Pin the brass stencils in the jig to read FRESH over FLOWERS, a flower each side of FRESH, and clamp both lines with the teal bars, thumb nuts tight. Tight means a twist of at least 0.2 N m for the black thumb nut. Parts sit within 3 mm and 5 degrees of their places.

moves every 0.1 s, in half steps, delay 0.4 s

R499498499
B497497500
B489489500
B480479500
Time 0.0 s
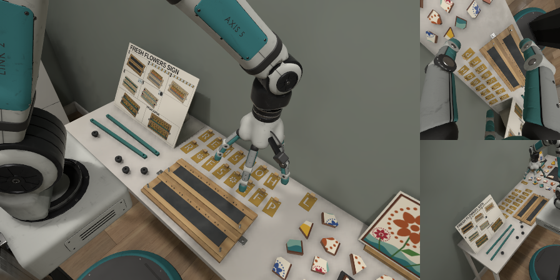C545 R533622355500600500424500565158t500410647i585472647m553573647r447573647l415472647e456498330

B473472500
B471471500
B475475500
B483483500
hold
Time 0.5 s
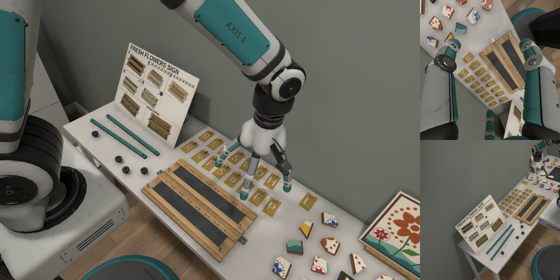C545 R534622342500600500424500565158t500410647i585472647m553573647r447573647l415472647e457498319

hold
hold
hold
hold
hold
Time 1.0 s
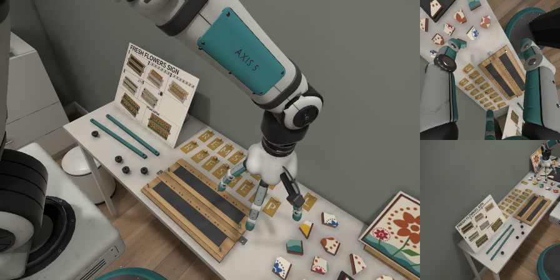C545 R535622333500600500424500565158t500410647i585472647m553573647r447573647l415472647e458498308

hold
hold
R491498520500510500500t500502500i498501500m499498500r501498500l502501500
R484498541500522500500t500505500i495502500m497496500r503496500l505502500
R474498565500534500500t500508500i492503500m495493500r505493500l508503500
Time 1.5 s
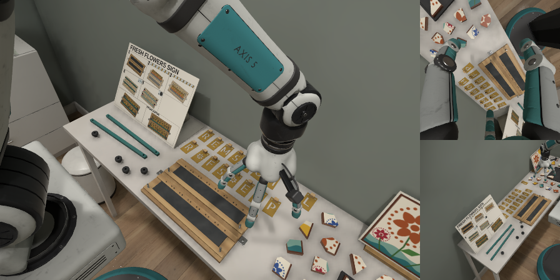C545 R535622334500600500424500565158t500410647i585472647m553573647r447573647l415472647e458498308

R468500582500544500500t500510500i491503500m494492500r506492500l509503500
R465500593500548500500t500510500i490503500m494492500r506492500l510503500
R465498596501550499500t500507500i490503500m494492500r506492500l510503500
R463498594503550500500t500505500i490503500m494492500r506492500l510503500
R465498593501550501500t500505500i490503500m494491500r506491500l510503500
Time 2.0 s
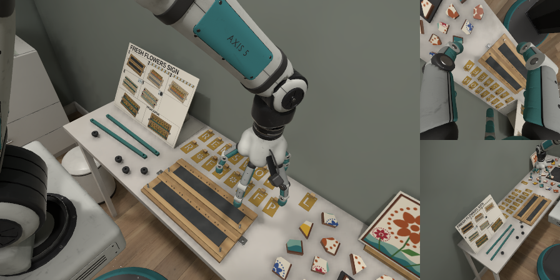C545 R530622347500600499442500582145t500419647i577475647m547565647r453565647l423475647e457498312

R465498593501550501500t500506500i490503500m494491500r506491500l510503500
R465500593503550500500t500507500i490503500m494491500r506491500l510503500
R465500593503550500500t500508500i489504500m493491500r507491500l511504500
R465498593501550501500t500509500i489504500m493491500r507491500l511504500
R465498593500550500500t500509500i489504500m493491500r507491500l511504500
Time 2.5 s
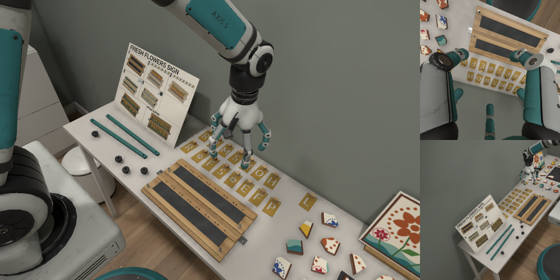C545 R521622374500600499486501599117t500430647i561480647m538552647r462552647l439480647e457500322

R465498593500550500500t500509500i489503500m493491500r507491500l511503500
R465498593503550500500t500508500i489503500m493491500r507491500l511503500
R466498591503550500500t500509500i489503500m493490500r507490500l511503500
R468498582503546500500t500510500i489504500m493490500r507490500l511504500
R474498570503538500500t500511500i489504500m493490500r507490500l511504500
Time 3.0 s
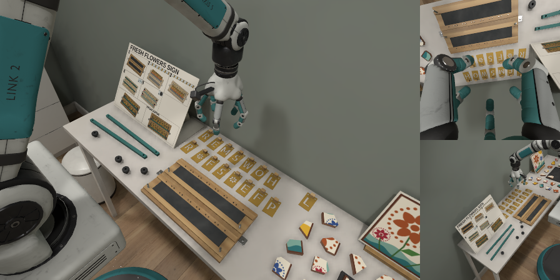C545 R512622401500600499533501594085t500444647i545485647m528539647r472539647l455485647e457505334

R482498551501528501500t500511499i489504499m493491499r507491499l511504499
R488498531501520501500t500511499i489504499m493491499r507491499l511504499
R494498514t500511500i494502500m496495500r504495500l506502500
R497498503t500511500i495501500m497496500r503496500l505501500
R500498497500500500500t500511500i497501500l503501500
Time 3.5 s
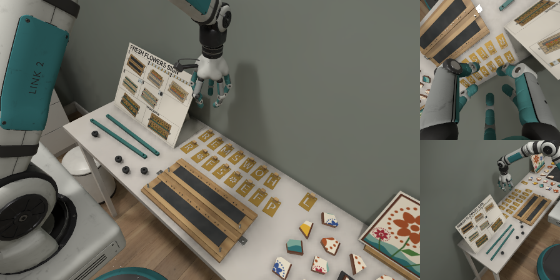C545 R504622423500600499568501573048t500461647i527491647m517523647r483523647l473491647e457511345

Rt500502499i495502498m497495498r503495498l505502498
Rt500508496i485505493m491487493r509487493l515505493
Rt500502500i500500501m501500500r499500500l500500501
Rt500502499i498500499m499499499r501499499l501500499
R500496494t500507497i492502495m495494495r505494495l508502495
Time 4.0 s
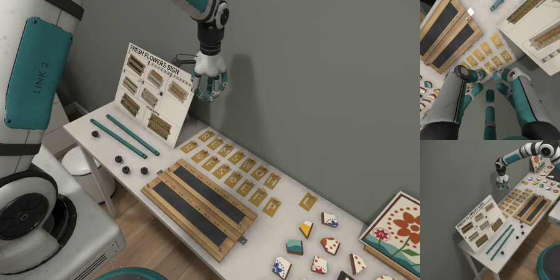C545 R503622425500600500570500572029t500475646i520493646m512517646r488517646l480493646e457512347

R502496493t500500501i505498501m503504502r497504502l495498501
Rt500498501i502499501m501502501r499502501l498499501
Rt500502499i497502498m498497498r502497498l504502498
Rt500509496i488505493m492489493r508489493l512505493
Rt500507497i490504495m494491495r506491495l510504495
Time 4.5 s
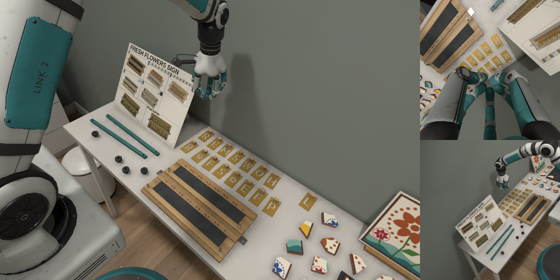C545 R503622424500600500570500572014t500482644i512496642m508510642r492510642l488496642e457512346

R499500496t500502499i496501498m497496498r503496498l503502498
R499506496t500493504i512497506m507509505r493509505l488497506e500508500
R500516497e500520500
R501526499e500530500
R500532497e500536500
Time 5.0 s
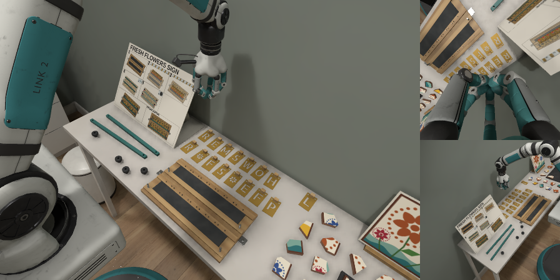C545 R503622424500600500570500572009t500484643i509496641m506509642r494509642l491496641e457512346

R500540497e501542501
R500548497e501546504
R500550497e501546504
R500544497e501544501
R500538497e500542500
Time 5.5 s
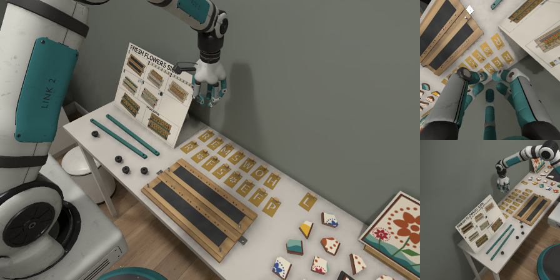C545 R503632424500600500570500572027t500478646i520493646m513517646r487517646l480493646e457520347

R500538497e500542500
R501540496e501542501
R501538496e500540500
R500538497e500540500
R500538497e500542500
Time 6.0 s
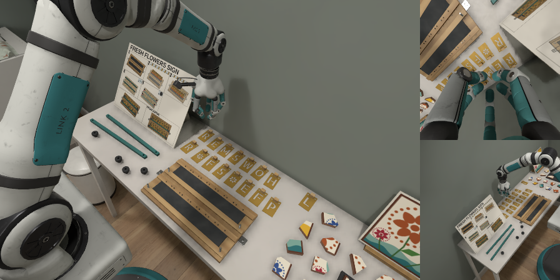C545 R503644424500600500570500572027t500478646i520493646m513517646r487517646l480493646e457532347

R500540497e500542500
R500538497e500542500
R500538497e500542500
R500540497e501542501
R501538499e501540501
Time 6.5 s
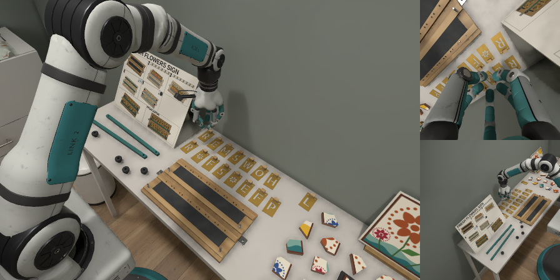C545 R503655424500600500570500572027t500478646i520493646m513517646r487517646l480493646e457543347

R501534499e500538500
R500534497e500538500
R500536497e500540500
R500536497e500540500
R500536497e500540500
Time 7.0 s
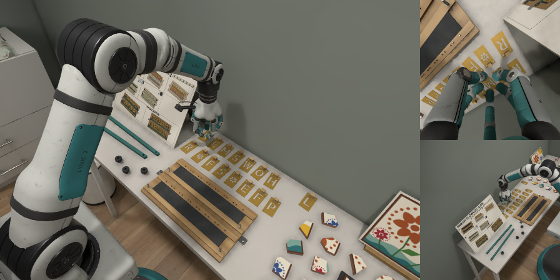C545 R503665424500600500570500572027t500478646i520493646m513517646r487517646l480493646e457554347

R500538497e500540500
R500538497e500540500
R500536497e500540500
R500532497e499540499
R500526497e497538497
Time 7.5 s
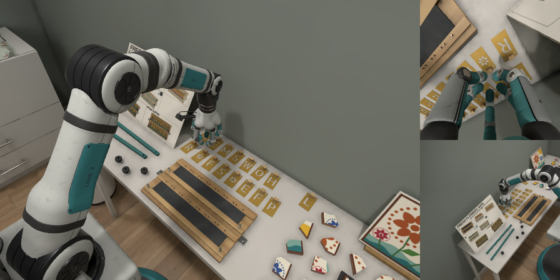C545 R503677424500600500570500572027t500478646i520493646m513517646r487517646l480493646e457565347

R500516497e499526499
hold
hold
hold
hold
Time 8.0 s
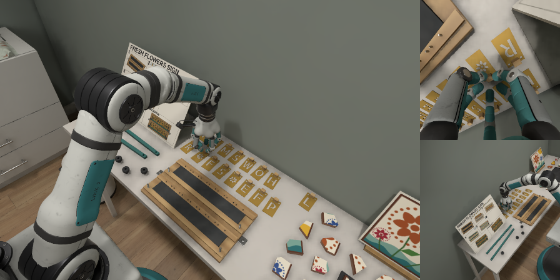C545 R503684424500600500570500572027t500478646i520493646m513517646r487517646l480493646e457574346

hold
R501518499501502499500i499500500l501501500
R504534499t500504500i496502500m498498500r502498500l504502500
R503526497m498497500r502497500l505502500
Rt500504500i495502500m497497500r503497500l505501500
R500498497t500504500i495501500m497497500r503497500l505501500
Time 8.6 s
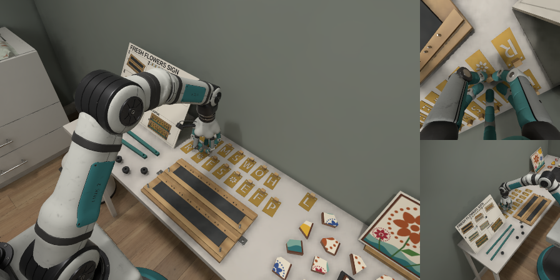C545 R503685424500600500570500572027t500478646i520493646m513517646r487517646l480493647e457575347

R500496497t500504500i495501500m497497500r503497500l505502500
R501482499t500504500i499500499m498496500r502496500l501500499
R499462496t500504500i500500499m498496500r502496500l500500499
R492446483t500499500m497496500r499500500
R482440467t500503498i492502497m497496497r503496497l508502497
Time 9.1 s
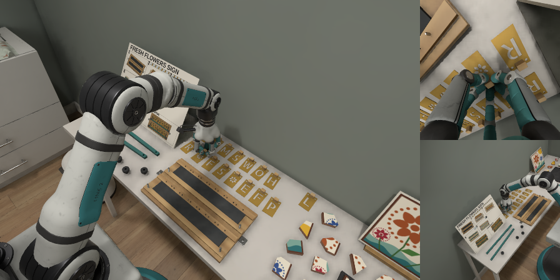C545 R504689424500600500570500571017t500484646i515495647m510514646r490514646l485495647e458576348

R470454446t500510494i485505492m493490492r508490492l516505492
R457476427499500501500t500515491i479507487m490485487r512484488l522507487
R453492420499496501500t500515491i479506487m490485488l522506486
R456498423499492501500
R463510436499490501500i479505487
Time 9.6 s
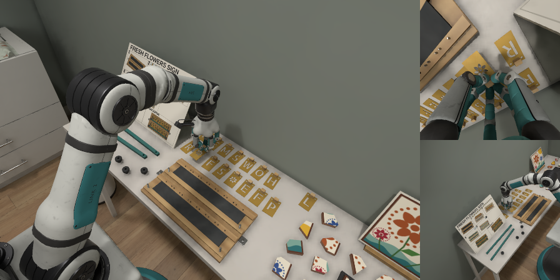C545 R500677417501600500570499571010t500486646i514496647m507510646r493511645l486496647e453568339

R474520453499488501500r509485490
R486524474
R496524490
R500514497
hold
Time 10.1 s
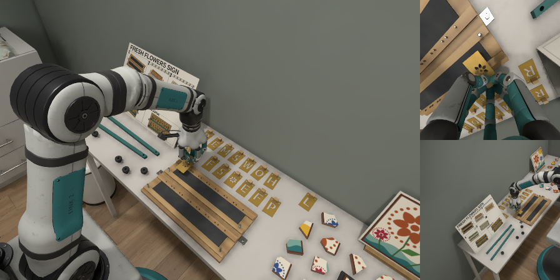C545 R489678401500600500566500575008t500487646i513496646m507510645r494510645l487497646e445561326

hold
hold
R500500497497502503500i479504487r508485489l521504486
R500502497494506506500
R501502499
R501504496
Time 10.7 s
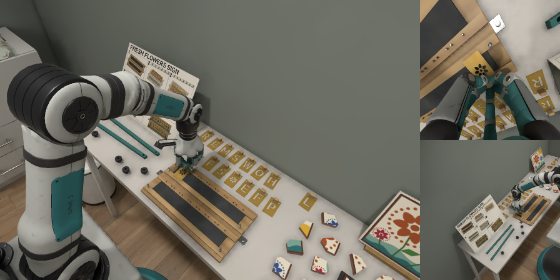C545 R488682399500600499564501577008t500487646i513496646m506510645r494510645l487496646e445561327

R501504496
R500504497
R501504499499502501500
R500504497497504503500
R500502497t500515491i478503487m492485489l521504487
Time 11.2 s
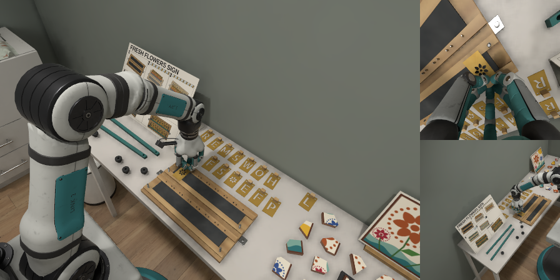C545 R488683399497600497566504575008t500487646i513496646m506509645r494509645l487496646e447562329

hold
hold
Rt500508496i489502494m495492495r504492495l511502494
Rt500501500i499500500m499500500r500499500l501500500
Rt500499500i501500500m500501500r500501500l499500500
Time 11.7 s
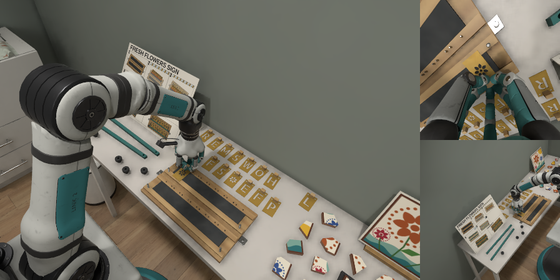C545 R488684399496600495568506573008t500487646i513496646m507509645r494509645l487496646e448563330

hold
Rt500499499i501499500m501500499r500500499l499499500
Ri501499500m501500499r499500499l499499500
Rt500495499i505498500m503504499r496504499l495498500
Rt500494500i507497500m505506500r494506500l492497500
Ri508496501m505506501r495506501l491496501
Rt500498501i509496503m503503502r497503502l496498501
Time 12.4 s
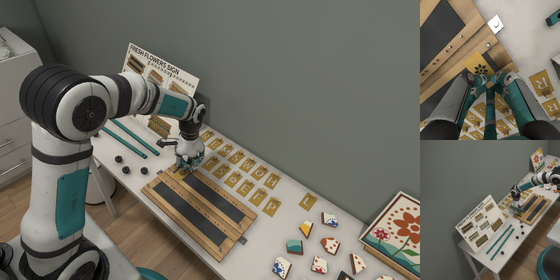C545 R488684399496600496568506574012t500485646i515496646m508511646r493512645l486496646e448563330

R500490497i505498502m501501501l500500501
R501476499i500500501r500500501
R510472504i498501500
R521478513501498499500
R541490525
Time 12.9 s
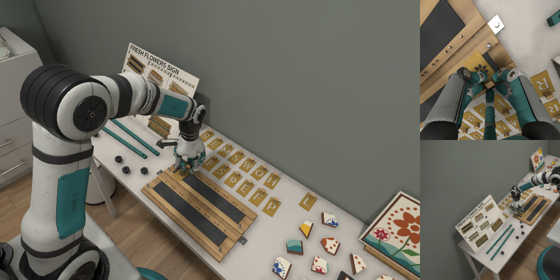C545 R488684399496600495567506574027t500479646i523493647m513517646r487518646l478493647e447563330

R559502538504496499500i499500500
R571510545506492497500
R576512546504492496500
R567512541504494496500
R555512533504494496500
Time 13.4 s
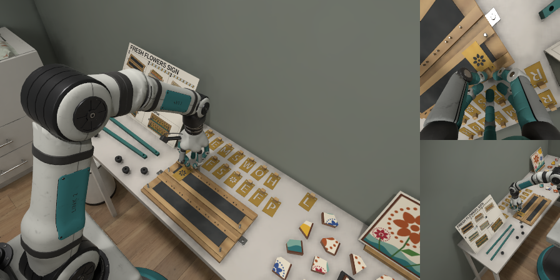C545 R497680404497600497566504575027t500479647i521493647m513517646r487517647l480493647e451565333

R535512522
R517516509
R504512501
R501506499501500499500
hold
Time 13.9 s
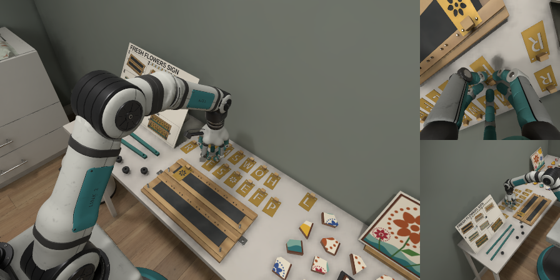C545 R513683415499600499562501579027t500479647i521493647m513517646r487517647l480493647e460573342

R500498497
hold
hold
R500512497t500502500i498501500m499499500r501498500l502501500
R497524497500498500500t500505500i495502500m497496500r503496500l505502500
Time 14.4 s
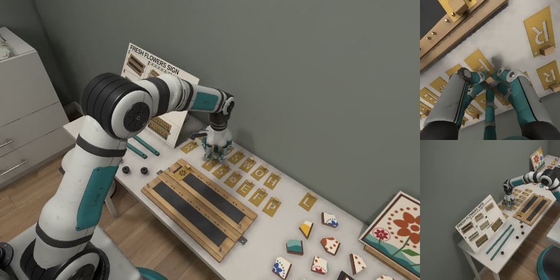C545 R514686415500600500562500579027t500479647i521493647m513517646r487517647l480493647e461574343

R497518497t500505500i494502500r503496500l505502500
Rt500505500i494502500m497496500r503496500l506502500
Rt500505500i494502500m497496500r503495500l506502500
R500494497t500505500i494502499m497496500r503495500l506502499
R500476497t500505500i498500499m497496500r501499500l501500499
R497458491t500504498i492502496m497496497r504495496l508502496
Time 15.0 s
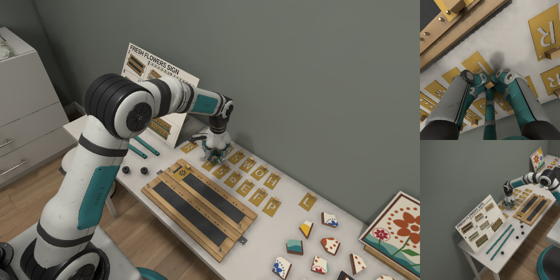C545 R513689415500600500561500579017t500484647i515495647m510514647r490514647l484495647e462575344

R481450471501502501500t500509494i484505491m492489492r509488491l516505491
R461458446t500514490i477507485m488483486r513482486l523507485
R447472426500504500500t500515490i477507484m488483486r512482486l524507484
R440488419t500514491m489484487r510482487l523506485
R445500426499504501500m490484488
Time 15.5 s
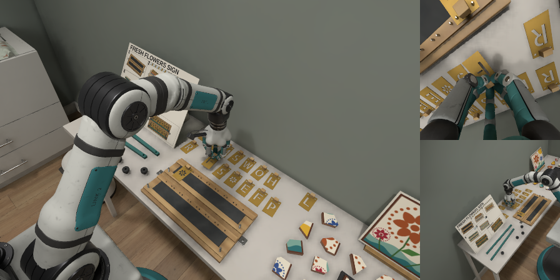C545 R512682413500600500561500579010t500488647i513496648m508511647r493511647l486496648e459571340

R457506439i478506485
R475512463499502501500
R489516483
R496510493
R499502496
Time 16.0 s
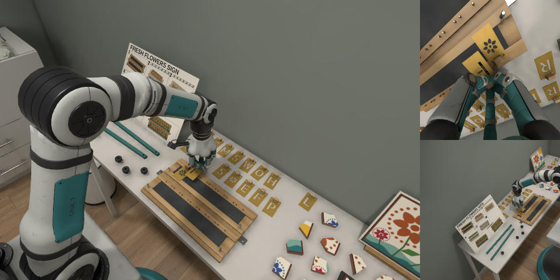C545 R497680394500600500564500577009t500488646i513496647m507510646r493510646l487497647e447561325

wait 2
R500500497501498499500
R499502499501496499500m492484488r509482488l523505485
R499502499
R500504497
R500504497
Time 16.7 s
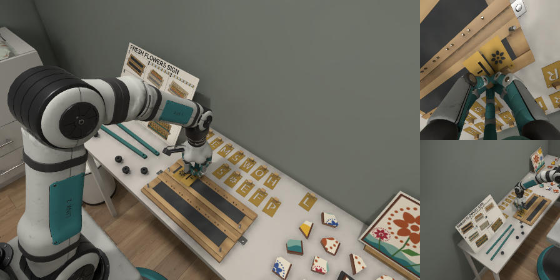C545 R496682392500600500564500577009t500488646i513496647m507510646r493510646l487497647e447561324

R500504497
R500502497500504503500
R500504497499508501500t500515491i477505485m492484489r508483488
R500504497499506501500
hold
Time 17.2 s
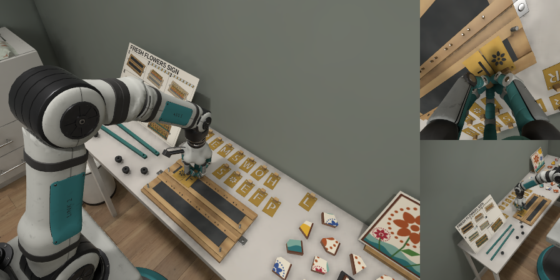C545 R496684392500600500563500578008t500488646i513496647m507510645r493510646l487496647e447561325

hold
Rt500508495i488503493m496492495r504491494l512503493
Rt500501500i499500500m499500500r500499500l501500500
Rt500499500i501500500m500501500r500501500l499500500
R500504497
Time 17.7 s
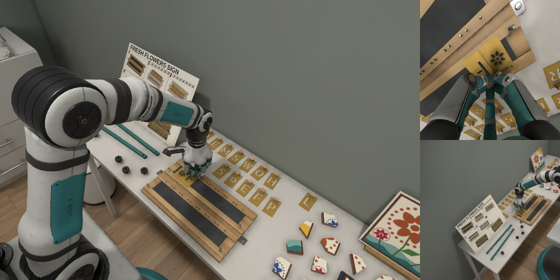C545 R496684392499600500566501576008t500488646i513496647m507510645r493510646l487496647e448561325

Rt500499499i501499500m501500499r499500499l499499500
Ri501499500l499499500
Rt500495500i505498500m503503500r497503500l494498500
Rt500492500i509497500m506507500r494506500l491497500
Ri508497500m505506501l491496501
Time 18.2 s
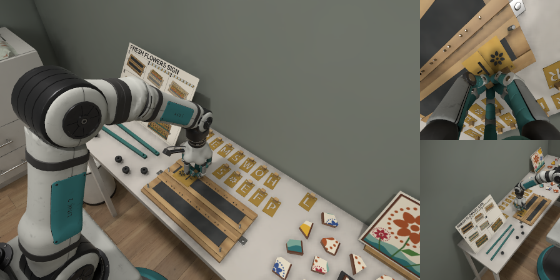C545 R496684392499600500566501576013t500486647i514496647m508512646r493512646l486496647e448561325

Rt500497500i507498500m502503501r497503500l491496501
R500492497i505498501m500500501r499501501l498499500
R499478499l502501500
R498472507500502500500
R498476524500506503500i499501501
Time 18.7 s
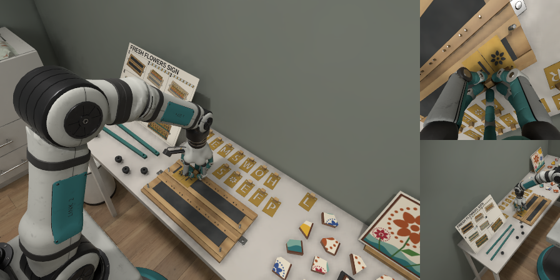C545 R496684392499600500566501576028t500478646i519494645m513518646r487517646l477493647e448562326

R499488551501510507500i498501500
R497500575503514511500i497501500
R497506592503518514500
R497508595503518514500
R497508595503518514500
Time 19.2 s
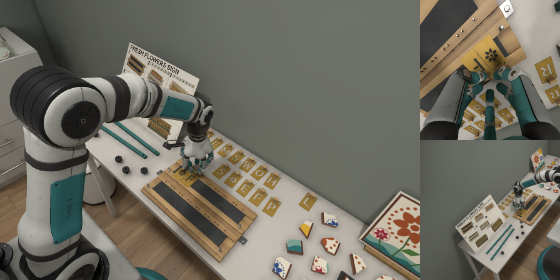C545 R495679398496600500569502573028t500478646i522493647m512517647r487518647l479493647e449562328

R497506592503518514500
R496508582501516513500
R496510568501512510500
R497512545501508507500
R497516520
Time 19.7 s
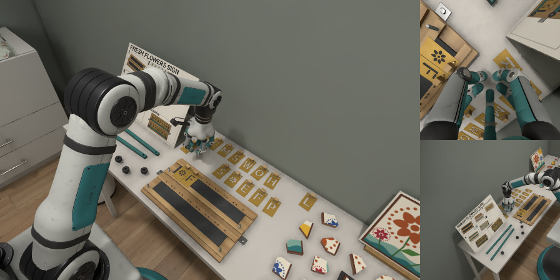C545 R494681425483599503579512560028t500478646i520493647m512517647r487518647l479493647e457574345

R497512506501502501500
R499506499
R500500497
hold
hold
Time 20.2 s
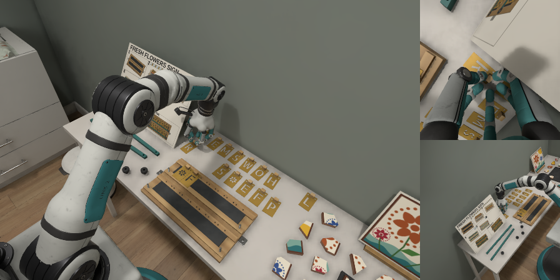C545 R493685436478597504582516555028t500478646i520493647m512517647r487518647l479493647e460581353

R497512497t500503500i497501500m498497500r502497500l503501500
R496522496501498499500t500505500i495502500m497496500r503496500l505501500
R504516496500498489500m497496500r503496500l505501500
R514502495499500479500t500505500i495502500m497496500r504495500l505502500
R517498495498500477500t500505500i499500500m497496500r503496500l505502500
R517498495497500480500t500505500m497495500r504495500l505502500
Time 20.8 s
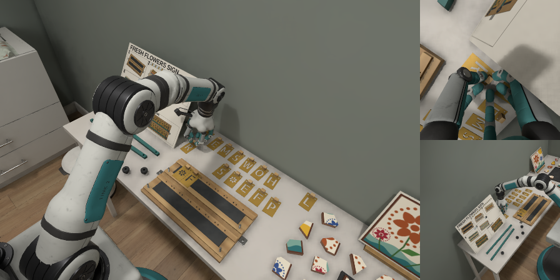C545 R493688436478597504582516555024t500480646i519494647m512516647r488516647l481494647e461582354

R511498497497500489500t500500499m497495500r504495500l500500499
R503496497499500496500t500501499i498500499m499498499r501498499l502501499
R501480496t500507496i489503495m494493494r505492494l510503495
R503460492t500514493i482506490m490488490r510487489l517505490
R508446468i484505491m491489491r509487490l516504491
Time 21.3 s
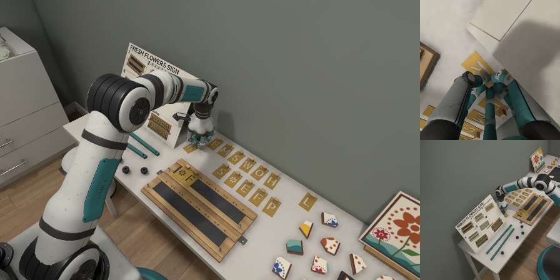C545 R497689435495600502583504555011t500485647i517495647m508510648r493511648l486496647e458580353

R509448441500498500500t500512494m492489492
R513460418500496500500t500511494
R514476405499494501500
R514488400499494501500t500513493i483504490m492487490r509486489l517503490
R514494397499494501500t500514492i481504489m490485489r511484488l519504489
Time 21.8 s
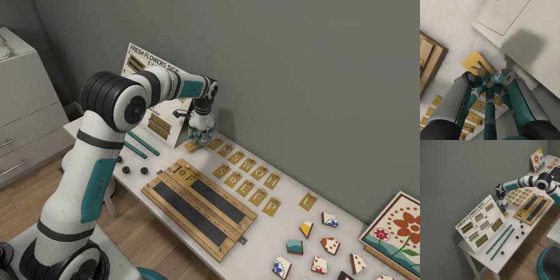C545 R498681430495600502583503555008t500486646i515496646m506509646r493510647l488497646e456574346

R514498397t500516491i479505487m489484487r512482486l521504487
R511502400497496500500
R510508410497496500500m490484488
R508516425499496501500
R505522453
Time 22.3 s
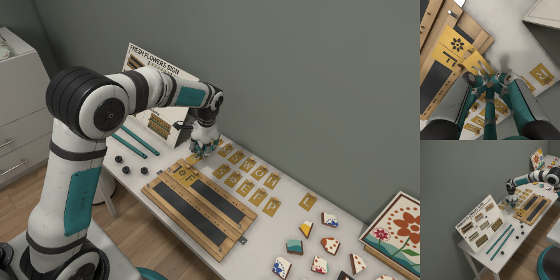C545 R502676402494600501580504559008t500486647i514496646m506509646r494509646l488497646e452564330

R500524480t500511494i485503492m494489493r507488492l515502492
R500516494499500499500
Rt500512493i485502491l515502491
hold
hold
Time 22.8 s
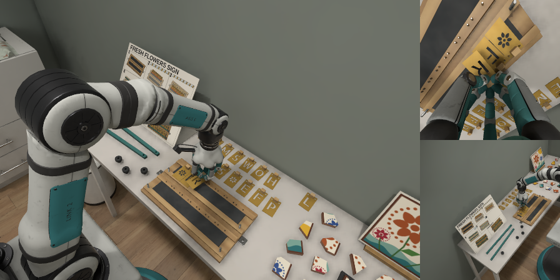C545 R503681386494600501579505561008t500486647i514496646m506509646r494509646l488496646e451561323

hold
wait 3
R501498499499490501500
R501498499499480504500
R503498500499478504500
R503498497500482503500
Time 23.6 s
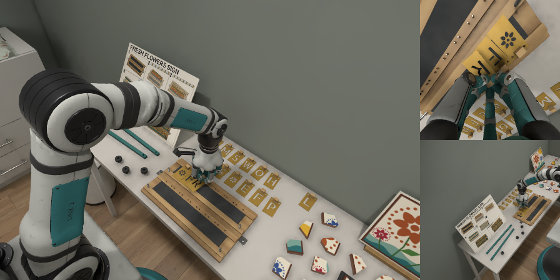C545 R503682386495600500579504561008t500486647i515496646m506509646r494509647l488496647e451561323

R500500497499490501500
R500502497500496500500t500513492i484502491m494490493l516501491
R501504499
R500504497
R499504499
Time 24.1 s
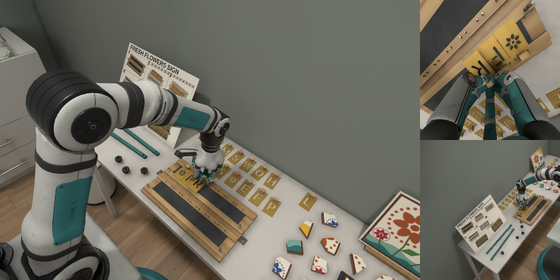C545 R504682386492600498568507573008t500486647i515496646m506509646r494509647l488496647e452562325

R499504499499502501500
R500502497499506501500
R501502499499508501500
R500502497499506501500t500515492i482503490m493488492r507486491l518501490
R500502497t500516490i480503488m492486490r509484489l519502488
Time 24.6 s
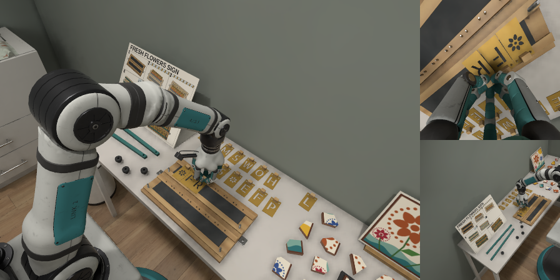C545 R504684386492600497568508573008t500486646i515496646m506509646r494509647l488496646e453563326

Rt500517489i478504486m491485489r510483487l521502487
Rt500517490
Rt500513493i483503490m493488492r507487491l516501491
Rt500504497i494501497m498496497r502495497l506500497
Rt500499500i501500500m500501500r499500500l499500500
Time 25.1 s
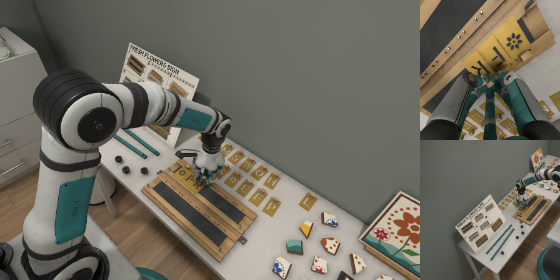C545 R504684386491600496571509570007t500486646i515495646m506508646r494509646l489496646e453563326

Rr500501500
Rm500501500r500501500l499500500
Rt500499500i501500500m501500500r499500500l499499500
Rt500497500i503499500m502502500r498502500l496499501
Rt500493500i507497500m505506500r495506500l491497501
Ri506497499m505507500l489496501
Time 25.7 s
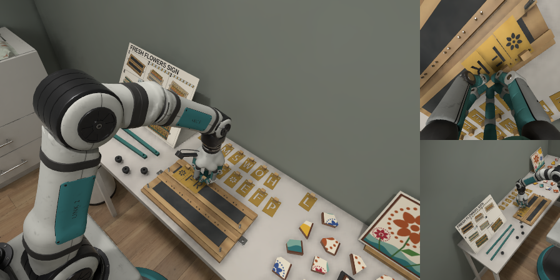C545 R504684386491600497571509570011t500484647i516495647m507510646r493511647l488496646e453563326

Rt500497500i503498500m503505500l488496502
Ri501500501r498502500
Rl499500501
R499496499i501500501l503501500
R501484499
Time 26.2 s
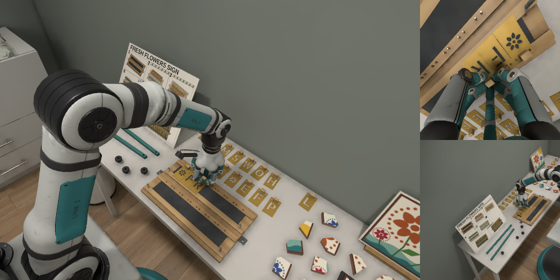C545 R504684386491600496571509570025t500478647i521493646m512516646r489516647l481494645e454563326

R503472503
R507472518503500497500i499500500
R511482540507498493500
R515494564511498489500
R517502584514498486500
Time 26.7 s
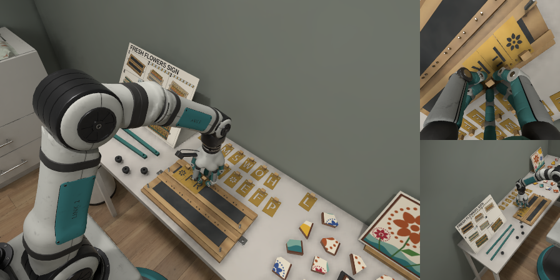C545 R504681386491600497571509570027t500478647i522493647m512517646r487517647l479493647e453563325

R520504592516498485500
R521506594514496483500
R520506595516496482500
R520506595517498483500
R520504592517498483500
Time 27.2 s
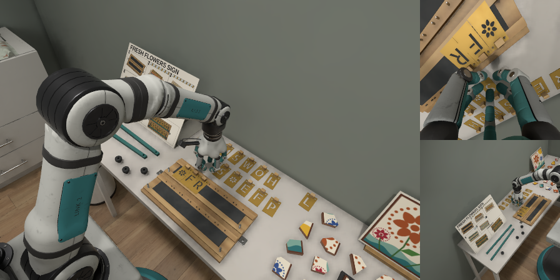C545 R508680403500600505570496571027t500478647i521493647m512517646r487517647l479494647e454566332

R519506588517498483500
R516508577514498486500
R515510558511498489500
R511512537
R507514516
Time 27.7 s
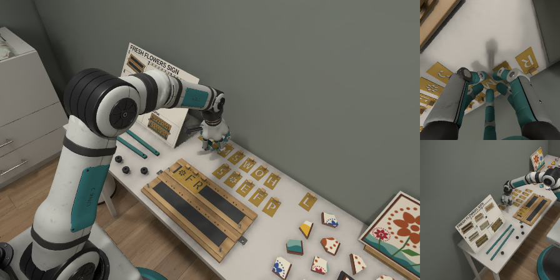C545 R515682429515597518566476571027t500478647i521493647m512517646r487517647l479494647e457572343

R503510503501500499500
hold
R500498497
hold
R503500497t500503500i498501500m499499500r501498500l502500500
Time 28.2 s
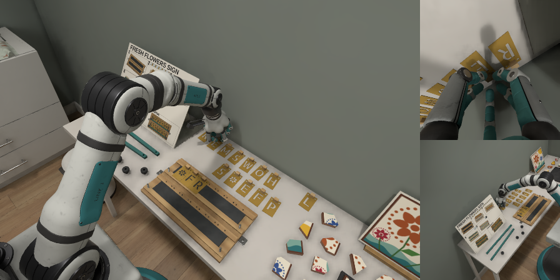C545 R518686441521595524563468570027t500478647i521493647m512517646r487517647l479494647e459577349

R504512499t500506500i495502500m497496500r503496500l505501500
R506522500499498501500t500506500i495502500r503496500
R503518497491498508500t500506500i494502500m497496500r504495500l505502500
R499504493481500515500t500505500i494502500m497496500r504495500l505502500
R495502489477500519500t500504500i494502499m501500500r501499499l505502500
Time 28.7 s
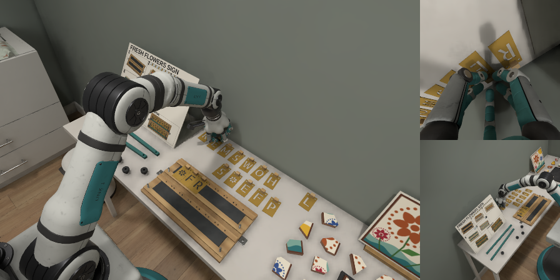C545 R518688441521595524563468571021t500482647i518494647m511515647r489515647l482494647e459578349

R493500490479500518500t500501499i497501498m499498499r502497498l502501499
Rt500506496i490503494m494491494r506490493l509503494
R497496494496500504500t500511493i482505489m489484489r511483489l517504489
R497480494t500514492i478506486m488482487r513481486l521506486
R497460489
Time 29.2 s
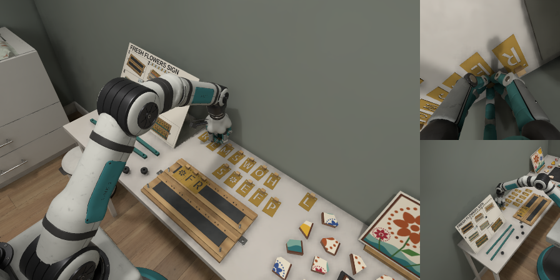C545 R517689440508599509566488574014t500488646i514496647m509514647r491513647l486496647e463584355

R495448466t500514491m490484489r510483488
R491446439499498501500
R491458416m491485489
R493474404497500503500
R492488399
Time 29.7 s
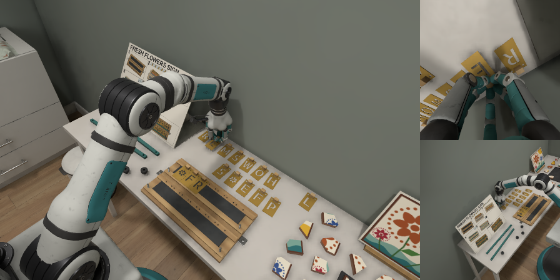C545 R516683437507599508566489575009t500488646i513496647m507511645r493511646l487496646e462580351

R493494398497498503500
R493498398
R493498398496500501500
R492498397496500501500m492484489r509483489l520505486
R492500399497498503500
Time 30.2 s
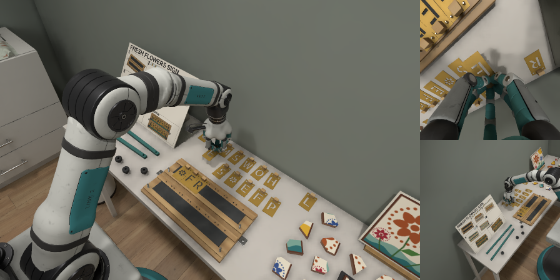C545 R514676412505600507565491576009t500489646i513496647m507511645r493511646l487496646e456567335

R493510412497498503500
R497518428
R498524455
R499522482i478505485r508483489
R500514494
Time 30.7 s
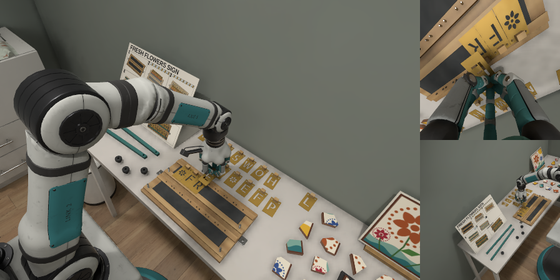C545 R511677385504600505564494577009t500488646i513496647m507511645r493511646l487496646e449560320

hold
hold
R499498499
Rm493484490l521505487
hold
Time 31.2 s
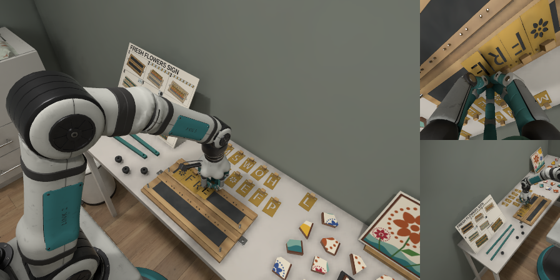C545 R511682379503600504564494577009t500488646i513496647m507511645r493510646l487495646e449560319

R500498497501498499500
R499498496509494494500t500515491r507484490l521505486
R497498494510494493500
R497500494
R499504499
R500504500
R499504499
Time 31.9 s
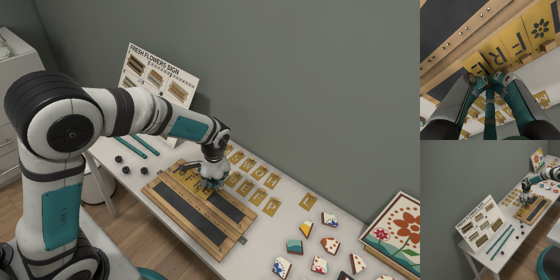C545 R511682379506599508562490578009t500488646i513496647m507511646r493510646l487495646e448559317

R500504497i478505485m494485490r506484490
R500504497499502501500
R500502500499506501500
R500502500499508501500
hold
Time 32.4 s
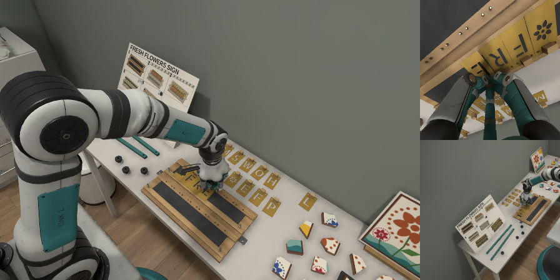C545 R510683379507599509561489578009t500488646i513496647m507511645r493510646l487495646e448559317

hold
Rt500512493i483504490m496489494r505488494l517503490
Rt500504498i494501497m499496498r502496498l506501497
Rt500499500i501500500m501500500r500500499l499500500
Rr500500499
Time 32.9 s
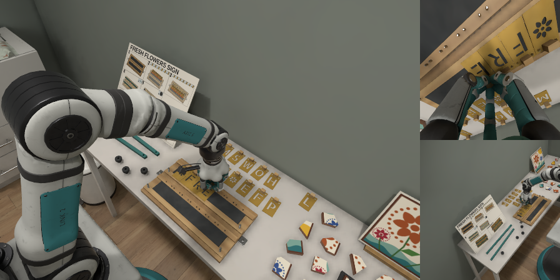C545 R511684379506600508565490576009t500488646i513495646m507511645r493510646l487495646e449560318

Rt500499500i501500500m500500499r499500500l499500500
Rr499500500
Rt500497500i503499500m502502500r498502500l497499500
Rt500492499i507498500m505506500r495505499l493498500
Rt500491500i508498501m506506501r495505500l491497501
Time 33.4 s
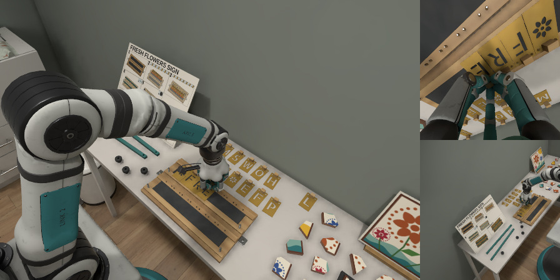C545 R511684379506600508565490576012t500486646i514495646m508512646r492512646l485495646e449560318

Rt500495500i505499500m503504501r497504500l491497501
R499498496i504499501m501501501r499502501
R499486496t500501500i504499501l501500500
R499474499
R505474511499500501500i501500501
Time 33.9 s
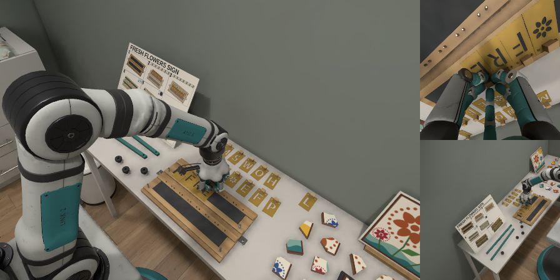C545 R511684379506600508565490576027t500478646i518494646m512517646r488516646l480493646e449560318

R515482527497502503500i499501500l502501500
R529496553497504503500
R539506571496504504500
R543510578494504506500
R543512578494504506500
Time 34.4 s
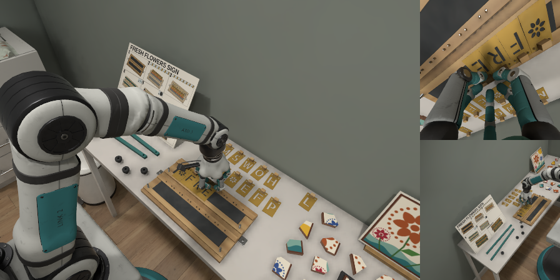C545 R511680381505600507565491576028t500479646i522493647m513518647r487518647l479493646e449560319

R536512566494504503500
R526514547496504501500
R515514527
R507516510
hold
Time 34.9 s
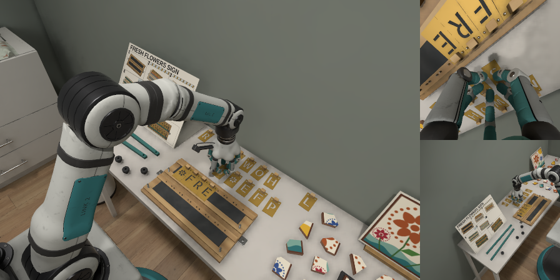C545 R523682402500600500568499573027t500479646i521493647m513518647r487518647l480493646e462570336

R500502497
hold
hold
R500512497t500503500i497501500m498497500r502497500l503501500
R500524497501502501500t500504500i495501500m497496500r503496500l504501500
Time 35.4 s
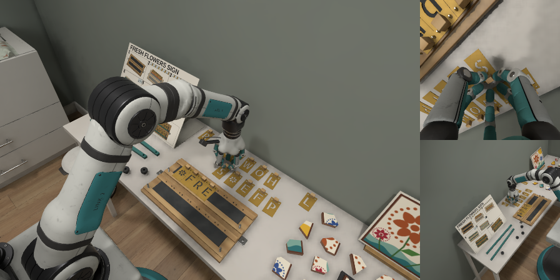C545 R525686406500600500569500572027t500479646i521494647m513518647r487518647l480493646e465574339

R500520497t500504500m497496500r503495500l504501500
Rt500504500i495501500m497495500r503495500l504501500
Rt500504500i495502500m497495500r503495500l504502500
R500494497t500504501i495502500m497495500r504495500l504502501
R500480497t500504500i499500499m496495499r504495499l501500500
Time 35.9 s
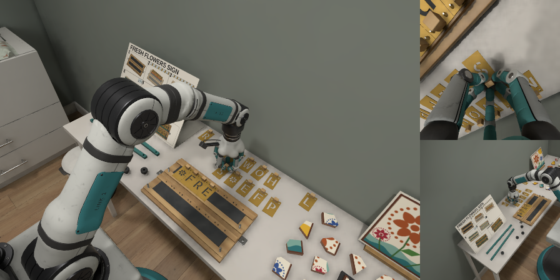C545 R525689406500600500570500572020t500482646i517494647m510515647r490514647l483494646e466575340

R500462494t500502498i495502497m497496497r504495497l505501497
R496448479500498500500t500508495i486504492m493490492r508489492l513504492
R491444456t500514491i480507487m489484487r511484486l520507487
R487456432500496500500t500515491i479507486m488483487r512483486l521507486
R484474415500494500500m489484488r511484487
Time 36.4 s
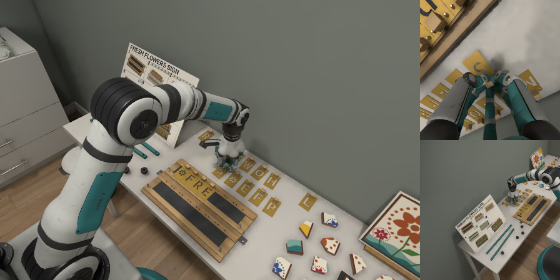C545 R525686405500600501570500572011t500485647i515495647m507510648r493510648l485495647e465573339

R484490406499494501500i479506487
R483500408499494501500l520506487
R484510418
R488518433497496500500
R493522462
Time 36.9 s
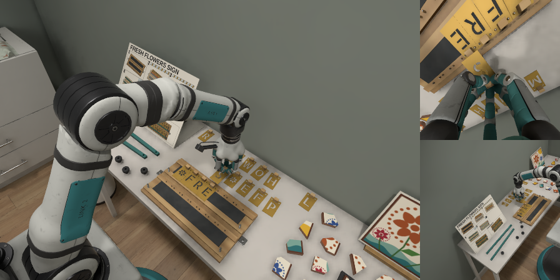C545 R521676387500600501566500575008t500486646i513496646m506509646r494509646l487496646e457564325

R496522484
R499514496500500500500
R500504497
Ri479505487m491484488r510483488l520505487
hold
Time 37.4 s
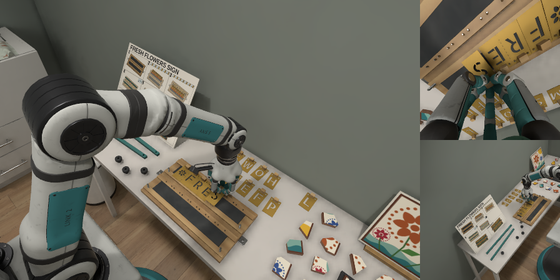C545 R518682373499600499564501577008t500486646i513496646m506509646r494509646l487496646e454561320

hold
R500500500501498499500
R499502499504496499500
R499502499
R500504497
R500504497
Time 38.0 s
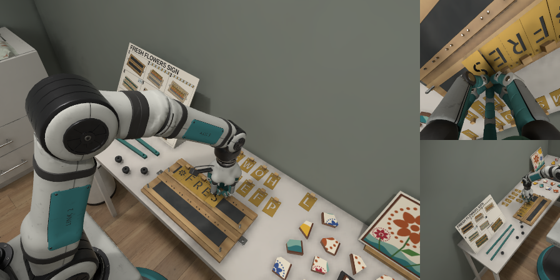C545 R518682373500600500564500577008t500486646i513496646m506509646r494509646l487496646e454561320

R500504497t500515491i479504487m491484489r509483488l521505487
R500504497499504501500
R500502497499508501500
R499502499499506501500
hold
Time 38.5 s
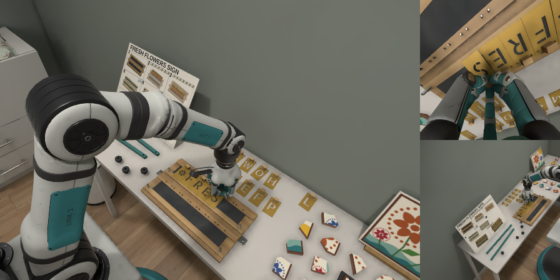C545 R518684373500600501563499578008t500486646i513496646m506509646r494509646l487495646e454561320

hold
Rt500508496i489502494m496492495r505491495l511502494
Rt500501500i499500500m500499500r500499500l501500500
Rt500499500i501500500m500501500r500501500l499500500
Rm500500499r500500499
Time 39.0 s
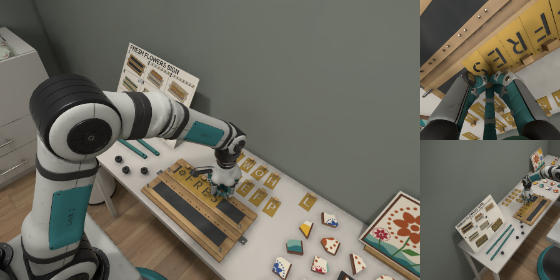C545 R518684373499600500566500575008t500486646i513496646m506509646r493509646l487495646e455562320

Rt500499499i501499500m501500499r500500499l499500500
Ri501499500m501500499r499500499l499499500
Rt500495499i505498500m503504499r497504499l495498500
Rt500494500i508497500m506507500r494508499l492497500
Ri509497501r494507500l491497501
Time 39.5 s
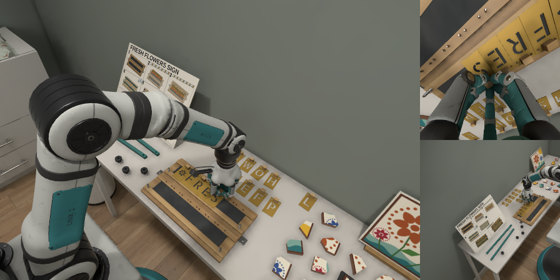C545 R518684373499600500566500575012t500484646i514496646m507511646r492511647l485495646e455562320

Rt500498501i505498501m503504501r497504501l491497502
R500492497i505499502l496499502
R499476499l501500501
R510470504501500499500i503499502l503501500
R527476510504500496500i500500501
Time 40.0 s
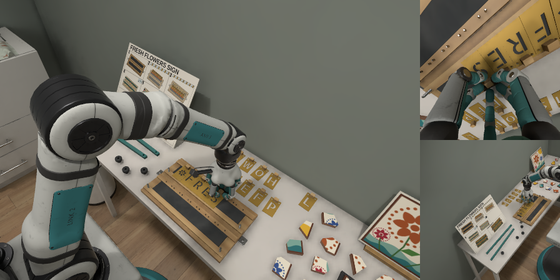C545 R518684373499600500566500575027t500478646i518494645m513517646r487518646l478493646e455562320

R551490521507498493500i498501500
R573498529510496490500
R586504534511496489500
R591506537513498487500
R590506538516498488500
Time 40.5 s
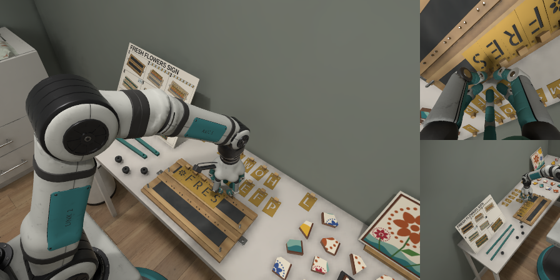C545 R524679376502600503565496576028t500478647i522493647m513518646r487518647l479493647e456562320

R590506538516496488500
R589506537514496486500
R589506537513496487500
R580506534513498487500
R566508528510498490500
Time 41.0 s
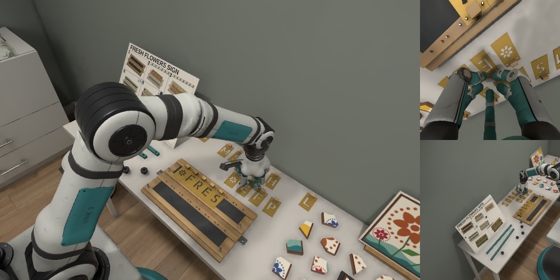C545 R549681386512598515562481576028t500478647i521494647m513518646r487518647l479493647e469570326

R545510520507498493500
R524514513
R508512506501500496500
R501506501
hold
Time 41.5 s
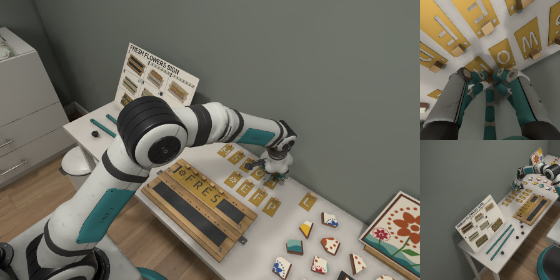C545 R569684395520595524557469576028t500478647i521494647m513518646r487518647l479493647e480579331

hold
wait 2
R501512501t500504500i496501500m499498501r502497500l503501500
R503524503499498501500t500505500i495502500m498497501r503496500l505501500
R499520499490498510500t500505500i494502500m497496500r503496500l505501500
R493506493481500518500t500505500i494502499m496495499r503496500l505502500
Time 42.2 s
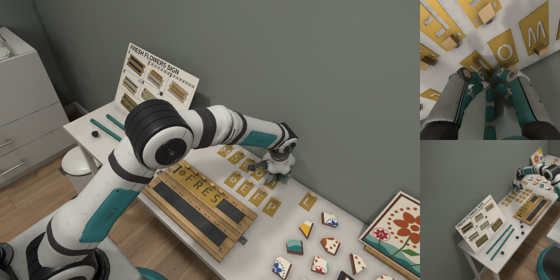C545 R571686396521595525557467576028t500478647i521494647m513518646r487518647l479493647e480580332

R490502490477500519500t500503501i494502500m496495500r500499500l505502500
R492500489479500515500t500504501i499500500m500499500l505502500
R494500491487500510500t500504500r500500499l501500499
R496496496t500505500
R496478496t500505497i489503495m493490495r505492496l510503495
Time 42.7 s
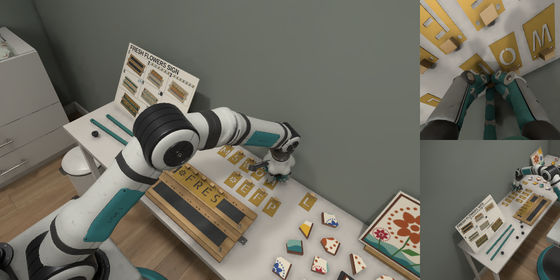C545 R570689395511598514559482579015t500487646i514496647m509514647r490514647l485495647e485586335

R494452494t500510493i481506489m488483489r510486491l518505490
R486424486t500514489i476507484m485479484r513481486l524507485
R472408477500502500500i477507485m487481486r512483488
R452412465499502501500r509485489
R436428457497502503500m489482487r509485490l522508486
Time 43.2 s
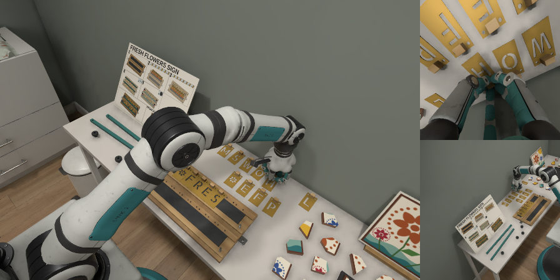C545 R569686394507599508559489580013t500490647i513496647m509513647r490513646l486496647e485586336

R422452448497502503500
R415472444497504503500
R409490441497504503500
R409504441496502504500m491481488r508484490l522507486
R413524442496502504500
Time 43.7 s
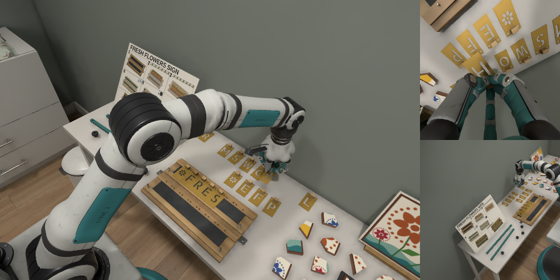C545 R557665386506600507561490579009t500490646i512496647m507512646r493512645l486496647e470570326

R422542448497504503500
R441560462
R465570478
R485560490499500501500t500515491r507484490
R496540496499500501500
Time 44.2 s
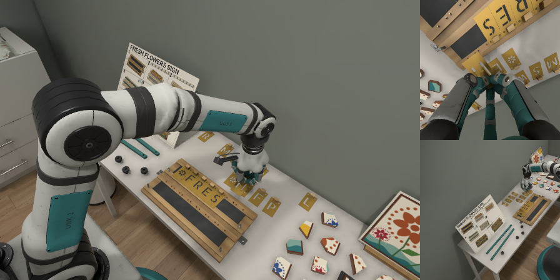C545 R533667370505600505563493577009t500489646i512496647m507512646r493512645l486496647e453560315

R500520497m492481488r506484490
hold
hold
hold
R496498496501496499500m493480487l523507485
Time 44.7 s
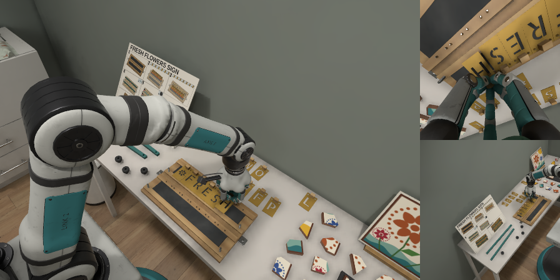C545 R526682366504600504564495577009t500489646i512496647m507512646r492511645l486495647e455561317

R493500496503492497500
R496502496
R499504499
R500504500t500516490r505484490
R499504499
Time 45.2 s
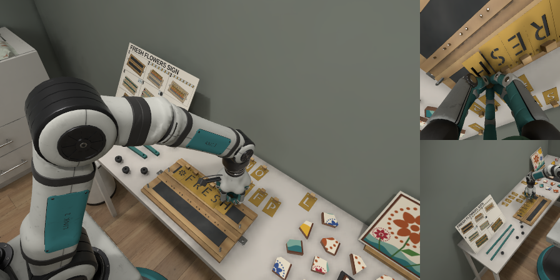C545 R525682366504600504562494578009t500489646i512496647m507511646r492511645l486495647e454561316

R499504499499504501500i477507484m494480488r505484491
R499504499497508503500
hold
hold
Rt500512493i483505490m496485492r505489494l518506490
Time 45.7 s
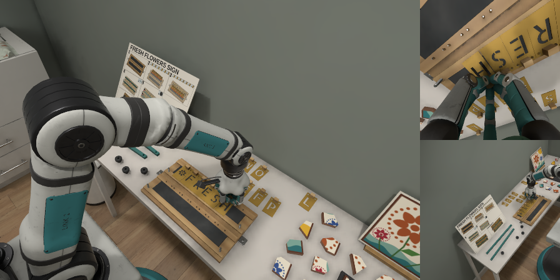C545 R525683366505600505561493579009t500489646i512496647m507511646r492511645l486495647e455561317

Rt500504498i494502497m499495498r501496498l506502497
Rt500499500i501500500m500500499r499500500l500500499
Rm500500499l499500500
Rt500499500m501500500r499500500
Ri500500499r499500499l499500500
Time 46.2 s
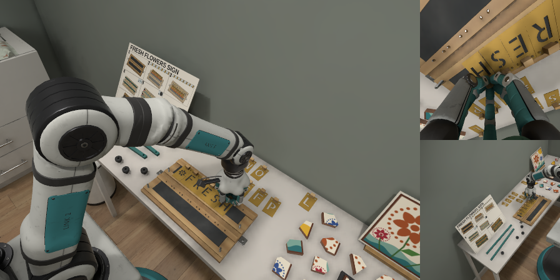C545 R525683366504600504564495577010t500489647i512496647m507512647r492512646l486495647e455561317

Rt500497500i502499500m502501500r498502500l497500500
Rt500493499i507497499m505504499r495506499l493499499
Rt500493500m506506499r494508501l492498500
Rt500495500i504499500m504504500r496505501l495499500
R501496499i504500501m501501500r499501501l499500500
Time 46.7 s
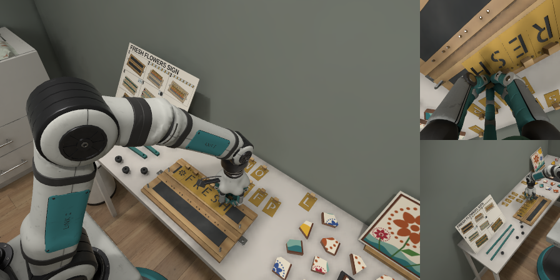C545 R525684366504600503564495577014t500487647i515496647m508514647r491513646l485494647e455561317

R499484499t500499500r501498500
R499472501l502500500
R504472516i501500500r501498500l501500500
R511484534499500501500i499500500
R519498560497498503500i499500500
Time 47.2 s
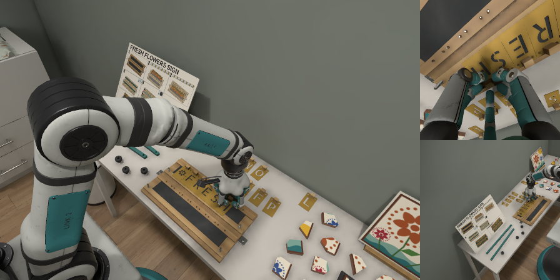C545 R525684366504600503564495577029t500479647i520493646m513518646r486520646l478493646e455561317

R526506581497498503500
R528512590499498504500
R526512587
R523512572499500501500
R518512555
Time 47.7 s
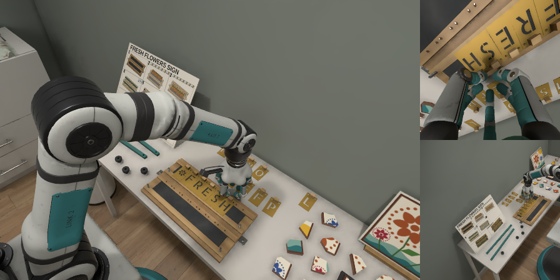C545 R528680376503600502563497577027t500479647i521493646m513518646r487517646l479493646e460564324

R509516533
R504516513
R501510501
hold
hold
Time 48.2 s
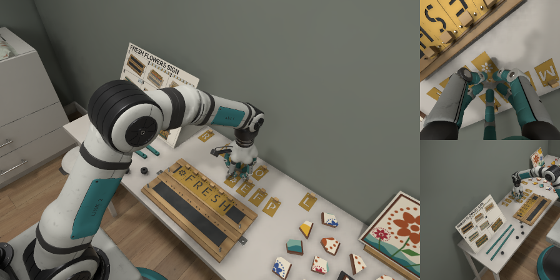C545 R535684397500600500563500578027t500479647i521493646m513518646r487517646l479493646e468574336

hold
R499512496t500503500i497501500m499498500r502498500l503501500
R499524496500498503500t500505500i495501500m498497500r503496500l504502500
R499518496t500505500i495501500l504502500
R500504497500500500500t500505500i495502500m498497500r503496500l505502500
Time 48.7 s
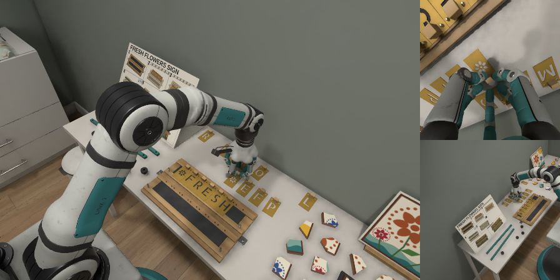C545 R535686397501600500563499578027t500479647i521493646m513518646r487517646l479493646e469574336

Rt500505500i495502500m498497500r503496500l505501500
R500496497t500505500i495502500m498497501r503496500l505501500
R500480497t500505500i499500500m498496501r501500500l501500500
R500460494t500500499m497496500r500500499l500500499
R499446473t500504497i493502496m497496497r504494497l506502497
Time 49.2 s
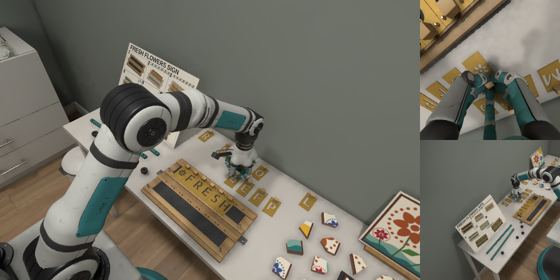C545 R535689397500600500562500578015t500487647i514495647m510514646r491513647l485495647e470575337

R498444446t500510494i485505491m493490492r508487492l515504492
R497458422500502500500t500516492i479507487m489485488r512483488l521506488
R499476407t500517491i477507486m489483487r512482487l523507486
R499492401499502501500t500516490i478506486l522506486
R496500401
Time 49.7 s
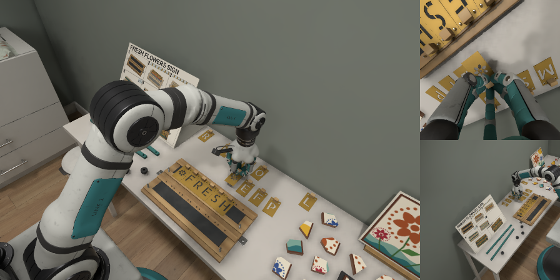C545 R535679391500600500563500578011t500488647i513496647m508511646r493511647l486496647e466570331

R497510411r510482487l522505486
R498516426
R499522456
R499524482499502499500
R497516494
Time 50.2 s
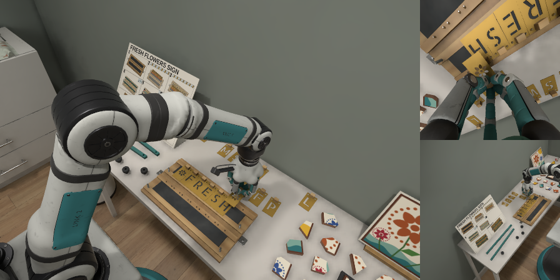C545 R534677366499600500564500577009t500489647i513497647m507511646r494511646l487497647e460563319

hold
hold
hold
R500498497501498501500i478504486m491483488r509481488l522504486
R499500496501496501500
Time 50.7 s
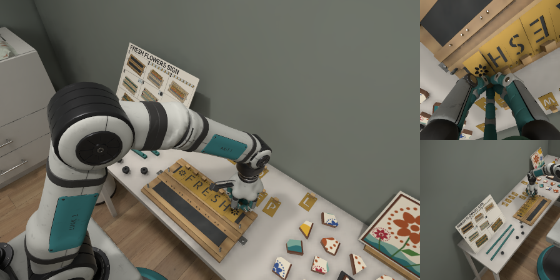C545 R533682360500600500564500577009t500489647i513497647m507511646r493511646l487497647e460563317

R499504496501496501500
R500504497
R501504499
R500504500500502500500
R499504499499506501500
R499502499497508503500
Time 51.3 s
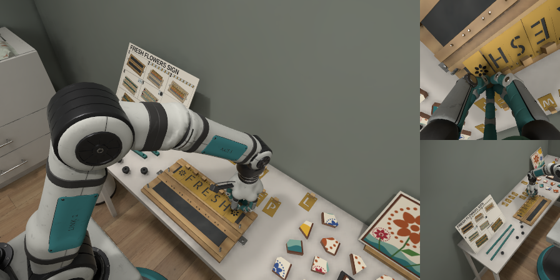C545 R533683360499600500562500578009t500488647i513496647m507511646r493510646l487496647e461563317

R499502499499506501500
Rm492483489r508482488
hold
hold
Rt500509496i488503494m496492495r504490495l512502494
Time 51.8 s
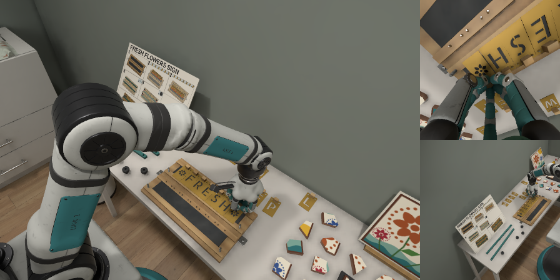C545 R534684360498600499566502575009t500488647i513496647m507511646r493510646l487496647e462564318

Rt500501500i499500500m500500499r501500500l501500500
Rt500499500i501500500m500501500r500501500l499500500
hold
Rt500499499i501500499m500500499r499500499l499499499
Rt500499499m501500499
Rt500495499i505498500m503503499r496503499l495498500
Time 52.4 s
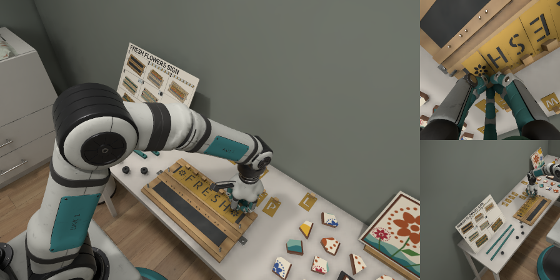C545 R534683360498600500566502575012t500487648i514496647m508512646r493512647l486496647e462564318

Rt500491499i508497500m506507500r494506499l492497500
Rt500493500i509497500m505506501r495506500l491496501
Rt500497500i504499500m502503501r497503501l495498501
R500492497i503499501m500500501r499501501l500500501
R499478499l502501500
R507472504i501500501
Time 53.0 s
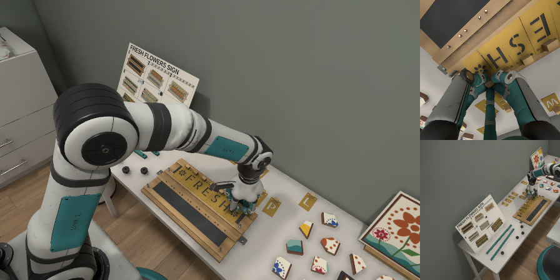C545 R533684360498600499566502575024t500479646i518494646m512516645r489516646l480494646e462564318

R517478514i499500500
R534490529l501500500
R553502543501500499500
R566510553
R566512556500500497500
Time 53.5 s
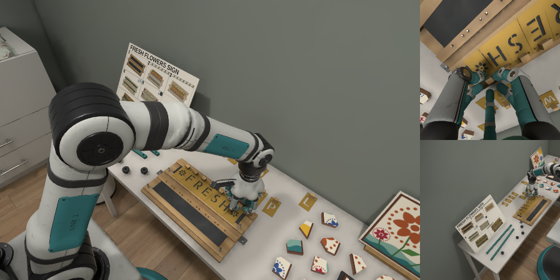C545 R535680361498600500566502575028t500478646i521493647m513518647r487518647l479493647e462564318

R560512550
R548512540503500497500
R531514526503500497500
R514516512
R506512503
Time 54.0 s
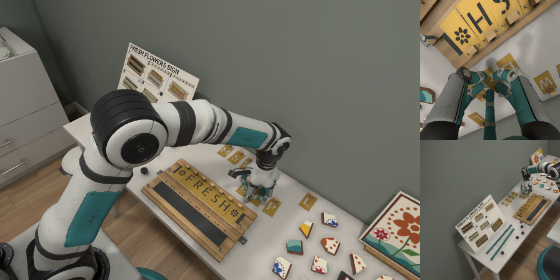C545 R550682374499600499566501575028t500478646i521493646m513518647r487518647l479493647e475574327

hold
R499500499
hold
hold
hold
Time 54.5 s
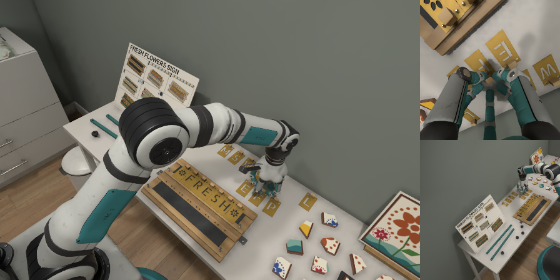C545 R557686379500600500566500575028t500478646i521493646m513518647r487518647l479493647e479578330

R500512497500498500500t500501500i499501500m499499500r501498500l502501500
R500524497t500504500i496502500m497496500r503496500l505502500
R499518499m497496500r503496500l505502500
R499504499t500504501i495501500m497496500r503496500l506502500
Rt500504501i495501500m497495500r503496500l506502500
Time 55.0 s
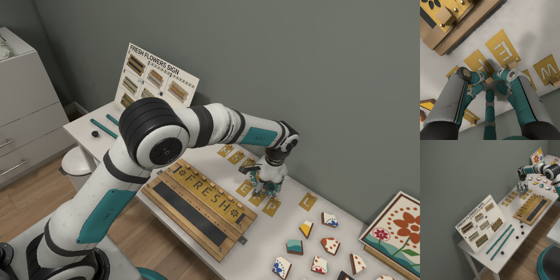C545 R557688379500600500565500576026t500479646i520493646m512517647r488517647l480494647e479578330

R499494499t500505500i495501500m497496500r503495500l506502500
R499478499t500506500i499500500m497495500r503495500l502500499
R493460498t500506499m496495499r504495499
R469448497t500506497i490503495m495493495r505493495l511503494
R441446499t500511492i482506489m491487489r509487489l519506489
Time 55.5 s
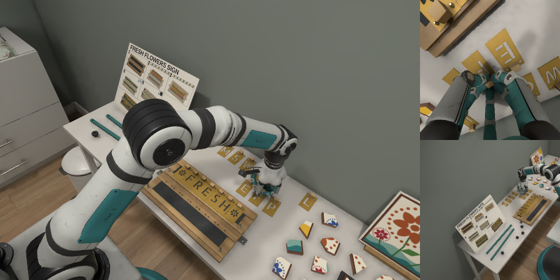C545 R557689379500600500565500576013t500485647i516495647m508512647r491512647l486496648e480579331

R418460502t500516489i477508485m487482484r513482484l524507485
R404476501i478507485m488483486r512483486
R400488500499498501500t500515491i478506486r511483487l522506486
R397494500
R397498500m489484487
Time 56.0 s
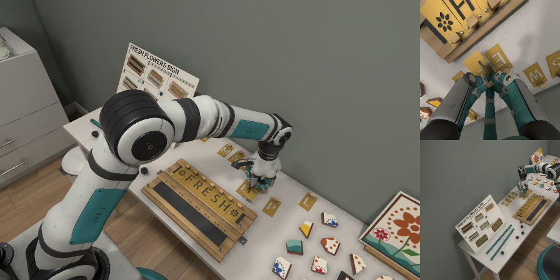C545 R545678379500600500565499576008t500487647i514496647m507509646r494510646l488497647e469570327

R397498500
R398498499
R398498499
R400498500
R400498500
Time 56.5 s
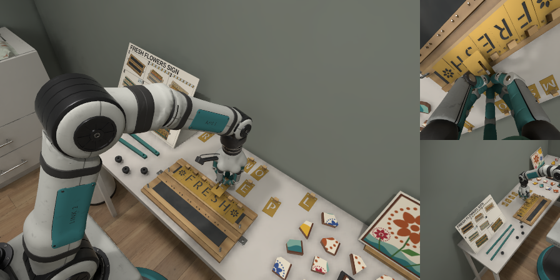C545 R514676380500600500565500576008t500487647i514496647m506509646r494509646l488497647e452561321

R398500499
R400502500
R409508499
R425516497500498503500
R455524499t500515490i478505486m490483487r509483487l522505486
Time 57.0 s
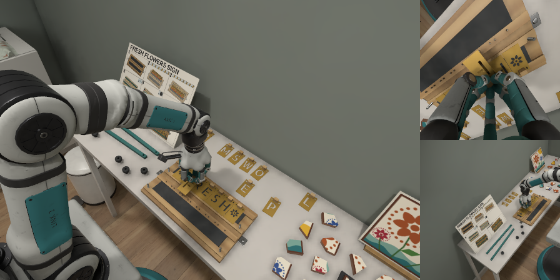C545 R486677381501600500565500576008t500487647i514496646m506509646r494509646l488497647e439557313

R482524498
R496514499
R501504499
hold
hold
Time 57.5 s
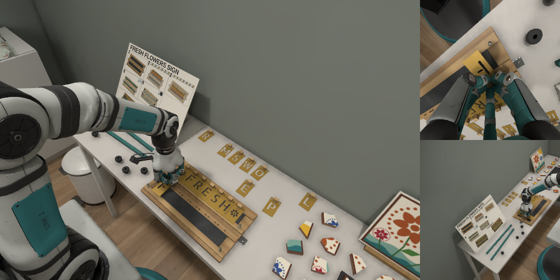C545 R472681381500600499564501577008t500487646i514496647m507509646r494509646l488496647e435556310

R501500496499504501500
R504500496497506503500
R504502496
R503504497
R501504499
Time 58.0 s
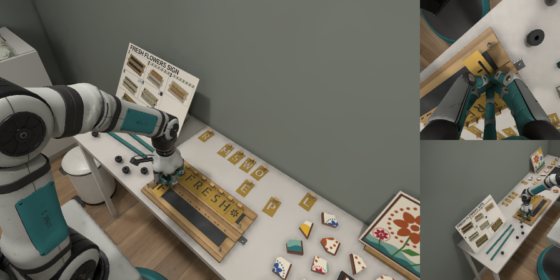C545 R472682381499600499565502576008t500487646i514496647m507509646r494509646l488496647e435556311

R501504499499502501500
R500504497
R501502499499504501500
Rt500516490i478504486m491484488r508483488l522504487
R500502497
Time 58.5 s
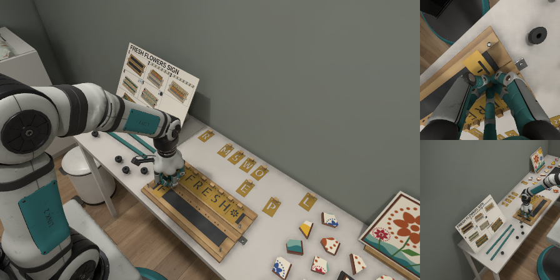C545 R473684381498600498566503575008t500487646i514496647m507509646r494509646l488496647e436557313

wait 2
Rt500508496i488502494m495492495r504491495l512502494
Rt500500499i499500500m500499500r500499500l501500500
Rt500499500i501500500m500501500r500501500l499500500
hold
Rt500500499i501500500m500500499r499500499l499500500
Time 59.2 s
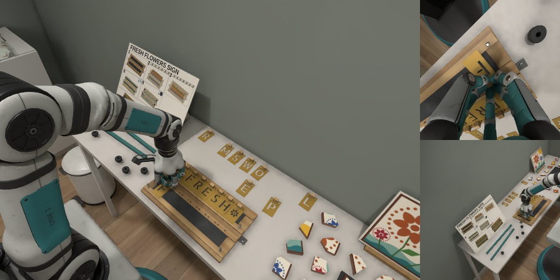C545 R473684381497600497568504573008t500486646i514495647m507509646r494509646l488496647e437557313

Rt500499500i501499500m501500499r499500499l499499500
Rt500495500i505498500m503504499r497504499l494498500
Rt500493500i508497500m506507500r494507500l490496500
Rt500495500i508497501l489496501
Rt500498500i503499500m503504501r497503501
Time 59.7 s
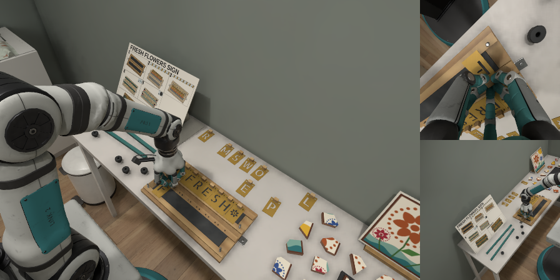C545 R473684381497600497568504573013t500484646i516495646m508511646r492511646l487496647e437557313

R501494499i499500500l499499500
R501486499i498501500l502500500
R501478499i498501500l503501500
R501474499
R501480499
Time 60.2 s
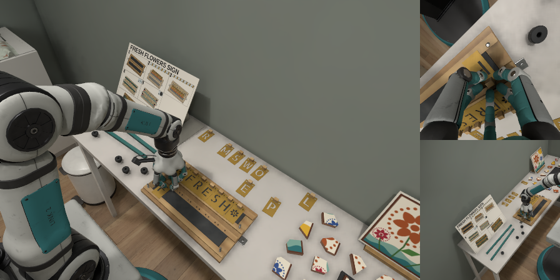C545 R473684381497600497568504574028t500478647i523492647m513517646r487518646l477493647e437557313

R500490497
hold
hold
hold
R523498495500496500500t500497500i504499500m502503500r498503500l496499500
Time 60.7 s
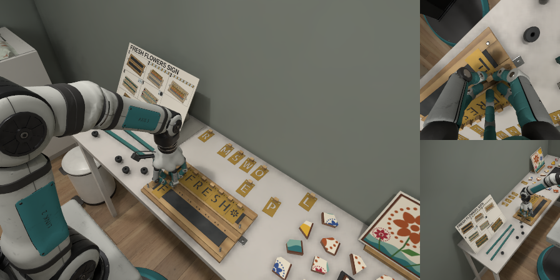C545 R473679381497600497568504574028t500478647i521493647m513518646r487517646l479493647e435556311

R548496492500494500500t500493500i507498500m504506500r496506500l493498500
R574496490500490500500t500490500i510497500m506508500r494508500l490497500
R594498487500486500500t500489500i511496500m506509500r493509500l489496500
R603498486503484500500t500489500i511496500m507509500r493510500l489496500
R603498486501484499500t500489500i511496500m507510500r493510500l489496500
R603498486501484499500t500489500i511496500m507510500r493510500l489496500
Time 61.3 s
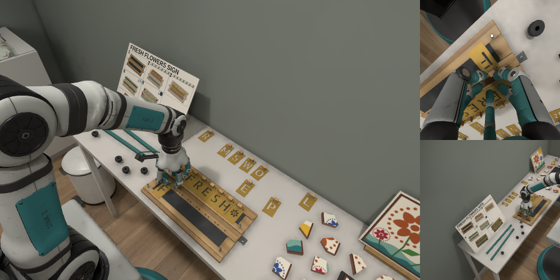C545 R480679380497600497565504576037t500473647i525492646m516521646r485521646l475492647e438557313

R605500485501484499500t500490500i511496500m507510500r493509500l489497500
R605500485501484499500t500490500i511497500m507509500r493509500l489497500
R603498486501484496500t500489500i511497500m507509500r493509500l489497500
R603498486501484496500t500489500i511497500m507509500r493510500l489496500
R603498486501484499500t500489500i511496500m507510500r493510500l489496500
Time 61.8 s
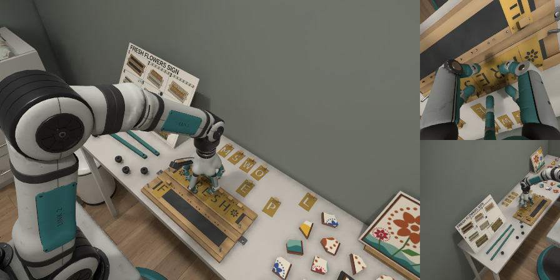C545 R508679376497600498553504585072t500455647i541486646m526535646r474535646l459486647e450560319

R605498485501484499500t500489500i511496500m507510500r493510500l489496500
R605498485501484499500t500489500i511496500m506509500r493509500l489496500
R602498485500484497500t500490500i510497500m506508500r494508500l490497500
R602500485501484496500t500494500
R603500486503484497500m502503500
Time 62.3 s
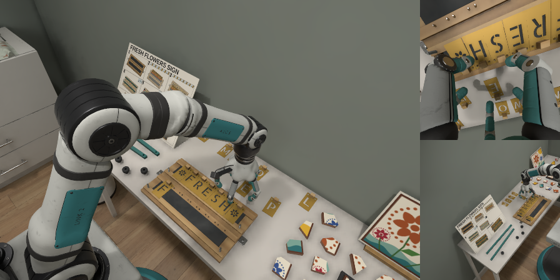C545 R540679372498600499538502593111t500436647i559481647m537551647r463551647l441481647e466567323

R602498487501484499500
R602498487500484497500
R601502486500484497500
R592510486501486499500
R578518488501488499500
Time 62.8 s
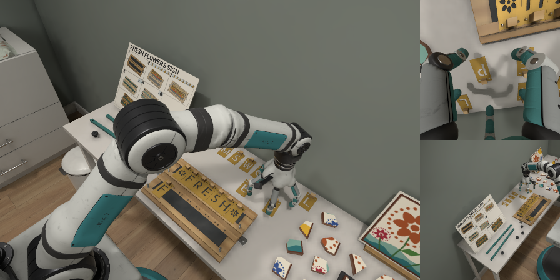C545 R565679368498600500524501597130t500427647i569478647m543559647r457559647l431478647e484580326

R547522494
R517524497500496497500
R503514500
R500504500501500499500
hold
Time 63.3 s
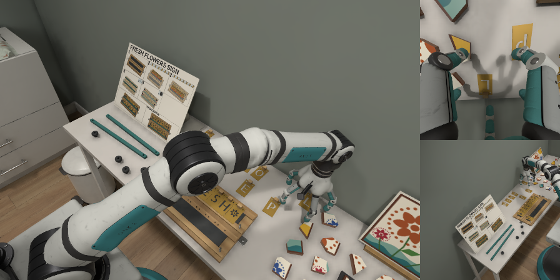C545 R590682365499600500511500599130t500427647i569478647m543559647r457559647l431478647e499598327

R497498500
Rr499502500
Rt500499500i501500500l499500500
R493498496500502500500t500496500i504499500m503504500r496506499l496499500
R487498490t500492500i508497500m505507500r494510499l492497500
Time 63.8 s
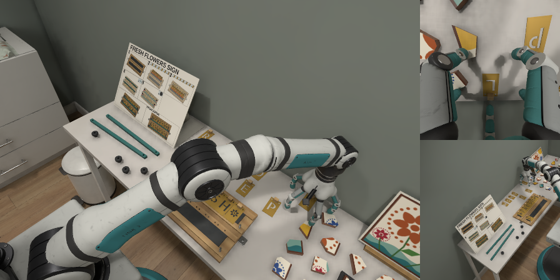C545 R591685365500600501510500599129t500427647i569478647m543559647r458558647l431478647e499598327

Rr495508499
Rr498503500
hold
Rr501499501
hold
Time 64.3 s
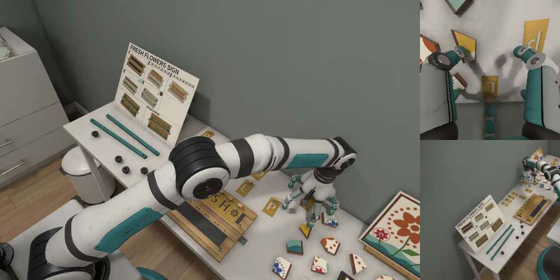C545 R590685364500600501511499599146t500419647i576475647m547565647r452567646l424475647e498596327

Rr500499500
R496498499
hold
R497496500
hold
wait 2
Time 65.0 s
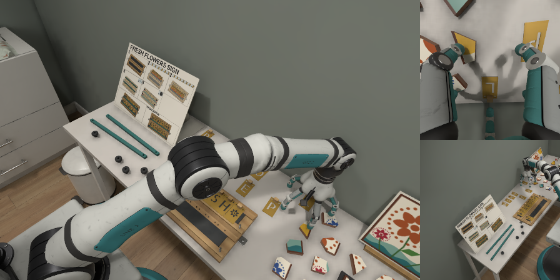C545 R590685364500600500511500599146t500419647i577475647m548565647r452565647l423475647e498596327

R504498504t500503500i497501500m498498500r502497500l502501500
R507498510t500505500i496501500m497497500r503496500l503501500
Ri496501500m498497500
Rt500503500i496501500m498497500r502497500l503501500
Ri496502500m498497500l503501500
Rt500502500i497501500m498497500
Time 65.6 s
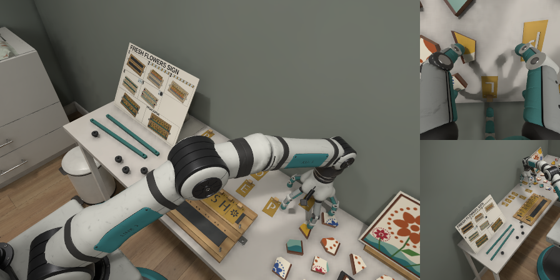C545 R590685364499600500511500599142t500421647i575475647m547564647r454563647l424475647e499598327

Rt500502500l503501500
R499500499t500503500i494502500m497495500r504495500l505502500
R500510497499500499500t500509501i485505501m491488501r510488500l514505501
R500518497t500516500i477508500m486480500r514481499l522507500
R499518499t500498499i506498499m503504499r496506499l496499499
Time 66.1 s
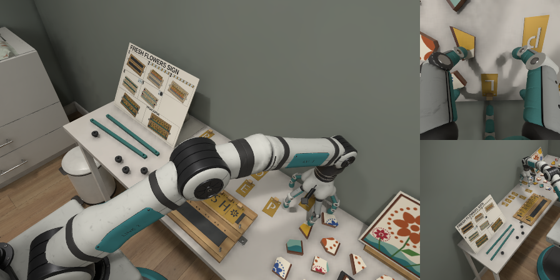C545 R591685365500600501511500599131t500426647i570477647m543560647r457558647l429477647e499598327

R496518499i513496499r491511500
R496518499r489515500
R497516497r492511499
R490516490t500497500l495498500
R483514483l495498500
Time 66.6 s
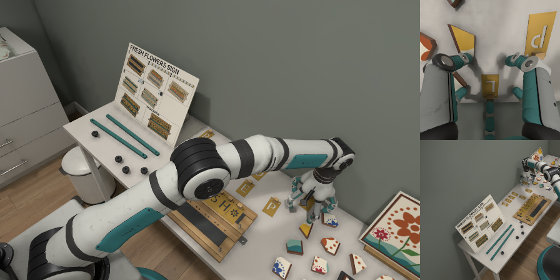C545 R591687365501600501511499599119t500430647i563479647m539554647r461554647l436479647e499598327

R478514477
R478512474r502498500l499498500
R481512477r503496501l502498501
R485508481r503495501
R490500490l504499501
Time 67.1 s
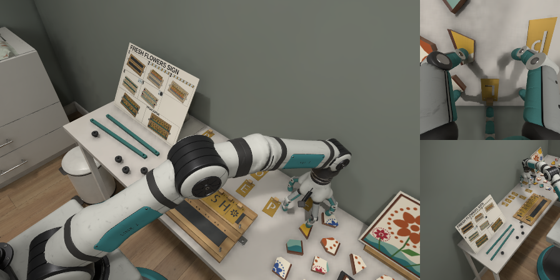C545 R589688363502600498511502599134t500427646i569478647m543559646r454564646l427478646e497595327

R496488496l506499501
R499480499t500500501r501499500
R501478499t500501500l503501500
R500488500
Rt500501500l500501500
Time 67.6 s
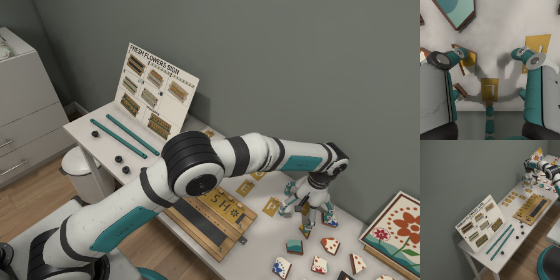C545 R586687360501600499511501599131t500426646i569478647m543559646r456559647l430476647e496592325

Rl499501500
hold
Rt500502500i498501500m498497500r501498500l502501500
Rt500505500i494502500m496495500r504495500l505502500
Rt500509500i491503500m494492500r505493500l508503500
Rt500510500i490503500m494491500r506492500l510503500
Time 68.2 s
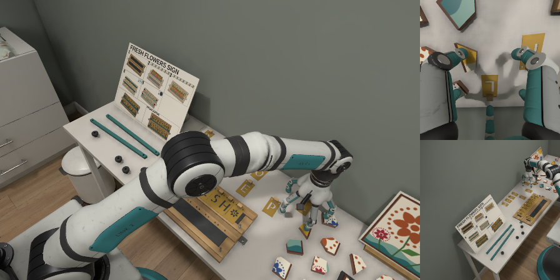C545 R586685360500600500511500599129t500427647i569478647m542558646r457559647l431478647e496592325

Rt500508500i490503500m493491500r507491500l511503500
Rt500506500i489503500m493491500r507491500l511503500
Rt500505500i489503500m493491500r507491500l511504500
Rt500506500i489504500m493491500r507491500l511504500
Rt500507500i489504500m493491500r507491500l511504500
Rt500509500i489504500m493491500r507490500l511503500
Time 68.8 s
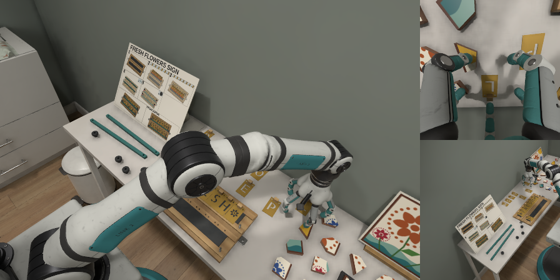C545 R586685360500600500511500599100t500440647i554482646m533546646r466547646l445482647e496592325

Rt500510500i489504500m494491500r507490500l511503500
Rt500511500i489504500m494491500r507490500l511503500
Rt500511500i489503500m494491500r507491500l511504500
Rt500511500i489503500m493491500r507491500l511504500
Rt500510500i489503500m493491500r507491500l511504500
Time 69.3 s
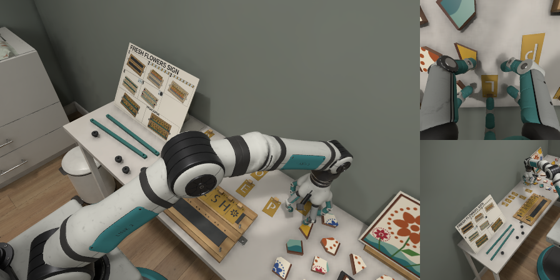C545 R586685360500600500511500599073t500450647i539487647m524533646r475534647l460487647e496592325

Rt500510500i495502500m497496500r503495500l506502500
Rt500511500i495502500m497496500r503496500l505502500
Rt500502499i497501499m499498499r501498499l503501499
Rt500504498i491503496m495492497r506492496l509503496
Rt500502500i499500500m499499500r501499500l501500500
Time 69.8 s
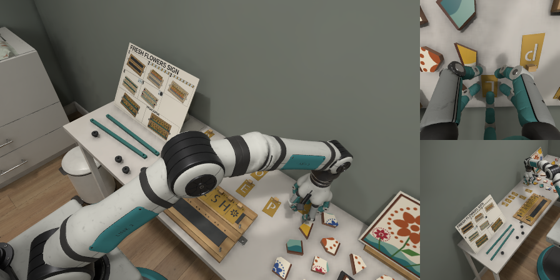C545 R586685360500600500511500599039t500467647i524492647m515520647r485521647l476492647e496592325

Rt500504501
Rt500503501
R500496500500504500500t500503498i496501498m497496498r502496498l504501498
R506498506501514499500t500502500i501500500m501500500r499500500l499500500
R511500514503526497500
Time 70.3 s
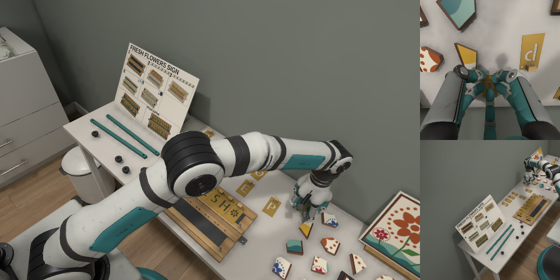C545 R586685360500600500511500599026t500475646i518494646m511516646r489516646l482494646e496592325

R515498519503534497500t500500501
R515498519504536499500
R517498520504536499500
R517498520504538499500r500501500
R515500521504538499500
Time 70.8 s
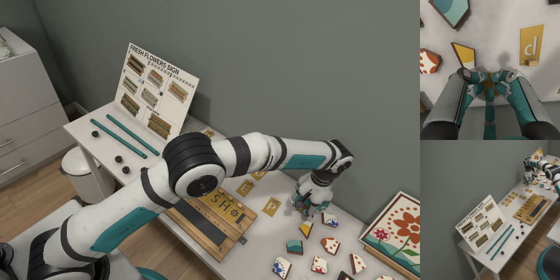C545 R588685362501600501525499597025t500479647i519494646m512516646r488516646l480494646e497594326

R517500520504536499500
R512498516504530499500
R508498511503522500500
R503498506501512499500
hold
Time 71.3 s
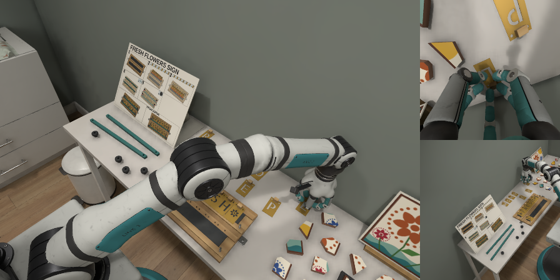C545 R594685369503600504560495580027t500479647i520494646m513517646r487517646l480494647e500600328

hold
hold
R504514501500498500500t500502500i498500500m499500500r501499500l502501500
R507528504500496500500t500505500i496501500m497497500r503496500l505501500
R506522503t500505500i496501500
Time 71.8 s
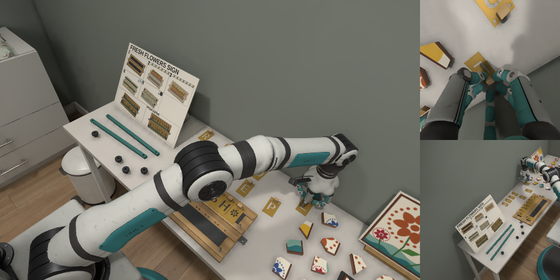C545 R596685370504600505568494573027t500479647i520494646m513517646r487517646l480494647e501601329

Rt500505500i495502500m498497500r503496500l505502500
Rt500505500i495502500m498497500r503496500l505502500
R497494500t500505500i495502500m498497500r503496500l505502500
R496476499t500505500i500500499m498496501r503496500l501500500
R489454497t500500499m499498500r500499499
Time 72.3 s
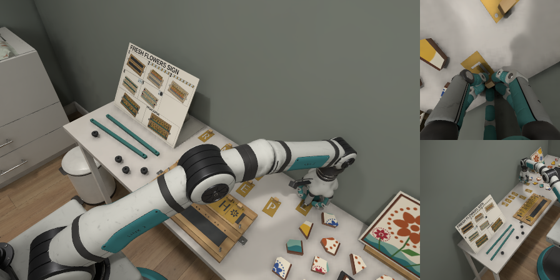C545 R597689371504600505567494574019t500484647i517494647m510515646r490514647l484494647e502605329

R460444497t500506496i489503494m495494495r505492494l511503494
R428448498499498501500t500512492i482505490m491488490r509486490l519506489
R404460499t500517490i477507487m489484487r512482487l523507485
R392478501
R388490503m491485489r511484488
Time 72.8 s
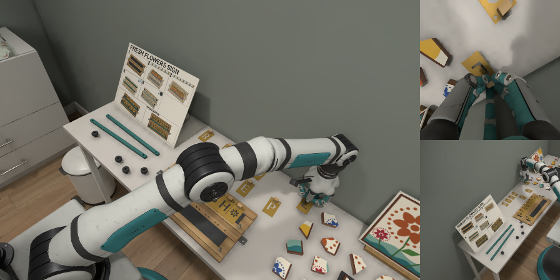C545 R595683371504600505567493574013t500486647i515495647m509512647r492512647l485495648e499598328

R390494501i479505487
R388496500499498501500r510483488
R388498500
R390498501
R390498501499500504500
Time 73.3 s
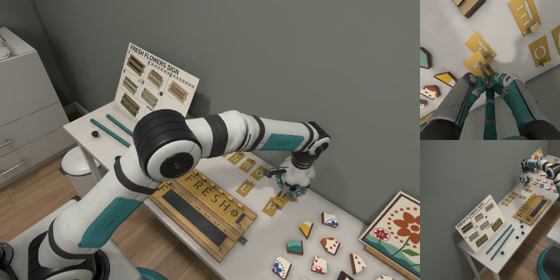C545 R568676371504600505566494575009t500488646i513497647m507511645r493510646l487497647e479575325

R390498501
R391498500500498503500
R391498500i478504487m492485490l522505486
R391498500499498501500
R390498501
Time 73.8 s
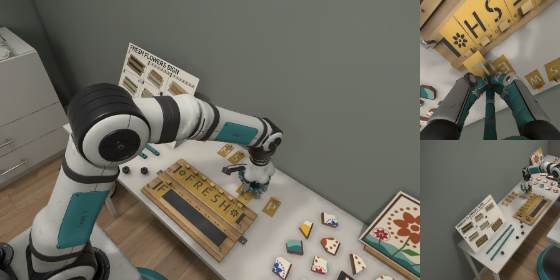C545 R535676373503600503566495575009t500488646i513497646m507511645r493510646l487497647e459563320

R390498501
R391498500500500503500
R393500498i478503486m494486491r507485490l523501486
R400508500
R415516502500498503500
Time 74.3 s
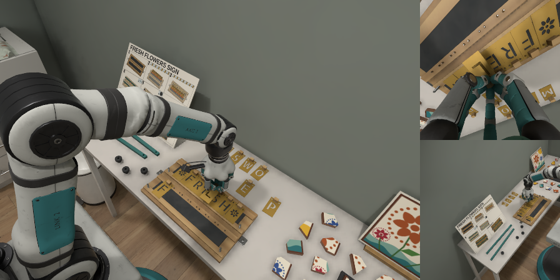C545 R507676374503600503565496576008t500487647i513497647m506510645r495510645l487498647e442557312

R448522501
R477526500t500517489i477502485m494487491r506486490l523500485
R496518499
Rr505486491l524499485
Rt500518489m494488492r505487492
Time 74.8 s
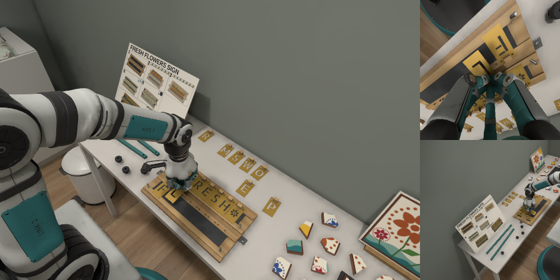C545 R481679374503600502564496577007t500487647i513497647m507509645r495509645l487498647e433555306

hold
hold
Rm495489493l524499485
hold
R501500499i477502485r504488493
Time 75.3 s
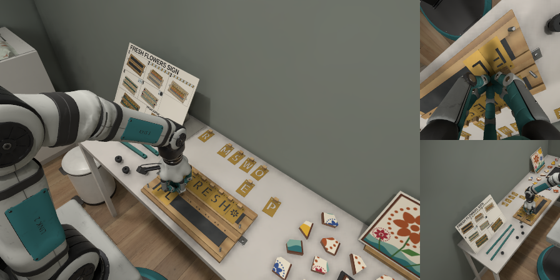C545 R480682374502600503564497577007t500487647i513497647m506509644r494509645l487497647e434556307

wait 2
R501498499t500519488m496490493l524498485
hold
R501498499499500501500
R503498497494500503500i476501485m496490494r503488494l525497485
R503498497491498506500
R504498499491498506500
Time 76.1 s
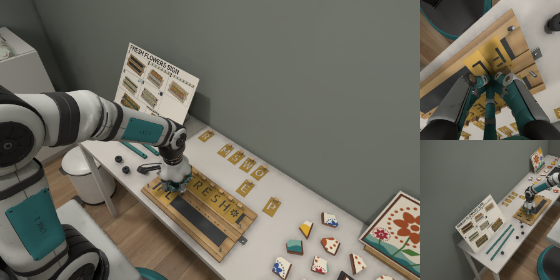C545 R480682374502600502564497577007t500487647i513497647m507509644r494509645l487497647e434556307

R504498499494500506500m497491495r502489494
R500502497497500503500
R500504497
R501504499
R501504499
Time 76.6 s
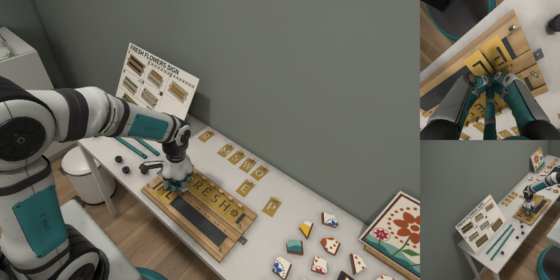C545 R481682374497600496563504577007t500487647i513497647m507509644r494509645l487497647e437556311

R500504497i476500485m497492496r502490495
R500506497500502500500
R501504499499506501500
R501502499499508501500
hold
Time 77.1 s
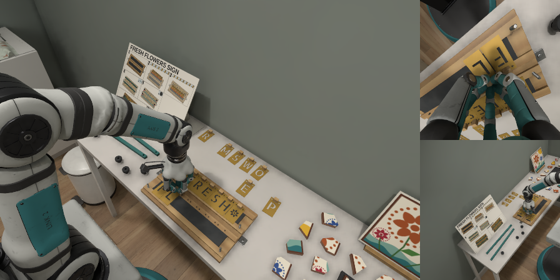C545 R480684374497600496563505577008t500487647i513497647m507509645r494509645l487497647e437556312

Rt500520487i475500484m498492496r501490495
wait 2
Rt500511494i487501493m499496498r500495498l513500493
Rt500499500i499500500m499500500r500499500l501500500
Ri501500500m500501500r500501500l499500500
Rm501501500r499501500
Rt500500499i501499500l499499500
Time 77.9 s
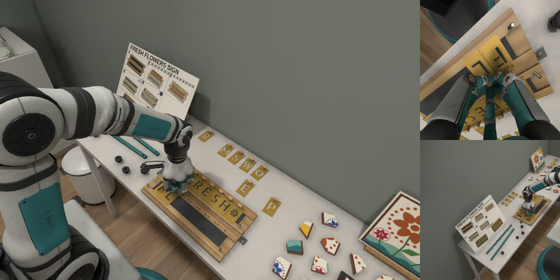C545 R480684374497600495566506575008t500486647i513496647m507509645r494509646l487497647e438557312

Rt500499499i501499500m501501499r499501499l499499500
Rt500495499i505498500m503504500r497503500l494497500
Rt500493499i508497500m504506501r495506500l491496500
Rt500495500i509496500l491495500
Rt500498500i509496501r497504501l496498500
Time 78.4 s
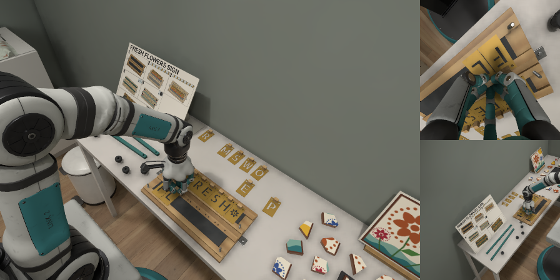C545 R481684374497600495566506575012t500484647i515496647m508511645r493511646l486497646e438557312

R501492499i504498501l500500501
R500476500t500501500
R513470504i500500501
R535474510503500497500i498501500
R561484519506502494500i498501500
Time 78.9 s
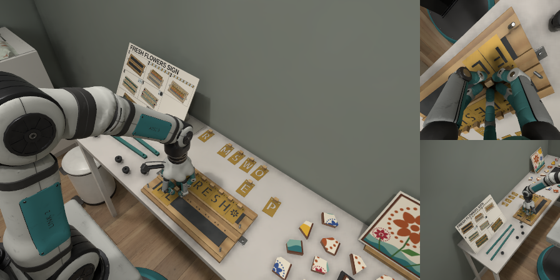C545 R481684374496600495566506575026t500478646i522493646m512517646r488517646l478493646e438557312

R582494529510502493500
R594500534511502492500i499500500
R597500534511502489500
R597498534511502489500
R599498533513502490500
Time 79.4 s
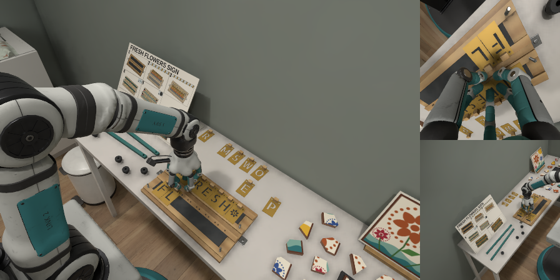C545 R490678378499600498567502574026t500479646i521493646m512517646r488517646l479493647e441557314

R599500533513502490500
R597500534511502489500
R597498534511502489500
R596498533513502490500
R596500533513502490500
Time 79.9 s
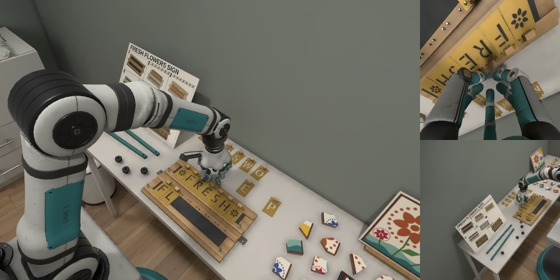C545 R520679389508599510568487572026t500479646i521493646m512517646r488517646l479494647e453562323

R597502534513502490500
R590508535513502490500
R577518531510502490500
R555526525507502493500
R529528516
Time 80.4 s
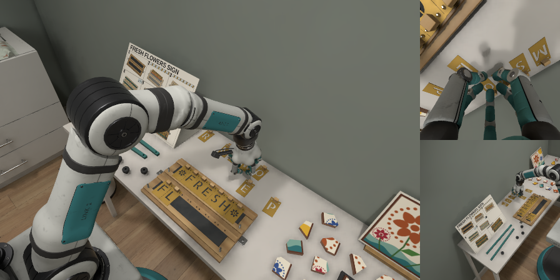C545 R547679399516597520568474569026t500479646i521493646m512517646r488517646l479494647e467570330

R511520506
R501508501
R499500499501500499500
R499498499
hold
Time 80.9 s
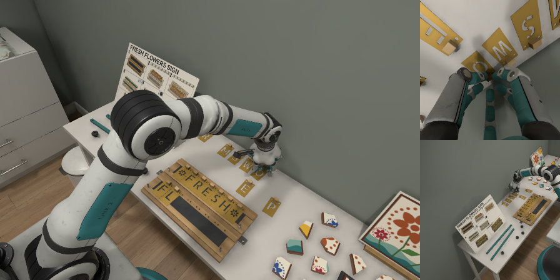C545 R561685404521595524567468567026t500479646i521493646m512517646r488517646l479494647e476578335

hold
hold
R497498497
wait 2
R499498499
hold
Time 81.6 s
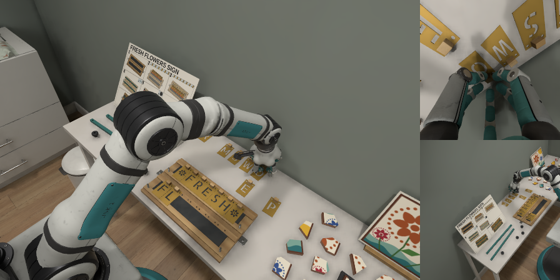C545 R561686405521594525567467566026t500479646i521493646m512517646r488517646l479494647e476578335

R499500499t500501500i499501500m500499500r501499500l503501499
R503512500t500505500i496502500m498497500r502496500l506502499
R506524503499500501500
R503518497490500510500t500505500i496501500m497497500r503496500l504501500
R494504491480500517500t500504500i495501500m497497500r503496500l504501500
R492500489477500519500t500503501m500501500r500500499l504501500
R493500490480500517500t500504501i495501500m501501500l501500500
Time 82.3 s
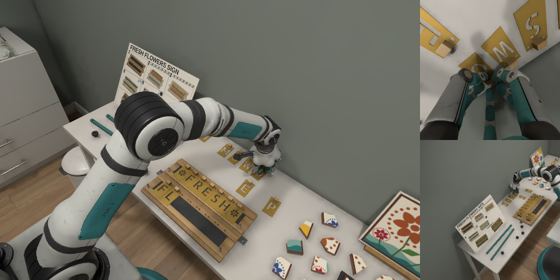C545 R561689405521595524567468567020t500483646i518494646m511515646r489514647l484495646e477579336

R496500493487500510500t500501499i496501498m498496498r503495498l504501498
R496494496t500506496i488503493m492489494r509487494l512503493
R496476496t500511492i481505487m488483489r513481488l519506487
R493452493t500513491i479507486m489484489r512482487l521507486
R480426486m491486490
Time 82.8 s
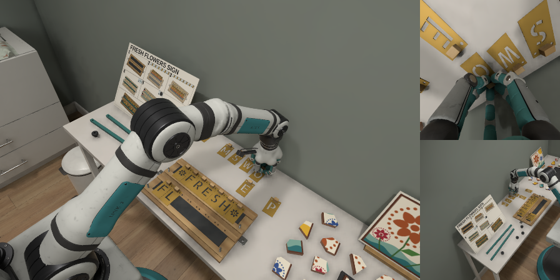C545 R559689403507599508570489570015t500488647i515496647m510514646r490514646l486496647e481585340

R464412477500498500500r510484488
R440418467499498501500r509484488l520506487
R423436458497498503500i480506486
R413454453497496503500
R407470451
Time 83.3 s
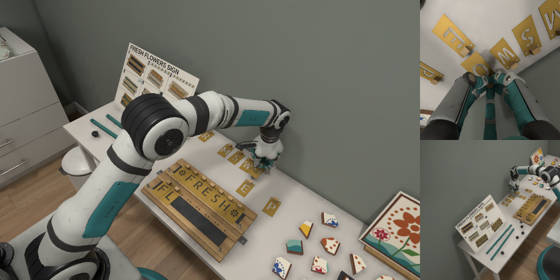C545 R553673399507599508570489571009t500488645i514496646m507511645r493511646l487496646e475577335

R405482451499496501500
R402488450497496503500
R402494450497496503500t500513492i480505487m493486491r508483489
R402500450497496503500
R400508449499496504500
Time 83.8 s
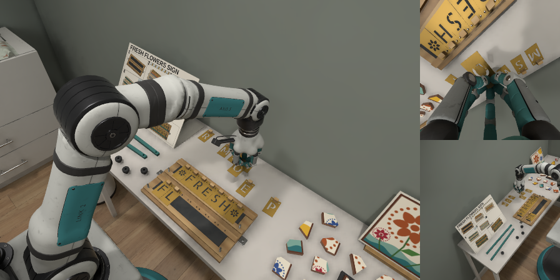C545 R528663387506600507568491573009t500488645i513496646m507511645r493511646l487496646e456562322

R403516449499496504500
R406526452
R413538456497498503500
R431554466497498503500
R454566478i479504487r507483489l521505487
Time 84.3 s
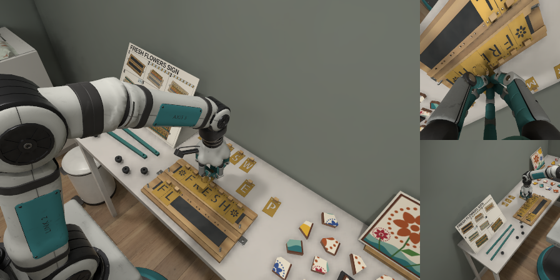C545 R501666374504600506565493576009t500488645i513495646m507511645r493511646l487496646e437556307

R478558488500498503500
R493540496
R500518497
R500504497t500514491m494487492r506483489l521505486
hold
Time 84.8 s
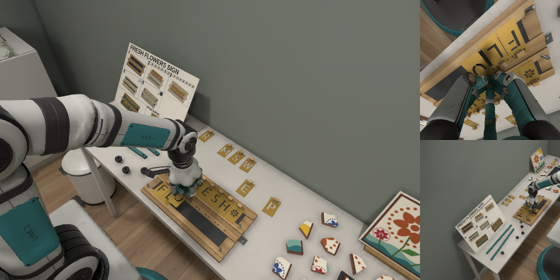C545 R487680368503600505564495577009t500488645i513495646m507511645r493510646l487495646e433555304

hold
R501498496504500496500
R501498496507498493500
R501500496
R501502499
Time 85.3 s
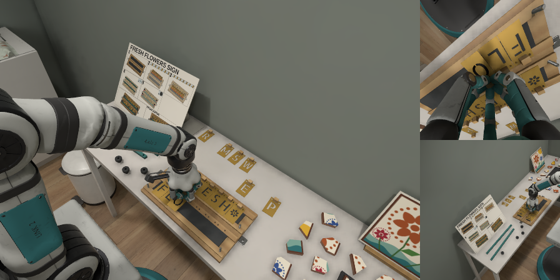C545 R487682368503600505564495577009t500488645i513495646m507511645r493510646l487495646e434555305

R501504499i479504486m495487493r506483490
R501504499
R500506497
hold
R500502500500504500500
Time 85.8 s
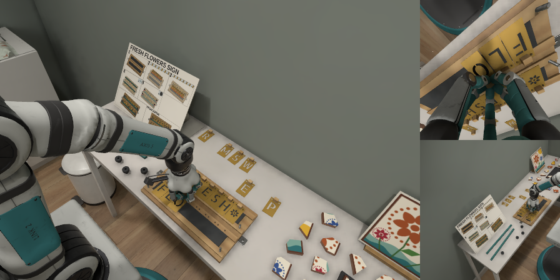C545 R488683367505600508563491577009t500488645i513495646m507510645r493510646l487495646e433555304

R501502499499508501500
R501502499499506501500
Rt499514491m496488493r505483490
hold
hold
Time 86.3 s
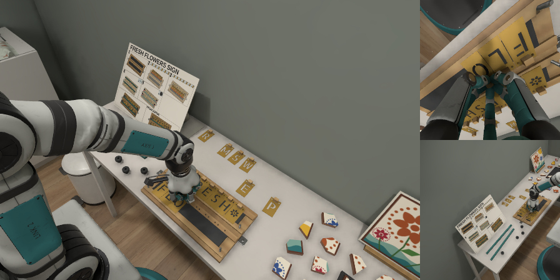C545 R488684367505600507565491575009t500488646i513495646m507510645r493510646l487495646e434555305

Rt500507496i489502494m498494497r502491496l511503494
Rt500501500i499500500m499500500r501500500l501500500
Rt500499500i501500500m500501500r500501500l499500500
Rm501500500
Rt500499499i501500500m501500499r499500499l499499500
Ri501499500m501500499l499499500
Rt500495500i505498500m503504500r496503500l495498500
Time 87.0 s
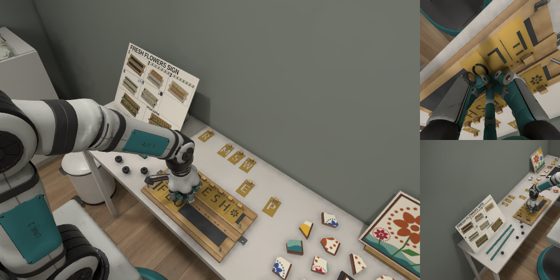C545 R488684367505600507566492575012t500486646i514495646m508512646r492512647l486495646e434555305

Rt500493500i507498500m505506500r494506500l493498500
Rt500494501i508498501m504505501l492498501
Rm502502501r498503500l496499501
R500492497i503500502l499500501
R499476499
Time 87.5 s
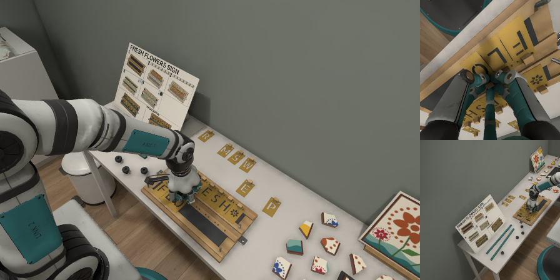C545 R488684367505600507566492575023t500480646i519493645m511516645r488516646l481493646e434555305

R510470507l501501500
R531474520503500497500i499501500
R553486538506498497500
R573494555509498494500
R585500562507498493500
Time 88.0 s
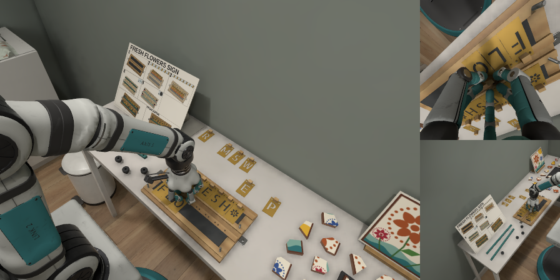C545 R488680368505600507566492575027t500478646i522493647m512517646r487518646l479493647e432555303

R587500564507498493500
R585500565509498492500
R585498565510496490500
R584498563510496490500
R585498562509498492500
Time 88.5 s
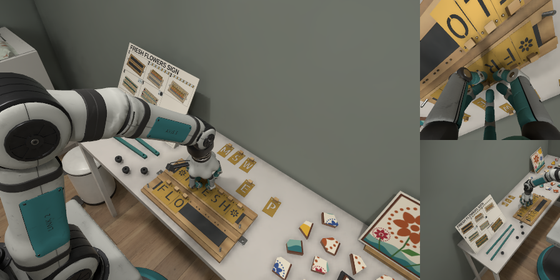C545 R508679383509599512564484575027t500478647i521494647m512517646r487518646l479494647e444558315

R585500562509498492500
R585502565507498490500
R580506562507498490500
R571516556509498492500
R553524540
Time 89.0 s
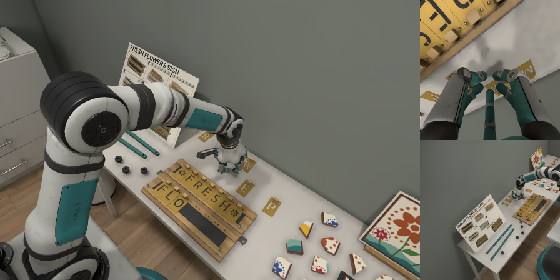C545 R532679401516597520561474575027t500478647i521494647m512517646r487518646l479494647e459566328

R529528522
R511520509503500497500
R501508501
R499500499
hold
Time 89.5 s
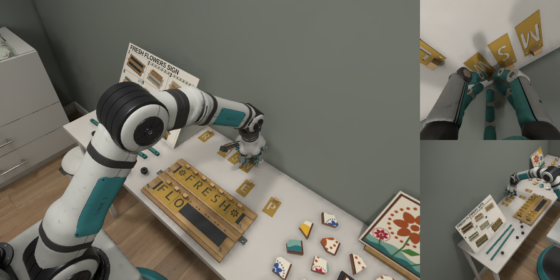C545 R549684414520595524558469575027t500478647i521494647m512517646r487518646l479494647e470576337

hold
R504512501t500503500i496501499m499498500r501498500l504501500
R506524503499498501500t500505500i494501499m498496500r502497500l505501500
R501518499489498508500t500505500m498496500l505501500
R494504491480500517500t500504500i495501500m497496500r503497500l505502499
R492500489477500519500t500503501i496502500m497496500r503497500l505502500
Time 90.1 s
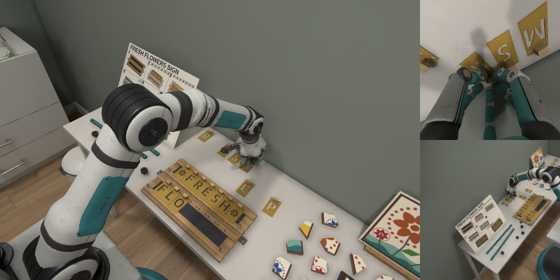C545 R549686414522594525558467575027t500478647i521494647m512517646r487518646l479494647e471577338

R492500489480500517500t500503501i496502500m500501500r503497500l501500500
R496500493487500510500t500504500i500501500r503496500
R499496496t500505500i500500499m501501499r499500500
R499478496t500503498i494501497m497495497r502496497l506502497
R493458490t500508495i485504492m492488493r507489492l514505492
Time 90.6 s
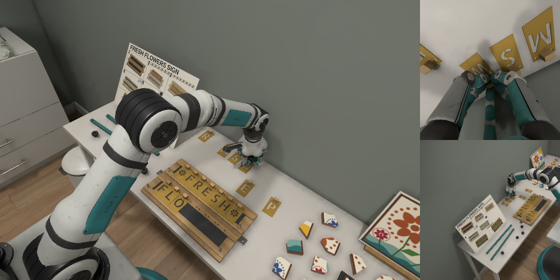C545 R548689413510599512560485579015t500486647i515495647m510513647r490514647l485495647e476583343

R475448474t500513491i479506487m488483488r512483487l521507487
R455448454499502501500t500514491i479506486m488483488r512483487l522507486
R440460438r511484489
R432476430m489484489r510484489
R427488428497502503500r509484489
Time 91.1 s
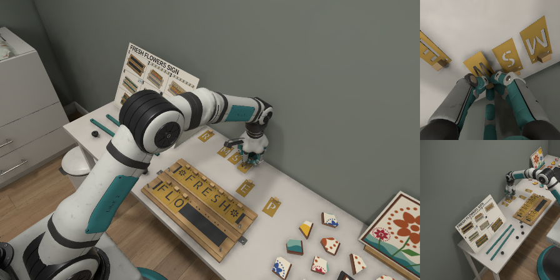C545 R547684411507599508560489579011t500489646i513496646m509512646r492512645l486496647e473579340

R427494428
R427498428
R428498425497502503500
R428498425
R428498425497502503500
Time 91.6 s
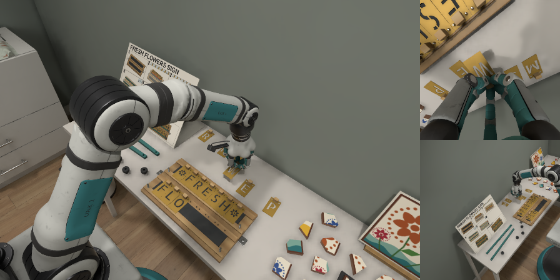C545 R527676392506600506562491578010t500489646i512496646m508512645r493511645l486496646e458565327

R426500427t500512492i482504489m491486491r507486491l519505488
R429502430497502503500t500513492i480504488m490485490r508485490l521505487
R437508435t500514491i479505487m489484489r508484489l522506486
R447516445
R468524467t500512492i482504489m491487491r507487491l519505488
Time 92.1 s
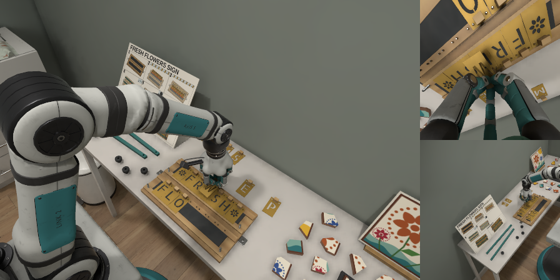C545 R509676374505600505563493577010t500489646i513496646m508512646r493511645l486496646e442557311

R487524487t500510494i485503492m494489493r505489494l516504491
R500516497
R501504499499500501500
Ri485503491
hold
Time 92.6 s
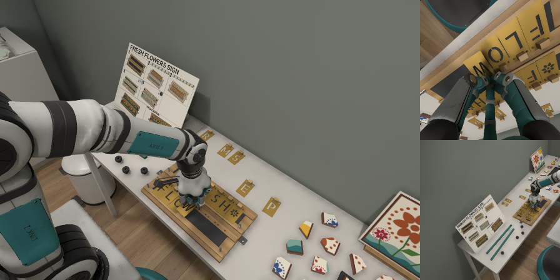C545 R495681361505600504564494577010t500489646i512496646m508512646r493511645l486495647e434555304

R500500497
R499502496499492501500
R499502496499484501500
R500504497499486501500
R499504499
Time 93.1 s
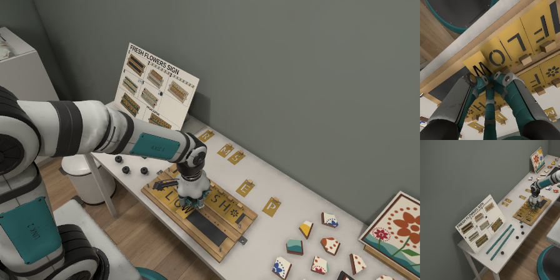C545 R495682361504600503563495577010t500488646i513496646m508511646r492511646l486495647e435555305

R500504500i485502491r504489493l517505490
R501504499500502500500
R501504499499506501500
R501504499499508501500t500512493i483503490m493489493
R500504497499506501500t500513491i481504488m492487491r505487492l519505488
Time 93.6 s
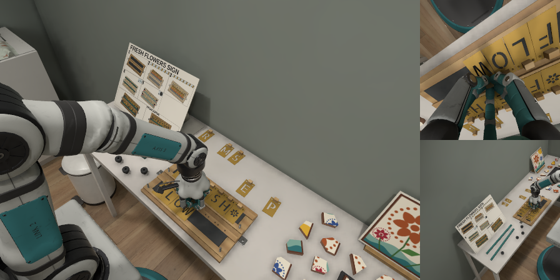C545 R495684361503600503557496582010t500488646i513495646m508511646r492511645l486495647e436556306

Rt500515491i480504487m491486490r506485491l521505487
R501502499t500515490i479505486m490485489r507484490l522505486
hold
Rt500512493i484504490m492489492r505488493l517504490
Rt500504498i494501497m497496498r502496498l506502497
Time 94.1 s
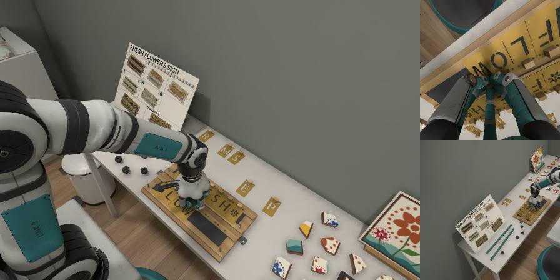C545 R495684361502600501560498580010t500489646i512495646m508511646r493511645l486495646e437556306

Rt500499500i501500500m501500500r500501500l499500500
Rr499500500
Rt500499499m500500499r499500499l499500500
R500502497i500499499m500500499r499500499l498500500
Rt500497500i502499500m501502500r497502500l496499501
Rt500493500i506498499m503506500r494506501l492498501
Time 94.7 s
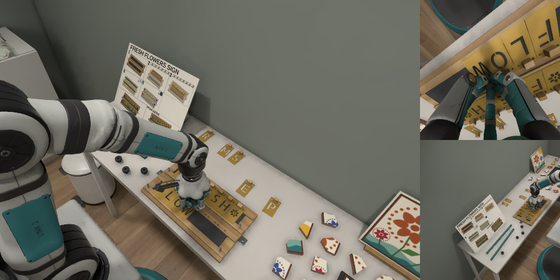C545 R495684361502600501560498580013t500487647i515495647m510513646r493512646l486495646e437556307

Ri506498499m504506500r494506501l490497501
Ri504499500m502504500r497504501l489497502
R501498499t500498501m501501501r500501501l490497503
R501484499i500500501m499499501l500500501
R503470500l504501500
R518472507
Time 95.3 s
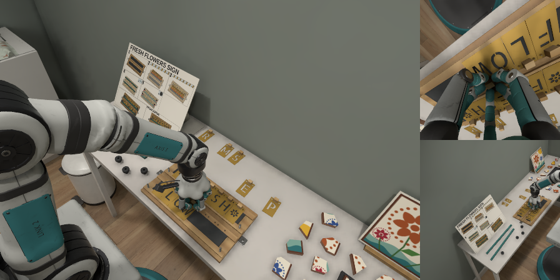C545 R495684361502600501561498580027t500480646i520493646m513518646r487518646l480494645e437556307

R537480518
R562490532501502501500
R580496542
R588500548499502501500
R588500548
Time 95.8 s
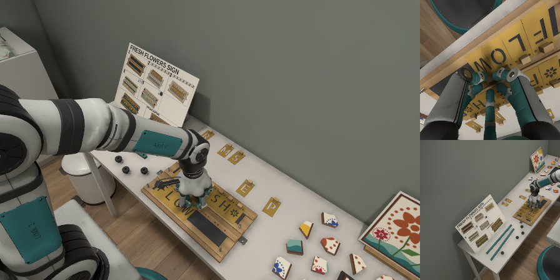C545 R499679363502600501561498580027t500479647i521493647m512517647r488518647l479493647e437556307

R587500547500502500500
R587500547500504500500
R588500545
R586504545
R574514539501502499500
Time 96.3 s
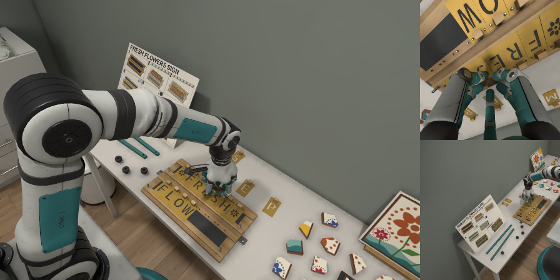C545 R520679374500600501562499579027t500479647i520493647m512517647r488518647l479493647e455562320

R562524532
R537526518
R514524506
R501514499
R499504499
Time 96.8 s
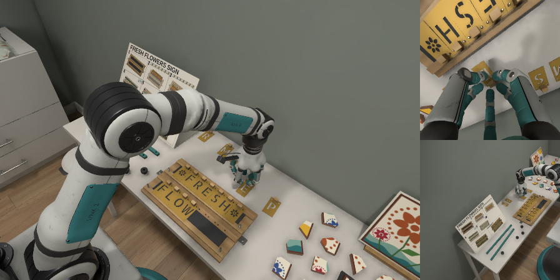C545 R542681386499600500564500577027t500479647i520493647m512517647r488518647l479493647e472573332

hold
hold
R500512497t500502500i498501500m499498500r501498500l502501500
R501524496t500505500i495502500m497495500r503495500l505502500
R500520497499500501500t500506500i495502500
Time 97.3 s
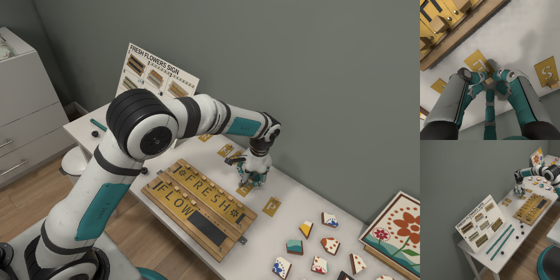C545 R546686388500600501564500577027t500479647i520493647m512517647r488518647l479493647e474575333

Rt500506500i495502500m496495500r503495500l505502500
Rt500506500i495502500m496495500r503495500l505502500
R499494496t500506500i494502500m496495500r503495500l505502500
R499476496t500502499i498500499m499498499r502498499l502500499
R494456494t500507495i490503494m494491493r506492494l510502494
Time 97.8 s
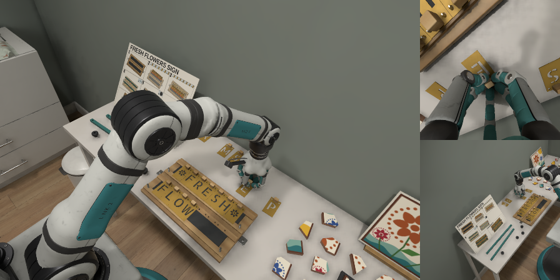C545 R546690388499600500564500577016t500485647i516495647m509513647r490513647l484495647e475577334

R473444478t500512492i483505489m490485488r510486489l517505489
R447448460t500516490i478507485m487481485r512482486l522507485
R429462444m488483487r511483487
R420478435
R418490432i480506486m489483487l521506487
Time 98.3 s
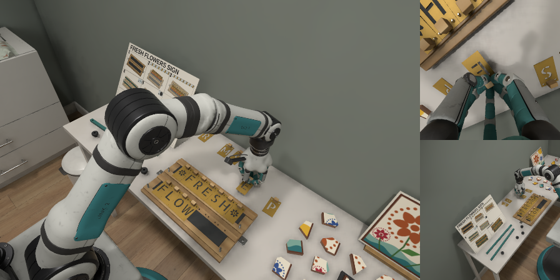C545 R543682386500600500564500577009t500487647i513496647m507510647r493510646l486496647e471573331

R415496432
R415498432
R418500432
R423508438
R434516447
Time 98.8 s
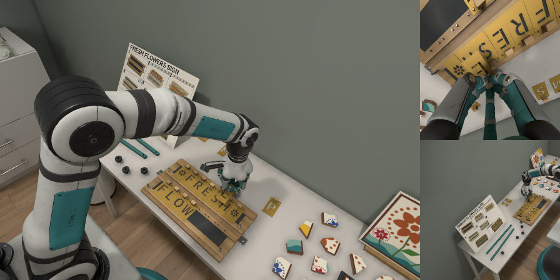C545 R522676369500600500564500577008t500488646i513497646m506510646r493510646l487496646e452560317

R459524467
R483526486
R496516496499500501500i479505487m490482487r509483488l521505486
hold
hold
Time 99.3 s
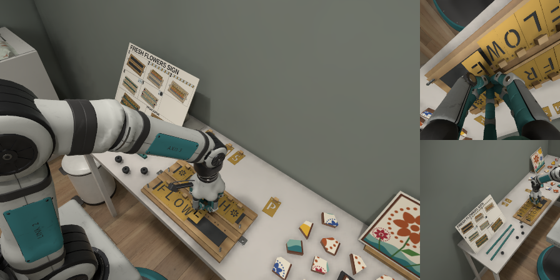C545 R503681355500600500564500577008t500488646i513497646m506510646r493510646l487496646e438556306

hold
R500502497
R501502496504498499500
R501504496
R501504499
R500504500
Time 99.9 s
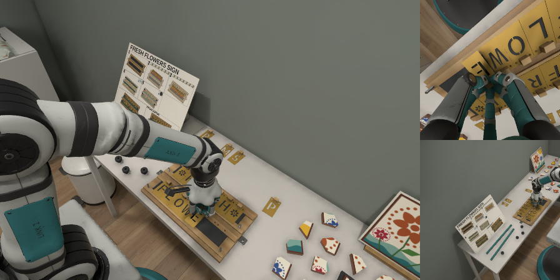C545 R502682355500600500564500577008t500487647i513496647m507510646r493510646l487496646e439556307

R500504500499500501500
R500504500499504501500i479504486m491482488l521505486
R501504499499508501500
R501504499499506501500
hold
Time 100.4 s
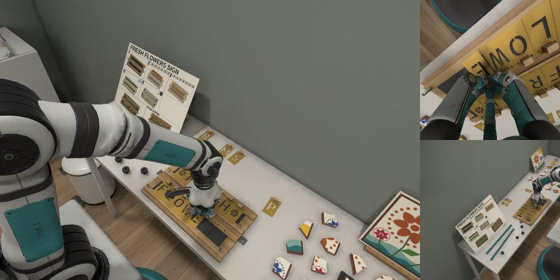C545 R503684355500600501563499577008t500487647i513496647m507510646r493510646l487496646e440556307

hold
Rt500508496i489503494m495491495r504491495l511502494
Rt500501500i499500500m500499500r500499500l501500500
Rt500499500i501500500m501500500r500501500l499500500
Rm500500499
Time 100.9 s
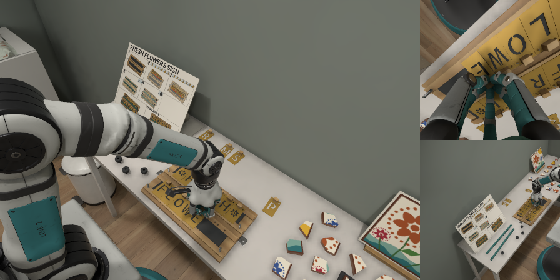C545 R503684355499600500566501575008t500487647i513496646m507509646r493510646l487496646e441556308

Rt500499499i501500500m500500499r499500499l499500500
Ri501499500m501501499r499500499l499499500
Rt500495499i505498500m503504499r496504499l495498500
Rt500492500i509497500m506507500r494507500l491497500
Rt500494500i509497501l490496501
Ri508498501m503503501r498503501l490496502
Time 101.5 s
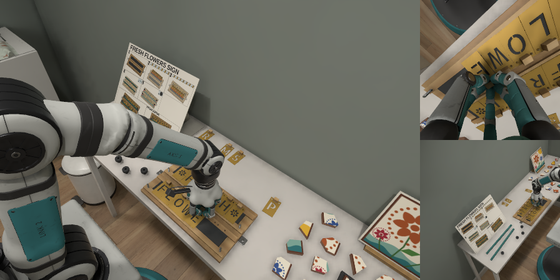C545 R503684355499600500566500575013t500485647i514495646m508512646r492512646l485496646e441556308

R499494499i506498502l498499501
R499486499t500501500i506498502l502501500
R499480499i505498502l504501500
R500476497i500500501
R500480497i497501500
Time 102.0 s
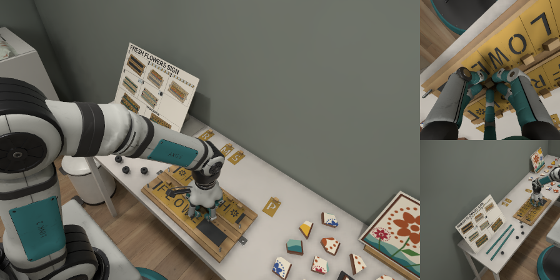C545 R503684355499600500566501575028t500478646i520493645m513518647r487518646l476492647e441556308

hold
hold
R500498500
hold
R501498510t500496500i503499500m502503500r498503500l496499500
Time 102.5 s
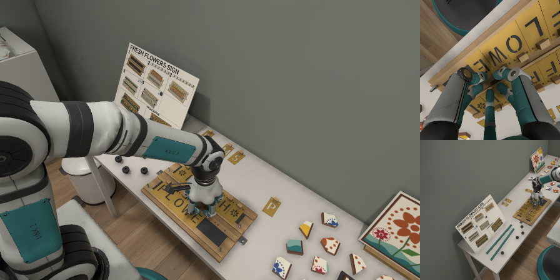C545 R503679355499600500566500575027t500479646i522493647m513518647r487517646l479493647e438556306

R504496530t500492500i506498500m504506500r496506500l493498500
R505496557t500490500i509497500m506508500r494508500l490497500
R504498582t500489500i511497500m506509500r493509500l489497500
R506500598500502500500t500489500i511496500m507510500r493510500l489497500
R506500603t500489500i511496500m507510500r493510500l489496500
R506500603t500489500i511496500m507510500r493510500l489496500
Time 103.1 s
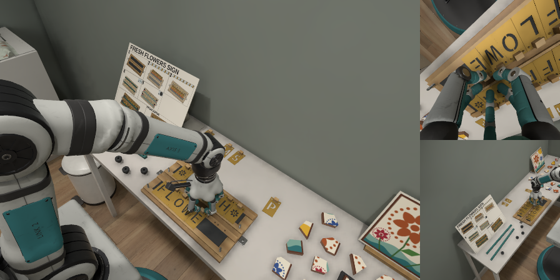C545 R503679362499600500566501575040t500471646i526491646m516522647r484522646l474491646e441556309

R506498603t500489500i511497500m507509500r493509500l489496500
R507498602t500489500i511497500m507509500r493509500l489497500
R507498602503502497500t500489500i511497500m507509500r493509500l489497500
R507498602t500489500i511496500m507510500r493510500l489496500
R506498603t500489500i511496500m507510500r493510500l489496500
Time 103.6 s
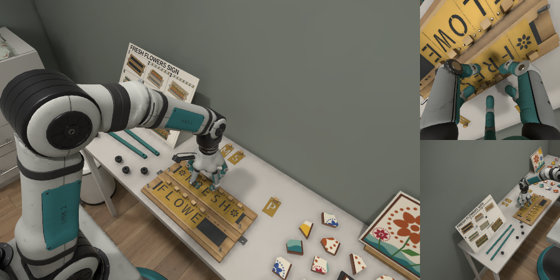C545 R505679390499600499567501574075t500454646i543486647m527537647r473537646l457486647e450562324

R506500603t500489500i511496500m507510500r493510500l489496500
R507500602t500490500i511496500m506509500r493509500l489497500
R507504596t500491500i510497500m506508500r494508500l490497500
R506512586
R503520561
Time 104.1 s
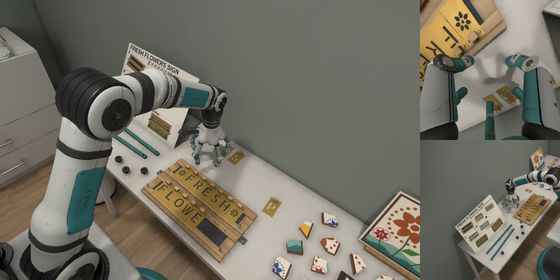C545 R507679416500600499567500574107t500438647i558481647m536550647r464550647l442481647e457572342

R502524531
R501518507
R501508499
hold
hold
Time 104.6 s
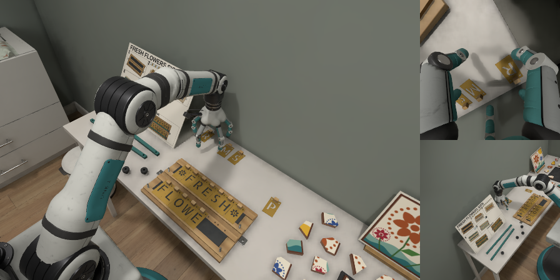C545 R509683439500600499568500574129t500427647i569478647m543559647r457559647l431478647e461585356

hold
hold
hold
R500496497500502500500
hold
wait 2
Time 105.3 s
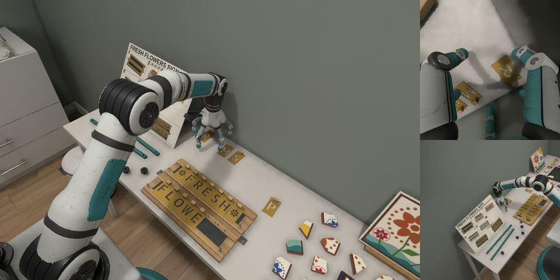C545 R509685439500600500568500574130t500427647i569478647m543559647r457559647l431478647e462585356

R501508496
R502518493500498500500
R500520494
R500514497
R500508497
R499504496
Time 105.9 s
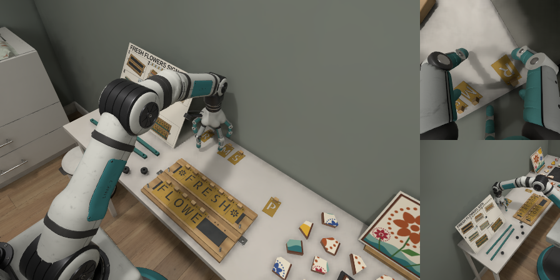C545 R509686439500600500568500573130t500427647i569478647m543559647r457559647l431478647e462585357

R495500489
R488498481
R485498476
R483498474
R483498474
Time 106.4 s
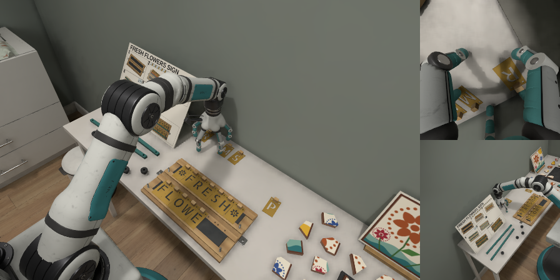C545 R509690438500600500567500574130t500427647i569478647m543559647r457559647l431478647e462585357

R483498474
R486498477
R488496481
R494486491
R500476497
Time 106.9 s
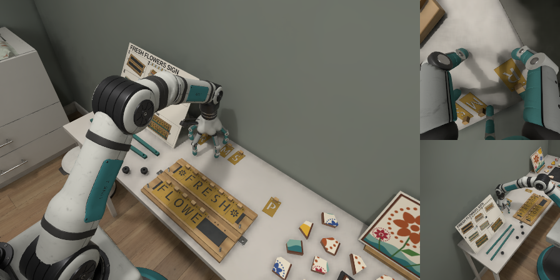C545 R505690432500600500567500574130t500427647i569478647m543559647r457559647l431478647e459580352

R504474501
R503480500
R501488499
hold
hold
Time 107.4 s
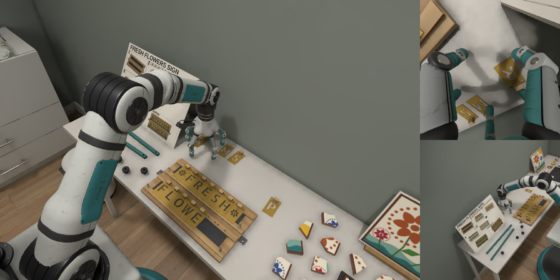C545 R503686430500600500567500574130t500427647i569478647m543559647r457559647l431478647e458578350

hold
Rt500506500i497501500m498498500r502497500l503501500
Rt500509500i494502500m496495500r504494500l506502500
Rt500512500i491503500m494493500r506492500l509503500
Ri490503500m494491500r506491500l510503500
Rt500505500i489503500m494491500r507491500l511503500
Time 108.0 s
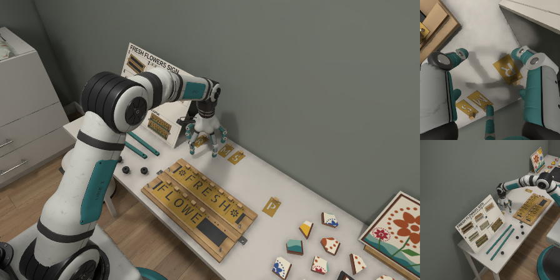C545 R503685430500600500567500574128t500429647i568478647m543559647r458558647l431478647e458577350

Rt500503500i489504500m494491500r507491500l511504500
Rt500504500i489504500m493491500r507491500l511504500
Rt500506500i489504500m493491500r507491500l511504500
Rt500508500i489503500m493490500r507491500l511503500
Rt500509500i489503500m493490500r507491500l511503500
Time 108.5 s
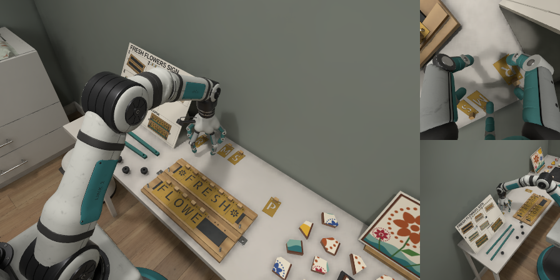C545 R503685430500600500567500574099t500441647i554482647m534547647r467545647l446482647e458577350

Rt500510500i489504500m493490500r507490500l511504500
Rt500510500i489504500m493491500r507490500l511504500
Rt500511500i489504500m493491500r507490500l511504500
Rt500511500i489504500m493491500r507491500l511504500
Rt500511500m493490500r503495500l511503500
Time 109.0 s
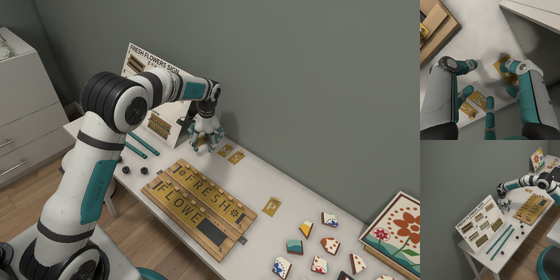C545 R503685430500600500567500574068t500453647i537488647m524532647r477532647l462488647e458577350

Rt500511500i494502500m496495500r503495500l506502500
Rt500511500i495501500m497496500r503496500l504501500
Rt500502499i495501498m497495498r503496498l505502498
Rt500506497i488504495m493490495r508490495l511504495
Rt500503500i499500500m500500499r500499500l500500499
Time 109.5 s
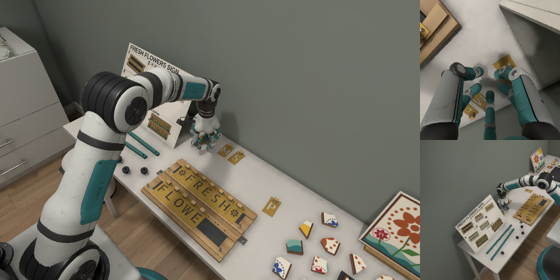C545 R503685430500600500567500574037t500471647i524493647m514519647r485521647l478493647e458577350

R501498507501496501500t500504499i497501498m498498498r502497498l503501498
R500500525503486503500t500507497i492503496m495493496r505493496l508502496
R498500541504480504500t500500501i504499502m502503502r498503502l496499502
R498500549504476504500
R498500547506476503500
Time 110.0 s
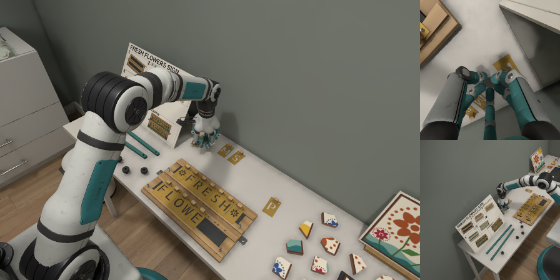C545 R503685432499600501566500576020t500479645i516495644m510514644r490514644l484495644e458578350

R498500538506480503500r498503501
R500498525504488501500
hold
R500498500501498501500
R500496497
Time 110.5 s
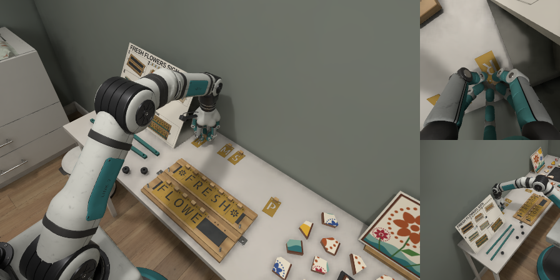C545 R503685443496600503550499587026t500479647i520494647m512517646r488517647l480494646e460585357

hold
R500506497500502500500t500504500i496501500m498497500r502497500l503501500
R500522500500504500500t500505500i495502500m497496500r503496500l505501500
R500524500500504500500t500505500i494502500m497496500r503496500
R500512497t500505500i494502500m497496500r503496500l505501500
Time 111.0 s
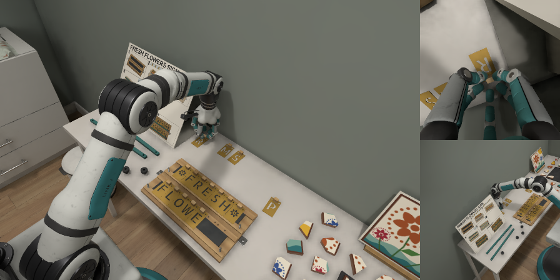C545 R503685445495600504548499588026t500479647i520494647m512517647r487517647l480494646e461586358

Rt500505500i494502499m497496500r503496500l505501500
Rt500505500i498500499m497495500r503496500l501500500
R500488497t500501499m500499499r503495499l500500499
R501468496t500502499i496501498m498497498r501498499l503501498
R505450479t500508495i488504494m493491493r505493494l512504494
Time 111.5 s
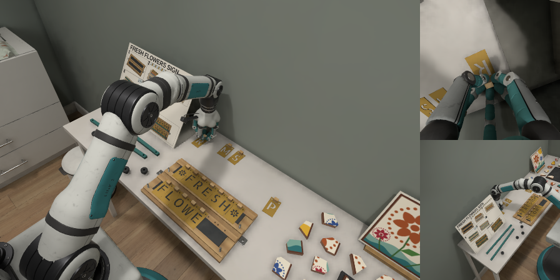C545 R503689445495600504550499587014t500486647i514496648m509513647r491512647l484495647e461587359

R508444451t500514492i481506489m489485489r510487489l519506489
R508452422t500517490i477507485m486481485r512483486l523507486
R510468404i478506486m487482486
R510484398i479506486l522506486
R510492395499498501500l522505486
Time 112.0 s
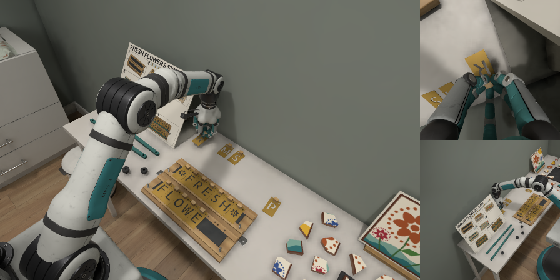C545 R503681440495600504550499587009t500487647i513497647m508511647r493510646l485496647e460582354

R510496395
R510498395
R509498394499498499500
R509498394
R510498395
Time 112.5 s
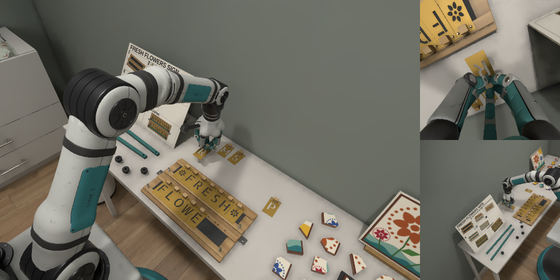C545 R506676413495600505549498587008t500488646i512497647m507511646r494509646l486496647e456568336

R510498395499498501500
R510498395
R510498395
R510498395
R509498394i479505487r510483488l523505486
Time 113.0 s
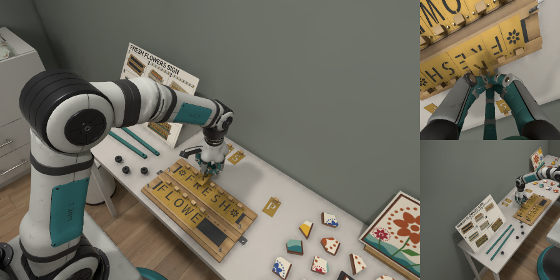C545 R508676385495600505548498588008t500488646i512497647m507511646r494509646l486496647e450560320

R507504401497498500500
R505512414
R504520438
R502526467
R500522489t500514492i482503489m489485489r508486490l520504488
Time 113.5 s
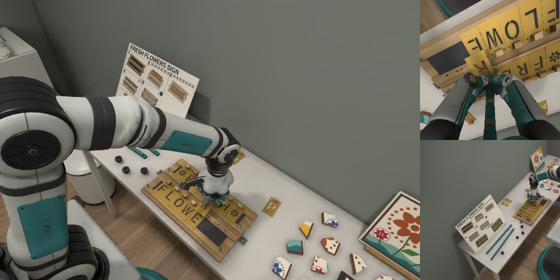C545 R510677354495600504547499588008t500488647i512497647m507511646r493509646l486496647e443557308

Rt500512494i485502491m491487492r506489493l517503491
Rt500512493l517503490
Rl518503490
hold
hold
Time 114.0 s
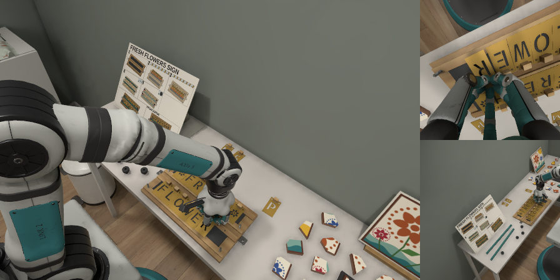C545 R510682348495600503547499588009t500487647i512496647m507511647r493509646l485495647e443557307

hold
R500500500
hold
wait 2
R499500499
R499500499501502499500
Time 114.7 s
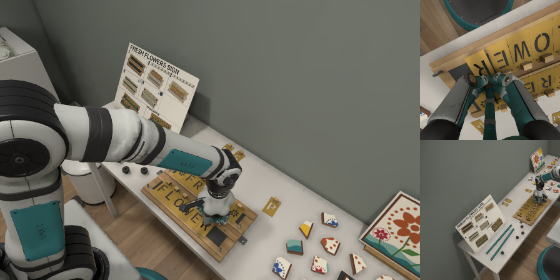C545 R510682348495600503547500588009t500487647i512496647m507511647r493509646l485495647e444557307

R499502499
R499504499
R499506499
R500506497
R501504499499504501500
R500502500497508503500t500514492i483503490m490487491r506488492l519503489
Rt500515491i481503489m489485489r507486491l521504488
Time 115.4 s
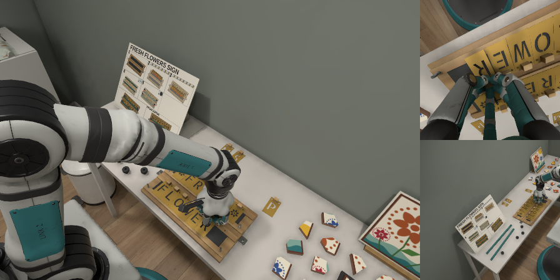C545 R510683348495600504548499588009t500487647i512496647m507511647r493509646l485495647e444557307

Rt500517490i479504487m488483487r509484489l523504486
R500502497501502501500t500517489i478504486m487483486r509483488l523504485
Rr509484488
hold
Rt500513493i483503491m491487491r507488492l518503490
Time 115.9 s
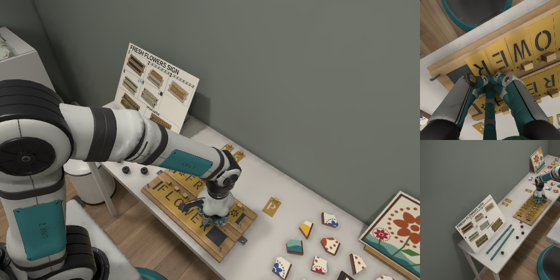C545 R510684348494600503551501586009t500487647i512496647m507510647r493509646l486495647e445557308

Rt500504498i494501497m497495497r502496498l506501497
Rt500499500i500500499m500501500r499500500l499500500
Ri500500499r499500500
Rt500500499i500500499m500500499r499500499
Rt500499499i500500499m500500499r499500499l498499500
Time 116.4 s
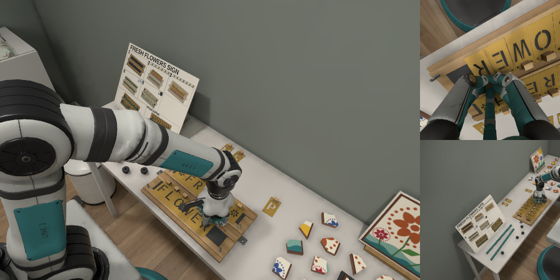C545 R510684348494600503551500586009t500487647i512496647m508510647r494509646l486495647e445557308

Rt500497499i502499499m501502499r498502499l496498500
Rt500493500i506497499m504505499r495506500l492497501
Ri507497499m504506499r495507500l490496501
Ri505498500m503504500r496505501l489496502
R501498499i502499501l489496503
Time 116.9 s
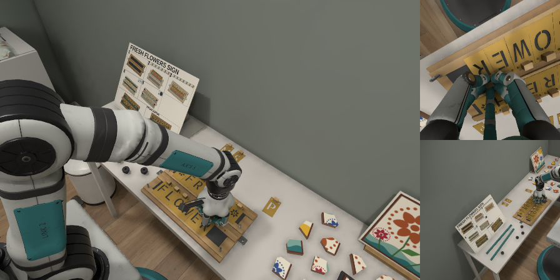C545 R510684348494600503551500586014t500484646i515496647m509513647r492511646l485495645e445557308

R501486499i500500501m500500501l496499502
R501472501l500500502
R507472516501502499500l503501500
R514480537503504494500l505502500
R523490564504506493500l504501499
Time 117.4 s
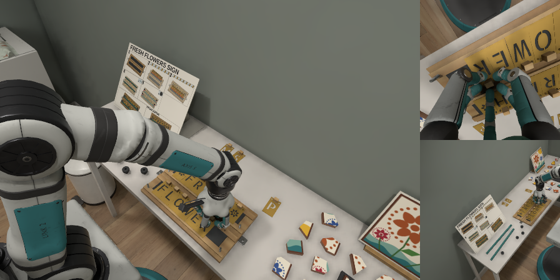C545 R510683348494600503551500586027t500478647i521493647m513518646r487517646l474491647e444557308

R530494582509508492500
R534498590510508490500
R533500591510508490500
R533500591510508490500
R533500591510508490500
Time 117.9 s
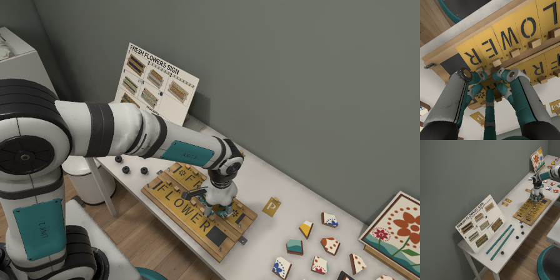C545 R515678362499600507555495583027t500478647i521493647m513517647r487517646l479493647e446558311

R533498591510508490500
R533498591511508492500
R533500591511508492500
R533500591511508489500
R533502591511508489500
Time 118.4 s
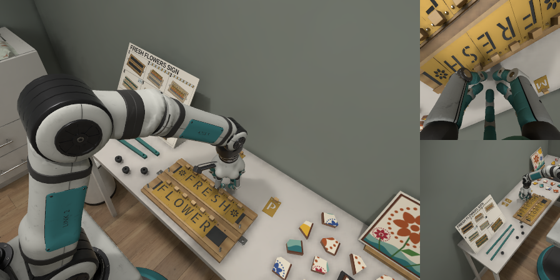C545 R524679385508599513560485579027t500478647i521493647m513517647r487517646l479493647e455562322

R533504588511508492500
R531514578510508493500
R526522564509506494500
R518526538
R510524516
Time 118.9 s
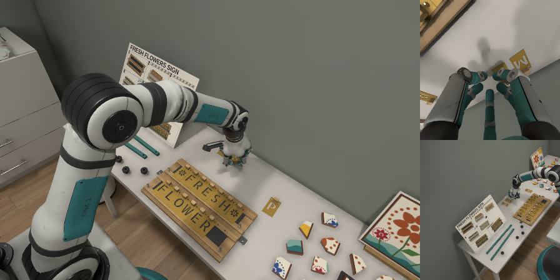C545 R534679410517596521564473572027t500478647i521493647m513517647r487517646l479493647e462570334

R504512501
R501502499501500499500
hold
hold
R503512497t500504500i496501500m498497500r502498501l503502500
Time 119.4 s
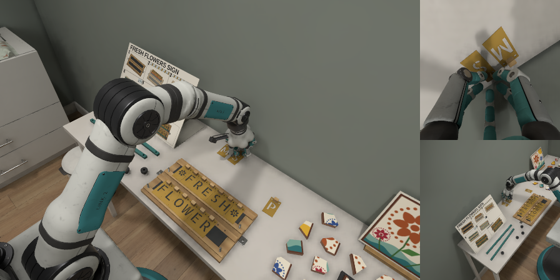C545 R539686423521595524565468569027t500478647i521493647m513517647r487517646l479493647e467576341

R504524499499500501500t500505500i495502500m497496500r503497501l505502500
R501518496490502510500t500505500i494502500m497495500r503496500
R497506491481502515500t500505500i494502500m496495500r504495500l505502500
R494502491479500518500t500504501i494502500m499499500r504495500l505502500
R493500490479500518500t500504500i498501499m500500499r500499499l505502500
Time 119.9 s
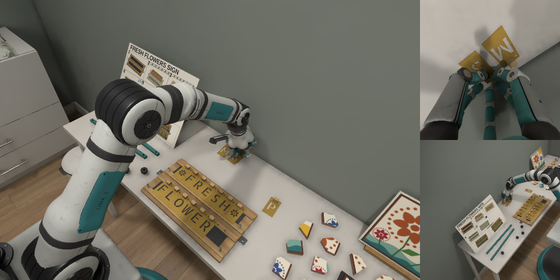C545 R540688423521595524565468569024t500480647i519494647m512516647r488517647l481494647e468577342

R494500491487500513500t500505500i499500499l501500499
R497498494t500503498i492502496m495493496r505493496l507502496
R499480496t500508495i483504491m490486492r510485492l514504492
R496460490t500513491i477507486m487480487r514480487l521506487
R491448467t500515490i477507485m488482487r513481486l522507485
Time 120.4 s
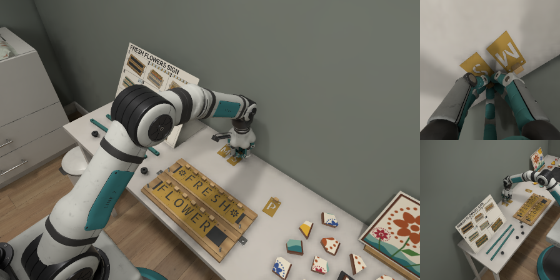C545 R539689421508599509569488572014t500488647i515496648m510514647r491514648l485496648e472583347

R484448443500498500500m489483488r511482487
R479458420499498501500
R477474408499498501500m490483488
R477488402497498503500
R477494402497498503500
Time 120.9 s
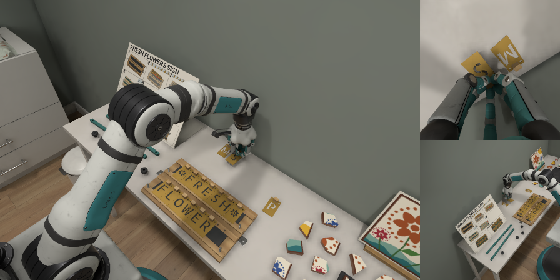C545 R537681416507599508569489572009t500489646i513496647m507511646r494511646l487496647e468576341

R477498402497496503500
R476498401
R477498402497498500500
R477498402497498500500
R477498402497498503500r510482488l522506486
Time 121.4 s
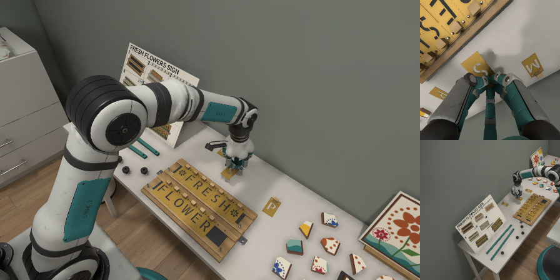C545 R530676391505600507567491573009t500489646i513496647m507511646r493511646l487496647e459565325

R476498401497498503500
R476500401497498503500
R479502404m491483489r509482488
R481510415497498500500
R483516430497498500500
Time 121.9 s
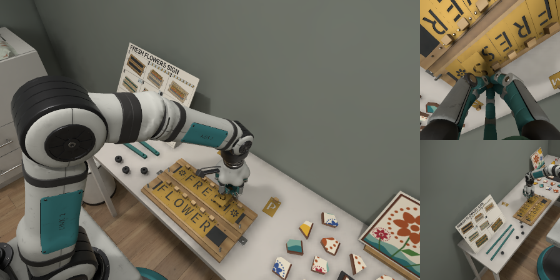C545 R524676365504600506566493575009t500489646i513496647m507511646r493511647l487496647e449558312

R489522457
R497524483
R500516497499500501500
hold
Ri477506485m492483489l523505485
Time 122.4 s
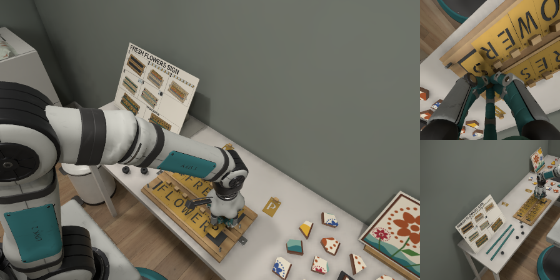C545 R518679343503600505564494576009t500489646i513496647m507511646r493511647l487496647e442556305

hold
hold
R499498496506496497500
R499498493509492494500
R497500494t500516490m493483489r508482488
R499502499
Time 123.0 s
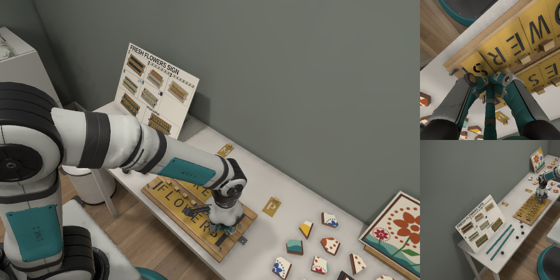C545 R518682342503600505564495576009t500488646i513496647m507511646r493510647l487495647e443557306

R499504499
R500506497
R500506497
R500504500
R500504500499504501500r507482489
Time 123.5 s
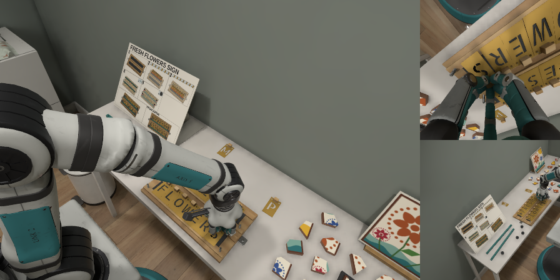C545 R517683341505600508561490578009t500488646i513496647m507511646r493510647l487495647e442556304

R500504500499508501500
hold
hold
Rt500512492i482505489m495488493r506487492l518504489
Rt500504498i494502497m498496498r502495498l506501497
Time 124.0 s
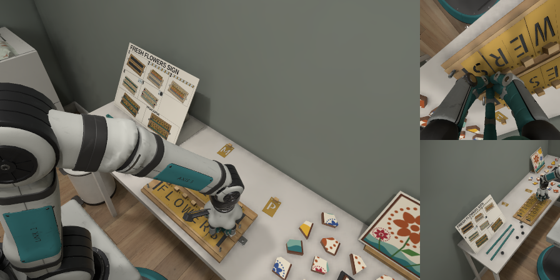C545 R518684341505600508564491577009t500488646i513495647m507511646r493510647l487495647e443556305

Rt500499500i501500500m501500500r499500500l499500500
hold
R499504499m501500499r499500499l499500500
Rt500499499i501499500m501500499r499500499
Rt500497499i503499500m502502499r498502499l497499500
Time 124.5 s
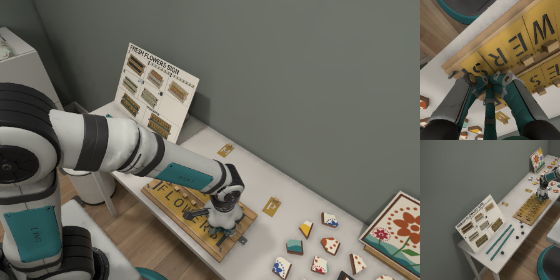C545 R518684341505600508564491576010t500488647i513495647m507511647r493511647l486495647e443556305

Rt500492500i508497500m505505500r495505500l493497500
Ri508497500m505506501r494506500l490497501
Ri505498500m503504501r497504501l490496502
Ri503500500m501501500r499501500
R499490499l501500500
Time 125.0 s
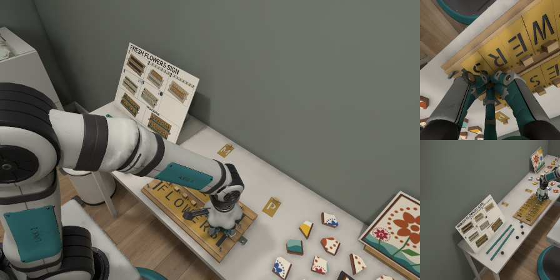C545 R518684341505600508564491576016t500484646i516495647m509514646r491513646l485495646e443556305

R499482499i502501501
R500476497
R500476497i499500500l502501500
R500484497
hold
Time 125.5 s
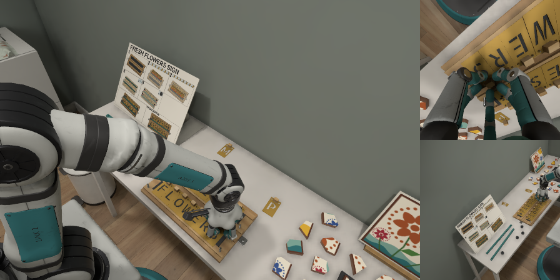C545 R517683341505600508564491576027t500478646i521493646m513518646r487518647l477492647e442556305

hold
hold
R484498512t500496500i504499500m502503500r498503500l496499500
R466496528t500493500i507498500m504506500r496506500l493498500
R444496546499500501500t500491500i509497500m506508500r494508500l491497500
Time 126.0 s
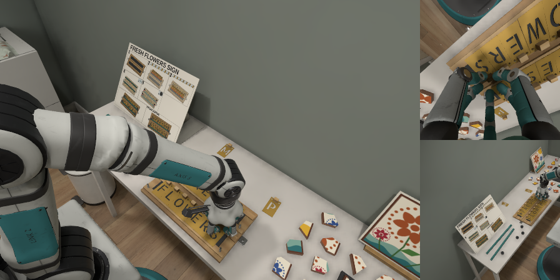C545 R517679341505600508564491576027t500478646i521493646m513518646r487517646l480493647e440556304

R430498560
R424500565t500496500
R421500565499498501500
R423498567
R423500567
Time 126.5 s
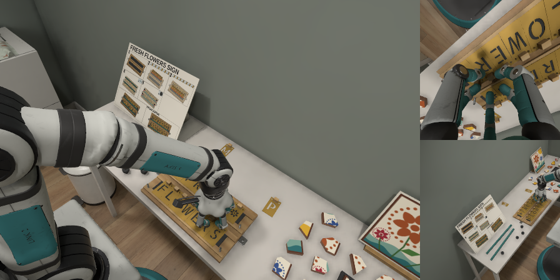C545 R507679351504600507564492576045t500469646i529491646m518525646r482524646l472491646e435555303

R423500567500498503500
R421500568
R421500568
R421500568500500503500
R423498567
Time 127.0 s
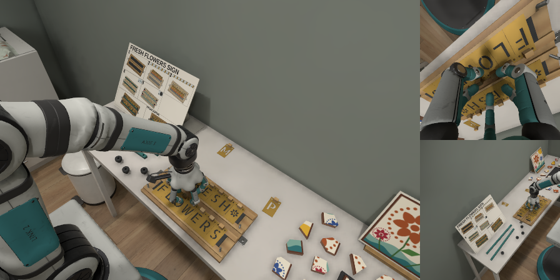C545 R485679369504600505563494577048t500468646i530490646m519526646r481526646l470490647e432555303

R423498567500498503500
R423498567500498503500
R423500567
R421500568500500503500
R421498568499498504500
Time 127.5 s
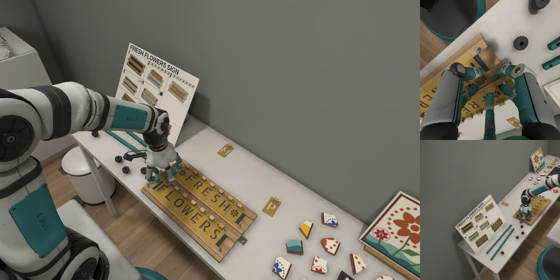C545 R462679391503600504563495578048t500468646i530490646m519526646r481526646l470490647e433556310

R423498567
R423498567
R423500567500500503500
R423500567
R423498567500498503500
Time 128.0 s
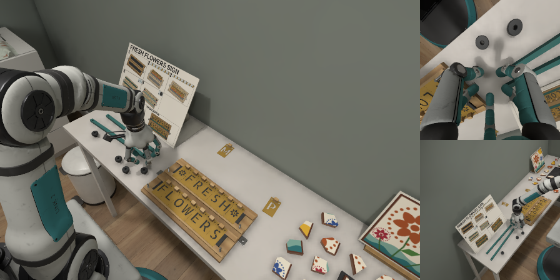C545 R441679410502600502562497578048t500468646i530490646m519526646r481526646l470490647e431558323

R423498567
R424500565499498501500
R426502564
R431508558
R441516549
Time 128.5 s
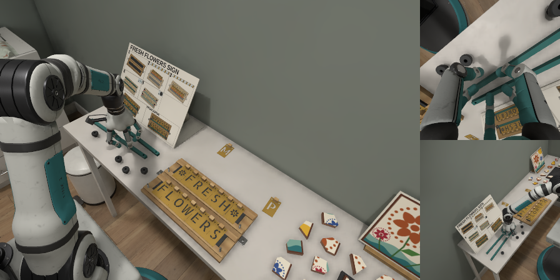C545 R421679427501600501562498579048t500468646i530490646m519526646r481526646l470490647e426564338

R464522529
R487524510
R499514499
R500504497
hold
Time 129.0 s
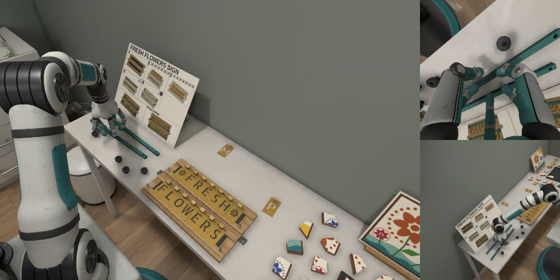C545 R405683442501600500561499579048t500468646i530490646m519526646r481526646l470490647e420573352

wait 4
R500496494499500501500
hold
hold
hold
R499510496500498500500
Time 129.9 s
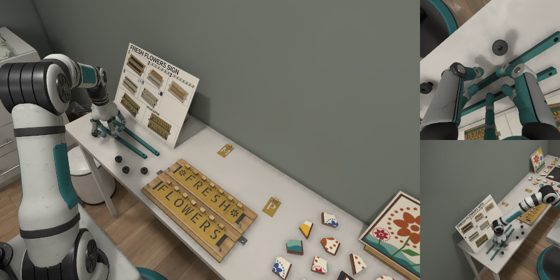C545 R405685442501600500561499579048t500468646i530490646m519526646r481526646l470490647e420574353

R497522494500496500500
R497522494
R500514497
R500506497
hold
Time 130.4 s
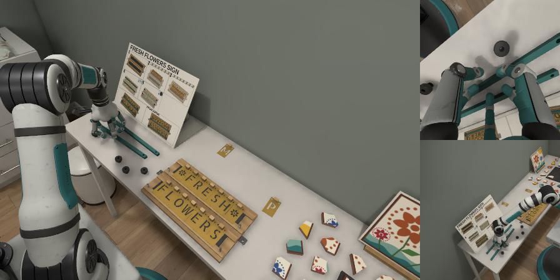C545 R404688441500600500560500580048t500468646i530490646m519526646r481526646l470490647e419575354

R500498497
hold
Rt500501500i499500500m499499500r501499500l502501500
R500500497t500505500i496501500m497497500r503496500l505502500
R500502497t500508500i492503500m495494500r505493500l508503500
Rt500510500i490503500m494492500r506492500l510503500
Rt500511500i489504500m494491500r507491500l511503500
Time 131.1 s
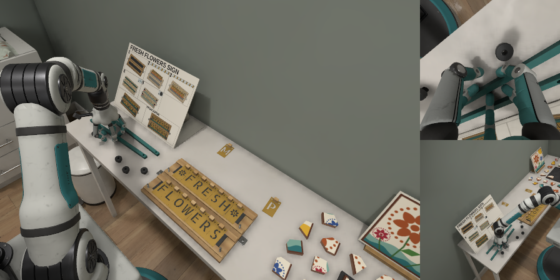C545 R404690441500600500560500580048t500468646i530490646m519526646r481526646l470490647e419575354

Rt500510500i489504500m493490500r500500499l508502500
Rt500505500i494503499m501501499r499501499l506503499
Rt500500499i497503498m498497498r502496498l503503498
Rt500504497i491505494m494490494r508489496l510505494
R503502497t500512493i482508488m488480488r514480489l519508488
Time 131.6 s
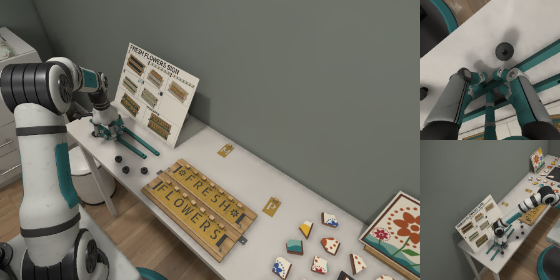C545 R404690441500600500560500580026t500484647i518492648m512518648r486520647l482492648e419575354

R501502496t500519488i473511480m482473480r518473480l527512480
R500502497t500515490r516475481
R500502497i478512483m487476482r513477482
R500502497t500515490i476513480m485474479r515474479l525514479
hold
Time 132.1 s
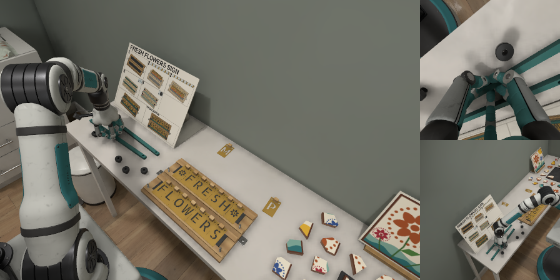C545 R404690441500600500560500580014t500490642i511492644m507516645r492516645l489492644e419575355

hold
R500482497
R500460497m486474479
R503446494
R512446486
R533460462
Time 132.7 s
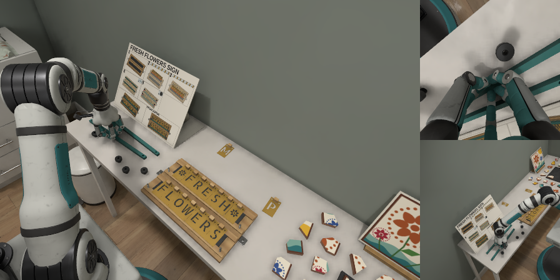C545 R404690441500600500560500580013t500491642i511492644m507516645r493516645l490492644e419575354

R553476437
R566486422500502500500
R570492418m486473479r514474480
R573494418500502497500
R573494418500504497500
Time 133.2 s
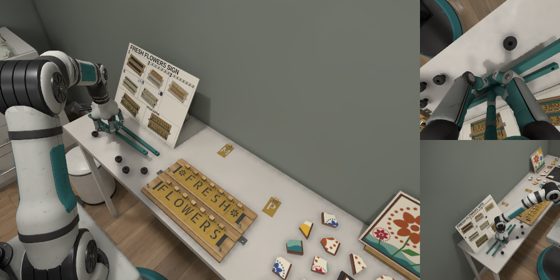C545 R411679434500600500560500580013t500491642i511492644m507515645r493516645l490492644e423568344

R572494416
R572494416
R572494419499502499500
R572494419r513474480
R572494416499502499500
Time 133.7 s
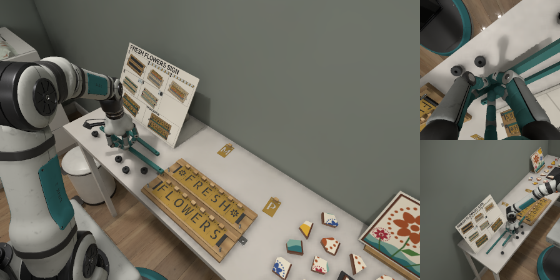C545 R430677411500600501562499579013t500491642i511491644m507515645r493516645l490492644e429559325

R572494416499504499500
R573494418m487473479l525515479
R572494419499502499500
R572494419499502499500
R573494418499502499500
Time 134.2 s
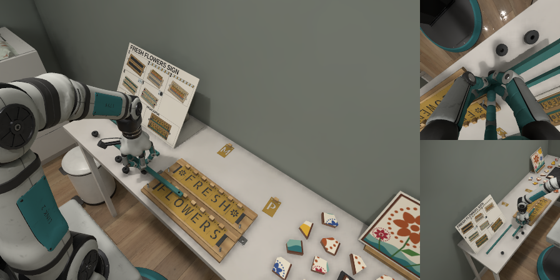C545 R452676386501600501564499577013t500491642i511491644m507515645r493515645l490492644e430555306

R575494419499502499500
R572496422499502499500i476514480
R562498432
R550502443497502497500r513473480
R533508465
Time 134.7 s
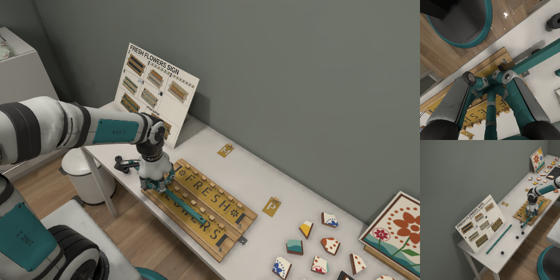C545 R469675366500600501565499576013t500491642i511491644m507515645r493516645l490492644e425555293

R516514485
R507510496
hold
hold
hold
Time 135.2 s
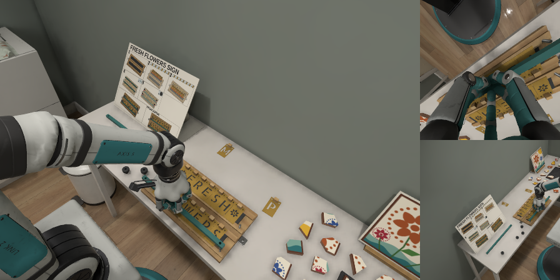C545 R480677353501600500566499575013t500491642i511492644m507515645r493515645l490492644e423555293

hold
Rr512473479
R500502500
hold
R501500499
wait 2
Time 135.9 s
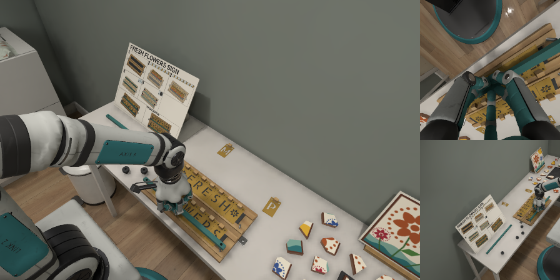C545 R480677353502600500566499575013t500491642i511492644m507515645r493515645l490492644e423555293

R499504499
R499508499501500501500
R500508497
R501506499
R501506499
R503504497
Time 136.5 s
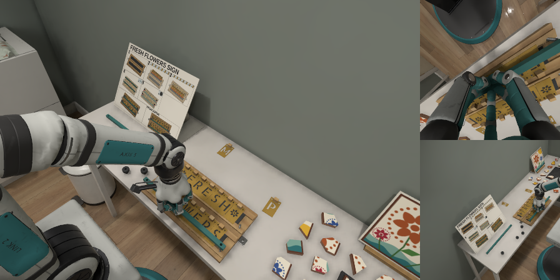C545 R480678353501600500566499575013t500491642i511492644m507515645r493515645l490492644e424555294

R504502496
R503502497
R503502497
R503502497
R501504499m488472480
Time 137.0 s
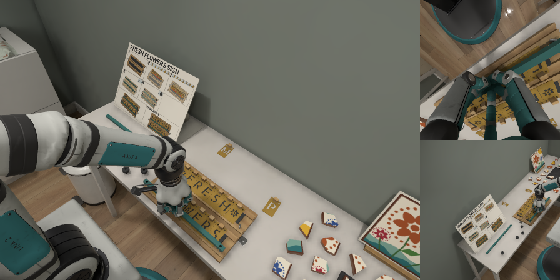C545 R480680353501600500566499575013t500491642i511492644m507515645r493515645l490492644e425555295

R500508500m488472479
hold
hold
hold
R500506497
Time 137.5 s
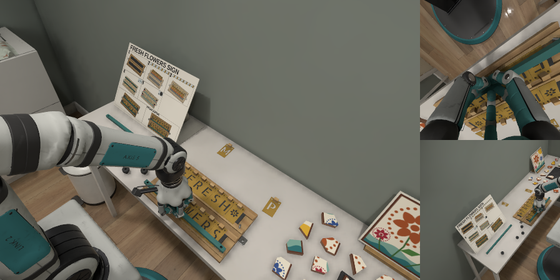C545 R481681353501600500566499575013t500491642i511491644m507515645r493515645l490492644e426555296

R500512497503498500500r511473480
R500514497
R501510499
R501506499
hold
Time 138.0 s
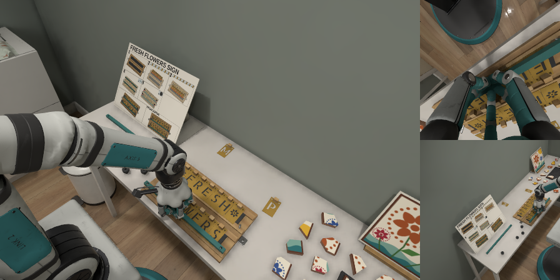C545 R481684353501600501565498576013t500491642i511491644m507515645r493515645l490492644e426555296

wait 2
Rt500507495i487508491m493485491r507485491l514508490
Rt500501500i499500500m500499500r500499500l501500500
Rt500499500i501500500m501500500r499500500l499500500
Rm500500499r500500499
Rt500500499i500501499m500500499r500500499l500501499
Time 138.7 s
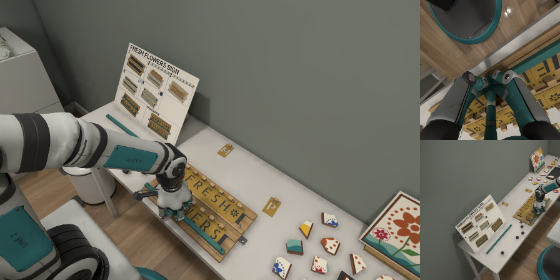C545 R481685353501600501565498576014t500490643i511491644m507516645r492516645l489491644e427555297

Rt500500499i500501499m501500499r499500499l500501499
Rt500496500i504500500m503503500r497503500l496499500
Rt500489502i510500501m508506501r492506501l490500501
Rt500484503i514499502m511509501r489509501l485499502
Rt500486502i516499502m509508501r491508501l486499501
Rt500491501i513500501m507506501r493507501l488500501
Ri505501501m505504501r495505501l495501501
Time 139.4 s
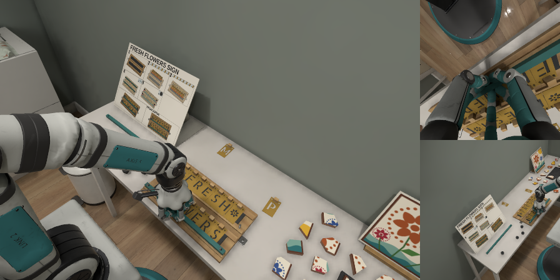C545 R481685353501600501565498576023t500486643i515490644m510519645r490519645l485490645e427555297

R499494499i500501501m504503501
R496484496i498501500l501501500
R497474494m499499500r501499500
R499468496m497497500r503496500
R494470508
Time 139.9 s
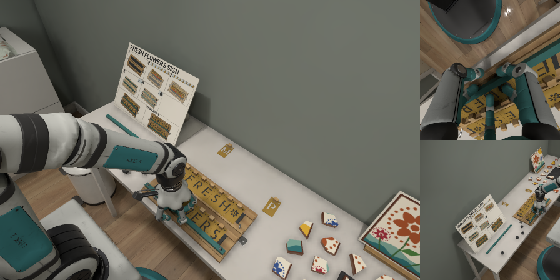C545 R480684353501600501565498576053t500468646i532490647m522529647r478529646l468490647e427555297

R483478525m498498500
R468488548
R455496569
R447502580r501500500
R445504584
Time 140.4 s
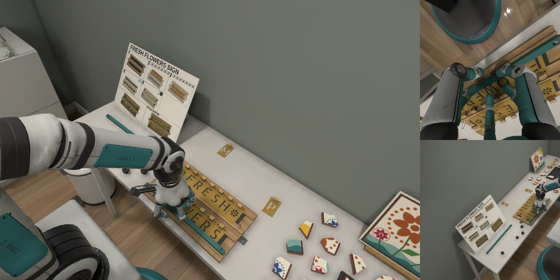C545 R478678355501600501565498576049t500468646i530490647m520527647r480526647l469490647e423555292

R444504585
R444504585
R445504584
R445504584
R442504584
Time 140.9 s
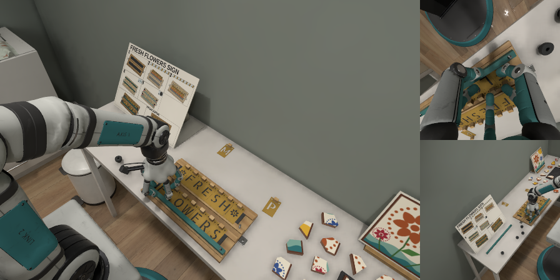C545 R466678374502600501565499576048t500468646i530490647m519526647r481526647l469490647e430555301

R442504584500500503500
R445504584
R445504584
R444504583
R444504583
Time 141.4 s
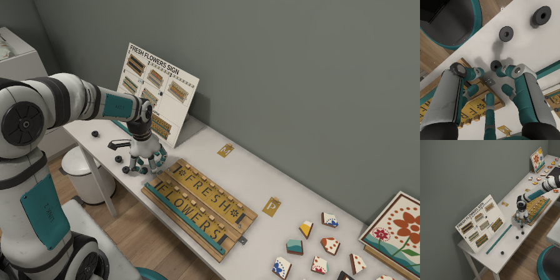C545 R449679400501600500565499576048t500468646i530490647m519526647r481526647l469490647e432557319

R445504584
R444502583
R445502581
R445502581
R451504573
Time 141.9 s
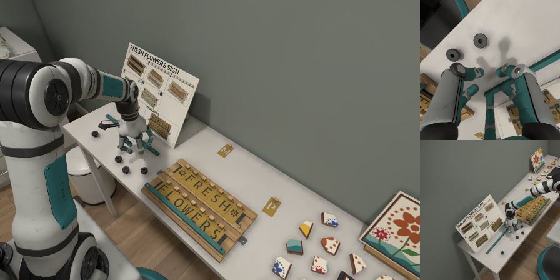C545 R435680422501600500565500576048t500468646i530490647m519526647r481526647l469490647e430564338

R458506560
R471510539
R486516520
R494512506
R500504500
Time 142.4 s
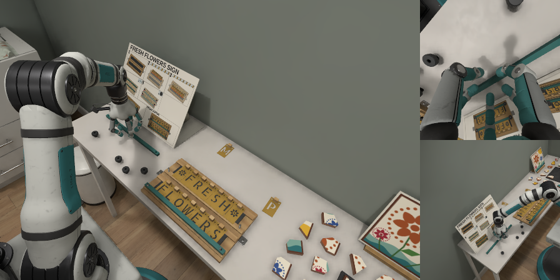C545 R420682446501600500565500576048t500468646i530490647m519526647r481526647l469490647e425574354

hold
hold
hold
hold
hold
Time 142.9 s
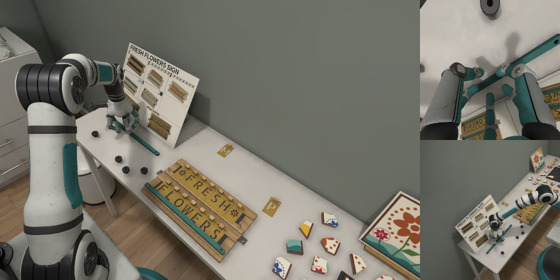C545 R418685449500600500565499576048t500468646i530490647m519526647r481526647l469490647e424577357

R499496496
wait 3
R500508497
R500520494499498501500
R500522494
R500516497500500500500
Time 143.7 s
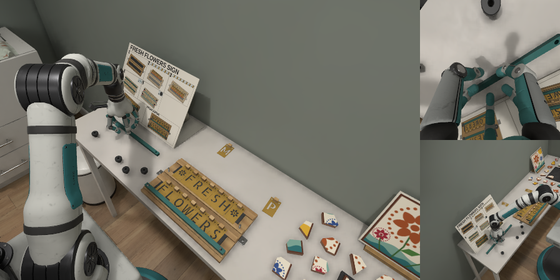C545 R418685448500600500565499576048t500468646i530490647m519526647r481526647l469490647e424577357

hold
R500500497
hold
hold
R501498499i498500500m499499500r501499500l502500500
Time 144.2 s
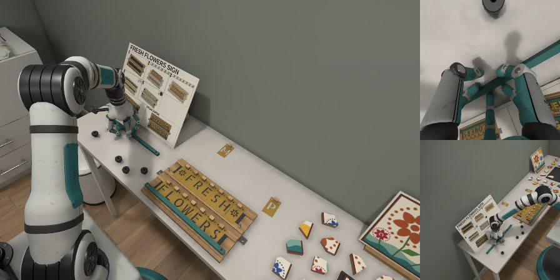C545 R418690448500600500565500576048t500468646i530490647m519526647r481526647l469490647e424578358

R500500497t500504501i495501500m497496500r503496500l505501500
R500500497t500508501i492502500m495493500r505493500l508502500
Rt500510500i490503500m493491500r506491500l510503500
Rt500511500i489504500m493490500r507490500l511504500
Rt500506500i490504500m496495500r503495500l510504500
Rt500505500i494503499m501501499r499501499l506503499
R500502497t500504497i492505495m494492495r506492495l508504495
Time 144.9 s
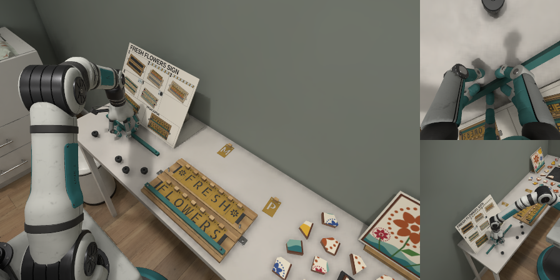C545 R418690448500600500565500576037t500474647i525492647m516522647r485522647l475492647e424578358

R500504497t500512493i482508488m486481488r514480488l518508488
Rt500519487i473511479m480472479r520472479l527511479
R500502497t500518488i473513478m481471476r519471476l526514478
R500502497m485473478r515473478l524514480
hold
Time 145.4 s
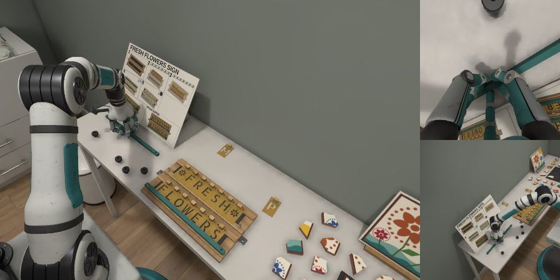C545 R418690448500600500565500576020t500487644i513492645m511517646r489517646l487492645e424578359

R500502497
hold
Rr514473479
hold
hold
R500482497
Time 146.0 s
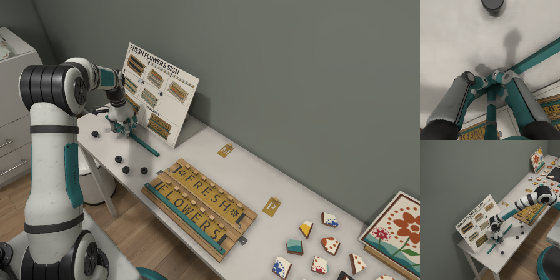C545 R418691448500600500565500576012t500490642i510491644m506515645r494515645l490491644e424578359

R500462497
R501450496
R507454490
R526466475
R547478454m486473479
R565486437
R573490429
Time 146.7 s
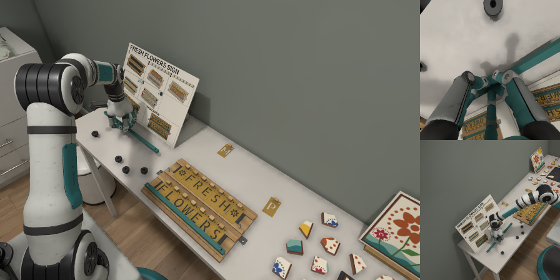C545 R419681447500600500565500576012t500490642i510491644m506515645r494515645l490491644e425575355

R576492426
R576492426
R575492425499502499500
R575492425
R576494426
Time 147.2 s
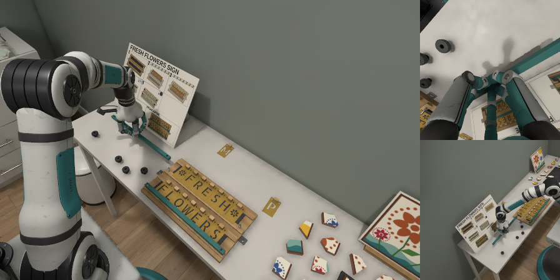C545 R435679431500600500565500576012t500490642i510491644m506515645r494515645l490491644e431566342

R575494428
R575492428
R576492426500500497500l523515480
R576494426
R576494426
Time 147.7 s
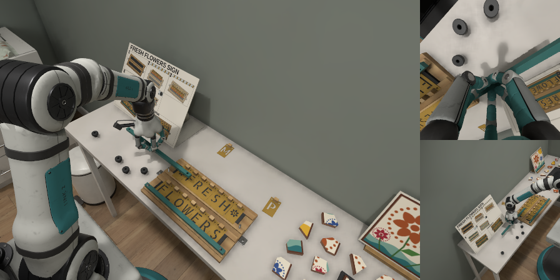C545 R458677409500600500565500576012t500490642i510491644m506515645r494515645l490491644e436560327

R576492426
R575492428499502499500
R575492428r513473478
R573494429m487473478
R563498439
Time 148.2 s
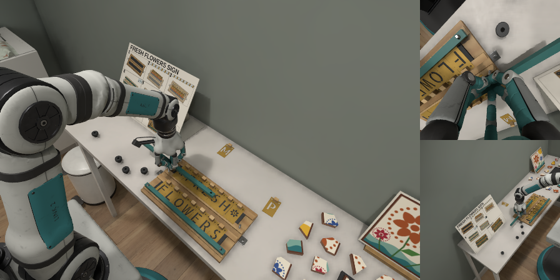C545 R476676391500600501565499576012t500490642i510491644m506515645r494515645l490491644e437557315

R549500453
R530508471m487473479
R514514486
R506510494
R501502499
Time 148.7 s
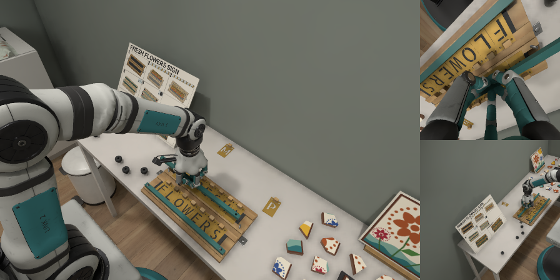C545 R495675373501600501566499575012t500490642i510491644m506515645r494515645l490491644e438556309

Ri477514480
Rr513472479
R500500497
R499504499
R499508499501500499500
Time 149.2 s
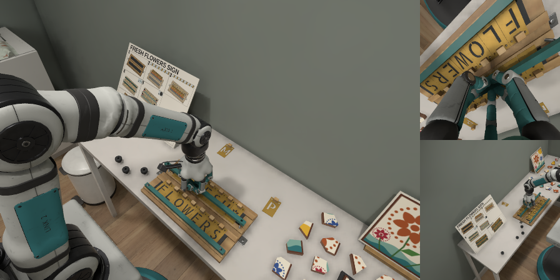C545 R496678372501600500566499575012t500490642i510491644m506515645r494515645l490491644e439556310

R499508499
R500506497
R501506496r513472478
R501504496
R501502496
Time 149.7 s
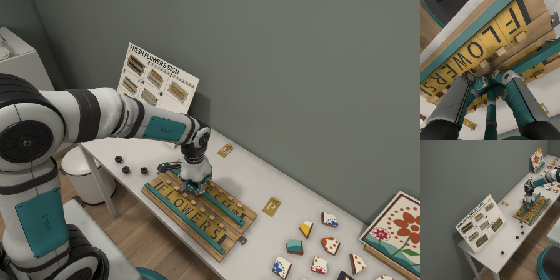C545 R495679372502600500566499575012t500490642i510491644m506515645r494515645l490491644e439557311

R501502496
R501502496
R503502497
R501504499
R499506499
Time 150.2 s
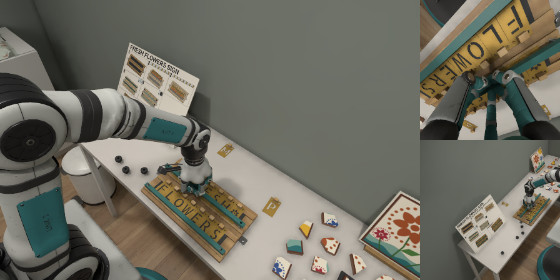C545 R496681372502600500566499575012t500490642i510491644m506515645r494515645l490491644e440557311

hold
hold
Ri477515480
Rm488472479
R501500499
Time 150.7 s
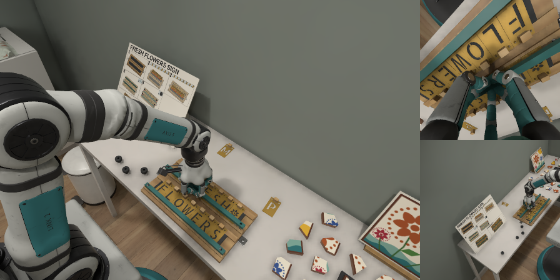C545 R496682372502600500566499575012t500490642i510491644m506515645r494515645l490491644e441557312

R501506499501500501500
R500512497503500500500
R500512497
R500508497
R501504499r512472478
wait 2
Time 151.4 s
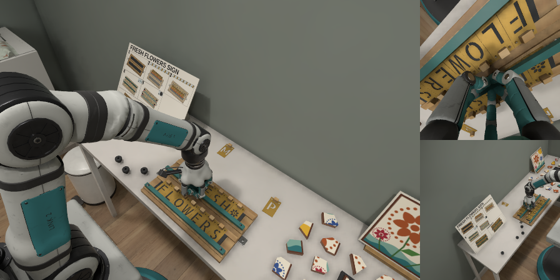C545 R496684372502600502566498575012t500490642i510491644m506515645r494515645l490491644e441557313

hold
Rt500493505i506498500m503505500r497505500l494498500
hold
Ri506498500m504505500r496505500l494498500
Ri506499500m504504500r496504500l494499500
Ri506499499m504505499r496505499l494499499
Ri506499499m504505499r496505499l494499499
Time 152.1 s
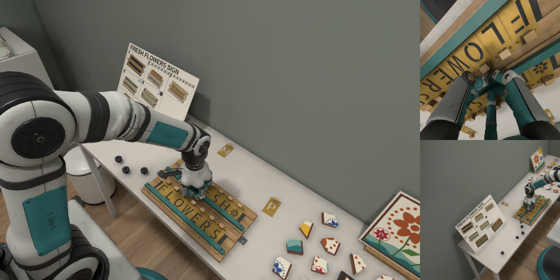C545 R496685372502600502566498575017t500488644i513490644m507517645r493517645l487490644e442557313

Ri506498499m504505500r496505500l494498499
Ri506499499l494499499
Ri509500501m502500502r498500502l491500501
Ri512500503m502498502r498498502l488500503
Ri513499504l487499504
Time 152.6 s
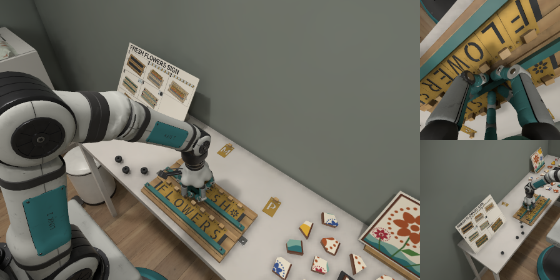C545 R496685372502600502566498575032t500483647i522487642m513524644r487525644l478488642e442557313

Ri513498503r499498501l487498503
Ri510498502l490498502
R499490499
R499480499r500499500
R500474497
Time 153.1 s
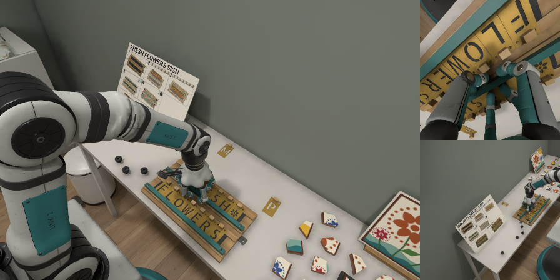C545 R496685372502600502566498575034t500483647i538486646m516524646r484524646l462487646e442557313

R500474497
R500482497
hold
hold
hold
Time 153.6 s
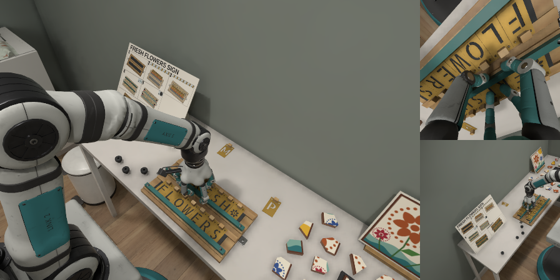C545 R496681372502600502566498575033t500483647i544485647m516524646r483523647l456485647e440557311

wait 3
R500500500
hold
R500500497
hold
R499496499500498500500t500490500i484506500l516505500
R487488504500488500500t500487500m501501501r499501500
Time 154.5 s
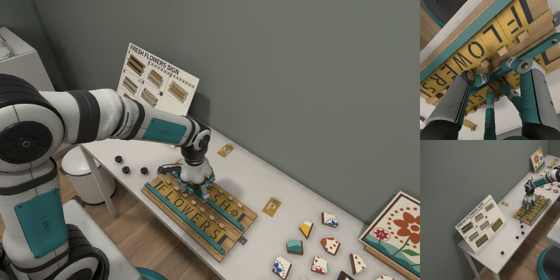C545 R496680372502600502566498575033t500483647i544485647m516524646r483523646l456485647e439556311

R470482512500476500500
R446484525500456500500m501500500
R425490534499438501500
R415494538499428501500
R413496540500426500500
R413498543500426500500
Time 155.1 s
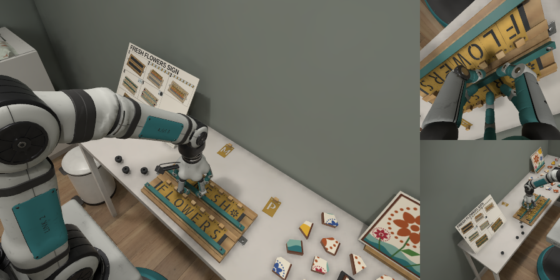C545 R489677375502600502550498587043t500471647i529491647m517524647r483524647l471490647e436556309

R413500543499426501500
R412502541500424503500
R416506540500426503500
R426514536500436503500
R440524527500450503500
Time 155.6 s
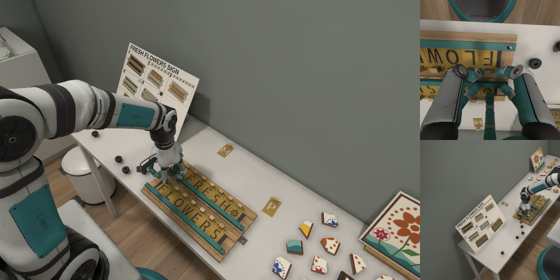C545 R468676386501600501490500599043t500470647i528491647m517524646r483524647l472490647e433556309

R464528515501470501500
R487524504501488501500
R499514499
hold
hold
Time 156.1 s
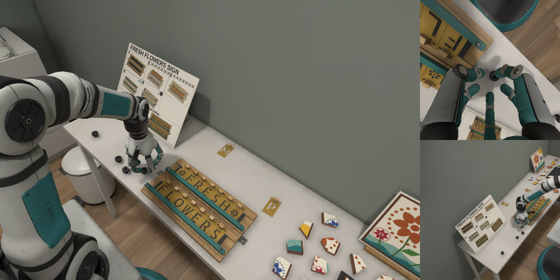C545 R447681396500600500436500576043t500470647i528491647m517524646r483524647l472490647e432557316

R501498499
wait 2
R501518496t500505499i496501500m498498500r502497500l503502500
R504534493t500506499i495502500m497496500r503496500l505502500
R503526494t500506500i495502500r503496500l505502500
R501508499t500504500i495502500m497496500r503496500l505502500
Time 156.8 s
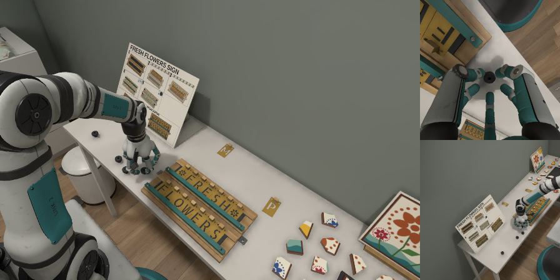C545 R447683396500600500435500576043t500470647i528491647m517524646r483524647l472490647e432557318

R500500497t500504500i495502500m497496500r503496500l505502500
Rt500505500i495501500m497496500r503496500l505502500
Rt500505500i494501500m497496500r503496500l506502500
R501496499t500505500i494502500m497496500r503496500l506502500
R501478499t500501499i498501499m500499499r501499499l502500499
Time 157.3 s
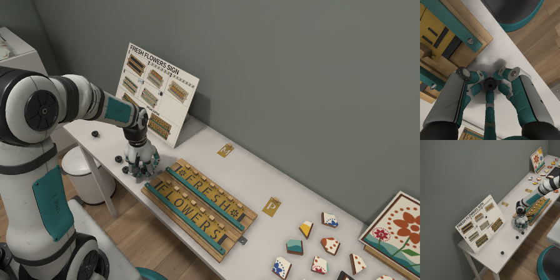C545 R448689396500600500435500576031t500478646i522493647m514520646r486519647l478493647e433558321

R506460494500498500500t500505497i492503495m495494496r505493495l508502495
R530454479500490500500t500510494i485505491m491488492r509487491l514504491
R556458463500482500500t500513493i481506488m489485489r511484489l518506489
R576472452500474500500m489485490
R587484446500470500500
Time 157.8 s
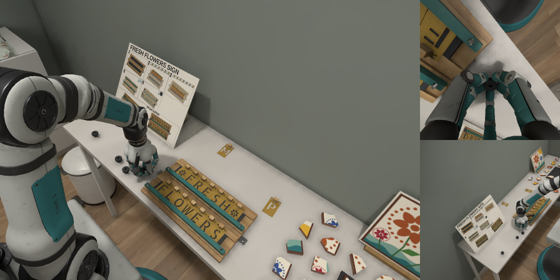C545 R448686396500600500435500576024t500482647i518494648m512517647r488517647l482494647e432557318

R591490442499468499500m490486491
R591492442499468499500
R591494442499468499500
R594494442500468497500
R594494442500468497500
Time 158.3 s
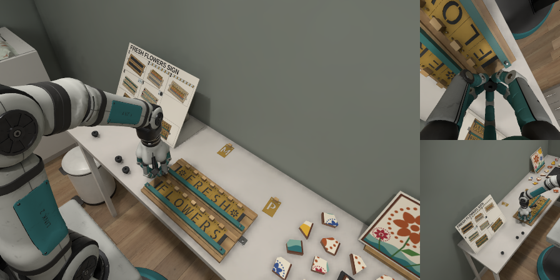C545 R468678382499600500418499558021t500483646i517495646m511515646r489515646l483495646e433556308

R593494441499468499500
R591494442499468499500
R593494443499468499500
R594494442499468499500
R593496441499468499500
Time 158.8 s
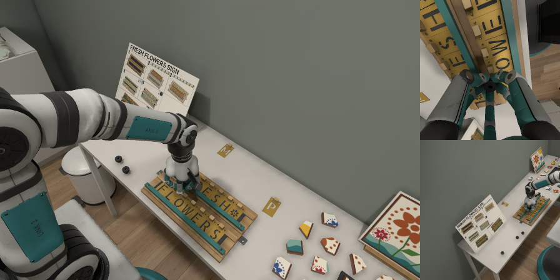C545 R490676368499600501406499533021t500483646i517495646m511515646r489515646l483495646e436556306

R591496442500468497500
R588494445500470497500
R578496452499474499500
R563502461499478499500
R539510477499486499500
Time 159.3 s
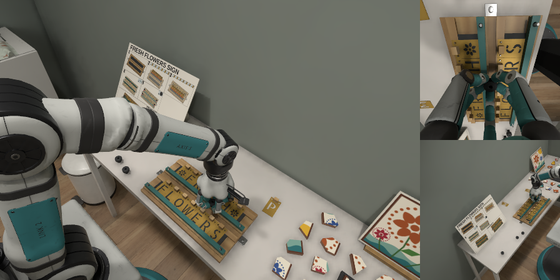C545 R515675352499600500400499504021t500483646i517495646m511515646r489515646l483495646e444557308

R517514489499494499500i482505490r512486490l517506490
R504510496
hold
R499500499
hold
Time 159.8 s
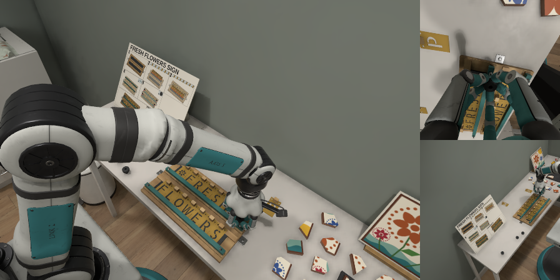C545 R532676342499600500401499484021t500483646i517495646m511515646r489515646l483495646e453559309

hold
R499500499t500510494i484505490m490488491r510487491l515505491
R500502497t500510495i485505491m490489492r509487492l514505492
R500504497r509488492
R500506497i486505492m491489493
R499506499t500509495r509488493l513505493
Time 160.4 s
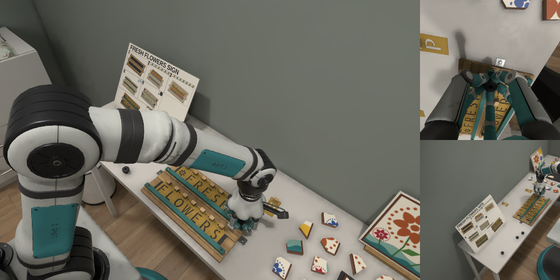C545 R532677342500600499401500484021t500483646i517494646m511515646r489516646l483495646e453559309

R499506499
R499504499
R499504499500502500500m491489493l513504493
R500502500501512499500
R500498500501526499500
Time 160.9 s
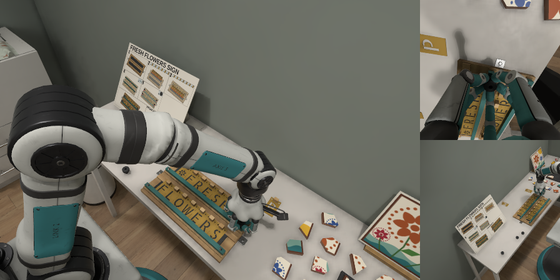C545 R532679342500600499401499484021t500483646i517495646m511516646r489516647l483495646e454560310

R499498499500558500500
R499498499500588500500
R499498499500600500500
R499498499500602500500
R499498499500602500500
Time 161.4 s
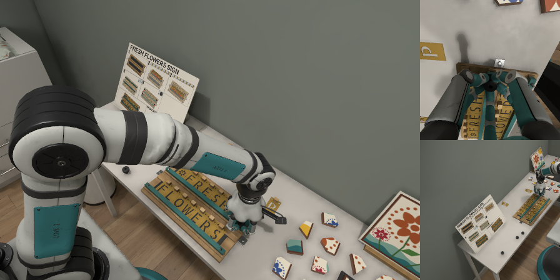C545 R532680342500600500400500508021t500483646i517494646m512515646r489516646l483495646e455560310

R499498499500602500500
R499498499500604500500
R499498499500604500500
R499498499500602500500
R499498499500602500500
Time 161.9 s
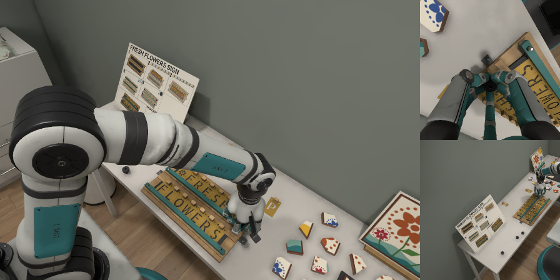C545 R532680341500600500449500586021t500483646i517494647m512515646r489516646l483495646e454560309

R497498500500602500500
R497498500500602500500
R497498500500604500500
R497498500500604500500
R497498500500602500500
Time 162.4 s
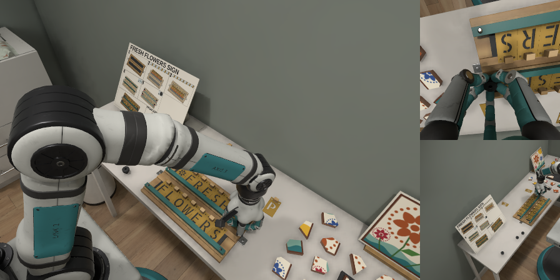C545 R532680341500600500543500590021t500483646i517494646m511515646r489515646l483495646e454559309

R497498500500602500500
R497498500500602500500
R497498500500602500500
R499498501500604500500
R499498501500604500500
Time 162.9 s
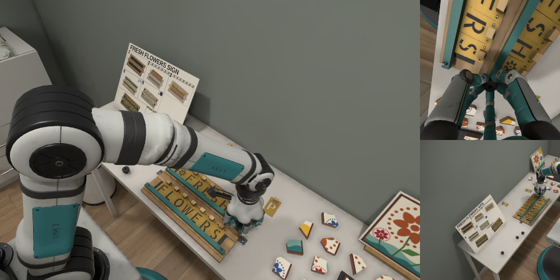C545 R532680342500600500599500515021t500483646i517494646m511515646r489516647l483495646e454559309

R499498501501602499500t500508496i487505493m490490493r508488492
R499498501501602499500
R500498500500602500500
R500498500500602500500
R500498500500604500500
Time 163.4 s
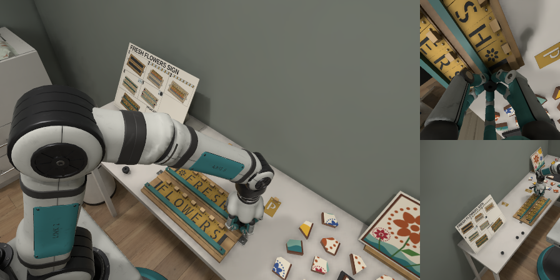C545 R532680342500600500568499427021t500483646i517495646m511516646r489516647l483495646e454559309

R500498500500604500500
R500498500501602499500
R500498500501602499500
R500498500500602500500
R500498500500576500500
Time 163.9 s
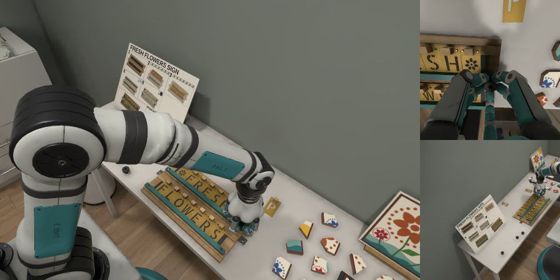C545 R532680342500600499478499402021t500483646i517495647m511516646r489516646l483495646e455560310

R500498500500534500500
hold
hold
R499498499501496499500t500506497i490503495m493492495r506491495l509503495
R497498497501492499500t500502500i497501499m498498499r502497499l503501499
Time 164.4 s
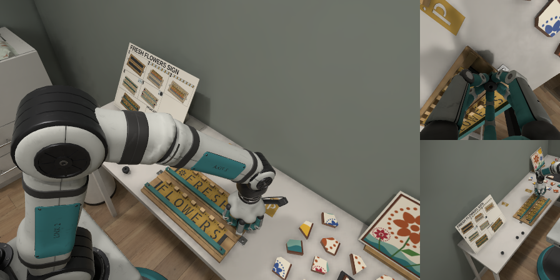C545 R532680342500600499419499442021t500483646i517495647m511516646r489516646l483495646e455560310

R497500497500484500500t500499500i501500500m500501500r500501500l499500500
R499500499500470500500r500501500
R499500499500440500500t500500499m501501499
R497500497500412500500t500499500i501499500m501501500r500501500l499500500
R497500497500400500500t500497500i503498500m502502500r498503500l497500500
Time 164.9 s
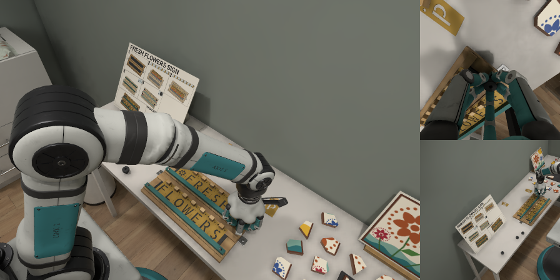C545 R532680342500600500422500437023t500482647i518494647m512517647r488516647l482494647e454560310

R499498499500398500500t500496499i503498499m502502500r498503499l496500499
R500498500500398500500m501501500r499502499l497500499
R500498500500398500500t500499500l498499500
R500498497500398500500t500499501r500500501
R500498497500398500500
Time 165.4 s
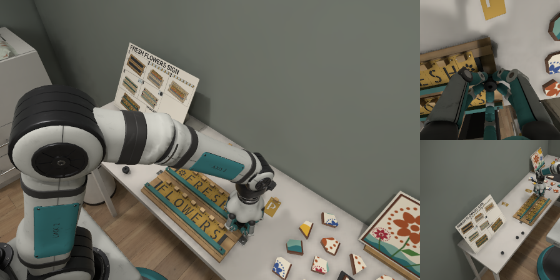C545 R532680342500600499489499401029t500478646i521493647m513519646r486519647l479494646e454560310

R499498499500398500500
R499500499500398500500
R499500499500398500500
R499498499500398500500
R499498499500398500500
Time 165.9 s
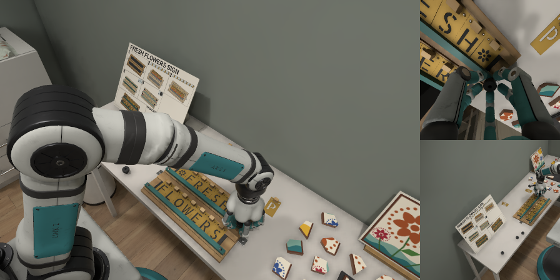C545 R532680342501600500576499434032t500476646i522493646m514519646r486519647l478493646e454559309

R500498497500398500500
R501498499499398501500
R500498500499398501500
R499500499500398500500
R499500499500398500500
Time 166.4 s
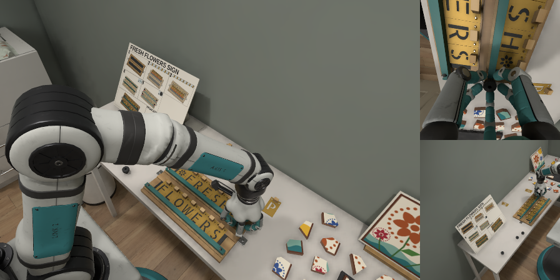C545 R532680342501600500597499525032t500476647i522493646m514519646r486519647l478493646e454559309

R499498499500398500500
R499498499500398500500
R499498499500398500500
R499498499500398500500
R499498499500400500500
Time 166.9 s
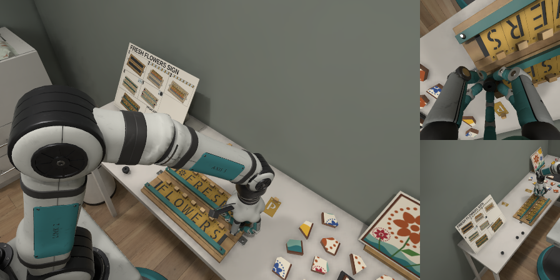C545 R532680342500600500525500597032t500476647i522493646m514519646r486519647l478493646e454560309

R500498497500400500500
R501498499500398500500
R500500500500398500500
R499500499500398500500
R499498499500398500500
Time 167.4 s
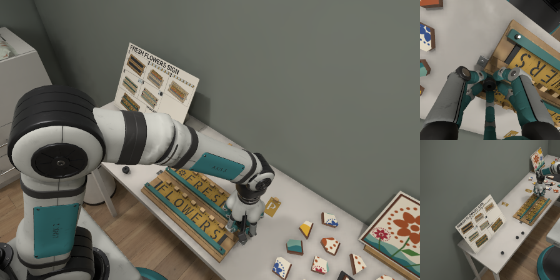C545 R532680342500600500435500576032t500476647i522493646m514519646r486519647l478493646e454560309

R499498499500398500500
R499498499500424500500
R499498499500466500500
hold
hold
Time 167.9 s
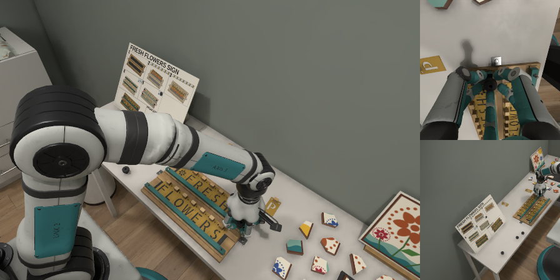C545 R532680342500600499400500491032t500476647i522493646m514519646r486519647l478493646e455560310

R500500497500504500500t500502500i499500500m500499500r502497499l502500500
R500500497500506500500t500505500i496501500m498496500r503495499l504501500
R499498499501508499500t500505500l504501500
R499498499501510499500t500505500i496501500m497496500r503496500l505501500
R499498499500514500500t500500499i496501500m497496500r500501500l505501500
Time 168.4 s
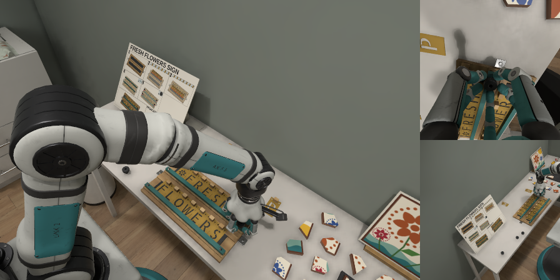C545 R532680342500600499401500484031t500477647i522493646m514519646r487519647l478493646e455560310

R499498499501520501500t500501500i500501500m499500500r500499500l501500500
R499500499501552501500t500505498i495502497m496496497r503494497l505502497
R499500499500586500500t500509496i490504494m493492494r506491494l509503494
R499500499500600500500r507491494l510503494
R499498499500602500500t500509495i489504494m492491494r507490494l512503494
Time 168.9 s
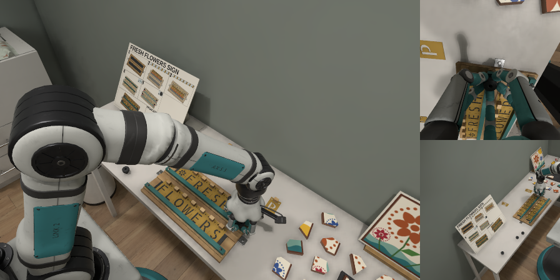C545 R532680342500600500400500496024t500480647i519493647m512516647r489516647l482494647e454560309

R499498499500602500500t500510495i488505494m491490493r508489494l513503493
R499498499500602500500
R499498499500602500500
R499498499500602500500
R497498500500602500500
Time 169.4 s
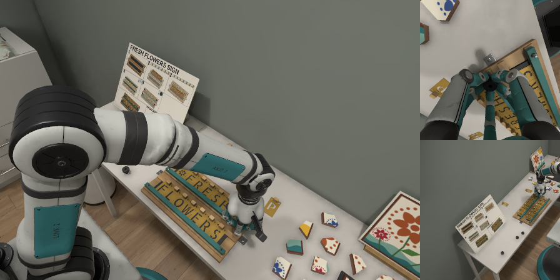C545 R532680342500600500442500582021t500482646i518494646m511515646r490515646l483495646e454560309

R497498500500602500500
R499498499500602500500
R499498499501602501500
R497498500501602501500
R497498500500602500500
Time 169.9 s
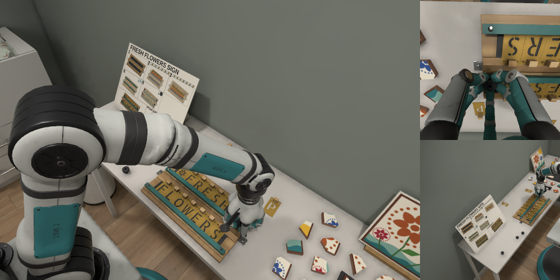C545 R532680342500600500535500594021t500482646i518494646m511515646r489515646l483494646e454560309

R497498500500602500500
R497498500500604500500
R499498501500604500500
R499498501500602500500
R500498500500602500500
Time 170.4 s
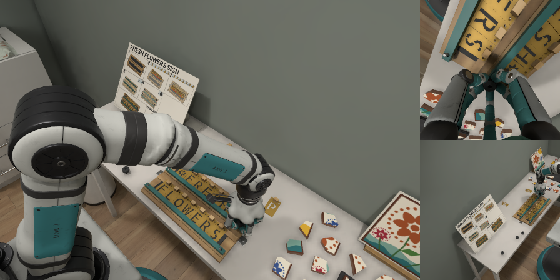C545 R532680342500600500594500534021t500482646i518494646m511515646r489515647l483494646e454560309

R500498500501602499500
R500498500501602499500
R500498500500602500500r509489492
R500498500500602500500
R500498500500602500500
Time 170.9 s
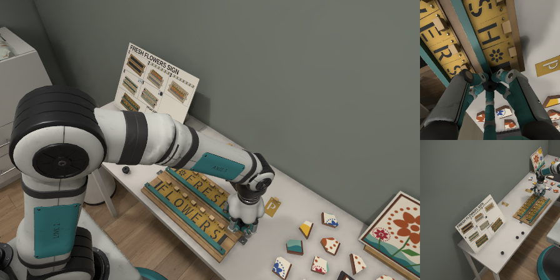C545 R532680342500600500581500441021t500482646i518494646m511515646r489515647l483494646e454560310

R500498500501602499500
R500498500501602499500
R500498500500604500500
R500498500500604500500
R499498499500602500500
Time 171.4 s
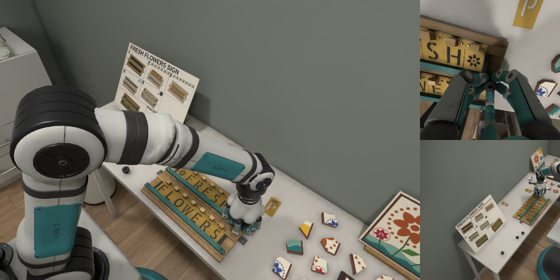C545 R532680342500600500488500401021t500482646i518494646m511515646r489515646l483495646e455560310

R499498499500574500500
R499498499500534500500
hold
hold
hold
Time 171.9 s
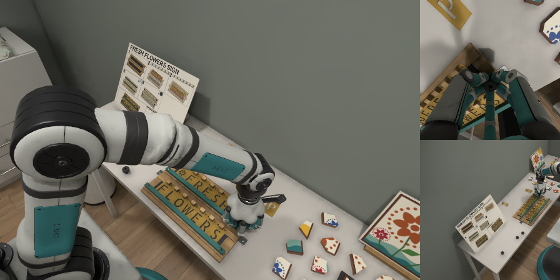C545 R532680342499600500419499441021t500482646i518494646m511515646r490515646l483495646e455560310

hold
hold
R497496500
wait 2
R499496499500496500500t500507497i491503495m494493495r506492495l509502495
R499496499500492500500t500502499i497501499m498498499r502498499l503501499
R499498499500484500500t500499500i501500500m501500500r500501500l499500500
R499498499500470500500
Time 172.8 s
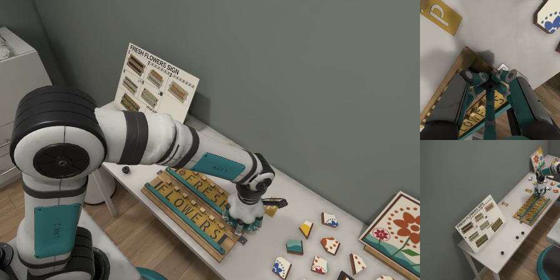C545 R532680342500600500418500442021t500482646i518494646m511515646r490515646l483494646e455560310

R499498499500440500500t500499500m501500500r500501500
R499498499500412500500i501499500m500501500l499500500
R499498499500402500500t500497499i503498499m502503499r498503499l497499499
R499498499500398500500
R499498499500398500500i502499500r498502500l498499500
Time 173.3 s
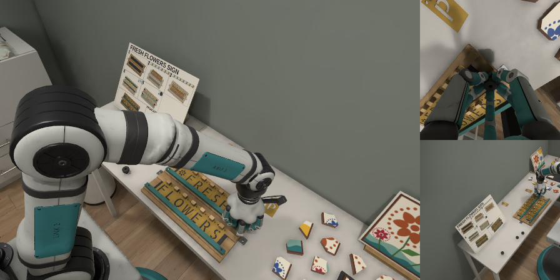C545 R532680342500600499431499428024t500480647i520494647m512516647r489516647l481494646e454560310

R499500499501398501500l498499501
R499500499501398501500m500500501
R500498497500398500500
R500498497500398500500
R499498499500398500500l499500500
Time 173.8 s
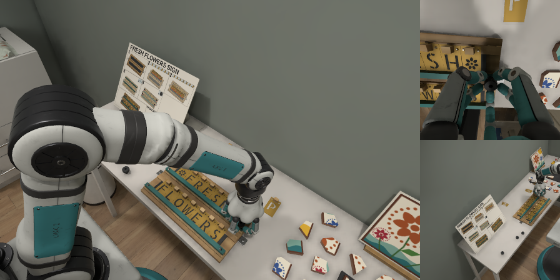C545 R531680342500600499527499404031t500477646i523492646m514519646r487519646l479493646e454560310

R499498499500398500500t500499501
R500498500500398500500
R500500500501398501500
R499500499501398501500
R500498497500400500500
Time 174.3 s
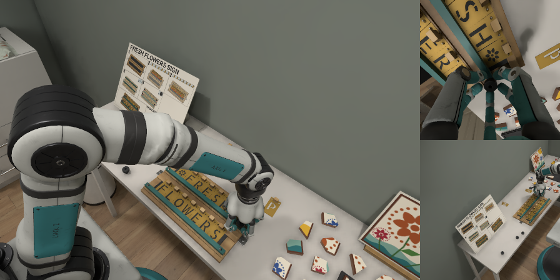C545 R531680342500600499591499459031t500477646i523492646m514519647r486519646l478493646e454559309

R500498497500400500500
R499498499500398500500
R499498499500398500500
R499498499500398500500
R500500500500398500500
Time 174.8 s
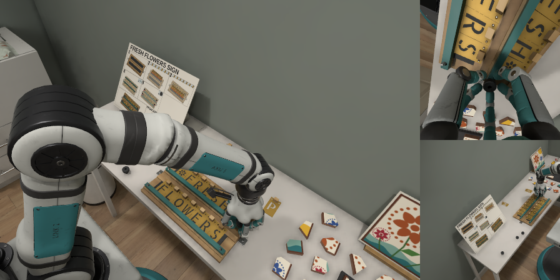C545 R532680342500600500580500559032t500476647i523492646m514519647r486519646l477493646e454560309

R500500500500398500500
R499498499500398500500
R499498499500398500500
R499498499500398500500
R500498497500398500500
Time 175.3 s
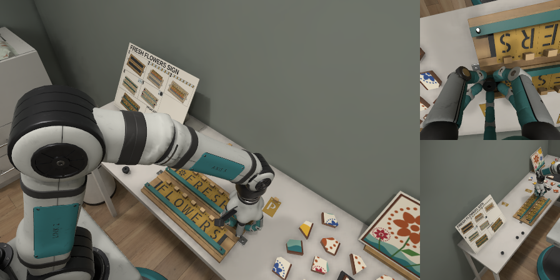C545 R532680342500600500496500600032t500476647i523492646m514519647r486519646l477493646e454560310

R500498497500398500500
R499498499501398501500
R499500499501398501500
R499500499501400499500
R499498499501426499500
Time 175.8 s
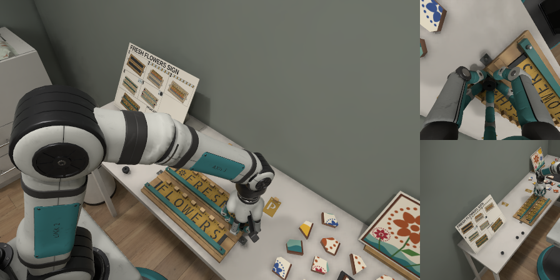C545 R532680342500600500421500561032t500476647i523492646m514519647r486519646l477493646e454560310

R499498499500466500500
hold
hold
Rt500501500
R499498499500504500500t500505500i497501500m497497500r502497500l503501500
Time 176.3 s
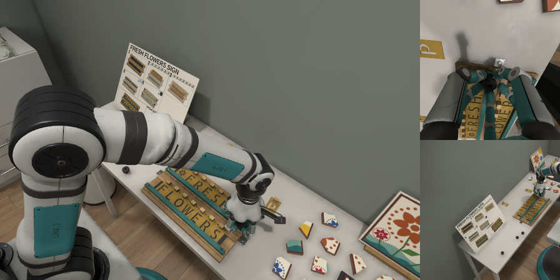C545 R531680342500600500401500485032t500476647i523492646m514519647r486519646l477493646e454560310

R499498499500506500500t500506500i496502500m497496500r502496500l504501500
R500498497500508500500t500506500i496502500m497495500r503496500l504501500
R500498497500508500500t500501499i495502500m497495500r503496500l504502500
R499498499500512500500i495502500m499499499r503496500l504502500
R499500499500520500500i500500499r500500499l505502500
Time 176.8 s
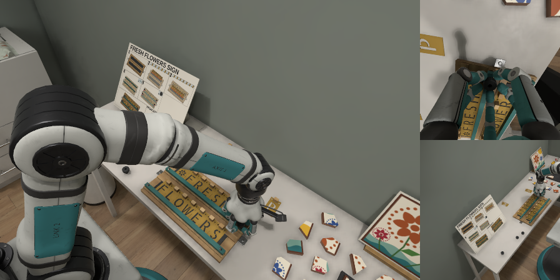C545 R531680342499600500401499486026t500479647i521493647m512517647r488517647l479493646e454560310

R499500499501552499500t500507498i495502497m496495497r503496498l504501498
R499500499500584500500t500510496i490504494m492490494r505492494l509502494
R499500499500600500500t500510496i488505494m492489494r506490494l510502494
R499498499500602500500t500511495i488505493m491489493r507489493l512503493
R499498499500602500500t500512494i487505493m491488492r508489493l513503493
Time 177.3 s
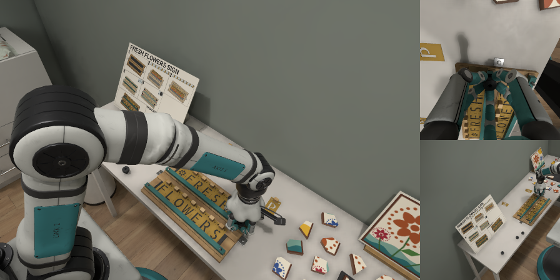C545 R532680342500600500400500509023t500480647i519493647m512515647r490515647l482495647e454560309

R499498499500602500500
R499498499500602500500
R499498499500602500500
R497498497500602500500
R496498499500602500500
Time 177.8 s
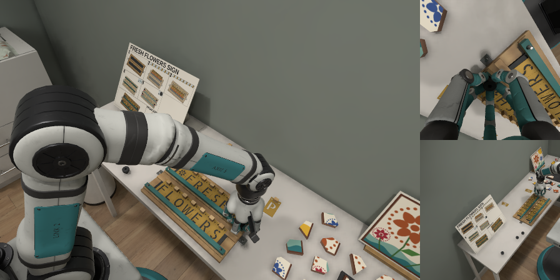C545 R532680342500600500450500587020t500481647i518494646m510514647r490514646l482495646e454560310

R496498499500602500500
R496498499500602500500
R497498500500600500500
R497498500501600501500t500511495m492487493l514502493
R496498499503602500500
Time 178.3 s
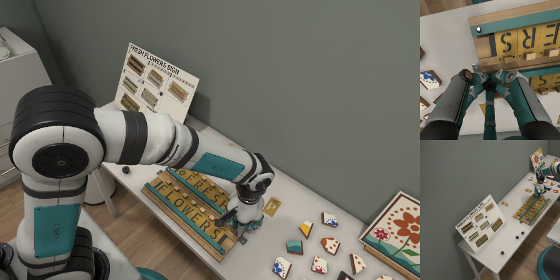C545 R532680342500600500543500590020t500481647i518494646m510515647r490514646l482495646e454560309

R496498499500602500500
R497498500500602500500
R497498500500602500500
R497498500500602500500
R497498500500602500500m492487492r508487492l514502492
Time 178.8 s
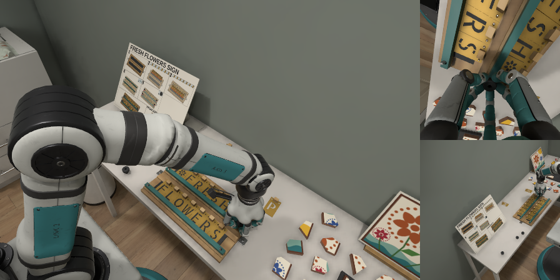C545 R532680342500600500599500517020t500482647i518495646m510515647r490515646l482495646e454559309

R497498500500602500500
R497498500500602500500
R497498500500602500500
R497498500501602499500
R497498500501602499500
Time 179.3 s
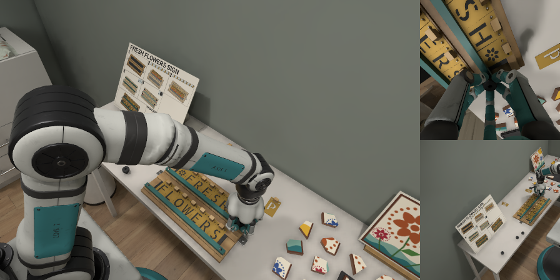C545 R532680342500600499570499428020t500482647i518495646m510515647r490515646l483495646e454560310

R497498500500602500500
R499498501500602500500
R499498501500602500500
R497498500500600500500
R499498499500574500500
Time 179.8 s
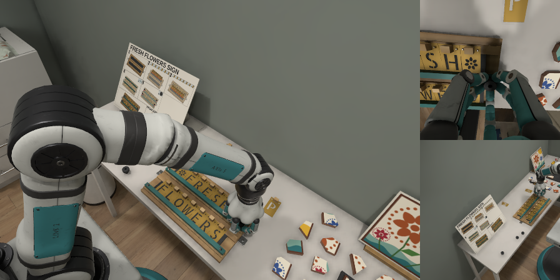C545 R532680342500600499480499402020t500481647i518495646m511515647r490514646l483495646e454560310

R499498499500534500500
hold
Rt500508496i491504495m494491494r505492495l509501495
Ri492503496m494491495
Rt500504498i496502498m497496498r502496498l504500498
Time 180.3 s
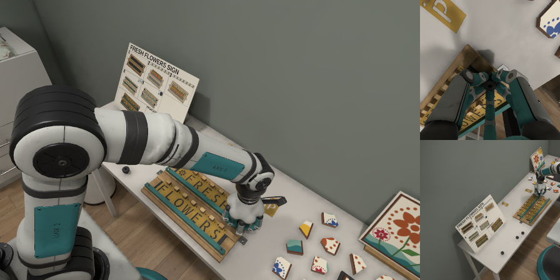C545 R532680342500600499420499440020t500481647i518494646m511514647r490514646l483495646e454560310

Rt500501500i499500500m500499500r500499500l501500500
Rt500499500i500500499m500501500r500501500l499500500
Ri500500499
Rt500499499i501500499m500501499r500501499
Ri501500500m501501500r499501500l499500500
Rt500495500i505498500m504505500r497504500l495498500
Rt500492500i507497500m505507500r495507500l492497500
Rt500492499i508497500m505507499r494507500l491497500
Ri505499500l494498500
Rt500498500
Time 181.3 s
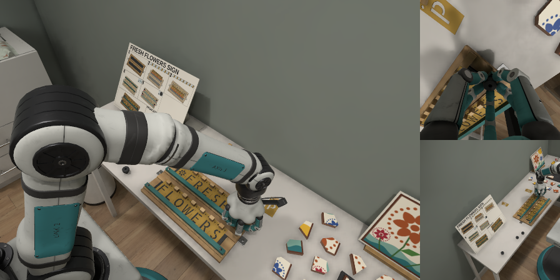C545 R532680342500600499420499439026t500478647i521494646m512517647r489516646l481494646e454560310

hold
R499486499
R497468500
R481456510501484499500
R456454521500460500500
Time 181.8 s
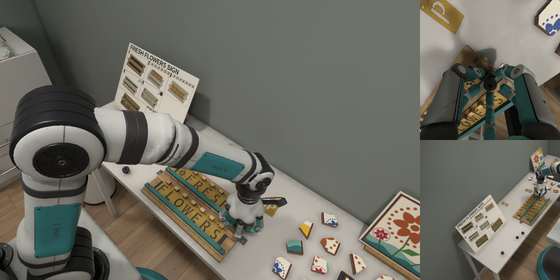C545 R532680342500600499420499439044t500470647i529491646m517524646r483524647l472491646e454560310

R433464532500440500500
R417478541501426501500
R410490545501418501500
R409496547500416500500
R409498547500414500500
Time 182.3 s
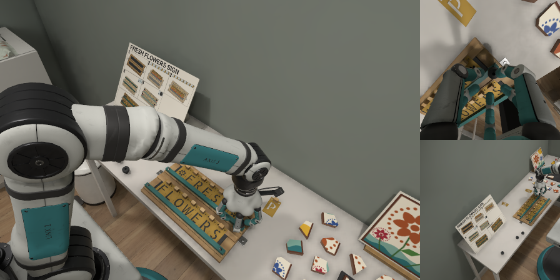C545 R525671345500600499434500425044t500470647i529491646m518524646r482524647l471491646e444557307

R409500547500414503500
R409500547500416503500
R410500545500416503500
R409500544501416501500
R409500547501416501500
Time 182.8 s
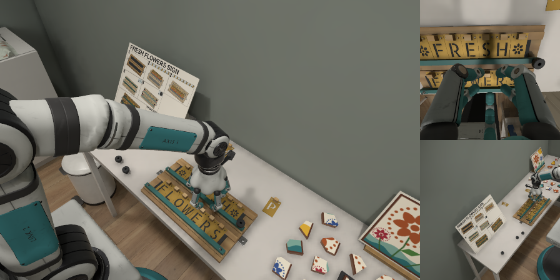C545 R501669358501600499507499400044t500470647i529491646m518524646r482524647l471491646e432555302

R409498547500416503500
R409498547500416503500
R409500547501416504500
R409500547501416504500
R410502548501416501500
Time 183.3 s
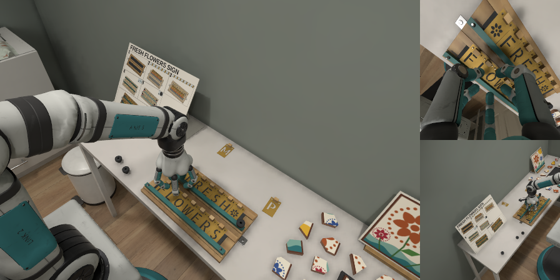C545 R476669372502600499577498436044t500470647i529491646m518524646r482524647l471491646e428555298

R412504547501416501500
R410512545500416503500
R413522545500418503500
R424536540501430501500
R443548530501446501500
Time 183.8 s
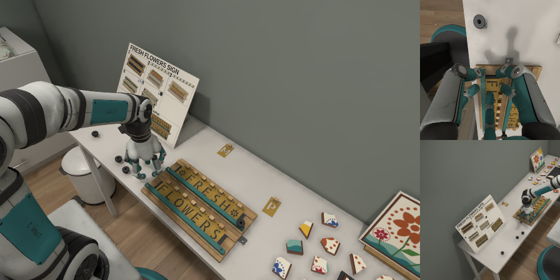C545 R451670385502600500599499510044t500470647i529491646m518524646r482524647l471491646e429555301

R464548518500466503500
R486540508500486503500
R497524500501496501500
hold
R501500499
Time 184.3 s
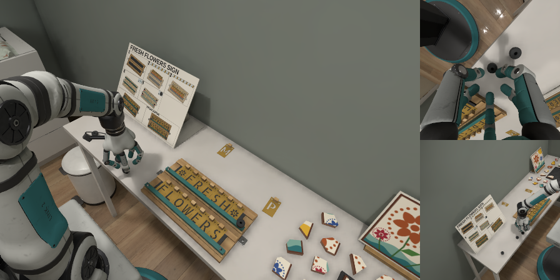C545 R431680396501600499572500569044t500470647i529491646m518524646r482524647l471491646e429556314

hold
hold
hold
hold
R501498499
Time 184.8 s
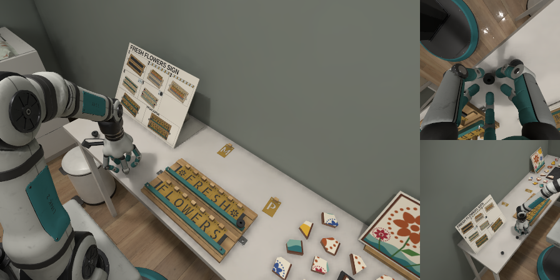C545 R430683396500600500571500570044t500470647i529491646m518524646r482524647l471491646e429557317

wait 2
R503502497t500501500i500499500
R503518494t500505500i497500500m498497500r502497500l503501500
R502532493501502501500t500506500i496501500r503496500l504501500
R502526493t500506500i496501500m497496500r503496500l504501500
R501510496t500506500i496502500m497496500r503496500l504501500
Rt500506500i496502500m497496500r503496500l504501500
Rt500506500i496502500m497496500r503496500l504502500
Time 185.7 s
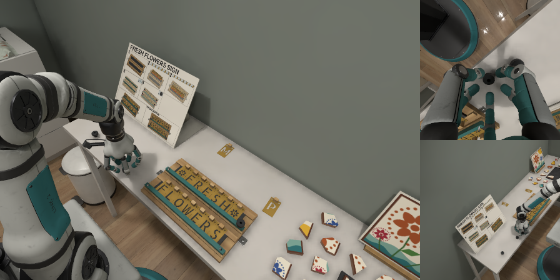C545 R431686396500600500571500570040t500473647i528491646m517523646r483523647l473491646e429557319

Rt500506500i495501500m497496500r503496500l504502500
R501496499t500506500i495501500m497496500r503496500l504502500
R501478499500498500500t500501499i495501500m500500499r501500500l505501500
R506458494500494500500i495502500m500500499l505501500
R526448475500480500500i500500499l505501500
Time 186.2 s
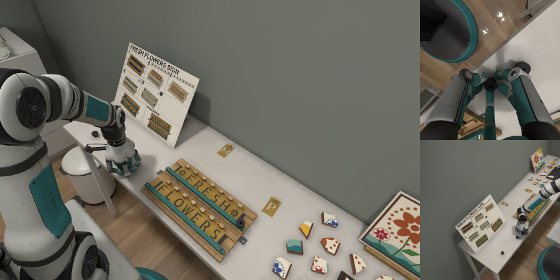C545 R431689396500600500572500570025t500482647i522493647m513518647r487517647l478493646e429558320

R550448457500462500500t500505498i495501497m497495498r504494497l503501498
R569462442500446500500t500510496i488503493m493489494r508488493l510503494
R579480435500436500500t500514493i482506490m489485490r512483489l516505490
R584490432499434499500t500514492i481506489m488484489r512483488l517505489
R584494432499434499500m489484490r512483489
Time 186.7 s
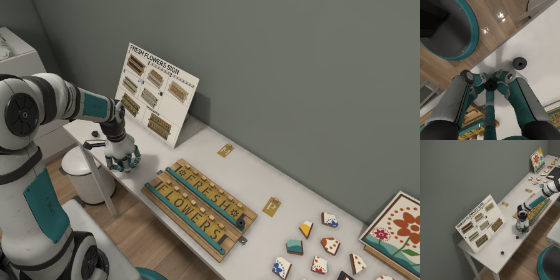C545 R434680392500600501563500577025t500482647i519494647m513518647r488518648l483495648e429556308

R583498430499434499500t500513493l515506490
R582498432500436497500i482506490
R580498433500436497500
R580496433499436499500
R583498433499436499500
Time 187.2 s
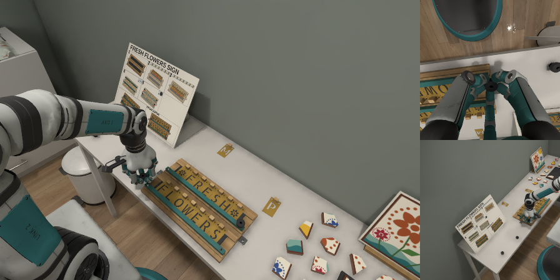C545 R458675373499600501503499600021t500485646i517494646m512517646r489516647l485495646e427555295

R583498433500436497500
R582498435499436496500
R582498435497436497500
R583498433499434499500
R586498431499434499500
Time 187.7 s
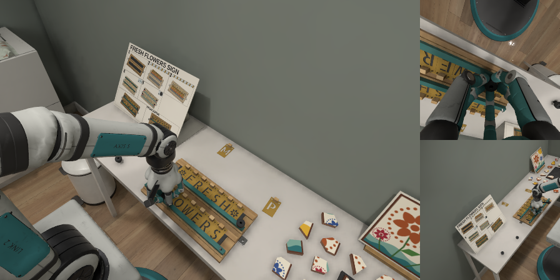C545 R480675355499600501445498584021t500485646i517494646m512517646r489516647l485495646e422556292

R586496431499434499500
R584498432499434499500
R576500437499438496500i482507489r513484489l514507491
R564502446499448496500
R544508462499464499500
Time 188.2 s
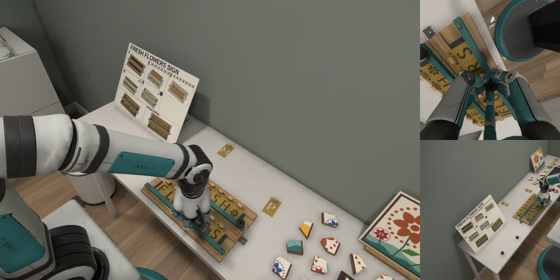C545 R499674338498600501409498542021t500485646i517494646m512517646r489516647l485495646e427555298

R526516481499482499500
R510514493499494499500t500510495i485507491m490485491r511486491l512505493
Rt500508496i487506493m492488493r509488493l509505495
Rr509488492
R499500499l510505494
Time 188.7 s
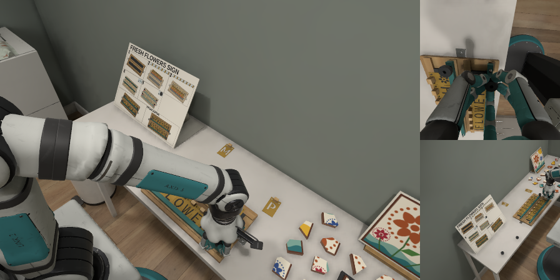C545 R516675324499600500400499497021t500485646i517494646m512517646r489516647l484495646e436555301

hold
hold
R503500500
R506504500t500508496i488506493m493489493r508489493l509504494
R504506499t500507497i489506494m493489494l508504495
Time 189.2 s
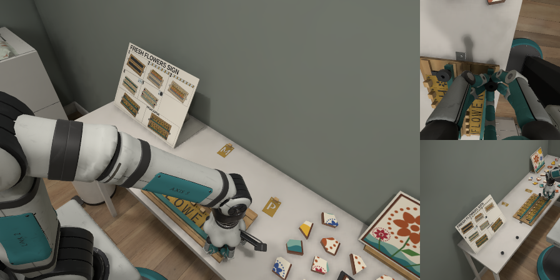C545 R516677324500600500400500496022t500484647i517495647m512517646r489516647l484495646e436555301

R501506499i489505494r508489494
R500506500l508504496
R500506500
R499506499
Rr508489493
R500502500500512500500i488506493m492488493r509488493l509504495
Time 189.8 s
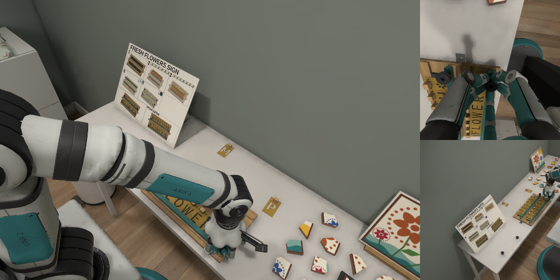C545 R517678324500600500400500496022t500484647i517495647m512517647r488516647l484495646e438556302

R501502499500528500500t501508496i487506492m491487492r510487492l510504494
R500500497500558500500t501509495i486507491m490486491r510486491l511504493
R500502497500588500500
R500502497500600500500i486507492m490487492l511504494
R497500497500602500500
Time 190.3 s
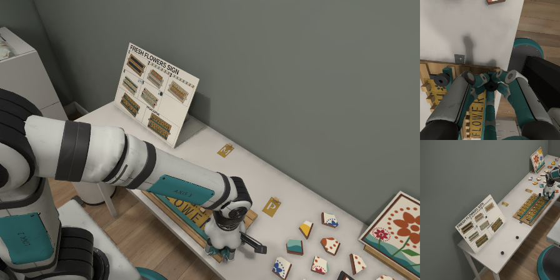C545 R517679324500600500400500503022t500484647i518495647m513517647r489517647l484496646e439556302

R497500497500602500500
R499500499500602500500
R499500499500604500500
R497500500500604500500
R497500500500602500500
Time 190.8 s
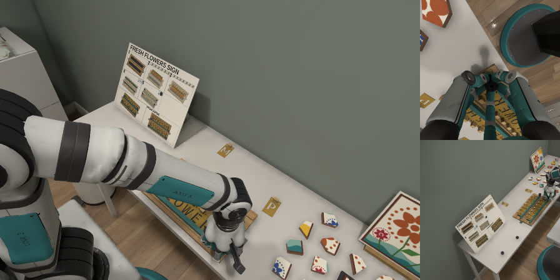C545 R517679323500600500443500582022t500484647i517495646m512517647r489516647l484495646e438556301

R497500500500602500500
R497500500500602500500
R497500500501602499500
R497500503501604499500
R497500503501604501500
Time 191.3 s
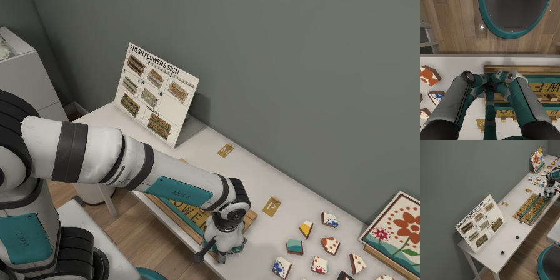C545 R516679323500600500527500596022t500484647i517495646m512517647r489516647l484495646e438556301

R499500501501602501500
R499502501500602500500
R500500503500602500500
R500500503500602500500
R500500503501604499500
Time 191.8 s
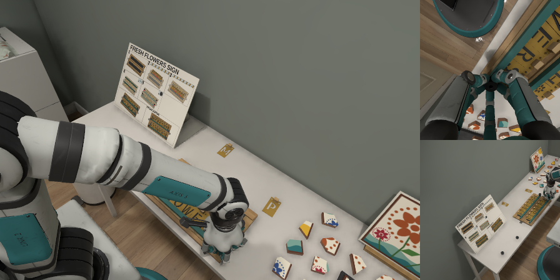C545 R516679323500600500595500532022t500484647i517495646m512517647r488516647l484495646e437556301

R500500503501604499500t501508496l510505494
R500500503500602500500
R503500503500602500500
R503500503500602500500
R501500501501602499500
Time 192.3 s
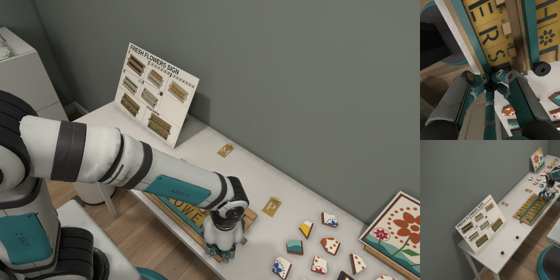C545 R516679324501600500580499440022t500484647i517495646m512517647r488516647l484495646e437556301

R503500500501602499500
R503500500500604500500
R503500500500604500500
R503500500500602500500
R501500499500602500500
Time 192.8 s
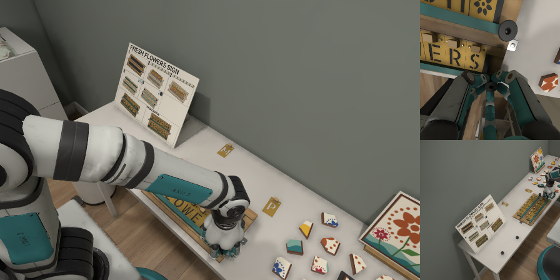C545 R516679324500600500495500400022t500484647i517495646m512517647r489516647l484496646e438556302

R501502499500576500500
R500500500500534500500
R500500500
hold
Ri487507492r510487491l509504495
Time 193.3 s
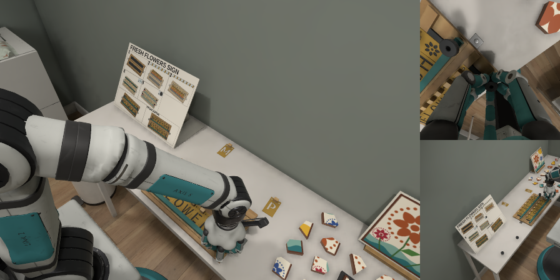C545 R517679324500600500416500446022t500484647i517495646m512517647r489516647l484496646e439556302

R499502499500498500500t500504499i494503497m495494497r505493497l504502498
R497502497500496500500t500499500i499500500m500499500r500500501l500501500
R496502496500488500500i501500500m500501500r500501500l499500500
R497502497500476500500m501501499r500501499
R497502497500452500500t500500499i501500499r500501499l499500499
R497502497500422500500t500499500i501500500m501501500r499502500
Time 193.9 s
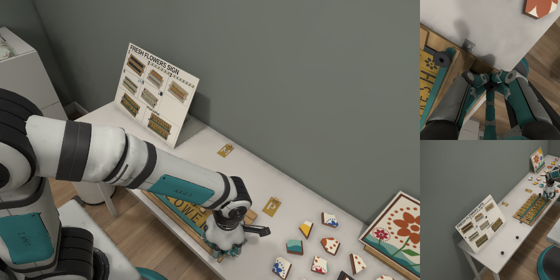C545 R517679324500600500412500452023t500484647i518495647m512517647r488517648l483495646e439556302

R499500499500404500500t500494500i505498500m503504501r497504500l495499500
R499498499500398500500t500493499m502503500r498502499l494498500
R499498499500398500500t500495499i503499500m501501500l495498501
R501498499500398500500t500499500i500499500m500499500l499499501
R501500499500398500500i499500500m499498500r500499500
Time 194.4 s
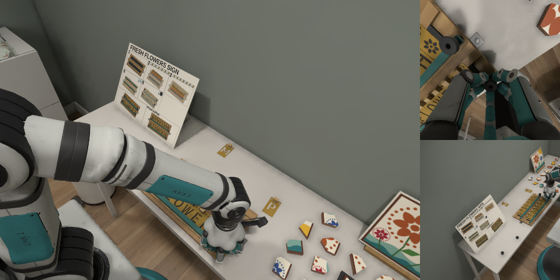C545 R516680324500600500452500412029t500480647i521494647m514520647r487519647l481494646e438556302

R501500499500398500500
R500498500500398500500
R500498500500398500500
R499500499500398500500
R499500499500398500500
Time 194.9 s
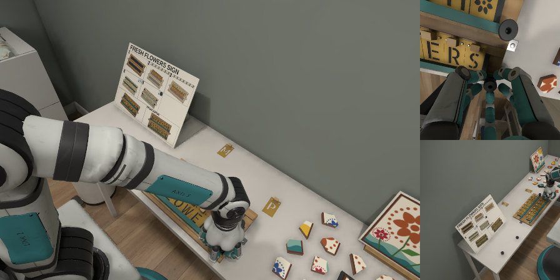C545 R516680324500600500536499407033t500476647i523493647m514520647r486520646l477493647e438556302

R501498499500398500500
R501498499500398500500
R499500499499398501500
R499500499499398501500
R500500500500398500500
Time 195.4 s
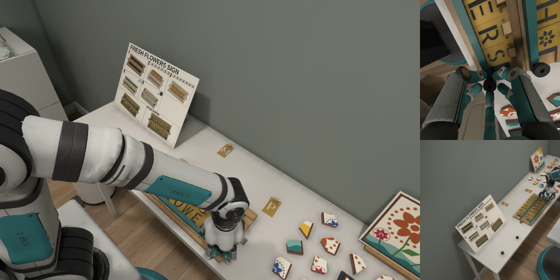C545 R516680324501600500597499477032t500476647i523493647m514519647r486519646l477493647e438556301

R500498500500398500500
R500498500500398500500
R501498499500398500500
R500500497500398500500
R499500499500398500500
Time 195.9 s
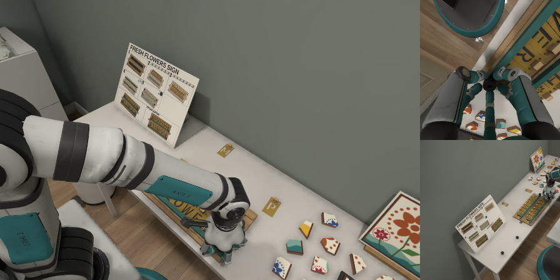C545 R516680324500600500567500574032t500476647i523493647m514519647r486519646l477493647e438556301

R500500500500400500500
R500498500500400500500
R500498500500398500500
R499500499500398500500
R500500497500398500500
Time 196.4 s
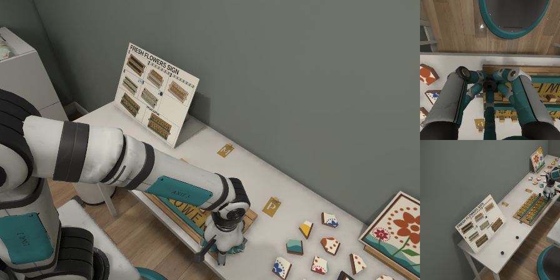C545 R516680324500600500487500599032t500476647i523493647m514519647r486519646l477493647e438556302

R500500497500398500500
R500498500500398500500
R500498500500410500500
R500500500500450500500
R499500499500484500500
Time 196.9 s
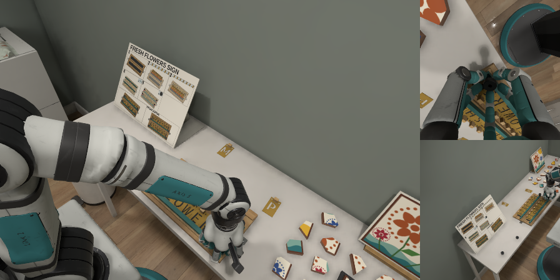C545 R516680324500600500407500537032t500476647i523493647m514519647r486519646l477493647e438556302

hold
hold
R501498499500504500500t500503500i498501500m499498500r501498500l502501500
R501498499500508500500t500505500i495502500m497496500r503496500l505502500
R499500499500508500500t500505500m497496500
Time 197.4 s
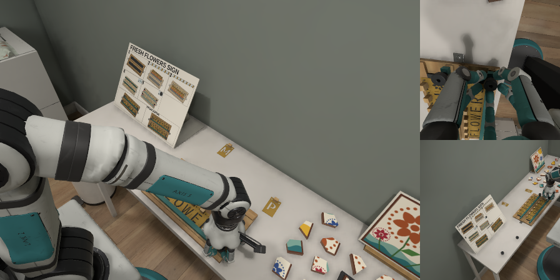C545 R516680324500600500400500495032t500476647i523493647m514519647r486519646l477493647e438556302

R499500499500510500500t500505500i495501500m497496500r503496500l505502500
R500500500500512500500t500501500i499500500m500499500r503496500l505501500
R500500500500520500500t500502498i496501498m498497498r502498498l503501498
R499500499500552500500t500506496i491503495m494493495r504493495l508502495
R499500499500586500500t500508496i489505494m492491494r505492494l509502494
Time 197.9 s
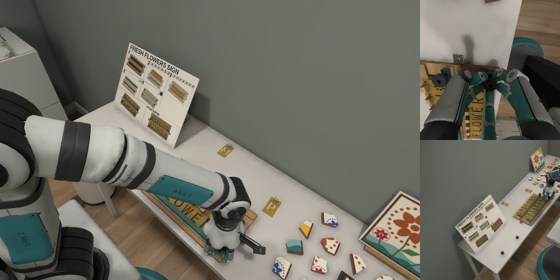C545 R516680324500600500400500500024t500480647i519494647m512516647r488516647l481494647e438556302

R500500500500600500500i489505494r505492495l510502494
R500498500500602500500t500509496i488506494m491490494r507491495l512503494
R499498499501602499500t500510495i486506492m490489492r507490493l513503493
R499498499501602499500
R500498500500602500500
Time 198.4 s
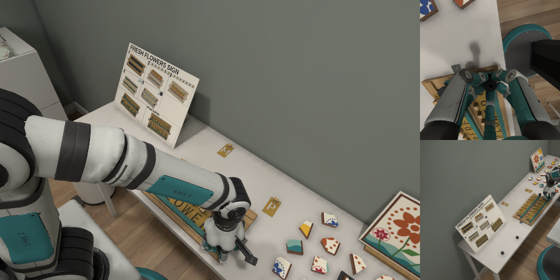C545 R516680324500600500412500547021t500481646i518493647m512515646r489515646l483495646e439556302

R500498500500602500500i487506493m491490493r508490494l513504493
R500498500500602500500
R500498500500602500500
R500498500500602500500
R500498500500604500500
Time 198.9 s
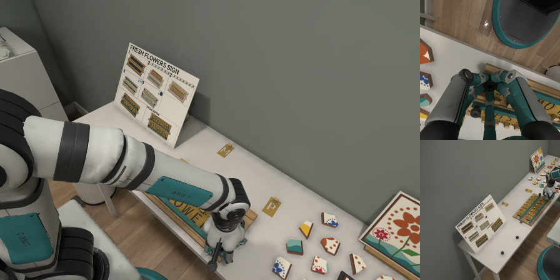C545 R516680323500600500489500599021t500482646i517494646m511515646r489514646l483494646e438556302

R500498500501604499500
R500498500501602499500
R500498500500602500500
R500498500500602500500
R500498500500602500500
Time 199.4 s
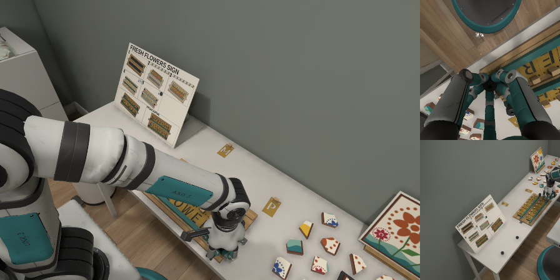C545 R516680323500600500582500557021t500482646i517494646m511515646r489514646l483494646e438556302

R500498500500602500500
R500498500501602499500
R500498500501602499500
R500498500500602500500
R500498500500602500500
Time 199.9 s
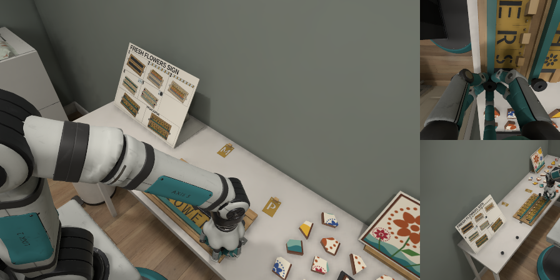C545 R516680323500600500597500474021t500482646i517494646m511515646r489515646l483495646e438556302

R500498500500604500500
R500498500500604500500m492489493r509489493
R500498500500602500500
R500498500500602500500
R500498500500602500500
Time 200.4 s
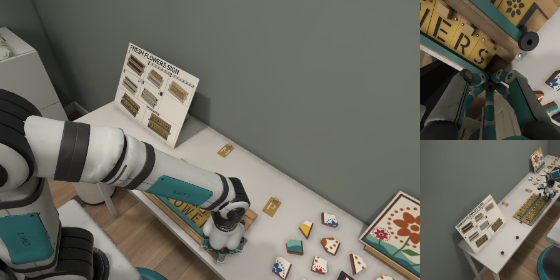C545 R516680324500600499533499406021t500482646i517494646m511515646r489515646l483495646e438556302

R500498500500602500500
R500498500500602500500
R500498500500576500500
R500498500500534500500
hold
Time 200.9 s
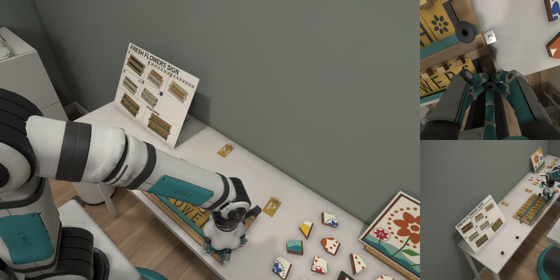C545 R516680324499600500441499419021t500482646i517494646m511515646r489515646l483495646e439556302

hold
R500498500500496500500t500506497i491504495m494492495r506492495l509502495
R500498500500492500500t500502499i497501499m498498499r502498499l503501499
R499498499501484499500t500499500i500499500m501500500r500501500l499500500
R499498499501470499500i500499500
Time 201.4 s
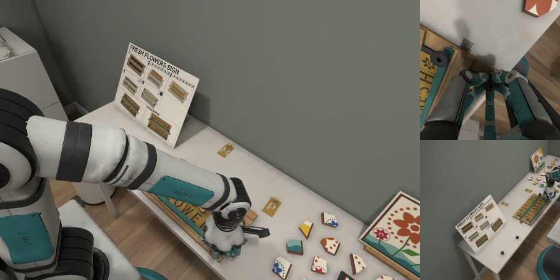C545 R516680324499600500412499452021t500482646i517494646m511515646r489515646l483495646e439556302

R500500500500440500500t500499500i500500499m501500500r500501500
R500500500500412500500i501500499m500501499l499500499
R500500500500400500500t500497499i503499499m502503499r498503499l497499499
R499498499500398500500t500497500i503498500l497499500
R500498497500398500500i502499500
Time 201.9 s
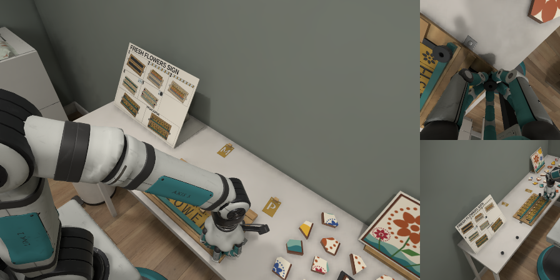C545 R516680324500600500423500436024t500480647i519494647m512516647r488516647l481494647e439556302

R500500497500398500500i501499500
R500500500500398500500t500499500i501500500l499499500
R500498500500398500500t500499500r500500501
R500498500500398500500
R499500499500398500500
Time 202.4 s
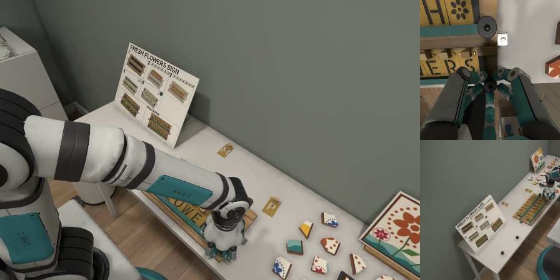C545 R516680324500600500506500400031t500477646i522493646m514519646r486519646l479494646e438556302

R500500497500398500500
R500498497500400500500m500500501l499500501
R500498500500400500500
R500500500500398500500
R500500500500398500500
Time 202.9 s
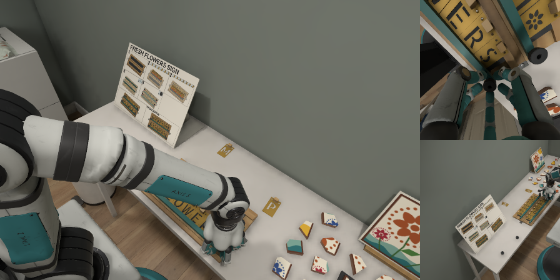C545 R516680324501600500590499457032t500477646i523493646m514520646r486519647l478493646e438556302

R499498499499398501500
R499498499499398501500
R501500499500398500500
R501500499500398500500
R500498500500398500500
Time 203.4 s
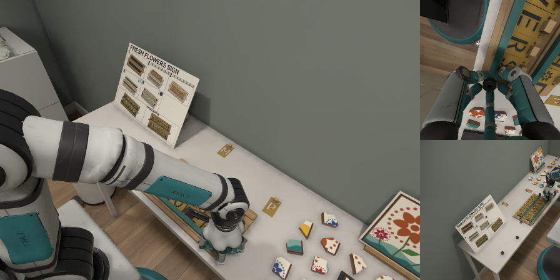C545 R516680324500600500587500550032t500476646i523493646m514520647r486519647l477493647e438556301

R500498500500398500500
R499500499500398500500
R499500499500398500500
R501500499500398500500
R501498499500398500500
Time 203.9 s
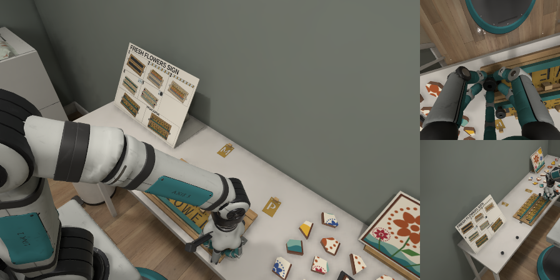C545 R516680324500600500518500598032t500476646i523493646m514520647r486519647l477493647e438556302

R499498499500398500500
R499498499500398500500
R500500500500398500500
R500500500500400500500
R500500500500426500500
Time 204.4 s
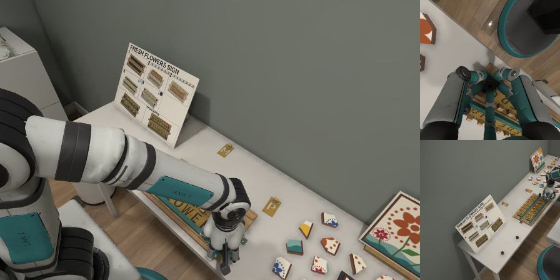C545 R516680324500600500429500570032t500476646i523493646m514520647r486519647l477493647e438556302

R499498499500466500500
hold
hold
R501500499m499499500l501500500
R501500499500504500500t500503500i497501500m497496500r502497500l504501500
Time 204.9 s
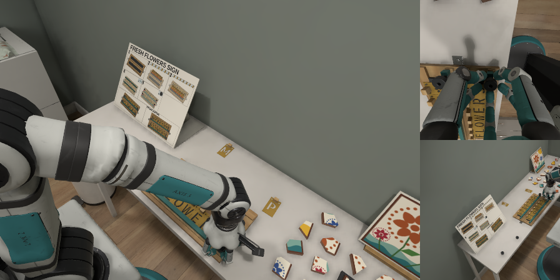C545 R516680324500600500400500496032t500476646i523493646m514520647r486519647l477493647e439556302

R500500500500506500500t500504500i496501500m496495500r503496500l506502500
R499498499500508500500t500504500i496501500m496495499r503496499
R499498499500510500500t500504500i495501500m498497499r503495499l506502499
R500500500500512500500t500499500i495502500m499499499r503496500l504501499
R500500500500520500500t500502499i497501499m497496498r502498499l504501498
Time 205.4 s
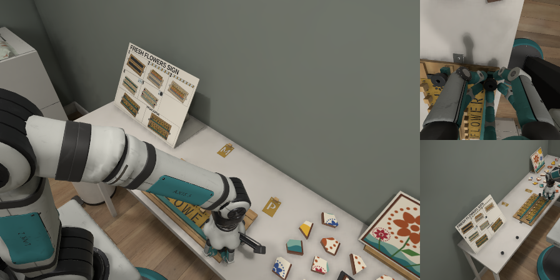C545 R516680324500600499400500498025t500479646i520494647m512517647r488517647l481494647e439556302

R500500497500552500500t500506497i492503495m493491495r504494495l509503495
R500500497500584500500t500510495i487505492m490488492r507489492l514504492
R500500500500598500500t500510495i487505492m490488492l515504492
R500498500501602499500i488505493
R500498500501602499500
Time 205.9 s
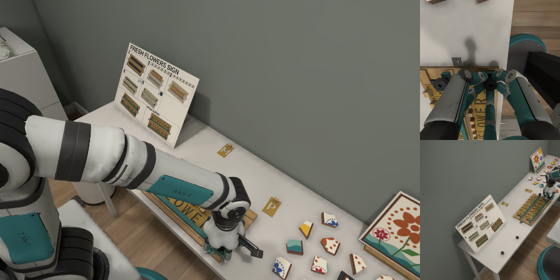C545 R516680324500600500402500521022t500481646i518493647m512515647r489515647l482495647e439556302

R500498500500602500500
R500498500500602500500m490489492
R499498499500602500500
R499498499500602500500
R500498500501602501500
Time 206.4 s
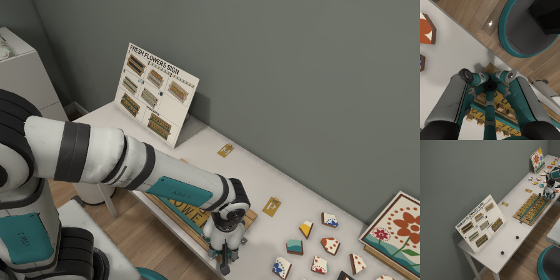C545 R516680324500600500461500592021t500481646i518494646m511514647r490515646l483495647e439556302

R500498500501602501500
R500498500500602500500
R499498501500602500500
R499498501500602500500
R500498500500602500500
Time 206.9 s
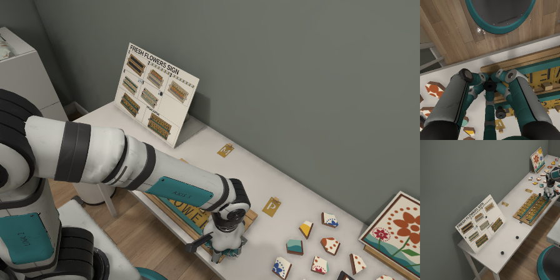C545 R516680323500600500553500585021t500481646i518494646m511515647r489515646l483495647e439556302

R499498501500602500500
R499498501500602500500
R500498500501602499500
R500498500501602499500
R500498500500602500500
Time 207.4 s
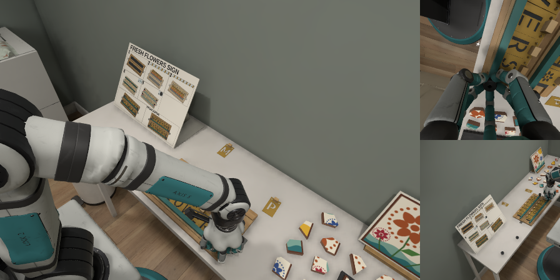C545 R516680323500600500600500504021t500481646i517494646m511515647r489515646l483495647e439556302

R500498500500602500500
R500498500500602500500
R500498500500602500500
R500498500500602500500
R500498500501600499500
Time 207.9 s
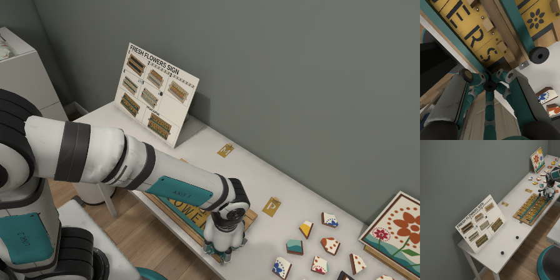C545 R516680323500600499552500415021t500482646i518494646m511515647r489515646l483495647e439556302

R500498500501600499500
R500498500500602500500
R500498500500602500500t500508496i489506493r508489493l515503491
R500498500500602500500
R500498500500576500500
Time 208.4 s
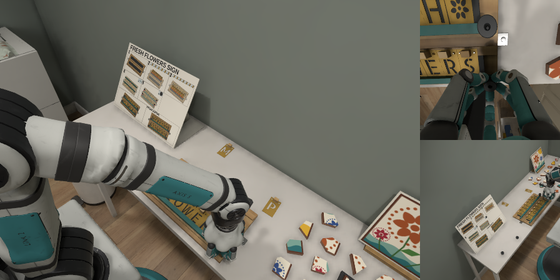C545 R516680323500600500469500405021t500482646i518494646m511515647r489515646l483495647e439556302

R500498500500534500500
hold
hold
Rt500506497i492504496m493492495r505492496l510503495
Rt500502499i497501499m498498499r502498499l503501499
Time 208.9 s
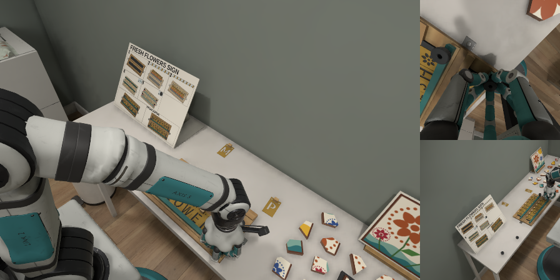C545 R516680324500600500414500450021t500482646i518494646m511515647r489515646l483494646e439556302

Rt500499500i501500500m501500500r500501500l499500500
hold
Rt500499499i501500499m500500499r500500499
Rt500499499m500501499r499500499l499499499
Rt500497500i503499500m501503500r498502500l497499500
Rt500493501i506498500m505507500r495506500l492497500
Rt500492501i508497500m505507500r495507500l491497500
hold
Rt500497500i503499501
Rr499502501
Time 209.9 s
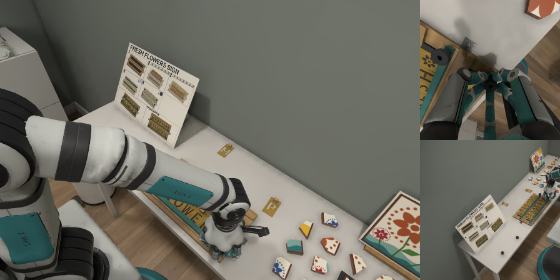C545 R516680324500600500414500449028t500478646i521493646m513518647r487517646l480493647e439556302

R500494500
R500478500
R494464503500492500500
R479466515500468500500
R463478531500442500500
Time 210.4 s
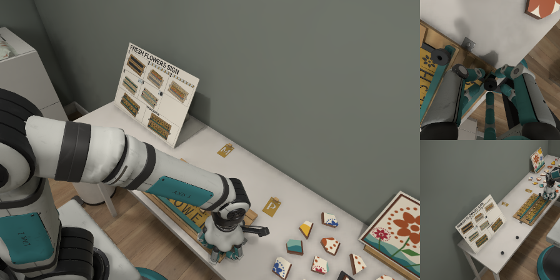C545 R516680324500600500414500449043t500471646i528491647m517524647r483524646l472491646e438556302

R451488542500424500500
R447496546500414500500
R443500547500410500500
R443500547501410501500
R443498547500410503500
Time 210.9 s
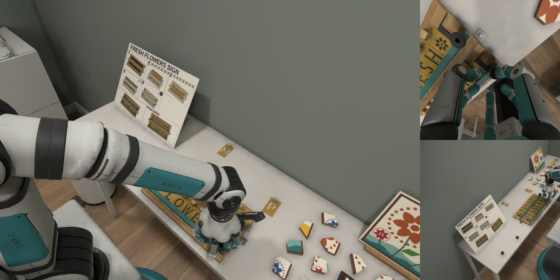C545 R509673330500600500439500420044t500470646i528491647m517524647r482525647l472491646e429555299

R444500546500410503500
R446500547501410501500
R444500549501410501500
R444498549501410501500
R446498547501410501500
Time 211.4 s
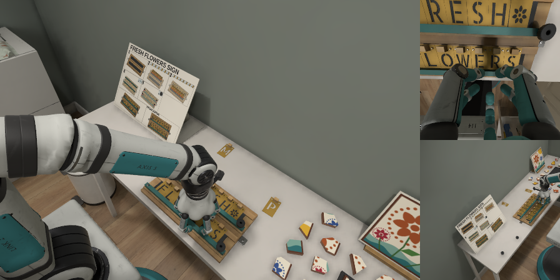C545 R494673343500600499521499402044t500470646i528491647m517524647r482525647l472491646e423555295

R444500546501410501500
R443500547501410501500
R444500549501410501500
R446500547500410503500
R446500547500410503500
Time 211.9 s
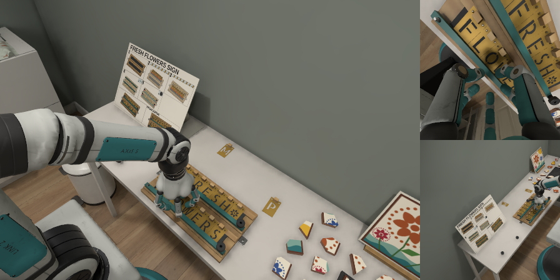C545 R480673356501600499583499445044t500470646i528491647m517524647r482525647l472491646e423556292

R444498549501410501500
R444498549501410501500
R446500547501410501500
R446500547500410503500
R446498547500410503500
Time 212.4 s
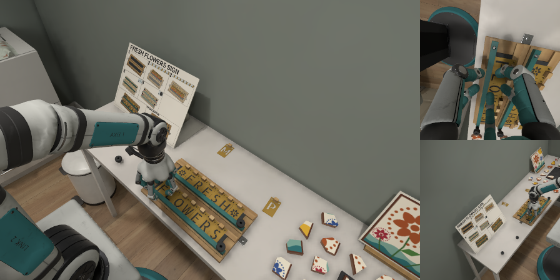C545 R464673369501600500596499528044t500470646i528491647m517524647r482525647l472491646e426555293

R444498549501410501500
R446500547501410501500
R446500547501410501500
R446498547501410501500
R444498546501408501500
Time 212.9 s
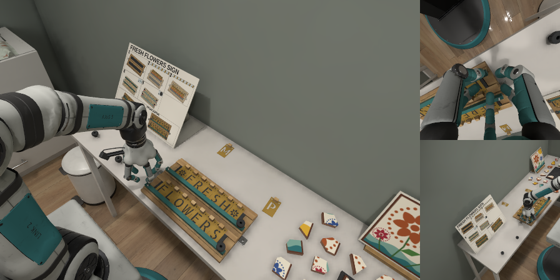C545 R449673383501600500542500591044t500470646i528491647m517524647r482525647l472491646e429555301

R444500546501408501500
R444504546500410500500
R447510546500412500500
R451526542500420503500
R460538533500436503500
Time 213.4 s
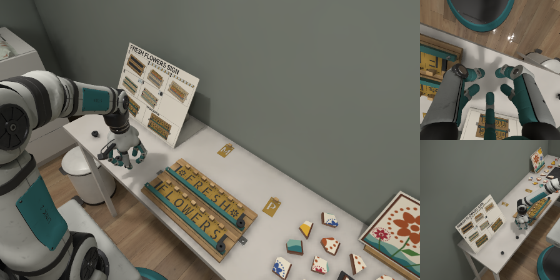C545 R434673397500600500457500590044t500470646i528491647m517524647r482525647l472491646e429556312

R476540518501462501500
R493532504503486500500
R500516497
hold
hold
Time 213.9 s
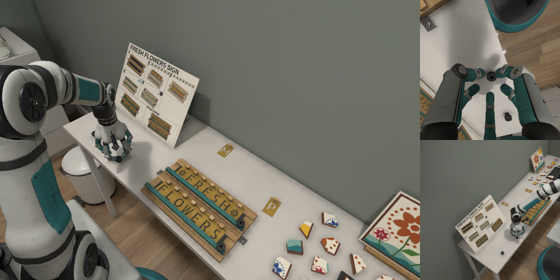C545 R421680409500600499408500540044t500470646i528491647m517524647r482525647l472491646e427559326

R501516496t500502500i497501500m499498500r501498500l502500500
R501532496t500505500i495501500m497496500r503495500l504501500
R501526496i495501500m497496500l504501500
R500510497t500505500i494502500m497495500r503495500l504502500
R500502497t500505500i495502500m497495500r504495500l504502500
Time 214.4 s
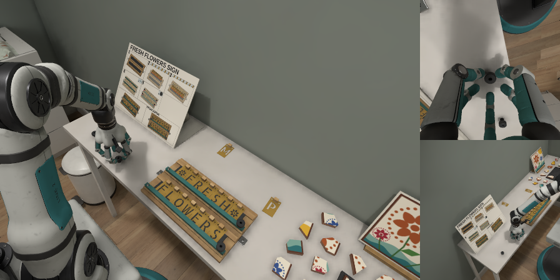C545 R420685409500600500407500538043t500471646i527491647m517524647r483524647l472491646e426560328

Rt500505500i494502500m497495500r504495500l504502500
Rt500505500i494502499m496495499r504495499l505501500
R500494497t500505500i494502499m496495499r504495499l505501500
R500482497t500499500i499500499m497496500r501499499l505501500
R504468496500496500500t500502499i497501499m499499499r502497499l501500499
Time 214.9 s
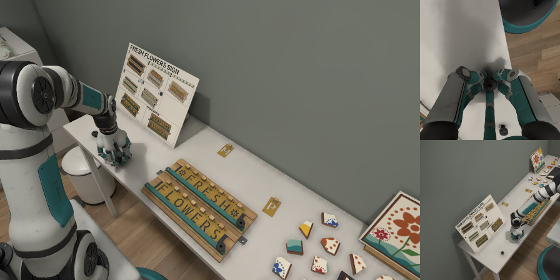C545 R420689408500600500407500538026t500479647i520494647m513517647r488517647l478493647e426561330

R519466482500480500500t500507496i491503495m495493495r506492495l507503496
R537470467500458500500t500512494i484505491m491488491r510486491l514505492
R554474450500438500500t500514492i481506488m489485489r512483488l518506489
R565478440500426500500t500513493l517506490
R569480436500420500500
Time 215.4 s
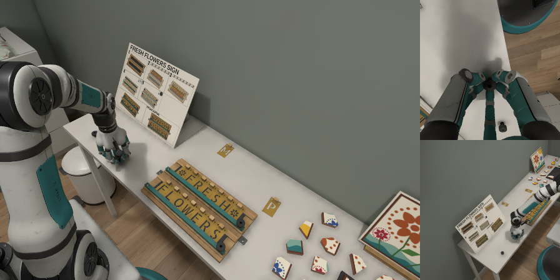C545 R421684408500600500406500535023t500480647i518494647m511515647r488516648l481493647e427559325

R569482436499420499500i482506490
R569482439499422499500
R569482439499422499500
R562486443499428499500
R553490451499438499500
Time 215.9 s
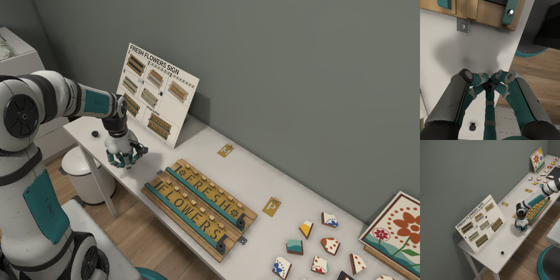C545 R437678393499600500404499472020t500482646i516495646m510514646r489515647l482494646e430556309

R539498465499454499500
R522510479500474500500
R509512492
R503506497499498499500
hold
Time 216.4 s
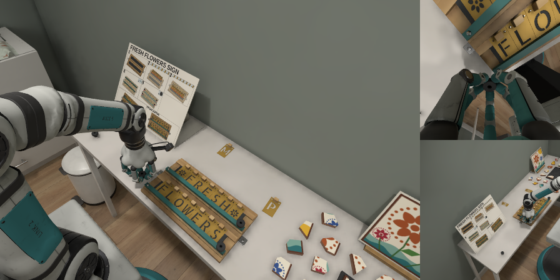C545 R453675378499600500440499420020t500482646i516495646m510514646r489515647l482494646e428555298

hold
hold
R503500494t500512494i483505490m491486491r511485489l515506491
R506502492t500511495i484505491m491487492r511485490l514506492
R506504494i485505491m492488492r510486490
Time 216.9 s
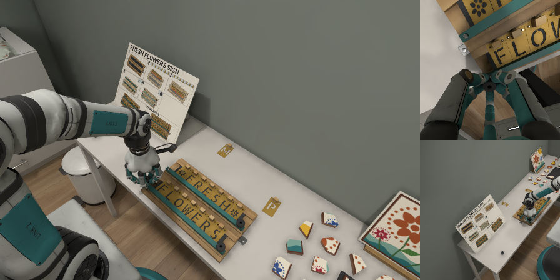C545 R455677377500600499447499415020t500482646i516495646m510514646r489515647l482494646e429555299

R501506499t500510495i485505492r510486491l513505493
R500506500m492488493
R501506499i486505492
Rm492489493r509487492
R500502497503502500500
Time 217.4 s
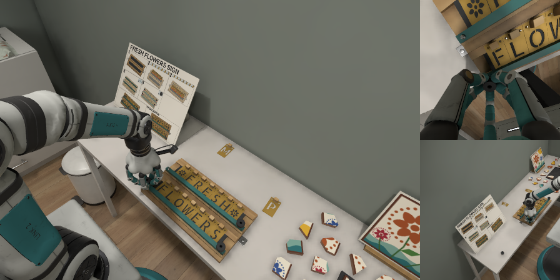C545 R455678376500600499447499415020t500482646i516495647m510514646r489515647l482494646e429555299

R500504497503512500500l512505493
R503502497500528500500
R501500499500558500500
R500498497500586500500
R501498496500600500500
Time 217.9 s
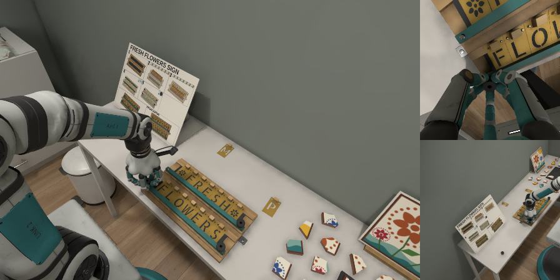C545 R455679376500600500441500419020t500482646i516495647m510514646r489515647l482494646e429555299

R500498497500602500500
R500498497500602500500
R500498497500604500500
R500498497500604500500
R500498497500602500500
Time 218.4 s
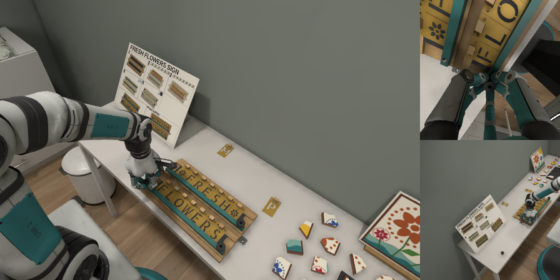C545 R455680376500600500402500480020t500482646i516495647m510514646r489515647l482494646e429555299

R499498499500602500500
R499498499499602501500
R499498499499604501500
R500498500500604500500
R500498500501602499500
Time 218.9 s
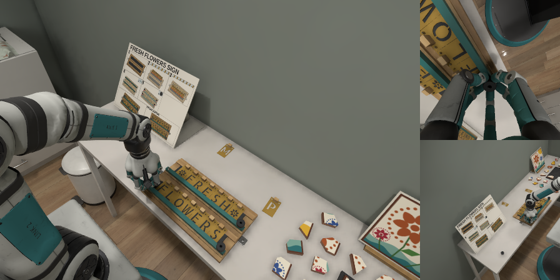C545 R455680376500600500436500577020t500482646i516495647m510514646r489515647l481494646e429555299

R500498500500602500500r508486491l513504493
R500498500501602501500
R500498500501602501500
R500498500500604500500
R500498500500604500500
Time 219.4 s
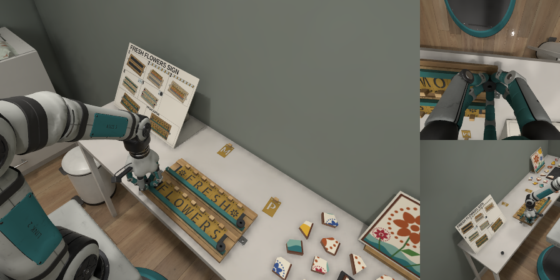C545 R455680376500600500527500596020t500482646i516495647m510514646r489515647l482494646e429555300

R503498500500602500500
R503498500500602500500
R503498500501602499500
R503498500501604499500
R503498500503604500500
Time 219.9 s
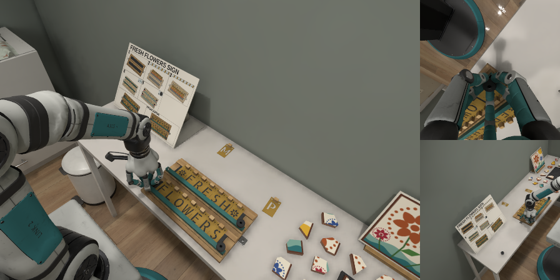C545 R455680376500600500591500541020t500482646i516495647m510514646r489515647l482494646e429555300

R503498500501602501500
R503498500500602500500
R501498499500602500500
R503498497501602499500
R503498497500604500500
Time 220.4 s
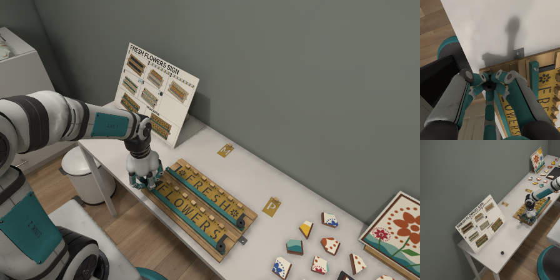C545 R455680376500600500585500447020t500482646i516495647m510514646r489515647l482494646e429555300

R503498497500602500500
R503498497500576500500
R501498499500534500500
hold
hold
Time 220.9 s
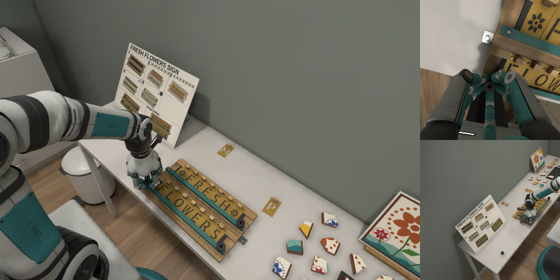C545 R455680376500600500504500400020t500482646i516495647m510514646r489515647l482494646e429555300

R501498499501496499500t500507497i491504495m494492495r506490494l509503496
R499498499501492499500t500502499i497501499m498498499r502497499l503501499
R499498499500484500500t500499500i500499500m501500500r500501500l499500500
R499498499499470501500i500499500m501500500
R500500497500440500500t500499499i500499499m500500499r500500499
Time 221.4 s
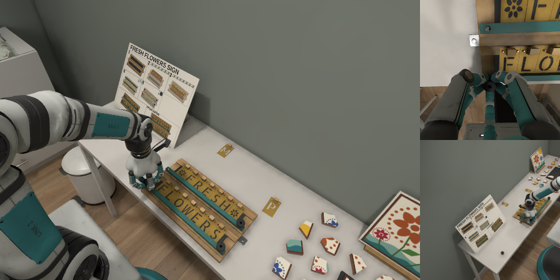C545 R455680376500600500491500400021t500482647i517495647m510515646r488515647l481494646e429555300

R501500499500412500500i500499499m500500499r499501499l499500499
R501498499500400500500t500497500i503499500m502502500r498503500l497499500
R500498497500398500500t500496500i503498500m503503500r498503500l496499500
R500498497500398500500t500497500l497499500
R501500499500398500500t500499500i503499500l499500500
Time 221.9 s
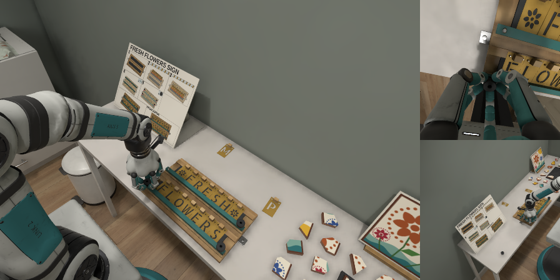C545 R455680376500600500534500406025t500479646i519494647m511516646r488517647l480493646e429555300

R501500499500398500500i502500500
R501498499500398500500
R501498499500398500500
R501500499500398500500
R501500496499398501500
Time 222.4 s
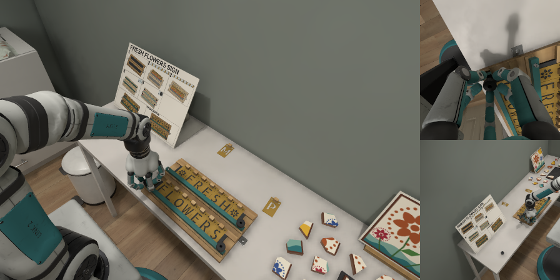C545 R455680376501600500599499484032t500476646i523493647m514519646r486519647l477492646e429555300

R501498496499398501500
R501498499500398500500
R500498500500398500500
R501500499500398500500
R501500499500398500500
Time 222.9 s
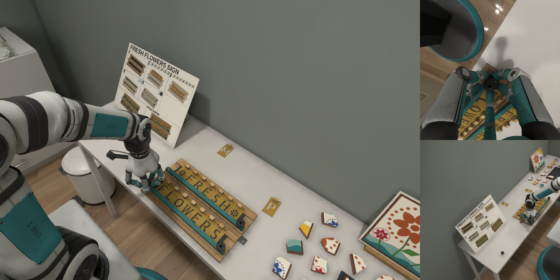C545 R455680376500600500576500566032t500476646i523493647m514519646r486519647l477493646e429555300

R500498497500398500500
R500498497500398500500
R501498499500400500500
R501500499500400500500
R501500499500398500500
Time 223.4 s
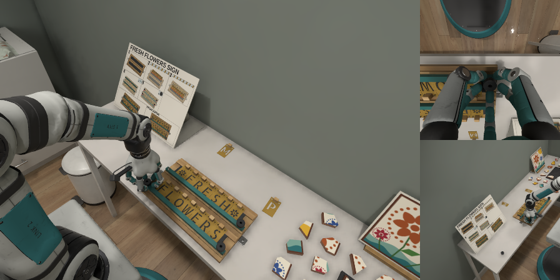C545 R455680376500600500489500599032t500476646i523493647m514519646r486519647l477493646e429555299

R500498497500398500500
R500498497500398500500
R501498499500398500500
R501500499500398500500
R501498499500398500500
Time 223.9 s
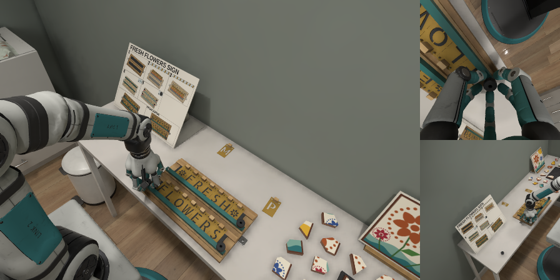C545 R455680376500600500412500548032t500476646i523493647m514519646r486519647l477493646e429555300

R501498499500398500500
R501498499500398500500
R501500499500398500500
R501498499500426500500
R500498497500466500500
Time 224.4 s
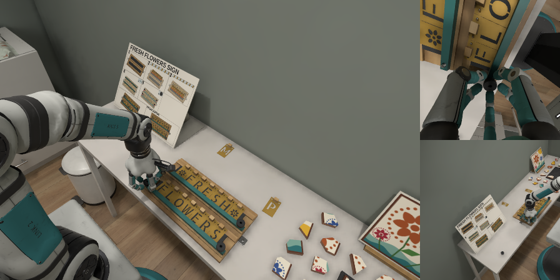C545 R455680376500600500411500454032t500476646i523493647m514519646r486519647l477493646e429555300

hold
hold
Ri499500500r501500500l499500501
R501500499501504501500t500503500i496501500m498497500r503497500l503501501
R501498499501508501500t500504500i495502500m497496500r503496500l504501500
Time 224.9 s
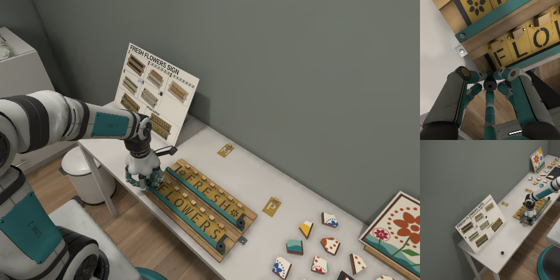C545 R455680376500600499447499415032t500476646i523493647m514519646r486519647l477493646e429555300

R501498499500508500500t500504500i494502500m497496500r503495500l506502500
R501498499500508500500t500504500i494502500m497496500r503495500l506502500
R501500499500512500500t500505500i499500499m500500499r501499499
R501500499500522500500t500501499i495501497m498497498r502497498l503501498
R501500499500552500500t500504497i490503495m495493496r505492495l508502495
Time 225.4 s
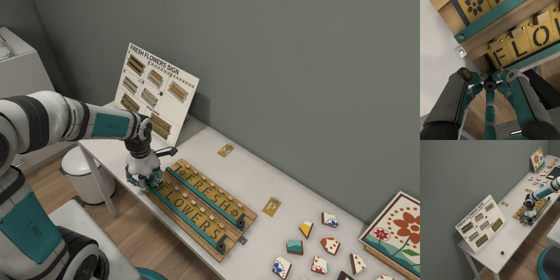C545 R455680376500600499443499418024t500480647i519494648m512516647r488516647l481494647e429555300

R500500497500584500500t500506496i488505494m492490495r507489494l510502494
R501498499500600500500i488505494m492491495l511502495
R501498499500602500500t500508496i486506492m492490493r507488493l512504493
R501498499500602500500t500509495i485506491m491489492r508487492l514504492
R501498499500602500500i485506492
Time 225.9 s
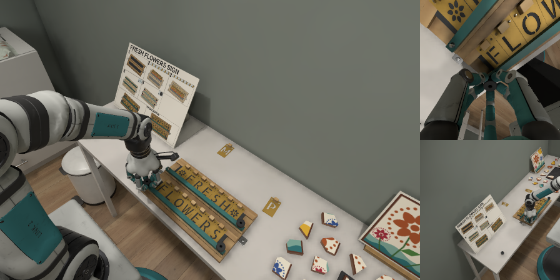C545 R455680376500600500416499446021t500481646i517494647m511515646r490516647l482494647e429555300

R501498499500602500500
R501498499500602500500t500508496
R501498499500602500500
R501498499500602500500
R501498499500604500500
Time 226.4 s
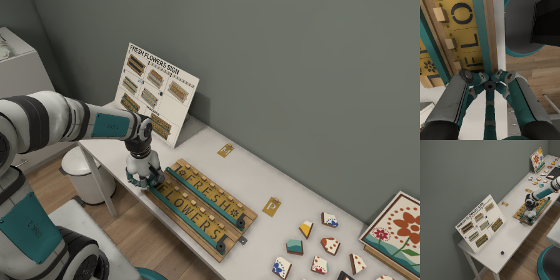C545 R455680376499600500408500539021t500482646i517494647m511514646r489515647l483494646e429555300

R501498499500604500500
R501498499500602500500
R501498499500602500500
R501498499500602500500
R501498499500602500500
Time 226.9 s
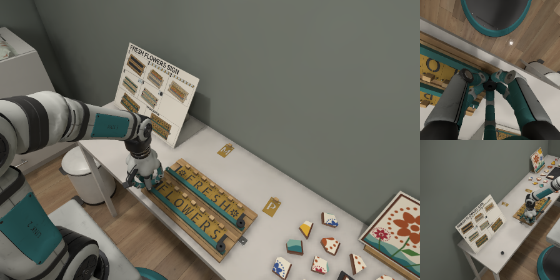C545 R455680376500600500481500598021t500482646i517494647m511514646r489515647l483494646e429555300

R501498499500602500500
R501498499500602500500
R501498499500602500500i486507492l513505493
R501498499500602500500
R501498499500604500500
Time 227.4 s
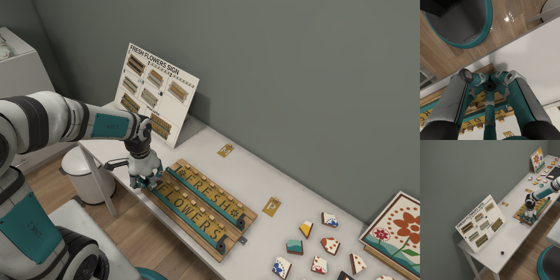C545 R455680376500600500570500572021t500481646i517494647m511514646r489515647l483494646e429555300

R501498499500604500500
R501498499501602499500
R501498499501602499500
R501498499500602500500
R501498499500602500500
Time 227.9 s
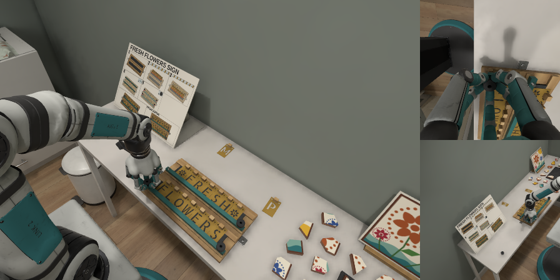C545 R455680376500600500596500473021t500482646i517494647m511514646r489515647l482494647e429555300

R501498499500602500500
R501498499500602500500
R501498499500602500500
R501498499501576499500
R501498499501534499500
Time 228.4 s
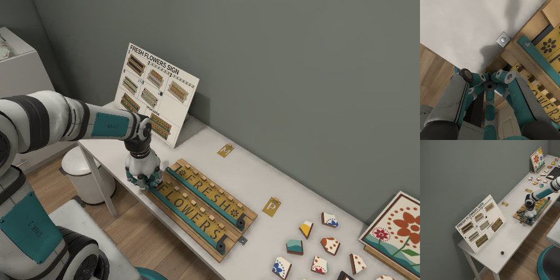C545 R455680376500600499533499406021t500482646i517494647m511515646r489515647l482494647e429555300

Rt500507497i488506494m493492495r507489494l512504494
Rt500506497i489506494m494493495r506490494l511504494
Ri491505495m494494496r505491495l509503495
Rt500503499i495502498m497497498r503495498l505502498
R500498497500496500500t500499500i500499500m500499500r500499500l501500500
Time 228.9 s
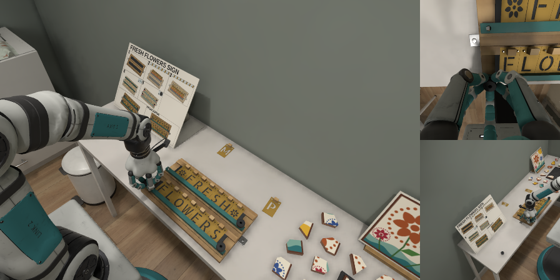C545 R455680376500600500489500401021t500482646i517495647m511515646r489515647l482494647e429555300

R500498497500486500500m501500500r500500499l499500500
R501500499500476500500i500500499r500500499
R501500499500454500500t500499499i500500499m500500499r500501499l499500499
R501500499501422501500t500498500i501499500m501501500r499501500l499500500
R500498497500404503500t500496500i504498500m502503500r498503500l497499500
R500498497500400500500t500498500
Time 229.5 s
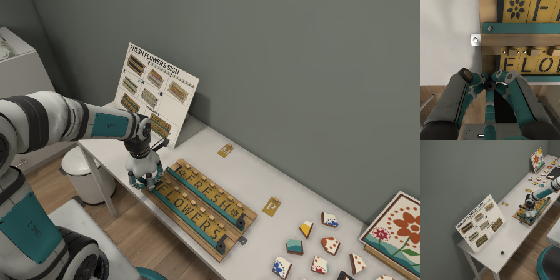C545 R455680376501600500497500400024t500480646i519494648m511516647r488516647l481493647e429555300

R501500499500398500500
R501500499500398500500m501501500
R501498499500398500500t500499501
R500498497500398500500
R500498497500398500500
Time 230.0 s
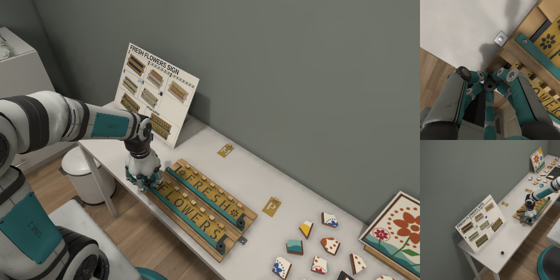C545 R455680376500600500575500434031t500477646i522493647m513519647r486519647l478492647e429555300

R501500499500398500500
R501500499500398500500
R503498497500398500500
R503498497500398500500
R500498497499398501500
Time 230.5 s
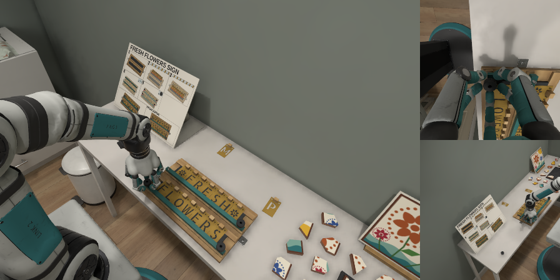C545 R455680376501600500599499515032t500476647i523493647m514519647r486519647l478492647e429555300

R499500499499398501500
R501500499500398500500
R501498499500398500500
R501498499500398500500
R501498499500398500500
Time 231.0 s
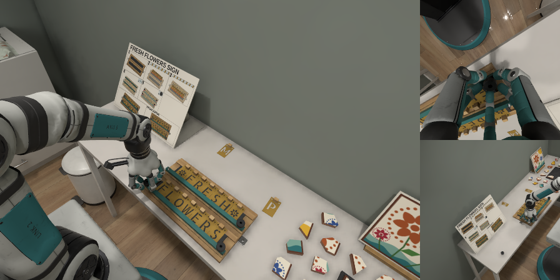C545 R455680376500600500535500594032t500476647i523493647m514519647r486519647l478492647e429555300

R501498499500398500500
R501498499501398501500
R501500499501400501500
R500500497500400500500
R500498497500398500500
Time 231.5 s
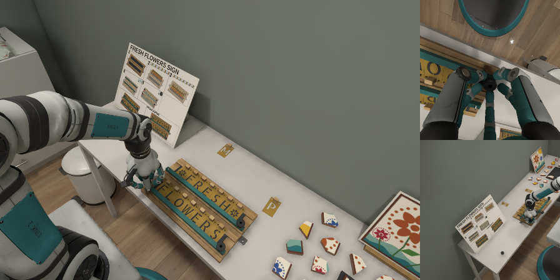C545 R455680376500600500450500587032t500476647i523493647m514519647r486519647l478492647e429555300

R501498499500398500500
R501498499501398499500
R501500499501398499500
R501500499500398500500
R501498499499398501500
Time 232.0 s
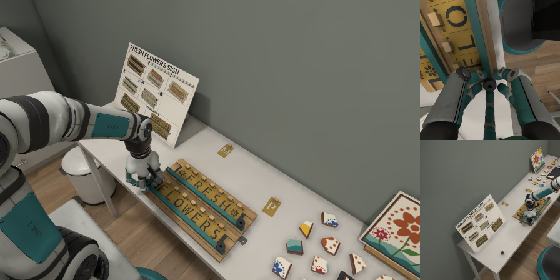C545 R455680376499600500400499509032t500476647i523493647m514519647r486519647l478492647e429555300

R500498497500410500500
R500498497501450501500
hold
R501500499500498500500
R501500499
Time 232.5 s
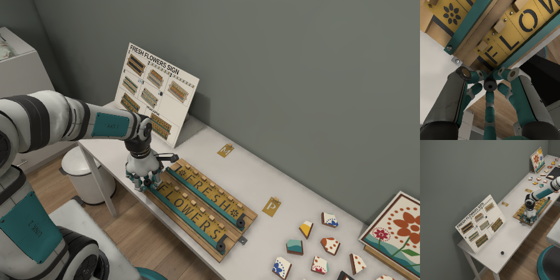C545 R455680376500600499441500419032t500476647i523493647m514519647r486519647l478492647e429555300

hold
R501498499500502500500t500503500i496501500m499498500r502498500l503501500
R501498499500504500500t500506500i494502500m497496500r504496500l505502500
R501498499500506500500i494502500m497496500r504495500l505502500
R501498499500508500500t500506500i493502500m497495500r504495500l506502500
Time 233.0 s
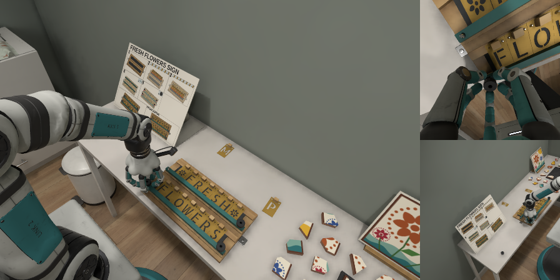C545 R455680376500600499447499415032t500476647i523493647m514519647r486519647l478492647e429555300

R500500497500510500500t500501500i498501499m500499500r501499500l506502500
R500500497500514500500t500504498i493503496m497495497r503495497l506502497
R500500497500526500500t500508495i488505492m493491493r506490493l510503493
R503500497500560500500t500511494i483506490m490488492r509487491l514504491
R503500497500588500500r508488492
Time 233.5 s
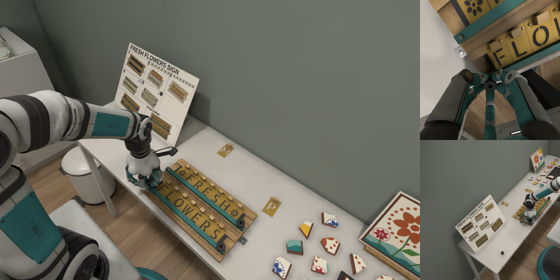C545 R455680376500600499443499418023t500481648i518494649m512516648r489516648l482494648e429555300

R500498497501600499500i485506491m492489493l514504492
R500498497501602499500
R500498497501602501500
R501498499501602501500
R501498499500602500500
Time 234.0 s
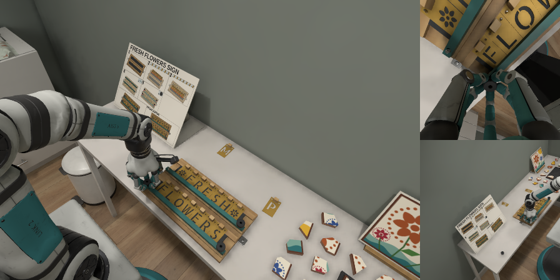C545 R455680376500600499409500458021t500482647i517494647m511515646r489515647l483495647e429555300

R500498497500602500500
R501498499500604500500
R501498499500604500500
R500498500500602500500
R500498500500602500500
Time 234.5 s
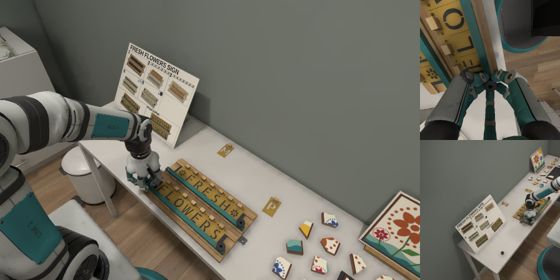C545 R455680376500600500419500559021t500482647i517494647m511515646r489515647l483494647e429555300

R501498499501602501500
R501498499501602501500
R501498499500602500500
R501498499500602500500
R501498499500602500500
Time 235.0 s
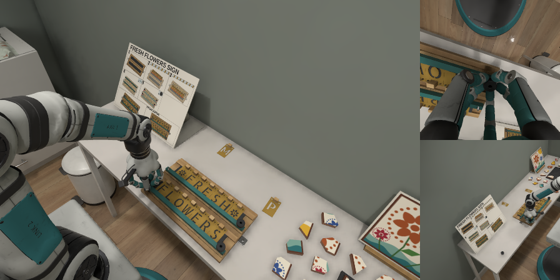C545 R455680376500600500494500600021t500482647i517494647m511515646r489515647l483494647e429555300

R501498499500604500500
R501498499500604500500
R501498499500602500500
R501498499500602500500
R501498499500602500500
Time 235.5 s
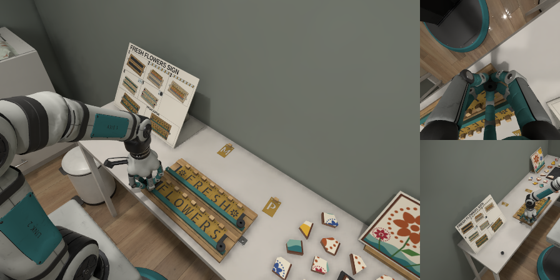C545 R455680376500600500579500562021t500482647i517494647m511515646r489515647l483494647e429555300

R501498499501602499500
R501498499501602499500
R501498499500602500500
R501498499500602500500
R501498499500602500500
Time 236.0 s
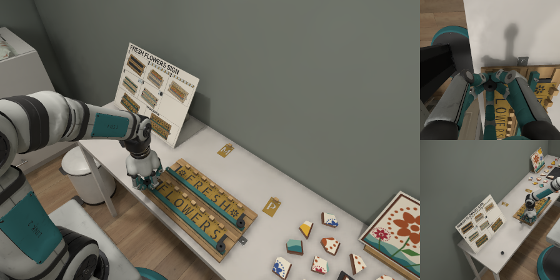C545 R455680376500600500595500470021t500482647i517494647m511515646r489515647l483494647e429555300

R501498499500602500500
R501498499500600500500
R501498499500568500500
R501498499500528500500
hold
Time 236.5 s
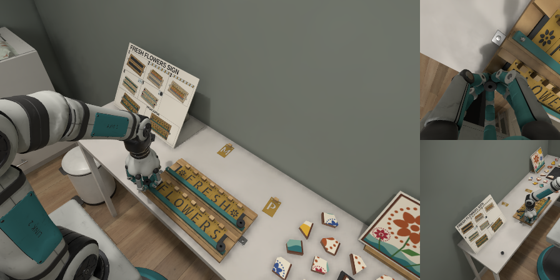C545 R455680376500600499529499404021t500482647i517494647m511515646r489515647l483494647e429555300

hold
R501498499500496500500t500509495i488505493m494490494r508490493l512503493
R501498499500492500500t500504499i495502498m497496498r503496498l505501498
R501498499500482500500t500499500i500499500m501500500r500501500l499500500
R500498497500470500500m501500500
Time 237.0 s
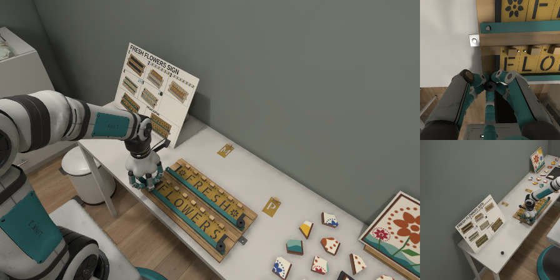C545 R455680376500600499489499401021t500482647i517494647m511515646r489515647l483494647e429555301

R500498497500440500500i501500500m501500500r500501500
R501498499501412501500t500499499i501500499m501500499l500500499
R501500499501400501500t500498499i502499499m502501499r499502499l498500499
R503500497500398500500t500495500i504498500m503503500r498504500l495499500
R501498496500398500500t500496500m502503500r498503499
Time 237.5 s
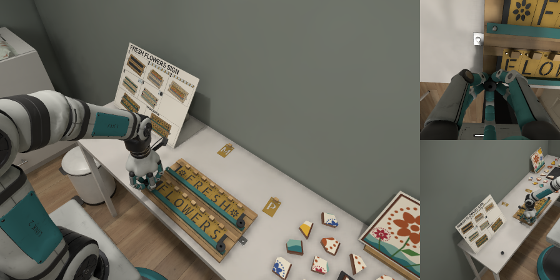C545 R455680376500600499508499400024t500480647i519494648m511517647r488516647l481494647e429555300

R500498497500398500500m501502500r499502500l497499500
R501498499500398500500i501500500l499500500
R501500499500398500500
R501500499501400501500i500500499
R500498497500400500500r500499500
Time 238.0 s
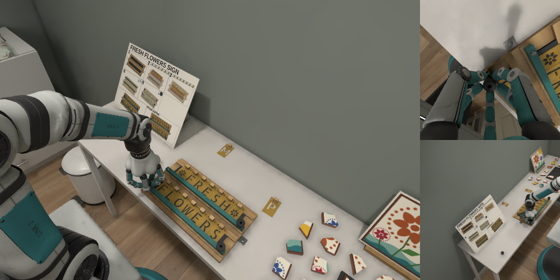C545 R455680376501600500590499457032t500476646i523492647m514520646r486520646l477493647e429555300

R500498497500398500500
R501500499500398500500
R503500497500398500500
R501498499500398500500
R501498499500398500500
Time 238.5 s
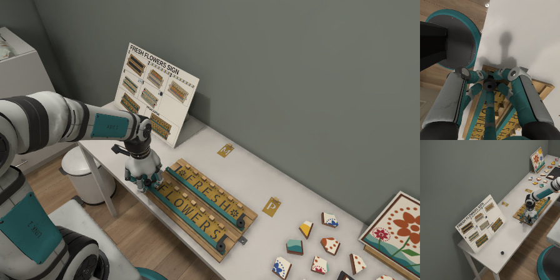C545 R455680376501600500591499541033t500476646i523492646m514520646r486520647l477493647e429555300

R501498499500398500500
R500498497500398500500
R500498497500398500500
R501500499500398500500
R501500499500398500500
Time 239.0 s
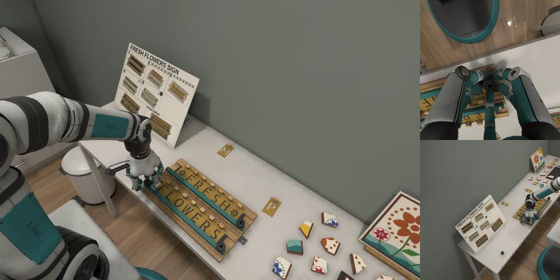C545 R455680376500600501518499598032t500476646i523492646m514520646r486519646l477493647e429555300

R501498499500398500500
R501498499500398500500
R501500499500398500500
R500500497500398500500
R500498497500398500500
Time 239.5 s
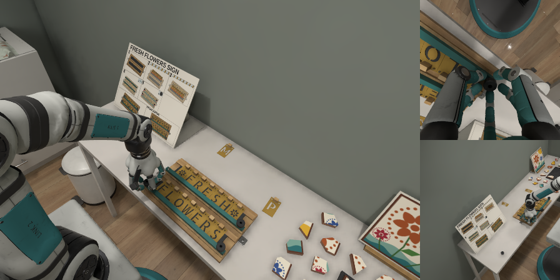C545 R455680376499600500429499571032t500476646i523492646m514520646r486519646l477493647e429555300

R501498499500398500500
R501498499501398499500
R501498499501398499500
R501498499500400500500
R501500499499426501500
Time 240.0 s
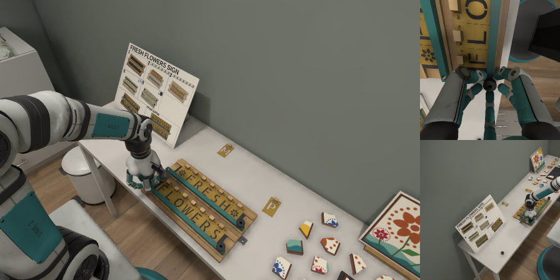C545 R455680376499600499402499481032t500476646i523492646m514520646r486519646l477493647e429555300

R501500499501466501500
hold
R500498497500500500500
hold
Rl501500500
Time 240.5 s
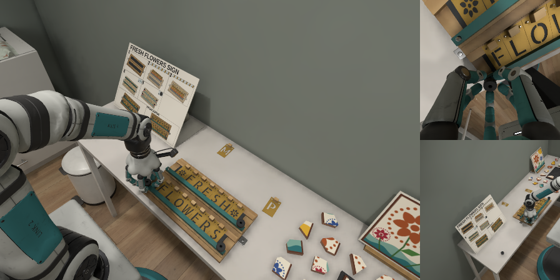C545 R455680376500600499446499416032t500476646i523492646m514520646r486519646l477493647e429555300

R501498499500502500500t500503500i497501500m499498500r502497500l504501500
R501498499500506500500t500504500i496502500m498497500r503496500l505501500
R501500499500508500500t500504500i496502500r503496500l505502500
R501500499500508500500t500504500i495502500m498497500r503496500l505502500
R501498499500510500500t500504500i495501500m498497500r501500500l505502500
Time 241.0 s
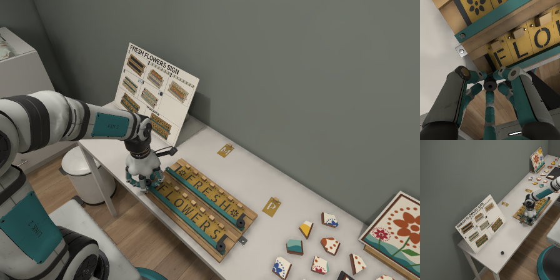C545 R455680376500600499447500415032t500476646i523492646m514520646r486519647l477493647e429555300

R500498497501514501500t500504500i500500499m498496500l501500499
R501500496501538501500t500502499i496501497m498497498r503495497l505501497
R501500496500574500500t500505496i490504494m495494495r506490494l510503494
R501500499499596499500t500506496i489504495m494493495r506489494l512503494
R501498499500602500500t500507496i489505495m494493495r507489494l513503494
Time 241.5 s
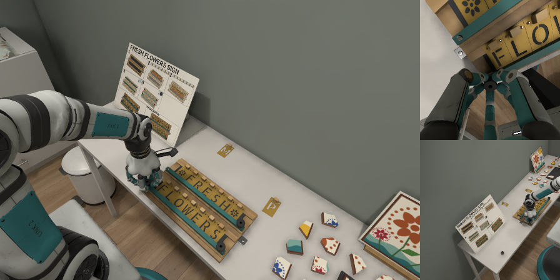C545 R455680376500600499440499420024t500481647i519494648m512517647r489517647l482495648e429555300

R500498497500602500500t500508496i487505494m493491494r508488493l514504493
R500498497500602500500t500509496i486506493l514504492
R500498497500602500500
R500498497500602500500
R500498497500602500500r508488493
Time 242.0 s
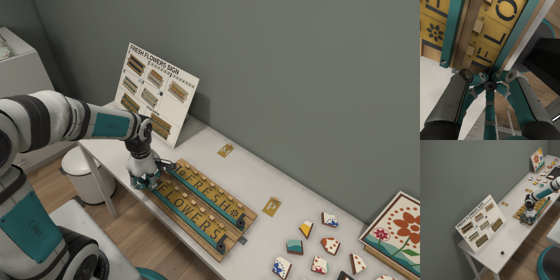C545 R455680376500600500401500484021t500482646i518494646m511515646r489515646l483495647e429555300

R500498497500604500500
R501498499500604500500
R501498499500602500500
R501498499500602500500
R500498500501602501500
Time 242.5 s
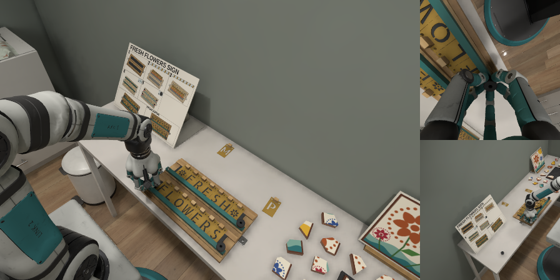C545 R455680376500600500431500572021t500482646i518494647m511515646r489515646l483495647e429555300

R500498500501602501500
R501498499500602500500
R500498500500602500500
R500498500500602500500
R501498499500604500500
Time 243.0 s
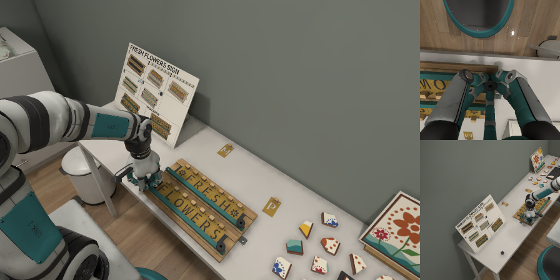C545 R455680376500600500530500595021t500482646i518494647m511515646r489515647l483495647e429555300

R501498499501604499500
R501498499501602499500
R501498499500602500500
R501498499500602500500
R501498499500602500500
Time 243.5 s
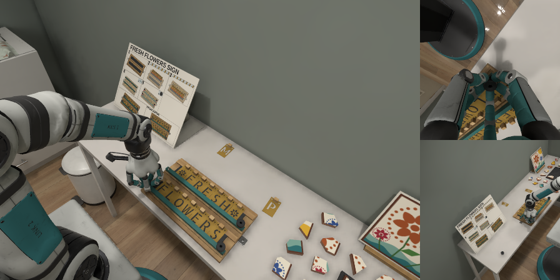C545 R455680376500600500596500529021t500482646i518494647m511515646r489515647l483495647e429555300

R501498499500602500500
R501498499500602500500
R501498499501602499500
R501498499501602499500t500509495i487507492r507487493
R501498499500602500500
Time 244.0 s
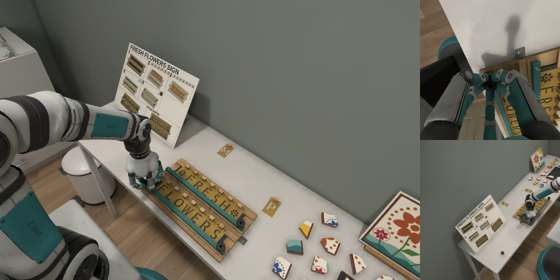C545 R455680376500600499584499445021t500482646i518494647m511515646r489515647l483495647e429555300

R501498499500590500500
R503498497500552500500
hold
R501498499500502500500
hold
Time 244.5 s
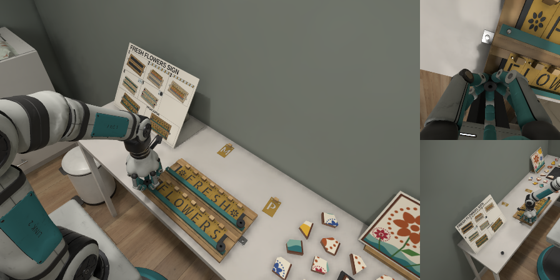C545 R455680376500600499504499400021t500482646i518495646m511516646r489515647l483495647e429555301

hold
R500498497500496500500t500506497i491503495m496494496r506492495l510503495
R500498497500492500500t500501499i498501499m499498499r501498499l502501499
R501498499500484500500t500499500i501500500m500501500r500501500l499500500
R501498499500470500500r500501500
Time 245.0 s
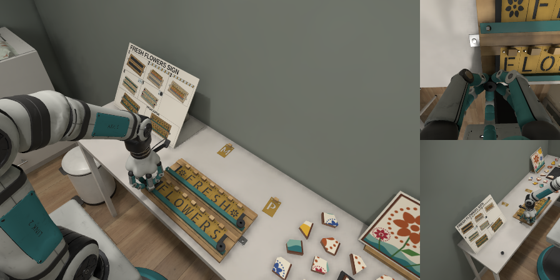C545 R455680376500600499489499401021t500482646i518495646m511516646r488515647l483494647e429555301

R501498499500440500500m501500500r500501500l499500500
R500500497500412500500t500499500i501499500m501500500r500501500
R500500497501400501500t500497500i503498500m503502500r499503500l497500500
R503498497501398501500t500496499r499502499l497500499
R503498497500398500500t500498500r498502500
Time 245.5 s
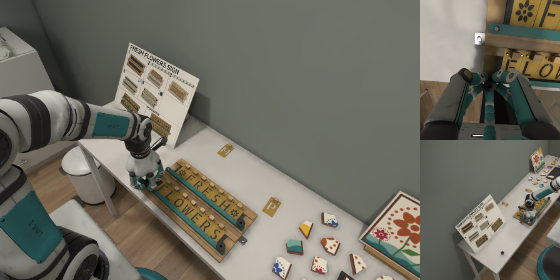C545 R455680376500600499516499401025t500481646i519495647m511518646r487516647l481493647e429555301

R500498497500398500500t500499500r499502500l498499500
R499500499500398500500
R501500499500398500500i501500500
R501498499500398500500t500499501
R501498499500398500500
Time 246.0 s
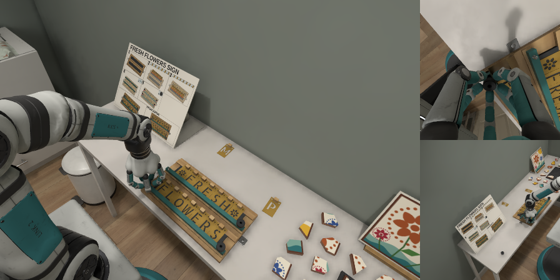C545 R455680376500600500590500457031t500477646i522493647m514519646r486519647l478493646e429555300

R501498499500398500500
R501500499500398500500
R501500499500398500500
R500498497499400501500
R500498497499400501500
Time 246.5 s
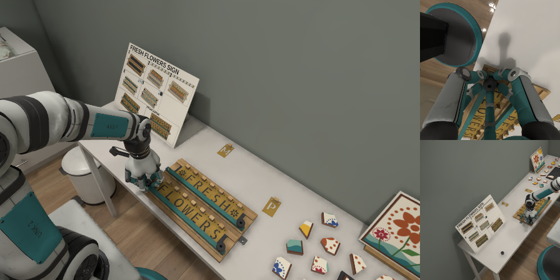C545 R455680376501600500581499558032t500476647i523493647m514520646r486520647l478493647e429555300

R501498499500398500500
R501500499500398500500
R501500499500398500500
R501498499501398501500
R501498499501398501500
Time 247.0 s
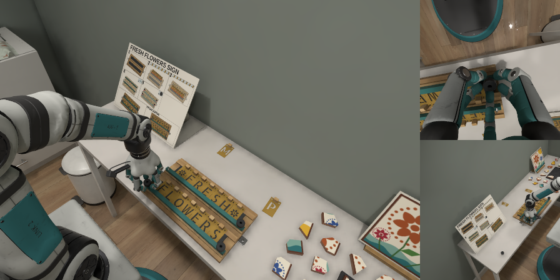C545 R455680376500600500499500600032t500476647i523493647m514520646r486520647l478493647e429555300

R501498496500398500500
R500498497500398500500
R501498499500398500500
R501500499500398500500
R501500499500398500500
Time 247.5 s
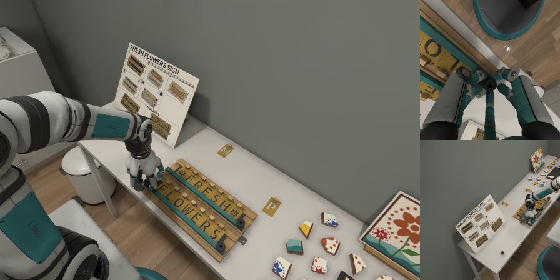C545 R455680376499600500417500556032t500476647i523493647m514520646r486520647l478493647e429555300

R501498499501398499500
R501498499501398499500
R500498497500398500500
R500500497500398500500
R501500499500426500500
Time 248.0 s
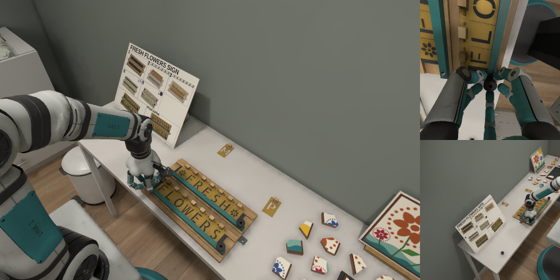C545 R455680376500600500407500463032t500476647i523493647m514520646r486520647l478493647e429555300

R501498499500468500500
hold
R500498497501500501500
hold
R501500499500500500500
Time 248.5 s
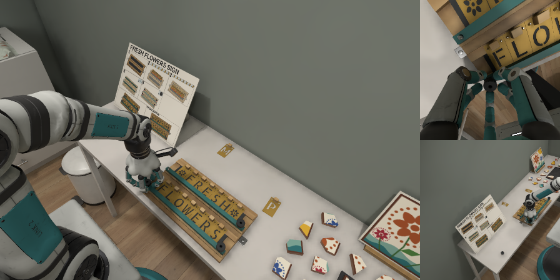C545 R455680376500600499446500416032t500476647i523493647m514520646r486520647l478493647e429555300

hold
Rt500501500i499500500r501499500l501500500
R503498497500502500500t500505500i496501500m499498501r503496500l504501500
R501498496500504500500t500506500i495501500m498497501r504495500l505502500
R500498497500508500500t500506500i495501500m497496501r504495500l505502500
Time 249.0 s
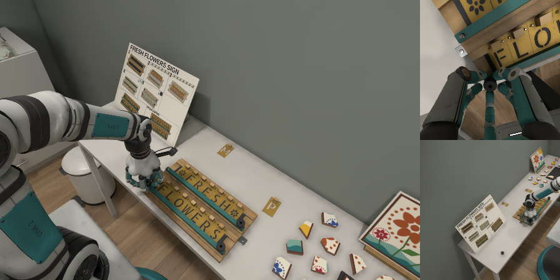C545 R455680376500600500447500415032t500476647i523493647m514520646r486520647l478493647e429555300

R501498499500510500500i495502500m497495500r504495500l506502500
R501500499500510500500t500501499i499500499m496495499r501499499l500500499
R501500499500514500500t500504498i497501498m498497498r503495497l504501498
R501500499500538500500t500509495i490503494m494492494r507489493l511503494
R501500499500574500500t500514493i484506491m490487491r510484490l517505491
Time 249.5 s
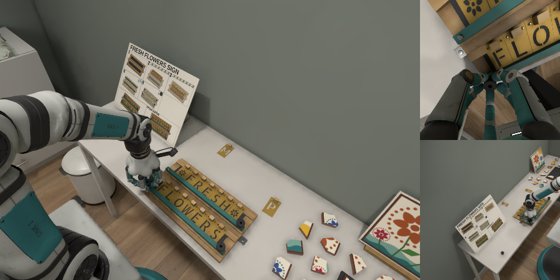C545 R455680376500600499442500418023t500481648i519494647m512516648r489516648l481494648e429555300

R501498499501594501500t500512494i486505493m491488492r509485491l515505492
R501498499500600500500t500512494i485505492m490488492r509485491l515504492
R500498497500602500500t500514493i483506491m488486490r511482489l518505490
R500498497500602500500t500515492i481507489m487484488r512481487l520505488
R501498499500602500500m487485489
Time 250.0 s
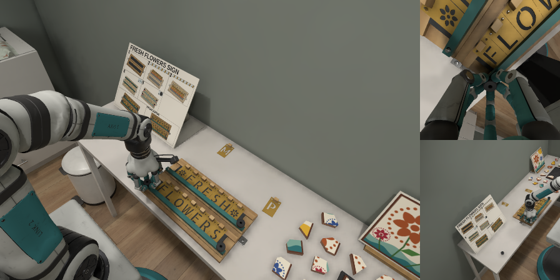C545 R455680376499600500406499465021t500482647i517494646m511515647r490516647l483495647e429555300

R501498499500602500500l520506488
R501498499500602500500
R501498499500602500500
R501498499500602500500
R501498499500602500500
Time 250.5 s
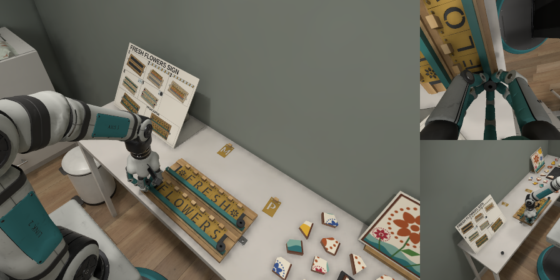C545 R455680376500600500418500557020t500483647i517494646m511515647r490515647l483494647e429555300

R501498499500602500500
R501498499500602500500
R501498499500602500500
R501498499500602500500
R501498499500602500500
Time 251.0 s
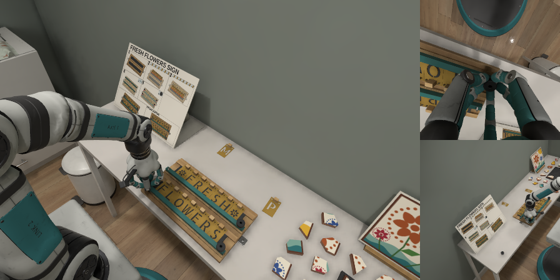C545 R455681376500600500500500600020t500483647i517494646m511515647r490515647l483494647e429555300

R501498499500602500500
R501498499501602499500
R501498499501602499500
R501498499500602500500t500514492i483507489m487486489r510481488l519505489
R501498499501602501500t500511495i487506493m490490493r507485492l514503493
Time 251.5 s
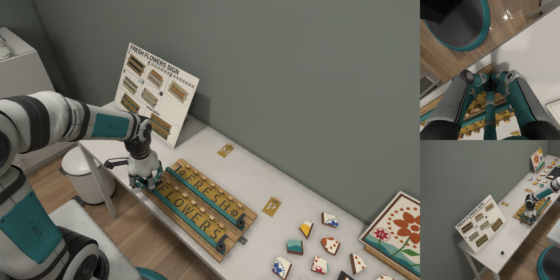C545 R455681376500600500577500564020t500482647i517494646m511515647r490515647l483495647e429555300

R501498499500602500500
R501498499500602500500
R501498499500602500500t500513493i485508491m487489491r508483490l517503491
R501498499500602500500t500515492i483510489m485487489r509480488l519503489
R501500499500604500500i482511488m484487488r509479487l520502488
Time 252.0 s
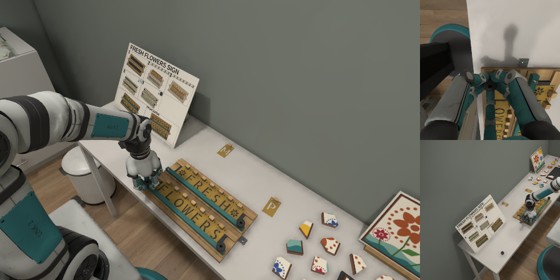C545 R455681376500600500597500474021t500482647i517493647m512514647r490515647l483495647e429555300

R503498500501588499500m483487488r508479487l520500488
R503498497500548500500i484514489m482489489r506477488l521497489
Ri485516489m480490489r504476487l522494489
hold
R501498499i486518489m480492489r502476487l522492488
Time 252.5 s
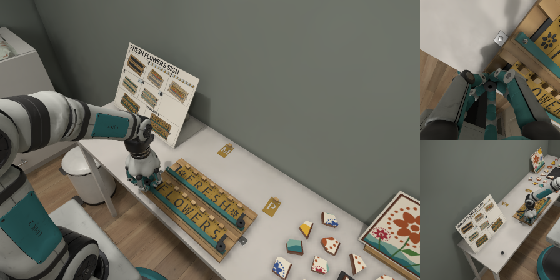C545 R455681376500600500538500408020t500483647i515490646m514512646r494517647l482499646e429555301

Rt500509495i490507494m487495494r505487493l513500494
R501498499500498500500t500502499i498502499m498499499r501497499l503500499
R501498499500492500500t500499500i500499500m501500500r500501500l499500500
R501498499500482500500i501500500
R501500499500466500500t500499500m500501500r499500500
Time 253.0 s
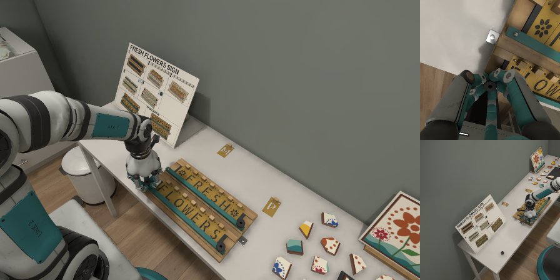C545 R455681376500600500533500406020t500482647i515490646m514512646r494517647l482499646e429555301

R501500499501440499500i501500499r499500499l500499499
R501498499501420499500t500496499i504499499m502503499r498503499l497499499
R500498497500412500500t500495499i506500500m502505500r495503499l495497499
R500500497500412500500i505502501m500505500r495502499l496496500
R501500499500412500500t500499500i503503501m498503501r496500500l499496501
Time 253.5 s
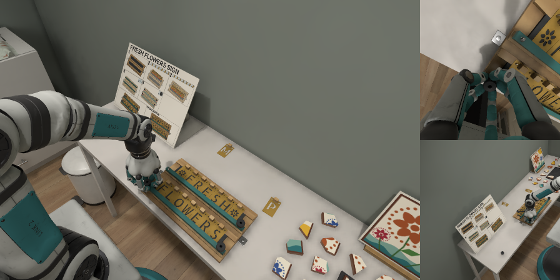C545 R455681376500600500559500419025t500480648i517489646m515514647r492519648l480498647e429555300

R503498497500412500500m498502500r498499500
R503498497500412500500l501499500
R500498497500424500500i500501500r499499500
R501500499500460500500
R501500499r500499500
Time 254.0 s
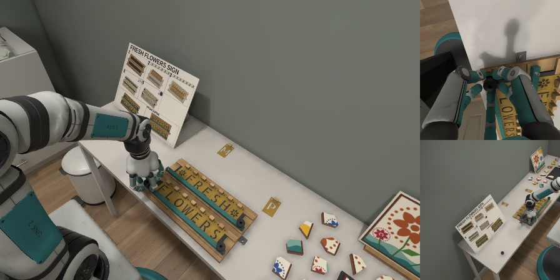C545 R455681376501600500599499489033t500476647i523491647m515519647r487521646l476493647e429555300

hold
R501498499500500500500
Rt500503500i497501500m498498500r501498500l503500500
R500498497500504500500t500505500i495502500m497496500r503496500l505501500
R500498497500506500500t500505500i495502500
R501498499500508500500t500505500i495502500m497496500r503496500l505502500
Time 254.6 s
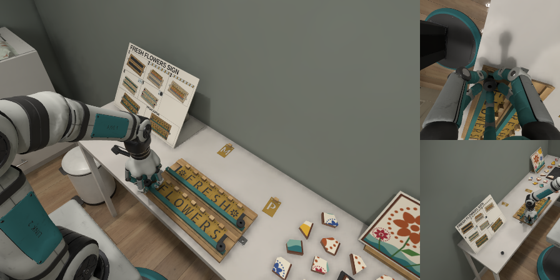C545 R455681376501600500597499524032t500476647i523492647m514519646r486519646l477493647e429555300

R501500499500510500500t500501500i499500500m497496500r503496500l505502500
R501500499500514500500t500503499i497501499m498498499r501498499l503501499
R501500499500526500500t500509495i489504494m494492494r506491494l510503494
R501500499501552501500t500515492i481507489m489486489r510485489l518505489
R501500499501574501500t500516490i479508486m486484487r511482487l521505486
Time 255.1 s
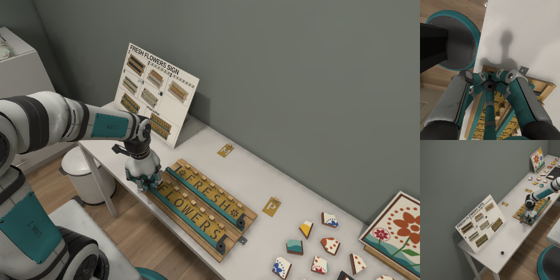C545 R455680376501600500598499518023t500480648i519494648m512516647r489516647l481494648e429555300

R501498499500584500500t500515491i480510487l521502487
R503498500500586500500i481512487m482488488r506480489l520499489
R503498500500586500500i483515487m480490488r503479489l520495489
R501496499500586500500i486518488m479492489r501478489l522491489
R501496499500586500500i486520488m478493489r499477489l522489489
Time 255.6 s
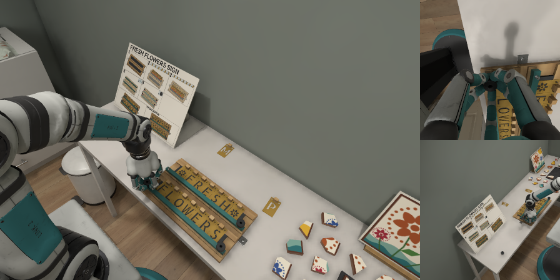C545 R455681376500600500594500467021t500482646i515490646m516511646r495517645l483500645e429555300

R501496499500572500500i487522488m477493489r499476489l523487489
R501496499500540500500i487523488m476494489r498476489l523486489
Rm476495489r497475489l523486488
hold
Rt501515492i487523488m475496489r497474488l524486488
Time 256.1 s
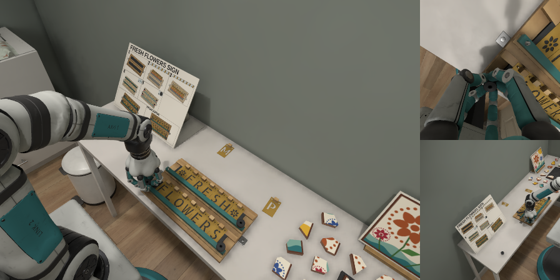C545 R455681376500600500544500410020t500482646i513488645m515509645r496518645l482501645e429555301

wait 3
R500496497500506500500
hold
hold
Rt501509495i490511493m486495494r501484493l516494493
Rt500502499i499502499m497499499r500497499l503499499
Rt500499500i501500500m500501500r499500500l500499500
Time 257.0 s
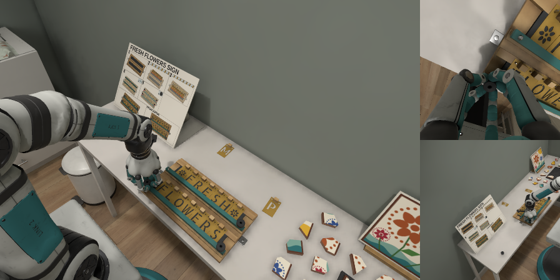C545 R455681376500600500542500409020t500482646i514489646m515510645r496517645l482501645e429555301

Rr498500500l499499500
Rt500499500i501501500m499502500r498500500l499498500
hold
Rt500496500i504500500m501504500r497502500l496497500
Rt500493500i510501500m502510500r491505500l493494500
Rt500491500i512502500m502512500r489506501l492492501
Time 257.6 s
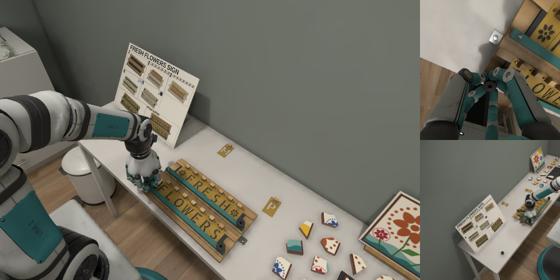C545 R455681376500600499540500409025t500480647i516488646m517511646r495520646l480501646e429555301

R501498499t500494500m501509501r492504501l494493501
Rr495501501
Ri502501500l499498500
R501492499
R501476499l500499500
R493464504501490499500
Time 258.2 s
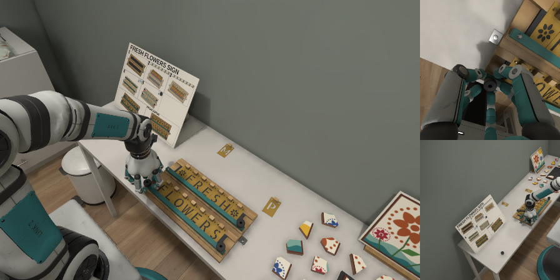C545 R455680376500600499540500408043t500471647i527490646m518523646r484525646l472493646e429555301

R474466522500470500500
R454476545500448500500
R438488560500430500500m499501500
R428494567500420500500
R427498568499416501500
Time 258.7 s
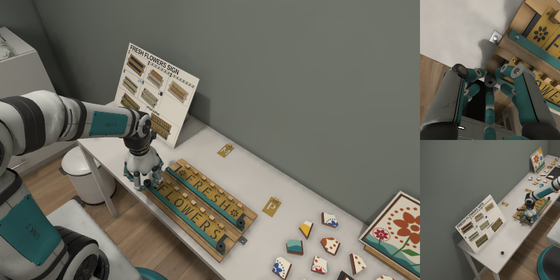C545 R452674379500600500549500413044t500470647i528491646m518524647r483524647l472491646e428555298

R427500568500416503500
R425500570501416501500
R425498570501416501500
R425498570501416501500
R425500570500416503500
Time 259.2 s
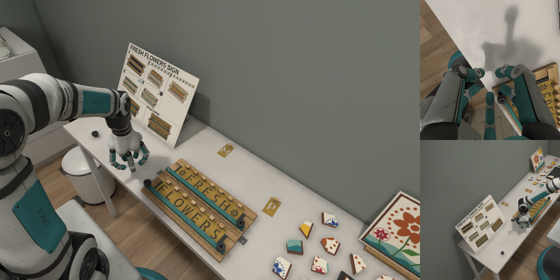C545 R433673397501600499595499469044t500470647i528491646m517524647r483524647l472491646e429556311

R425500570500416503500
R427498568501416501500
R427498568501416501500
R427502568501416501500
R427508568501418501500
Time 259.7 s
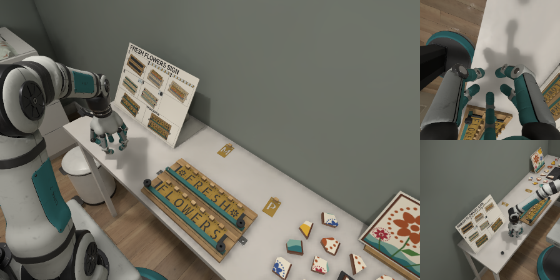C545 R413673417501600499588500547044t500470647i528491646m517524647r483524647l472491646e424560329

R431516564501422501500
R441530551501434501500
R458538538501452501500
R479536518501476501500
R496526504501492501500
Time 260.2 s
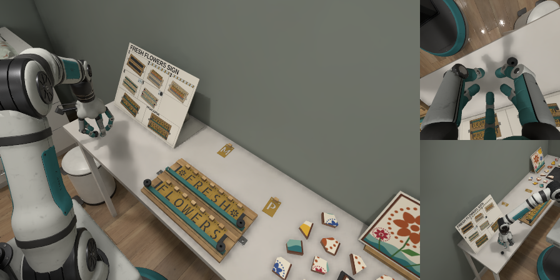C545 R395674435501600500536500593044t500470647i528491646m517524647r483524647l472491646e416570346

R500510497
hold
hold
hold
R503518497t500503500i498501500m499498500r502497500l502500500
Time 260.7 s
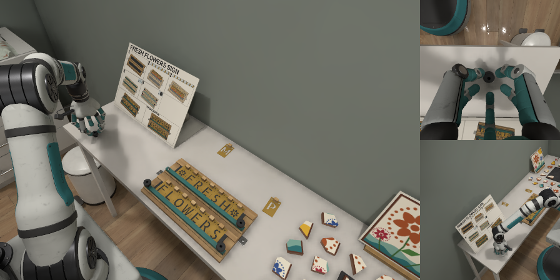C545 R387683442500600500507500600044t500470647i528491646m517524647r483524647l472491646e413576354

R503534494500502500500t500506500i496501500m498496500r503496500l504501500
R501526496m498496500r503496500l504501500
R500508497t500506500i496501500m497496500r503495500l504501500
Rt500505500i496501500m497496500r503495500l504501500
Rt500505500i496502500m497496500r503495500l505501500
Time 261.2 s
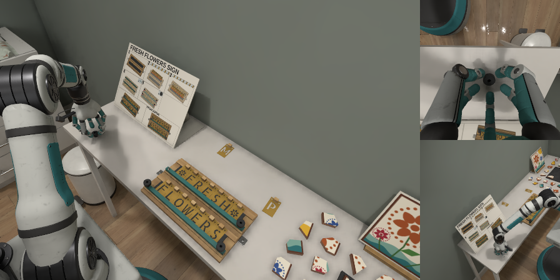C545 R387687442500600500507500600039t500473647i527491646m516523647r484522647l473491646e413577355

Rt500506500i496502500m497496500r504495500l505502500
R501496499t500506500i496502501m497496500r504495500l505502500
R501482499t500500499i496501500m497496500r501499499l505502500
R504470496500496500500i495501500m500499500l505502500
R521468485500480500500t500502498i499500499m498498498r502497498l501500499
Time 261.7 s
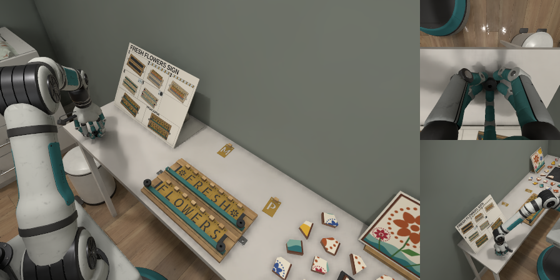C545 R387688442500600500508500600024t500481647i521493646m512517647r488516647l479493647e412577355

R544472474500462500500t500509497i493503496m494492495r507490495l507502496
R568478461500442500500t500514495i486505492m490487492r511485492l514504492
R584484452500426500500t500516492i482506489m487483488r513482488l518506488
R591488448500420500500l518506489
R593488446500418500500
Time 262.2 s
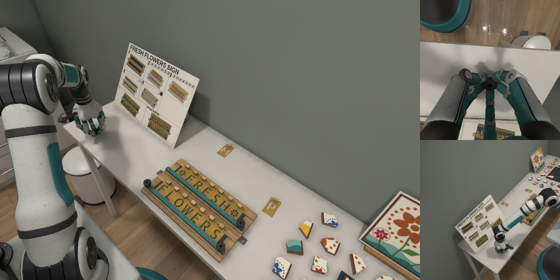C545 R392683439500600500493500600022t500482647i519494647m512516647r489515647l482494647e415573351

R591488448500418500500i483505490l517505490
R591488448499418499500
R593488449500418497500
R593488449500418497500
R591490448499418499500
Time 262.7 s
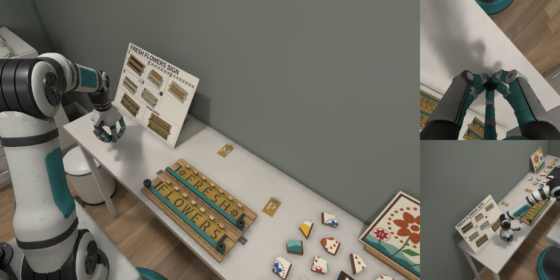C545 R416679425499600500427499569020t500483647i517495646m512515647r489515648l484495646e425564338

R588490448499420499500
R588488450500422500500
R587488452500422500500
R586490450500422497500
R586490450500422497500
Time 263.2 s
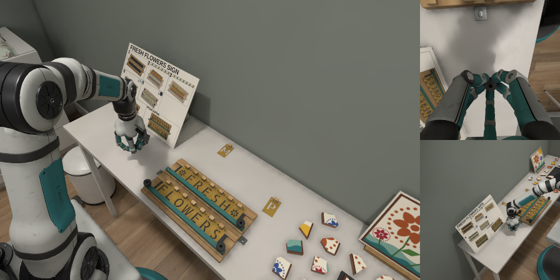C545 R444677410499600500400499491020t500483647i517495646m512515647r489515648l484495646e432559326

R577492456499430499500
R564496463499442499500
R544504474500460500500
R523512486500480500500
R509512494
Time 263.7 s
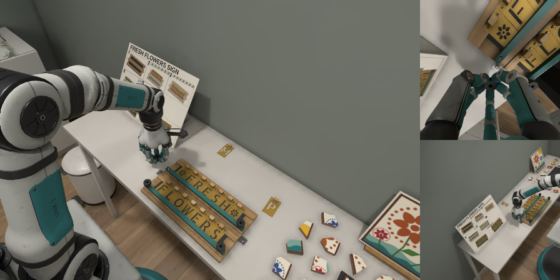C545 R464674398499600500425499434020t500483647i517495646m512515647r489515648l484495646e435557317

R503504497500498497500
R500498497
hold
Rt500514493m486484489r514483488l517506490
hold
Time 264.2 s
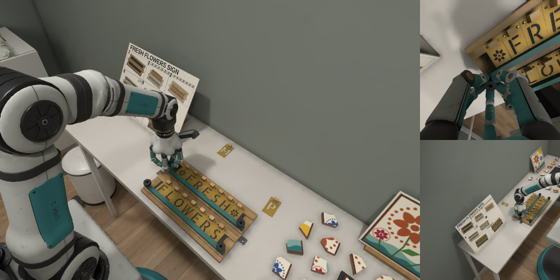C545 R471677395500600499440500420020t500483647i517495646m512515647r489515648l484495646e437557317

hold
R499500499
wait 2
R503500497
R503502497t500513493i485506491m487485488r513484488l516505490
R503504497i486505492m487486489r512484489l515505491
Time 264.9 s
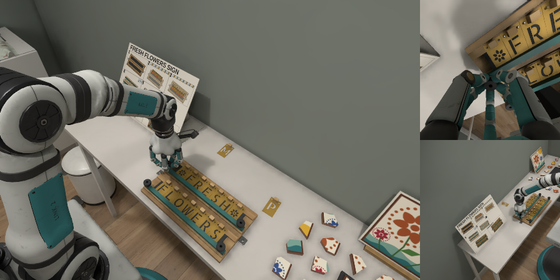C545 R470677395500600499440500420020t500483647i517495646m511515647r490515648l483495646e437557317

R500504497t500512494m488486490r512485490l514505492
R500506497i487505493
R500506497t500511494m488487491r512486490
R500504497l513505492
R500502497500502500500i487504493m489487491
R501502499500512500500t500511495l513504493
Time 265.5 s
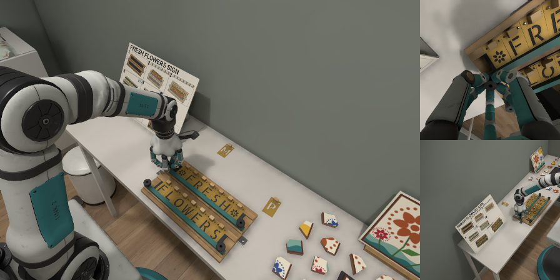C545 R471678395500600499440500420020t500483647i518495646m511516647r489515648l483495646e437558318

R501502499500528500500
R501502499500558500500
R503502497500588500500
R503502497500602500500
R503502497500604500500i488505493r510485491
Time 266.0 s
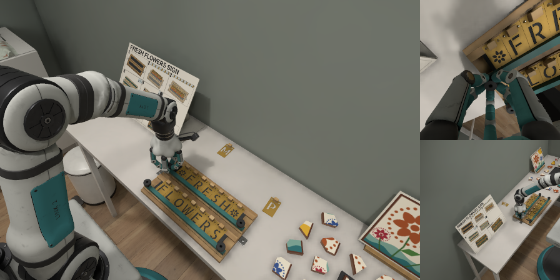C545 R470679395500600499434500424021t500483647i518495646m512516647r490516648l483495646e437558319

R503502497500604500500
R501502496500604500500
R501502496500604500500
R501502496500604500500
R500502497500604500500
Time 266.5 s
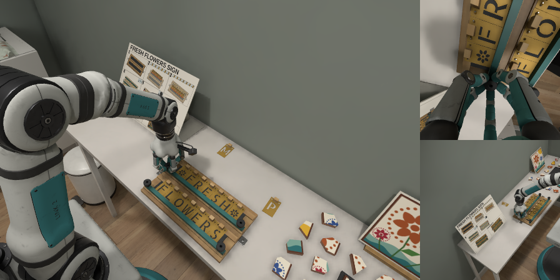C545 R471679395500600500400500499021t500483647i518495646m512516647r490515648l484495646e437558319

R500502497500604500500
R500502497500604500500
R500502497500602500500
R500502497500602500500
R500502497500604500500
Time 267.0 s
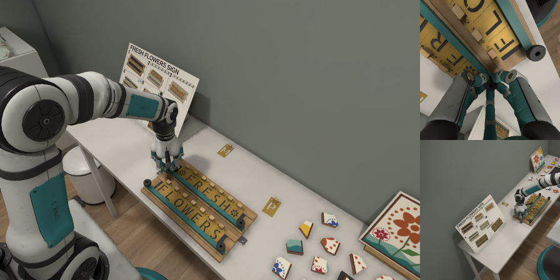C545 R471679394500600500443500582021t500483647i518495646m512516647r490515648l483495646e437558318

R500502497500604500500
R500502497501604501500
R500502497501604501500m487487490
R500502497500604500500
R499502499500604500500
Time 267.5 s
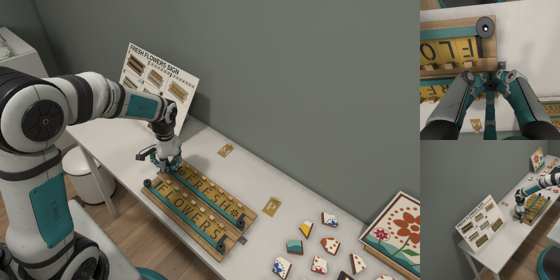C545 R471679394500600500535500594021t500483647i518495646m512516647r490515648l483495646e437558318

R500502500500604500500
R500502500500604500500
R500502500500604500500
R501502499500604500500
R501502499501604499500
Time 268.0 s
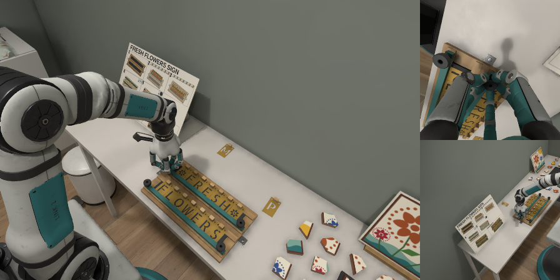C545 R470679394500600500599500514021t500483647i518495646m511516647r489515648l483495646e437558318

R501502499501604499500
R501502499500604500500
R501502499500604500500
R501502499500604500500m488487490r512486490l512504493
R501502499500604500500
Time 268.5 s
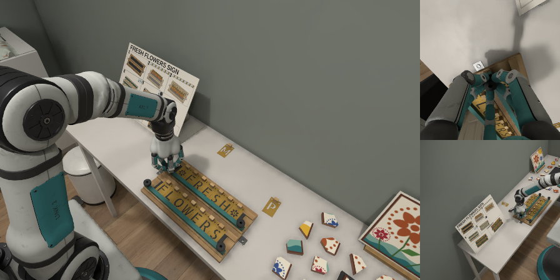C545 R470679395501600500574499433021t500483647i518495646m511516647r489515648l483495646e437558318

R501502499500576500500
R501502499501534499500
hold
R501502499500502500500
Rt500510495i489505494m489487491r511486491
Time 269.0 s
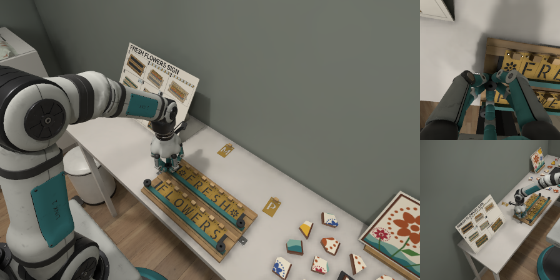C545 R470679395500600499489499401021t500483647i518495646m511516647r490515648l483495646e437558319

R500502497500498500500t500505498i495502497m494494496r505493496l506502497
R501502496500496500500t500499500i500499500m499500500r500499500l500500501
R501502496500488500500m500501500r500501500l499500500
R501502496500478500500i501500500r500501500
R501502496500452500500t500500499m501501499l499500499
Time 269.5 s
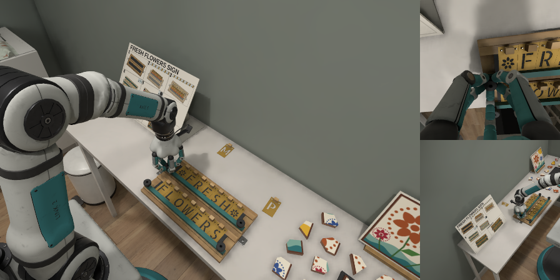C545 R470679395500600500481500402021t500483647i518495646m511516647r489516648l483495646e437558319

R501502496500420500500t500499500i502500500r500501500
R500502497500404500500t500494500i505498500m503504500r497505499l495499500
R500500497500400500500t500493499m503503500l494499500
R500498497500398500500t500495499i503498500m501501500r498502499
R501498499500398500500t500499499i500499500l499499500
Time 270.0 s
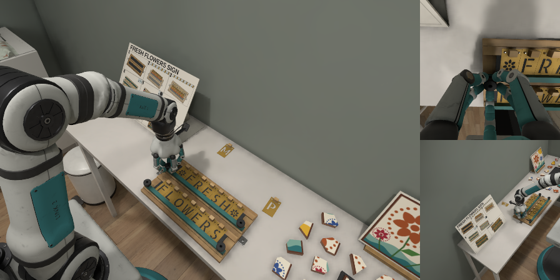C545 R470679395500600500510500400025t500481647i519495646m512518647r488517648l481494647e437558319

R501498499500398500500t500501500i499500500l501500500
R500498497500398500500
R500498497500398500500t500501500
R500498497501398501500
R501498499501398501500
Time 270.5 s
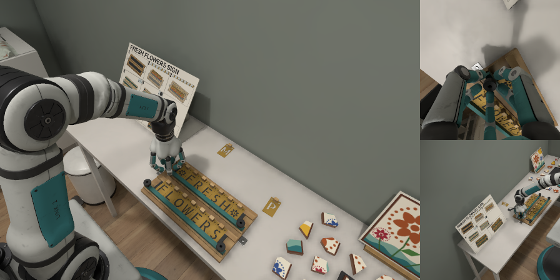C545 R471680395501600500591499459034t500475646i523492646m514520647r485520647l476492646e437558319

R501498499500398500500
R500498497500398500500
R500498497500398500500
R500498497500398500500
R500498497500398500500
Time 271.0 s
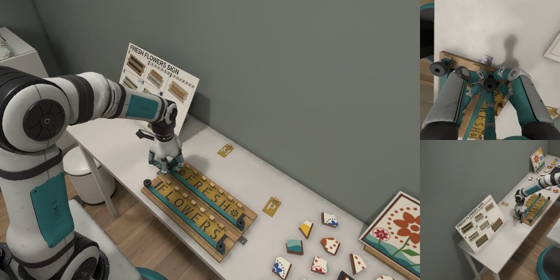C545 R471680395500600500590500544033t500476646i523493646m514520647r485520647l477493646e437558318

R500498497500398500500
R501498499500398500500
R501498499500398500500
R500500497500398500500
R500500497500398500500
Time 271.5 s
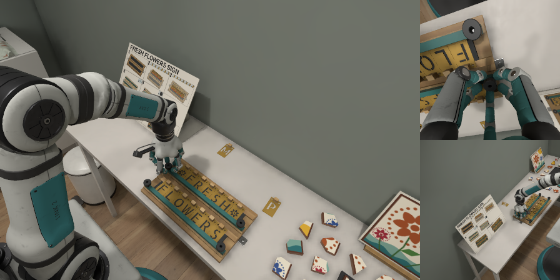C545 R470680394500600500505500600033t500476646i523493646m514520647r485520647l477493646e437558318

R500498497500398500500
R500498497500398500500
R500498497500398500500
R500498500500398500500
R500498500501400501500
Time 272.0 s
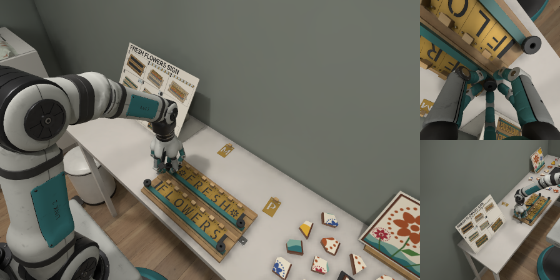C545 R471680394500600500427500568033t500476646i523493646m514520647r485520647l477493646e437558319

R500500497501400501500
R501500496500398500500
R500498497501398499500
R500498497500410500500
R500498497500450500500
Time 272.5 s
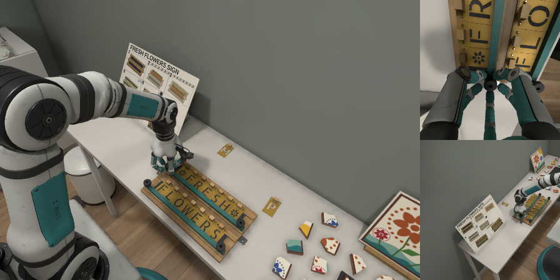C545 R470680395499600500402499479033t500476646i523493646m514520647r485520647l477493646e437558319

R501498499500484500500
hold
R500498497
R500498497501502501500t500502500i498501500m499498500r502497499l502500500
R500498497501504501500t500505500i496501500m497496500r504495499l504501500
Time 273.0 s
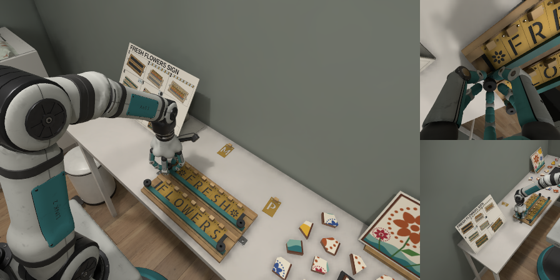C545 R471680395500600499440499420033t500476646i523493646m514520647r485520647l477493646e437558319

R500498497500506500500i496501500m497496500r503495500l504501500
R500498497500508500500t500505500i495501500m497495500r503496500l504502500
R500498497500510500500t500505500i495502500m497495500r503496500l505502500
R501500499500514500500t500499500i499500500m500499500r500500499l502501500
R501500499500526500500t500504497i495502497m496495496r503495496l505501497
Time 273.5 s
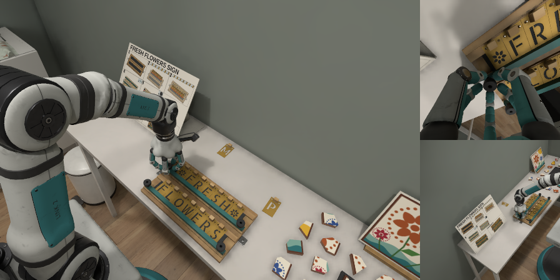C545 R471680394499600500439499421026t500479647i520493647m512517647r488517646l479493647e437558319

R500500497501560499500t500508496i490504494m492491493r506490494l510502494
R500500497501590499500t500510495i487505492m490488491r508486492l514503492
R501498499500600500500r508487493
R501498499500602500500
R501498499500602500500m491489493
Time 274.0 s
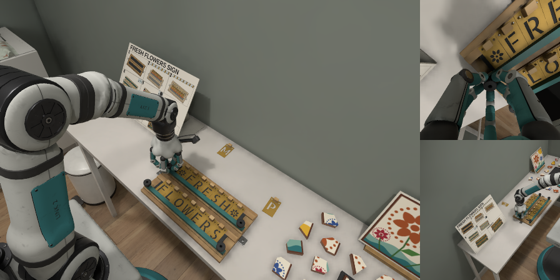C545 R471680394500600499425499434022t500481646i518494647m511515647r489516646l481495647e437558319

R501498499500602500500
R501498499500602500500
R501498499500602500500
R501498499500602500500
R501498499500602500500
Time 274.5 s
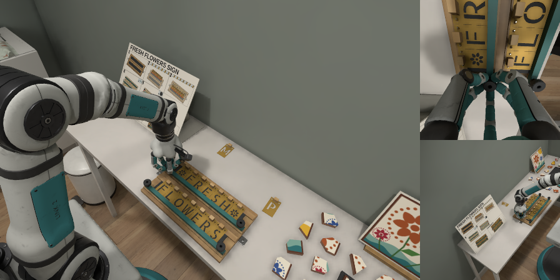C545 R470680394500600500405500532021t500482646i517494646m511515646r490515646l482495646e437558319

R501498499500602500500
R501498499500604500500
R501498499500604500500
R501498499500602500500
R501498499500602500500i488506493m490490492r506488493l513503493
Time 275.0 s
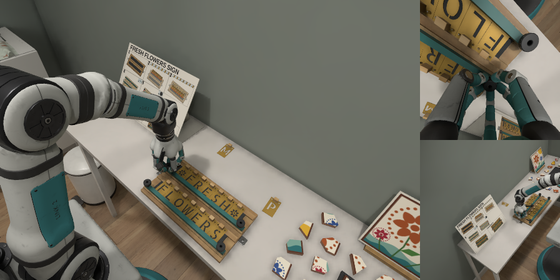C545 R470680394500600500464500593020t500482646i517494646m511514646r490515646l482494646e437558319

R500498497500602500500
R500498497501602499500
R500498497500602500500
R500498497500602500500
R501498499500602500500
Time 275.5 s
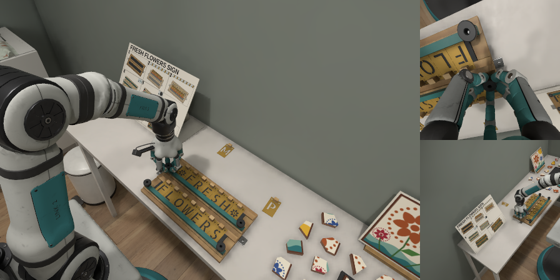C545 R470680395500600500557500582020t500482646i517494646m511514646r490515646l482494646e437558319

R500498497500602500500
R500498497500602500500
R500498497501602499500
R500498497501604499500
R500498497500604500500
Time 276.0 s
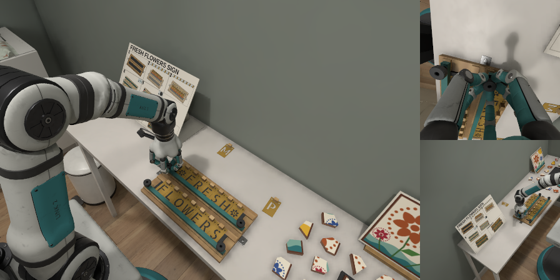C545 R470680395500600500600500490020t500482646i517494646m510514646r489515646l482494646e437558319

R500498497500602500500
R500498497500602500500
R500498497501602499500
R500498497501600499500
R500498497500568500500
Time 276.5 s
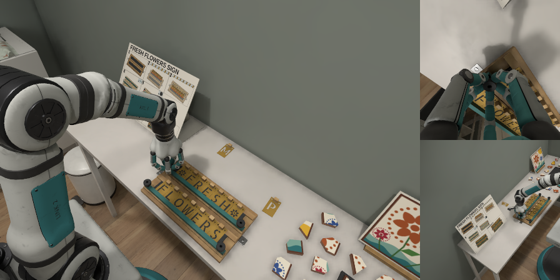C545 R471680394500600499548499412020t500482646i517494646m510515646r489515646l482494646e437558319

hold
R501498499500504500500t500510495i489504494m491490494r507488493
hold
Rt500508496i490504495m492492494r506490494l511503494
R500498497500498500500t500503499i496502498m497496498r502495498l505501498
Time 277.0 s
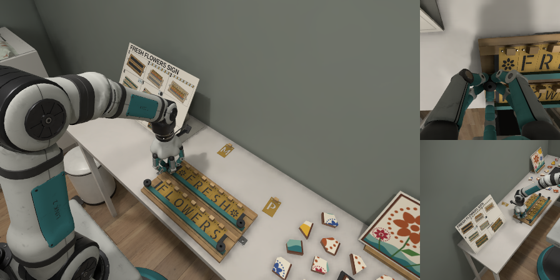C545 R471680394500600499481499402020t500482646i517494646m510515646r489515646l482494646e437558319

R500498497500494500500t500499500i501500500m500500499r500499500l500499500
R500498497500486500500r500501500
R500498497500474500500m500500499r500501500l499500500
R501498499501446501500t500499500i500500499m501501500
R501498499501416501500t500498500i502499500m502502500r499502500l498500500
R500498497501402499500t500497499i503498499m502502499r498503499l497499499
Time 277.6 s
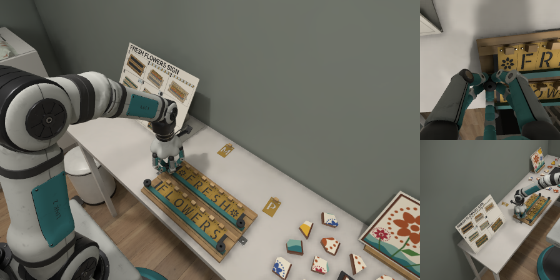C545 R471680394500600499484499401023t500480647i518494646m511516647r488516647l481493647e437558319

R500498497501398499500i502499500m501502500
R500498497500398500500t500499500i502499500m501502500
R500498497500398500500t500499501l499500501
R500500497500398500500i501500501
R500498497500398500500m501500500
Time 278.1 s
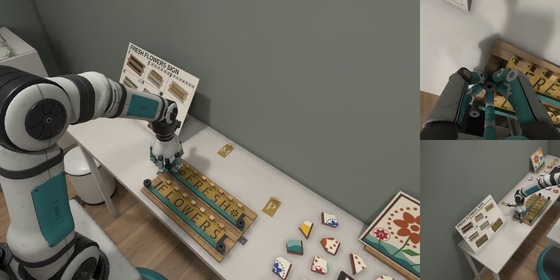C545 R471680394501600500549500413029t500478646i521493646m513518646r487518646l479493646e437558319

R501498499500398500500
R501498499500398500500
R500498497500400500500
R500498497500400500500
R500498497500398500500
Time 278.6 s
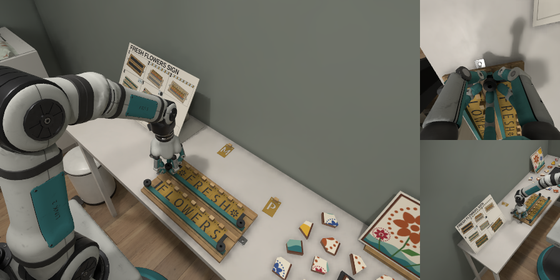C545 R471680394501600500600499501032t500476647i522493647m514519646r486519646l477492647e437558318

R501498499500398500500
R500498497500398500500
R500500497500398500500
R500500497500398500500
R501498499500398500500
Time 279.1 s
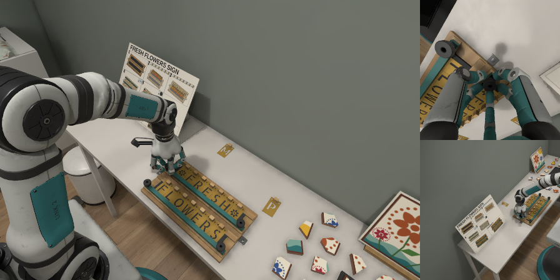C545 R471680395500600501556499583032t500476647i522493647m514519646r486519646l477492647e437558318

R501498499500398500500
R500498497500398500500
R500498497500398500500
R500498497500398500500
R500498497500398500500
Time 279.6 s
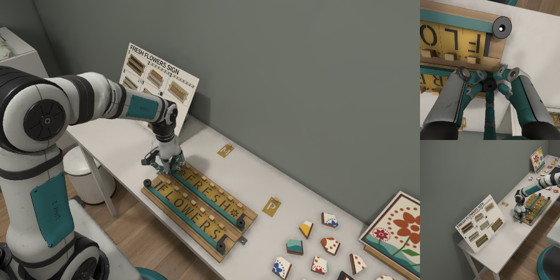C545 R471680395500600500464499593032t500476647i522493647m514519646r486519646l477492647e437558319

R500498497501398499500
R501498499501398499500
R499498499500398500500
R499498499500398500500
R500500497500398500500
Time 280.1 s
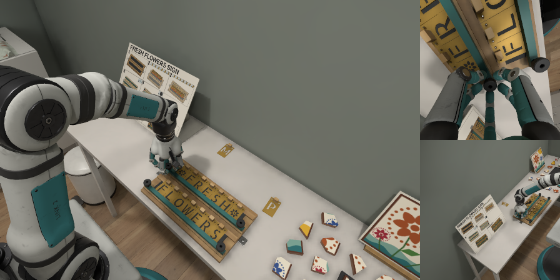C545 R471680394499600500405499532032t500476647i522493647m514519646r486519646l477492647e437558319

R501500496500398500500
R501498499500418500500
R501498499500460500500
R500498497500490500500
hold
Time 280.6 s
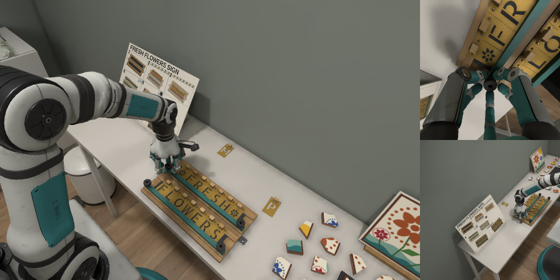C545 R470680394500600499420500440032t500476647i522493647m514519646r486519646l477492647e437558319

hold
R500498497501504501500t500504500i497501500m499498501r501499501l503501500
R500498497501506501500t500506500i495501500m497497501r502497501l505502500
R501498499500508500500t500506500i495501500m497496500r503497500l505502500
R501498499500510500500t500506500i495502500m496495500r504495500l506502500
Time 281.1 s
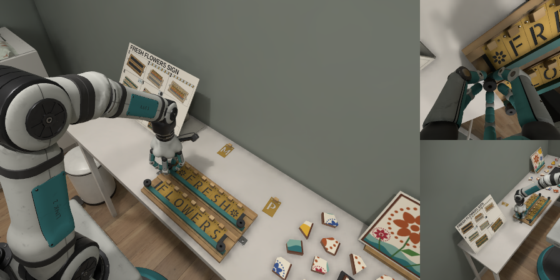C545 R471680394500600499440499420032t500476647i522493647m514519646r486519646l477492647e437558319

R500500497500512500500t500500499i494502499m496495499l501500499
R500500497500520500500t500504498i496501498m497496498r502496498l505501498
R500500497500552500500t500508495i491503494m494492494r505492494l510503494
R500500497500584500500t500511495i488505493m492490493r507490493l513504493
R500498497500600500500i488505493m492490493l513504493
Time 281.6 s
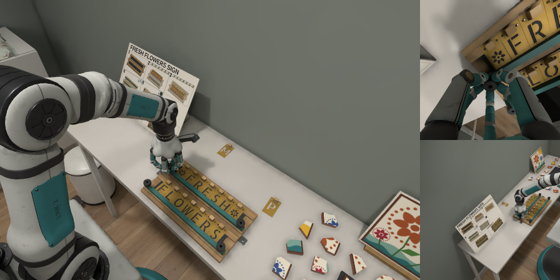C545 R471680395500600500434499425023t500482648i518494648m512516648r488517648l482494648e437558319

R500498497500602500500t500511494i487505492m491489492r508489493l514504492
R500498497500602500500t500510495
R500498497500602500500
R499498499500602500500
R499498499500602500500
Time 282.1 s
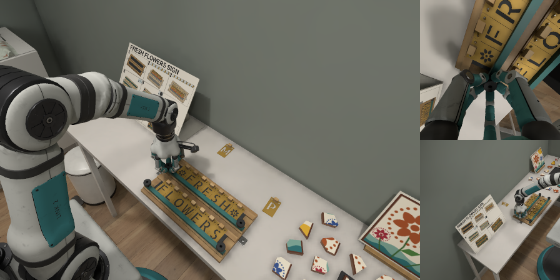C545 R471680394499600500402499481021t500482647i517494647m511515647r489515646l482495647e438558319

R500498500500602500500
R501498499500602500500
R501498499500602500500
R500498500500604500500
R500498500500604500500i487505493m490489492l513503493
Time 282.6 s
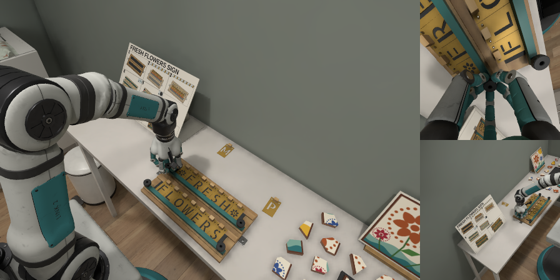C545 R471680394499600500429500570021t500482647i517494646m511515647r489515646l483495646e437558319

R501498499500602500500
R501498499501602499500
R501498499501602499500
R501498499500602500500
R501498499500602500500
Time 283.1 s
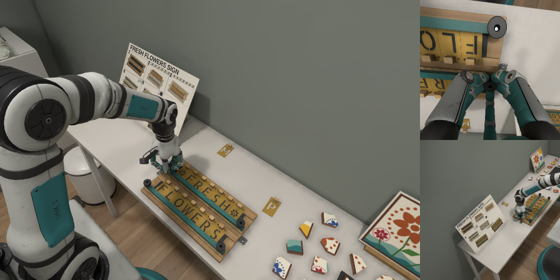C545 R470680394500600500527500596021t500482647i517494646m511515646r489515646l483494646e437558319

R501498499500602500500
R501498499501602501500
R501498499501602499500
R501498499501602499500
R501498499500602500500
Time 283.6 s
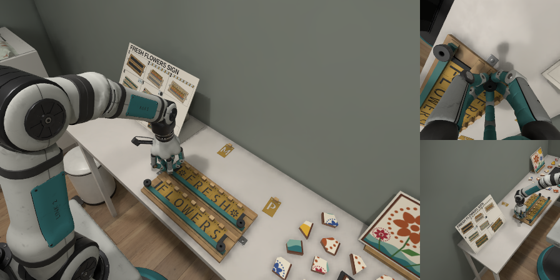C545 R470680394500600500595500532021t500482647i517494646m511515646r489515646l483494646e437558319

R503498497500604500500
R503498497500604500500
R500498497500602500500
R500498497500602500500
R500498497500602500500
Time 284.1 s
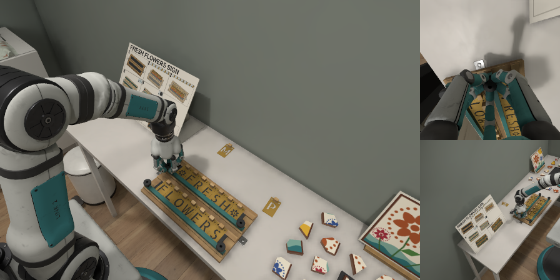C545 R470680395500600500585500448021t500482647i517494646m511515646r489515646l483494646e437558319

R500498497500602500500
R500498497500576500500
R500498497500534500500
hold
hold
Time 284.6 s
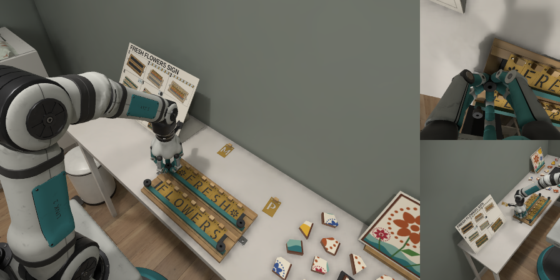C545 R471680395500600500505500400021t500482647i517494646m511515646r489515646l483494646e438558319

R500498497500496500500t500507496i491503495m493492495r506493495l509502495
R500498497500492500500t500502499i497501499m498498499r502498499l503501499
R500498497500484500500t500499500i501500500m501500500r500501500l499500500
R500498497500470500500m501500500
R500498497500440500500t500499500m501500500r500501500
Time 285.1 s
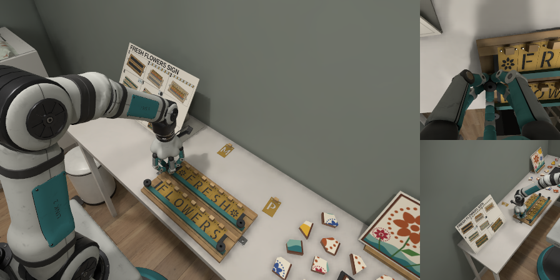C545 R471680395500600500481500402021t500482647i517494646m511515646r489515646l483494646e438558319

R500498497501412499500i501499500m501501500l499500500
R500498497501400499500t500497499i503498499m502503499r498503499l497499499
R500498497500398500500t500496499i504498499l496499499
R500498497500398500500i503499500r498502500l497499500
R501498499500398500500
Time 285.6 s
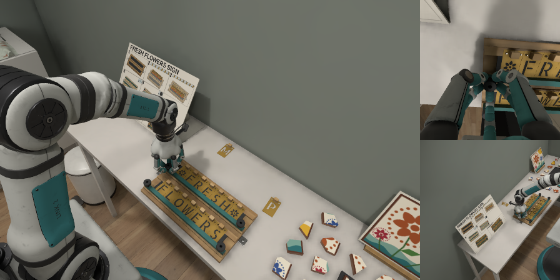C545 R471680395500600500526500403025t500480647i519494647m512517647r487517647l481493647e437558319

R501498499500398500500r500500501
R500498497500398500500
R500498497500398500500
R500498497500398500500
R500498497500398500500
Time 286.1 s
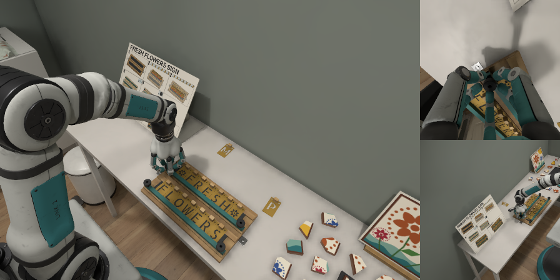C545 R471680395501600500591499458032t500476646i522492646m514519646r485519646l477492646e437558319

R500498497500398500500
R501498499500398500500
R501498499500400500500
R500500497500400500500
R500500497500398500500
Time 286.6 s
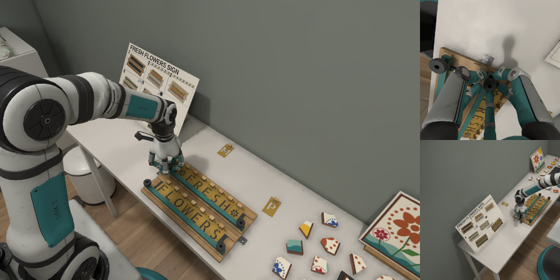C545 R470680394501600500586499551032t500476646i523492646m514519646r486519647l477492646e437558318

R500498497500398500500
R501498499500398500500
R501498499500398500500
R500498497500398500500
R500498497500398500500
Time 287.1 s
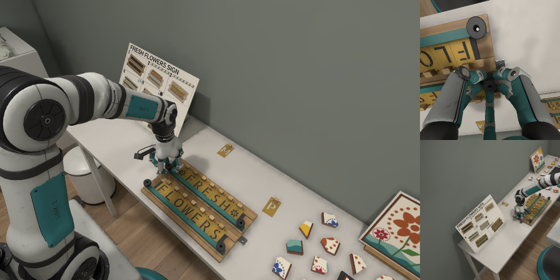C545 R470680394500600501498499600032t500476646i523492646m514519646r486519647l477492646e437558318

R500498497500398500500
R500498497500398500500
R500498497500398500500
R500498497501398499500
R501498499501398499500
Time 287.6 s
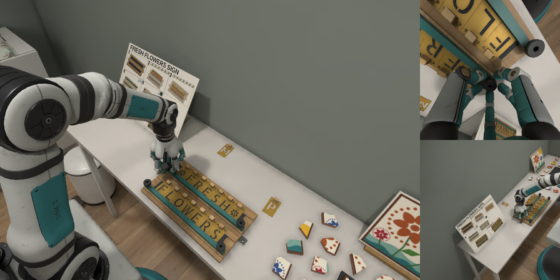C545 R471680394499600500422499563032t500476646i523492646m514519646r486519647l477492646e438558319

R500498497500398500500
R500500497500398500500
R500500497500400500500
R500498497500426500500
R500498500500466500500
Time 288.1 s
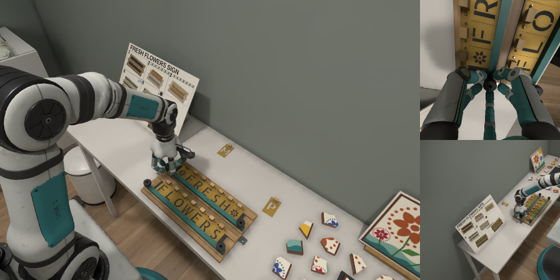C545 R471680394500600500404500471032t500476646i523492646m514519646r486519647l477492646e437558319

hold
R500498497
Rr501499499
R500498497501502501500t500503500i497501500m498498500r503497499l503501500
R501498499500504500500t500504500i496502500m498497500r503496500l504502500
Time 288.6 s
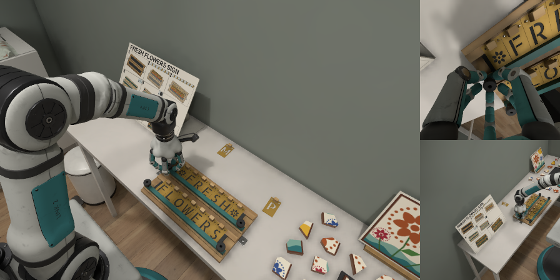C545 R470680395500600499440499420032t500476646i523492646m514519646r486519647l477492646e438558319

R501498499500508500500t500504500i496502500m498497500r503497500l505502500
R500498497500510500500t500504500i495502500m498497500r503496500l505502500
R500498497500510500500t500504500i495501500m497497500r499500500l505502500
R500500497500514500500t500499500i499500499m499500500r501498499l501500499
R500500497500538500500t500503498i494502496m497496497r504494496l506502496
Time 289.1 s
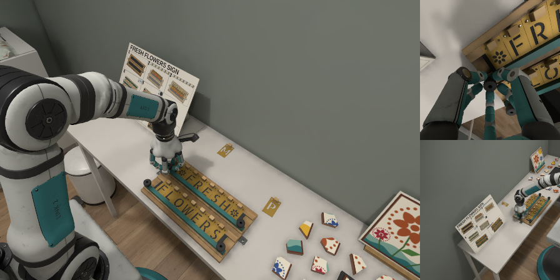C545 R471680395500600499437499422025t500480646i519494647m512517646r488517647l480494647e438558319

R500500497500574500500t500506496i490504494m494492494r507489494l511503494
R500500497500596500500m494493495r506491495
R500498497501602499500t500506497r506491495
R500498497501602499500t500508497i488505494m493492495r507489494l512503494
R500498497500602500500t500508496i487506493m492491494r508488493l514504493
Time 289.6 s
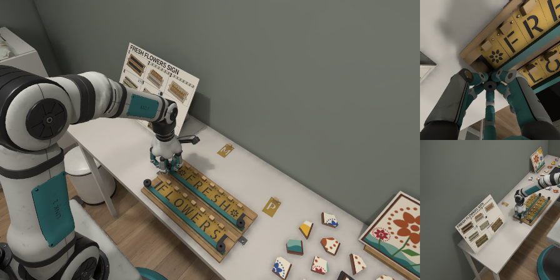C545 R470680394500600499415499447022t500481646i518494646m512515646r489516646l482494646e438558319

R501498499500602500500
R501498499500602500500
R500498497500602500500t500508496l513503493
R500498497500602500500
R500498497500602500500
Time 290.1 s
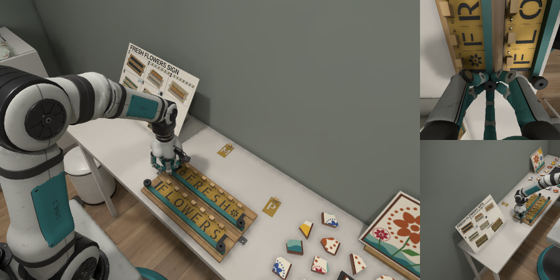C545 R471680394500600500405500531021t500482646i517494646m512515646r489515646l483494646e437558319

R501498499501604501500
R501498499501604501500
R500498497500602500500
R501498499500602500500
R501498499500602500500
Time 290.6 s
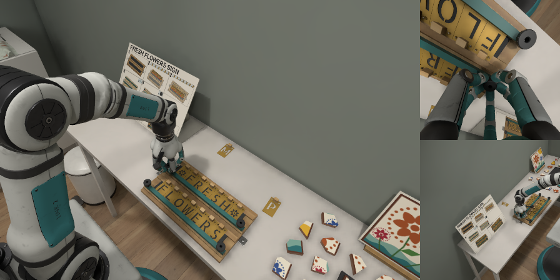C545 R471680394500600500471500596021t500482646i517494646m512515646r490515646l483494646e437558319

R501498499500602500500
R501498499500602500500
R501498499500602500500
R501498499500602500500
R501498499501602499500i487507492m491492494r507488493
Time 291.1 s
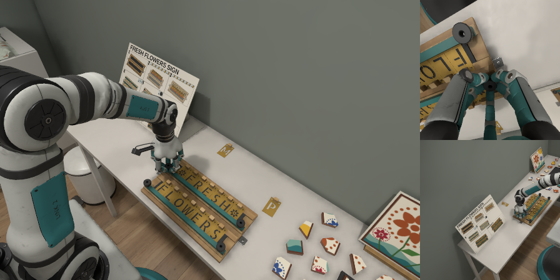C545 R470680394500600500563500578021t500482646i517494646m512515646r490515646l483494646e437558319

R501498499501602499500
R501498499500604500500
R501498499500604500500
R501498499500602500500
R500498497501602499500
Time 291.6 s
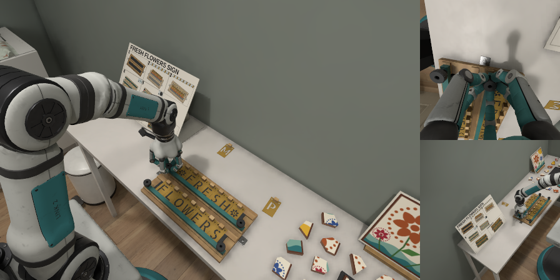C545 R470680394501600500600499492021t500482646i517494646m511515646r489515646l483494646e437558319

R500498497501602499500
R500498497500602500500i488506493m493491495r508489493l514504492
R501498499500602500500
R501498499500590500500
R500498497500552500500
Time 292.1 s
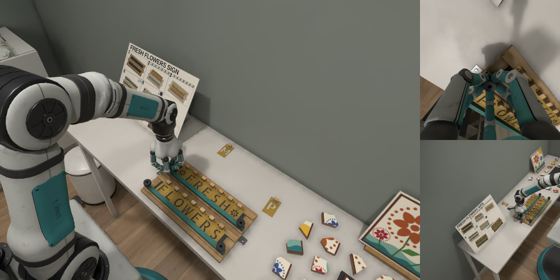C545 R470680395501600500549499413021t500482646i517495646m511515646r489515646l483494646e437558319

hold
Ri489505494m493492494l513504493
Rt500505497i492504496m495495496r506492495l509503495
Rt500503498i495503497m496496498r504495497l506502497
R500498497501496499500t500501499i498501499m499499499r501499499l502500499
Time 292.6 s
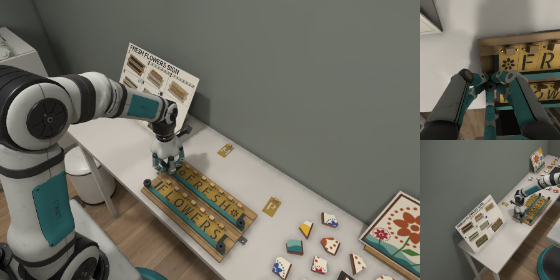C545 R470680395500600499480499402021t500482646i517495646m511515646r489515646l483494646e438558319

R500498497501490499500t500500501i500500499m500500501r499500500l500500499
R500498497500482500500t500499500i501500500m501500500l499500500
R500498497500464500500m501500500r500501500
R501498499500434500500t500499500i501500500m501501500r500501500l499500500
R501498499500410500500t500497500i502499500m502503500r499503500l497500500
R500498497500400500500
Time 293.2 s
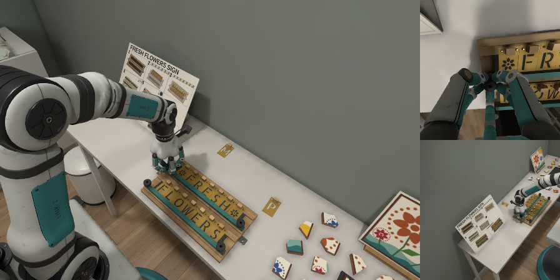C545 R470680394500600500486500401024t500481647i519494646m512516647r488516647l481493647e437558319

R500500497500398500500t500499500m501501500
R500498497500398500500t500499500i502499500l499499500
R500498497499398501500
R500498497499398501500m500501500l499500500
R501498499501398501500t500499500l499500500
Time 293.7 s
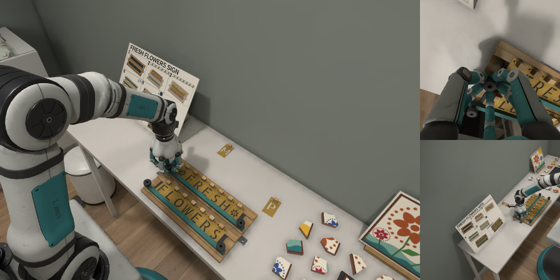C545 R470680395501600500564499423030t500477646i521494646m514519647r487519647l478493647e437558319

R501498499501398501500
R500498497500398500500
R500500497500398500500
R500498497500398500500
R500498497500398500500
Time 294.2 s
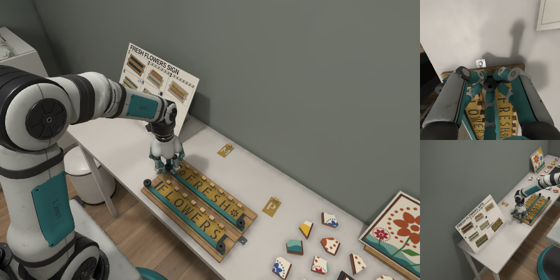C545 R471680395500600500600500509031t500476646i522493646m514519647r486519647l477493647e437558319

R500498497500398500500
R501498499500398500500
R501498499500398500500
R500498497500400500500
R500498497500400500500
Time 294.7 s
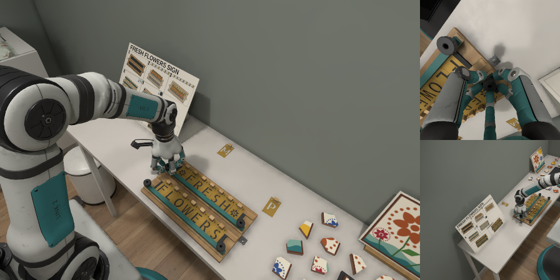C545 R470680394500600500557500582031t500476646i523493646m514519647r486519647l477493647e437558319

R500498497500398500500
R500500497500398500500
R500500497500398500500
R501498499500398500500
R501498499500398500500
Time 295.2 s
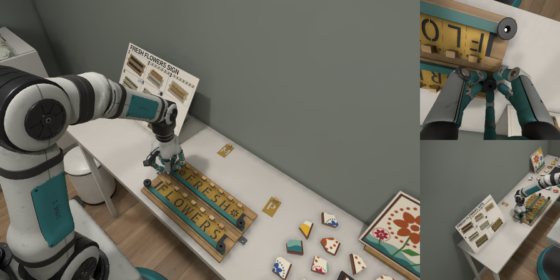C545 R470680395500600500466500594031t500476646i523493646m514519647r486519647l477493647e437558319

R500498497500398500500
R500498497500398500500
R500498497500398500500
R500498497500398500500
R500498497501398501500
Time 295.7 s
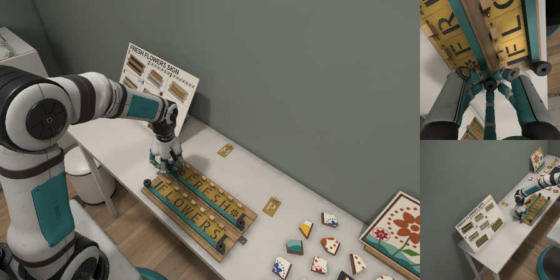C545 R471680395500600500403500525031t500476646i523493646m514519647r486519647l477493647e438558319

R500498497501402501500
R501498499500434500500
R501498499500472500500
hold
hold
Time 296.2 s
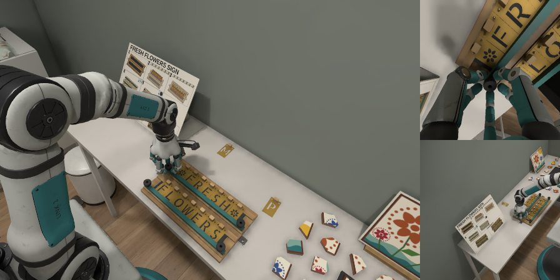C545 R470680394499600500425499434031t500476646i523493646m514519647r486519647l477493647e438558319

R500498497501504499500i499500500m500499500r501498500l501500500
R500498497501508499500t500504500i496501500m498496500r503496500l505502500
R500498497500508500500m497496500r503495500
R500498497500510500500t500504500i495501500m497496500r503495500l505502500
R500500497500512500500t500504500i495501500m497496500r501499499l506502500
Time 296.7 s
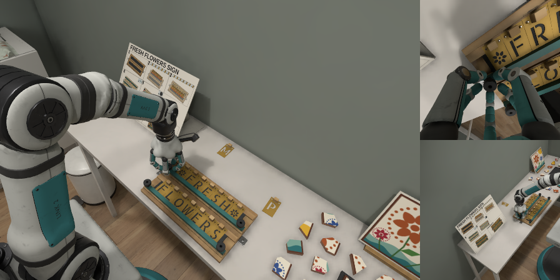C545 R471680395500600499440499420031t500476646i522493646m514519647r486519647l477493647e438558319

R501500499500520500500t500504500i498501500m499500500l501500499
R501500499500552500500t500504497i494503496m495494496r505492495l508502495
R500500497500584500500t500508495i487505492m491488491r510485491l515504491
R500500497500600500500t500510494i483506490m489485489r512482489l519505490
R501498499500602500500t500512494i482506490m488485489r512482489l519506489
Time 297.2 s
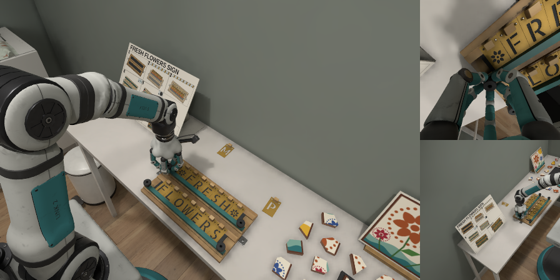C545 R470680394500600500432500427023t500481647i518494647m512516648r489516648l482494648e437558319

R501498499500602500500i482507489
R501498499500602500500
R500498497500602500500l518505489
R500498497500602500500
R500498497500602500500
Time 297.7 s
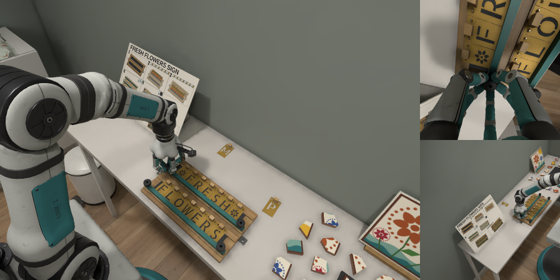C545 R470681394500600499400500500020t500482646i517494646m511514646r490515647l483495646e438558319

R500498497500602500500
R500498497500602500500
R500498497500602500500
R500498497500602500500
R500498497500602500500
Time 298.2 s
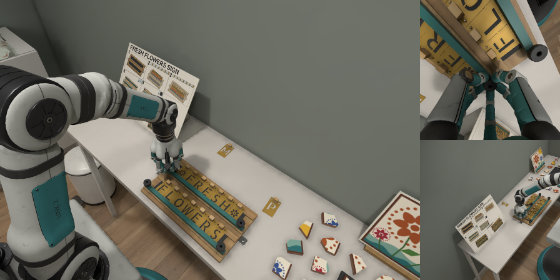C545 R470681394500600500443500582020t500482646i517494646m511514646r490515647l483495646e438558319

R501498499500602500500
R501498499500602500500
R500498497500602500500r510483489
R500498497500602500500
R500498497500602500500t500508495i487506492m491491493r506487492l513503493
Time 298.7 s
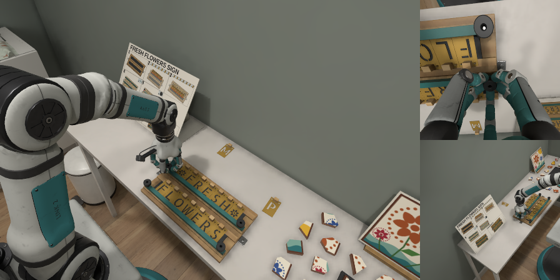C545 R470681394500600500535500594020t500482646i517494646m511514646r490515647l483495646e437558319

R500498497501602499500t500508496r506487493
R501498499501602499500
R501498499501602501500i488508493m489492494r505486493l514501493
R501498499501602501500t500510494i486509491m487490492r506483491l517501491
R501498499500602500500t500512494i484511490m485489491r506481490l519500490
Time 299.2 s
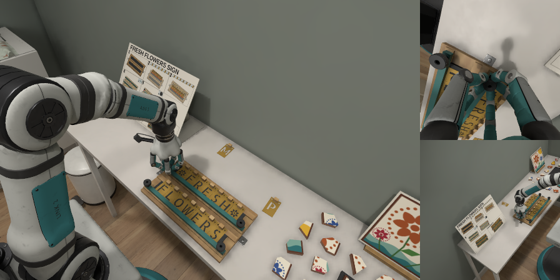C545 R471681394500600500597500524020t500481646i517493646m512514646r491515647l483495646e437558319

R500498500500604500500t500512493i484512489m484489490r506480489l520499489
R500498500500604500500i484513489m484490490r505480489
R501498499501602499500i485514489m483491490r504479489l521497489
R501498499501574499500i485515489m481492490r502478489l521496489
R500498497500532500500i488517490r500476489l522492489
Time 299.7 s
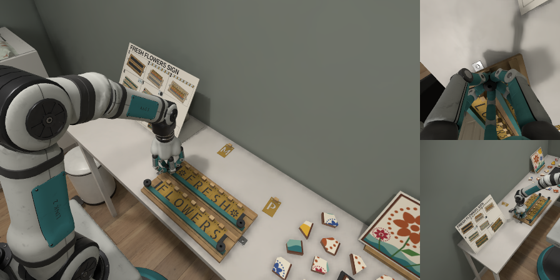C545 R471681394500600499576500435020t500481646i516491646m513512646r493516647l482497646e438558319

Ri489519490m479495490r499475488l523490489
Ri489520490m479496490l523489489
Rt501511495i488515491m482494491r502478489l521493490
Rt500505498i495508497m491498497r502491496l510496496
Rt500500499i501500500m500500501r500500501l500501500
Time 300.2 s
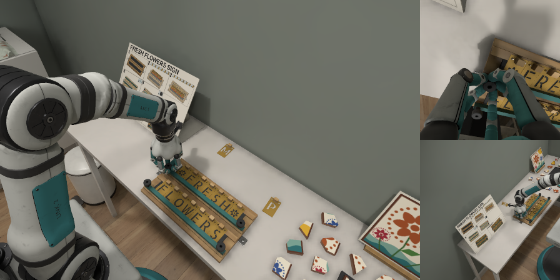C545 R471681394500600499525499403020t500482645i514489645m514510646r495517647l482500646e438558319

Rt500499500m500501500r499500500l499500500
Rr498500500
Rt500499499i501501499m499501499l500498499
Rt500498500i502500500m500502500r497501500l499498500
R500498497t500495500i506500500m502507500r494503500l495496500
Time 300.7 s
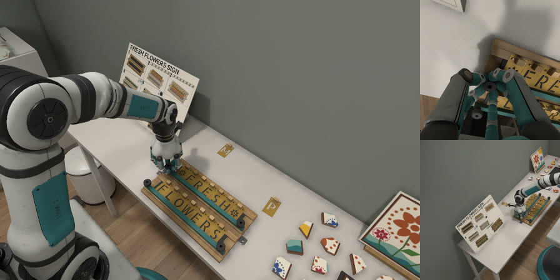C545 R471681395500600499525499403023t500481646i515488646m516510646r496519647l480501646e438558319

Rt500495501i508502501m501509500r492504499l495494500
Rt500497501i506503501m499508500r493501500l497495500
Rm498504501
R500486497i502502501l500498501
R500470497r499499500
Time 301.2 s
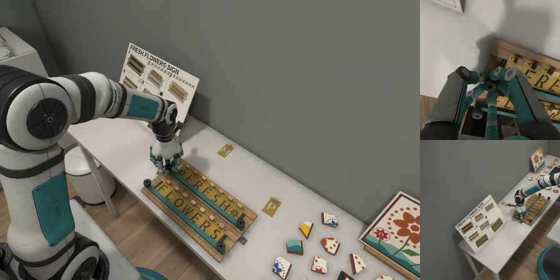C545 R470681394500600499524499403032t500476646i520489646m517516646r490522646l476496646e438558319

R509468492500484500500
R519476482500464500500
R529488475500442500500
R536494468500422500500
R542498465500414500500
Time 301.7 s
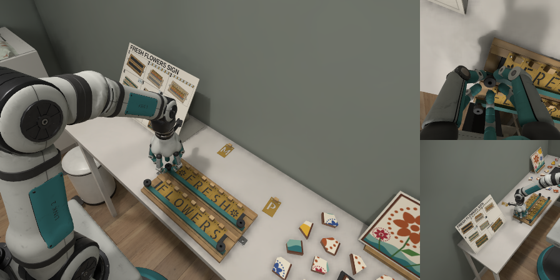C545 R471676394500600499529499404035t500475647i524492647m515520647r485521647l475493647e436557317

R542498465500412500500
R540500464500412500500
R540500464500412500500
R540498464500412500500
R542498465500412500500
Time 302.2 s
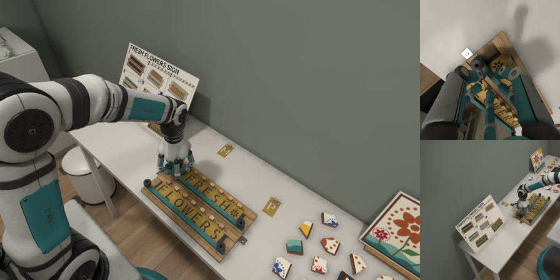C545 R481675386500600500584500446035t500475647i524492647m515520647r485521647l475492647e437557313

R542498465500412500500
R540498464499412499500
R540498464500410497500
R540500464500410500500
R543500464500412500500
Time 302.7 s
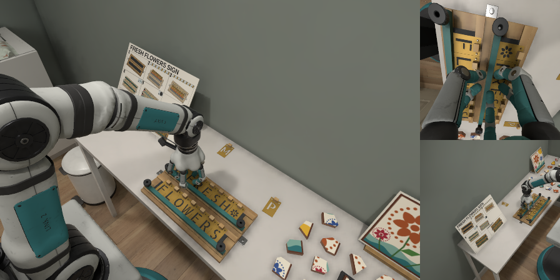C545 R492675377500600500597500526035t500475647i524492647m515520647r485521647l475492647e438556310

R543500464500412500500
R540498464499412499500
R539498465499412499500
R540498464500412500500
R540500464500412500500
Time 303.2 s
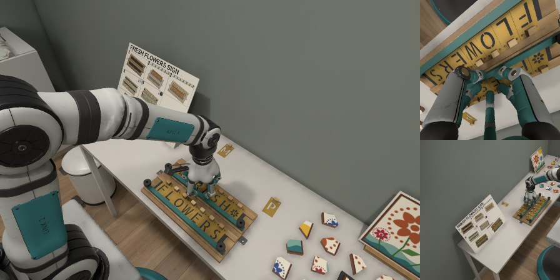C545 R503675367499600501545500589035t500475647i524492647m515520647r485521647l475492647e440556309

R542500465500412497500
R542498465500412497500
R540498464500412500500
R539500465500412500500
R539500465499412499500
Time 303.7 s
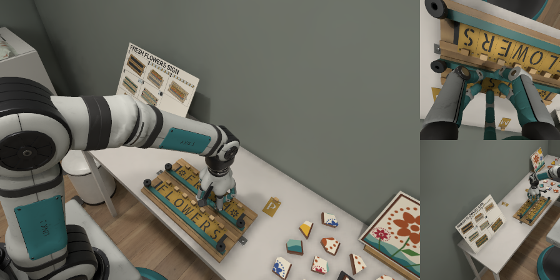C545 R514675357500600500464499593035t500475647i524492647m515520647r485521647l475492647e444557309

R540498464499412499500
R539498465500414500500
R536500468500420500500
R529504475501436499500
R520510483501454499500
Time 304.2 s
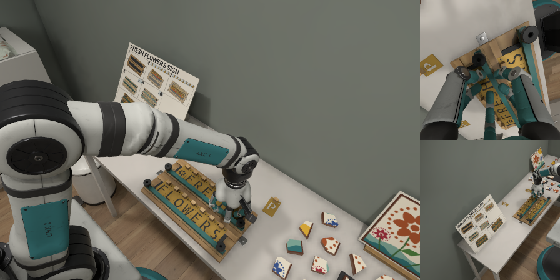C545 R525675348499600500407499536035t500475647i524492647m515520647r485521647l475492647e449558309

R510520490499474499500
R503526494
R499520499
hold
hold
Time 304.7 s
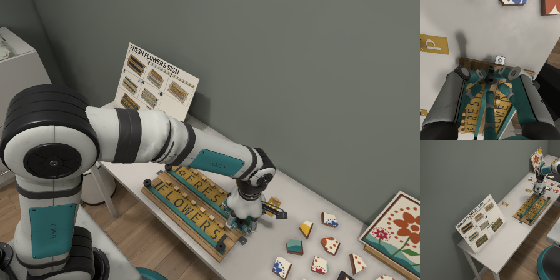C545 R532678342500600500401499484035t500475647i524492647m515520647r485521647l475492647e454559309

hold
hold
R499498496500502500500t500502500i497501500m498498500r501498500l503501500
R500498494500506500500t500505500i495502500m496496500r503496500l506501500
R499498496500508500500t500505500i494502500r503496500
R499498499500510500500t500505500i494502500m497496500r503496500l506502500
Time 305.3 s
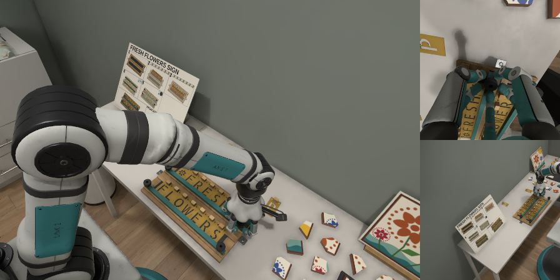C545 R532680342500600499401500484035t500475647i524492647m515520647r485521647l475492647e455560310

R499498499500512500500t500505500i494502500m497495500r503495500l506502500
R499498499500520500500t500500499i499500499m497495500r503495500l504501499
R499500499500552500500t500502499i496501498m498497498r502497499l505501498
R499500499501584499500t500506497i490504495m494494495r504494496l510503495
R500500497501600499500t500510495i486507492m491491492r506490493l514504492
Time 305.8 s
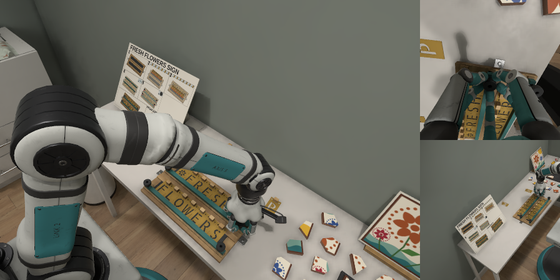C545 R532680342500600499400500494023t500481647i518494648m512516648r488516648l481494648e455560310

R500500497500602500500t500511495i485507491m490489492r507488492l516504491
R499498499500602500500l516503491
R499498499500602500500m490489492
R499498499500602500500l516502491
R499498499500604500500
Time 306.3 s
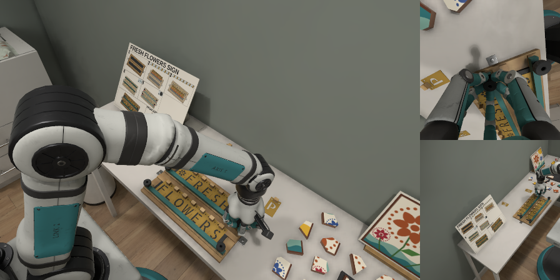C545 R532680342500600500421500562021t500482646i517494647m511515647r489515647l482495647e455560310

R499498499500604500500
R499498499500602500500
R499498499500602500500
R499498499501602499500
R499498499501602499500i486507492
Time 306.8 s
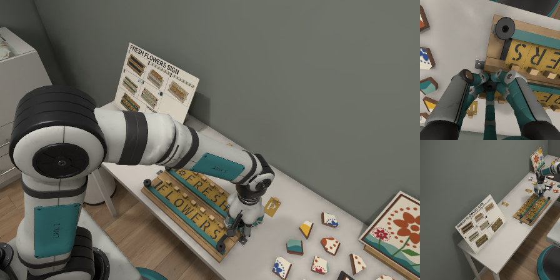C545 R532680342500600500507500600021t500482646i517494647m511515647r489515647l482495647e454560310

R500498497500602500500t500508496i489507494m491491494r506490494l514501493
R500498497501604501500t500507496
R499498499500604500500t500508496i487507493m491490493r506489493l515501493
R499498499500602500500t500507497i490506495m492492495r505491495l512500494
R499498499500602500500
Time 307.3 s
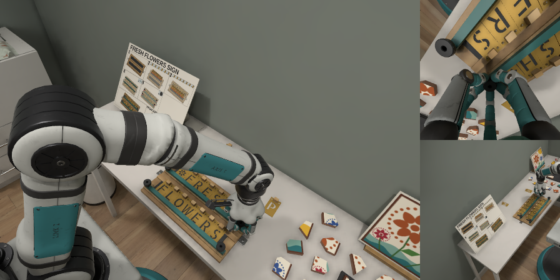C545 R532680342500600500586500551021t500482646i517494647m511515647r489515647l483495647e454560310

R499498499500602500500t500506497
R499498499500602500500i490506494m492492494
R499498499500604500500
R499498499500604500500
R499498499499602499500
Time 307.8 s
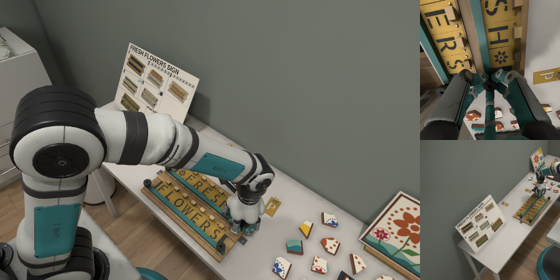C545 R532680342500600500586500450021t500482647i517494647m511515647r489515647l482494647e455560310

R499498499499602499500
R499498499501602499500
R499498499501602499500
R499498499500604500500
R499498499500604500500
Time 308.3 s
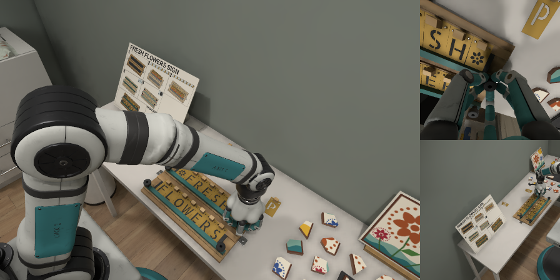C545 R532680342500600499507499400021t500482646i517494647m511515647r489515647l482495647e455560310

R499498499500602500500
R499498499500576500500
R499498499500534500500
R499498499500508500500
Rt500508496i488507493m491490493r506489493l514500493
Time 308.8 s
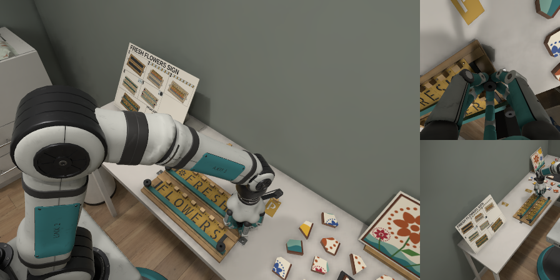C545 R532680342500600500428500431021t500482646i517494647m511515647r489515647l482495647e455560310

Rt500509496i487508493m490489493r507488493l516501492
Rt500510495i486508492m490489492r507487492
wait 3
R497498500500498500500t500507497i490506495m493492495r505491495l512501495
R497498500500494500500t500502499i497502499m498498499r502497499l503500499
R499498499500484500500t500499500i501500500m500501500r500501500l499500500
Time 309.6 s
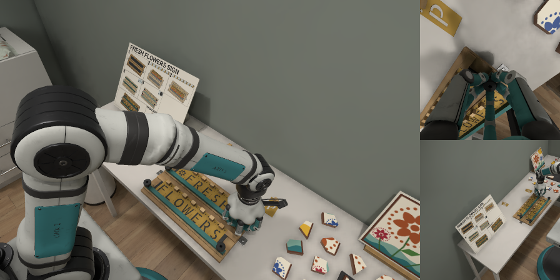C545 R532680342500600500419500442021t500482646i517494647m511515647r489515646l483494647e455560310

R499498499500470500500r500501500
R499498499500440500500m500500499r500501499l499500499
R499498499500412500500t500499499i500499499m501500499r500501499
R499498499500398500500t500497500i503498500m503502500r498502500l497499500
R499500499500396500500t500495500i504498499m503503500r498503500l496499500
R499500499500396500500t500497500r498502500
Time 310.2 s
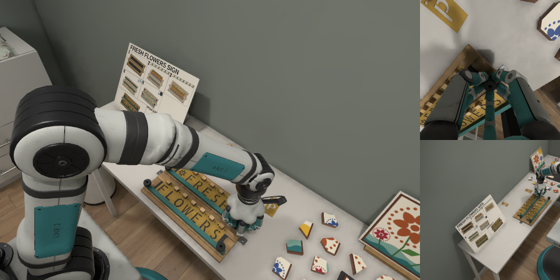C545 R532680342500600499431500428024t500480647i519494648m511517647r488516647l481494648e454560310

R499498499500396500500t500499500
R500498497500396500500
R500498497501396501500
R499498499501398501500i499500500
R499498499500398500500
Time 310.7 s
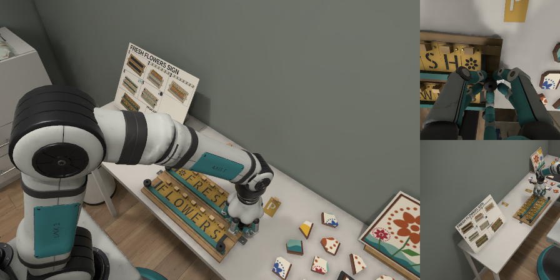C545 R532680342501600499529499404032t500476647i523492647m514519647r486519646l477493647e454559310

R499500499500396500500
R500500500500396500500
R500498500500396500500
R499498499500396500500
R500498497500396500500
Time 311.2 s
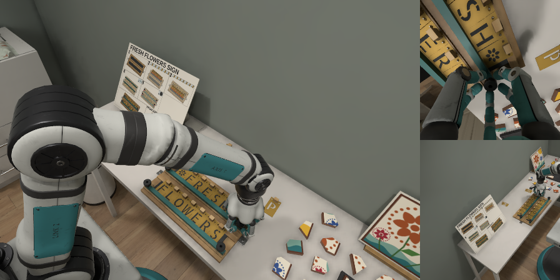C545 R532680342500600500592500462032t500476647i523492647m515520647r486519646l477493647e454559309

R500498497500396500500
R499498499500396500500
R499500499500398500500
R499500499500408500500
R499498499500444500500
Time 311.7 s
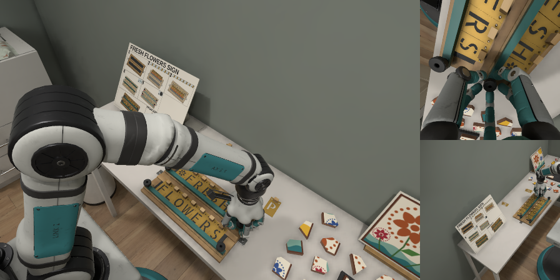C545 R532680342500600500583500556032t500476647i523492647m515520647r486519646l477493647e454560309

hold
hold
Rl501500499
R500500500500502500500t500504500i497501500m497497500r502497500l505501499
R500500500500506500500t500505500i495502500m497496500r503496500l505502500
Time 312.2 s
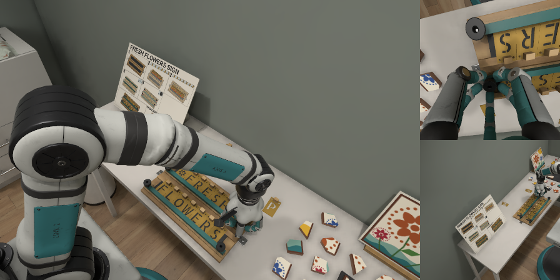C545 R532680342500600500524500597032t500476647i523492647m515520647r486519646l477493647e454560309

R500498497500508500500t500505500m497496500
R500498497500510500500t500505500i495502500m497495500r503496500l499500500
R499498499500512500500t500500499i495502500m497496500r500499500l499499500
R499498499501520499500t500503498i496501498m497496498r502496498l506501498
R499500499501554499500t500509495i490504493m493492493r506490493l513504494
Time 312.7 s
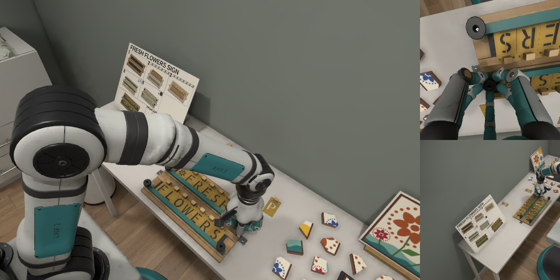C545 R532680342500600500528500596024t500480647i519494647m512516647r488517647l481494647e455560310

R500500497500588500500t500511495i488505492m492490492r509487492l516505492
R499498499500600500500i489506493m491491493r507487493l515503493
R499498499500602500500m489491493r505486493
R499498499500602500500i488507493m489491492r505485492l514501493
R499498499500602500500m488490492l515501493
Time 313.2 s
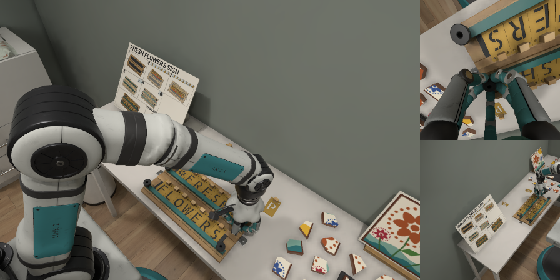C545 R532680342500600500571500571021t500482646i516493646m512514646r491517646l482496646e454560309

R499498499500602500500t500510495i488508492r505484491l515501492
R499498499501602499500i487509492m487490492r505483491l516501492
R499498499501600499500
R499498499500600500500t500511494i486509491m486489490r505482490l517501491
R499498496501604501500t500512494i484510490m485487489r507480489l519502490
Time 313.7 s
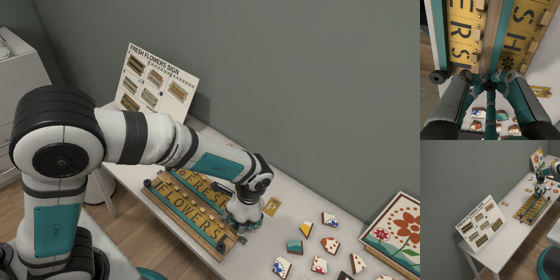C545 R532681342500600499599500483021t500483646i516493646m512514646r491517646l482496646e454560310

R497498497500606500500r506480489
R497498497500606500500m484488489l519501489
R497498497500606500500i484511489
R497498497500608500500
R497498497500608500500
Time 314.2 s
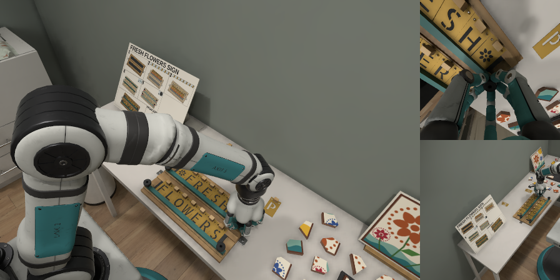C545 R532681342500600499542499409020t500483646i516494646m512514646r491516646l482496646e455560310

R497498497500580500500i485513489m482490489r504480489l519499490
R497498497500538500500t501512493i487517489m480492489r501478489l520494490
Rt501512493i488519489m478494489r499477489l521491490
Rt501512493i488520490m478495490r498477490l521489490
Rt501512494i488518490m479494490r499478490l521490490
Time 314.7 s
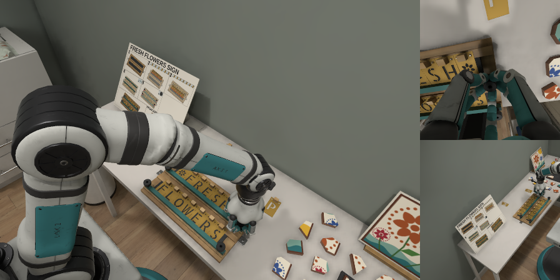C545 R532681342500600500462500407020t500482646i514489646m515510646r495517646l482500646e455560310

Rt500506497i493506496m492496496r502491496l509498496
Rt500501500i499500500m500499500r500501500l500501500
Rt500499500i501500500m500501500l499500500
Rr498500500l499499500
R499498499t500499500i501502500m499502500r498500500
Rt500499500i502502500m500502500r498501500l499498500
Rt500495499i506501499m501506499r495504500l495496500
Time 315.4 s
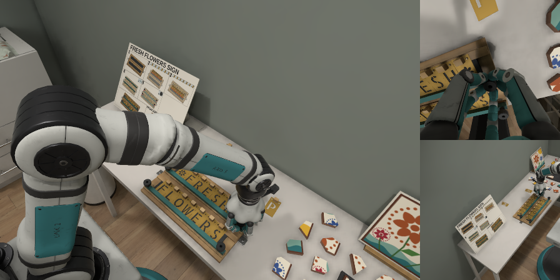C545 R532681342500600500458500409023t500481647i515487646m517510646r496519646l481501646e455560310

Ri508502500m500508500r493502501l496495501
Rt500496500i506503501m499507501r493501501l497495501
Rm498504501l499496501
R499486499l499497500
R499470499500498500500i500501500m499501500r498500500
R497468497500484500500i500501500
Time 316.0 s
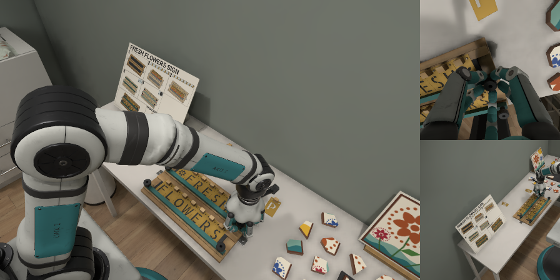C545 R532681342500600500458500409033t500476646i522489646m517517646r489521646l477496646e455560310

R496478493500462500500
R493486490500438500500
R492494489500420500500
R489498489500412500500
R490500487500408500500
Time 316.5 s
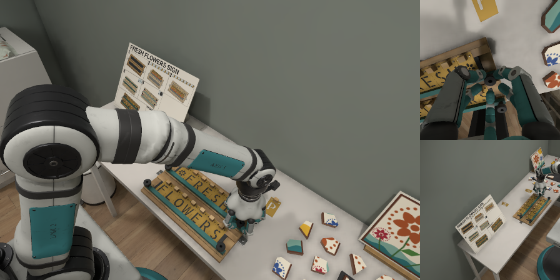C545 R531675341500600500466500406035t500474647i524492647m515520646r485521646l476493646e451559308

R490500487500408500500
R490500487500410500500
R490498487500410500500
R490498487500408500500
R489500489500408500500
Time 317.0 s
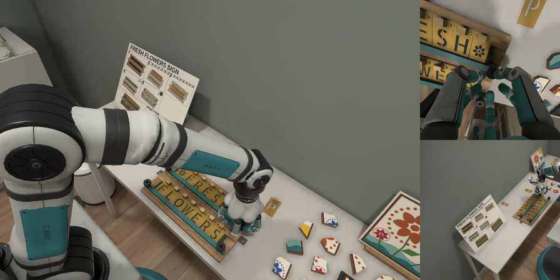C545 R529675339500600499543499410035t500474647i524492647m515520646r485521646l476493646e449558307

R489500489500408500500
R490498487500408500500
R490498487500410500500
R492498489500410500500
R492500489499408501500
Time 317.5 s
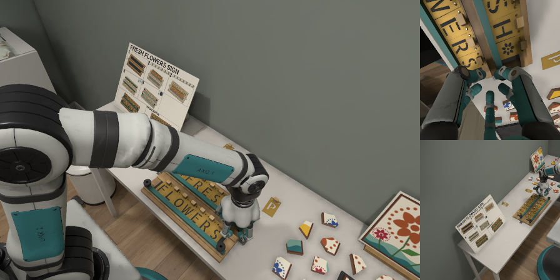C545 R526675335501600500598499483035t500474647i524492647m515520646r485521646l476493646e445557305

R490500487499408501500
R490500487500410500500
R490498487500410500500
R490498490500408500500
R490500490500408500500
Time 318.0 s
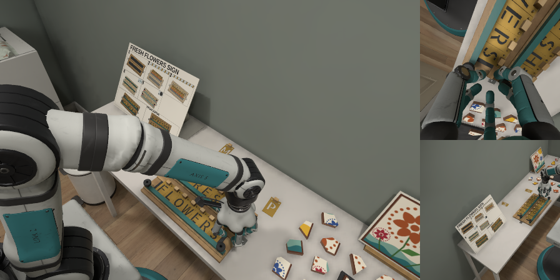C545 R524675332500600500577500564035t500474647i524492647m515520646r485521646l476493646e443556304

R490500487500408500500
R490500487500408500500
R490498487500410500500
R490498487500410500500
R490500487500408500500
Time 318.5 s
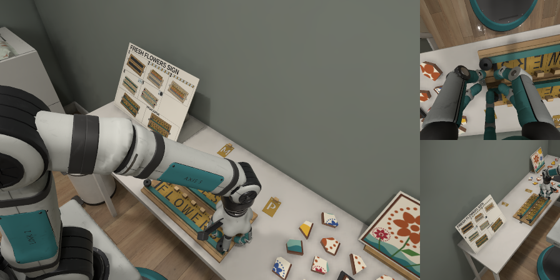C545 R521675330500600500510500600035t500474647i524492647m515520646r485521646l476493646e440556303

R492500489500408500500
R490498490500408500500
R490500490500412500500
R492500489500416500500
R493504490500430500500
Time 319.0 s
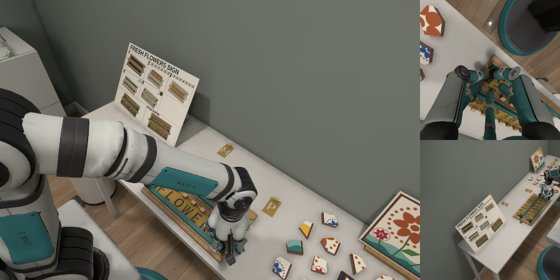C545 R518675327500600500430499572035t500474647i524492647m515520646r485521646l476493646e438556302

R493508493500448500500
R496518496500470500500
R499526496500488500500
R500522497
R500510500
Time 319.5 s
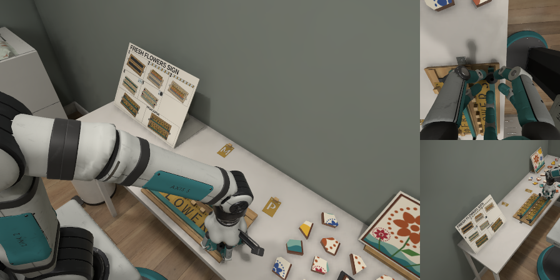C545 R516676324499600500400499501035t500474647i524492647m515520646r485521646l476493646e436555301

hold
hold
hold
hold
hold
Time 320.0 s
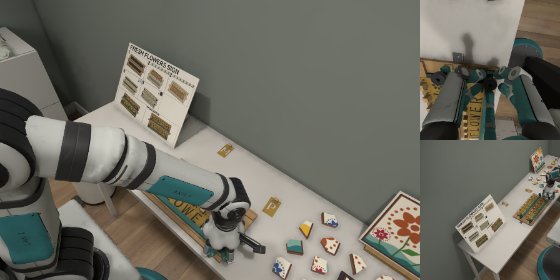C545 R516680324499600500400499495035t500474647i524492647m515520646r485521646l476493646e439556302

R501500499
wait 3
R500498497500504500500t500504500i496501500m498498500r502497500l503501500
R500498497500506500500t500505500i495502500m497497500r503496500l505501500
R500498497500508500500t500505500i495502500m497497500
R499500499500510500500t500505500i495502500m497496500r503496500l505501500
R500500500500512500500t500505500i495502500m497496500r503496500l505501500
R500498500500520500500t500501500i499500499m497496500r503496500l505502500
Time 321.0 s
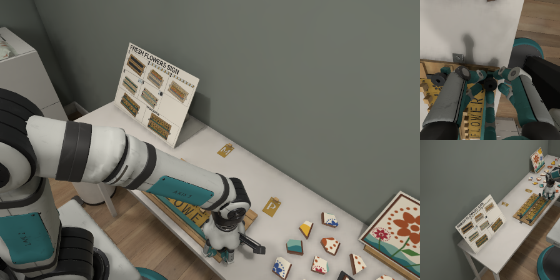C545 R516680324499600500400499498030t500478647i522493647m514519646r486519647l478493647e439556302

R499500499500552500500t500502499i497501498m499499499r501499499l501500499
R499500499500584500500t500506497i491503495m496494496r503494496l506501496
R499500499500600500500t500509495i488506494m493492494r505491494l510502494
R500500500500602500500r504491495
R500498500500602500500t500509496i489506494m493493495l510501495
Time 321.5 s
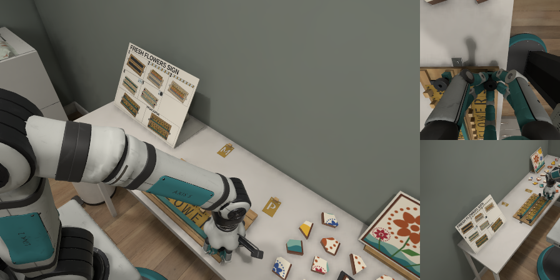C545 R516680324500600500402500522023t500480647i519493647m512515647r490516647l482495647e439556302

R500498500500602500500t500510495i487506493m492492494r505490494l512501494
R500498500500602500500m492491494
R500498500500604500500
R500498500500604500500t500508496i490505495m493494496r503492496l510500496
R500498500500602500500
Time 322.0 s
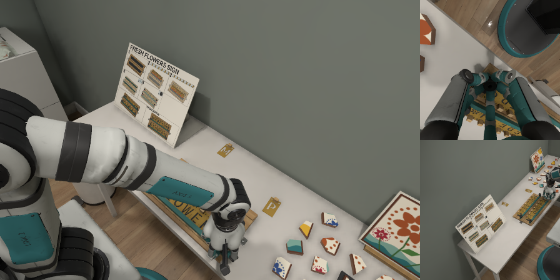C545 R516680323500600500461500592021t500481647i518494647m511515646r490515646l482495646e439556302

R500498500500602500500
R500498500500602500500
R500498500501602499500
R500498500501604499500
R500498500500604500500t500510496i488506494m493492495r505490495l513501494
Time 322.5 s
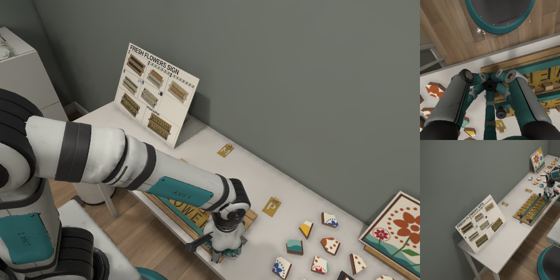C545 R516680323500600500554500584021t500481647i518494647m511515646r489515646l482495647e439556302

R500498500500602500500t500509496i489506494r505491495l512500494
R500498500500602500500t500508496i490505495m494493496r504492496l511500495
R500500500500604500500
R500500500500604500500
R500498500500602500500
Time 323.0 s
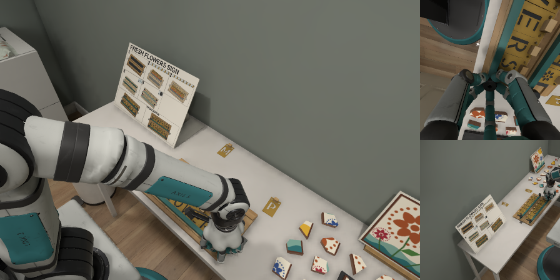C545 R516680323500600500600500493021t500482647i517494647m511515646r489515646l482495647e438556302

R500498500501602499500
R500500500501602499500
R500500500500602500500t500509495i489505494m493491494r505490494l512500493
R500498500500604500500t500508496i491505495m494493495r504491495l511499495
R500498500500604500500
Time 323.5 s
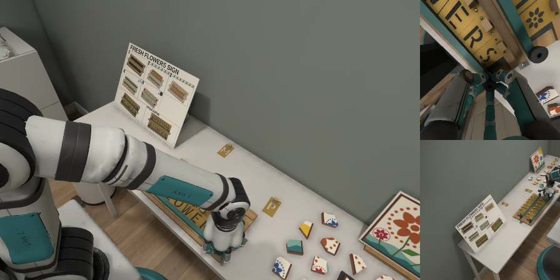C545 R516680324500600500559500419021t500482647i517494647m511515647r489515646l482495647e438556302

R500498500500602500500i489505494m493491494r505490495l512499494
R500498500500602500500i490505495m493492495r504491495l511499495
R500498500500604500500r504490495l512499495
R499498499500604500500t500509495i488506493m492491494r505489494l513500494
R499498499500576500500t500510495i486506492m491489493r506487493l515500493
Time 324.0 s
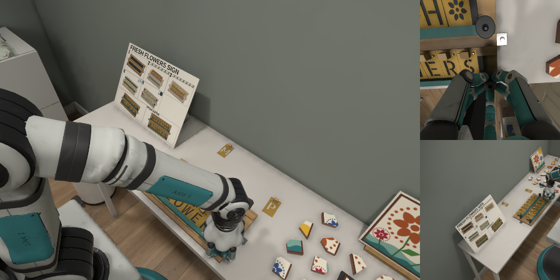C545 R516680324500600500467500406021t500482647i518494647m511515646r489516646l482495646e439556302

R500498500500534500500t500509496i488506494m492491494r504489495l513499494
Rt500508496i490505495m493493495r503491496l511499495
Rt500509495i488506493m492492494r504489494l512499494
Rt500510495i487506493m491491494r505489494l513500494
R499500499500498500500t500505498i494503497m496495497r502494497l506500497
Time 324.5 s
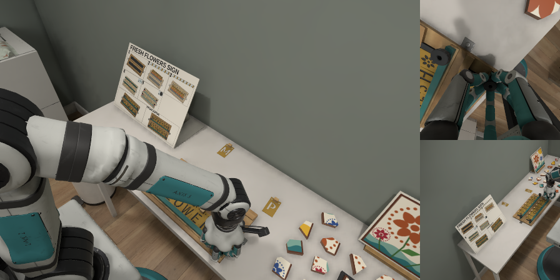C545 R516680324500600500412499452021t500482647i518494647m511515646r490515646l483495646e439556302

R499498499500496500500t500499500i500500501m500499500r500500501l500499500
R500498500500488500500i501500500m500501500r500501500l499500500
R500500500500478500500t500499500m500501500r499501500
R500500500500454500500i501500499m500501499l499500499
R499500499500422500500t500499500m501501500r499501500l499499500
R499500499500402500500t500496500i504498500m503503500r498503500l496499500
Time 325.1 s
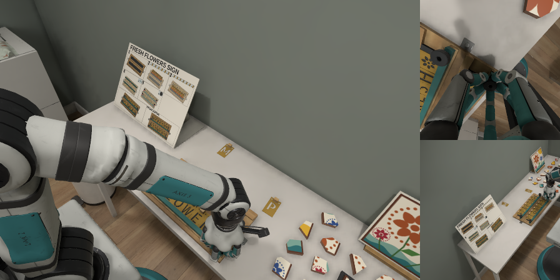C545 R516680324500600500414500450023t500480647i519493648m512516647r489516647l482494647e439556302

R501500499500396500500
R501498499500396500500m501501500
R499498499501396501500i501500500l499499500
R499498499501396501500i500500499
R501500499500396500500
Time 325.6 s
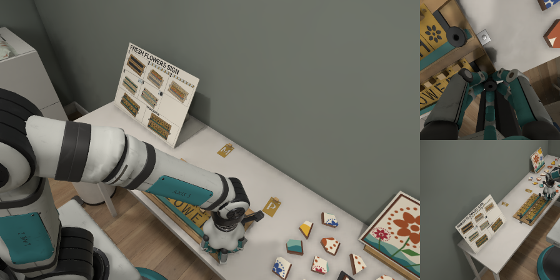C545 R516680324500600499461499408029t500477647i522493647m514519647r487518647l479494646e439556302

R501500499500398500500
R499500499500398500500
R499498499500396500500
R500498500500396500500
R500498500500396500500
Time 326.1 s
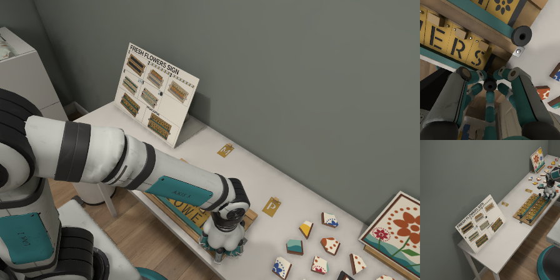C545 R516680324500600500563500423032t500476647i523492647m514519647r486520647l478493646e439556302

R500500500500396500500
R499500499500396500500
R500500497500396500500
R501498499500398500500
R500498500500398500500
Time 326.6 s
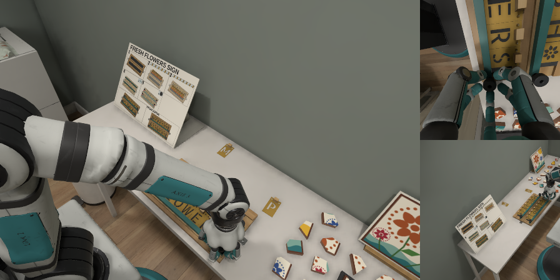C545 R516680324501600500600499500032t500476647i523492647m514519647r486520647l478493646e438556302

R499500499500398500500
R499500499500426500500
hold
R500498500500494500500
hold
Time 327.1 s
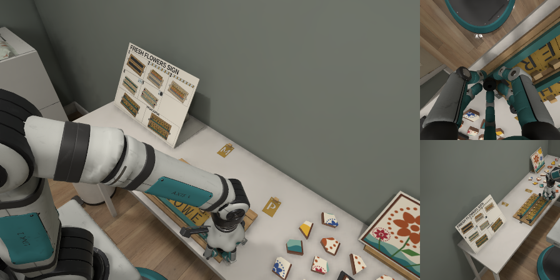C545 R516680324500600501556499583032t500476647i523492647m514519647r486520647l478493646e438556302

Rt500502499m499499500r500499500
R501500499500502500500t500505500i496501500m497496500r503496500l504501500
R501500499500506500500t500506500m497496500r503495500
R499498499500508500500t500505500i495502500m497496500r503495500l505501500
R499498499500508500500t500500499i495502500m497495500r503495499l505502500
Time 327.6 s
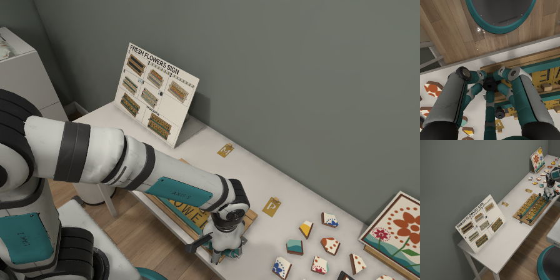C545 R516680324500600501535499594032t500476647i523492647m514519647r486520647l478493646e438556302

R500500500500512500500i495502500m499499499r501499499l501500500
R500500500500516500500t500504499i498501499m498497498r502496498l503501499
R499500499500540500500t500510496i491503494m493492494r506491494l510503494
R499500499500576500500t500514493i485506490m489486490r510485490l517505490
R500500500500596500500t500515492i482508489m486484488r512481488l520504488
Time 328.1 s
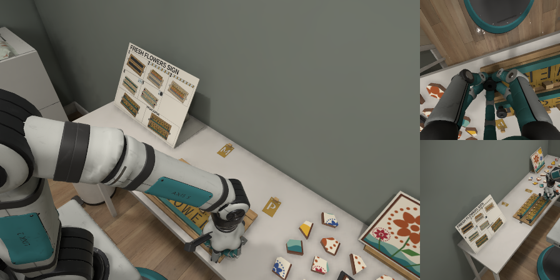C545 R516680324500600500540499591023t500480647i519494647m511515648r489516648l481494647e438556302

R500498500500600500500i483509489r510481488l519502489
R500498500500602500500
R500498500500602500500i484510490m486486489r509481489l519501490
R500498500500602500500
R500498500501602499500
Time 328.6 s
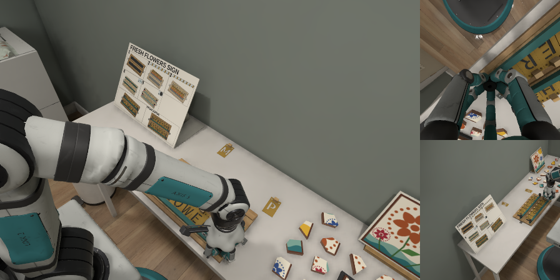C545 R516681323500600500585500553020t500482647i517492646m512514646r491516647l482496646e439556302

R500498500501602499500i484511490m485486489r508481489l519499490
R500498500500602500500
R500498500500602500500
R500498500500604500500i484512489r507480488l520498490
R500498500500606500500
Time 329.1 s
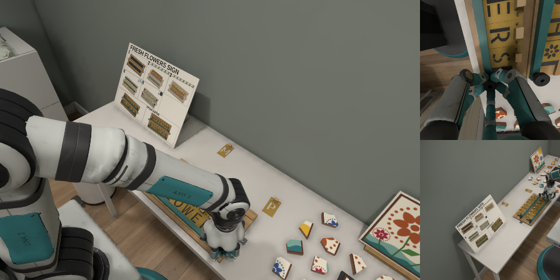C545 R516681323501600500592499461020t500482647i517493646m512514646r491516647l482496646e438556302

R500498500500606500500m484487488
R500498500501608499500
R500498500501608499500i484512489r506479488l520497489
R500498500500594500500i485514489m482489489l521494489
R500498500500556500500i487517489m479491489r501476488l521490489
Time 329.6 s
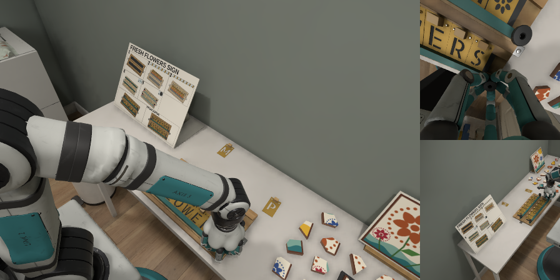C545 R516681323500600499519499402020t500482647i517493646m512513647r491516647l482496646e439556302

Ri489520490m477494489r498474488l522488489
hold
Rt501514493m476496489r497474488l522488489
Rt501509496i492512494m484496494r499482493l515494493
Rt500502499i498503499m496499499r499496499l504498499
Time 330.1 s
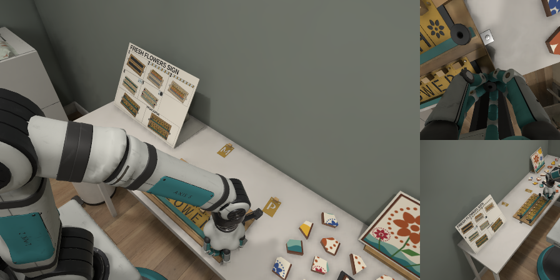C545 R516681324500600500449500414020t500483646i514489645m516509646r497518646l482500646e439556302

Rt500499500i501500500m500501500r499500500l500499500
Rm500501500r499500500l500499500
Rt500499500i501501500r498500500l499499500
Ri501501500m499501500
Rt500496499i504500499m501504499r496502499l497498499
Rt500493500i510501500m502510500r491505500l494495500
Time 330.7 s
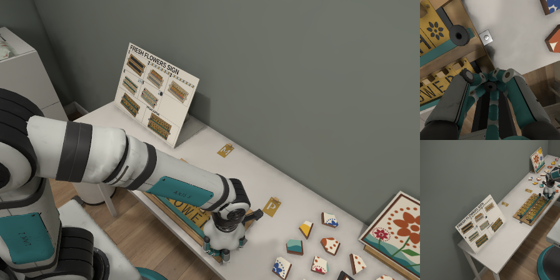C545 R516681324500600500449500414023t500481647i514487646m517509646r498520646l481501646e439556302

Rt500490500i514501501m504514500r487506500l491493501
Rt500489500i514500501m503514501r488507501l490492501
Rt500489500i512499501m503512501r490507501l489493501
Rt500489500i511498500m504510500r492507500l489494500
Rt500489500i511498500m505509500r492508500l489495500
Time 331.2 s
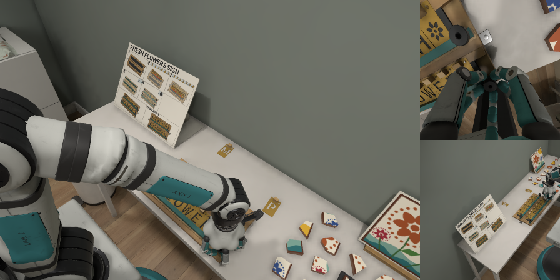C545 R516680324500600500448500415041t500472647i526489646m520521646r486525646l473495646e439556302

Rt500489500i512497500m506509500r492509500l489496500
Rt500489500i512497500m507510500r493509500l489496500
Rt500489500i511497500m507510500r493509500l489496500
Rt500490500i511497500m507510500r493509500l489496500
Ri507498500
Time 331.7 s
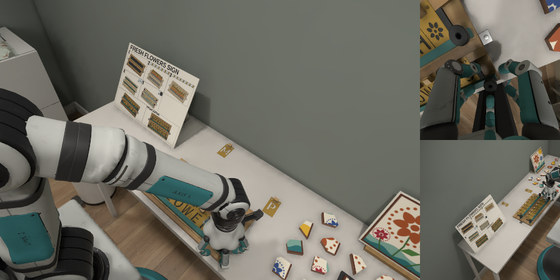C545 R516680324500600500448500415075t500454647i543486646m526536647r474537647l457486647e439556302

hold
hold
R500494500
R500478500
R501458496
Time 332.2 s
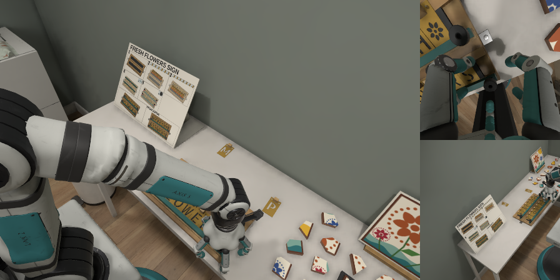C545 R516680324500600500448500415099t500443647i555482646m534547647r466546647l445482647e439556302

R507436490
R513422487
R519412485
R520414483
R519422485
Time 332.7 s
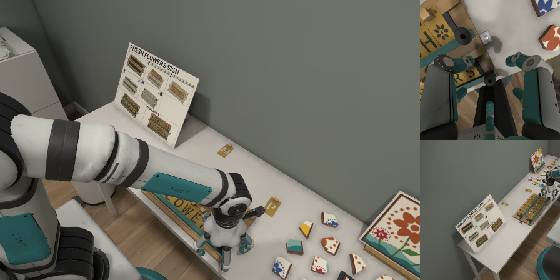C545 R517670322500600500448500415100t500442647i555482646m534547647r466547647l445482647e434555300

R516436488
R510454490
R506472494
R503488497
hold
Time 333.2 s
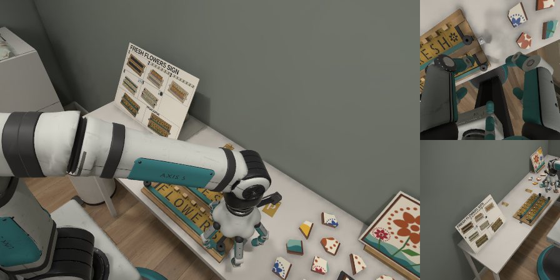C545 R522650319500600500448500415100t500442647i555482646m534547647r466547647l445482647e427555299

hold
hold
hold
hold
hold
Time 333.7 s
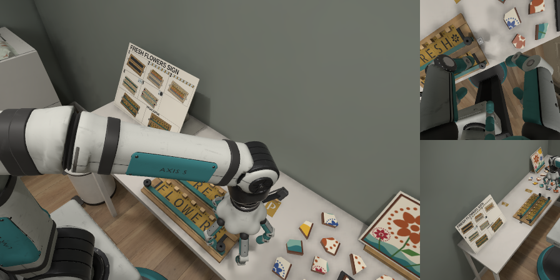C545 R522647318500600500448500415100t500442647i555482646m534547647r466547647l445482647e427555298

hold
hold
hold
hold
hold
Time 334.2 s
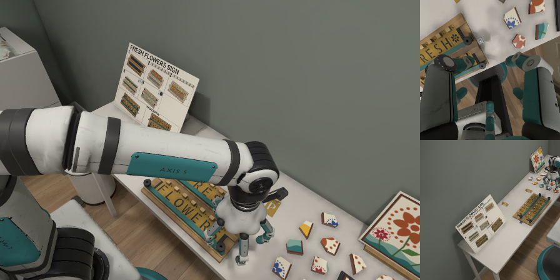C545 R522647318500600500448500415100t500442647i555482646m534547647r466547647l445482647e427555298

done
